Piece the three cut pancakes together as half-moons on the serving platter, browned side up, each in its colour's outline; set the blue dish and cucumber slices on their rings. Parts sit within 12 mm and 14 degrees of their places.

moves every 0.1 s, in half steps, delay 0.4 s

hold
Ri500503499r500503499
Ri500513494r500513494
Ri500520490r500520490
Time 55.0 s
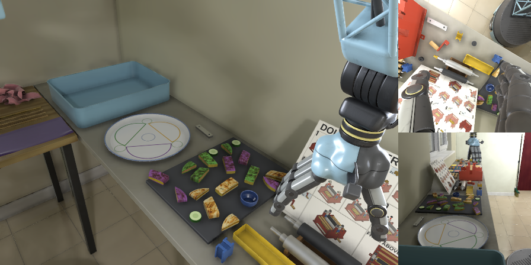C533 R563607347501600500409500542152t500408676i530590678m500590678r470590678e497450313

Ri500528482r500528482
Ri500522485r500522485
Ri500515489r500515489
Ri500507494r500507494
hold
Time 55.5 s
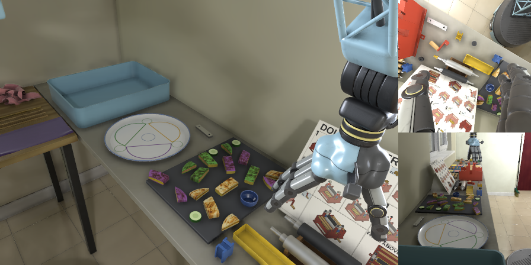C533 R563607347501600500409500542152t500408676i530605671m500590678r470605671e497450313

Ri500501499r500501499
R496502507t500504500m500497500
R490504518500502500500t500507500m500493500
R480504537t500510500m500490500
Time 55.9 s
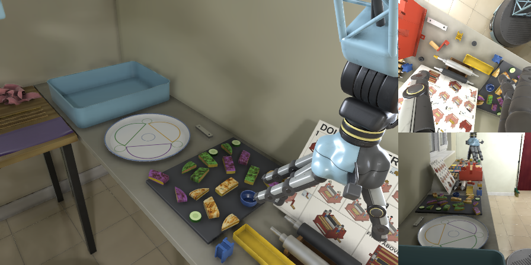C533 R563607347501600500409500542152t500407676i530623659m500590678r470623659e497450313

R470504555499504501500t500511500m500490500
R458502576499508501500t500510499m500490499
R450500592500508500500t500508499m500489499
R446498599500508500500t500506499m500489499
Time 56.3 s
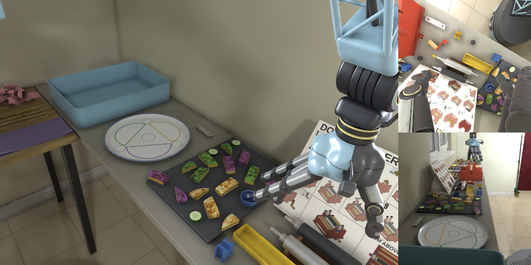C533 R562607350501600500410501543149t500413676i530622659m500585679r470622659e497449314

R443498602500508500500t500506500m500496500
R445498600500508500500t500507500m500496500e506478585
R445500600499508501500t500497501i500502498m500495501r500502498e504484583
R446500599499508501500t500497501i500499500m500493501r500499500
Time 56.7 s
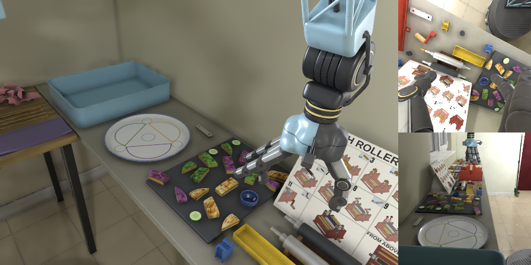C533 R553608367500600500412500547124t500424676i530623659m500571678r470623659e499445326

R446498602500508500500t500500499i500502498m500499500r500502498
R446498602501508501500t500506500m500502500
R445500600501508501500t500507499
R446500599500508500500t500503500i500503497m500497500r500503497
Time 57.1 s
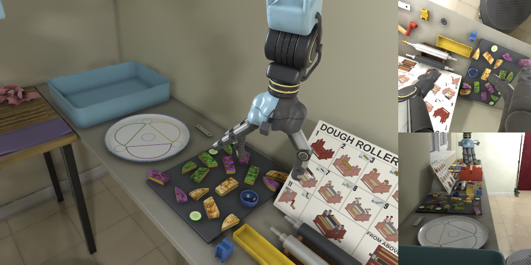C533 R541608390500600499415501553115t500427676i530622659m500565678r470622659e501439346

R446500602500508500500i500500499r500500499
R449502593500508500500i500504497m500501500r500504497
R456504578500506500500t500501500i500503497r500503497
R467504558500504500500t500502500i500503497r500503497
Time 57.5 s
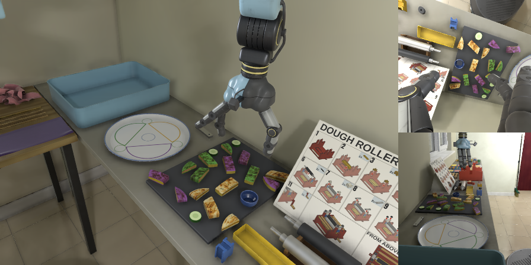C533 R530608412500600500419500559111t500431676i530621660m500565678r470621660e500436366

R479502538501504501500i500505496r500505496
R489502520i500503497r500503497
Ri500507494r500507494
R500500500500500500500i500505496r500505496
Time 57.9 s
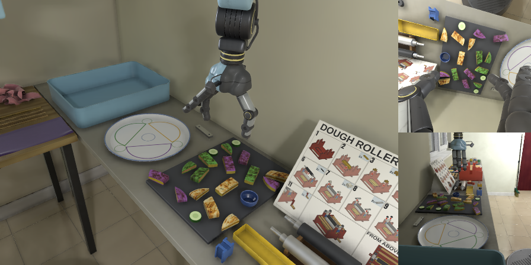C533 R519608432500600500422501563111t500431676i530620661m500565678r470620661e496435386

hold
hold
R497516497t500504500m500497500
R492542494500504500500t500507500i500501499m500494500r500501499
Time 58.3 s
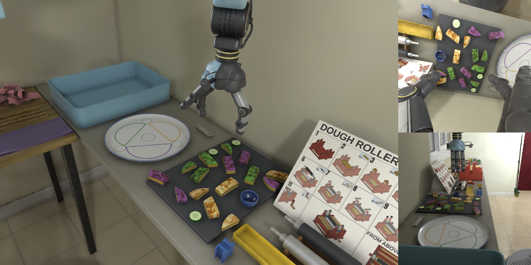C533 R517609435500600500423500564110t500432676i530621661m500565678r470621661e495436391

R482566487501508499500t500510500m500490500
R472578480501512499500t500510500m500489500
R460584475501516501500m500489500
R451592467501520501500t500506500m500489500
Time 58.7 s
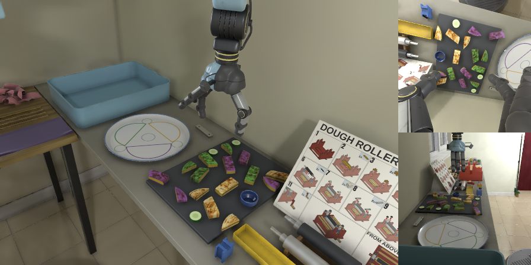C533 R517611435500600500424500564108t500433676i530624657m500564678r470624657e495437391

R448592465501522501500t500505500m500495500
R448586465503522500500t500506500m500495500
R452574466501520499500t500504500
R460560472500518500500t500501500i500497502m500495500r500497502
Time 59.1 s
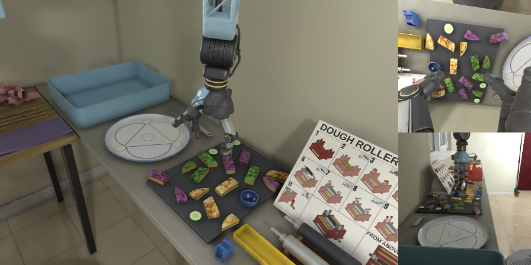C533 R510629431499600501431499572086t500443676i530625657m500552678r470625657e496447400

R470544482500512500500t500501500i500499500m500499500r500499500
R480530486500508500500t500504500i500501499r500501499
R489516492500504500500t500503499i500501500m500497499r500501500
Ri500497503r500497503
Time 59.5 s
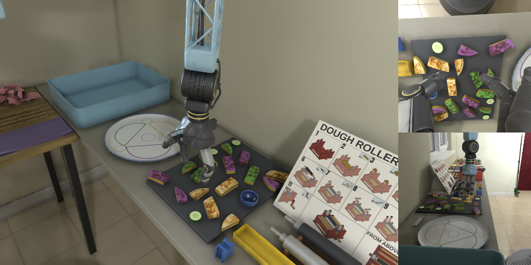C533 R499647424499600503444497583075t500448676i530625657m500546678r470625657e493462416

R499500499t500502500i500500501m500501500r500500501
Ri500501499r500501499
hold
R499514501
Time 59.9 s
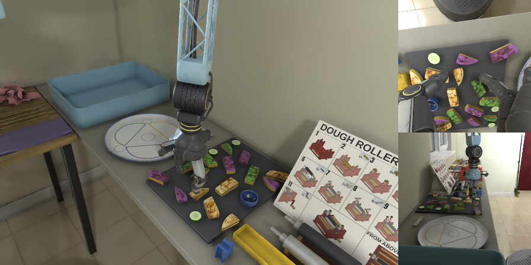C533 R495653421499600503448497586070t500451676i530625657m500544678r470625657e491469421

R497534503i500503497r500503497
R496546501
R499546501
R500538500
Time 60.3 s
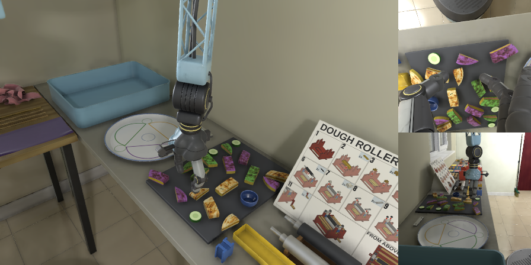C533 R495654421499600503448497585070t500452676i530622659m500545678r470622659e491470422

R499526499
R501516501
R500508503
R500502503
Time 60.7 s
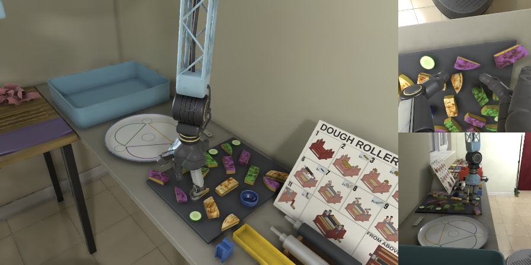C533 R494664422498600503448497586070t500452676i530622659m500545678r470622659e491479423

R500500503
R503500508
R504500516
R506500520
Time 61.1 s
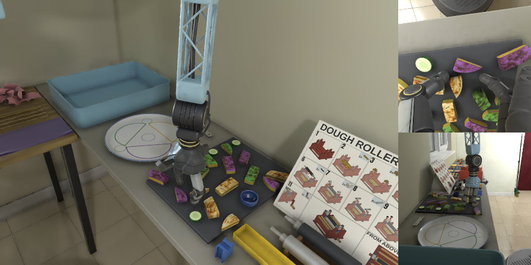C533 R495666422498600503448497586070t500452676i530622659m500545678r470622659e491482423

R504500521
R504500518
R501500513
R500496503
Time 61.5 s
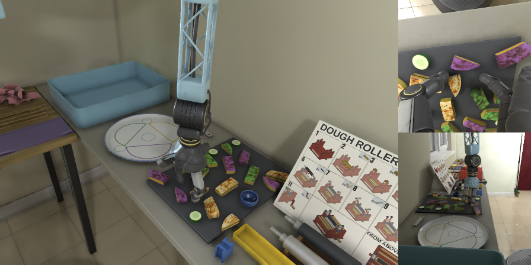C533 R496666425499600503448497585070t500452676i530622659m500545678r470622659e491482423

R499490496
R500490494
hold
hold
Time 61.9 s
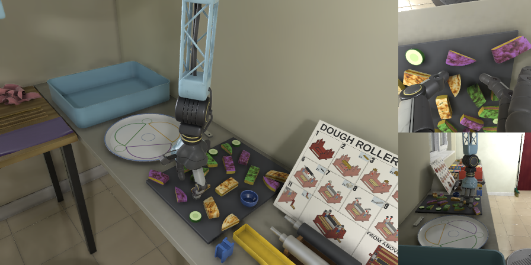C533 R496666428498600503448497585070t500452676i530622659m500545678r470622659e491482423

R500498500
R500488500
R499474499
R500462500
R501456501t500502500i500502498m500498500r500502498
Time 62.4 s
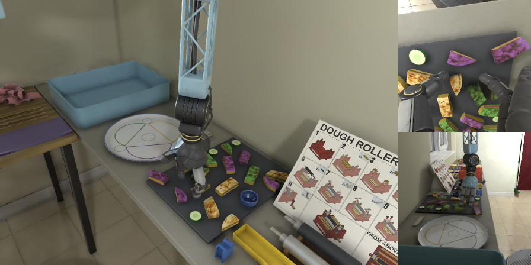C533 R496665427499600503448497585070t500452676i530622659m500545678r470622659e491480423

R506468500500496500500t500505500m500495500
R513484499500490500500t500509500m500491500
R524494496497480500500t500511500m500489500
R534496497496472499500t500512500m500488500
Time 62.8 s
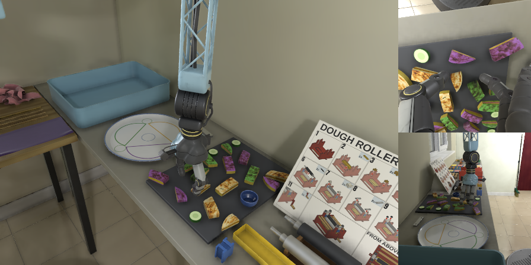C533 R496660427499600503448497585070t500452676i530622659m500545678r470623659e491475423

R530498499497476497500t500502499m500496499
R518500499499486499500t500503499i500500499m500496499r500500499
R506500500499494499500t500502500i500503497m500498500r500503497
R503500500t500504500
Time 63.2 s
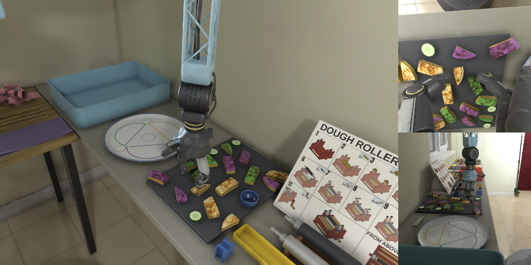C533 R499655426499600502441497581056t500459676i530622660m500538678r470622660e492471420

Rt500504501
Rt500502500i500504496m500497499r500504496
R499502499i500505496m500499500r500505496
R499520499500498500500t500501500m500498500
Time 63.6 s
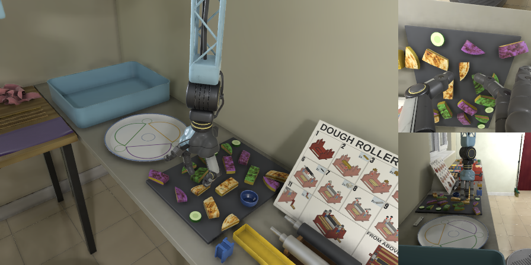C533 R503655426500600500432500573044t500464675i530619662m500531678r470619662e493471418

R500540500500496500500t500502500i500502498m500497500r500502498
R500548500t500501500i500504496m500501500r500504496
R500544500m500501500
R499534499
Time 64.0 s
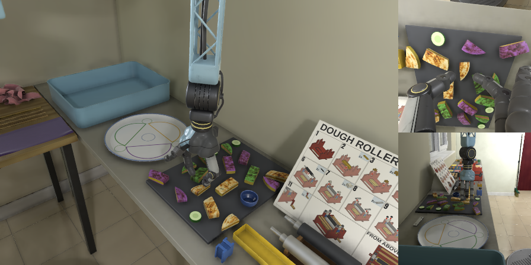C533 R503655426500600500431500573038t500467676i530620661m500529678r470621661e493473418

R500522500t500501500i500504496m500499500r500504496
R499512499t500505500m500496500
R500506500
Rm500496500
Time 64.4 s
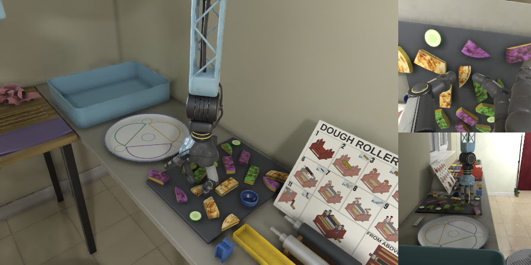C533 R503664426500600500430500572037t500468676i530621661m500529678r470621661e494480418

Rt500505500m500496500
Rm500496500
Rt500505500m500496500
Rt500501500m500499500
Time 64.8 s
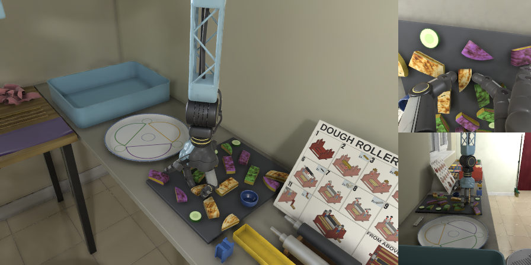C533 R504667425500600500430500572032t500471676i530620661m500526678r470620661e493483419

R500502500t500502499i500503498m500497499r500503498
R500498500i500501499r500501499
R500490500t500503499i500499500m500496499r500499500
R500478500i500498502r500498502
R500464500i500495504r500495504
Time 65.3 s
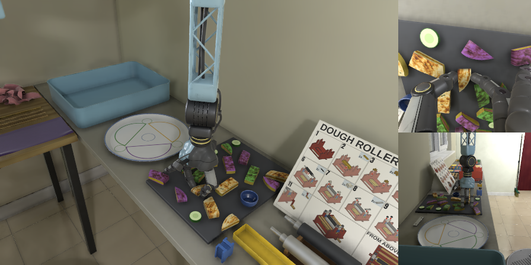C533 R504667426501600500430500572026t500474676i530620661m500523678r470620661e493483420

R499456501i500494504r500494504
R494460511i500497502r500497502
R486472523i500497502r500497502
R477482545
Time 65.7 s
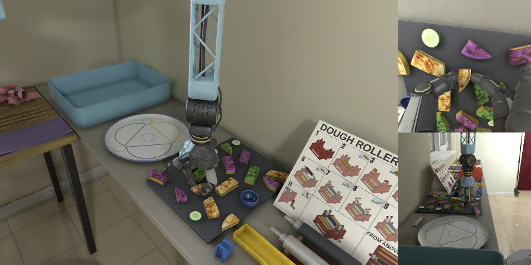C533 R504665426500600500430500572025t500474676i530619661m500523678r470619661e493481419

R466488565500502500500
R458494585500504500500
R450498598
R448500603499502501500
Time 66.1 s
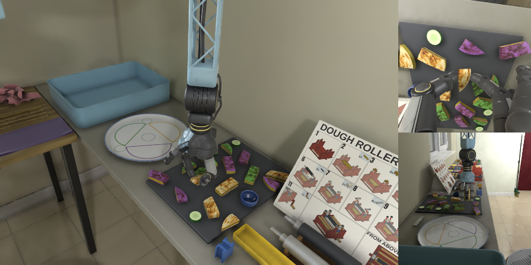C533 R502657428500600501430500572025t500474676i530615665m500522678r470615665e492473421

R448500606500504500500
R448500603500504500500
R446500605500504500500
R448500603
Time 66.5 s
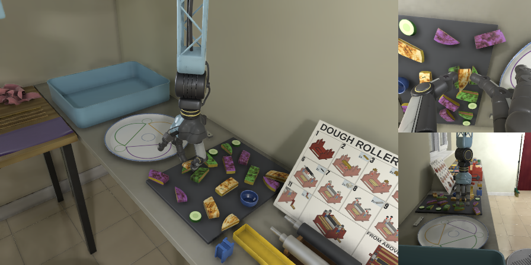C533 R492655449500600500432500573024t500474676i530613666m500522678r470613666e482472435

R448500603500502500500
R449500605501504499500
R448500606
R448500603500502500500
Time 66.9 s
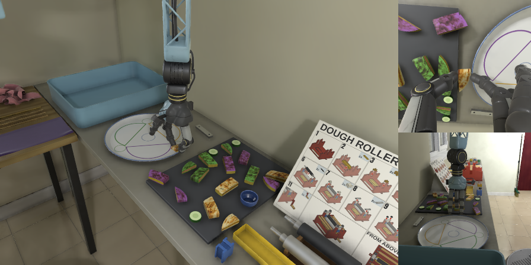C533 R482655469500600500434500575024t500474675i530613666m500522678r470613666e474474444

R448502603501504501500e463528528
R448506603e463538528
R449512599500502500500
R455516590501502499500
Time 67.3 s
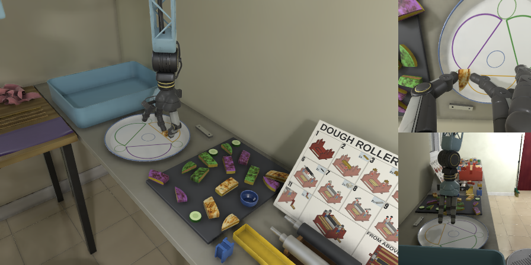C533 R471655492500600500436500577024t500474675i530613666m500522678r470613666e464478454

R462520575501502499500
R473518552503502500500
R486514531503502500500
R494506514
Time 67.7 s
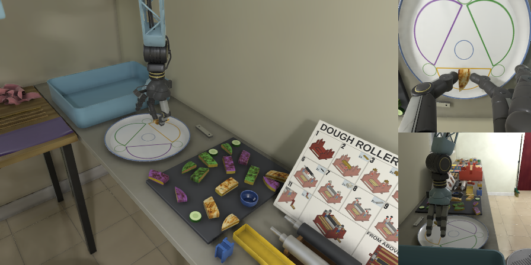C533 R460657515500600499437500578024t500474675i530613666m500522678r470613666e455486461

hold
hold
hold
R503506503
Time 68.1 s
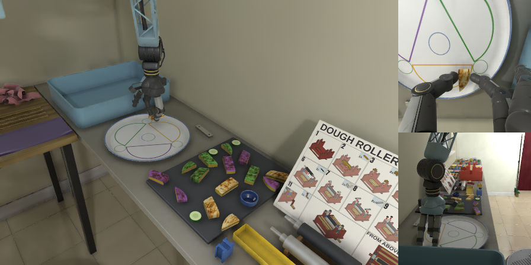C533 R454661527500600500439500579024t500474675i530613666m500522678r470613666e448495464

R504512504
R503518503
R501522501
R500522500
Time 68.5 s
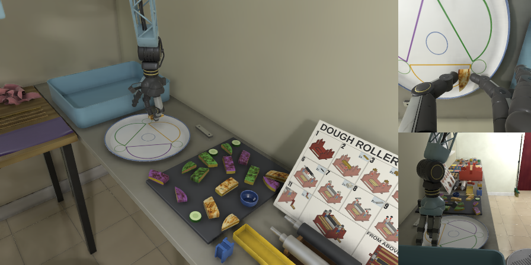C533 R454661528500600500439500579024t500474675i530613666m500522678r470613666e448496464

R500522500
R500516500
R500510500t500501500
R500506500m500499500
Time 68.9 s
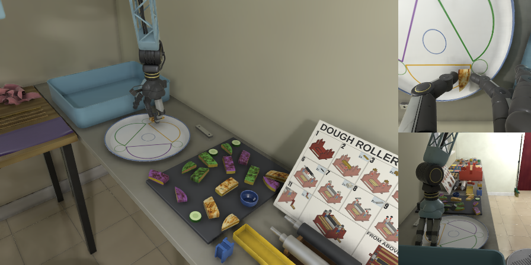C533 R455664529500600500439500579024t500474675i530613666m500522678r470613666e447500464

Rt500499500m500501500
hold
R500500500t500499500m500501500
Rt500498500m500501500
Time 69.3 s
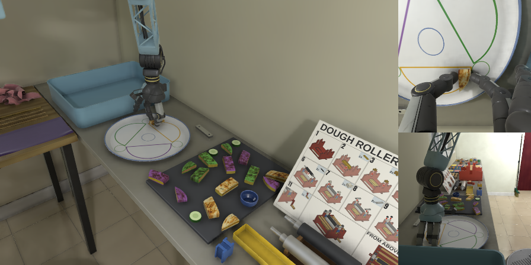C533 R455668529500600500439500579024t500474676i530613666m500522678r470613666e447504464

Rt500497500m500503500
Rt500496500
R500498500
R500488500t500497500
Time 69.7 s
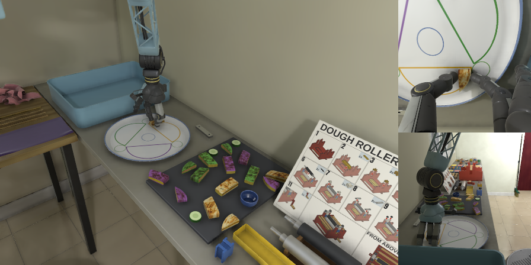C533 R454669529500600500439500579027t500473676i530613666m500523678r470613666e447504464

R500474500t500499500i500505497m500502500r500505497
R501460499t500501500i500508494r500508494
R501454496t500499500i500508493m500503500r500508493
R506458489500502500500t500496500i500505495m500506500r500505495
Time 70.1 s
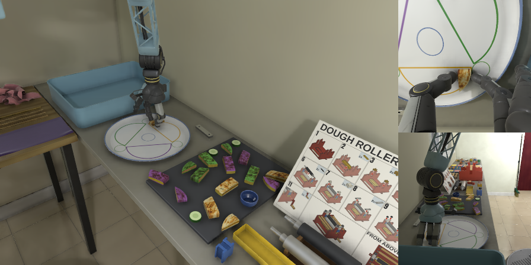C533 R454668529500600500439500579033t500470676i530613666m500526678r470613666e447503464

R513466476t500492500m500509500
R523476455499504501500t500489500i500508493m500511500r500508493
R533484434499506501500t500488500i500509492m500512500r500509492
R544492414500506500500t500487500i500505496m500512500r500505496
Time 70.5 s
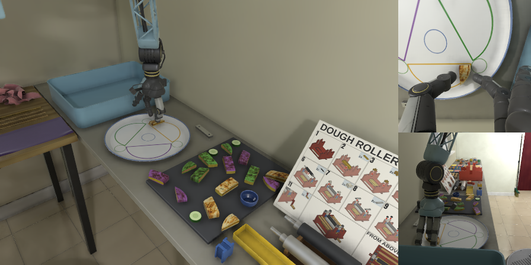C533 R455660528500600501439499579036t500469676i530618663m500528678r470618662e448493464

R551496404500506500500t500487500i500503497m500512500r500502498
R552500400499508501500t500490500i500500499m500509500
R552500400499508501500i500501499
R551500398497508500500
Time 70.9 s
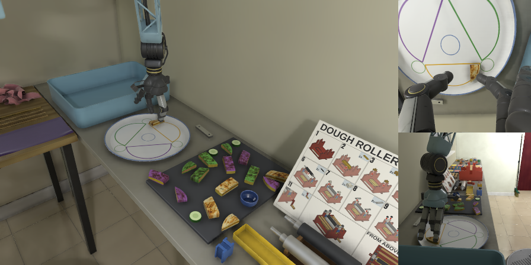C533 R460655517500600501442499581059t500458676i530624658m500541678r470624658e454483461

R552498400499508499500
R551500401500506500500
R551500398500506500500
R552500400499508501500
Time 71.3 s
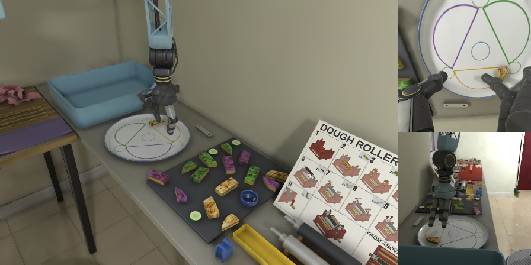C533 R471655495500600501446499584080t500448676i530625657m500551678r470624657e464477454

R551500401499508501500
R552500400499508499500
R551500398499508499500
R548500401500508500500
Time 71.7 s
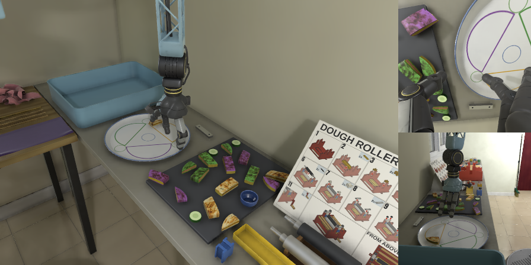C533 R482655472500600501451499587081t500447676i530625657m500551678r470624657e474473444

R552498400500508500500
R552498400499508501500
R551500401499506501500
R551500401500506500500
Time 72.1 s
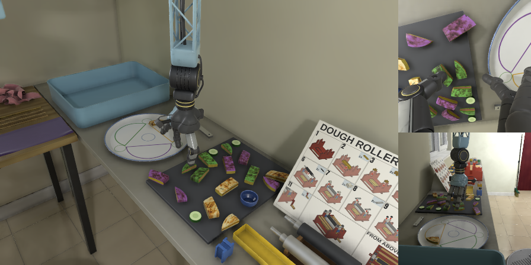C533 R493655450500600501456500590081t500447676i530625657m500551678r470624657e484472432

R548500404500508500500
R542500415499508499500
R534500429499506499500
R524498453
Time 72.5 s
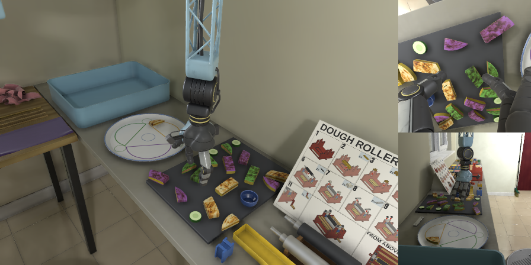C533 R503655431500600500461499592081t500447676i530625657m500551678r470624657e492471420

R516498470500502500500
R507500487
hold
R499500501
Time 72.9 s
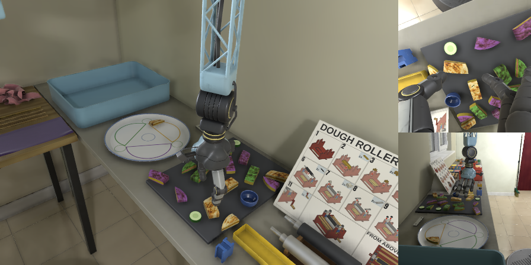C533 R512655412500600500466500594081t500447676i530625657m500551678r470624657e500471404

hold
R501504499
R500522497500498500500
R500542497500496500500
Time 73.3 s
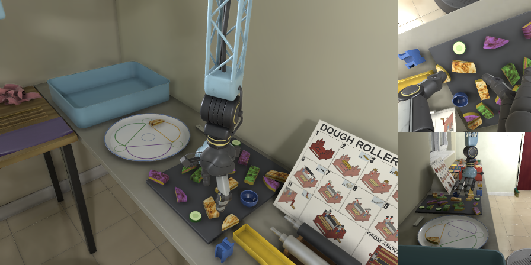C533 R514655408500600501466500594081t500447676i530625657m500551678r470624657e502471400

R500548497
R499542499
R500532500
R500522500t500502500m500498500
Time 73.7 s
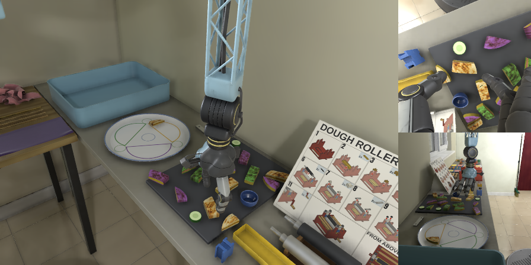C533 R514657408500600500466500594081t500447676i530625657m500551678r470624657e502473400

R500512500t500505500m500495500
R500504500
Rt500505500m500495500
R499504499t500505500m500495500
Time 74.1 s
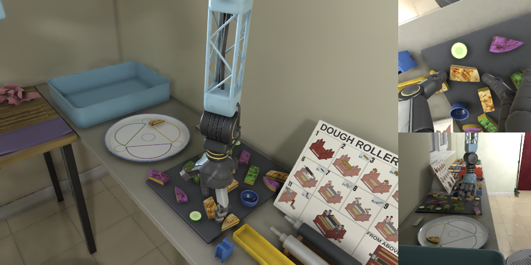C533 R514666407500600500465500594081t500447676i530625657m500551678r470624657e502482400

Rt500505500m500495500
Rt500505500m500495500
R499502499t500505500m500495500
R499500499t500501500
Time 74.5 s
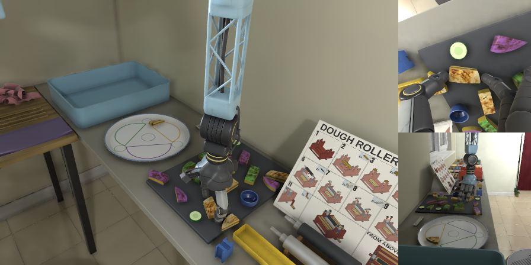C533 R514667408500600501465499594074t500451676i530625657m500549678r470624657e502484399

R500496500t500502500i500498502m500496500r500499501
R500488500i500495504r500495504
R500476500t500503500i500495505m500496500r500494505
R500464500i500495504r500494505
R499456504i500494504r500494505
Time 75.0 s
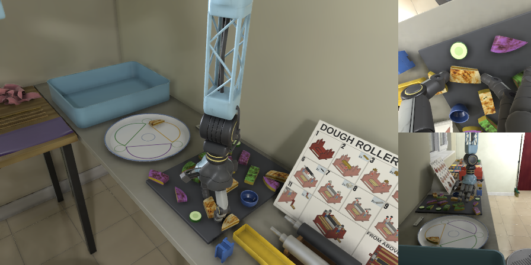C533 R514667407500600501465499594069t500454676i530625657m500547678r470624657e502484400

R493460513499504501500
R487472527499508501500t500503499i500495503r500496503
R480482548500514500500
R470488569500520500500
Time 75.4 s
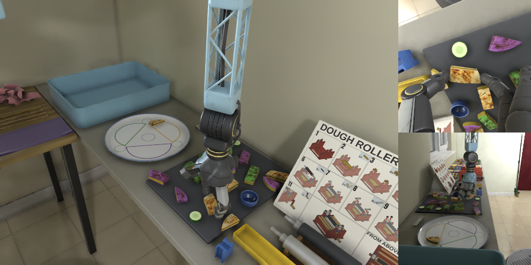C533 R514661407500600501465500594068t500455676i530619662m500546678r470618662e502476400

R460494590500524500500
R455498602500528500500
R452500607500530500500
R452500607500528500500
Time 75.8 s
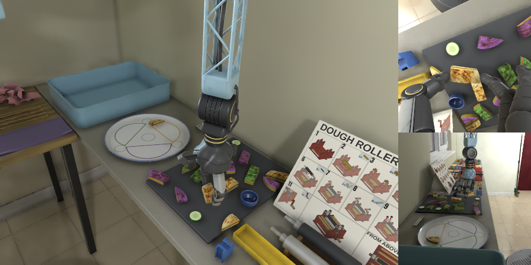C533 R512656413500600500470500596067t500455676i530614665m500546678r470614666e500472405

R453500606500528500500
R453500606500528500500
R452500607500528500500
R452500607500530500500
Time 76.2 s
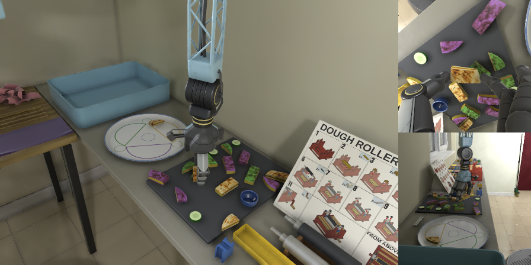C533 R501655438500600500494500600066t500456675i530613665m500545678r470614666e488472427

R452500607501530499500
R452500607501528499500
R453500606501528499500
R453498606501528499500t500502500i500499501m500496499r500499500
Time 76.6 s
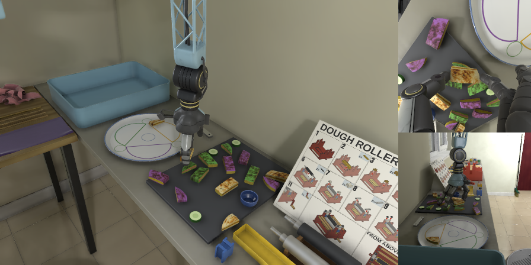C533 R491655462500600500516500599066t500456675i530613665m500545678r470614666e475474443

R453498606501528501500e441518545
R453502606501530501500e443524540
R453508606501530499500e438536542
R453512603501528499500e432540542
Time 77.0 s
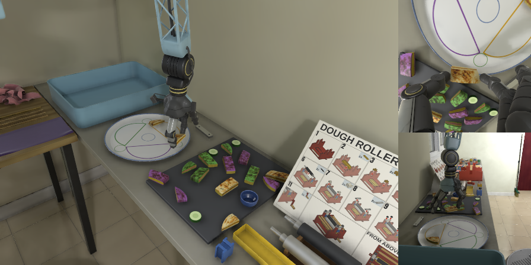C533 R482655482500600500535500594066t500456675i530613665m500545678r470614666e464476454

R458518590501524499500
R467520575501520499500
R479516552503514500500
R487514530503508500500
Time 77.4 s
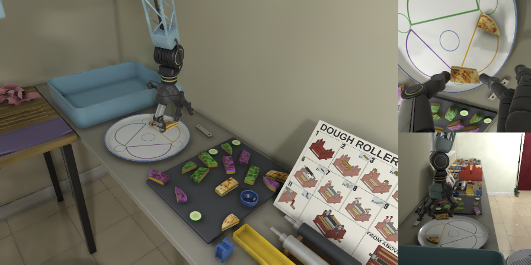C533 R471656509500600500558500581065t500456676i530613666m500544678r470613666e446484466

R494508511
hold
R501500499500500500500
hold
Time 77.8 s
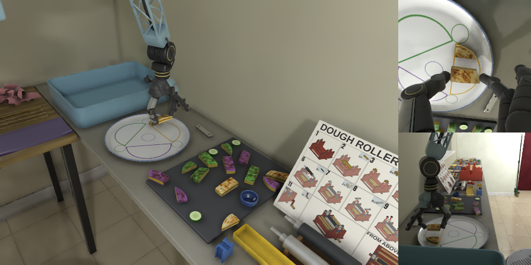C533 R465660523500600500568500573065t500456676i530613666m500544678r470613666e439491470

hold
R499512501
R499526501
R499530499
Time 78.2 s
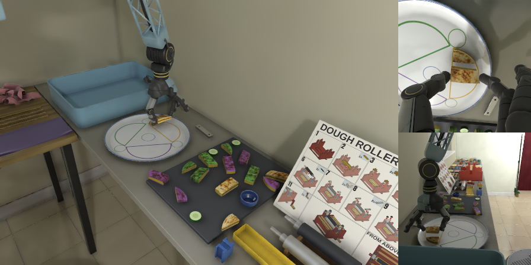C533 R464661524500600501569500572065t500456676i530613666m500544678r470613666e438493470

R500524500
R499518499
R500512500500500500500m500498500
R501508501t500501500m500499500
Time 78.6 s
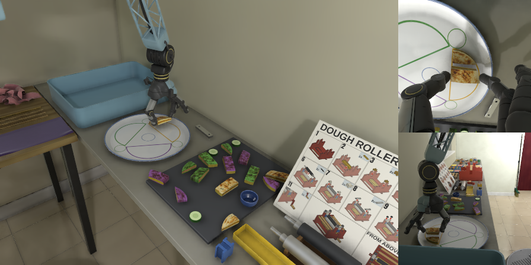C533 R464665524500600500569500572065t500456676i530612666m500544678r470613666e438498470

R500506500t500499500m500501500
hold
Rt500498500m500502500
hold
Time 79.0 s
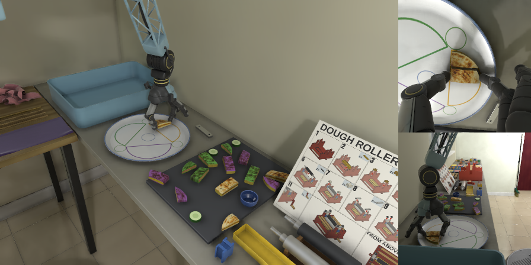C533 R464668525500600500569500572065t500456676i530612666m500544678r470613666e437501469

Rt500496500m500504500
Rt500494500i500504497m500506500r500504497
R500496500i500508494m500507500r500508495
R500486500i500509493m500504500r500509494
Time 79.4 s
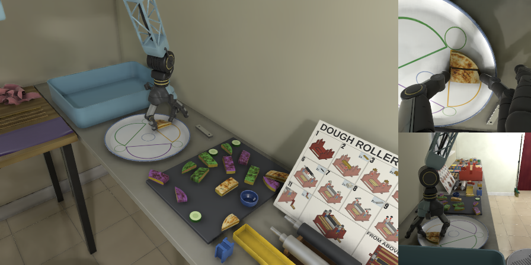C533 R464669525500600500569500572066t500455676i530612666m500545678r470613666e437502469

R500472500i500508494m500501500r500507494
R501458499i500505496m500498500
R504452496t500496500m500501500r500503497
R508458486t500495500i500501499m500503500r500503497
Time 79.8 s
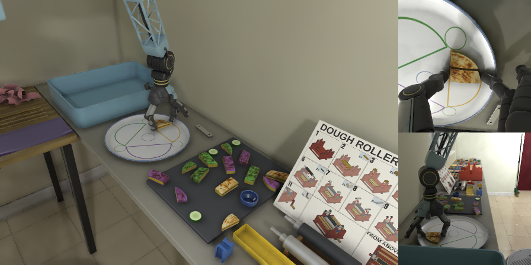C533 R464669525500600500569500572076t500450676i530616664m500550678r470616663e437501469

R517466472500502500500t500495500i500501499r500503497
R533474453500504500500r500503497
R547484434500506500500r500503497
R557494418500506500500r500503497
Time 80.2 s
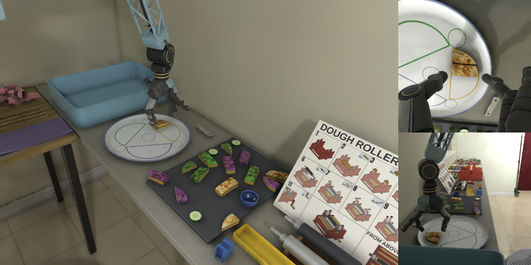C533 R464660524500600501569499572079t500448676i530623658m500551678r470619662e438492470

R564498408500506500500
R565500404500506500500r500503497
R565500404500506500500r500505496
R564500405500506500500
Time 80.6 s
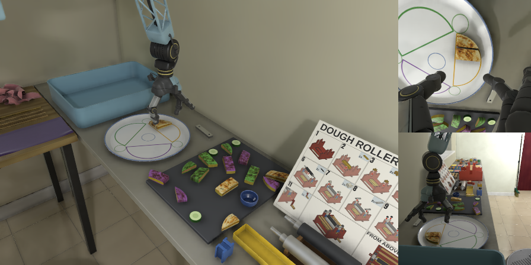C533 R471655514501600501571499570086t500444676i530624657m500554677r470618663e444483467

R564500405499508499500r500505496
R564500405499508499500r500505496
R565500407500506500500r500504496
R565500404500506500500
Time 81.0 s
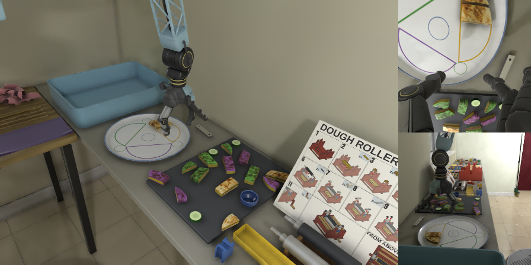C533 R485655494501600502574498567087t500444676i530624657m500554677r470616664e459478458

R567500405501506499500r500504496
R562500407501506499500r500503497
R562498407500506500500
R564500405500508500500
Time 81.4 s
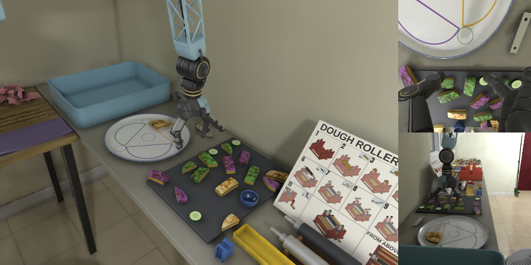C533 R498655473502600502578498563087t500444676i530624657m500554677r470622660e472476446

R562500410500506500500r500503497
R554500421500504500500
R541500439499504499500r500503497
R527500459499504499500r500503497
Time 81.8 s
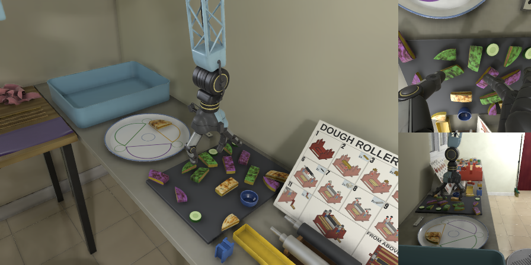C533 R512655452502600502580497559087t500444676i530624657m500554677r470620661e486475430

R517500477r500503497
R507500490r500503497
Rr500503497
hold
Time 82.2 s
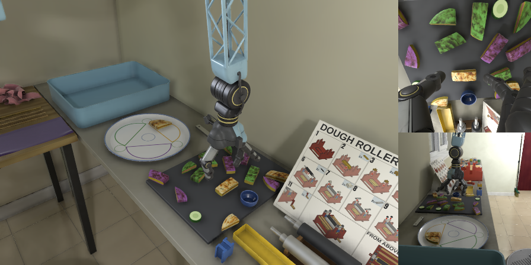C533 R524655434503600502583496556087t500444676i530624657m500554677r470619662e495475416

Rr500505496
R500506500r500506495
R501524501501502499500
R500542503r500505496
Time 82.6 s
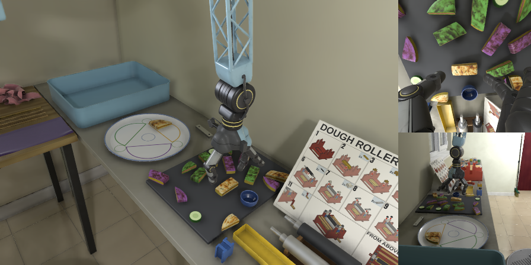C533 R526655431503600502583496555087t500444676i530624657m500554677r470616665e496475413

R500546503500502500500r500505496
R500540500r500505496
R500528500r500503497
R500518500t500503500m500497500
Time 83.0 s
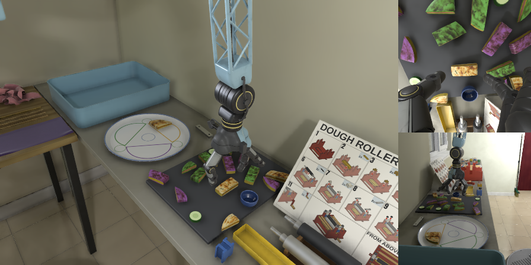C533 R526657431503600502583496555087t500444676i530624657m500554677r470619662e496477413

R500510500t500505500m500494500r500502498
Rt500505500
R500500500t500505500m500495500
Rt500505500m500495500
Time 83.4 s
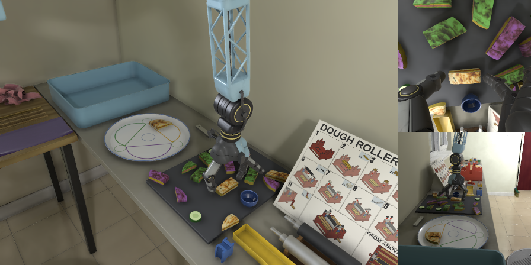C533 R527666431503600502584496554087t500444676i530624657m500554677r470623658e496487414

Rt500505500m500495500
Rt500501500m500499500
Rt500502500i500497503m500497500r500496503
R500500500i500495505r500493505
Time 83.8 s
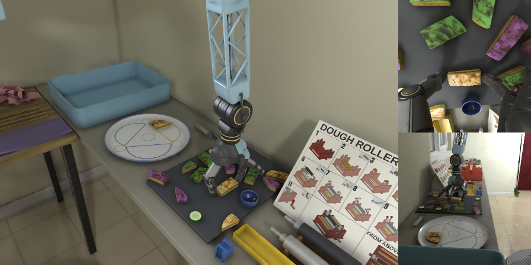C533 R527667431503600502584496554078t500448676i530624657m500548678r470625657e496487414

R500494500t500503500i500493506m500496500r500493506
R500486500r500495504
R500474500i500498502r500496503
R500462500t500503500i500497502r500496503
R497456503500498500500m500496500
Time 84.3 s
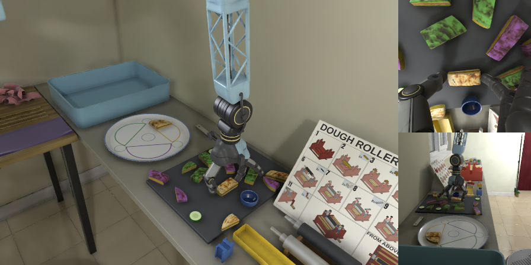C533 R527667431503600502584496554074t500449676i530620661m500546678r470619661e496487414

R493462513500490500500
R484472524500476500500t500503500i500497502r500499501
R475482540500458500500
R463490554499442501500
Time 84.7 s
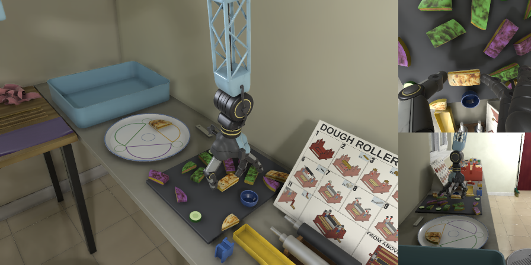C533 R527660431504600502584496554073t500449676i530616664m500546678r470615665e496482414

R455496568499428501500
R449498576500420500500
R448500578500418500500
R446500579501420501500
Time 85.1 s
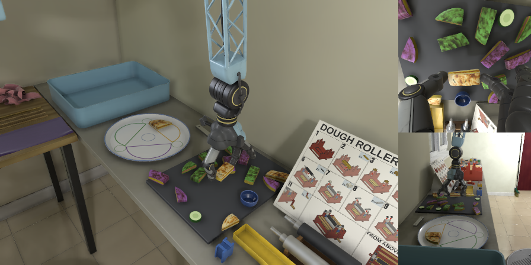C533 R522655438503600503568495573072t500450676i530613666m500546678r470614666e495475416

R448500578501420501500
R448500578500418500500
R448500581500418500500e486518523
R446500579500420500500e493522513
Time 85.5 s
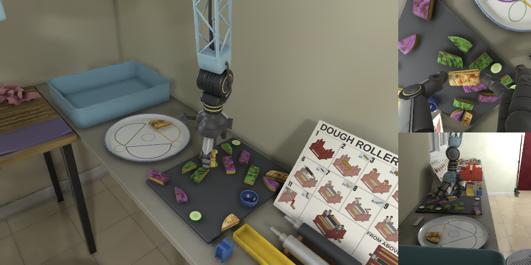C533 R511655455501600504514496599072t500450676i530613666m500545678r470614666e490475424

R448500578501420501500e490522516
R449498579501420501500e489526517
R446500579503418500500e489530517
R446500579503418500500
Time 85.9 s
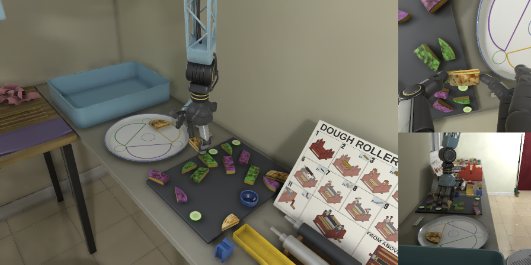C533 R500655472498600503453496588071t500450676i530613666m500545678r470614666e486478429

R448498578500420500500
R446502579500420500500
R446508582503418500500
R450514575503422500500
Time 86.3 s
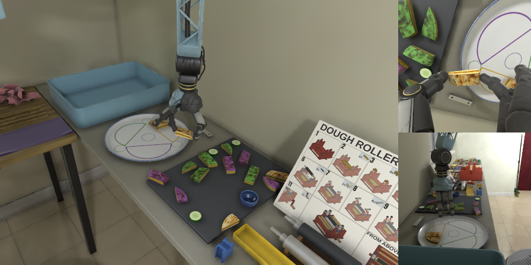C533 R489655490497600502410496544071t500450676i530613666m500545678r470614666e484484433

R456520564501432499500
R465522552500446500500
R475518537500462500500t500503500m500496500r500499500
R487512518503478500500
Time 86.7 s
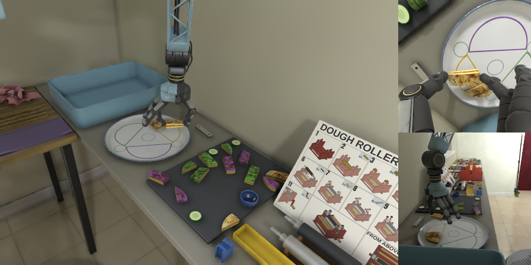C533 R477656508496600500402496483071t500451676i530613666m500545678r470614666e480492438

R494506506
hold
R500500500500500500500
hold
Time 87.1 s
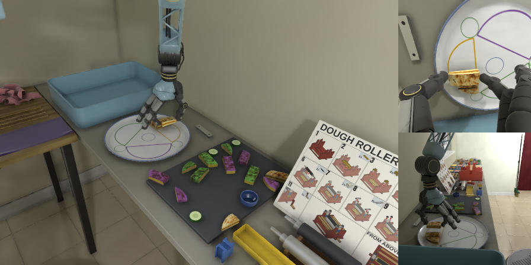C533 R471660518497600498414496448070t500451676i530613666m500544678r470613666e473503443

R500498500
Re504504496
hold
hold
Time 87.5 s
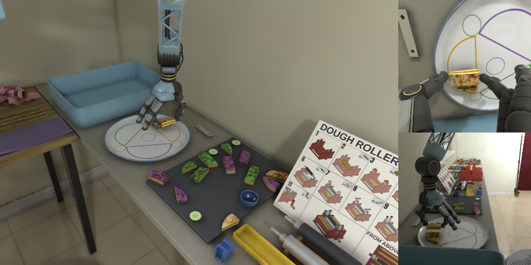C533 R470660518496600499416496446070t500451676i530613666m500544678r470612666e473504444

R503504500
R507510499
R506518497
R501524499
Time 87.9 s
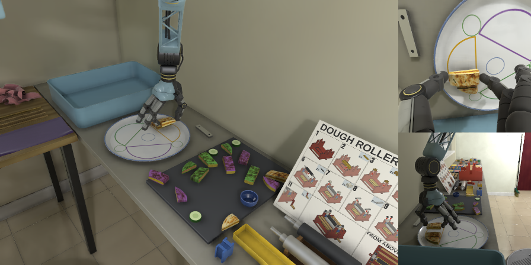C533 R470660518496600499416496447069t500451676i530613666m500544678r470612666e473504443

R499526499
R500522500
R500514500
R500510500
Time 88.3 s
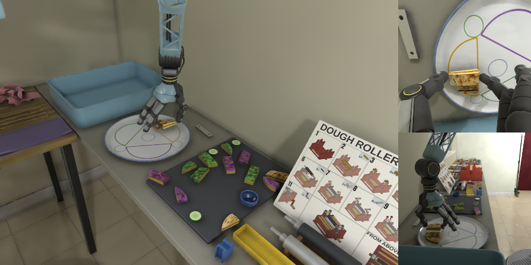C533 R471663518496600499416496447069t500451676i530613666m500544678r470612666e473507443

R497506500t500501500m500499500
R496504499t500499500m500501500
hold
Rt500498500m500501500
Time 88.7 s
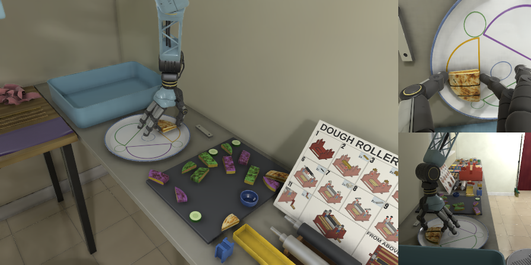C533 R471668518496600499415496447069t500451676i530613666m500544678r470612666e471512443

Rm500501500
Rt500496500m500504500
Rt500492500i500504497m500508500r500504497
R500498500t500492500i500508494m500506500r500508495
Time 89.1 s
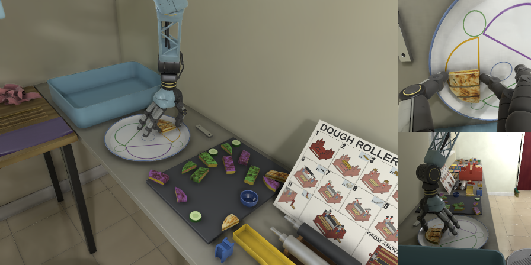C533 R471668518497600499415496447071t500451676i530613666m500545678r470612666e471512443

R500488500t500493500i500509493r500508494
R500474500i500508494r500507494
R501460499i500505496r500503497
R501454496t500502500i500503497m500498500r500506495
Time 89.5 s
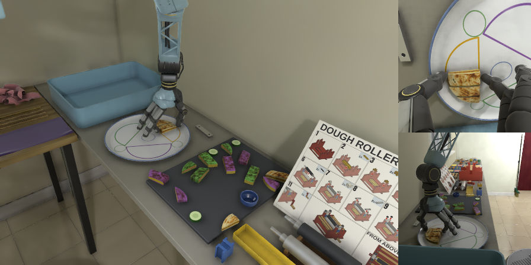C533 R471668518497600499415496447080t500446676i530614665m500550678r470614665e471512443

R506456489499504499500t500506500m500495500
R510464473499512499500t500510500
R517474449499520501500t500505500m500495500e533458473
R527482425499528501500t500505500e540456463
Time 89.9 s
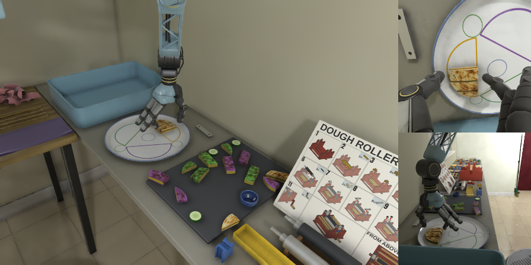C533 R471662517497600499415497447087t500442676i530624658m500552678r470619662e473506443

R535490405500536500500t500501500e540452460
R538496394500542500500t500503500i500503498m500496500r500498502
R540500387499544501500t500501500i500505495m500499500r500500499
R540500387499542501500t500502500i500505496m500498500
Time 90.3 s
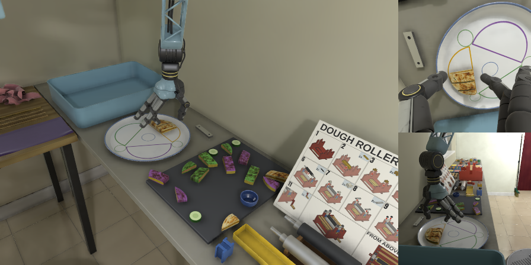C533 R474655509497600499410497457075t500449676i530620661m500547678r470624658e477495441

R540498387500542500500t500502500m500501500r500502498
R540500387499542501500r500505496
R540500387499542501500r500505496
R541500388500542500500
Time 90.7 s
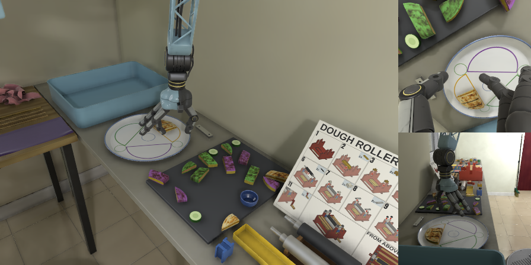C533 R482654486497600500401497487071t500450676i530622659m500544678r470622659e485485432

R540500387500544500500
R538498388499544501500m500501500
R540498387497542500500
R541500385497542500500
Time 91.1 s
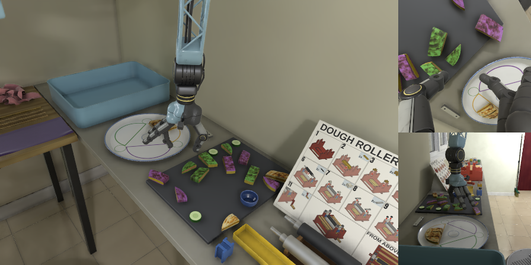C533 R491654458497600502403496523070t500452676i530625657m500545678r470624657e490474424

R540500390500542500500
R538500388500542500500
R540500387500542500500
R538500391499542499500
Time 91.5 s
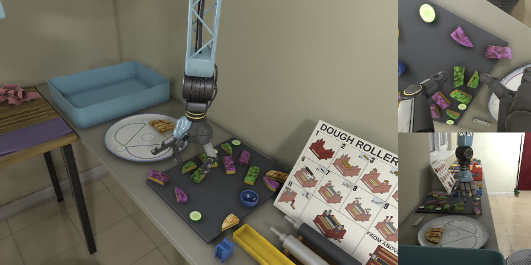C533 R499654436497600503414496551070t500452676i530625657m500545678r470624658e493471418

R533500405499538499500
R527500422499530501500
R518500445499520501500
R511500466500512500500
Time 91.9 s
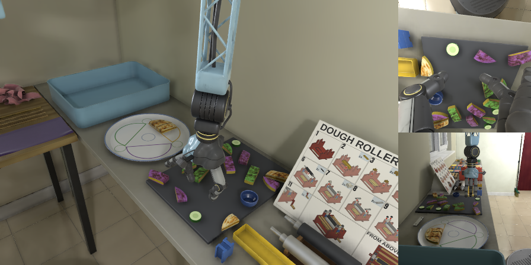C533 R507654411498600504435496576070t500452676i530625657m500545678r470623658e500470403

R504500487
hold
hold
R499520499
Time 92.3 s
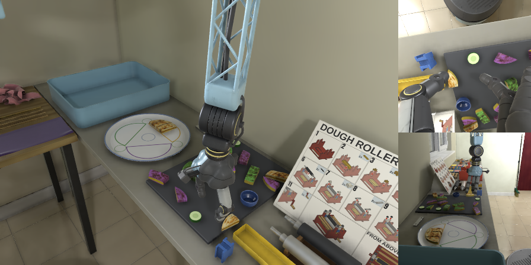C533 R512654396498600504452496587070t500452676i530625657m500545678r470623658e505470389

R496540496
R497546497
R499542499
R500532500
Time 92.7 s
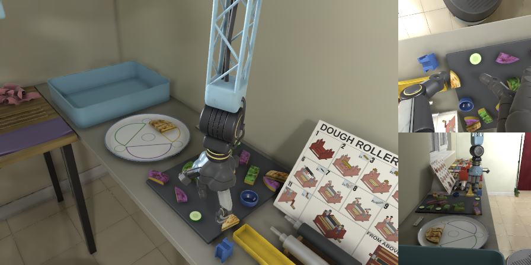C533 R513654395499600504453496588070t500452676i530625657m500545678r470623658e505470387

R499522501
R500512503
R500506503
R504500504
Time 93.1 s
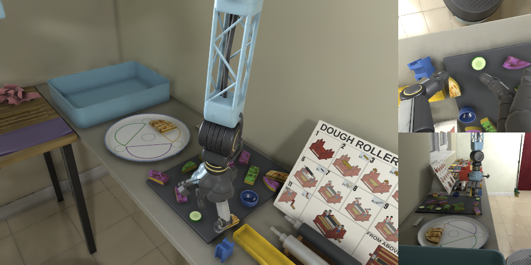C533 R512664394498600504453496588070t500452676i530625657m500545678r470623658e506479388

R506500506
R508500511
R514500517
R520498523
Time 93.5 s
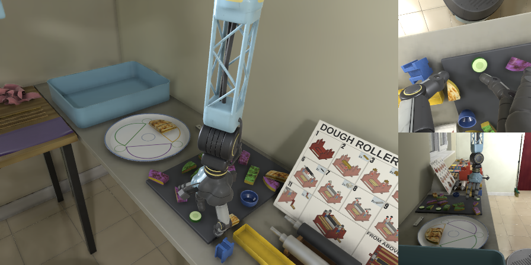C533 R512667395498600504453496588070t500452676i530625657m500545678r470623658e506482388

R520500525
R520500523
R518500521
R513500516
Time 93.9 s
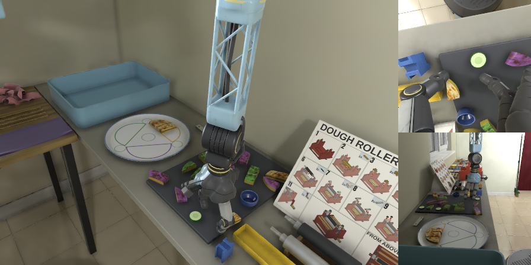C533 R515667397499600504453496588070t500452676i530625657m500545678r470623658e506483387

R506498508
R499494501
R496490496
R496492496
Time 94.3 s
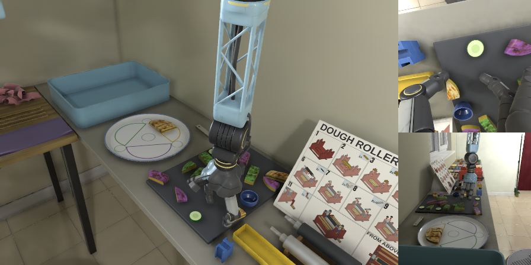C533 R520667403498600503453496588070t500452676i530625657m500545678r470623658e507484385

hold
hold
R501488501
R500474500
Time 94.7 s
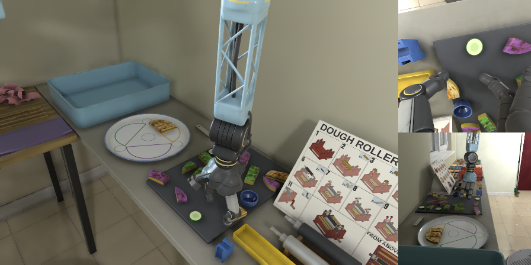C533 R519665402499600504453496588070t500452676i530625657m500545678r470623658e507483385

R500462500
R500458500t500502500m500498500
R510466501499496499500t500505500m500495500
R517482503497492500500t500509500m500491500
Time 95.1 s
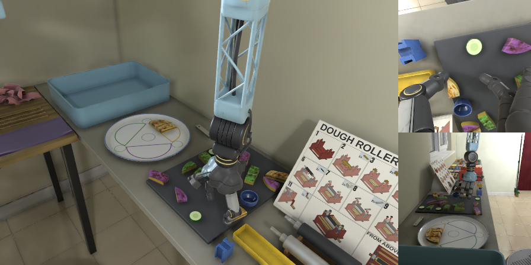C533 R519663402499600504453496588070t500452676i530625657m500545678r470623658e507481385

R534492506497484500500t500511500m500489500
R548496506499476499500t500512500m500489500
R552498507499474499500t500503499i500498502m500495499r500500499
R551500506499476499500t500501500i500500499m500499500r500501499
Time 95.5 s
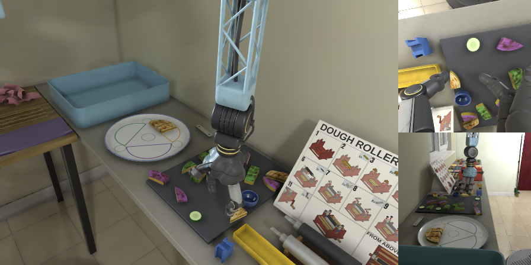C533 R520656403499600503451497587065t500454676i530625657m500543678r470623658e506474385

R540500506499480499500t500503500m500498500
R524500504499488499500t500502500i500500499m500498500
R513500501t500503499i500500499m500496499r500501499
Rt500502500i500504496m500498500r500503497
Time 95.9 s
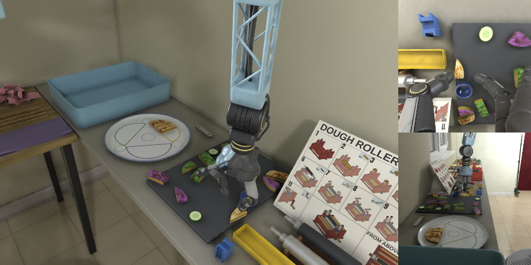C533 R531655404500600501437499577045t500464676i530624657m500532678r470622660e508475376

Rt500502500i500505496m500497500r500502498
Rt500502500i500504497m500497500r500501499
R499500499500498500500t500500501i500506495m500500501r500504497
R496506496500494500500t500501500m500502500r500505496
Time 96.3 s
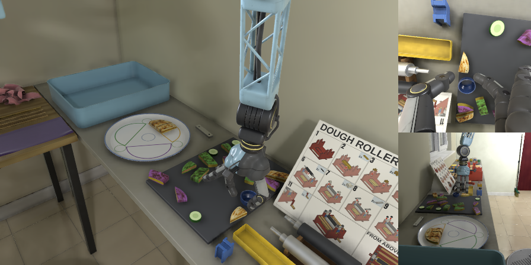C533 R536655404500600500431500572041t500466676i530618662m500530678r470621660e509478372

R496516493500494500500m500502500r500504496
R497528494501496499500
R499536499r500501499
R500538500r500504496
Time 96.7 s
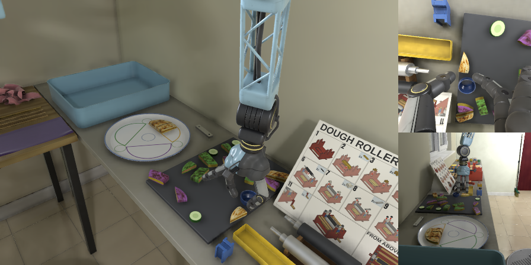C533 R535655404500600500430500571038t500467676i530623659m500528678r470622660e509478372

R500536500
R500528500r500504497
R500518500t500502500m500498500r500502498
R500510500t500505500m500495500
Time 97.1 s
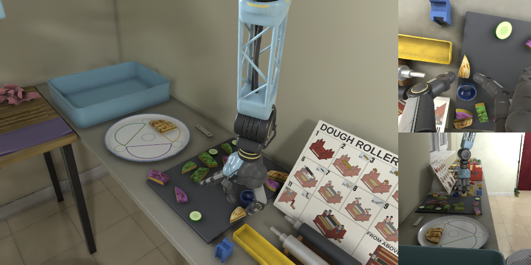C533 R535662403500600501428500570039t500468676i530624658m500530678r470622660e509483372

hold
Rt500505500m500495500
R500502500t500505500m500495500
Rt500505500
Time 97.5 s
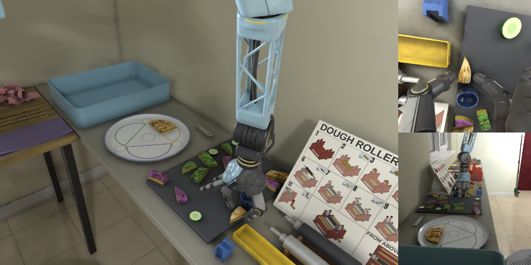C533 R535667403500600501428500570036t500469676i530624658m500529678r470624657e509490372

Rt500505500m500496500
Rt500501499m500498499
R500500500t500501499i500498502m500497499r500495504
R500496500t500502499i500496503m500495499r500493506
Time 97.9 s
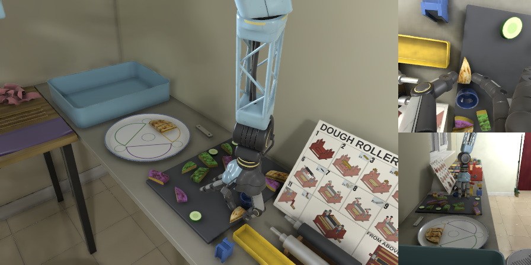C533 R535667403501600501428500570027t500474676i530624658m500524678r470624657e509490372

R500488500i500496504r500493506
R500478500r500494505
R500464500i500495503r500495504
R499456501i500496503
R496460510499508501500i500496503
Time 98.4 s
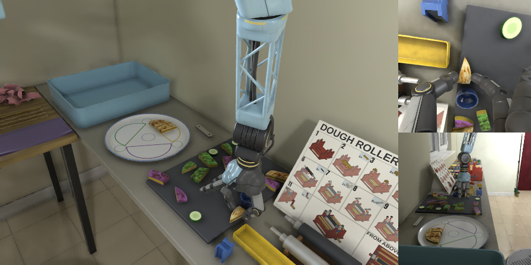C533 R535667403501600501428500570025t500475676i530622659m500523678r470621660e509489372

R487470521499520501500i500497502
R477480540500536500500
R466486557500550500500
R456494575499564501500
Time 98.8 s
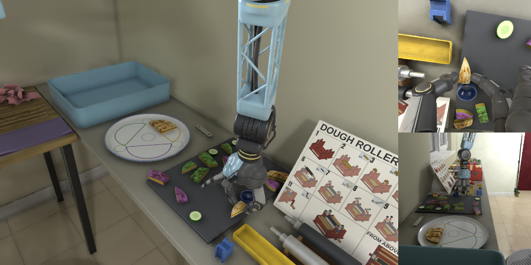C533 R535660403501600501428500570024t500475676i530616664m500523678r470615665e509482373

R449498585499574501500
R446500590499578499500
R446498590499578499500
R446498590500578500500
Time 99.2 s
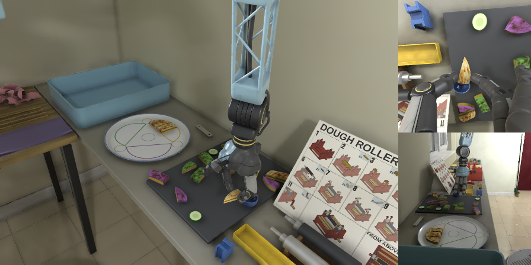C533 R530655411501600501448500586024t500475676i530613666m500522678r470614666e507476384

R448500589500578500500
R448500589500578500500
R446500590500578500500
R445500589501578499500
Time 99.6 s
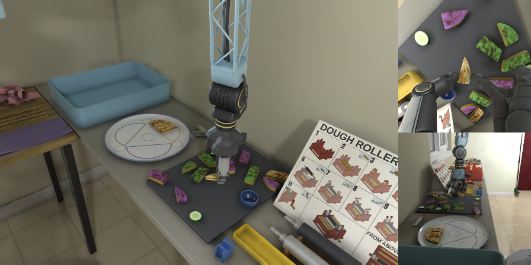C533 R519655431501600500504500600023t500475675i530613666m500522678r470614666e498474410

R446500588501578499500
R448498589500578500500
R448498592500578500500
R446500590500578500500
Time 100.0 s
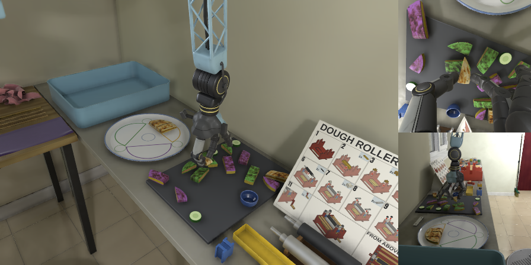C533 R508655451500600500561500579023t500476675i530613666m500522678r470614666e486474430

R446500590501576499500
R446506588501576499500e417520564
R448512586501576499500e415530559
R453518578501570499500
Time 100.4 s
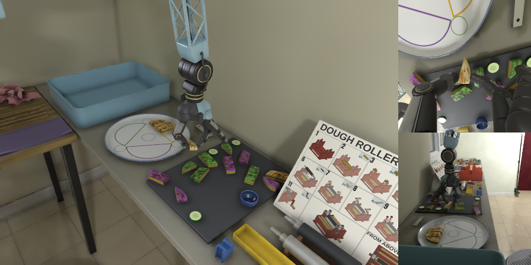C533 R496655471500600500595500530023t500476675i530613666m500522678r470614666e470475448

R462520566501558499500
R473520544500540500500
R486514528501524499500
R494508511501510499500
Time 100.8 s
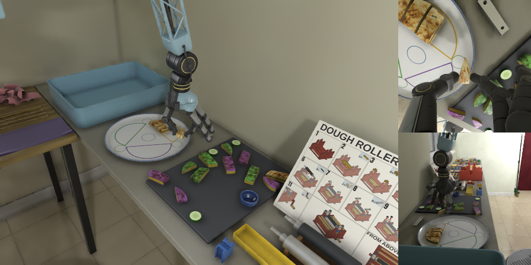C533 R485656490500600500596500472023t500476675i530613666m500522678r470614666e451480463

hold
R500500500501500501500
hold
R500498500500500500500
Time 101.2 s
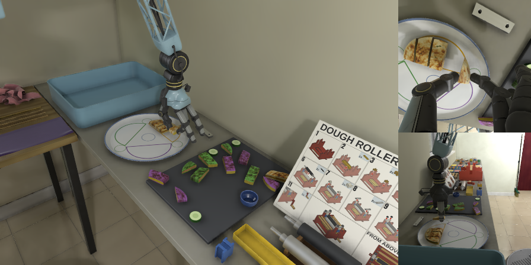C533 R478661502501600500581500441023t500476675i530613666m500522678r470614666e439487470

hold
R499500499
R497506500
R496512501499500501500
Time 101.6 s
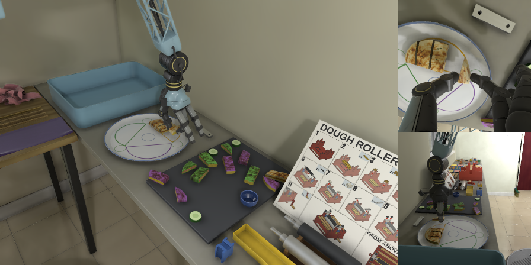C533 R478661502500600501581500441023t500476675i530613666m500522678r470614666e439487469

R496518501
R497524500
R500526500
R500522500
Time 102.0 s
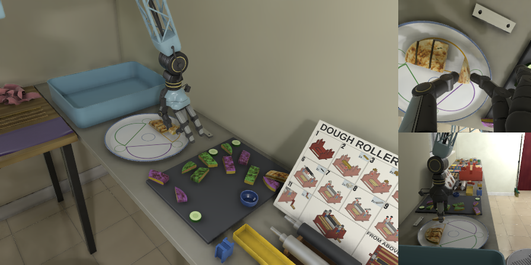C533 R478661502500600501581500441023t500476675i530613666m500522678r470614666e439488470

R500516500
R500510500
R500506500t500501500m500499500
Rt500499500m500501500
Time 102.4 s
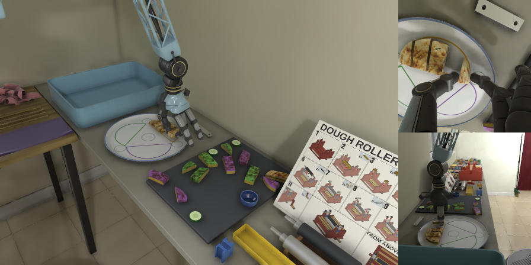C533 R477666502500600500581500441023t500476675i530613666m500522678r470614666e438493470

R500502500
Rt500498500m500501500
Rm500501500
Rt500496500m500503500
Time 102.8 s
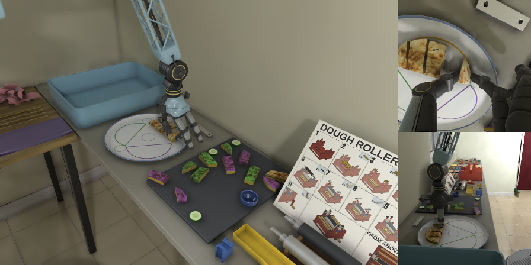C533 R477669502500600500581500441023t500475676i530613666m500522678r470614666e438496469

Rt500496500m500504500
R499496499t500496500
R500486500t500498500
R500474500i500505497r500504497
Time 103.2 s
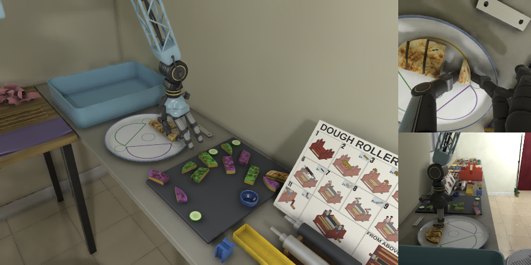C533 R477669502500600500581500441026t500474676i530613666m500524678r470614666e438496469

R500462500i500508494r500507494
R501456499500498500500t500498500i500508493m500502500r500509493
R510458493500490500500t500495500i500506495m500506500r500507494
R523466486500480500500t500491500i500505496m500509500
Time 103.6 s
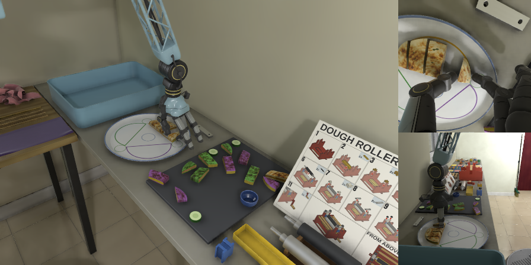C533 R477668502500600500581500441034t500470676i530613666m500527678r470614666e439495469

R542476477500462500500t500489500m500511500r500501499
R559484466499446501500t500488500m500512500r500504496
R574492458499432501500t500488500m500512500
R585498452500422500500t500488500m500511500r500504496
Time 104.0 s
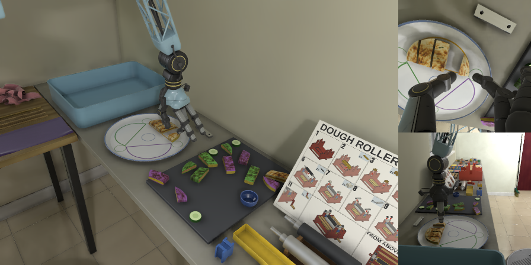C533 R478659502500600501582500443037t500469676i530621659m500529678r470623659e440485469

R588500449500418500500r500504496
R589500451500418500500t500495500
R589500451500418500500
R588500449499420501500
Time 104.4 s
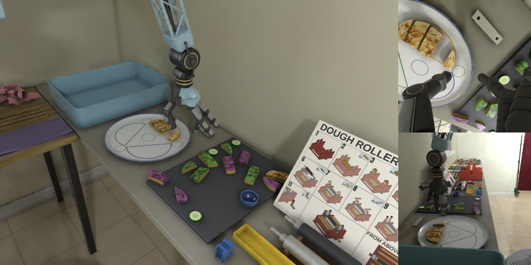C533 R490655495500600500598500479063t500456676i530625657m500543678r470622660e452481462

R588500449499420501500
R588500449501418501500
R588500449501418501500
R589500451500420500500
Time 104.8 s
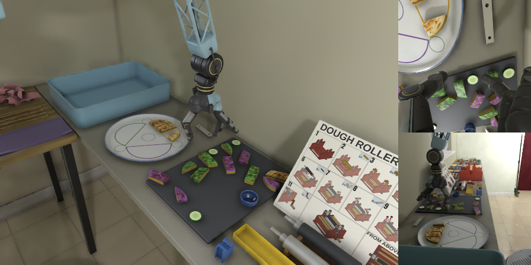C533 R510655483501600500591499542077t500449676i530625657m500549678r470622660e470483448

R588500452500420500500
R583500453500422500500
R581500453501426499500
R578500456501428499500e538540422
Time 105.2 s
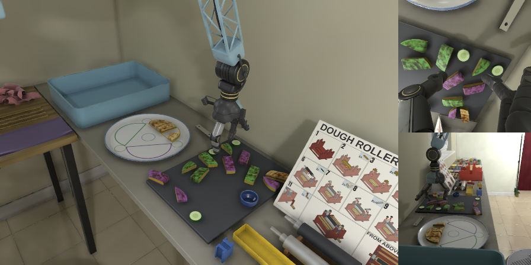C533 R529655472500600500549500587078t500449676i530625657m500550678r470622660e486487431

R574500458500430500500e533546422
R574500458500432500500e526552424
R572500462501434499500e520556426
R568502463501438499500
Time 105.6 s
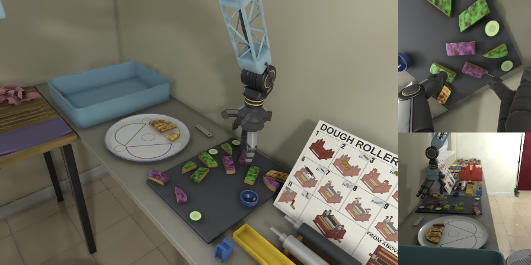C533 R548655461500600500491500600078t500449676i530625657m500550678r470622660e496494414

R555502468500446500500
R538500479500462500500
R521500490501478499500
hold
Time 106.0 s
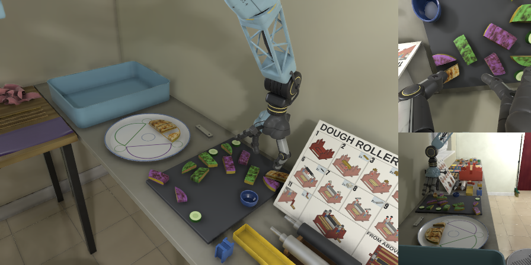C533 R564655452500600500442500582078t500449676i530625657m500550678r470622660e501506397

R503498500
hold
hold
hold
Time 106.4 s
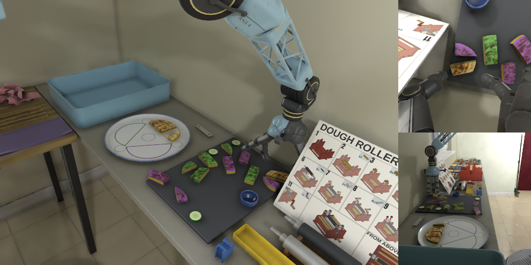C533 R573655446500600500420500560078t500449676i530625657m500550678r470622660e501513392

hold
Re497492514
Re496488524
Re494488528
Re494492525
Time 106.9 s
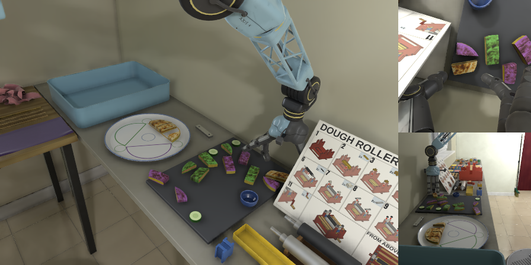C533 R574655446501600501420500560078t500449676i530625657m500550678r470622660e501513392

Re494492525
R499500499e494492525
Re496494521
Re493492521
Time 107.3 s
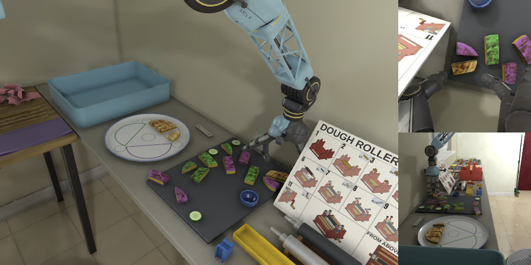C533 R574655446501600501420500560078t500449676i530625657m500550678r470622660e501511396

Re491494525
R500500500
R501512499e490516516
R500532494499502499500e487538513
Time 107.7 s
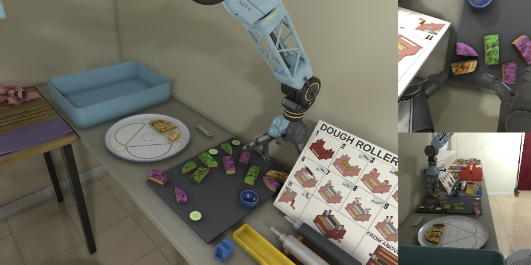C533 R573655446501600501420500560078t500449676i530625657m500550678r470622660e499509401

R499546496499502499500
R500546497
R501536499
R500526500
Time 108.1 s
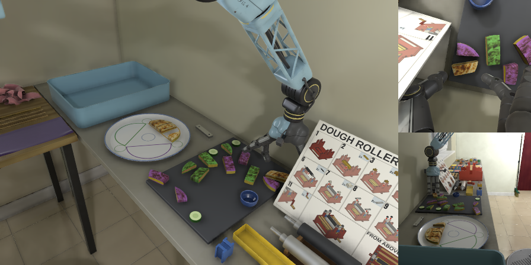C533 R574657446500600501420500560078t500449676i530625657m500550678r470622660e498510405

R499514501
hold
Re496498513
hold
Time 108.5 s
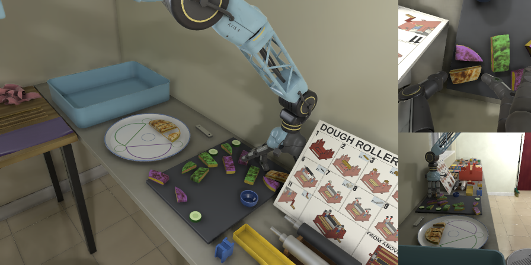C533 R574666445501600500421501561078t500449676i530625657m500550678r470622660e494522405

R500502500t500504500m500496500r500503497
Rt500505500m500495500
R501504499t500505500
Rt500505500m500495500
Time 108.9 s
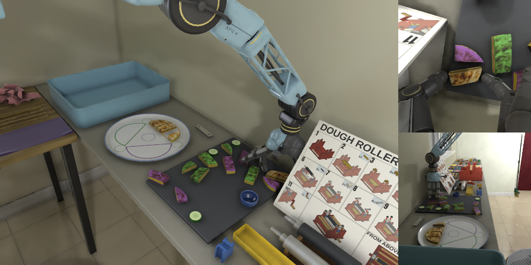C533 R574667445501600500421501561078t500449676i530625657m500550678r470622660e493525406

Rt500505500m500495500
Rt500505500m500495500
Rt500505500
R500502500t500501500m500497500
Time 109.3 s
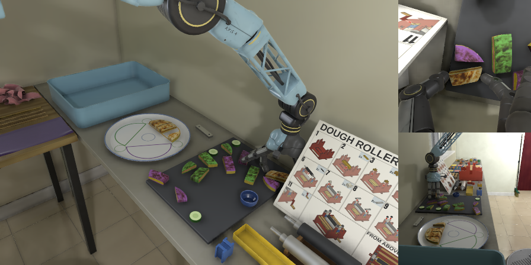C533 R574667445501600500421500561072t500452676i530625657m500548678r470621660e492525406

R500500500t500501500i500497503m500496500r500501499
R500498500t500502500i500495504m500495500r500499500
Ri500495504r500499501
R500492500i500496503m500495500
R500484500i500495504r500502499
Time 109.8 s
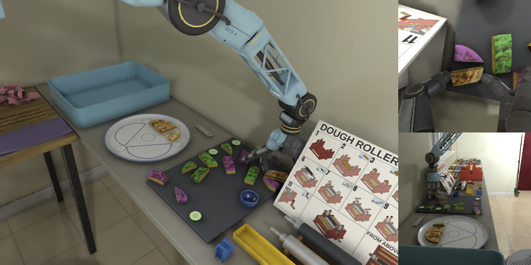C533 R574667445500600501421500561067t500456676i530625657m500547678r470621661e492525406

R501470501t500503499i500494504
R499460501e513444516
R494456506500504500500r500498501
R483464511499510501500
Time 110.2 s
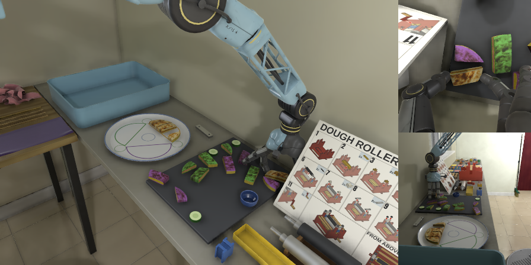C533 R574667445501600500421501561066t500456676i530619662m500545678r470618663e493524406

R466476520499520501500r500497502
R445486535500532500500r500497502
R425490549500542500500
R409494559499552501500
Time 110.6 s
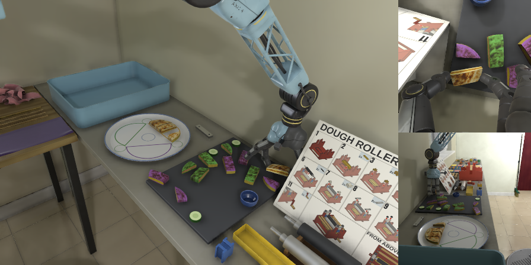C533 R573658446501600500422501563065t500457676i530613666m500545678r470617663e495509410

R400498564500556503500
R398500565500558500500
R398500565500558500500
R397500566500558500500
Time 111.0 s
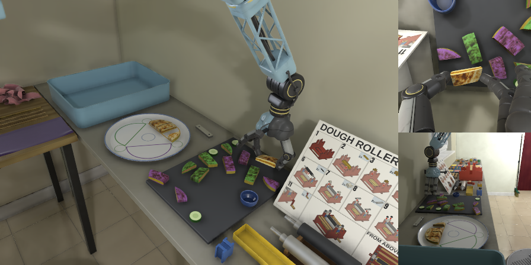C533 R562655453501600500438501578064t500457676i530613666m500545678r470614665e493500417

R398500565499558501500
R400498564499556501500e428484575
R398500565501556501500e421486573
R397500566500558500500
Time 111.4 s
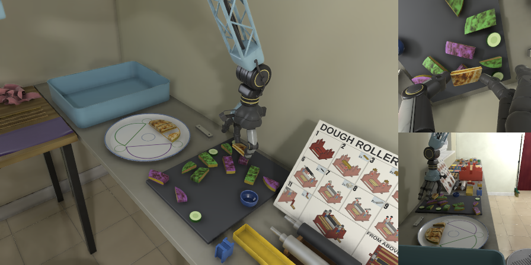C533 R540655468501600500477500597064t500457676i530613666m500544678r470614666e483491434

R398498565500558500500
R398500565500556500500
R400502566500556500500
R398508565500558500500
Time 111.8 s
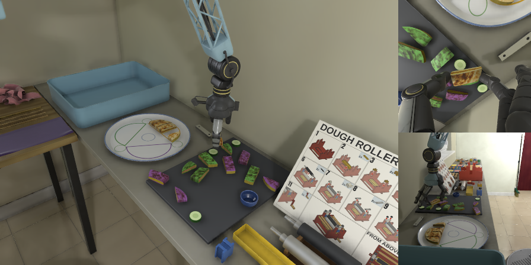C533 R515655485500600500527500596064t500457676i530613666m500544678r470614666e462486455

R405516561500554500500
R419522552500546500500
R438522540501534501500
R460516525501524501500
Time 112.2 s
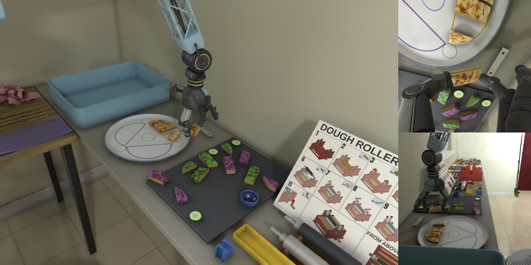C533 R493656499500600500566500575063t500457675i530613666m500544678r470614666e442487468

R479510516500514500500t500503500m500496499
hold
hold
hold
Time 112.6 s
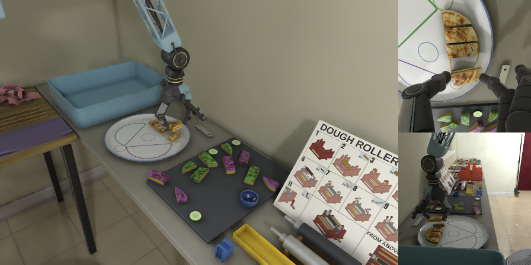C533 R477660509500600500585500553063t500457675i530613666m500544678r470614666e431491473

hold
hold
R499514499
R499526499
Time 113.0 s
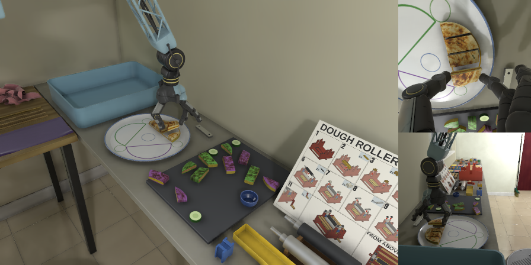C533 R475661511500600500588500547062t500458676i530613666m500543678r470614666e428493474

R499530499
R500524500
R500520500
R501512501t500502500m500497500
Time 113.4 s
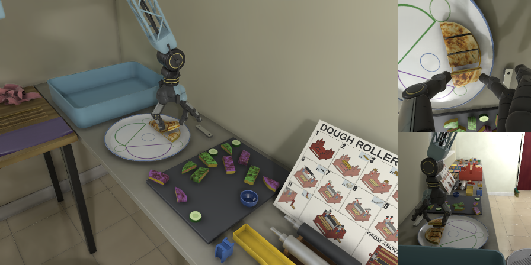C533 R475662511500600500588500547062t500458676i530613666m500543678r470614666e428494474

R500508500t500501500m500499500
R500504500t500499500m500501500
hold
Rt500498500m500501500
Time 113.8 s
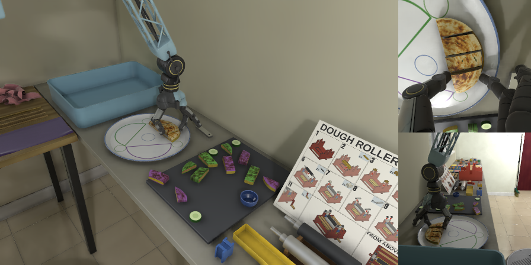C533 R475668511500600500588500547062t500458676i530613666m500543678r470614666e428500473

Rm500502500
Rt500496500m500504500
Rt500493500i500504497m500507500r500504497
R500498500t500494500i500508495m500507500r500507495
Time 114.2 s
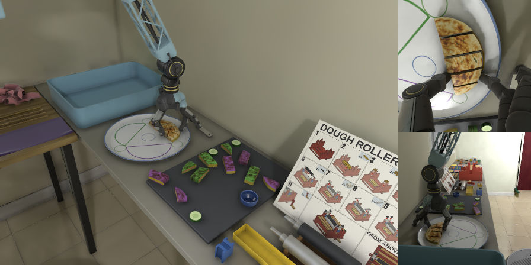C533 R475669511500600500588500547063t500457676i530613666m500544678r470614666e428501473

R500488500i500509494m500506500r500509493
R500474500i500507495m500501500
R499462499i500504497m500498500r500505496
R500454497t500502500i500502498e497454506
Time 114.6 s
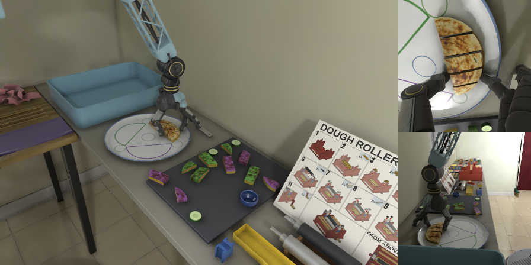C533 R475669511500600500588500547070t500454676i530613665m500547678r470614665e428501473

R510456490t500506500m500495500e500456503
R525464480500500500500t500509500i500502498m500492500
R545474463t500512500m500490500
R562484449500498500500t500512500m500488500
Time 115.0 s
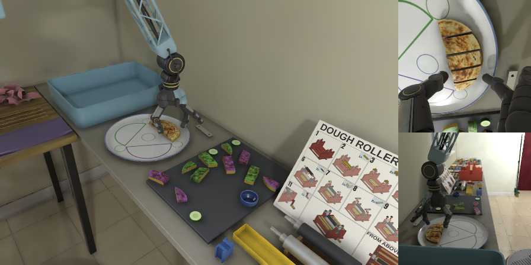C533 R475664511500600500588500547077t500450676i530623659m500551678r470623658e428496474

R579492435500496500500t500512500m500488500
R589496428500494500500t500505500m500488500
R595500422t500505500m500495500
R595502422499496501500m500495500e576504455
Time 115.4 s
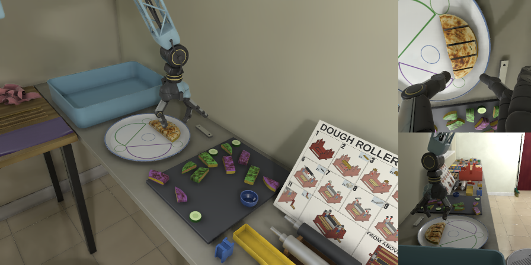C533 R480656507500600500588499548063t500458676i530622660m500544678r470625657e432487473

R593500424499494501500t500504499i500502498m500497499r500499501e571506455
R592498422500496500500i500499500r500497503
R592498422500496500500t500501500i500503497m500500501r500500499
R593498424500496500500t500502500i500502498m500498500r500499501
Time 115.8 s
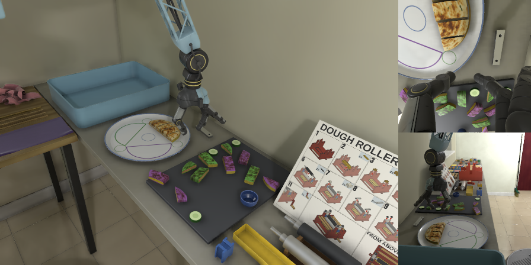C533 R498655491501600501586499551041t500467676i530622660m500531678r470625657e449484464

R593500424500496500500t500499501i500506495m500500501r500502498
R593500424501496499500
R593500424500494497500e554522446
R593498424499494499500r500503497e548524446
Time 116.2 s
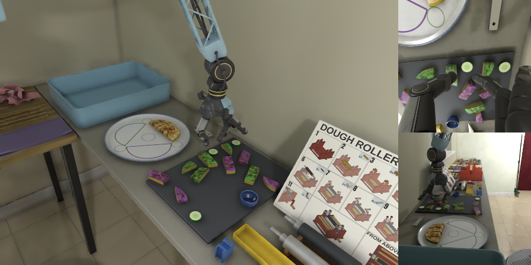C533 R519655474500600500584500554035t500470675i530619662m500528677r470622659e465485453

R593500427500496500500e550528439
R592500425501496499500e547528439
R581498434501496499500e538524445
R564500445e530524453
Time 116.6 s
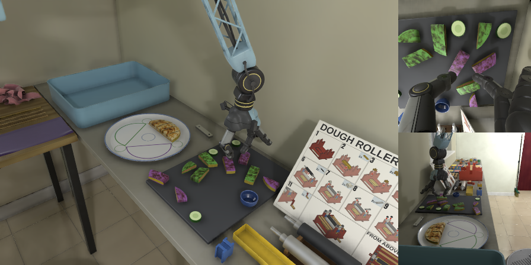C533 R539655457500600500582499557036t500470676i530624658m500529678r470622660e478489440

R545500463499498499500e518518467
R527500479
R511498492
hold
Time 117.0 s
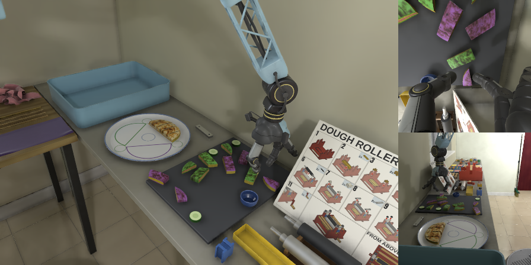C533 R560655439500600500580500560036t500469676i530624657m500529678r470623659e489496424

hold
hold
R497520503500498500500
R494540506501496499500
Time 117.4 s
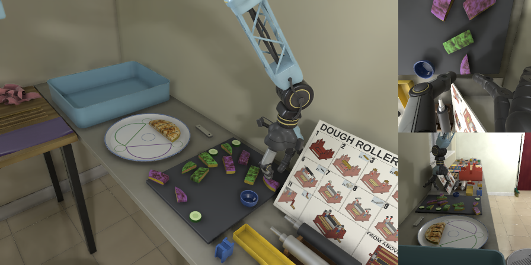C533 R566655434500600500580500561036t500469676i530624657m500529678r470623659e491498422

R494548506
R499544501
R499534499500500500500
R500522500t500502500m500498500r500502498
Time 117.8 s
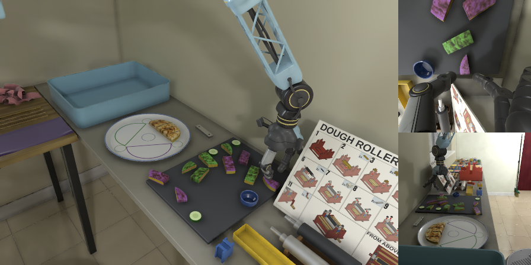C533 R565656435501600500579500561036t500469676i530624657m500529678r470623659e491499422

R500510500t500506500m500495500
R500506500m500495500
R500502500t500506500m500495500
Rt500506500m500495500
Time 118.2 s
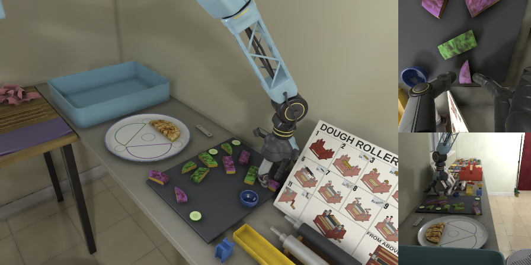C533 R565665435501600500579499562036t500469676i530624657m500529678r470623659e490509420

Rt500506500m500495500
Rt500501500m500499500
Rt500502499i500498501m500496498r500501499
R500500500i500496503r500499501
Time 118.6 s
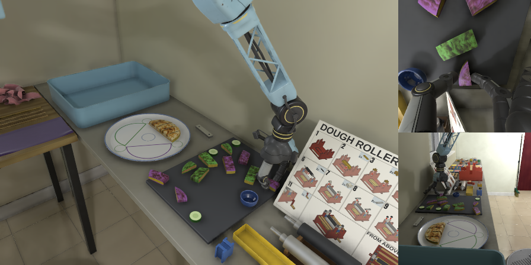C533 R565667435501600500579499562026t500474676i530624657m500524678r470622660e490511419

R500496500t500504499i500496503m500494498r500498501
R500488500i500493505r500499501
R500478500
R500464500i500495504r500496503
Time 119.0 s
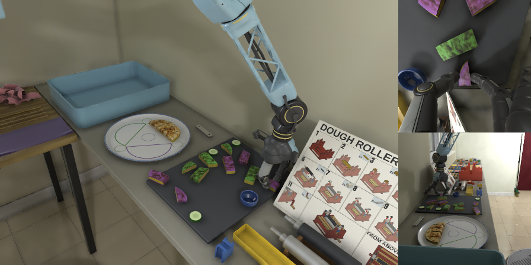C533 R565667436501600500579499562022t500477676i530623659m500522678r470621660e490511419

R497456503500498500500i500497503r500498501
R489460508500492500500
R475470514499482501500i500498502r500498501
R453480524499464501500r500496503
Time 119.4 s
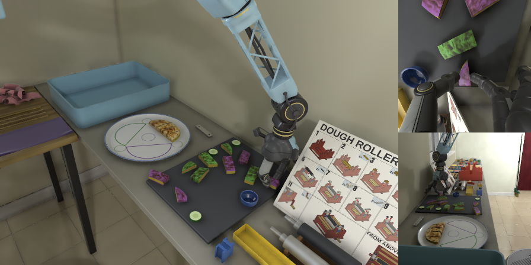C533 R565664435501600500578499562021t500477676i530616663m500521678r470620661e490508420

R434486535499448501500
R412494545499434501500i500500499m500496499e480454534
R398498554499424501500e477454534
R391500558499420501500i500500499e477460534
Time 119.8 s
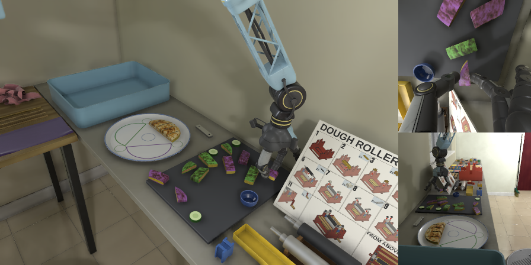C533 R561656438501600500571499570020t500478676i530614666m500521678r470616664e490497423

R392500556500420503500
R391500555500420503500
R394500555500420500500
R394500558500418500500
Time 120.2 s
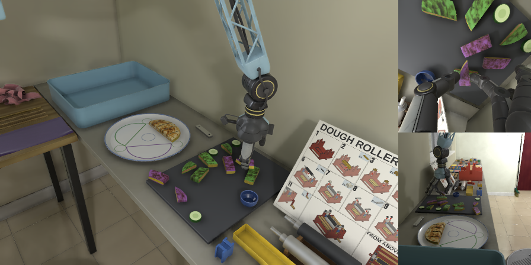C533 R541655449501600500527500596020t500478676i530613666m500521678r470613666e487486429

R392500556499420501500
R392500556499420501500
R392502556500420503500e452492548
R394506555500420503500e449498548
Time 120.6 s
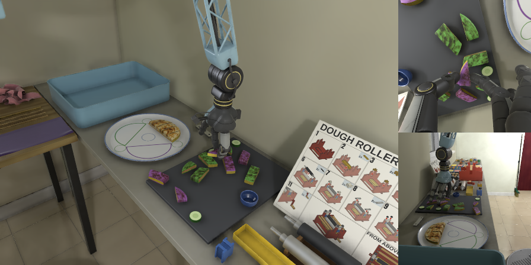C533 R518655461501600500465500594020t500478676i530613665m500521678r470613666e481479436

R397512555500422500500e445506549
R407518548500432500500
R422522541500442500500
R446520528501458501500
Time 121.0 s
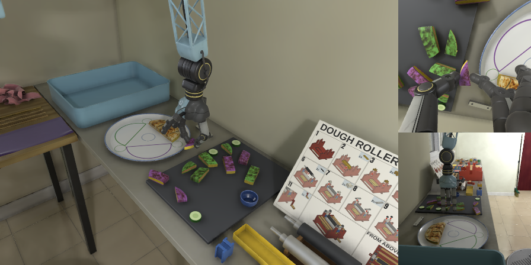C533 R494655474500600500417500555020t500478676i530613665m500521678r470613666e472476446

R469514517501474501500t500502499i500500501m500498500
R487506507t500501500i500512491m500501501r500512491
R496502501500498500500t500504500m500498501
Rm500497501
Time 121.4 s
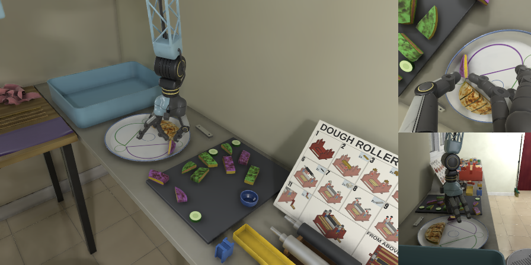C533 R475660485500600500400500509015t500480676i530613665m500518677r470613666e461479456

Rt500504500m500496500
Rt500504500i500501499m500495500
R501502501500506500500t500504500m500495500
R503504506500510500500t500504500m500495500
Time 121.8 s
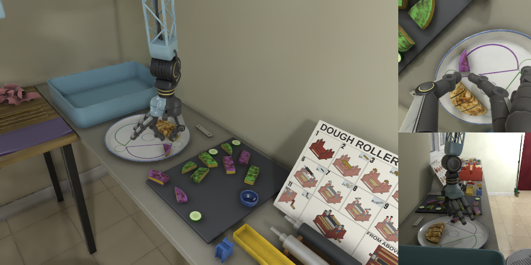C533 R472661486500600501400500501012t500482675i530623658m500517678r470623659e459480458

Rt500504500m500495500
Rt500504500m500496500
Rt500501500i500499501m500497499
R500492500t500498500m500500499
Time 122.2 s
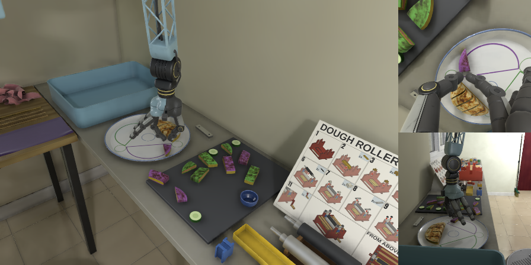C533 R473661487500600501400500504002t500486675i530625657m500512678r470623659e459481458

R500482500t500491500m500508499
R500472500t500484500i500501500m500516500
R499470499t500483500m500518500
R500476500
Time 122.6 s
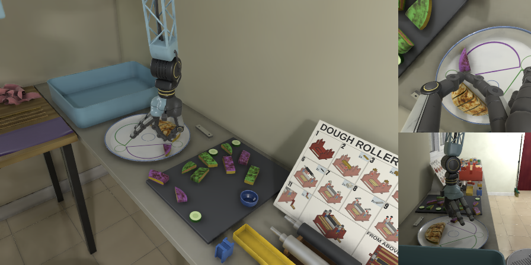C533 R473661487500600500400500505000t500488676i530624657m500509678r470623659e458481458

Rm500507500
hold
hold
hold
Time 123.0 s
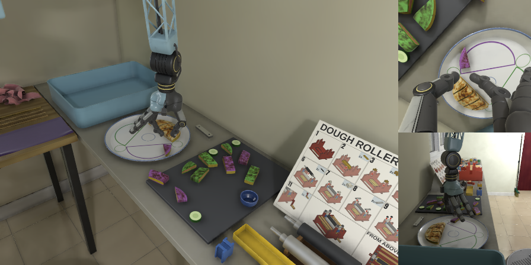C533 R473655487500600501400500505027t500474676i530625657m500524678r470623659e458476458

R501502490t500499500m500501500
R503506480
R501506476t500499500m500501500
R501504479
R501502487
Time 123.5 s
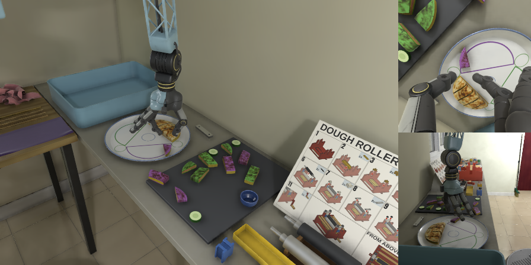C533 R473655487500600501400500505035t500470676i530624658m500528678r470623659e458475458

hold
hold
hold
R499520501
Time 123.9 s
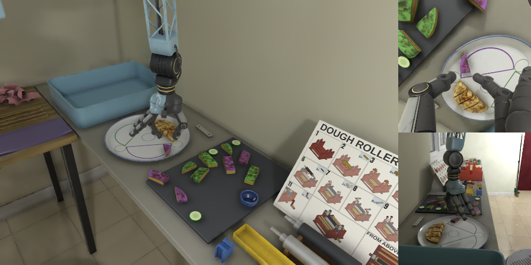C533 R473656483500600501400500505037t500469676i530624658m500529678r470623659e460475457

R499542501
R499550499
R500544500
R499532499
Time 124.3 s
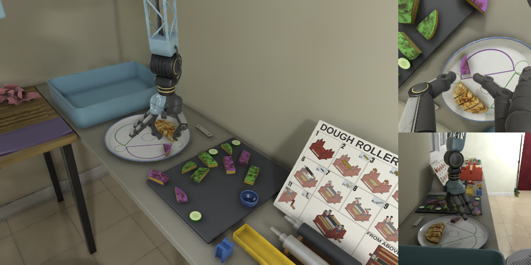C533 R473657482500600501400500505037t500469676i530624658m500529678r470623659e460475456

R499520499t500502500m500499500
R501512501t500505500m500495500
R501506501
Rt500505500m500495500
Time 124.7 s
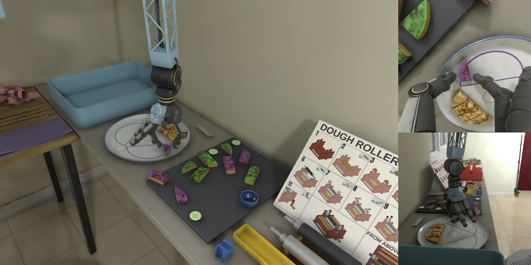C533 R473667482500600500400500505037t500469676i530624658m500529678r470623659e460485457

Rt500505500m500495500
R499502499t500505500m500495500
Rt500505500m500495500
Rt500502499m500497499r500501499
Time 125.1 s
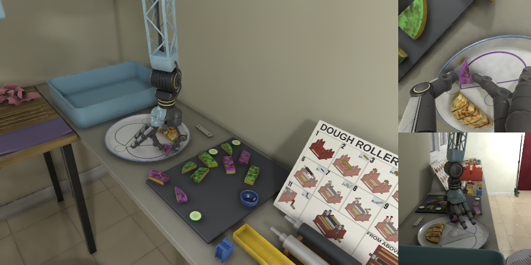C533 R473669482500600501400500505030t500472676i530624658m500525678r470623659e460488457

R499502499t500502499i500498502m500496498r500498501
R499498499t500504499i500496503m500494498r500497503
R499490499i500495504r500497502
R500482500m500495499r500499500
R501468501
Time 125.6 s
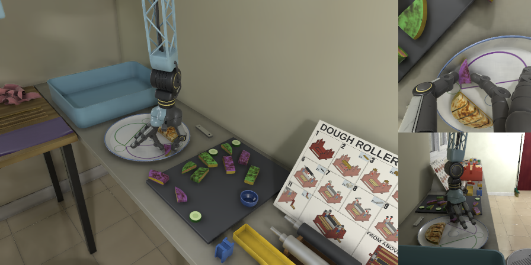C533 R473669482500600501400500505024t500475676i530624658m500523679r470623659e460488457

R501456501i500502498r500495504
R499460501500502500500
R499474507
R499492516500502500500
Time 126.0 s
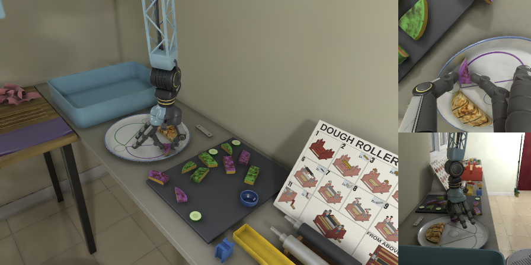C533 R473667482500600501400500505023t500476676i530615665m500522678r470618663e460486457

R499502524500502500500
R497510520500502500500
R497510514500502500500
hold
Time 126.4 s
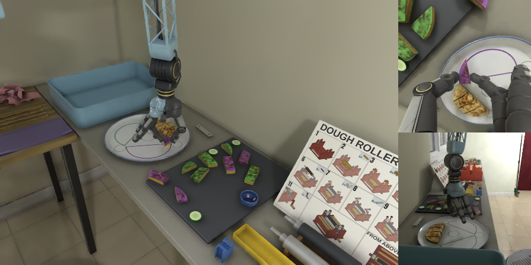C533 R473659483500600501400500506022t500476676i530612667m500521678r470614666e460478457

R500502500
hold
hold
R500514500
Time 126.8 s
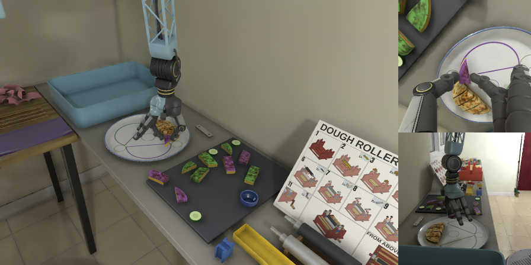C533 R473660487500600501400500508022t500476676i530612667m500521678r470613667e458480458

R497526500
R497530500500502500500
R500524500
R500520497
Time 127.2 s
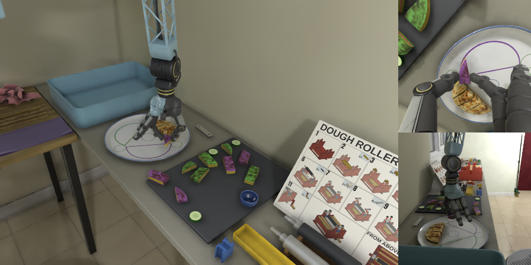C533 R473662487500600501400500508022t500476676i530612667m500521678r470613667e458482458

R500512500t500502499i500504497m500497499
R501506501t500501500i500502499m500499500
R500504500t500499500i500501500m500501500
hold
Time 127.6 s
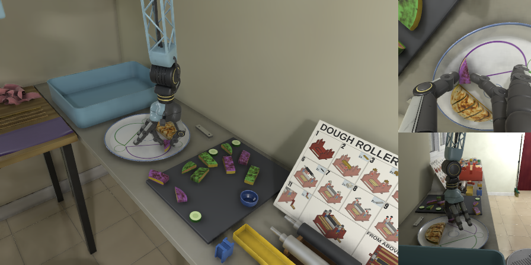C533 R472667487500600501400500509022t500476676i530612667m500521678r470613667e458486458

Rt500499500m500501500
Rt500498500m500501500
Rt500497500m500503500
Rt500495500i500505497m500505500r500504497
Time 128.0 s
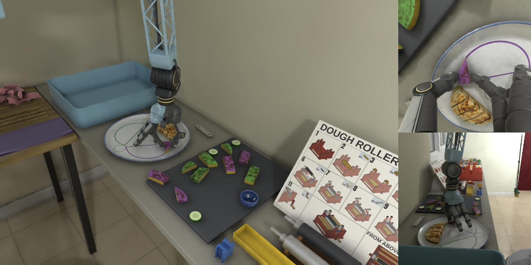C533 R472669487500600501400500509024t500475676i530613667m500522678r470613667e458488458

R500498500i500508494r500508494
R500488500i500510492r500509493
R500474500i500509493r500508494
R500462500i500506495r500505496
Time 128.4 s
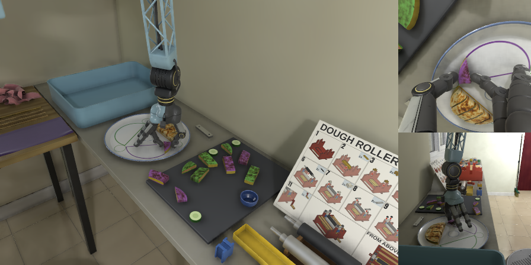C533 R472669487500600501400500509028t500473676i530612668m500524678r470613667e458488458

R503454500t500499500i500503497m500501500r500503497
R513458493499508501500t500495500m500505500
R527464487499518501500t500492500m500508500
R550474476500534500500t500489500m500511500
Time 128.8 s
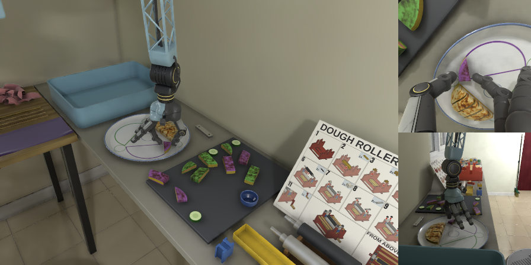C533 R472665487500600501400500509035t500470676i530622660m500528678r470622660e458486458

R571484466500548500500t500488500i500501499m500511500e540490469
R591494455501560501500t500488500m500512500e551498458
R603498451501568501500t500488500m500512500e557508452
R609500448501570501500t500488500m500512500
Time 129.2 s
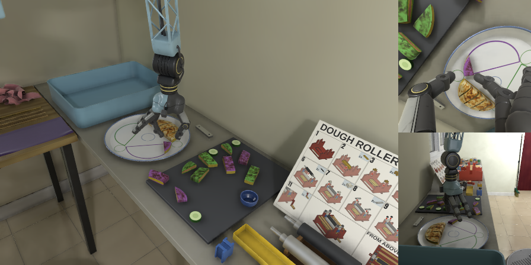C533 R478656484500600501403500523048t500463676i530624657m500535678r470624657e462476455

R609500448500570500500t500490500
R609500448500570500500
R603500451500570500500t500497499
R593498455500562500500m500501500
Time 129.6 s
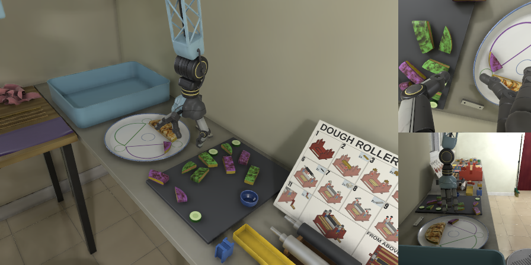C533 R497655475500600501421499561072t500452676i530625657m500547678r470624657e470476448

R575498465501550499500
R552500476501534499500
R530500487501520499500
R513500493
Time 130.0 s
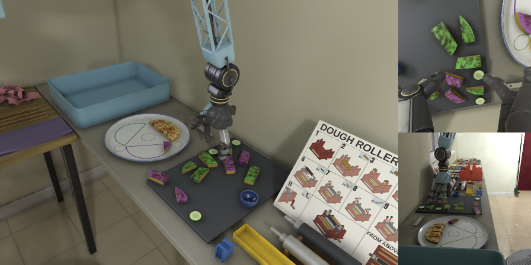C533 R520655463500600502464498593085t500444676i530625657m500553678r470624657e481479437

R503500497500502500500
hold
hold
R501520501
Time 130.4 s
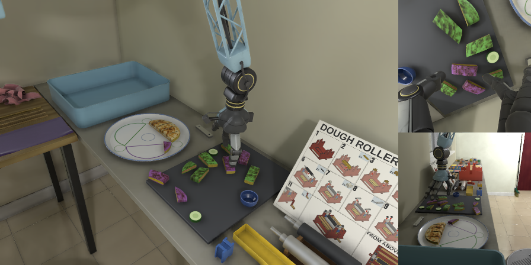C533 R530655458500600503486498599086t500444676i530625657m500553678r470624657e485482432

R501540504
R500548503
R501542501
R499532499
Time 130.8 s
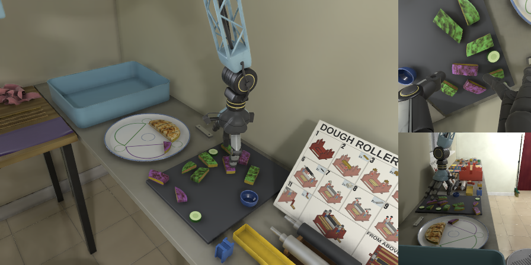C533 R530655458500600502487498599086t500444676i530625657m500553678r470624657e485482431

R499522499t500502500m500499499
R500512500t500505500m500495499
R501506501m500495500
Rt500505500m500495500
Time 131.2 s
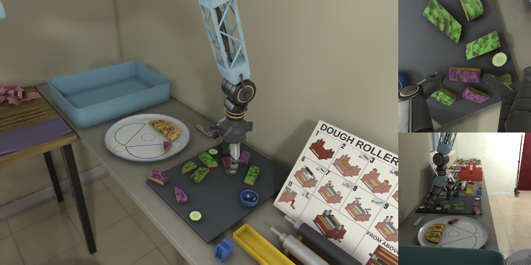C533 R531665459500600502486498599086t500444676i530625657m500553678r470624657e485492431

Rt500505500m500495500
Rt500505500m500495500
Rt500501500m500498500
Rt500502500i500496504m500497500r500496503
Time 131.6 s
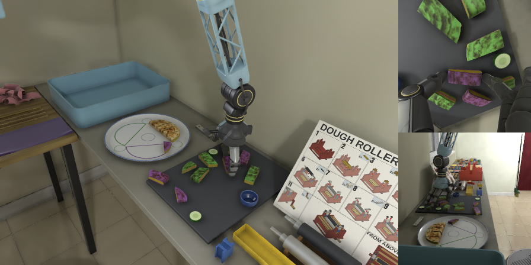C533 R531667459500600502487498599078t500448676i530625657m500549678r470624657e485495431

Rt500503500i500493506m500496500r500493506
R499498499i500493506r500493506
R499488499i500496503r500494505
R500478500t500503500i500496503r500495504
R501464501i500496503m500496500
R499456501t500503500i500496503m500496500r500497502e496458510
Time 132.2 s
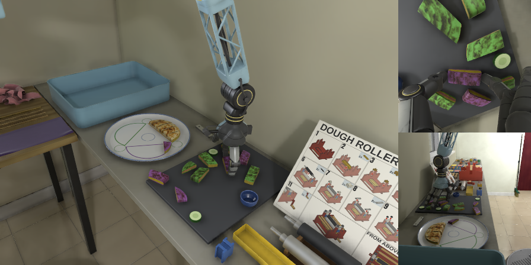C533 R531667459500600502486498599074t500449676i530620661m500547678r470620661e485495431

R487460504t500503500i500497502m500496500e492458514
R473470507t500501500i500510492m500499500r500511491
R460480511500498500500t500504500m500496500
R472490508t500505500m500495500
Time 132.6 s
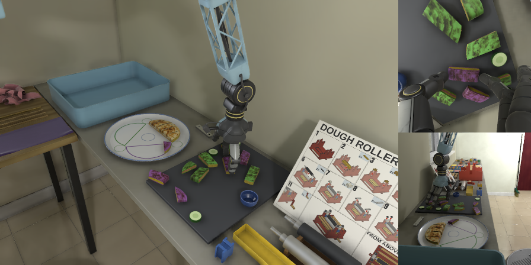C533 R531663459500600502486498599069t500451676i530616664m500544678r470615665e485490431

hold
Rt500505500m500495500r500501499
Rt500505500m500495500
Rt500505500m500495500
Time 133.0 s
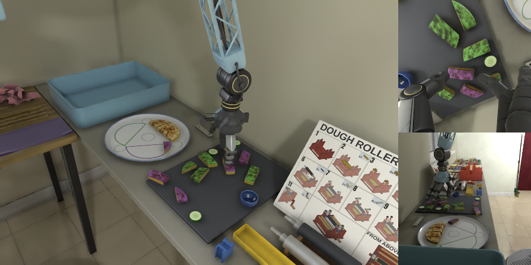C533 R525656460500600503486497599065t500453676i530622660m500541678r470621660e483482434

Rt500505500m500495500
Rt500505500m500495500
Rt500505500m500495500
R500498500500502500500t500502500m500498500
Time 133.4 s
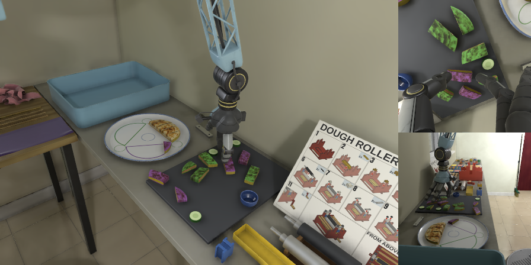C533 R524656461500600503485497599053t500459676i530625657m500535678r470625657e483481435

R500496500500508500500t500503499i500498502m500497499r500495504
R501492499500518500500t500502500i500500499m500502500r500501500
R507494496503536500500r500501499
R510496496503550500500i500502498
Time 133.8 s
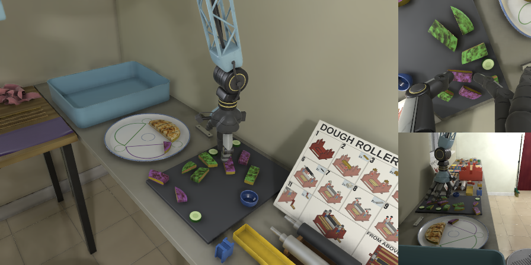C533 R524656461500600503485497599042t500464676i530625657m500530678r470625657e483481435

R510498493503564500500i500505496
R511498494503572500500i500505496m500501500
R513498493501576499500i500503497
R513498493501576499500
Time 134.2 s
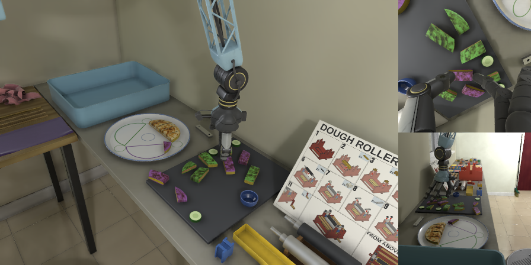C533 R525655460501600503501497600039t500467676i530621660m500529678r470624658e482480435

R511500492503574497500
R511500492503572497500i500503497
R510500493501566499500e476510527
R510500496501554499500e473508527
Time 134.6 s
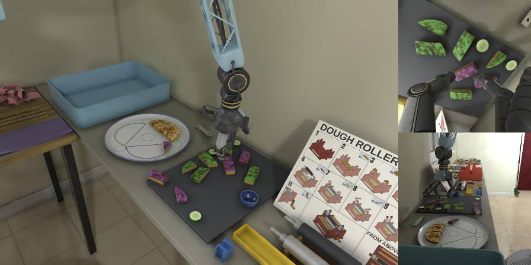C533 R528654459503600504558495581040t500467676i530624658m500531678r470625657e479481439

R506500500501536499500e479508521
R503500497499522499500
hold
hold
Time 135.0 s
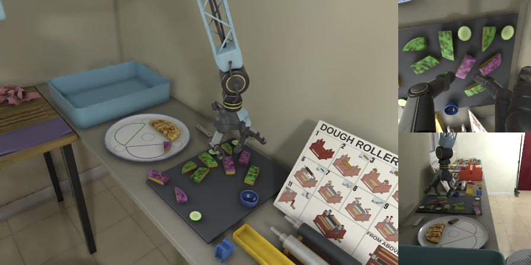C533 R530654457506600504589493546040t500467676i530622659m500531678r470625657e476481442

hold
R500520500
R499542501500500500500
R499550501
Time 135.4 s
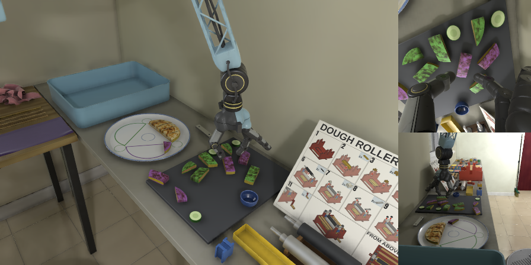C533 R531654457507600502596492527040t500467676i530622659m500531678r470625657e473483446

R500544500
R499532499
R500522500t500502500i500502498m500498500
R500512500t500505500m500495500
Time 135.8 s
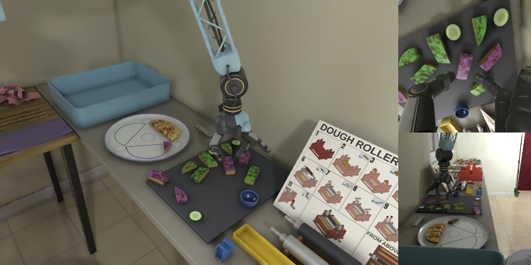C533 R531659457507600502596493528041t500467676i530622659m500531678r470625657e473488446

R500506500t500505500
Rt500505500i500503497m500495500
Rt500505500m500495500
Rt500505500m500495500
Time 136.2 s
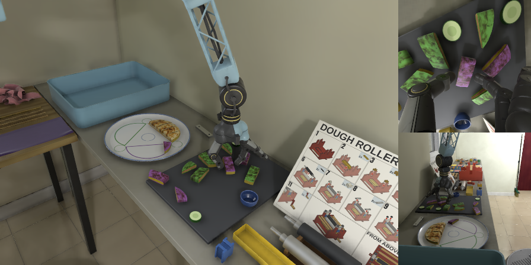C533 R531666457507600502596493528040t500467676i530622659m500531678r470625657e473495445

Rt500501500m500499500
Rt500502499i500501499m500496498r500496503
R503502500i500499500r500494505
R503498500t500504499i500498501m500495499r500493505
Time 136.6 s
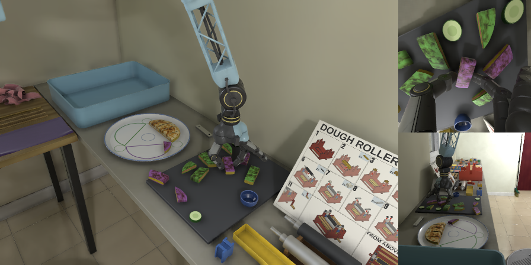C533 R530667457507600502596493528030t500472676i530621660m500525678r470625657e473496445

R500488500i500499501r500495504
R500478500r500495504
R500464500i500503498
R497456500r500496503
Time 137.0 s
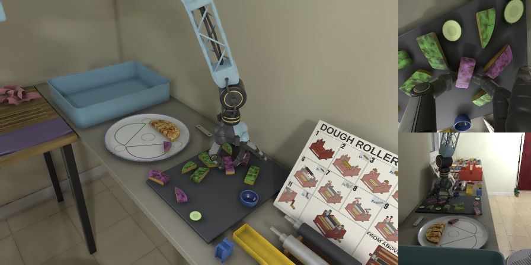C533 R531667457507600502596493528028t500472676i530618663m500524677r470621660e473496445

R490460504r500496503
R473470507
R449480514
R428488521500498500500
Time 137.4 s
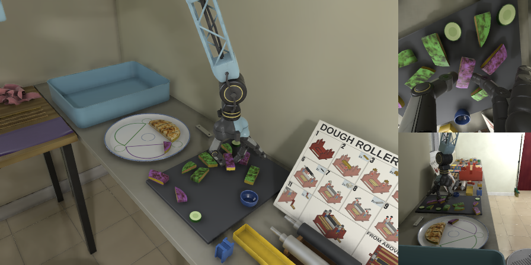C533 R531661457507600503596492528027t500474676i530617664m500523678r470615664e473491445

R407494525
R391498527499498501500
R385500530499496501500
R384500531
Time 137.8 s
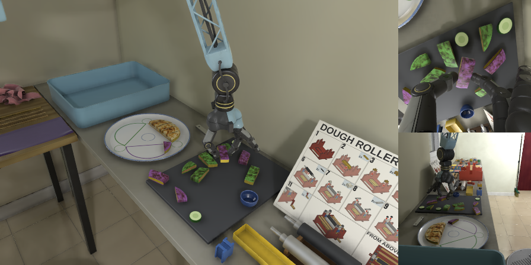C533 R523655459507600503596492528026t500474675i530618663m500523678r470612667e471482447

R384498531501498501500
R383500530501498501500
R385506530499498501500
R388512530499496501500
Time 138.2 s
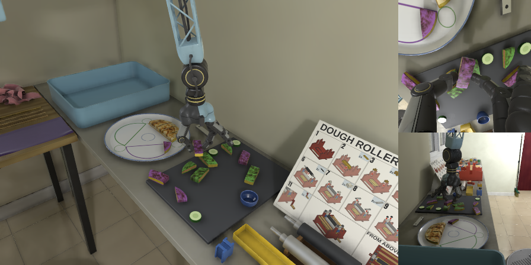C533 R496655467507600503595492530026t500474675i530618663m500523678r470612667e463474454

R398518528
R418520520
R443520514
R463516508500498503500
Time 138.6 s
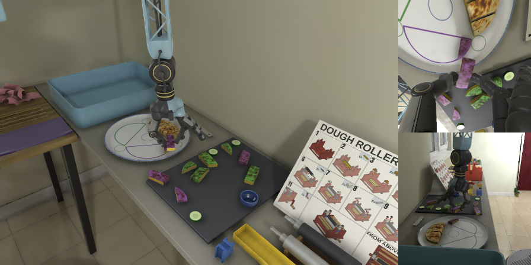C533 R474655473507600503595492532026t500474675i530618663m500523678r470612667e457472458

R484508504
hold
hold
R500498500
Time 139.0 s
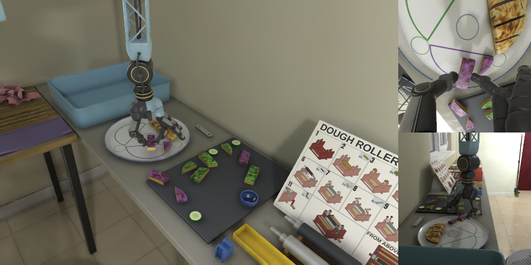C533 R457660478506600503594493533026t500474675i530618663m500523678r470612667e448476465

hold
hold
R499514501
R496528504
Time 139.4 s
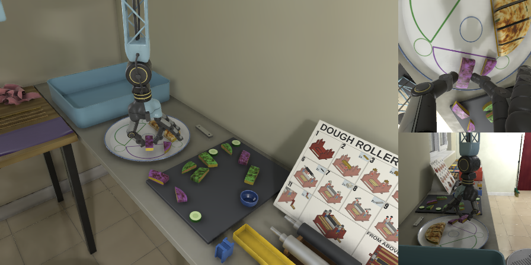C533 R456660478506600503594493533026t500474675i530618663m500523678r470612667e448476464

R496530504501500499500
R499526501
R501518499
R500512497t500502500
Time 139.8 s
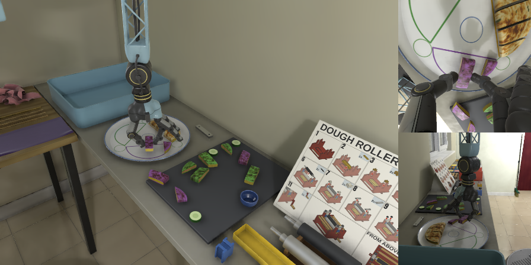C533 R456662478506600503594494533026t500474675i530618663m500523678r470612667e448477465

R500508500t500501500m500499500
Rt500499500m500501500
hold
R500500500t500499500m500501500
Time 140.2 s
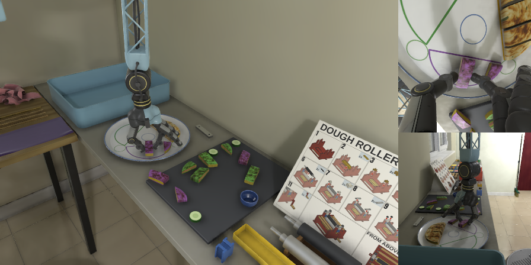C533 R456667478506600503594493533026t500474675i530618663m500523678r470612667e449483465

Rt500498500m500501500
Rt500497500m500503500
Rt500496500m500504500
R500496500
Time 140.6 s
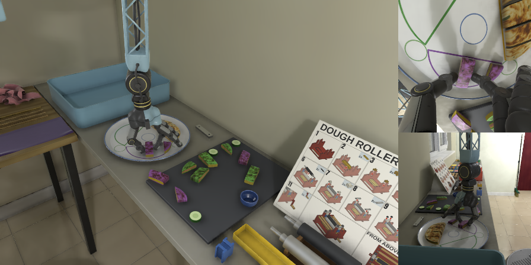C533 R456668478507600504594493533028t500473676i530618663m500524678r470612667e449484464

R500486500e494484503
R500474500i500503498r500505496e494474503
R500460500i500505496m500501500r500509493e496464501
R501456496i500505495r500510492e499458499
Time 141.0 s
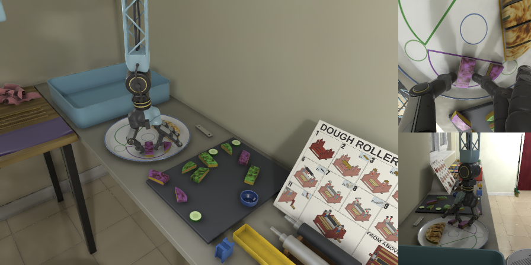C533 R456668478507600504594493533034t500470676i530618663m500527678r470612667e449484464

R507460487i500505496r500508494e508458492
R516468476499500501500r500505496e528470480
R525478455r500503498e554478463
R535486436499498501500i500501499e576488446
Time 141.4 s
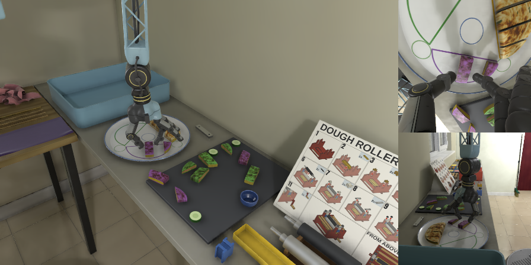C533 R456660478507600504594492533037t500469676i530621660m500529678r470619661e449477464

R547494419497498503500r500501499e588494432
R552498411499498504500e592498422
R554500407e589500417
R555500408500498503500e584500414
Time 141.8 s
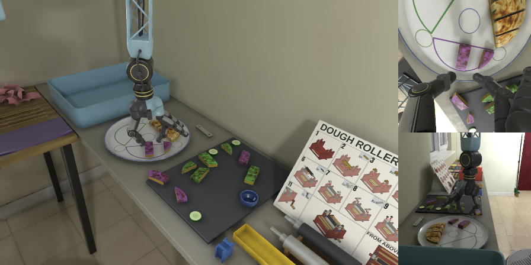C533 R460655471506600503594493533037t500468676i530624657m500529678r470624657e455472460

R554502407499498504500e574502418
R555500408499500504500e567500417
R552500408499500504500e558500419
R551500410497498503500e552496419
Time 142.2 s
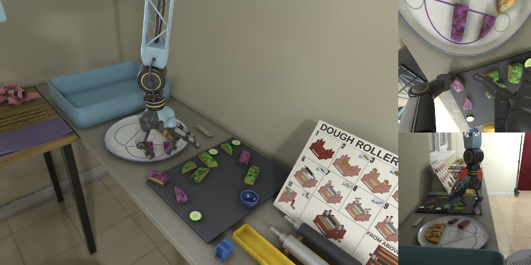C533 R471655451505600502594495535037t500468676i530625657m500529678r470625657e475471443

R547498422499498501500e542496429
R537500438
R524500459499500501500
R514500475
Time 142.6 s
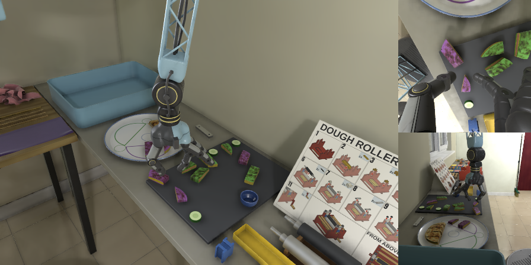C533 R483655431502600502593498536037t500468676i530625657m500529678r470625657e489471424

hold
hold
R500500500
hold
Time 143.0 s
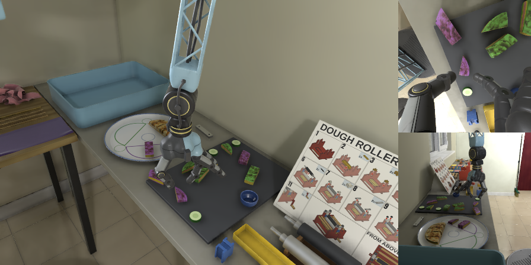C533 R490655419501600501593499537037t500468676i530625657m500529678r470625657e497471411

R499506501
R499524504500498500500
R497542506500496500500
R499546504
R499542501
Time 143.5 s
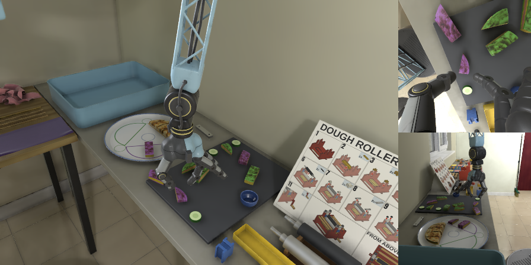C533 R491655418501600501593499537037t500468676i530625657m500529678r470625657e497471411

R500530500
R500520500t500502500m500497500
R500512500t500505500m500494500
hold
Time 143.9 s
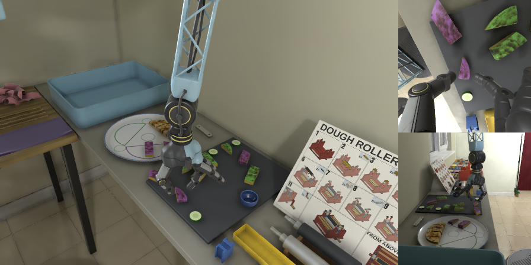C533 R490662419500600500592500538037t500468676i530625657m500529678r470625657e497478412

Rt500505500m500494500
Rt500505500m500494500
Rt500505500m500494500
Rt500505500m500494500
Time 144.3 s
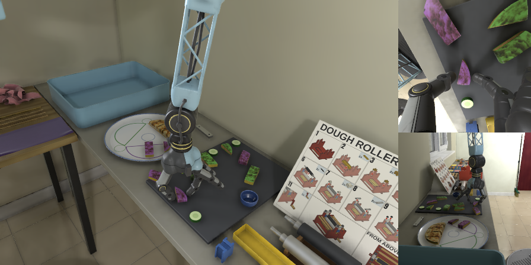C533 R490667419501600501592499538034t500470676i530625657m500527678r470625657e497483412

Rt500502499i500498502m500496498r500498502
R500500500i500494505m500496498r500494505
R500496500i500493506r500493506
R500486500r500492506
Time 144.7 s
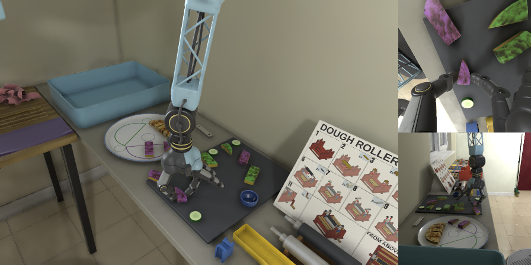C533 R490667419501600501592499538024t500474676i530625657m500522679r470625657e497483412

R500476500i500495504r500494505
R500462500
R497456503500498500500
R493462507500490500500i500498502r500498501
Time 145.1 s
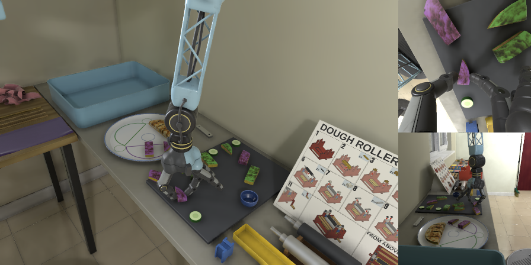C533 R490667419501600501592499538023t500474676i530619662m500521678r470619661e497483412

R486474514499478501500
R477482528499460501500
R467490538500444500500i500503498
R459496547500432500500
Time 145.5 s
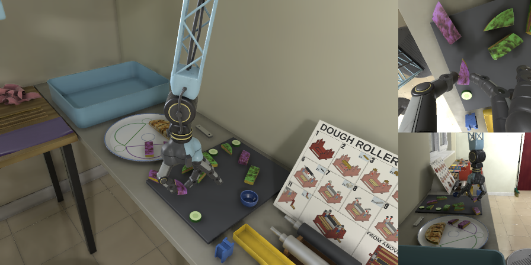C533 R490659419501600501592499540023t500474676i530616665m500520678r470615665e497475412

R453498552500424500500
R452498557499420499500
R450500558499420499500
R450500558500420500500
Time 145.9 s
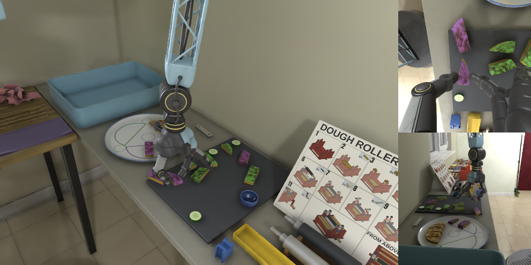C533 R484655426500600501573499568022t500475676i530615665m500520678r470613666e492471420

R453500555500420500500
R453500555500420500500t500502500
R450500555500420500500
R450498555499420499500
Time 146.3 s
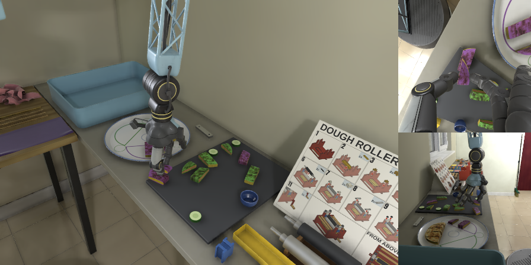C533 R473655439500600501520499598022t500475675i530616665m500520678r470613666e480471437

R450498555499420499500
R452500557500420500500t500502499
R452500557500420500500
R452500557500420500500
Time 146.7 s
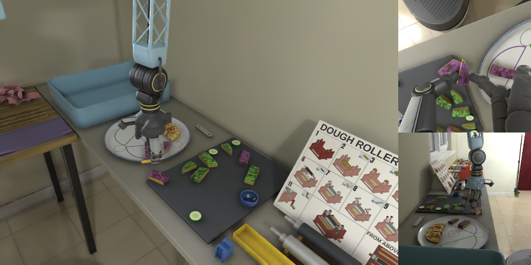C533 R462655452500600501452500588022t500475676i530616665m500520678r470613666e461470455

R450502555500420500500
R450506555500420500500
R455512554500424500500
R459520547500432500500
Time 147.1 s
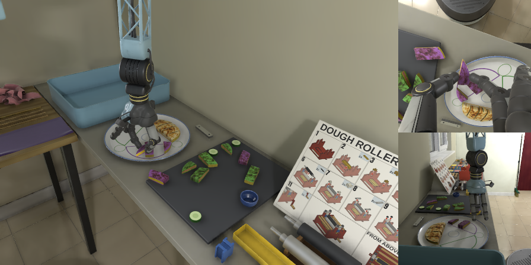C533 R452655464500600501413500550021t500475675i530616665m500520678r470613666e450470463

R467522538501446499500
R477518525501464499500
R486512514500478500500
hold
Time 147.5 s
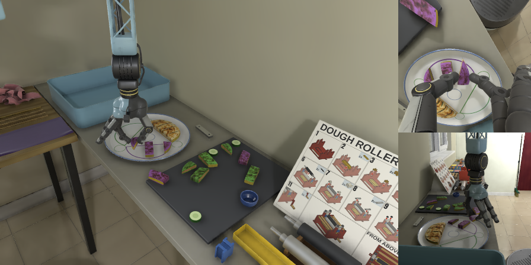C533 R442657476500600500400500493021t500475675i530616665m500520678r470613666e437472470

R500502500501498501500
R500500500
hold
R500504500500500500500
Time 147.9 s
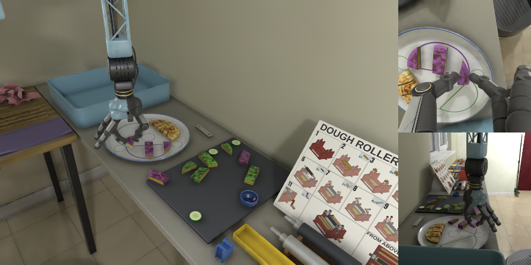C533 R438661481501600500405501468021t500475675i530616665m500520678r470613666e431476473

R499516499
R500528497
R501530499
R501524501
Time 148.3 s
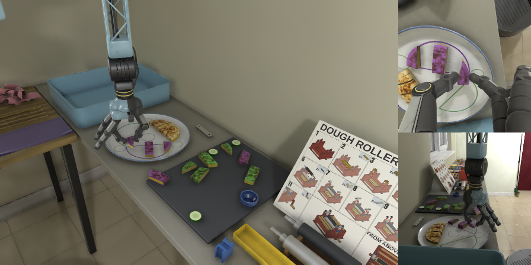C533 R438661481500600501406500467021t500475675i530616665m500520678r470613666e432476473

R499516499
R499510499t500501500i500501499m500498500
R501506501m500499500
R501504501t500499500i500501500m500501500
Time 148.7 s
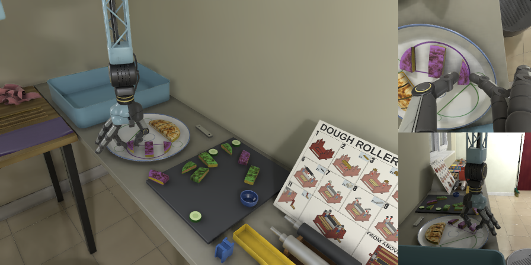C533 R438666481500600501406500467021t500475675i530616665m500520678r470613666e432481473

Ri500501499
Rt500498500m500501500
Rm500501500
Rt500496500i500500501m500504500
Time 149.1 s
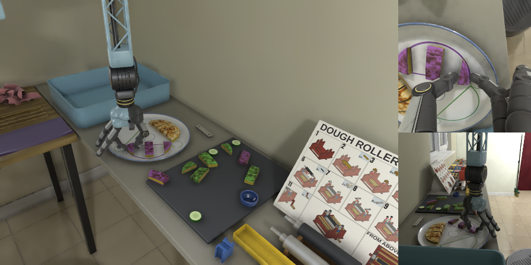C533 R438669481500600501406500467022t500475675i530614666m500520678r470613666e432484473

hold
R500496500i500502498m500504500r500503498
R499484499t500499500i500505496m500503500r500507495
R500472500i500509493r500509494
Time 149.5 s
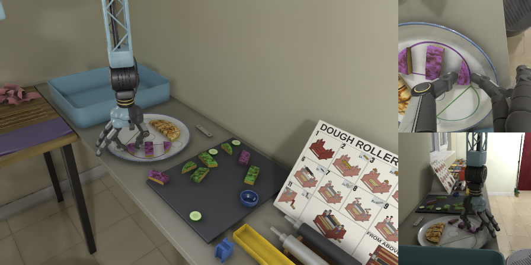C533 R438669481500600501406500467025t500473676i530616665m500522678r470613666e432484473

R500460500r500508494
R503456494t500498500m500503500
R510458487500506500500t500494500i500505496m500507500r500502498
R523468472499514501500t500491500m500510500
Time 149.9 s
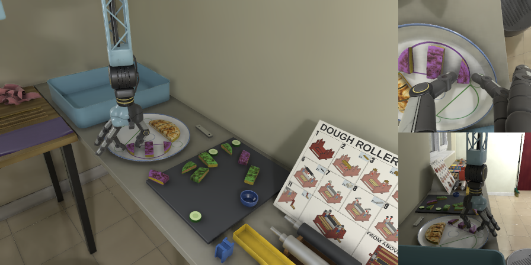C533 R438666480500600501406500467032t500471676i530616665m500526678r470618663e432483473

R538478453499524501500t500489500m500511500
R554488435500532500500t500488500m500511500r500503497e554486475
R567494419500540500500t500487500m500512500e566494468
R574498410500544500500t500487500m500512500e578500459
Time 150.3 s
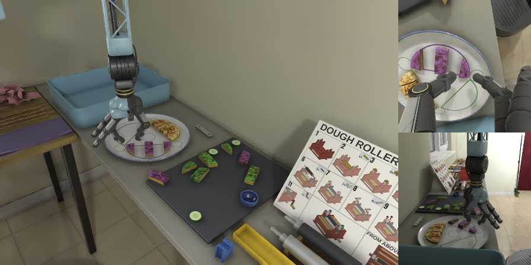C533 R440657477500600501404500472043t500466676i530623659m500532678r470623659e434472472

R575500405500546500500t500490500m500509500
R574500410500544500500
R564500422500538500500
R548500438500532500500
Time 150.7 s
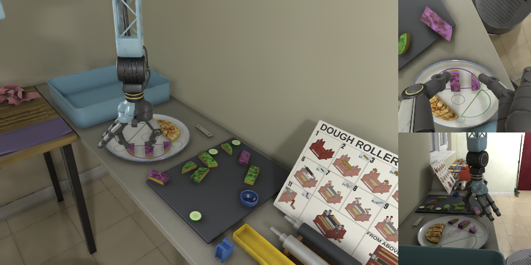C533 R453655461500600501400500501070t500453676i530624657m500546678r470622659e447471465

R533500459500522500500
R518500476499512499500
R507500490
hold
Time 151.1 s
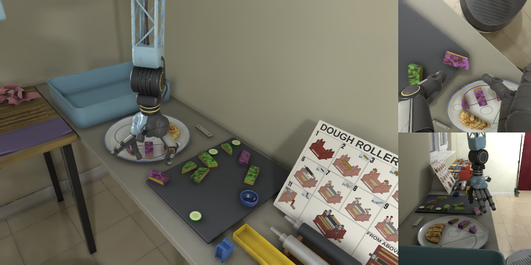C533 R467655443500600501405500530080t500447676i530624657m500551678r470622659e464471453

hold
hold
R500520500
R500540500
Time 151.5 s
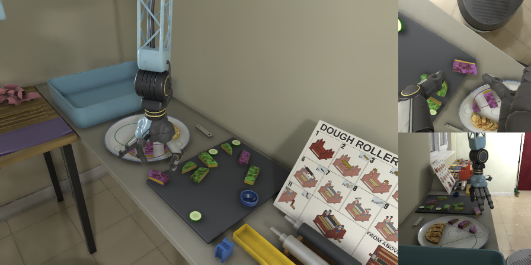C533 R470655440501600501406501535080t500447676i530624657m500551678r470622659e466471451

R500548500
R500542500
R500532500
R500522500501500501500t500502500m500498500r500503498
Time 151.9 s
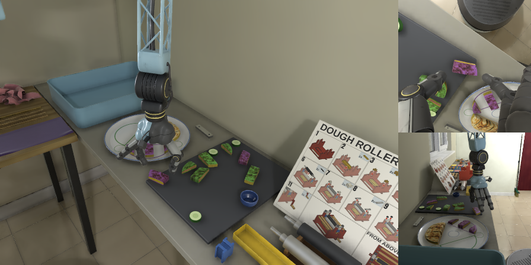C533 R470658440501600500406501535080t500447676i530624657m500551678r470622659e466473452

R500512500t500505500m500495500
R500506500
Rt500505500m500495500
Rt500505500m500495500
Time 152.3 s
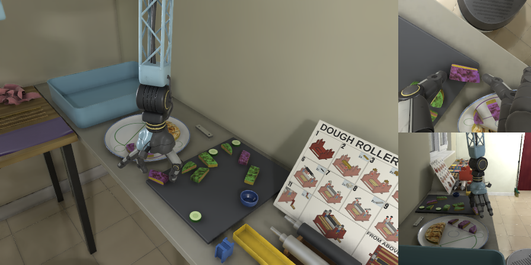C533 R470667440501600501406500535080t500447676i530624657m500551678r470622659e466482452

Rt500505500m500495500
Rt500505500m500495500
Rt500502500i500499501m500497500r500499501
R499500499t500502500i500496503r500495505
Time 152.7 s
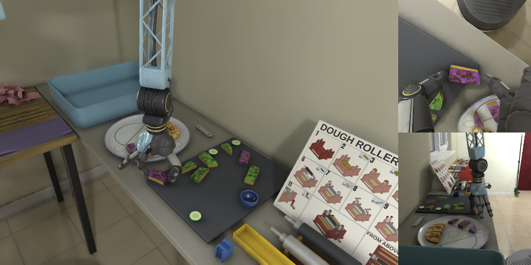C533 R470668440500600501406500535072t500451676i530624657m500546678r470624657e467484451

R499496499t500503500i500495504m500496499r500494506
R500488500i500495504r500493506
R500478500i500493505r500497502
R500466500
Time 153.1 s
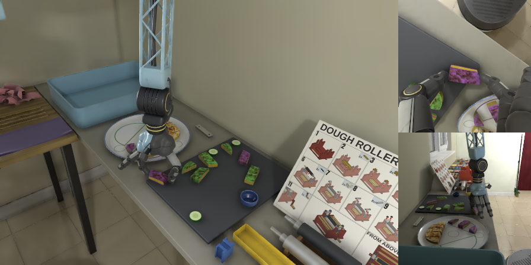C533 R470668440501600501406500535069t500452676i530624657m500544678r470624657e466484452

R501458501i500495504r500498501
R500460503500508500500r500496503
R499470507500520500500
R497480514499536501500
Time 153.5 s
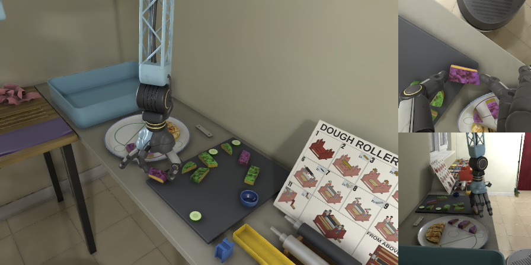C533 R469664440500600501406500535067t500452676i530617663m500543678r470617663e467481451

R497488520499552501500
R499492524500566500500
R494496528500576500500
R494500528500578500500
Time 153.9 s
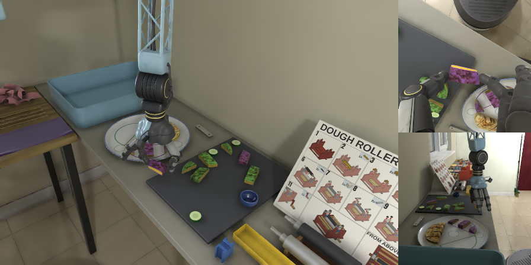C533 R469656442500600501413500549067t500453676i530614666m500543678r470614665e467472450

R496502530500578500500
R496500530501580501500
R496500530501580501500
R494500528500580500500
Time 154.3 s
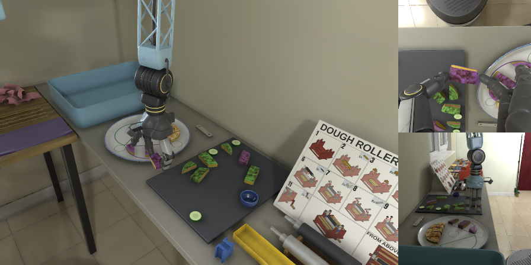C533 R469655447500600500445500584066t500453676i530613666m500543678r470614666e468471450

R494500531500578500500t500503500m500496500r500499500
R494500531500578500500
R494500528500578500500
R497500528500580500500
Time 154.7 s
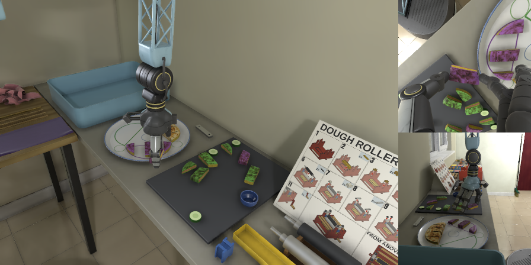C533 R468655454500600501512499599066t500453676i530613666m500542678r470614666e467471450

R496498530500580500500
R493498530500578500500
R496500530501578499500
R496500530501580499500
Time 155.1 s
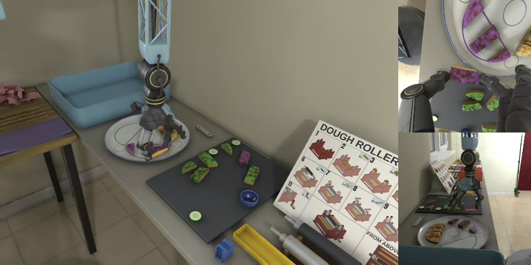C533 R467656460500600500561500579065t500454676i530613666m500542678r470612666e464471453

R496500530500580500500
R496500530500578500500e455506531
R494500531500578500500e439504538
R496498530500580500500e425506544
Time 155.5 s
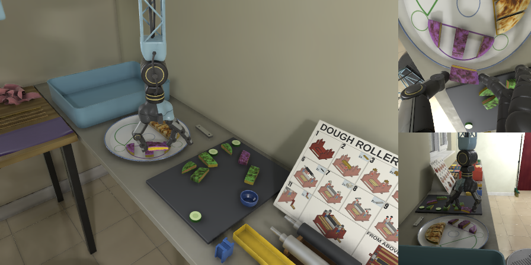C533 R466655467500600501598500521065t500454676i530613666m500542678r470613666e458471458

R497500531501580499500t500503500e419512544
R497504528501576499500e419522541
R496510527500572500500e425530535
R497516525499566499500e441530525
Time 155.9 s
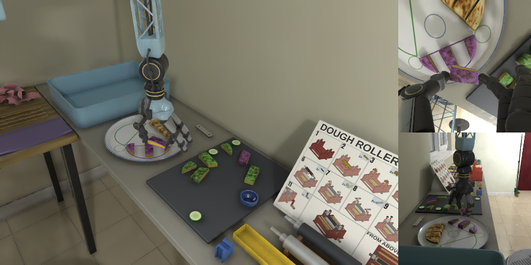C533 R465656473500600500595501468064t500454676i530613666m500542678r470613666e449472463

R499522521499558499500e453532518
R499520516501544499500e467532513
R499514510501530499500e483520508
R499508504
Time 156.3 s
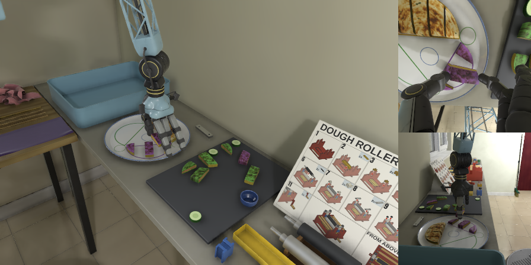C533 R464657479499600501562501421064t500455676i530613666m500542678r470613666e432477473

R501502501500504500500
hold
hold
R500514497500502500500
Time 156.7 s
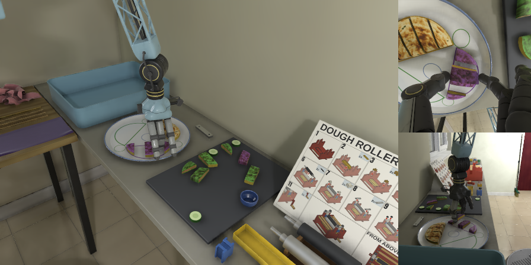C533 R463661482500600501536501407064t500455676i530613666m500542678r470613666e424483476

R500528497500504500500
R500530497
R500524500t500503499m500496500
R500518500
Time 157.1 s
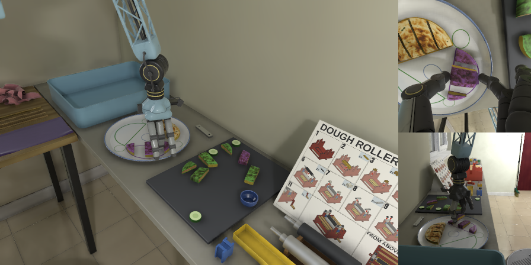C533 R464661482500600501535501406063t500455676i530613666m500542678r470613666e424483476

R500514500t500502500m500497500
R500508500t500501500m500499500
R500504500t500499501m500500499
Rt500499500m500501500
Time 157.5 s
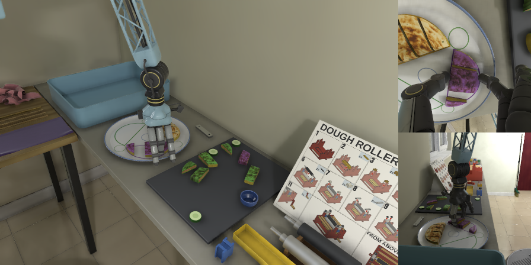C533 R463667482500600500533500406063t500455676i530613666m500542678r470613666e425489475

Rt500498500m500501500
Rt500498500m500502500
Rt500496500m500504500
Rt500494500i500504497m500508500r500504497
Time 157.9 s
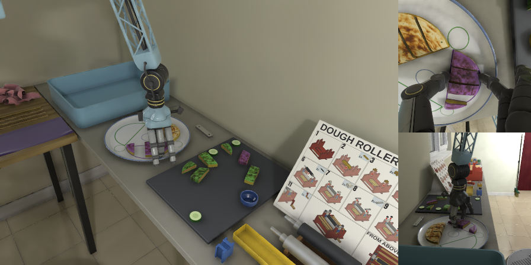C533 R464669482500600500533500406064t500454676i530613666m500542678r470613666e425491475

R500496500t500495500i500507494m500509500r500508495
R500486500t500497500i500509493m500508500r500508494
R500474500i500507494m500502500r500507495
R500460500i500505496m500499500r500503497
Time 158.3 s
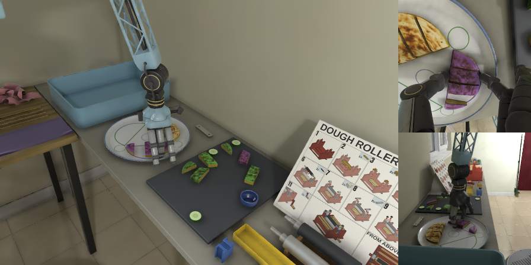C533 R464669482500600500533501406069t500452676i530613666m500544678r470613666e425491475

R503454500500502500500t500499499m500499500r500505496
R513458499500506500500t500499500r500504496e489464503
R528468494500510500500
R551476492500516500500t500499500
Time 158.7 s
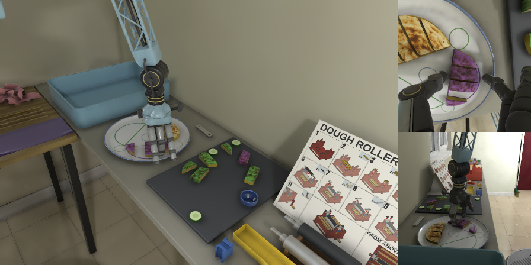C533 R464665482500600501533501406080t500448676i530622659m500552678r470620661e425488475

R574484492499522501500r500501499
R593494489499528501500
R603500487500532500500
R609500487501534499500
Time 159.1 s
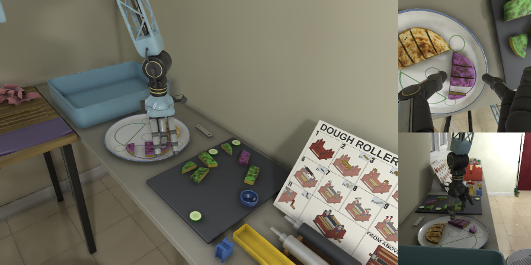C533 R468657481500600501528501404080t500447676i530624657m500551678r470624657e425481475

R609500487501534499500e540540483
R607500486500534500500e538546482
R607500489500534500500e544542476
R610502486501534499500e551546472
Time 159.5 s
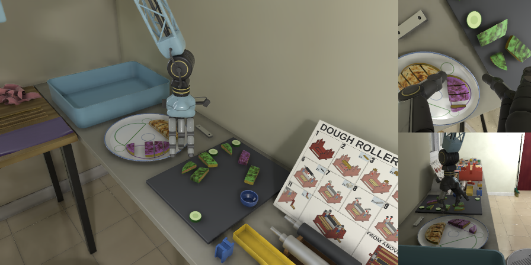C533 R492655478500600501503501400081t500447676i530624657m500551678r470625657e434486472

R610500486501532499500e552544468
R607500486501532499500
R605500489501532499500
R592500490501528499500
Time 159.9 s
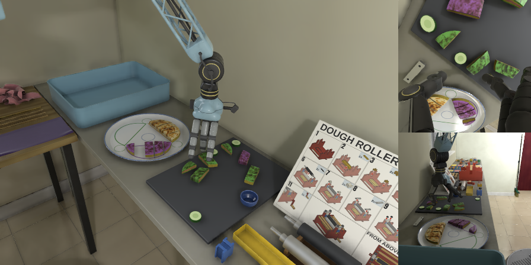C533 R512655475499600500480500402081t500447676i530624657m500551678r470625657e440494469

R572500490501524499500
R548500494500516497500
R528500497500508497500
R511500500501504499500
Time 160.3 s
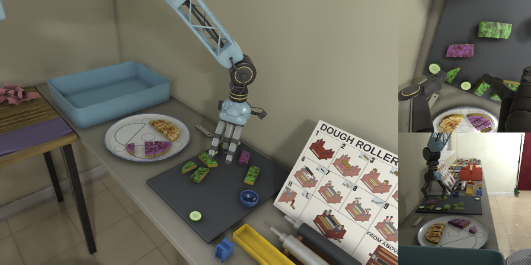C533 R536655472499600500456500410081t500447676i530624657m500551678r470625657e453504460

R503500500
hold
hold
R501520496
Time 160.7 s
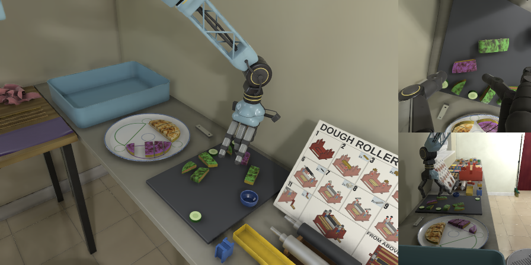C533 R545655471500600500447500415081t500447676i530624657m500551678r470625657e459510454

R504540493500502500500
R503548494
R501540499e501542484
R499530501
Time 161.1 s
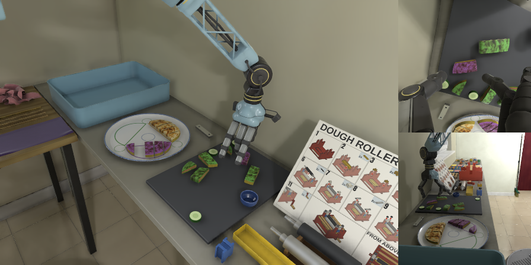C533 R546657471500600501447501415081t500447676i530624657m500551678r470625657e460512453

R499520501t500502500m500498500
R500512500t500505500m500495500
R501508499
R500502500t500505500m500495500
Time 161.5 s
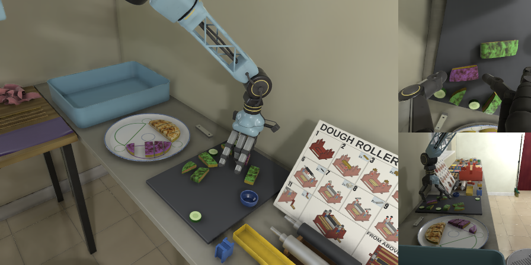C533 R546665470500600500446500416081t500447676i530624657m500551678r470625657e461519450

Rt500505500m500495500
Rt500505500m500495500
Rt500505500m500495500
Rt500501500m500499500
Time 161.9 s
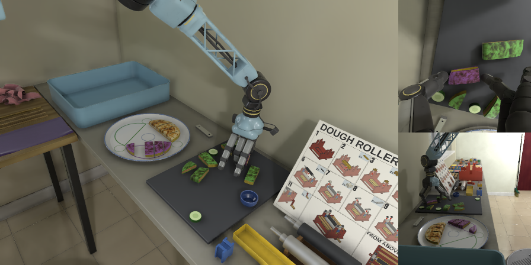C533 R546667470500600500446500416073t500451676i530624657m500548678r470625657e461522448

R500500500t500502500i500498501m500496500r500497503
R500496500i500496503r500494505
R500488500i500494505m500495500r500493506
R500478500t500503500i500494505r500494505
R500466500t500503499i500494505r500494504
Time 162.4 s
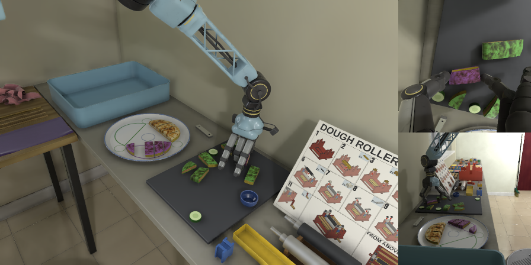C533 R546667470500600500446500416068t500454676i530624657m500546678r470625657e461522449

R499456501i500495504r500495503
R492458503500492500500
R483470503500482500500
R467480501499464501500
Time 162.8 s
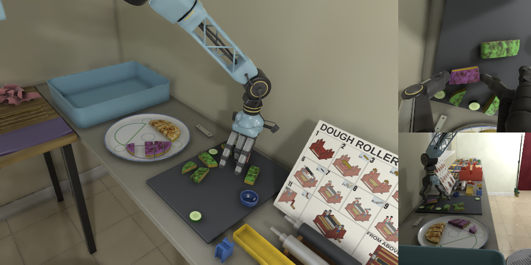C533 R546664470500600501446501416067t500454676i530618663m500544678r470618663e461520450

R453486504499448501500
R438494503499436499500e494438517
R429498503499426499500e508426506
R425498507499420501500
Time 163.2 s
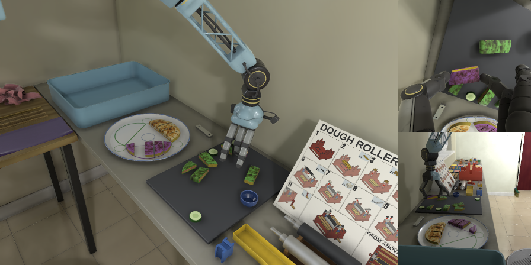C533 R543656470501600501455501411066t500455676i530614666m500544678r470613665e459510454

R424498506499420501500
R422500507499420501500
R424500506499420501500
R425500504499420501500
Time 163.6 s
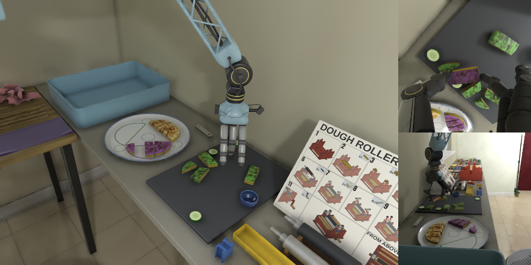C533 R530655471501600501505501400065t500455676i530614666m500544678r470613665e458497457

R425500504499420501500
R424500506499420501500
R424498506500422503500
R425500504500422503500
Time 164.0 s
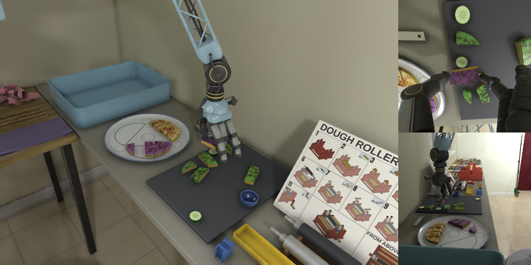C533 R513655473501600501562500421065t500456676i530614666m500544678r470613665e457486459

R428500504500422503500
R425500504499422501500
R424500506500420500500
R422500507501420501500
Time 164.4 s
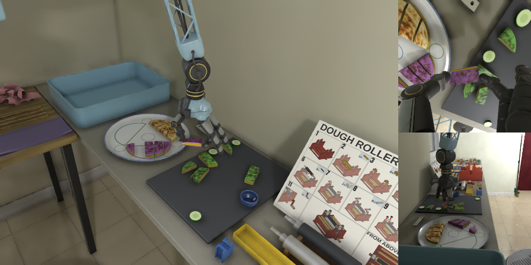C533 R496655475500600501596500471065t500456675i530614666m500544678r470613665e458479458

R426500506500422503500
R426500506499422501500t500503500i500499500m500496499r500500501
R425502504500422500500
R424506506500422500500
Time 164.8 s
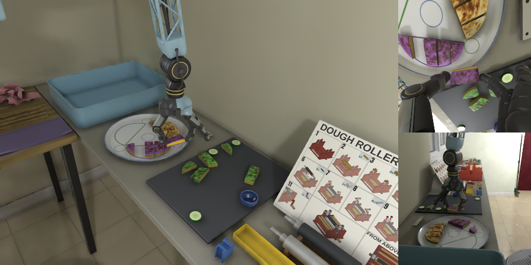C533 R479655476500600501595499532065t500456675i530614666m500544678r470613665e458474458

R426510506500422500500
R436518504500430500500
R446522503499444501500
R462520501499460501500
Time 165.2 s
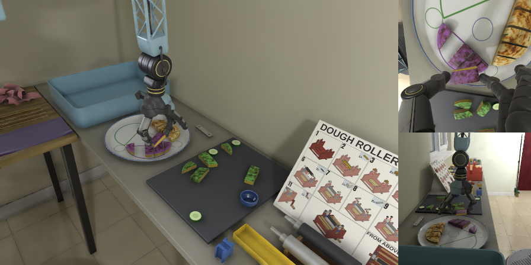C533 R463656478500600501559500581064t500456676i530613666m500543678r470614666e453473461

R479514501500476500500
R490508501500490500500
R497502500500498500500
hold
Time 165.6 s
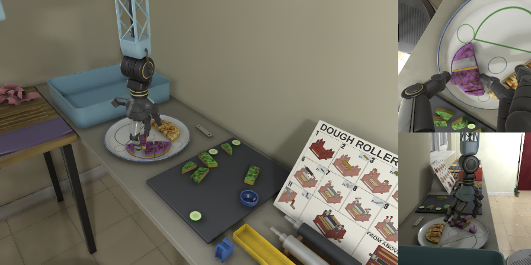C533 R449660479499600500511500599063t500456676i530613666m500543678r470613666e443476467

hold
R500514500501500499500
R500526500
R500530500500498500500
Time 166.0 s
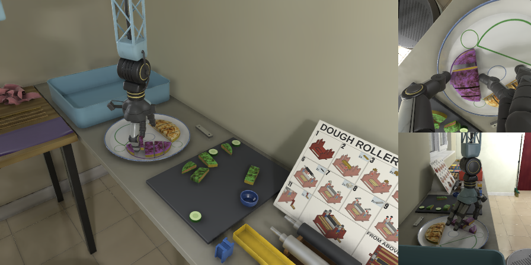C533 R447661479500600500506500600063t500456676i530613666m500543678r470613666e442477468

R501524501
R501518499
R499512499
R499506501t500501500m500499500
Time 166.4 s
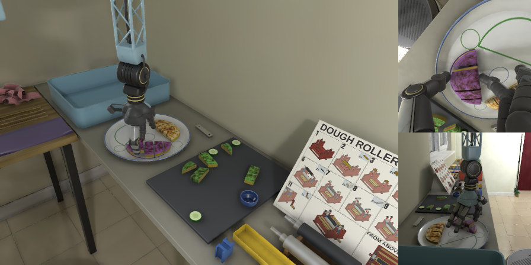C533 R447666479500600500505500600063t500456676i530613666m500543678r470613666e442482468

R500504500t500499500m500501500
hold
Rt500498500m500501500
R500500500m500502500
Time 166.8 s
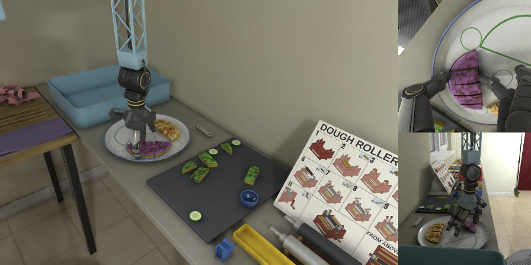C533 R447669479500600500505500600063t500456676i530613666m500543678r470613666e442485468

Rt500496500m500504500
Rt500494500i500504497m500506500r500504497
R500498500i500508495r500507494
R500488500i500509494r500509493
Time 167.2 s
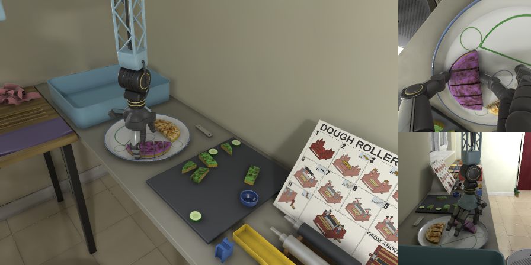C533 R448669479500600501505499600065t500455676i530613666m500544678r470613666e442485468

R500474500i500507495m500501500r500507494
R500460500i500504497r500505496
R503454500500502500500t500502500i500503497m500498500r500502498
R511456500500510500500t500501500i500502498
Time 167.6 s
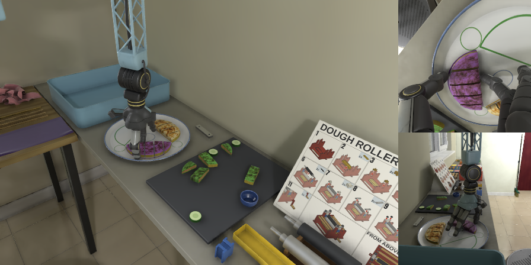C533 R447669479500600501505499600075t500450676i530619662m500549678r470618663e442485468

R524462496500522500500t500503500i500498502m500496500r500499500
R545470494500538500500t500502500i500501500m500498500r500502498
R564480493500554500500m500498500
R581490496501568501500t500503500i500498501m500496500r500503498
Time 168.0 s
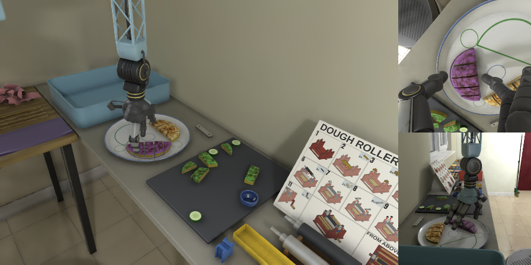C533 R448660479500600501507499600076t500450676i530624658m500549678r470623659e442477468

R593498494501578501500t500502500i500500499m500497500r500504496
R599500494500582500500t500501500i500503498m500500501r500504496
R596500494501582499500t500499500i500503497m500501500r500503497
R595500496501582499500i500505496
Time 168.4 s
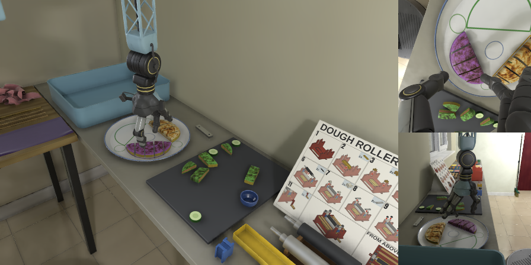C533 R459654478501600501539499592071t500452676i530624658m500546678r470621661e448471464

R598500493501582499500
R598500493501582499500
R598500493501580499500
R596498494500580497500
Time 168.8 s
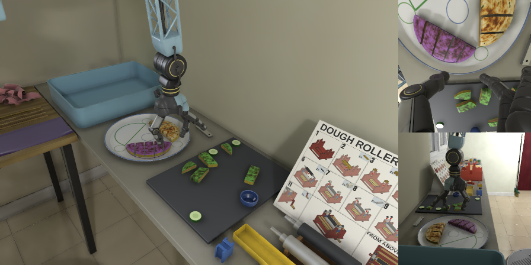C533 R483654476501600501590499544069t500453676i530623658m500545678r470624657e459473457

R596498494500582497500
R596500497500582497500
R598500496499580499500
R596500494499578499500
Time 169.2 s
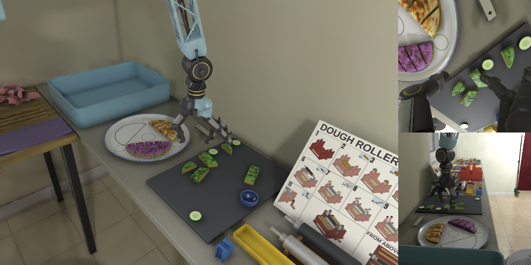C533 R502654475502600501600498490070t500452676i530625657m500545678r470624657e462477455

R591500494500576497500
R582500494500570497500
R569500496500560497500
R548500497500542497500
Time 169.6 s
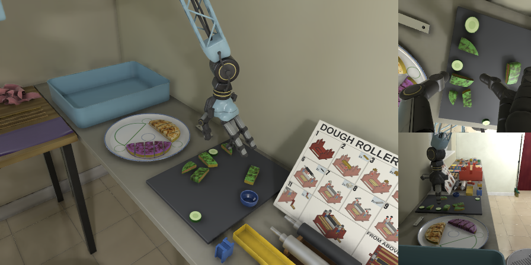C533 R523654473501600499575498434070t500452676i530625657m500545678r470624657e461487456

R530500499500524497500
R514500497501512499500
hold
hold
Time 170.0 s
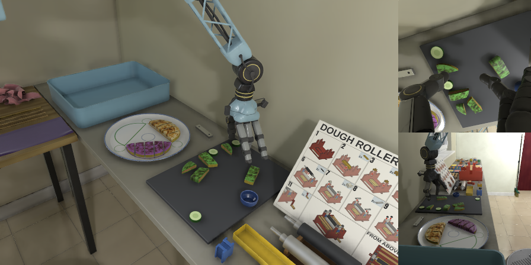C533 R540654472501600497534497406070t500452676i530625657m500545678r470624657e463499454

hold
R500520503
R500540503499498501500e497550492
R499548501
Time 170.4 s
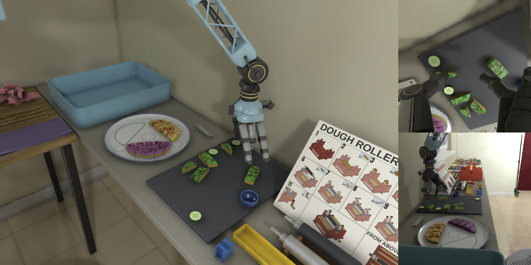C533 R543654471501600498526498403070t500452676i530625657m500545678r470624657e464502452

R499542501
R500532500
R500524500
R500512500
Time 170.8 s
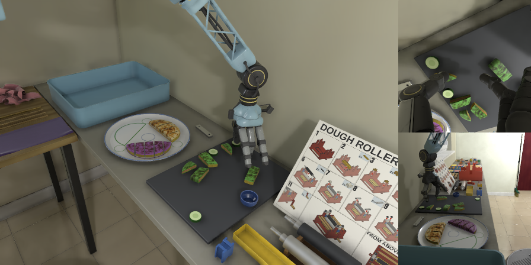C533 R543660472500600497527497404070t500452676i530625657m500545678r470624657e464507451

R496506496
R496502496
R496500496
R490500493
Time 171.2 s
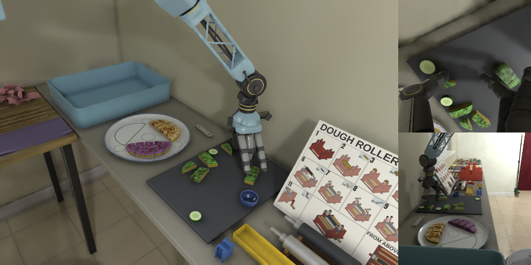C533 R543666472500600497527497404070t500452676i530625657m500545678r470624657e464515449

R483500489
R480498486
R480498486
R486500489
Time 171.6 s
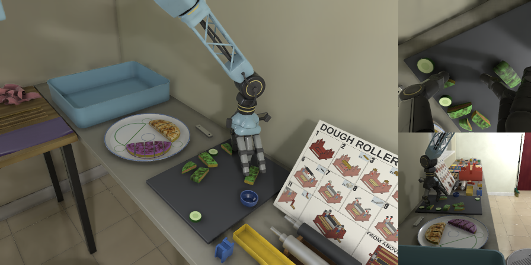C533 R542667471501600497527497404070t500452676i530625657m500545678r470624657e464515449

R490500493
R499492499
R504488504
hold
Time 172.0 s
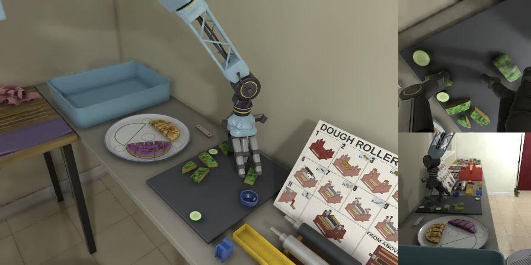C533 R538667468501600498527497404070t500452676i530625657m500545678r470624657e463511451

R501498501
hold
hold
R500488500
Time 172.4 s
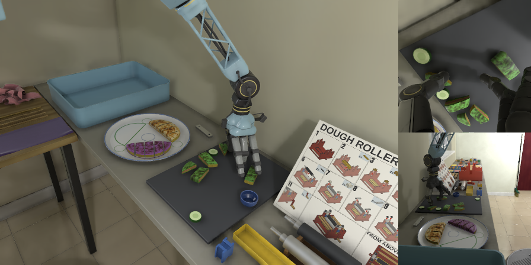C533 R538665468501600497527497404070t500452676i530625657m500545678r470624657e463509451

R500474500
R500460500
R499458499t500502500m500498500
R499466504500492500500t500505500m500495500
R494482508500480500500t500509500m500492500
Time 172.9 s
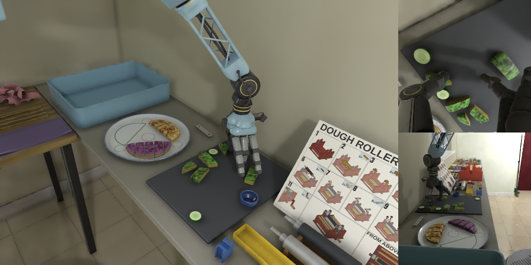C533 R538664468501600497527497404070t500452676i530625657m500545678r470624657e463508452

R490492516500464500500t500511500m500489500
R486494523501448501500t500512500m500488500
R482496530501432501500t500501500m500498500e500490503
R479500535501422501500t500503499i500496503m500497499r500496504
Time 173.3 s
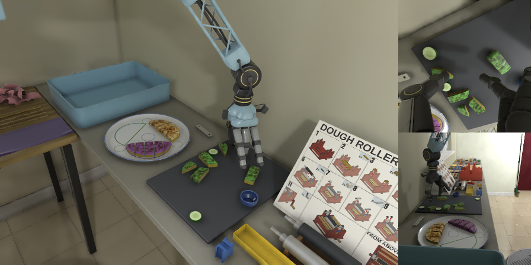C533 R538656469501600498529497404067t500453676i530625657m500544678r470624657e463500453

R476502538501418501500t500502500i500499500m500499500r500501500
R477500537501420501500t500505500i500501499m500496500
R480498531500428503500
R484498527500440503500t500501500i500501499m500499500
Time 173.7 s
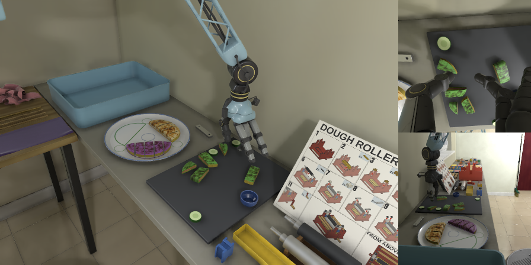C533 R535655473502600499563498422045t500464676i530625657m500532678r470624657e463496454

R487500518501458501500t500502500i500496504m500497500r500498501
R492500511501474501500t500500501i500500501m500501500r500501499
Rt500502500i500498502m500497500r500500499
R501500501500498500500t500501500i500501499m500500501r500504496
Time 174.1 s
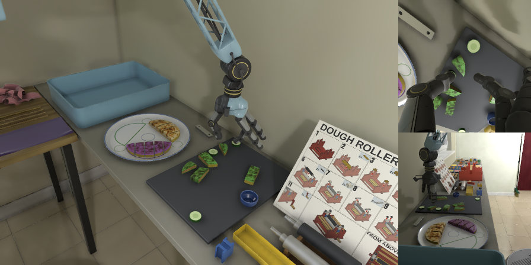C533 R530655482501600500597499477040t500467676i530625656m500530678r470624658e464495453

Rt500503499i500500499m500497499r500503497
Rt500501500i500504496m500500501r500503497
R499502499500500500500m500501500
R499520499500494500500i500503497m500501500r500503497
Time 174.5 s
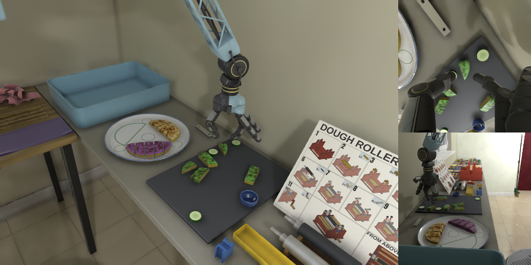C533 R528655484500600501600500494039t500468676i530623658m500530678r470621660e465494453

R501538499500490500500i500503497r500506495
R500546497
R500544500i500503497r500507493
R499534501i500503497r500503497
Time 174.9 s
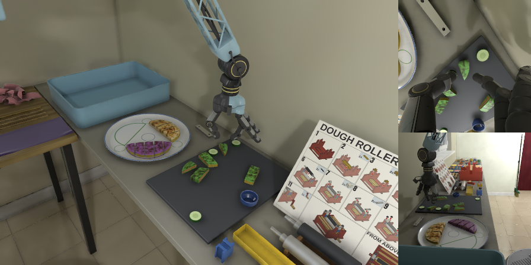C533 R528656484500600501600500495036t500469676i530621660m500529678r470618662e464495453

R500522500t500502500i500506495m500499500
R499512499t500505500m500496500
R500506500
Rt500505500m500496500
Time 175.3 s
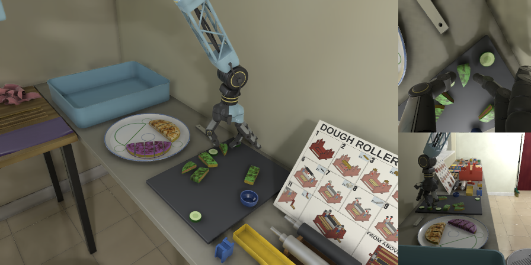C533 R528666484500600500600500499036t500469676i530618663m500529678r470622659e465506451

R500502500t500505500m500496500
Rt500505500m500496500
Rt500505500m500496500
Rt500501500m500499500
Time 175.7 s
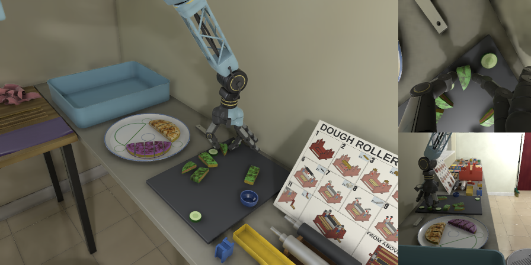C533 R528667484500600501600500499030t500472676i530624658m500526678r470621660e465507450

R500500500t500502499i500499501m500497499r500501499
R500498500i500497503r500499500
R500488500t500503499i500496504m500496499r500499501
R500478500i500496504r500499500
R500464500r500501499
R497456500500498500500i500498501
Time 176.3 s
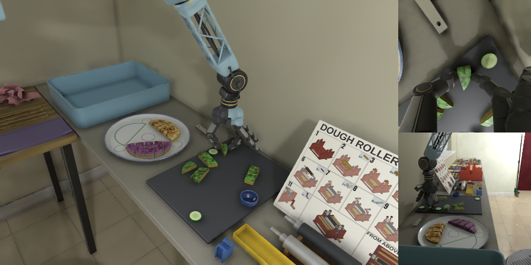C533 R528667484500600501600500498024t500475676i530624658m500523678r470621660e465507450

R492460503500490500500i500499501r500496503
R482472501499480501500i500497502
R467480501499464501500i500496503
R456486504500448500500i500498501r500497502
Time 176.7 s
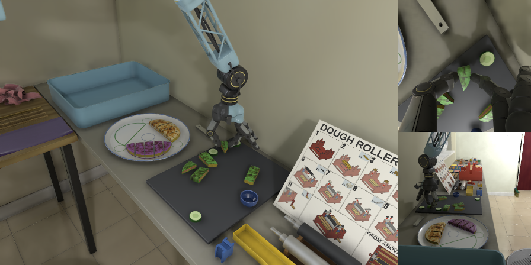C533 R528663484500600501600500499023t500476676i530619662m500522678r470618663e465502451

R441494503500432500500i500498501
R432498503499422501500
R428500504499418501500
R428500507499418501500
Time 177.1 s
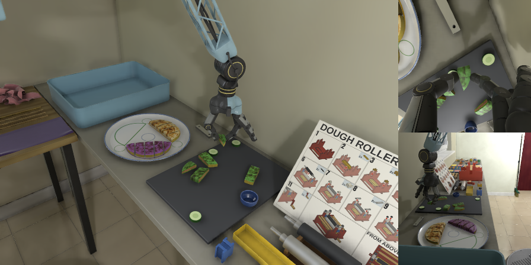C533 R524656485500600501599500515023t500476676i530616664m500522678r470615665e465492453

R426500506499418501500
R426498506500418500500
R428500504501418501500
R428500504499418501500
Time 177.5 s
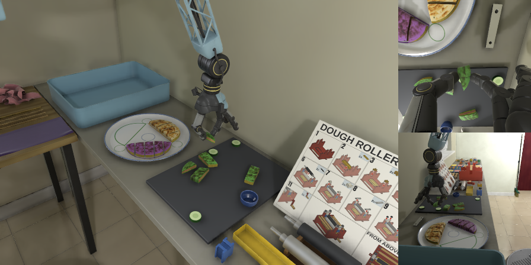C533 R510655486500600501575499566022t500476676i530614665m500522678r470613666e465485453

R431500504499418501500
R426500506500418500500
R428500504500418500500
R428498504499418501500
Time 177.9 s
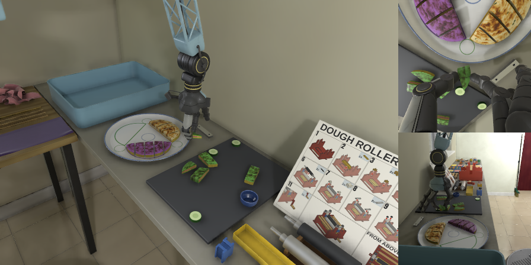C533 R494655487500600501521499598022t500476676i530614665m500522678r470613666e463479454

R428500504499418501500
R428500504500418500500
R429500506501418501500
R429498506500418500500
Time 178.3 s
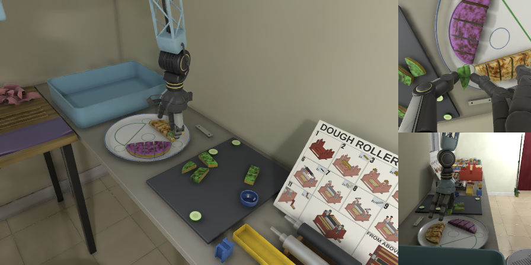C533 R476655489500600501451500587022t500476676i530614665m500522678r470613666e458476458

R428500504500420500500
R426500506500420500500
R426500506500418500500
R429500506500418500500
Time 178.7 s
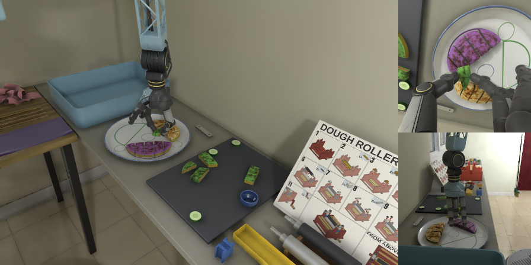C533 R462655490500600501412500548022t500476676i530614665m500522678r470613666e454474461

R429506503500418500500
R431512504500420500500e442508527
R436518504500428500500
R448520504500440500500
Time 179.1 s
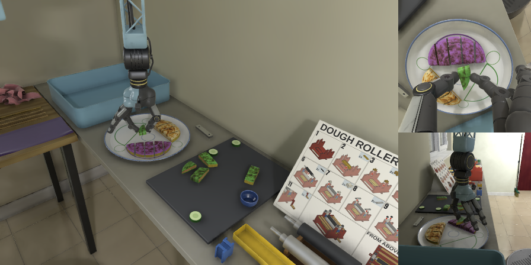C533 R446655492500600501401500487022t500476676i530614665m500522678r470613666e444473467

R463520503500458500500
R479514501500476500500
R490506501500490500500
hold
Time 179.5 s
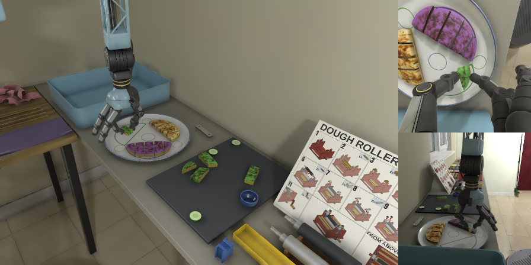C533 R431657493500600501426501433022t500476676i530614665m500522678r470613666e432475472

R501500499500500500500
hold
hold
hold
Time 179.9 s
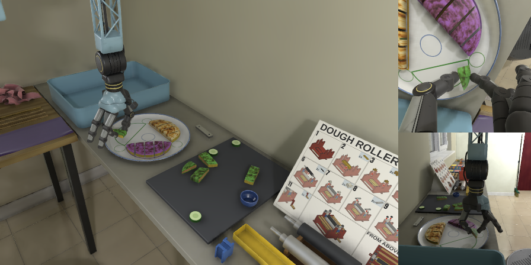C533 R426661493500600501443501418022t500476676i530614665m500522678r470613666e427477475

R501514501
R501528501
R501530501
R501524501
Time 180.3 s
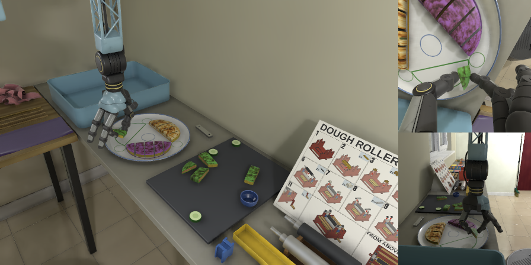C533 R426661493500600501443501418022t500476676i530614665m500522678r470613666e427478475

R500520500
R500512500t500501500i500499501
R500506500i500499500m500499500
R500504500t500499500i500500499m500501500
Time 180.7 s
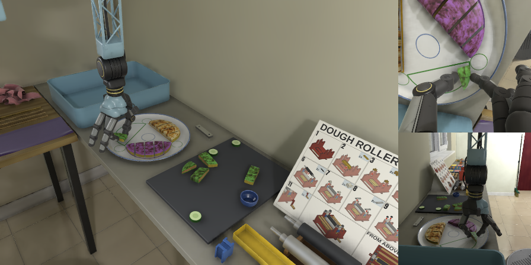C533 R426666494500600501443500418022t500476676i530614665m500522678r470613666e428482475

Ri500501500
Rt500499500m500501500
Rt500498500m500501500
Rt500497500m500503500
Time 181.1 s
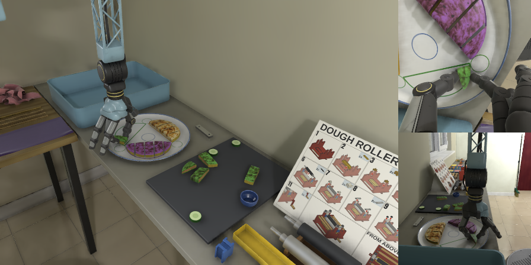C533 R426669494500600501443501418023t500476676i530613666m500522678r470613666e428485475

Rt500497500i500500499m500503500
R500498500t500497500i500503497r500504497
R500488500i500507494m500502500r500508494
R500474500i500508493r500509493
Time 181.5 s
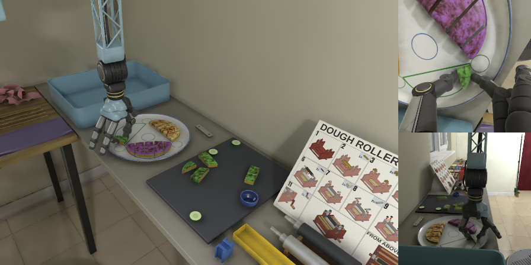C533 R426669494500600501443501418026t500474676i530615665m500524678r470613666e427486475

R501462499i500507495r500508494
R504454499t500498500i500505496m500502500r500505496
R513458493500504500500t500496500m500504500
R528464489500510500500t500496500r500501499
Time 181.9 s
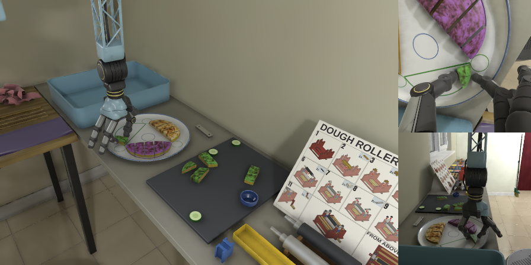C533 R426667494500600501443501418032t500471676i530618662m500526678r470618663e427485475

R551474480499518501500
R575484473499526501500
R598492465499534501500r500502498
R610498460500538503500
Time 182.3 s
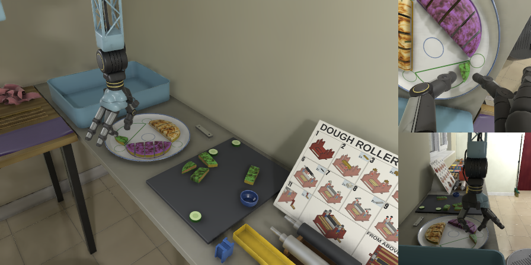C533 R428658493500600501441501419037t500469676i530624657m500529678r470624657e428476474

R615500459501540501500
R615500456500542500500
R613500458499542501500
R615500459499540501500
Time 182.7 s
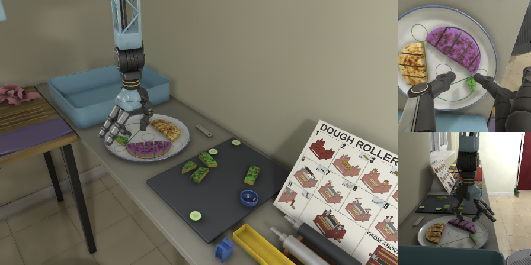C533 R449655485499600500422500437040t500467676i530624657m500531678r470623659e449472463

R616500458500540500500
R613500458500540500500e576510421
R612500459500540500500e571516421
R615500459500540500500e565516418
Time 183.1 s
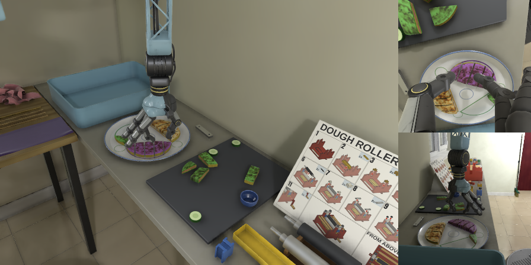C533 R471655476499600500408499461040t500467676i530624657m500531678r470623659e466473452

R615502459501540501500e559520418
R613502458501540501500e552524422
R613500458500540500500e545526426
R613500460500540500500
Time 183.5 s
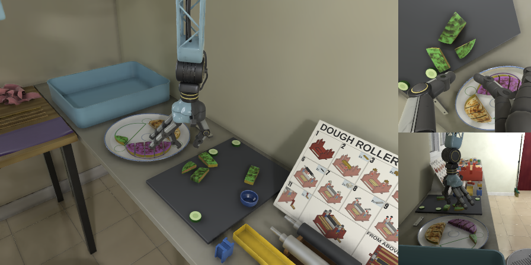C533 R496655467499600500400499491040t500467676i530624657m500531678r470623659e484476433

R615502459500540500500
R613500460500538500500
R598500465500534500500
R579500472501528499500
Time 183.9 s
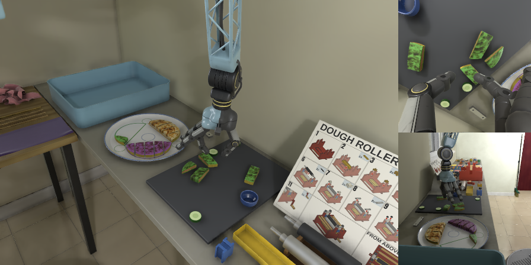C533 R521655457498600501402497522040t500467676i530624657m500531678r470623659e495481415

R552500482501520499500
R531498489500512497500
R516500496
hold
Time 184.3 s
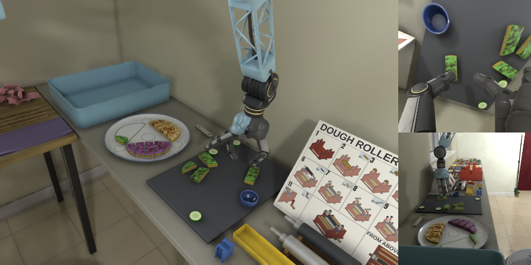C533 R544655449497600502412496548040t500467676i530624657m500531678r470623659e501489402

R500500500500500500500
hold
hold
R500520497
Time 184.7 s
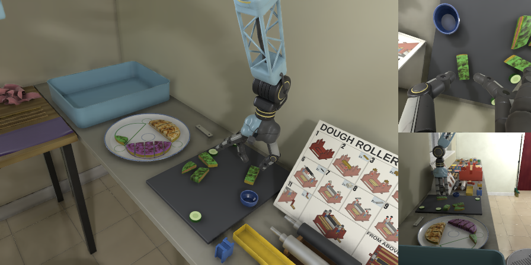C533 R551655446498600502416497554040t500467676i530624657m500531678r470623659e502492399

R500540494500502500500
R500546494
R501540499
R497532500
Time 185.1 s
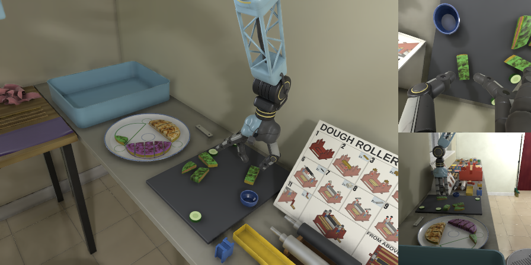C533 R551655446498600502416497554040t500467676i530624657m500531678r470623659e502492398

R497522500t500502500m500498500r500502498
R500510500t500506500m500495500
R500506500m500495500
Rt500505500m500495500
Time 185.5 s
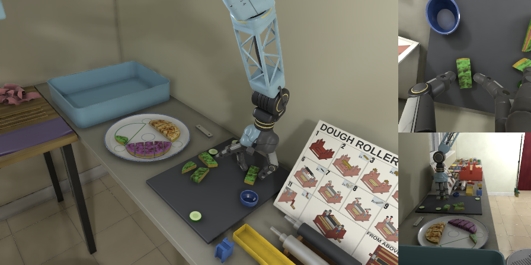C533 R551665445497600502417497555040t500467676i530624657m500531678r470623659e501502398

Rt500505500m500495500
Rt500505500m500495500
Rt500501499m500498499
Rt500502499i500497503m500496498r500501499
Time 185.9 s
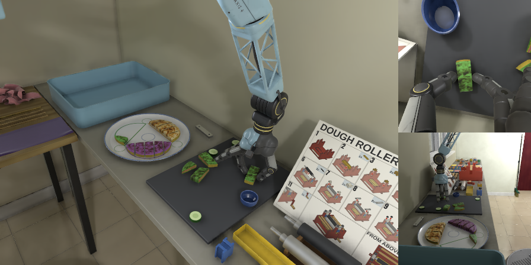C533 R551667445498600502417497555032t500471676i530624657m500527678r470622660e501505399

R497502500i500493505r500499501
R497496500t500504499i500493506m500495499r500498501
R497488500r500498501
R500478500i500495504r500499501
R500464500i500496503r500495504
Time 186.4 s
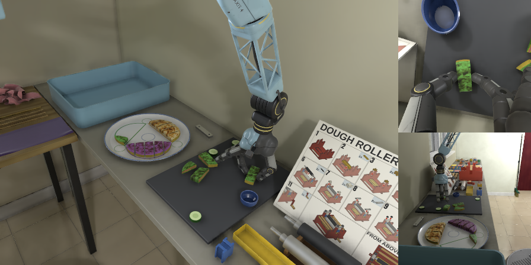C533 R551667445498600502417497555028t500472676i530623658m500524678r470621660e501505399

R499454501
R490460507500504500500i500498501r500498502
R477472514500508500500m500497499r500499501
R455482525499514501500
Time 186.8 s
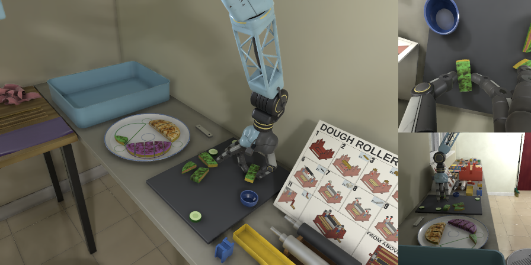C533 R550664445498600502417497555027t500473676i530616664m500523678r470619662e501502399

R435486534499522501500r500501499
R415492542500530500500
R402498549500534500500
R397500552499534501500r500499500
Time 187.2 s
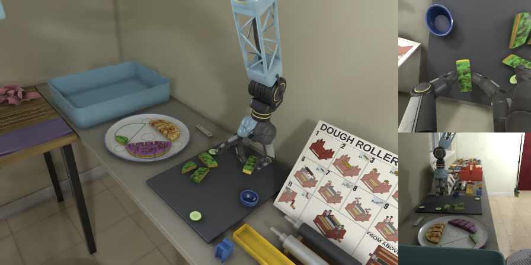C533 R547656448498600502419497559026t500474676i530613666m500523678r470616665e502492400

R397500552499534501500
R400498552500534500500r500497502
R397498552500532500500
R397498552499532501500
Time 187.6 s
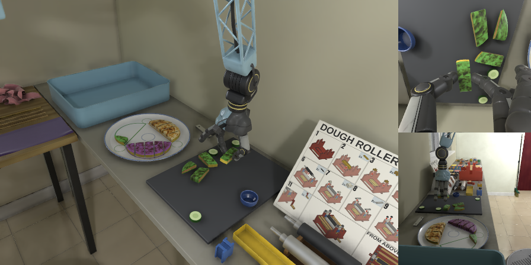C533 R528655458498600503435497576026t500474676i530613666m500523678r470617664e496484414

R398500554499534501500
R398500554500534500500
R398500551500534500500
R397498552500534500500
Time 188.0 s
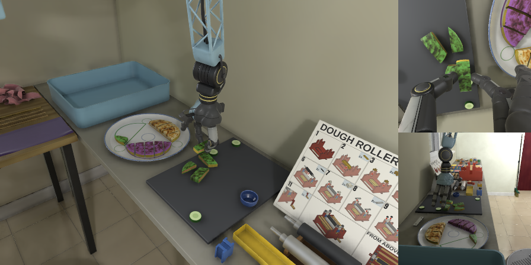C533 R505655470499600503456497590026t500474676i530613666m500523678r470614666e484478432

R398498554500534500500
R398500554500534500500
R398500554500534500500
R398500554500534500500
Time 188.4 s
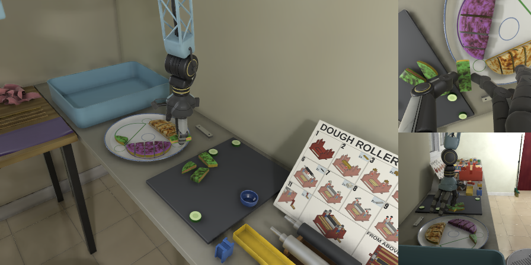C533 R483655482499600503482497598026t500474676i530613666m500523678r470613666e468475450

R397500552500534500500
R397506552500534500500
R400512552500532500500
R411518547500528500500
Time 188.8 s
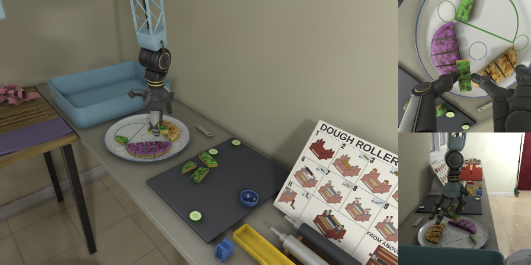C533 R461655494500600504509496600026t500474676i530613666m500523678r470613666e449474464

R428520538500524500500
R449520525500518500500
R469514517501510499500
R487506507
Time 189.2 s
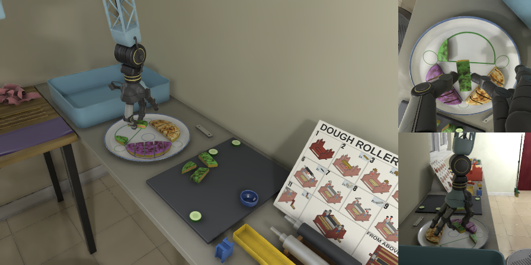C533 R438657506501600503534497594026t500474676i530613666m500523678r470613666e427476475

R497502500501502501500
R500500500
hold
R500502500
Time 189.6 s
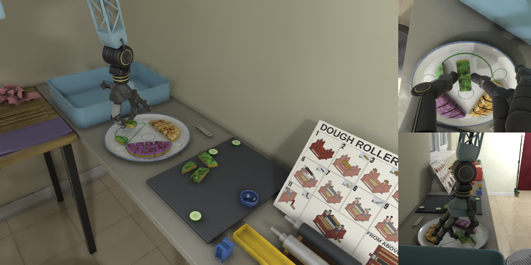C533 R428660511502600503544497590026t500474676i530613666m500523678r470613666e413481479

R500514500
R501526499
R500528497
R500524500
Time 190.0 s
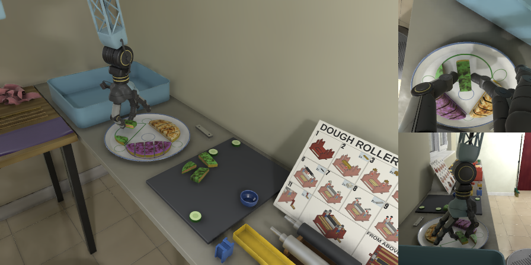C533 R428661511501600503545496589026t500474676i530613666m500523678r470613666e413481479

R500520500
R500514500t500502500
R500506500500500500500t500501500m500499500
R500504500t500499500m500501500
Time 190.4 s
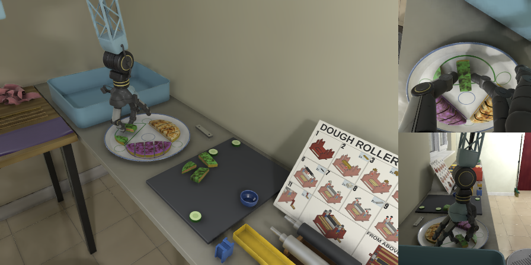C533 R428666511501600503545497589026t500474676i530613666m500523678r470613666e413485479

hold
Rt500499500m500501500
Rt500498500m500501500
Rt500496500m500503500
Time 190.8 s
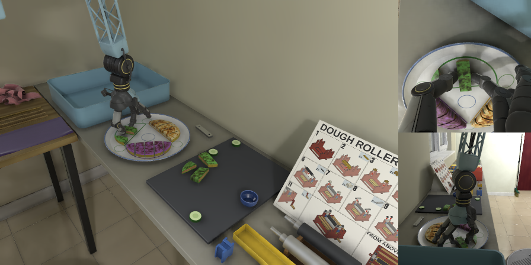C533 R428669511501600503545497589027t500474676i530613666m500524678r470613666e413489479

Rt500495500m500504500
R500496497t500495500m500503500
R500486497t500496500
R500474500t500499500i500504497m500501500r500504497
R500460503i500508494r500508494
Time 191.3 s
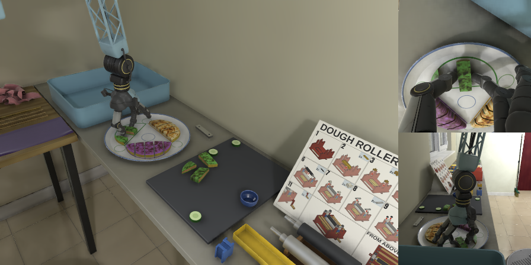C533 R428669511501600503545497589030t500472676i530613666m500525678r470613666e413489479

R504454499t500499500i500509493m500503500r500509493
R511458489t500495500i500507494m500507500r500507494
R525468477497498500500t500492500i500505496m500510500r500504496
R542476463497496500500t500489500m500511500r500503498
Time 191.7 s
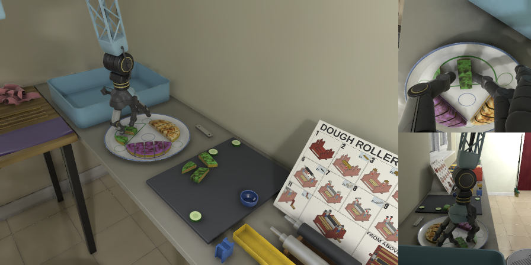C533 R428665511501600503545497589038t500468676i530615665m500528678r470615665e414483479

R558486448499496501500t500488500m500511500
R575494434499494501500t500487500m500511500
R588498427500494500500m500509500
R589500422500494500500
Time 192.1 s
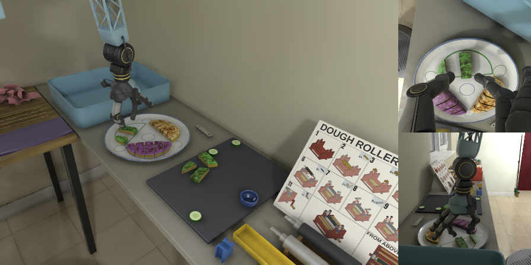C533 R431657509501600503545497589047t500464676i530623658m500534678r470623659e416477478

R589500422499494501500
R589500422499494501500
R591500424499494501500
R588500424499494501500
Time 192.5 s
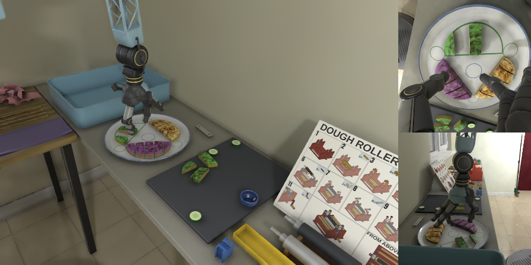C533 R447655495501600503541497591072t500451676i530625657m500547678r470625657e433473472

R588498424499494501500
R588498424499494499500
R589500425499494499500
R589500425499494501500
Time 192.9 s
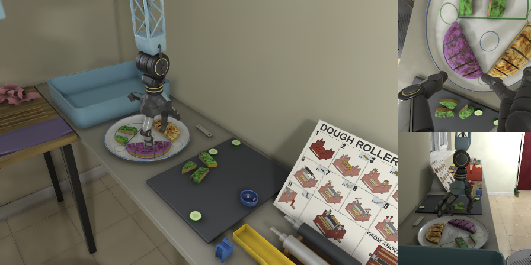C533 R466655478500600502536498593077t500449676i530625657m500549678r470624657e454472460

R586500425499496501500
R575500434500496500500
R558500448500496500500
R540500466
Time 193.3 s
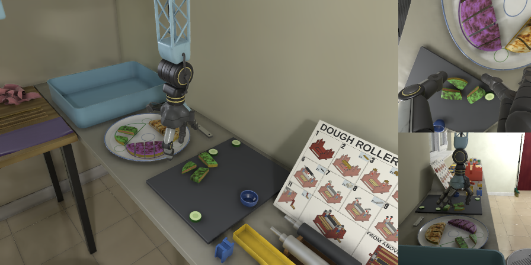C533 R485655461500600501531499595077t500449676i530625657m500549678r470624657e472472446

R524500482499498499500
R510500493
R501500499
hold
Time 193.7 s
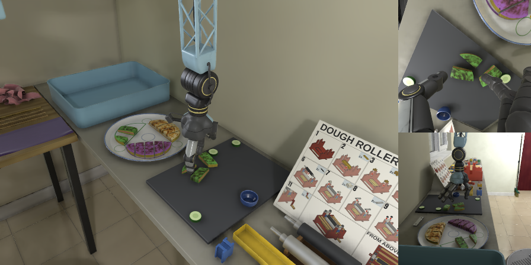C533 R503655445499600501528499596077t500449676i530624657m500549678r470624657e486473429

hold
R497520503
R493540507500498500500
R493548504
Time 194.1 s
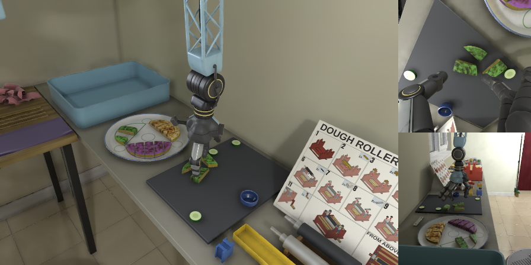C533 R505655444500600500527500596077t500449676i530624657m500549678r470624657e487473429

R500542503
R500532500
R499522499t500502500m500498500
R500512500t500505500m500495500
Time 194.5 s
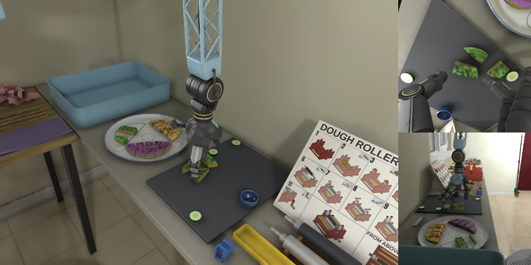C533 R504659444500600500526500596077t500449676i530624657m500549678r470624657e486477430

R500506500
Rt500505500m500495500
Rt500505500m500495500
Rt500505500m500495500
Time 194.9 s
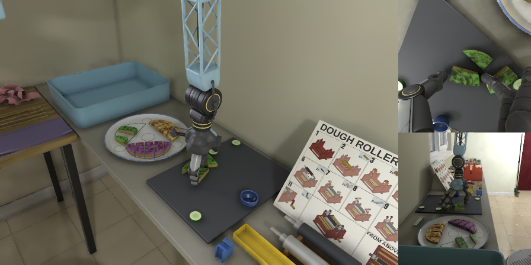C533 R504667444500600500526500597077t500449676i530624657m500549678r470624657e486484430

Rt500505500m500495500
Rt500501500m500498500
R499500499t500502500i500496503m500496500r500497503
R499496499i500494505m500495500r500495504
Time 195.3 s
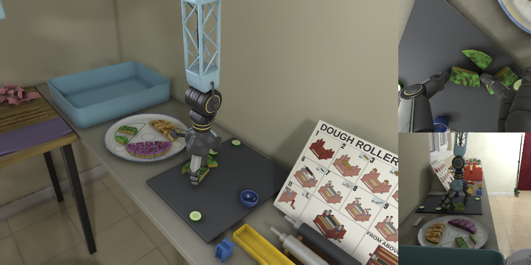C533 R504667445500600501526499597069t500454676i530624657m500546678r470624657e486485430

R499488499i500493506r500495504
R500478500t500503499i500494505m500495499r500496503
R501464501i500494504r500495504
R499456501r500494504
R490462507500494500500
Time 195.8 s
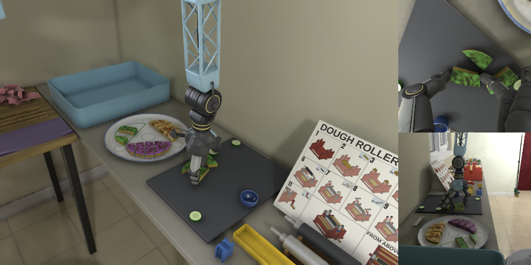C533 R504667444500600501526499597065t500456676i530621660m500545678r470622659e486485430

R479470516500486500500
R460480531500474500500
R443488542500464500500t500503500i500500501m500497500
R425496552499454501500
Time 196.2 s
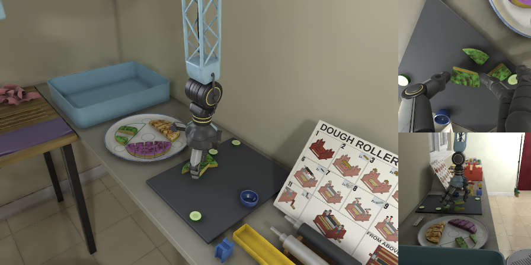C533 R504660444500600501526499597064t500456676i530614665m500543678r470616664e486478430

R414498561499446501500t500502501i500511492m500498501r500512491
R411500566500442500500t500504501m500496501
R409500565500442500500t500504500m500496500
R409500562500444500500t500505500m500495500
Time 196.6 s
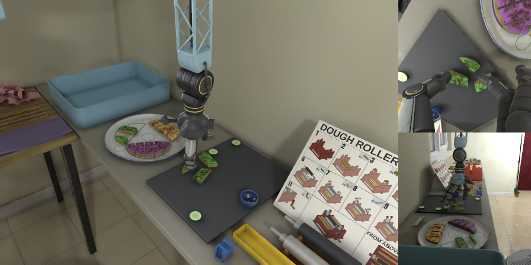C533 R496655451500600501508499600058t500458675i530614665m500540677r470613666e481473436

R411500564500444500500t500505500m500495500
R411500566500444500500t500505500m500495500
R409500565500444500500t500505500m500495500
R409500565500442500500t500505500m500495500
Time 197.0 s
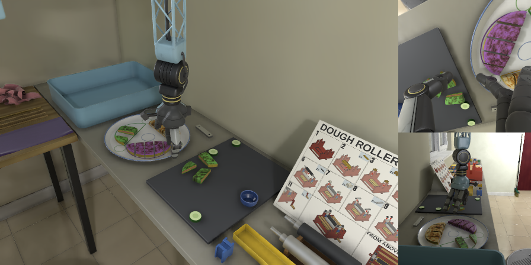C533 R477655465500600501465499594051t500462676i530622659m500536678r470624658e467472450

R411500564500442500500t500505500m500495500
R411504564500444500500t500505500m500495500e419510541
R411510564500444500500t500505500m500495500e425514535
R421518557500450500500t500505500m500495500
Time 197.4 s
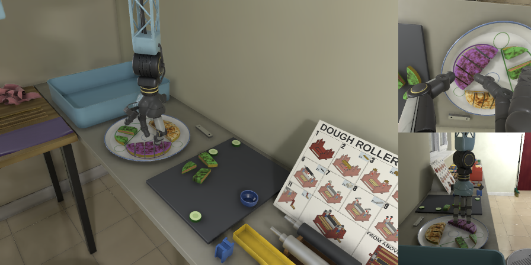C533 R457655480500600500429499570040t500467676i530623659m500531678r470625657e451472463

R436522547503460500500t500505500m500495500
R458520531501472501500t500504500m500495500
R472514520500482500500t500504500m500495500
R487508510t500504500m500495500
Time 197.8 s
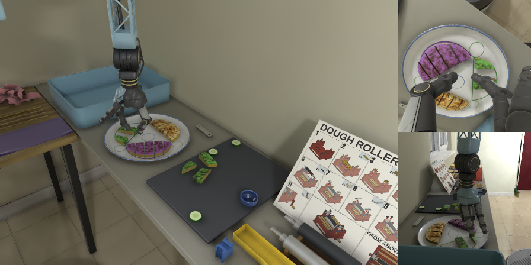C533 R437656494500600500406500533029t500473676i530623659m500525678r470625657e434474472

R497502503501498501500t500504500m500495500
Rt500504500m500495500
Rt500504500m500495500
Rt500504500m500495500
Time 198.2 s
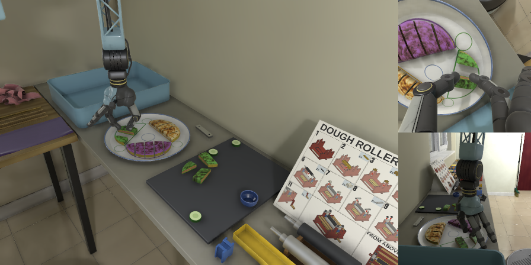C533 R426661502500600500400500509017t500478676i530623659m500519678r470625657e426480475

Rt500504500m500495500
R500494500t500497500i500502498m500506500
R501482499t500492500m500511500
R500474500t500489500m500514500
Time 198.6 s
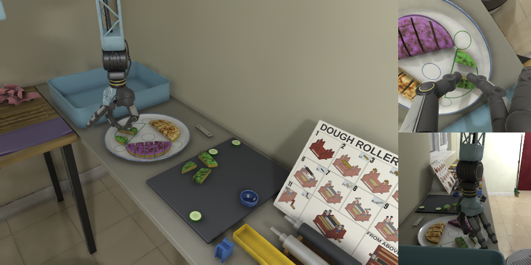C533 R427661502499600501400499509008t500482676i530623659m500514678r470625657e427480475

R500472500t500488500i500503497m500513500
R500480500t500487500m500512500
R501490499t500487500m500512500
Rt500487500m500512500
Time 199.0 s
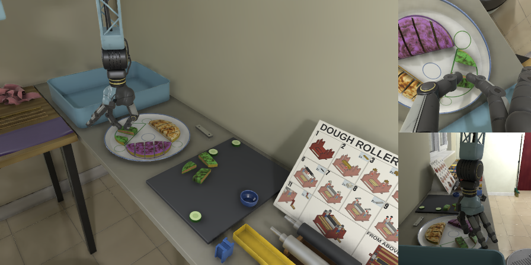C533 R427658502499600501400499509014t500480676i530622659m500518678r470625657e427476474

R500500500t500487500m500512500
Rt500488500m500512500
Rt500488500m500512500
Rt500491500m500509500
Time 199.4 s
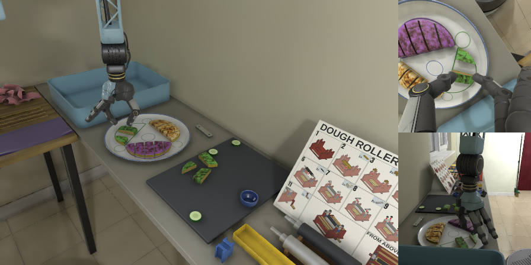C533 R427655502499600501400499509039t500468676i530622659m500530678r470625657e428474474

hold
Rt500502500i500503498m500498500
R507500496500502500500t500507500m500494500
R518500487500506500500t500510500m500490500
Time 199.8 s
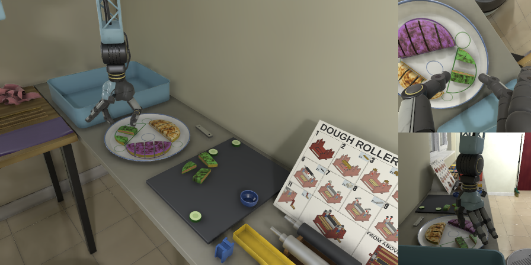C533 R427655502499600501400499509067t500454676i530622659m500544678r470625657e428474474

R537498477500512500500t500512500m500489500
R554498466500518500500t500512500m500488500
R572500453500522500500t500512500m500488500
R586500445500526500500t500503499i500498502m500495499r500498502
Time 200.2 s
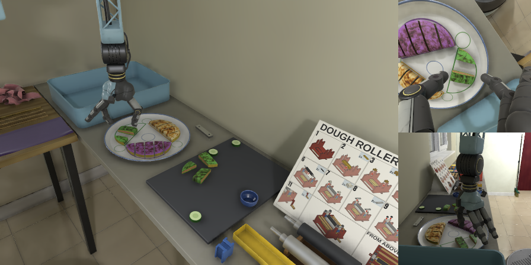C533 R427655502499600501400499510071t500452676i530623658m500547678r470625657e428474474

R593500441500528500500t500501500i500501500m500499500r500500499
R593500441500530500500t500502500m500498500
R592500439500530500500t500502500i500499500m500497500r500499500
R591498441500528500500t500501500i500499500m500499500r500503497
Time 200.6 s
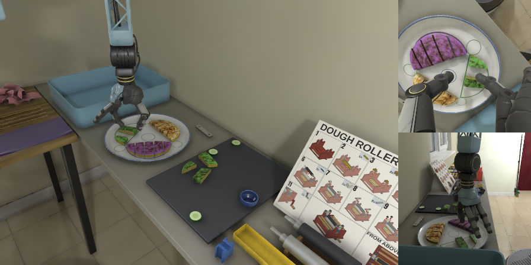C533 R438655494500600501402500522045t500465676i530625657m500533678r470625657e436473471

R592498442500528500500t500502500m500498500
R592500442500530500500i500502498m500496499r500504496
R592500442500530500500t500501500i500505495m500499500r500505496
R591500441500528500500t500501500i500505495m500499500
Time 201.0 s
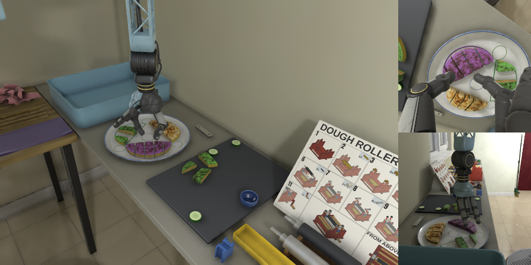C533 R458655481500600501410500543040t500467676i530624658m500530678r470620661e452472462

R582500446500524500500i500505496m500501500
R569500453499522499500r500504496
R550500468499516499500
R530500482500510500500i500504496
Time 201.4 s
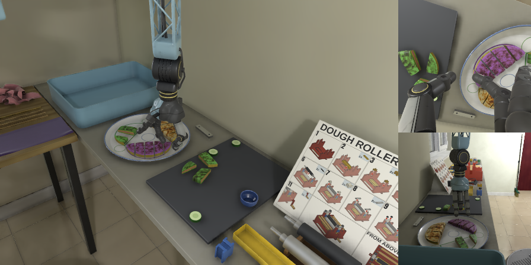C533 R479655468500600501422499562035t500469676i530619662m500527678r470620662e469472449

R516500490r500504496
Rr500503497
Ri500504496
Ri500503497
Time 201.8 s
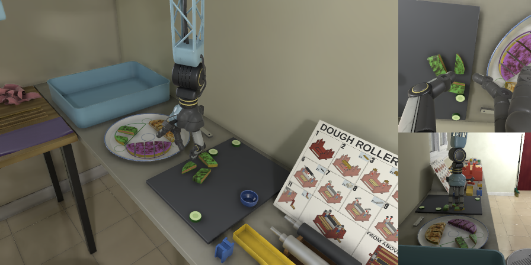C533 R494655458500600501433500574036t500469676i530622659m500528678r470622659e480473437

hold
R499516499r500503497
R497536497499496499500
R497546497i500503497
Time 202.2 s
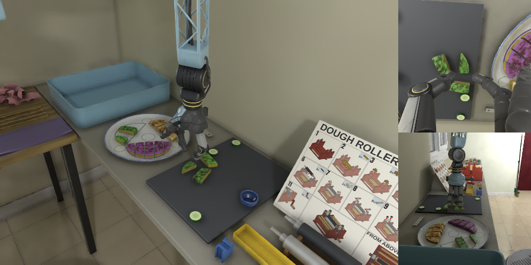C533 R496655456500600501434499575036t500469676i530621660m500528678r470621660e482473435

R500544500501498499500r500503497
R499534499
R499522499i500505495r500506495
R500514500t500504500m500496500
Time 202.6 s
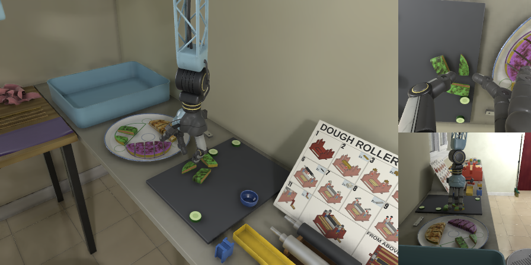C533 R495659456500600500433500575036t500469676i530620661m500528678r470620661e481477436

R501508501
Rt500504500r500503497
Rt500504500m500496500
Rt500504500m500496500
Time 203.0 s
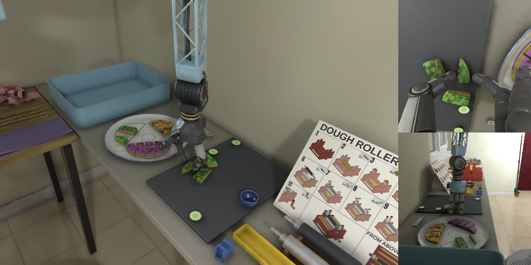C533 R495666456500600501433500574036t500469676i530619662m500528678r470619662e481484437

Rt500504500m500496500
Rt500501500m500499500
Rt500501499i500503498m500497499r500501499
R499498499t500503499i500501499m500496499r500499500
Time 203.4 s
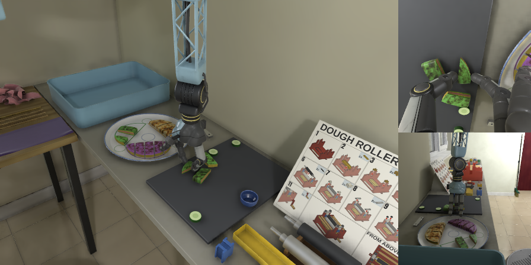C533 R496667456501600501433500574028t500473676i530619662m500524678r470622659e481485437

R499490499i500499500r500499501
R500480500r500499500
R501468501i500495504r500501499
R500456503i500495504
R493458510499504501500r500496503
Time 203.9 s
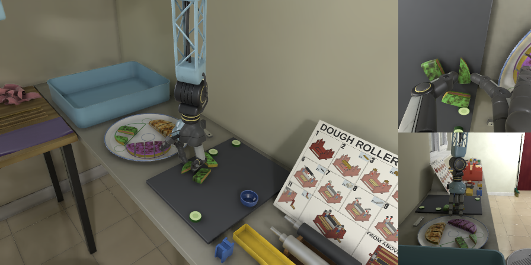C533 R495667456501600501433500574025t500475676i530620661m500523678r470618663e481484437

R486468520499508501500
R470480535500514500500
R456486555500522500500
R439492572500530500500
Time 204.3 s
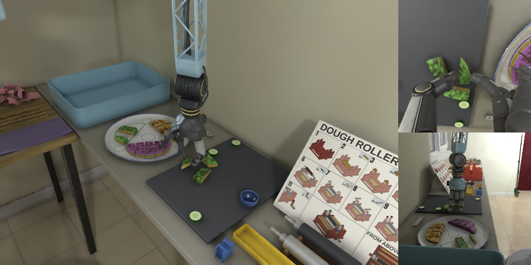C533 R495661456501600501433500574024t500475675i530616664m500522678r470618662e481478437

R429498585500534500500
R425500592500536500500
R424500593500538500500
R425500592500536500500
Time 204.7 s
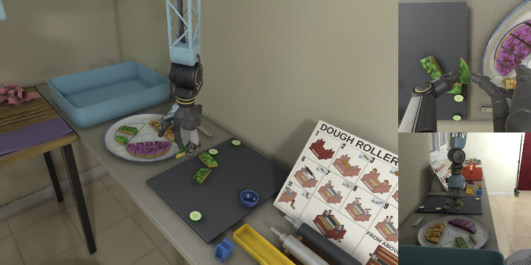C533 R489655464500600501441500581024t500475675i530614666m500522678r470614666e475473443

R425500592500536500500e409512559
R425500592500538500500
R425500592500536500500
R425504592500536500500
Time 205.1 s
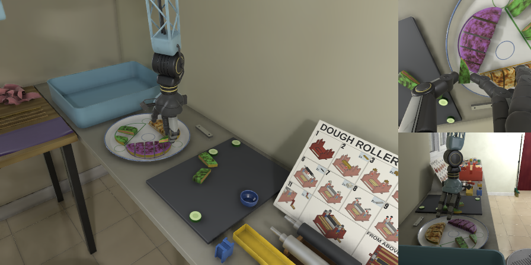C533 R474655484500600501466500594023t500475675i530614666m500522678r470614666e459474457

R426510590503536500500
R432516582503532500500
R443522571501528499500
R459522549500520500500
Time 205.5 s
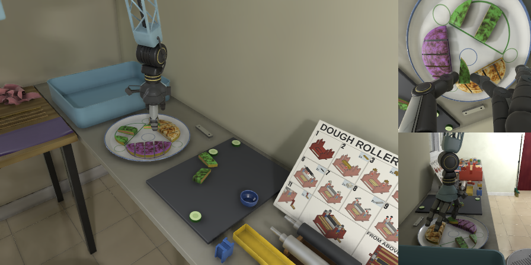C533 R455655507500600500497500600023t500475675i530614666m500522678r470614666e434479472

R475516531501512501500
R490508516503506500500
hold
hold
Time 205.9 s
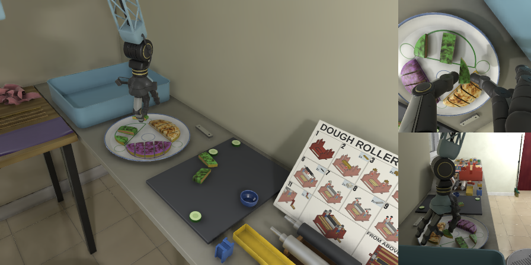C533 R443659522500600500519500598023t500475675i530614666m500522678r470614666e422485477

R501498499500500500500
hold
R501500499
R500512497
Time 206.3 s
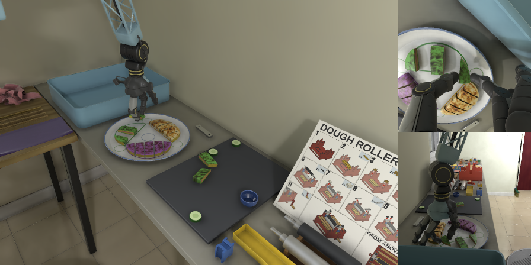C533 R439661527500600501525499597023t500475675i530614666m500522678r470614666e418489478

R500524497
R501530499
R501526501
R500520500
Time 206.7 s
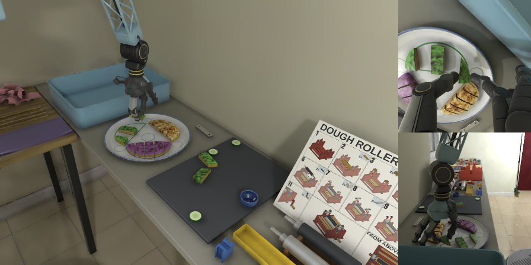C533 R439661527500600501525499597023t500475675i530614666m500522678r470614666e418489478

R499512499500502500500t500501500
R500506500m500499500
R500504500t500499500m500501500
R500504500
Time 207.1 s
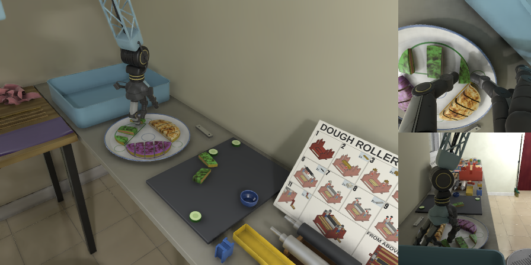C533 R439667527500600500525500597023t500475675i530614666m500522678r470614666e418496477

Rt500499500m500501500
Rt500499500m500501500
Rt500497500m500503500
Rt500496500m500504500
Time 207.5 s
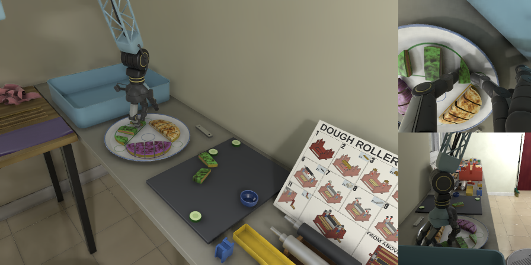C533 R439668527500600500526500597024t500475676i530614666m500522678r470614666e418497477

R500498500t500496500
R500488500
R501476499t500499500i500504497r500504497
R500464500i500507494m500501500r500507494
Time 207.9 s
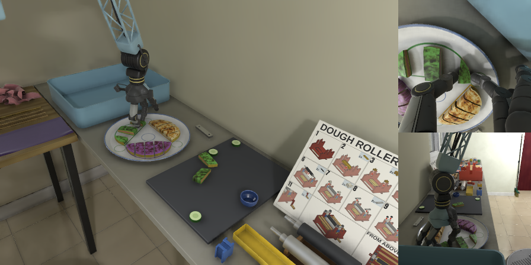C533 R439669527500600500526500597027t500474676i530614666m500524678r470614666e418497477

R501456499t500499500i500509493m500502500r500508493
R508456494500496500500t500495500i500507494m500505500r500507494
R518464484500494500500t500492500m500508500r500505496
R535474470497490500500t500489500i500502498m500510500
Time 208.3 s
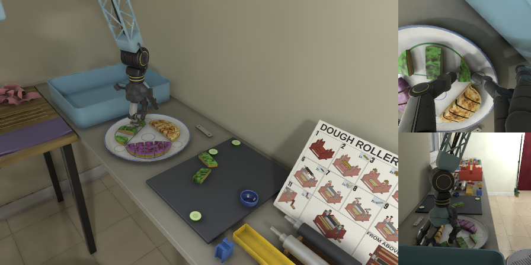C533 R439666527500600501526499597034t500470676i530614665m500527678r470614665e418495477

R554482458497486500500t500488500m500511500
R569490445500482500500t500488500i500501499m500512500
R579498435500478500500t500487500m500512500
R585500429499476501500t500489500m500510500
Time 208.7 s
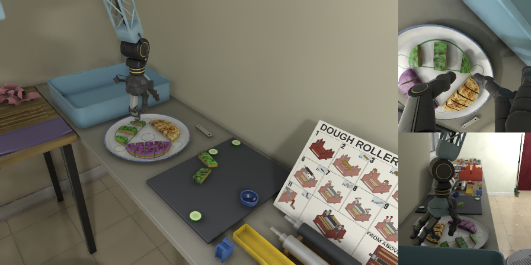C533 R441657525500600501524499597041t500467676i530623658m500531678r470623658e420485477

R586500431499476501500
R586500431500478500500
R586500431500478500500
R585498429500478500500m500501500
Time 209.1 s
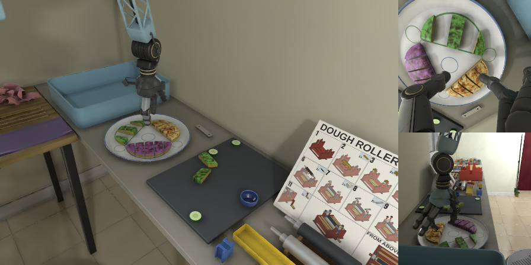C533 R455655513501600501510499599068t500454676i530624657m500545678r470624657e433480472

R585500432500476500500
R583500431500476500500
R585500429500478500500
R586500431500478500500
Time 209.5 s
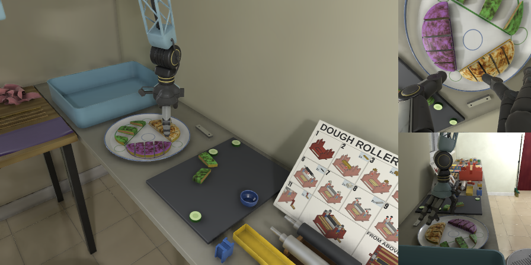C533 R474655498500600500492500600081t500447676i530624657m500551678r470624657e452478462

R585500432500478500500
R575500439500480500500
R562500449500482500500
R544500465500488500500
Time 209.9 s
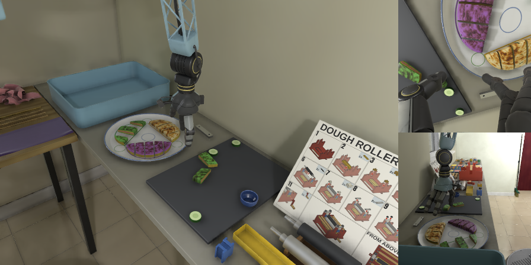C533 R493655482501600501474499597081t500447676i530624657m500551678r470624657e469477449

R528500477500494500500
R513500490499496499500
hold
R499498501
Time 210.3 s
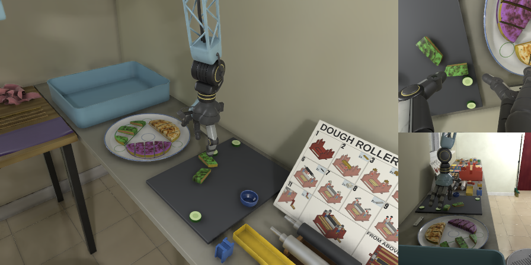C533 R509655469500600501459499591081t500447676i530624657m500551678r470624657e482478435

hold
R501502499
R501518499
R500538500500502500500
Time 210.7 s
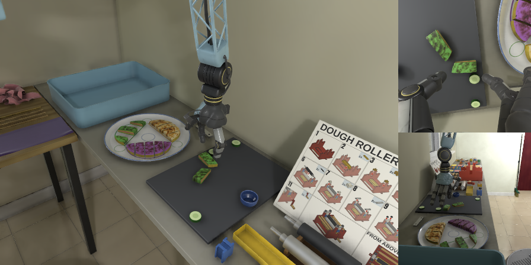C533 R513655466501600501455500589081t500447676i530624657m500551678r470624657e485479432

R499546499
R499544499
R500534500
R500522500t500502500m500499500
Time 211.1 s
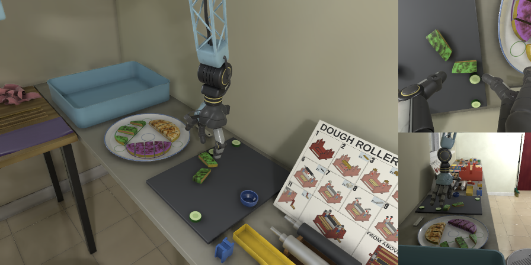C533 R513656466501600500455500590081t500447676i530624657m500551678r470624657e485480432

R500512500t500505500m500495500
R500506500
Rt500505500m500495500
Rt500505500m500495500
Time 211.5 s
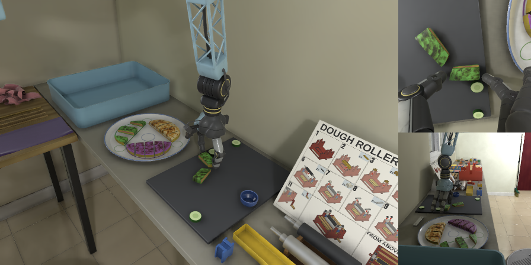C533 R513666465501600500456500590081t500447676i530624657m500551678r470624657e484489432

Rt500505500m500495500
Rt500505500m500495500
Rt500505500m500495500
Rt500502500i500499501m500496500r500499501
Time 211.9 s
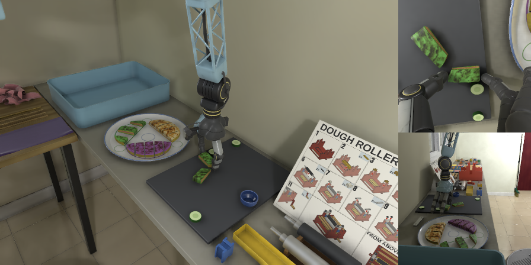C533 R513667466501600501456500590075t500451676i530624657m500549678r470624657e485491432

R499500499i500496504m500495500r500494505
R499498499t500502500i500495505m500494500r500493506
R500496500i500493506r500492506
R500488500t500503499i500494505r500493505
R500480500i500497502r500494504
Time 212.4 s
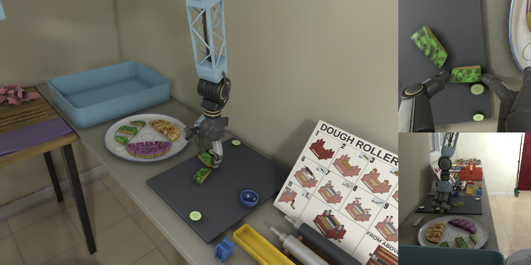C533 R513667466501600501456499590069t500455676i530624657m500547678r470624658e485491432

R501466501i500497502
R499456501
R492460506499508501500i500496503r500499501e493458513
R479472513500518503500e483470520
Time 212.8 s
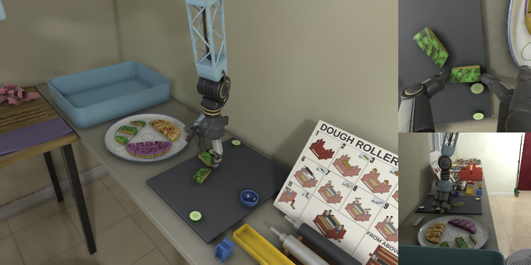C533 R513665465501600501456500590068t500455676i530617663m500546678r470615665e484490432

R462480527501534501500e467476538
R443486537500552500500e453480552
R425494547499566499500
R411498555500576500500
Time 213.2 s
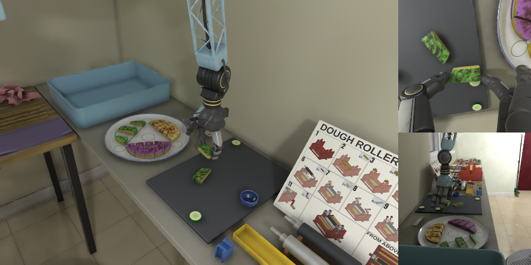C533 R512658466500600500460500592067t500455676i530614666m500545678r470612666e484482433

R404500559500582500500
R404500559500582500500
R407500559500582500500
R405500558501582499500
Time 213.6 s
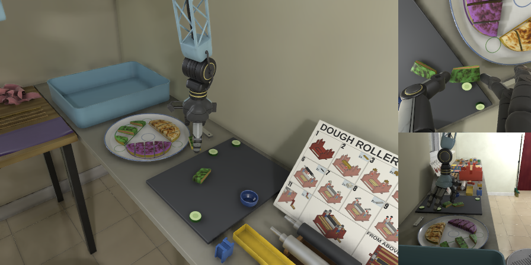C533 R498655475500600501502499600066t500456675i530612667m500545678r470612667e474477444

R405500558501580499500
R405498558501580499500
R407498559500580500500
R409500557500578500500
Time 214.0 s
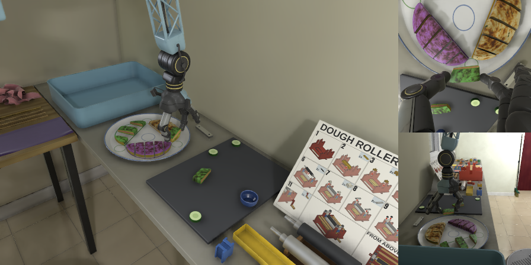C533 R477655489501600501561499579066t500456675i530612667m500545678r470612667e454476461

R412504557500576497500
R414508555500574497500t500503500i500499500m500496499
R418514551501570499500
R429520545501562499500
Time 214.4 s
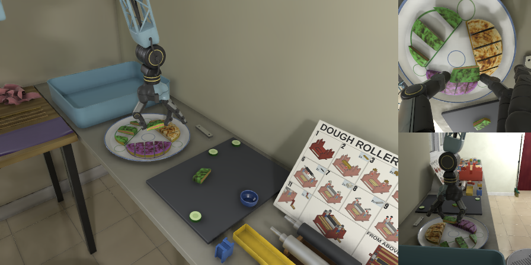C533 R457655502501600501596498529066t500456675i530612667m500545678r470612667e430477473

R446520534501548499500
R465514524501532499500
R482508513501518499500
R494504503
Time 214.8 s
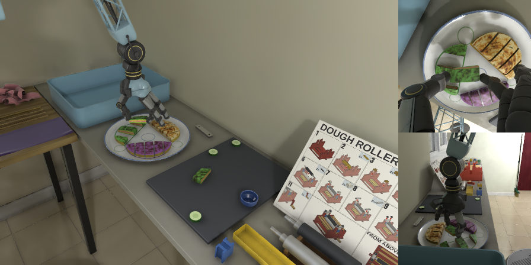C533 R438658514502600499597498474065t500456676i530611667m500544678r470612667e403483481

hold
hold
R500502500
R500514500500500503500
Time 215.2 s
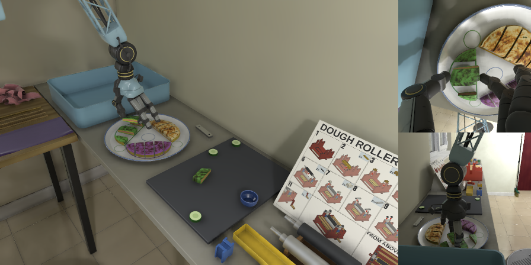C533 R432660518503600499588497453064t500456676i530611667m500544678r470612667e389489482

R500526500
R500530500
R500526500
R500518500e496522499
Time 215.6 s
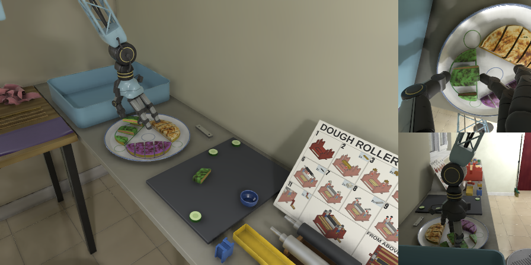C533 R431661518503600499589497454064t500456676i530611667m500544678r470612667e389489482

R500512500
R500508497t500501500m500499500
R501504499t500499500m500501500
hold
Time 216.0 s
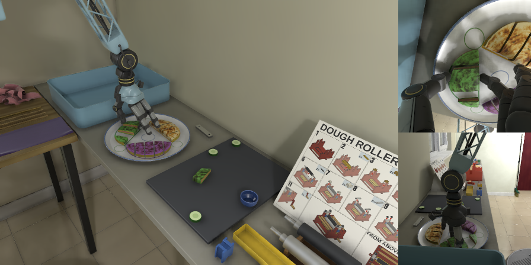C533 R431667518502600499589498454064t500456676i530611667m500544678r470612667e391495482

Rt500498500m500501500
R500500500m500501500
Rt500496500m500503500
Rt500493500i500504497m500506500r500504497
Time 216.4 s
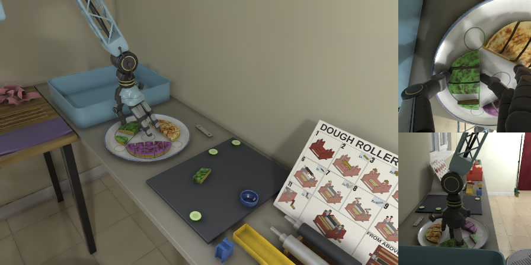C533 R432669518502600499589498454065t500456676i530611667m500545678r470612667e390497481

R501498499i500509494m500505500r500508494
R500488500i500510493m500503500r500510492
R500476500i500509493r500508493
R500462500r500506495
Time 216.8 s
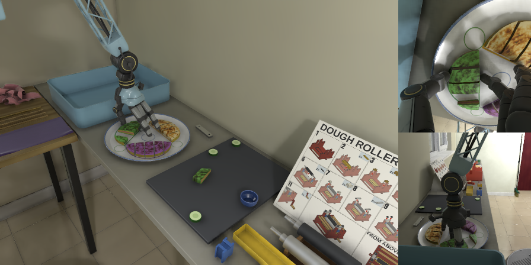C533 R432669518502600499589498454070t500454676i530611667m500547678r470612667e390498481

R501454499t500498500i500503497m500501500
R510456490500494500500i500502498
R521466479499486501500
R540476460499476501500
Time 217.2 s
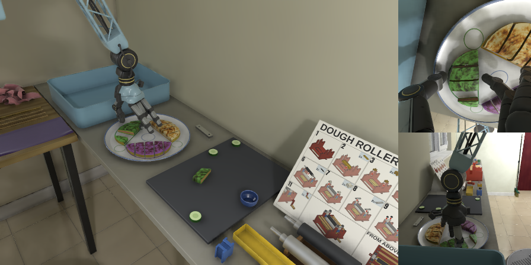C533 R432665518502600500589498454078t500449676i530622659m500550678r470622659e390495482

R557484446500466500500
R568492435500458500500
R574498427499452501500
R578500422499450501500
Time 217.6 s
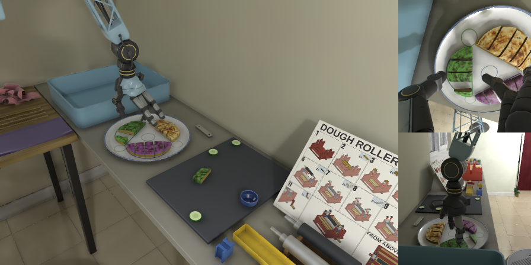C533 R435656515502600500592498461080t500447676i530624657m500551678r470624657e393485482

R581500422499450501500
R582500421499448501500
R583500419500448503500
R585500418500448503500
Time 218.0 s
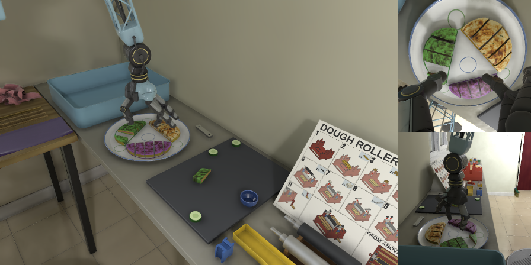C533 R450655500502600500600498493080t500447676i530624657m500551678r470624657e416477478

R588498415499446501500
R586498414499444501500
R586500414499444501500
R588500415500446500500
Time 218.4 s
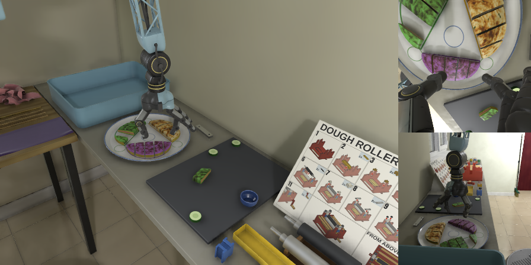C533 R468655483501600501594498533080t500447676i530624657m500551678r470624657e444474467

R589500414500446500500
R583500419499448501500
R572500431499454501500
R555500448500464500500
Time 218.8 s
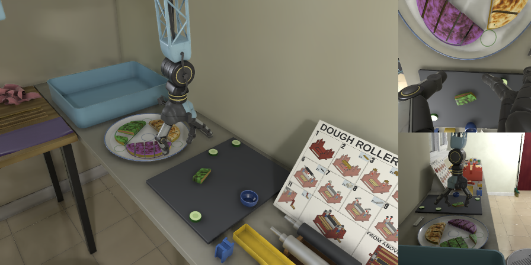C533 R487655464501600501572499570080t500447676i530624657m500551678r470624657e466473451

R535500465500478500500
R520500480500488500500
R508500492
hold
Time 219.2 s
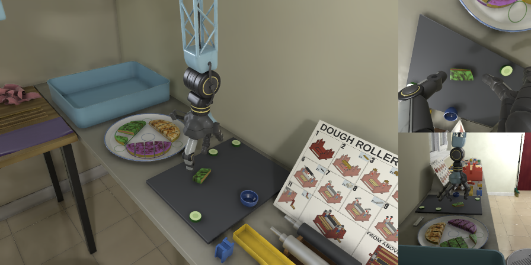C533 R504655447500600501541499591080t500447676i530624657m500551678r470624657e483473434

hold
R496520501499500499500
R494540503499498499500
R494546503500498500500
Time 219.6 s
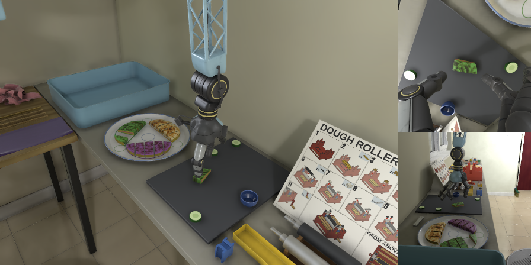C533 R508655443500600501533499594080t500447676i530624657m500551678r470624657e488473427

R500542500
R501532499
R500522500t500502500m500498500
R499512501t500505500m500495500
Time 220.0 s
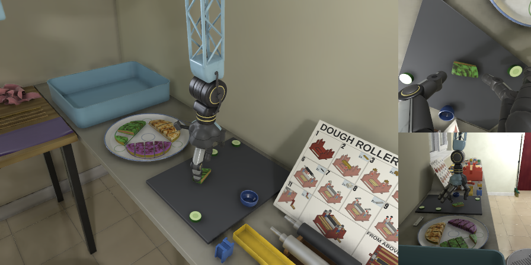C533 R507661443500600500532500595080t500447676i530624657m500551678r470624657e487478429

hold
R500502500t500505500m500495500
Rt500505500m500495500
Rt500505500m500495500
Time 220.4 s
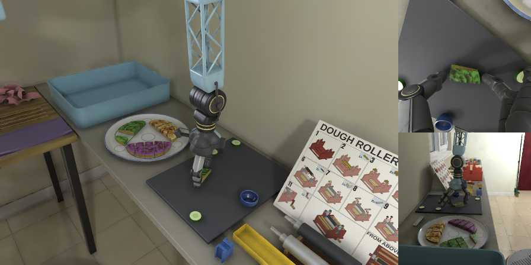C533 R507667443500600500532500595079t500448676i530624657m500550678r470624657e487485429

Rt500505500
Rt500501500m500498500
R499500499t500502500i500496504m500496500r500496504
R500496500t500503500i500494505m500495500r500493506
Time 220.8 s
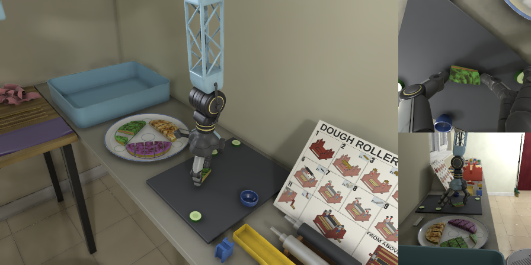C533 R507667443500600501532499595070t500453676i530624657m500546678r470624657e487485429

R500488500i500493506r500493506
R500478500i500493505
R500464500i500493505r500496503
R500456503r500496503
R490460507499494501500
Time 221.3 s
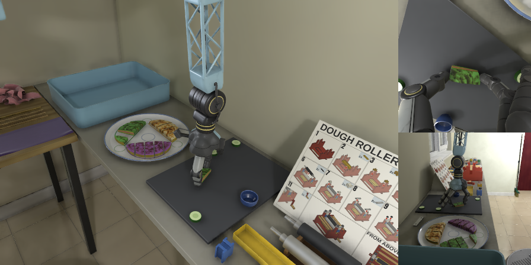C533 R507667443500600501532499595067t500454676i530620661m500545678r470620661e487485429

R477470517499486501500t500503500m500495500r500497502
R458480531500474500500
R442488544500464500500
R422494555500454500500i500499501r500498501
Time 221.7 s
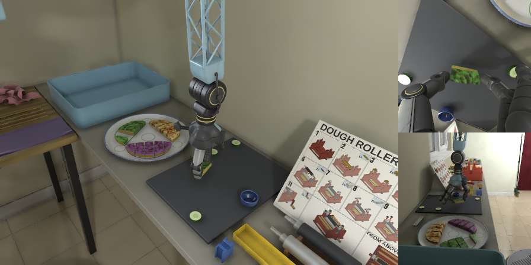C533 R507659444500600501532499595066t500455676i530613666m500544678r470615665e487478429

R412498565500446500500
R407500568499444501500
R407500568499444501500
R407500568500444500500t500504499
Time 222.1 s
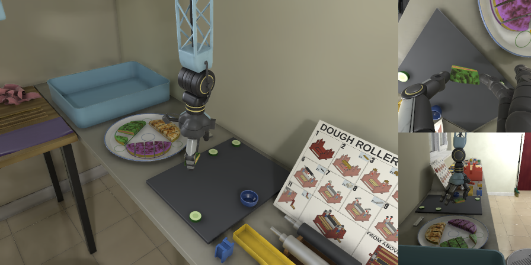C533 R497655451500600501510499600065t500455676i530613666m500543678r470613666e482473435

R407500568500444500500
R407500568500444500500
R407500568500444500500
R407500568500444500500
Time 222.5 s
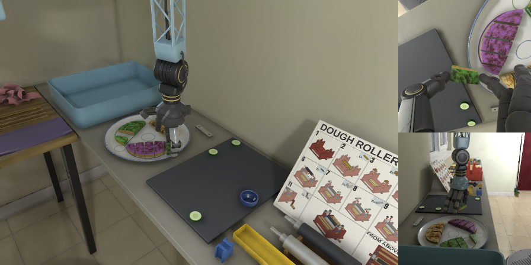C533 R476655467500600500467500594064t500455676i530612667m500543678r470611667e468472449

R407500568501442501500
R407506568501442501500
R409512565500446500500t500502500m500495499
R419518558500452500500
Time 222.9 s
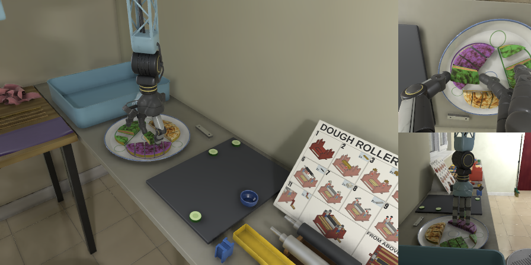C533 R456655482500600500430500572063t500456676i530612667m500543678r470611667e451472462

R432522548501460501500e446524523
R455518534503472500500e460524517
R472514520501482499500e480520508
R486506508500492500500e494510503
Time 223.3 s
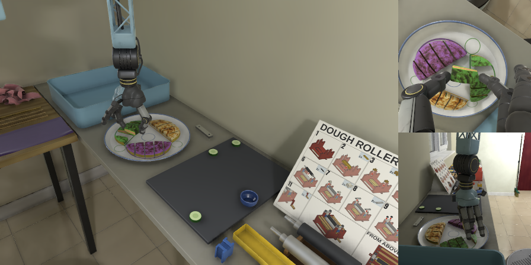C533 R436657497500600500407500536063t500456676i530612667m500543678r470611667e436475471

Re499504501
R501498501501500501500
hold
hold
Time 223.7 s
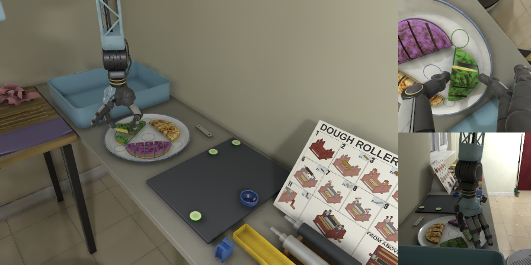C533 R426661503500600500401500517063t500456676i530612667m500542678r470611667e427480475

R501514499
R503528497
R503530497
R501524501
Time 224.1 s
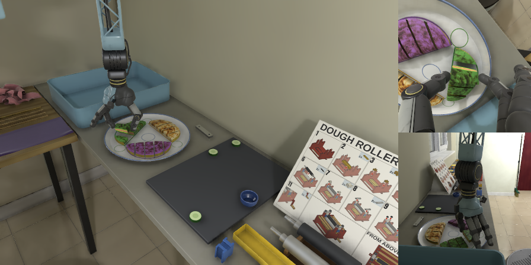C533 R426661504499600500401499517062t500456676i530612667m500542678r470611667e428480474

R500518500
R499514499m500497500
Rt500501500m500499500
R500504500t500499500m500501500
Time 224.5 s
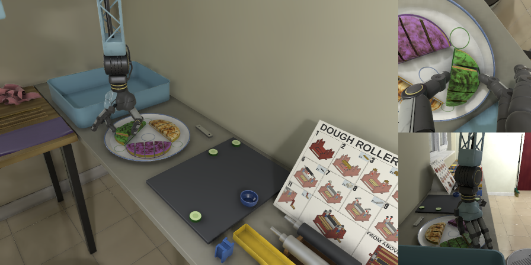C533 R427666503499600500401499517062t500456676i530612667m500542678r470611667e428485474

hold
Rt500498500m500501500
Rm500501500
Rt500496500m500504500
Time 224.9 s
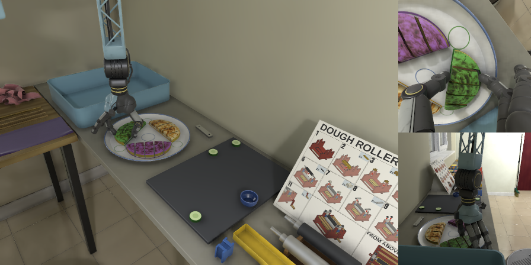C533 R427669503499600500401499517063t500456676i530612667m500542678r470611667e428488474

Rt500492500i500504497m500508500r500504497
R500498500t500492500i500508494m500509500r500509494
R500488500t500494500i500510492m500508500r500511492
R500476500t500498500i500509493m500502500r500508493
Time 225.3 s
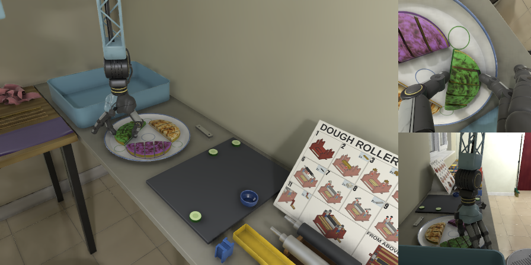C533 R427669503499600500401499517065t500455676i530612667m500543678r470611667e428488474

R500462500i500506495m500499500r500505496
R501454499t500502500i500504497r500504497
R510452493t500505500m500495500
R523456483500502500500m500495500
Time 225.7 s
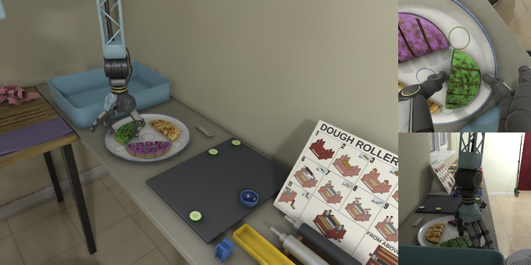C533 R427667503499600501401499517081t500448676i530620661m500552678r470620661e428487474

R544464468500504500500t500505500m500495500
R562476455499506501500t500505500m500495500
R581490442500510503500m500495500
R593498432500510503500i500498501m500495500r500500499
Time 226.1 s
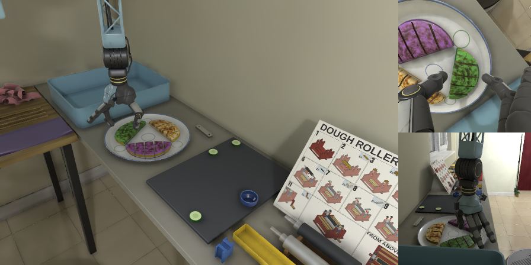C533 R428657502500600501402499517076t500450676i530625657m500549678r470624658e428478474

R598500428500510503500t500501500i500499500m500499500r500502498
R598498428500512503500t500502500m500498500r500502498
R598498428500510503500t500501500i500502499m500499500r500503497
R598500428501510501500m500499500r500505496
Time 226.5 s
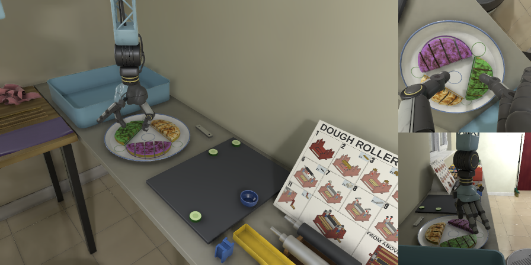C533 R443653491499600501403499523066t500454676i530625657m500544678r470623659e439471469

R598502428500512500500
R598500428499510501500r500504496
R598500428500510503500r500501499
R598500428501512501500
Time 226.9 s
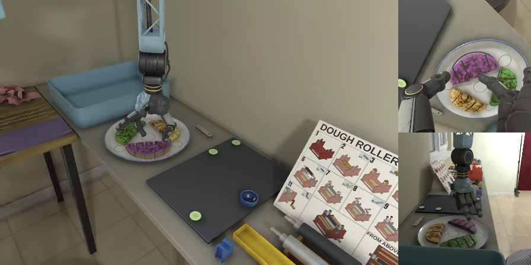C533 R464653475497600502405497530063t500456676i530625656m500542678r470621660e460470456

R598500428501512501500
R598498431501510501500
R599500429501510501500
R599500429501510501500e559516387
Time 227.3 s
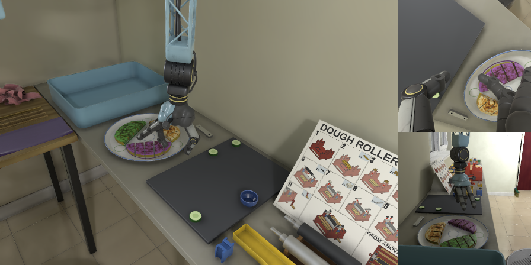C533 R486653459496600502408495538063t500456676i530625657m500542678r470625657e480471437

R596500429500510503500e551516387
R595500431501510501500e544520388
R596500429501512501500e537522390
R596500429501512501500e530528397
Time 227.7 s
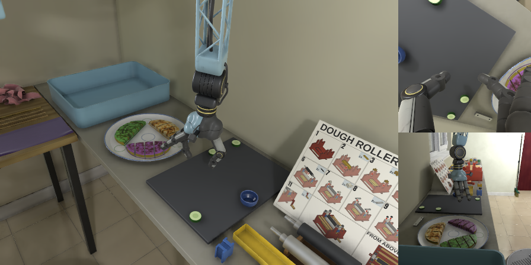C533 R510653441495600503412494546063t500456676i530625657m500542678r470625657e499474407

R586500439501510501500e520524412
R569500451501506501500e513522431
R547500465500504500500
R530500479501504499500
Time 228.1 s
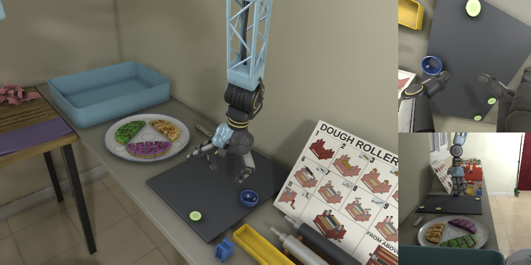C533 R529653427494600504415492553063t500456676i530625657m500542678r470625657e506478388

R514500492
hold
hold
hold
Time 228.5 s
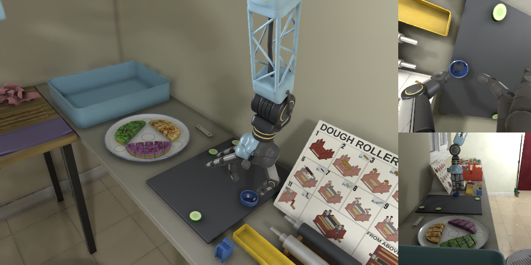C533 R543653416493600505418491557063t500456676i530625657m500542678r470625657e509483371

R503520497
R504540493
R503548494
R501540499
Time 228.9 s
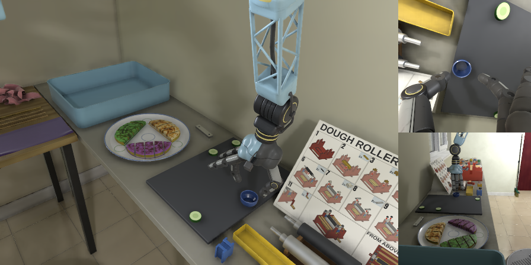C533 R543653416493600506418491557063t500456676i530625657m500542678r470625657e509484371

R497530500
R499520501t500502500m500498500
R500512500t500505500m500495500
R500506500
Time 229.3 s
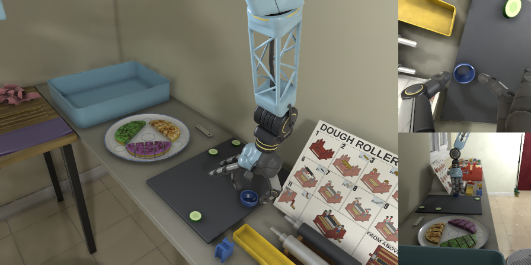C533 R544661415493600506418491557063t500456676i530625657m500542678r470625657e509491371

R500502500t500505500m500495500
Rt500505500m500495500
Rt500505500m500495500
Rt500501500m500498500
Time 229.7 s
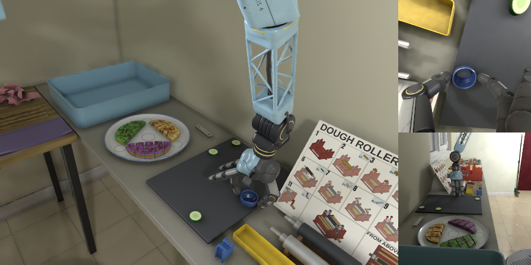C533 R544665415493600506418491557058t500458676i530625657m500539678r470625657e509496371

Rt500503499i500497503m500494498r500495504
Ri500493506r500493506
R500496500t500505499i500492506m500493499r500493506
R500488500i500493506r500492506
R500478500i500493505r500492506
R500464500i500492505r500493505
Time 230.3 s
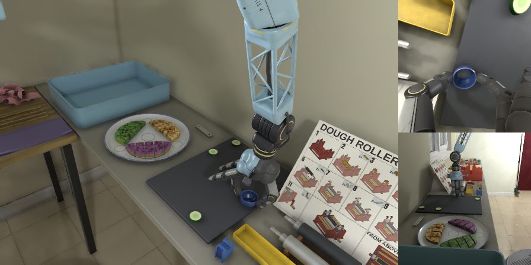C533 R544665415493600506418491557052t500461676i530624657m500536678r470624658e509496371

R497456503i500496503r500493504
R490460510499500501500i500495503r500495503
R480470520i500495503r500496503
R462480535i500497502r500497502
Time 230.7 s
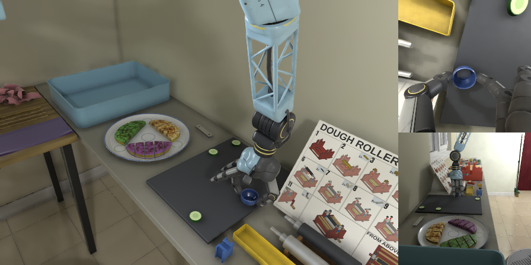C533 R544663415493600506418491557051t500461676i530616664m500535678r470614665e509493371

R445486549500502500500i500497502
R429492565
R419496578
R412500579499502501500
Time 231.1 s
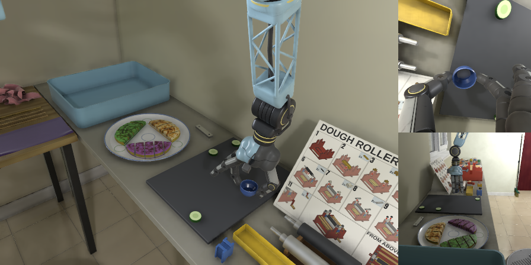C533 R542655417493600505418491557051t500461676i530608669m500535678r470608670e509485373

R414500581
R415500579
R415500579
R414500578500502500500
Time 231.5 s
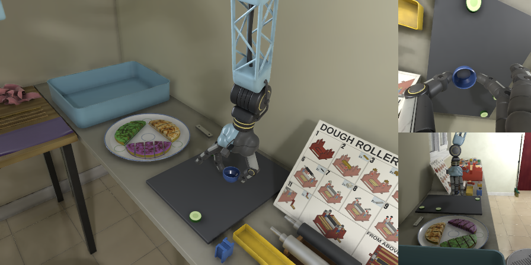C533 R527653431493600506419491558051t500461676i530606671m500535678r470605671e506479388

R415498579
R415498579500502500500
R415500579
R412500579
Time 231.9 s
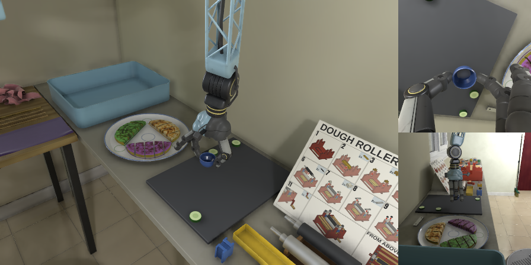C533 R509653449493600505419491559051t500461676i530606671m500535678r470605671e498476410

R412500579500502500500
R415500579
R415502579500502500500
R415506579
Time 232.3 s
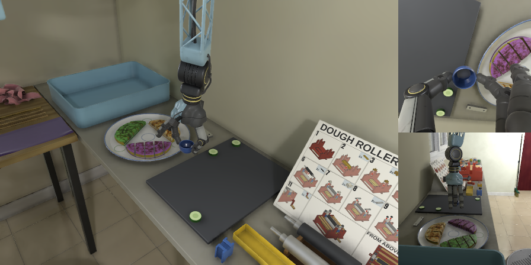C533 R490653467493600506420491560051t500461676i530606671m500535678r470605671e486474430

R417512578
R425518569501502501500
R439522558
R459522538
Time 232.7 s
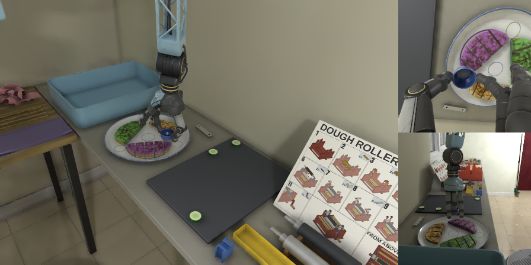C533 R469654487493600505421491561051t500461676i530606671m500535678r470605671e467475451

R475516523501500499500
R487508510
hold
hold
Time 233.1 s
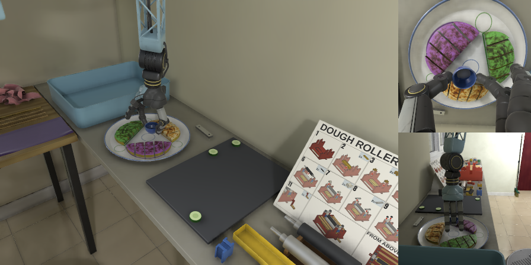C533 R455657500493600506422491562051t500461676i530606671m500535678r470605671e458479458

hold
R501512499
R501526496
R501530496
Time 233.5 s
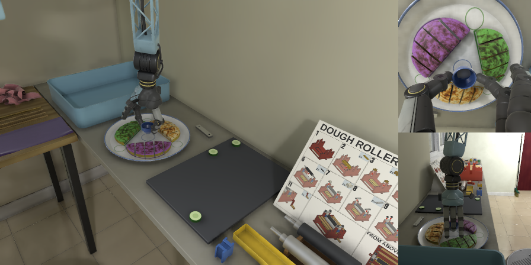C533 R451660504493600506422491562051t500461676i530606671m500535678r470605671e454482461

R503524500
R500518500
R500512500t500503500m500495499
R500506500t500501500m500498500
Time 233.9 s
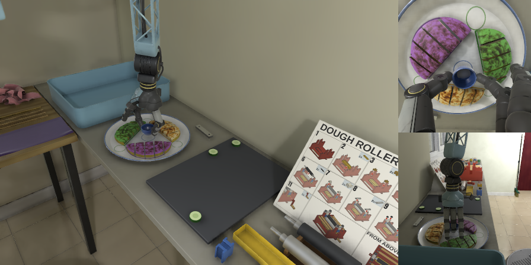C533 R452662503493600506422491562051t500461676i530606671m500535678r470605671e454485461

R500504500t500499500m500501500
hold
Rt500499500m500501500
Rt500499500m500501500
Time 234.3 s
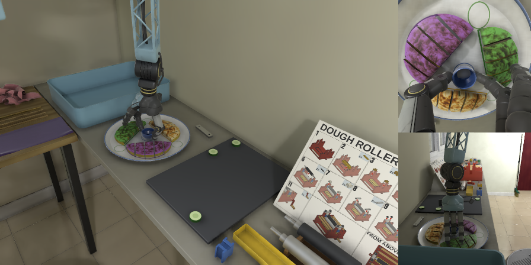C533 R452667503493600506422491562051t500461676i530606671m500535678r470605671e454489461

Rt500497500m500503500
hold
R500496500i500505497m500503500r500506497
R500486500t500499500i500512492r500512492
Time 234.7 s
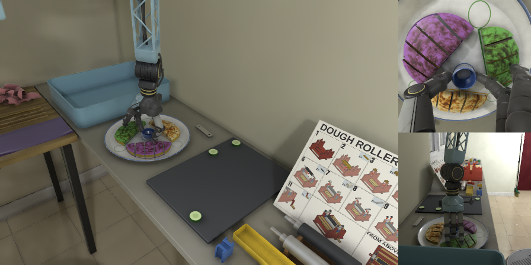C533 R452667503493600506422491562053t500460676i530606671m500537678r470605671e454489461

R500474500i500514490r500514490
R500462500i500512491
R500460500i500508493r500509493
R500468500i500505495r500506495
R500480500
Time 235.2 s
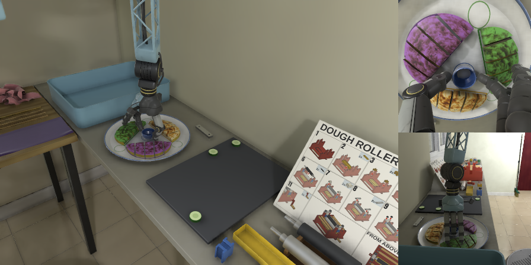C533 R452665503493600506422491562059t500458676i530613667m500540678r470613667e454486461

R500492500i500505496r500502498
Ri500505496
hold
Ri500503497
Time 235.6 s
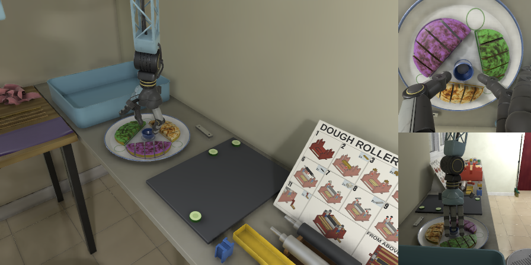C533 R452658503494600506422491562059t500458676i530621661m500540678r470623659e454480461

Rt500499500m500501500
Rt500490503m500510502
Rt500472505m500527504
Rt500461503m500539502
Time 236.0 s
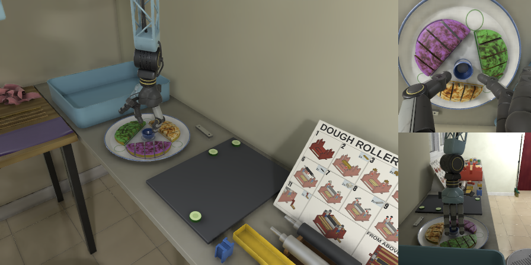C533 R452657503493600506422491562059t500458676i530623658m500540678r470624657e454480461

Rt500459497m500540497
hold
hold
Rt500492498
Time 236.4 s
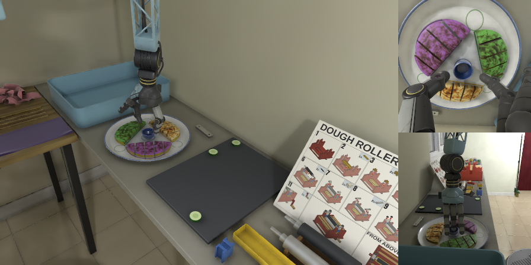C533 R452657503493600506422491562091t500443680i530624657m500557682r470625657e455480461

Rt500496499
R501500496t500501499m500498500
R507504487t500506500m500494500
R514506472500502500500t500509499m500491500
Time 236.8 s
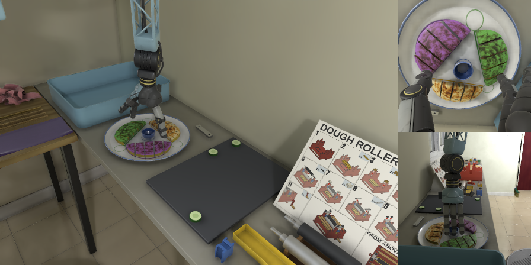C533 R452657503493600506422491562152t500410677i530624657m500589678r470625657e455480461

R525504449500504500500t500510500m500490500
R535502428499504499500t500510500m500489500
R544500411499504499500t500509500m500489500
R551500398499506499500t500507500m500489500
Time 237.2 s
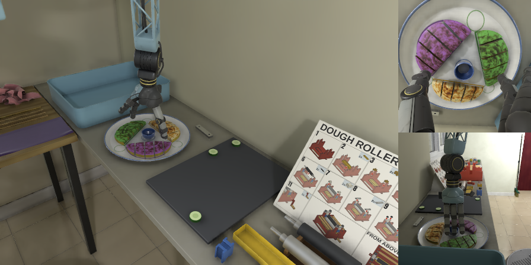C533 R453658501493600506422491562150t500412676i530624657m500585678r470625657e456480460

R552500391499506499500t500506499m500489499
R552500391499506499500t500506499m500489500
R552498394499506499500t500507499m500489500
R554498393497506500500t500508499m500489500
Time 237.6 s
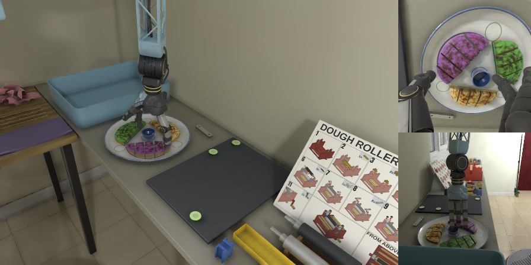C533 R460658487494600506424492565128t500422677i530624657m500574678r470625657e461477456

R554500393497506500500t500509500m500488500
R554500393499506499500t500509500m500488498
R551500393499506499500t500509500m500488493
R551498393499504499500t500509500m500488488
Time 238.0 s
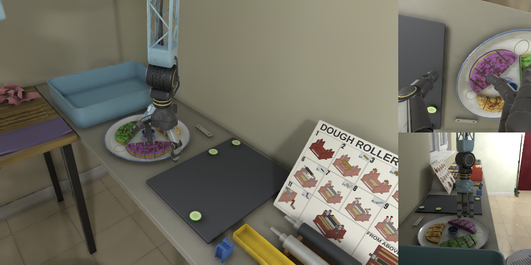C533 R471658463496600506427493568108t500430676i530624657m500561678r470625657e471475447

R552500394499504499500t500509500m500489485
R552500394496506499500t500509500m500496492
R552502394497506500500t500510497m500496494
R551502398499506499500t500511492m500497497
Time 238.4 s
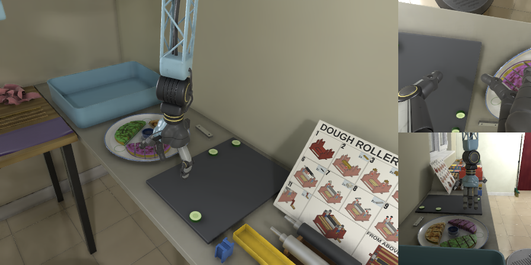C533 R484658437497600505430494572080t500440676i530624657m500543674r470625657e486474430

R544504408499506499500t500512487
R535504428499504499500t500511485
R523504452499502499500t500507493m500498499
R514502472t500500503i500495504m500495499r500495504
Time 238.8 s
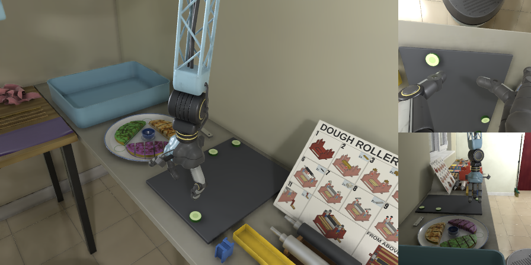C533 R494658416497600503433496574063t500449675i530624657m500536663r470625657e494474417

Rt500496504i500501500m500500501r500501500
R501500499t500499497i500501499m500501501r500501499
Rt500503495m500502500
Rt500502498i500498502m500498499r500498502
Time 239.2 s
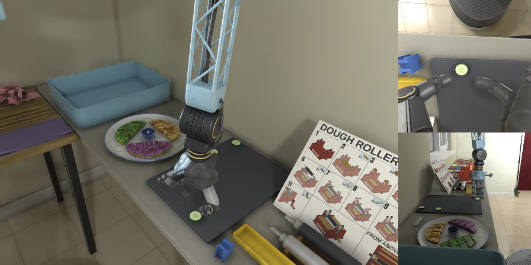C533 R501659399498600503435497576046t500463661i530624657m500533660r470625657e501475403

Rt500501498i500501500m500501500r500501500
Rt500500499m500499500
R499506501t500502498m500502501
R496524504m500501500
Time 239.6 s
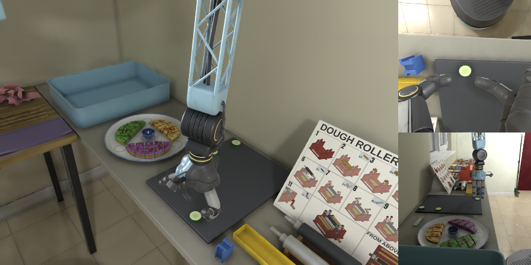C533 R502660398498600503435497576046t500463660i530624657m500532660r470624657e501475402

R494540506i500502498
R496546504
R499542501
R500532500
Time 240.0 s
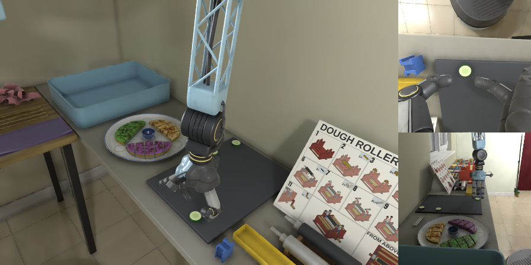C533 R502660398498600503435497576044t500464659i530623658m500531660r470624658e501476402

R500520500t500504500i500502498m500498500
R500510500t500507500m500495500
R500504500
Ri500502498m500495500
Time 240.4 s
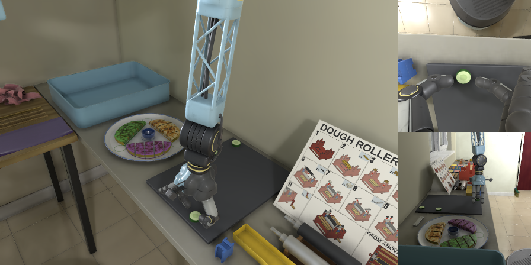C533 R501669399498600503435497576044t500465658i530623659m500532660r470623658e501485403

Rt500503500m500495500
Rt500503500m500495500
Rt500499499i500502498m500498499r500500499
Ri500500499r500499501
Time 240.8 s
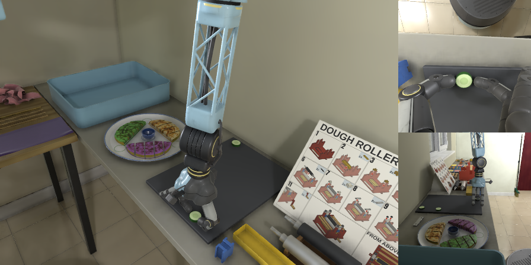C533 R502672399498600503435497576034t500470658i530622659m500528660r470623658e501488404

R500498500i500499501r500498502
R500494500t500502499i500499501m500498499r500499501
R500486500
R500476500
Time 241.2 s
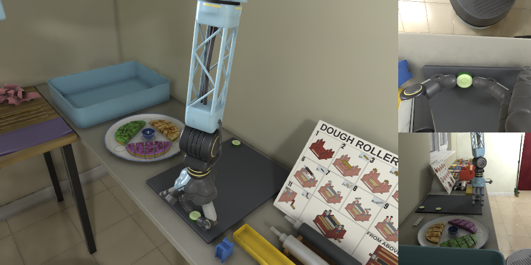C533 R501672399499600503435497576031t500471658i530622660m500526661r470623659e501488404

R500462500r500499501
R497456503t500501500
R492462511i500499500
R479474521e493474513
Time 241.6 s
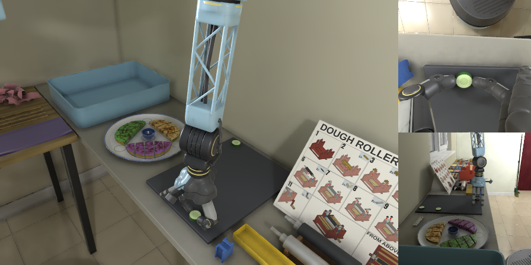C533 R501671399498600503435497576032t500471657i530619662m500526660r470620661e501486404

R466482540501500501500e483482534
R449490557i500497502e469492562
R435494573501500501500e455496585
R424498582e448502589
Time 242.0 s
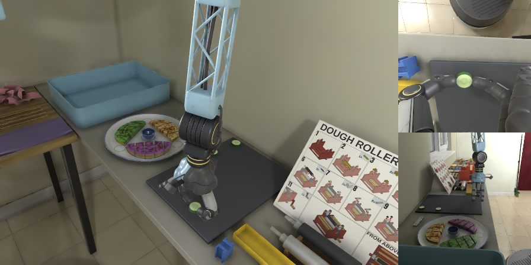C533 R501662400499600503435497576031t500471658i530619662m500526660r470620662e500478405

R424500585501500501500e443504588
R422500583
R422500583501498501500
R422502583503498503500
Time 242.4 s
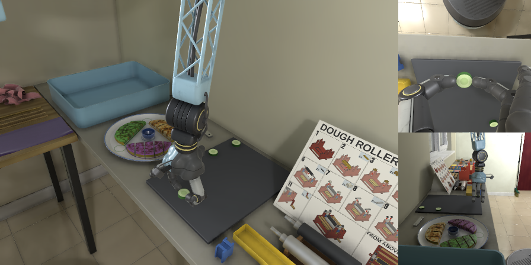C533 R490660412498600504435496576031t500471658i530616664m500526660r470619662e494476418

R425500583
R425500583
R424500585501500501500
R422500583
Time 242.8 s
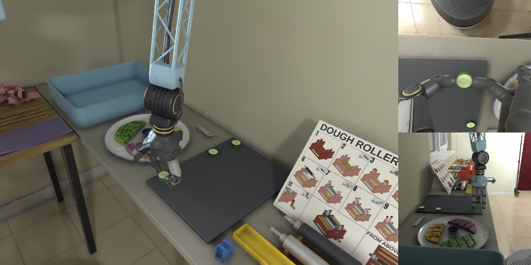C533 R473660431497600505435494576031t500471658i530615664m500526660r470619662e480476438

R424498582503498503500
R422500583
R424506585
R426512582503500500500
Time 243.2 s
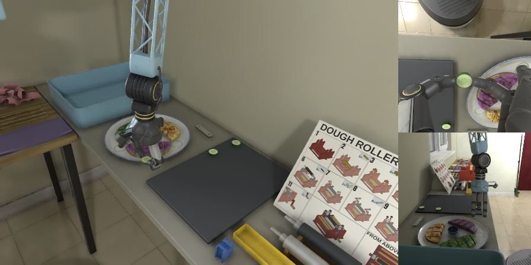C533 R457660450495600506435493576031t500471658i530615664m500526660r470619662e465476452

R435518571
R449520554503500503500
R466516537501500501500
R480510523
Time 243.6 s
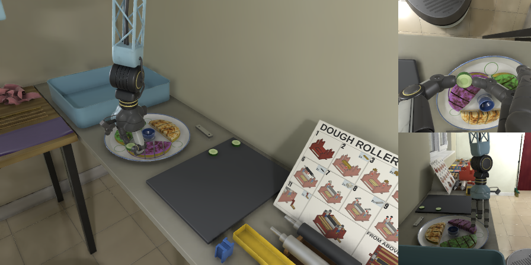C533 R440660468494600507435491575031t500471658i530615664m500526660r470619662e449476464

R490504510
hold
hold
hold
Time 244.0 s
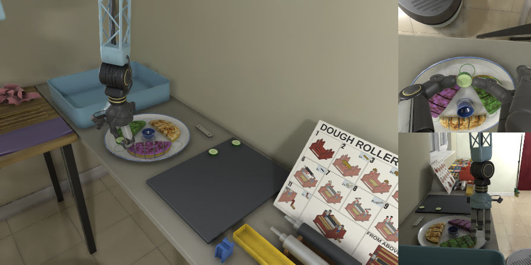C533 R428664481493599508435490575031t500471658i530615664m500526660r470619662e438480470

R497516500
R496528501
R496532501
R499526501
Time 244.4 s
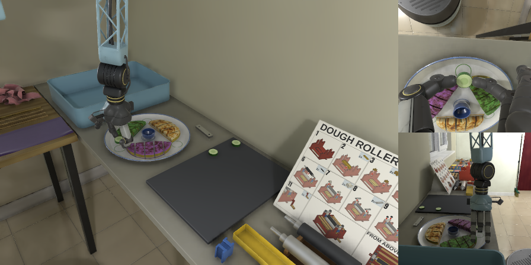C533 R427665482494599508435490575031t500471658i530615664m500526660r470619662e437481471

R499520499
R500512500
R500506500m500499500
R501504499t500499500m500501500
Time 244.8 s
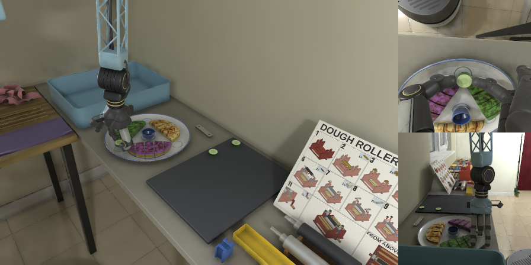C533 R427670483493599508435490575031t500471658i530615664m500526660r470619662e436486471

hold
Rt500498500m500501500
Rt500498500m500501500
Rt500496500m500503500
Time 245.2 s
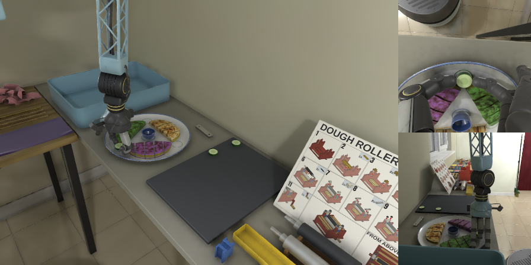C533 R426673483494599508435490575031t500471658i530615664m500526660r470619662e436489471

Rm500504500
R500498500
R500488500
R500474500i500503498r500502499
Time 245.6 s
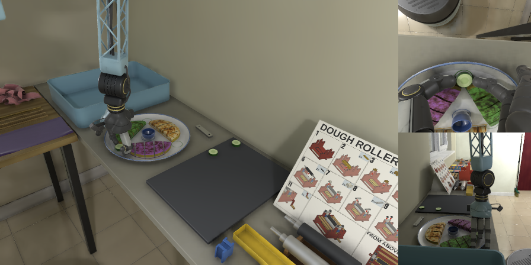C533 R427673482494599508435490575034t500470658i530615664m500527660r470619662e436489471

R500462500i500506495r500503497
R503454500i500507494m500501500r500504496
R513460499500508500500t500499500i500506495m500502500r500504496
R530468499500520500500i500504497
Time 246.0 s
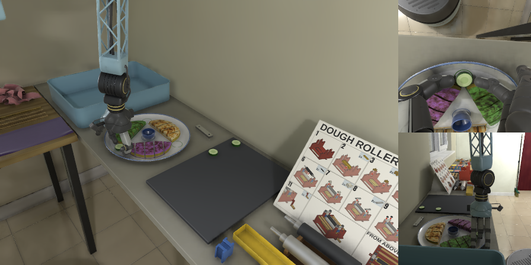C533 R427672482494599508435490575040t500467658i530615664m500530660r470619662e436488471

R555478496497538500500i500503498
R579486497497556500500
R599494497497570500500
R613498494497578500500
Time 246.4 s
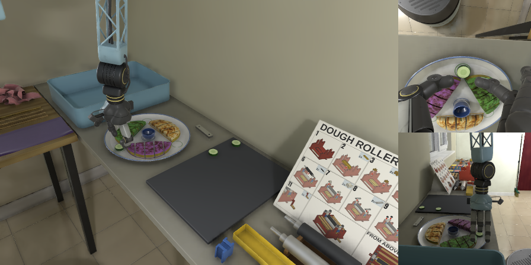C533 R428663482494599509436489576042t500466658i530622659m500531660r470619662e437479471

R619500494499582499500
R619500494499582499500
R619500497497582500500
R620500496497582500500
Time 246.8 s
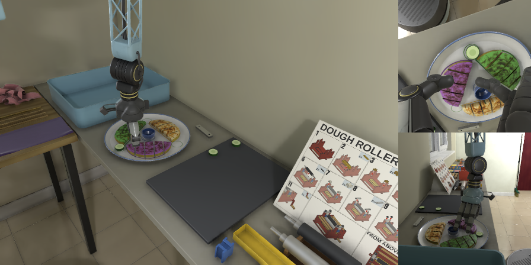C533 R444660481497600509471491595043t500466657i530625657m500533660r470619662e447476465

R620500496499582501500
R620500496499582501500
R619498497499582499500e501530501
R616498497499578499500e494532506
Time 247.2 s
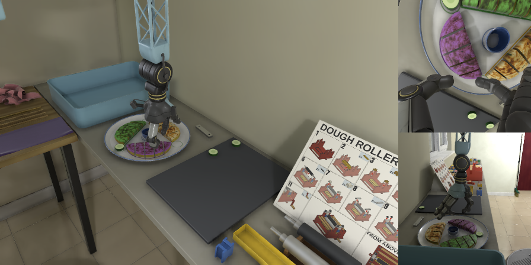C533 R470660480502600507534493594044t500466657i530625657m500533660r470619662e458477458

R602500497500570500500
R583498499500558500500
R557500497500540500500
R534500500501522499500
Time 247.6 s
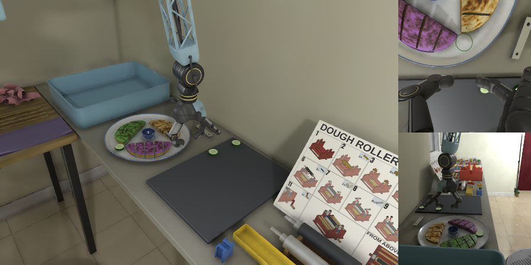C533 R497660478504600503583495555044t500466657i530625657m500533660r470619662e462482455

R516500499500510497500
hold
hold
R499504499
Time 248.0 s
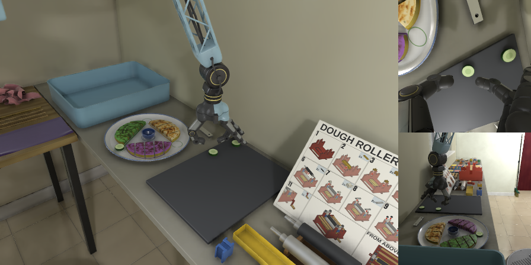C533 R516660478503600501599497514044t500466657i530625657m500533660r470619662e462489455

R500520500
R501538501
R500546503
R500544500
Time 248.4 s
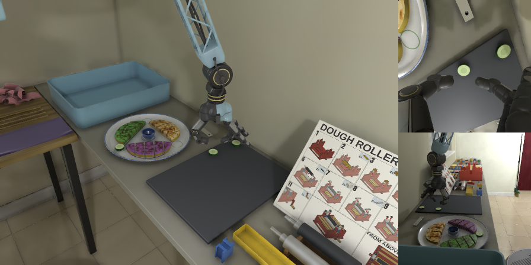C533 R518660478504600501600496509044t500466657i530625657m500533660r470619662e462490455

R500532500
R501520501t500503500m500498500r500506495
R500512500t500506500m500495500
R500506500
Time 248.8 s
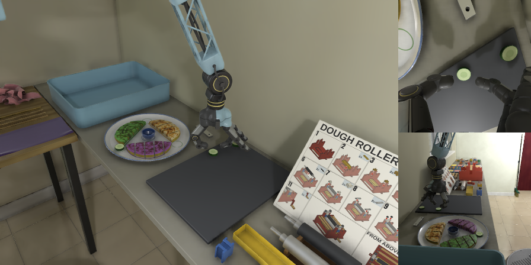C533 R518668478504600500599496509044t500466657i530625657m500533660r470619662e462500454

Rm500495500
Rt500503501m500495500
Rm500495500
Rt500498500m500499499
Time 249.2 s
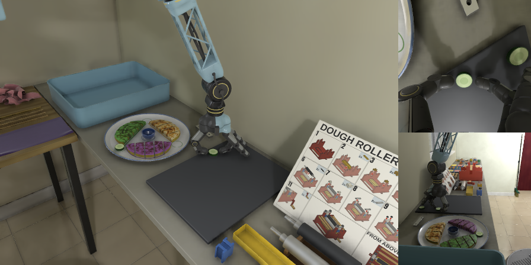C533 R518672478504600501599496509040t500468657i530625657m500531660r470622660e462503454

Rt500499500i500498502m500499499r500498501
Rt500501500i500496503m500497499r500497503
R500496500t500501500i500496504r500497503
R500488500i500496503r500499501
R500478500t500502499i500495504
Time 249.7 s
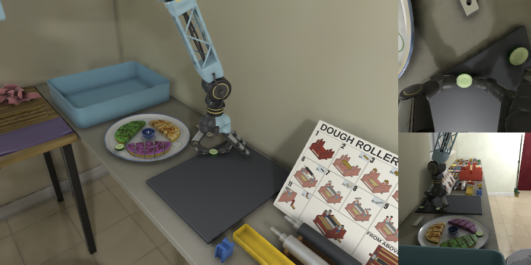C533 R518672478504600501599496509032t500471658i530625657m500526661r470624658e462503454

R499466501
R496458501i500496503
R492460506500492500500
R480470508500482500500
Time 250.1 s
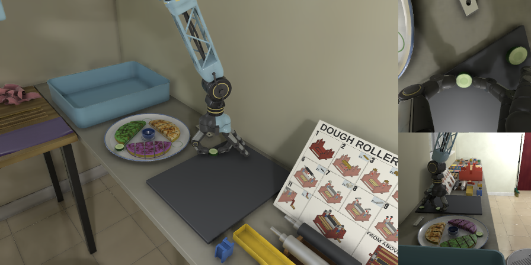C533 R518671478504600501599496509031t500471658i530620661m500525660r470620662e462500454

R465480516500466500500
R446486523499452499500
R431494530500438497500
R418500534503428497500
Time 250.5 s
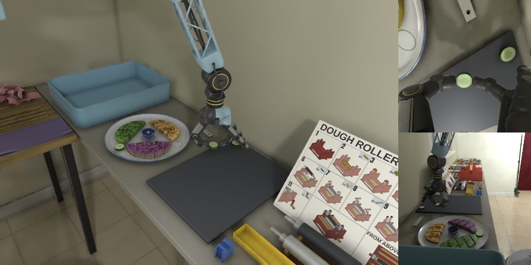C533 R517663478504600501599496512031t500471657i530616664m500525660r470619662e462493455

R417506532503424497500
R418512531503424497500
R425516530503434500500
R439520527503446500500
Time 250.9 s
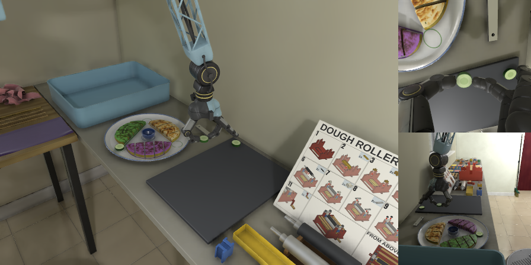C533 R506660484505600503589494545031t500471657i530615665m500525660r470619662e460486457

R459518516503462500500
R475514508503476500500
R489506503501488501500
R496502501
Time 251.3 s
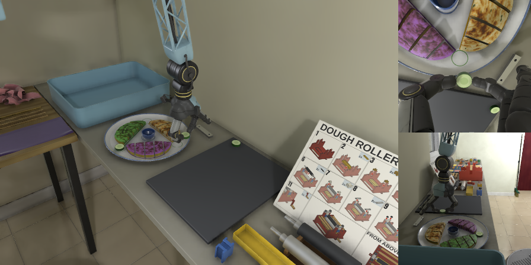C533 R488662491505600508551491585031t500471657i530615665m500525660r470619662e459484458

hold
R500500500500502500500
R501502499
R501514496
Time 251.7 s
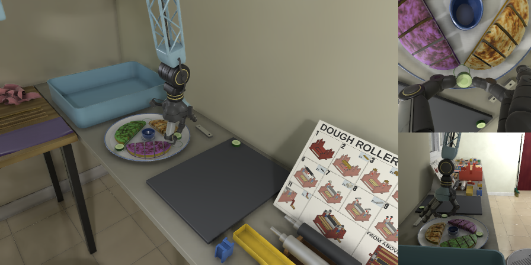C533 R482665494503599510532489594031t500471657i530615665m500525660r470619662e459487458

R503526494
R501528496
R501524499
R500518500
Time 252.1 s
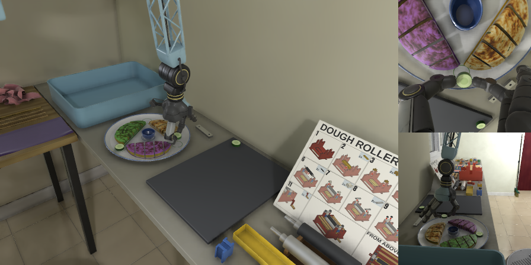C533 R482665494503599510532489594031t500471657i530615665m500525660r470619662e459487458

R500512500t500501500m500498499
R500508500m500499500
R500504500t500499500m500501500
R499502499
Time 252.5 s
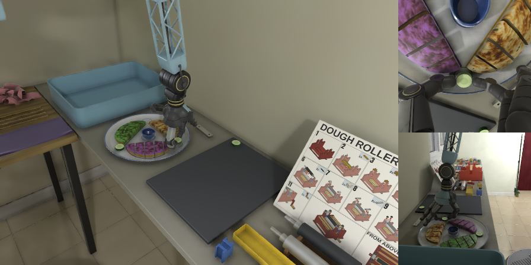C533 R482671493503599510532490594031t500471657i530615665m500525660r470619662e460492457

Rt500498500m500501500
Rm500501500
Rt500496500m500503500
Rt500494501m500504500
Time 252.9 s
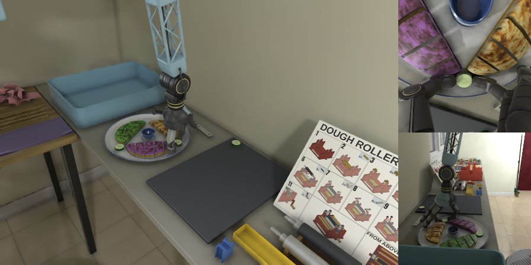C533 R482673493503599510532490594032t500471658i530615665m500526661r470619662e460495457

R500498500
R500488500t500495501
R500476500t500497500
R501464501t500501500i500504497m500501500r500502498
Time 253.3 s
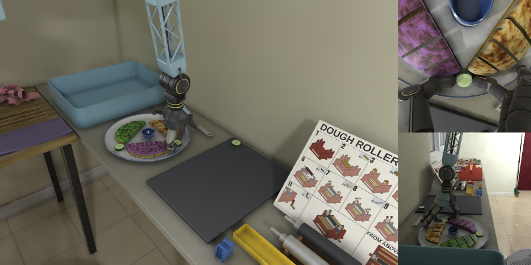C533 R482673493503599510532490594034t500470657i530615665m500527661r470619662e459495457

R501456501500498500500t500501500i500507495m500502499r500504497
R511458500499492499500i500508494r500504496
R525466500499484499500r500505496
R547478501499468499500i500503497
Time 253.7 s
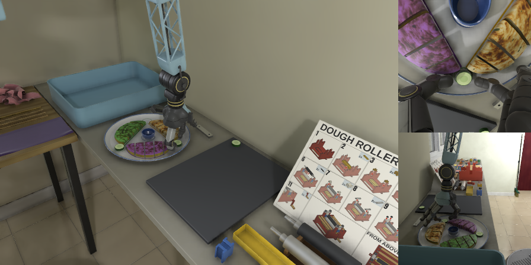C533 R482671493503599510532489594043t500464658i530615665m500531661r470619662e460492457

R569486504496454499500r500502498e537504472
R589494504496440499500i500502498
R602498506497430497500i500504496
R607500503497428494500e558542445
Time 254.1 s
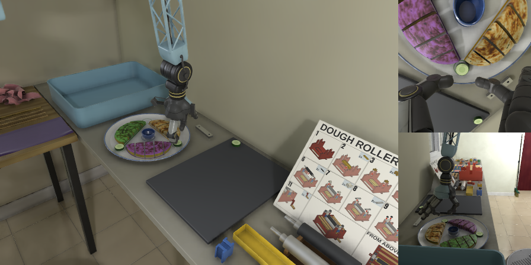C533 R485662493503599510526489596044t500465658i530623658m500532660r470622659e461484456

R610500503499428493500e551546446
R607500506500428494500e548554443
R605500506501430496500
R595500504501438496500
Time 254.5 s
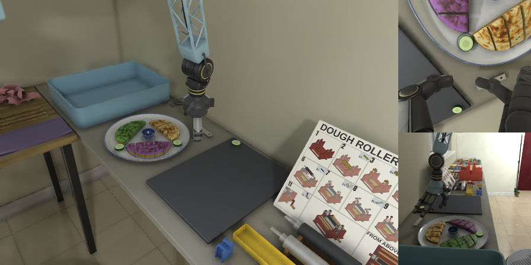C533 R503660494501600508482492598044t500465658i530622660m500532660r470624657e472488447

R576502503503448494500
R552500504503462494500
R533500501501478496500
R516500501501490499500
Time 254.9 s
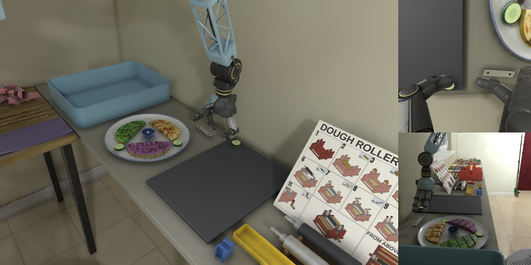C533 R527660495501600508433495574044t500465658i530622660m500532660r470624657e482499434

hold
hold
hold
hold
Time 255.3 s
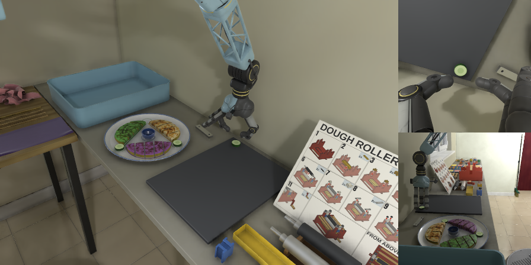C533 R540660495501600509414497551044t500465658i530622660m500532660r470624657e485509428

R503520497
R506540494
R501548496
R501540501
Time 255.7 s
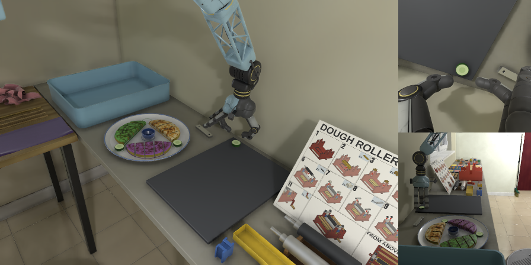C533 R540660494501600509413497550044t500465658i530622660m500532660r470624657e485510427

R500532500
R500522500t500503500i500503497m500499500
R500512500t500507500m500495500
R500506500
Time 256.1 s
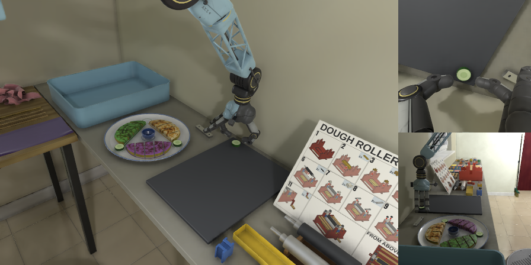C533 R541668494501600509413496550044t500465658i530622660m500532660r470624657e482521426

Rm500495500
Rm500495500
Rt500502500m500495500
R497502500500500500500t500498500i500503497m500499499r500499501
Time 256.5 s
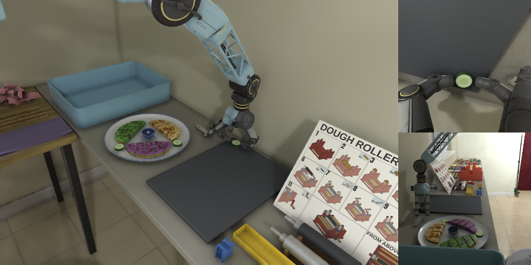C533 R541672494501600509413497550041t500467657i530621660m500531660r470624657e481526426

Ri500501499r500496504
Ri500500499m500500499r500494505
Rt500501501i500500499m500498500r500493506
R500500500t500501501i500501499r500497503
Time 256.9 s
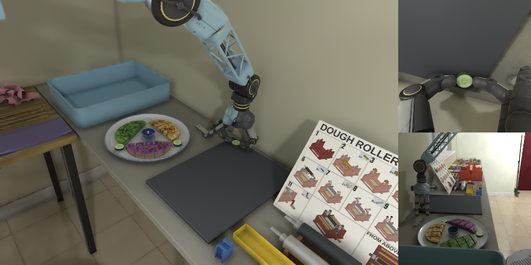C533 R542672494502600509413497550031t500471657i530621660m500526660r470624657e480526426

R500496500i500502498r500496503
R500488500r500498502
R500478500t500501500m500498500r500499501
R500464500m500498499r500499500
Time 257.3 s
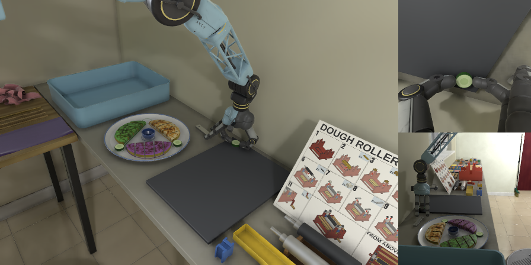C533 R541672494502600509413497550032t500471657i530616665m500526660r470618663e480525426

R497456500t500502499r500502498
R489460506499498501500m500498499r500502498
R473470510499494501500r500499501
R449480520499490501500
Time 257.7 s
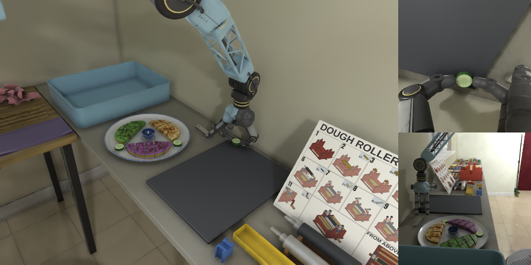C533 R541669494502600509413497550032t500470658i530614666m500526660r470617664e482522427

R429486528500484503500
R409494537499480504500
R395498542499478504500
R387502545496476504500
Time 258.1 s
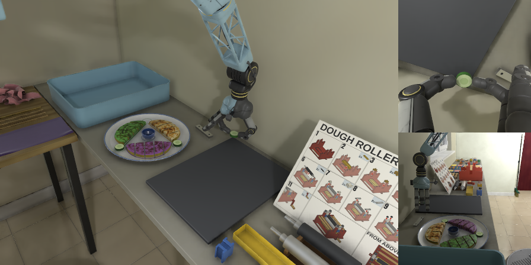C533 R537661496501600509412497547031t500471658i530614666m500525660r470617664e484510428

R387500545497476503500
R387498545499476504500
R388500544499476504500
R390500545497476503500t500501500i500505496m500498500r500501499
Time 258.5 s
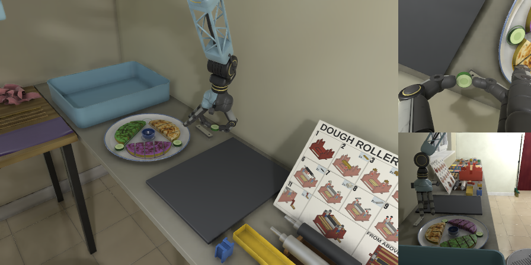C533 R516660504498600508406495533031t500471657i530614666m500525660r470615665e481502435

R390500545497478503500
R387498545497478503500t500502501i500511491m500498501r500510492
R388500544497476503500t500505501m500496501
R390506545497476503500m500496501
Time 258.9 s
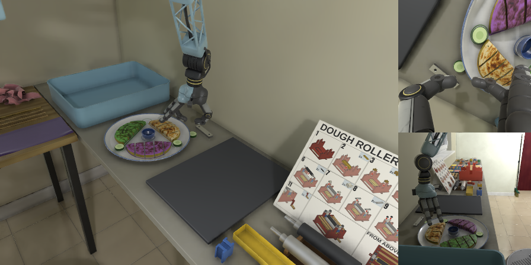C533 R492660515494600505401494515029t500472657i530614666m500524659r470615665e472499445

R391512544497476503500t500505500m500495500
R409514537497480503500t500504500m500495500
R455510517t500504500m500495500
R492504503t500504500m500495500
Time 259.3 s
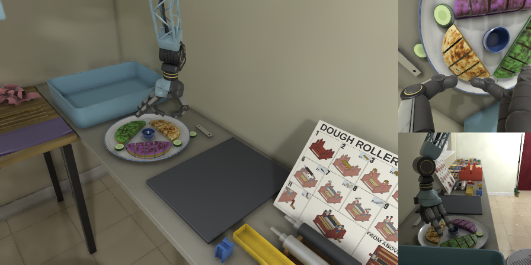C533 R464660526492600502400492495022t500475658i530623658m500520660r470624658e457499458

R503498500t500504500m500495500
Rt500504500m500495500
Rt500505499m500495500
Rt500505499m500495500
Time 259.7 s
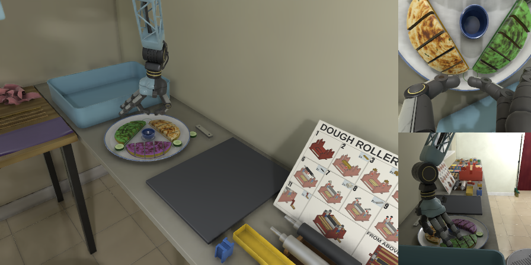C533 R452663531491600499401491486013t500479658i530625657m500515660r470624658e450502462

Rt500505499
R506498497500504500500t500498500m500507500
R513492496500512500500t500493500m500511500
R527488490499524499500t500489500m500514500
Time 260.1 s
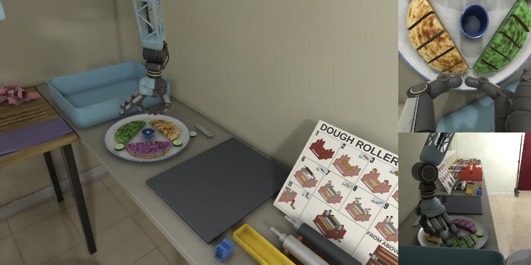C533 R452662531491600499401491487002t500484658i530625657m500509660r470624658e451502462

R544490482500542497500t500488501m500513500
R559496475500558497500t500488500m500512500
R572498470500570497500t500488501m500511500
R582498469500578497500m500508500
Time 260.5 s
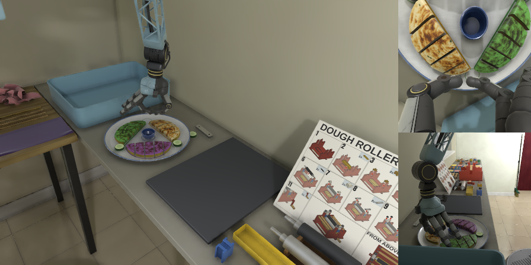C533 R454661531491600500401491493010t500482658i530625657m500515660r470624658e451501462

R585500466499580499500
R585500466497578497500t500497500
R585502466497578497500t500499499
R578504470497574497500
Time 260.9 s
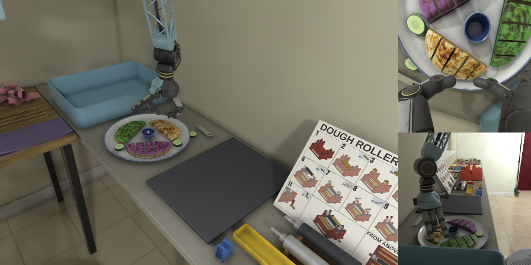C533 R468660525494600504408493539037t500469658i530625657m500529660r470624658e455497460

R566508473497566497500
R551508480499552499500
R534508486499534499500
R521504493499518499500
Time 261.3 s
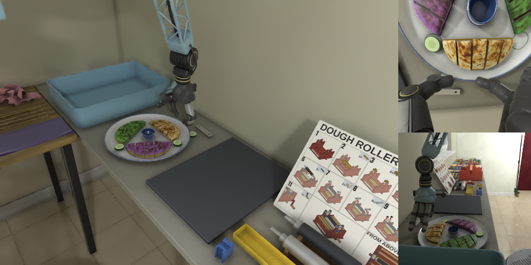C533 R487661517497600505447494585044t500465658i530625657m500533660r470624658e459496457

hold
hold
hold
R503520497500500500500
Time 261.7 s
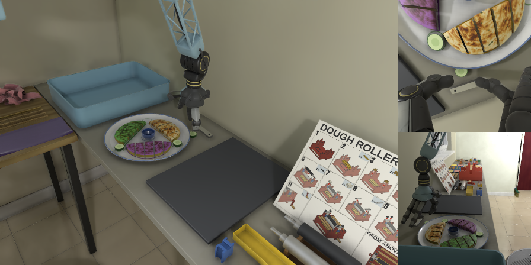C533 R497663513499600504480496598044t500465658i530625657m500533660r470624658e461499455

R506540494
R503548494
R501540499
R496530499
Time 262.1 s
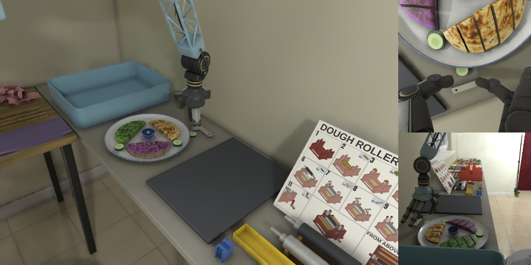C533 R497663513499600504480496598044t500465658i530625657m500533660r470624658e461499455

R494520500
R496512499
R499508499t500503500m500498500
R499506499t500506500m500495500
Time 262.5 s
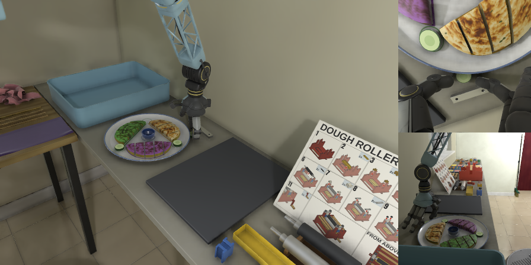C533 R498672512499600503481496598044t500465658i530625657m500533660r470624658e460509454

Rt500506500m500495500
Rm500495500
Rt500503501m500495500
Rm500495500
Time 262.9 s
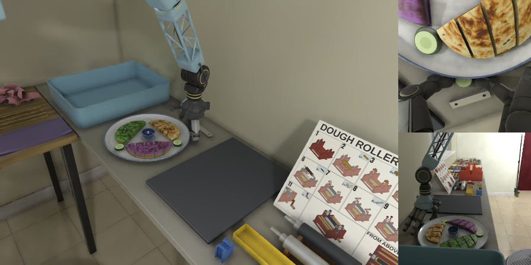C533 R497675512499600504481496598042t500466658i530625657m500532660r470624658e459512453

Rt500499500i500499501m500498499
Ri500497503r500498502
R500502500t500501499i500496504m500497498r500496503
R501498501i500495504r500496504
R506496500r500497503
R510494501r500495503
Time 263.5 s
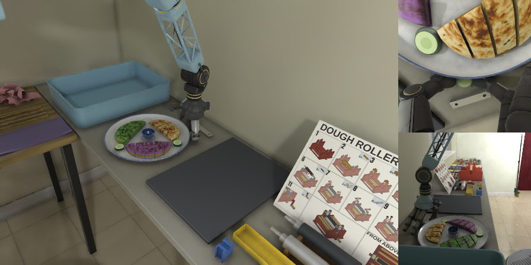C533 R497675512499600504481496598032t500471658i530625657m500526661r470624658e459512454

R511490503i500501499r500497502
R513484504r500499500
R510476501
R506468500
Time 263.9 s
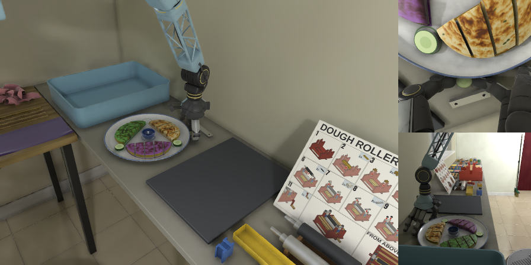C533 R497675512499600504480496598032t500470657i530617664m500525660r470620661e459512453

R501458501
R497454500
R489462503500492500500
R476474507500480500500
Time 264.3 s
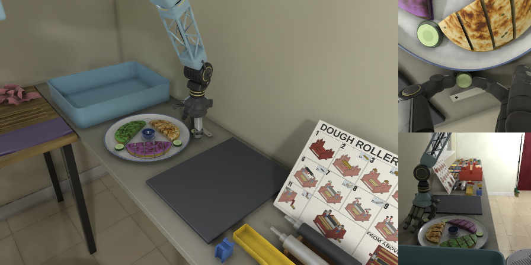C533 R500671513499600504480496598032t500470658i530614666m500525660r470612667e461510453

R455484517500462500500
R435488525501446501500
R414496530501432501500
R402498535503422503500
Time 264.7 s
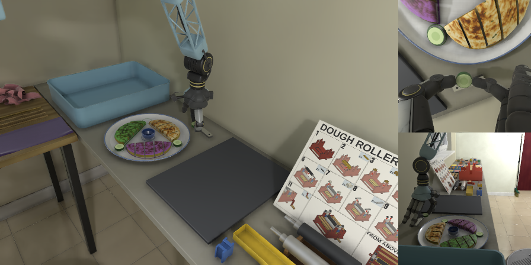C533 R499662513500600504478496597032t500470658i530614666m500525660r470612667e462499454

R398500540501418504500
R397502538501418504500
R397506538501418504500
R398510537501420504500
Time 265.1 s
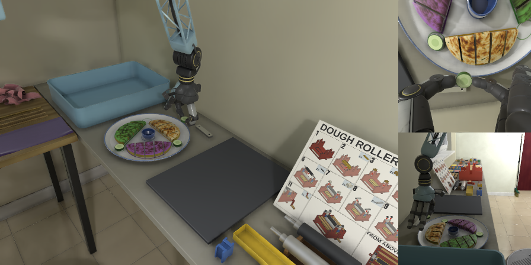C533 R486660518498600505443495582032t500470658i530614666m500525660r470612667e459495457

R409516534501428504500
R426520528501440504500
R449518520500458503500
R469512511501474501500
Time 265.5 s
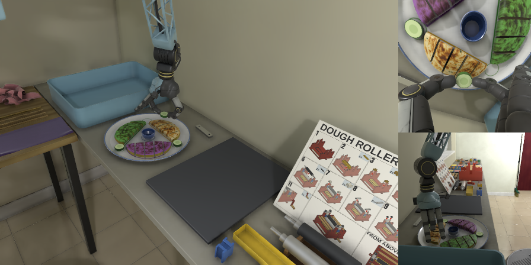C533 R463660527493600503405492532032t500470658i530614666m500525660r470612667e454497461

R486506506501488501500
R496502501
hold
hold
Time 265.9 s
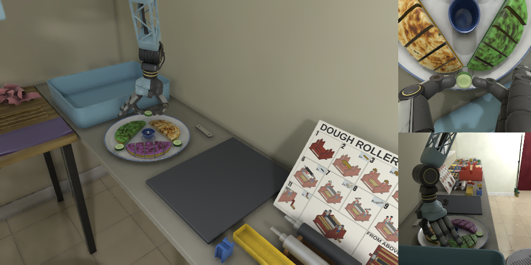C533 R447664533490600499401490486032t500470658i530614666m500525660r470612667e448504463

R501514501
R504526504
R503530503
R500524500
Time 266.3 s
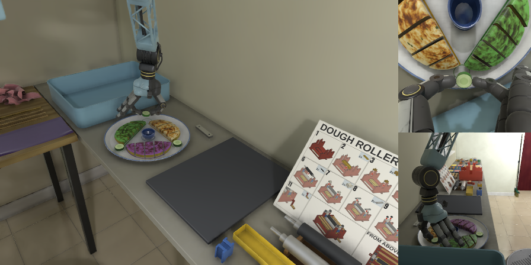C533 R445665534490599499402490481032t500470658i530614666m500525660r470612667e447506463

R499518499
R500512500i500503498m500499500r500505496
R501508501t500501500i500501499r500502499
Rt500499500i500501500m500501500r500501500
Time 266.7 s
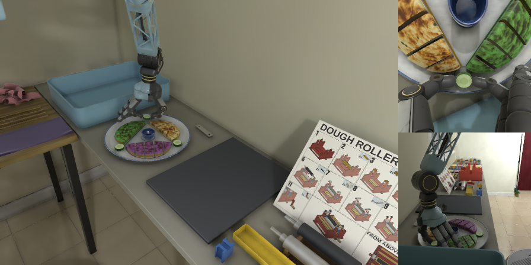C533 R445670535490599499402490481032t500470658i530614666m500525660r470612667e446511463

hold
R500500500t500498500i500499501m500501500
Rt500498500i500499501m500501500
Rt500496500m500503500
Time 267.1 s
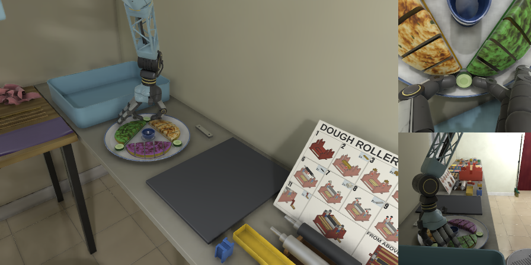C533 R445673535490599499402490481032t500470658i530615665m500526660r470613667e445515462

Rt500496500m500503500
R500496500
R500486500
R500472500t500500501i500504497m500502500r500505496
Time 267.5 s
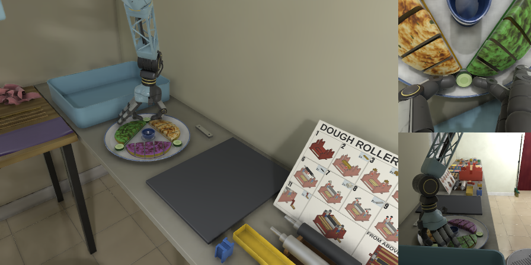C533 R445673535490599499402490481035t500469657i530614666m500527660r470612668e445515462

R501458499i500507494r500508494
R501446499m500502500r500506495
R501426496t500497501i500505495m500505501r500505496
R501412490t500493507i500508493m500508507r500505496
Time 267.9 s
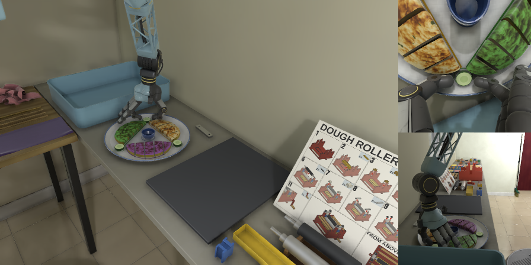C533 R445671535490599499402490481041t500466657i530614666m500530660r470612668e445513463

R506410480t500490512i500509492m500511512r500506495
R509414472t500488515m500511515r500505496
R509416466t500490512i500505496m500509511r500505496
R509422463i500505496r500505496
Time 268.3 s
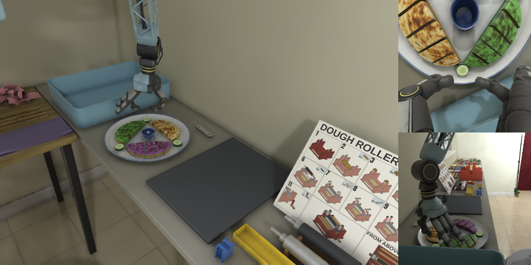C533 R445657534490600500402490481045t500465659i530616664m500533661r470615665e448500464

R509438466t500497503i500503497r500505496
R507458473i500501499e506450489
R504480482i500501499e500476497
R501494490r500502498e503492497
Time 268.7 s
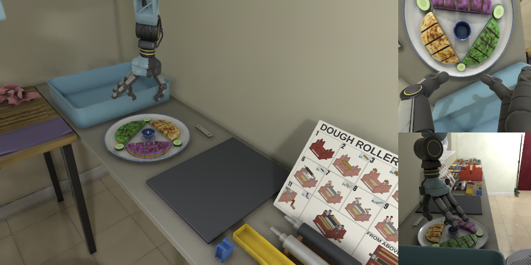C533 R447638528490600500402490481073t500451675i530623659m500547677r470620661e453478462

hold
R501500499
hold
hold
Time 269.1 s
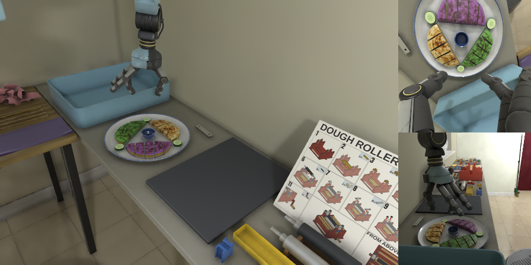C533 R448631522490600499402490481076t500449677i530623659m500548678r470623659e454466459

hold
hold
hold
hold
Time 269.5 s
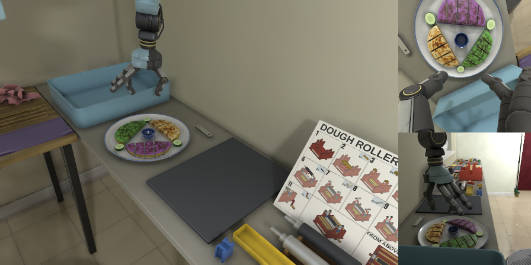C533 R448631522490599499402490481075t500450676i530623658m500548678r470623659e455466459

hold
hold
hold
hold
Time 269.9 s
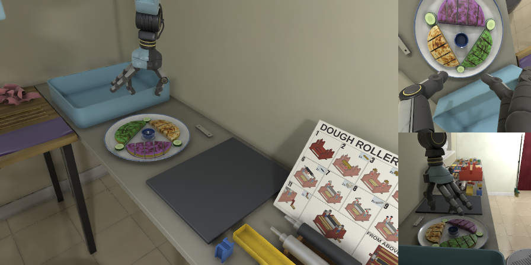C533 R448631522490599499402490481075t500450676i530623658m500548678r470623659e455466459

hold
hold
hold
hold
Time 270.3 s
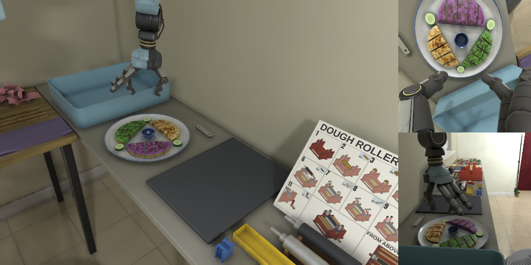C533 R448631522490599499402490481075t500450676i530623658m500548678r470623659e455466459

done
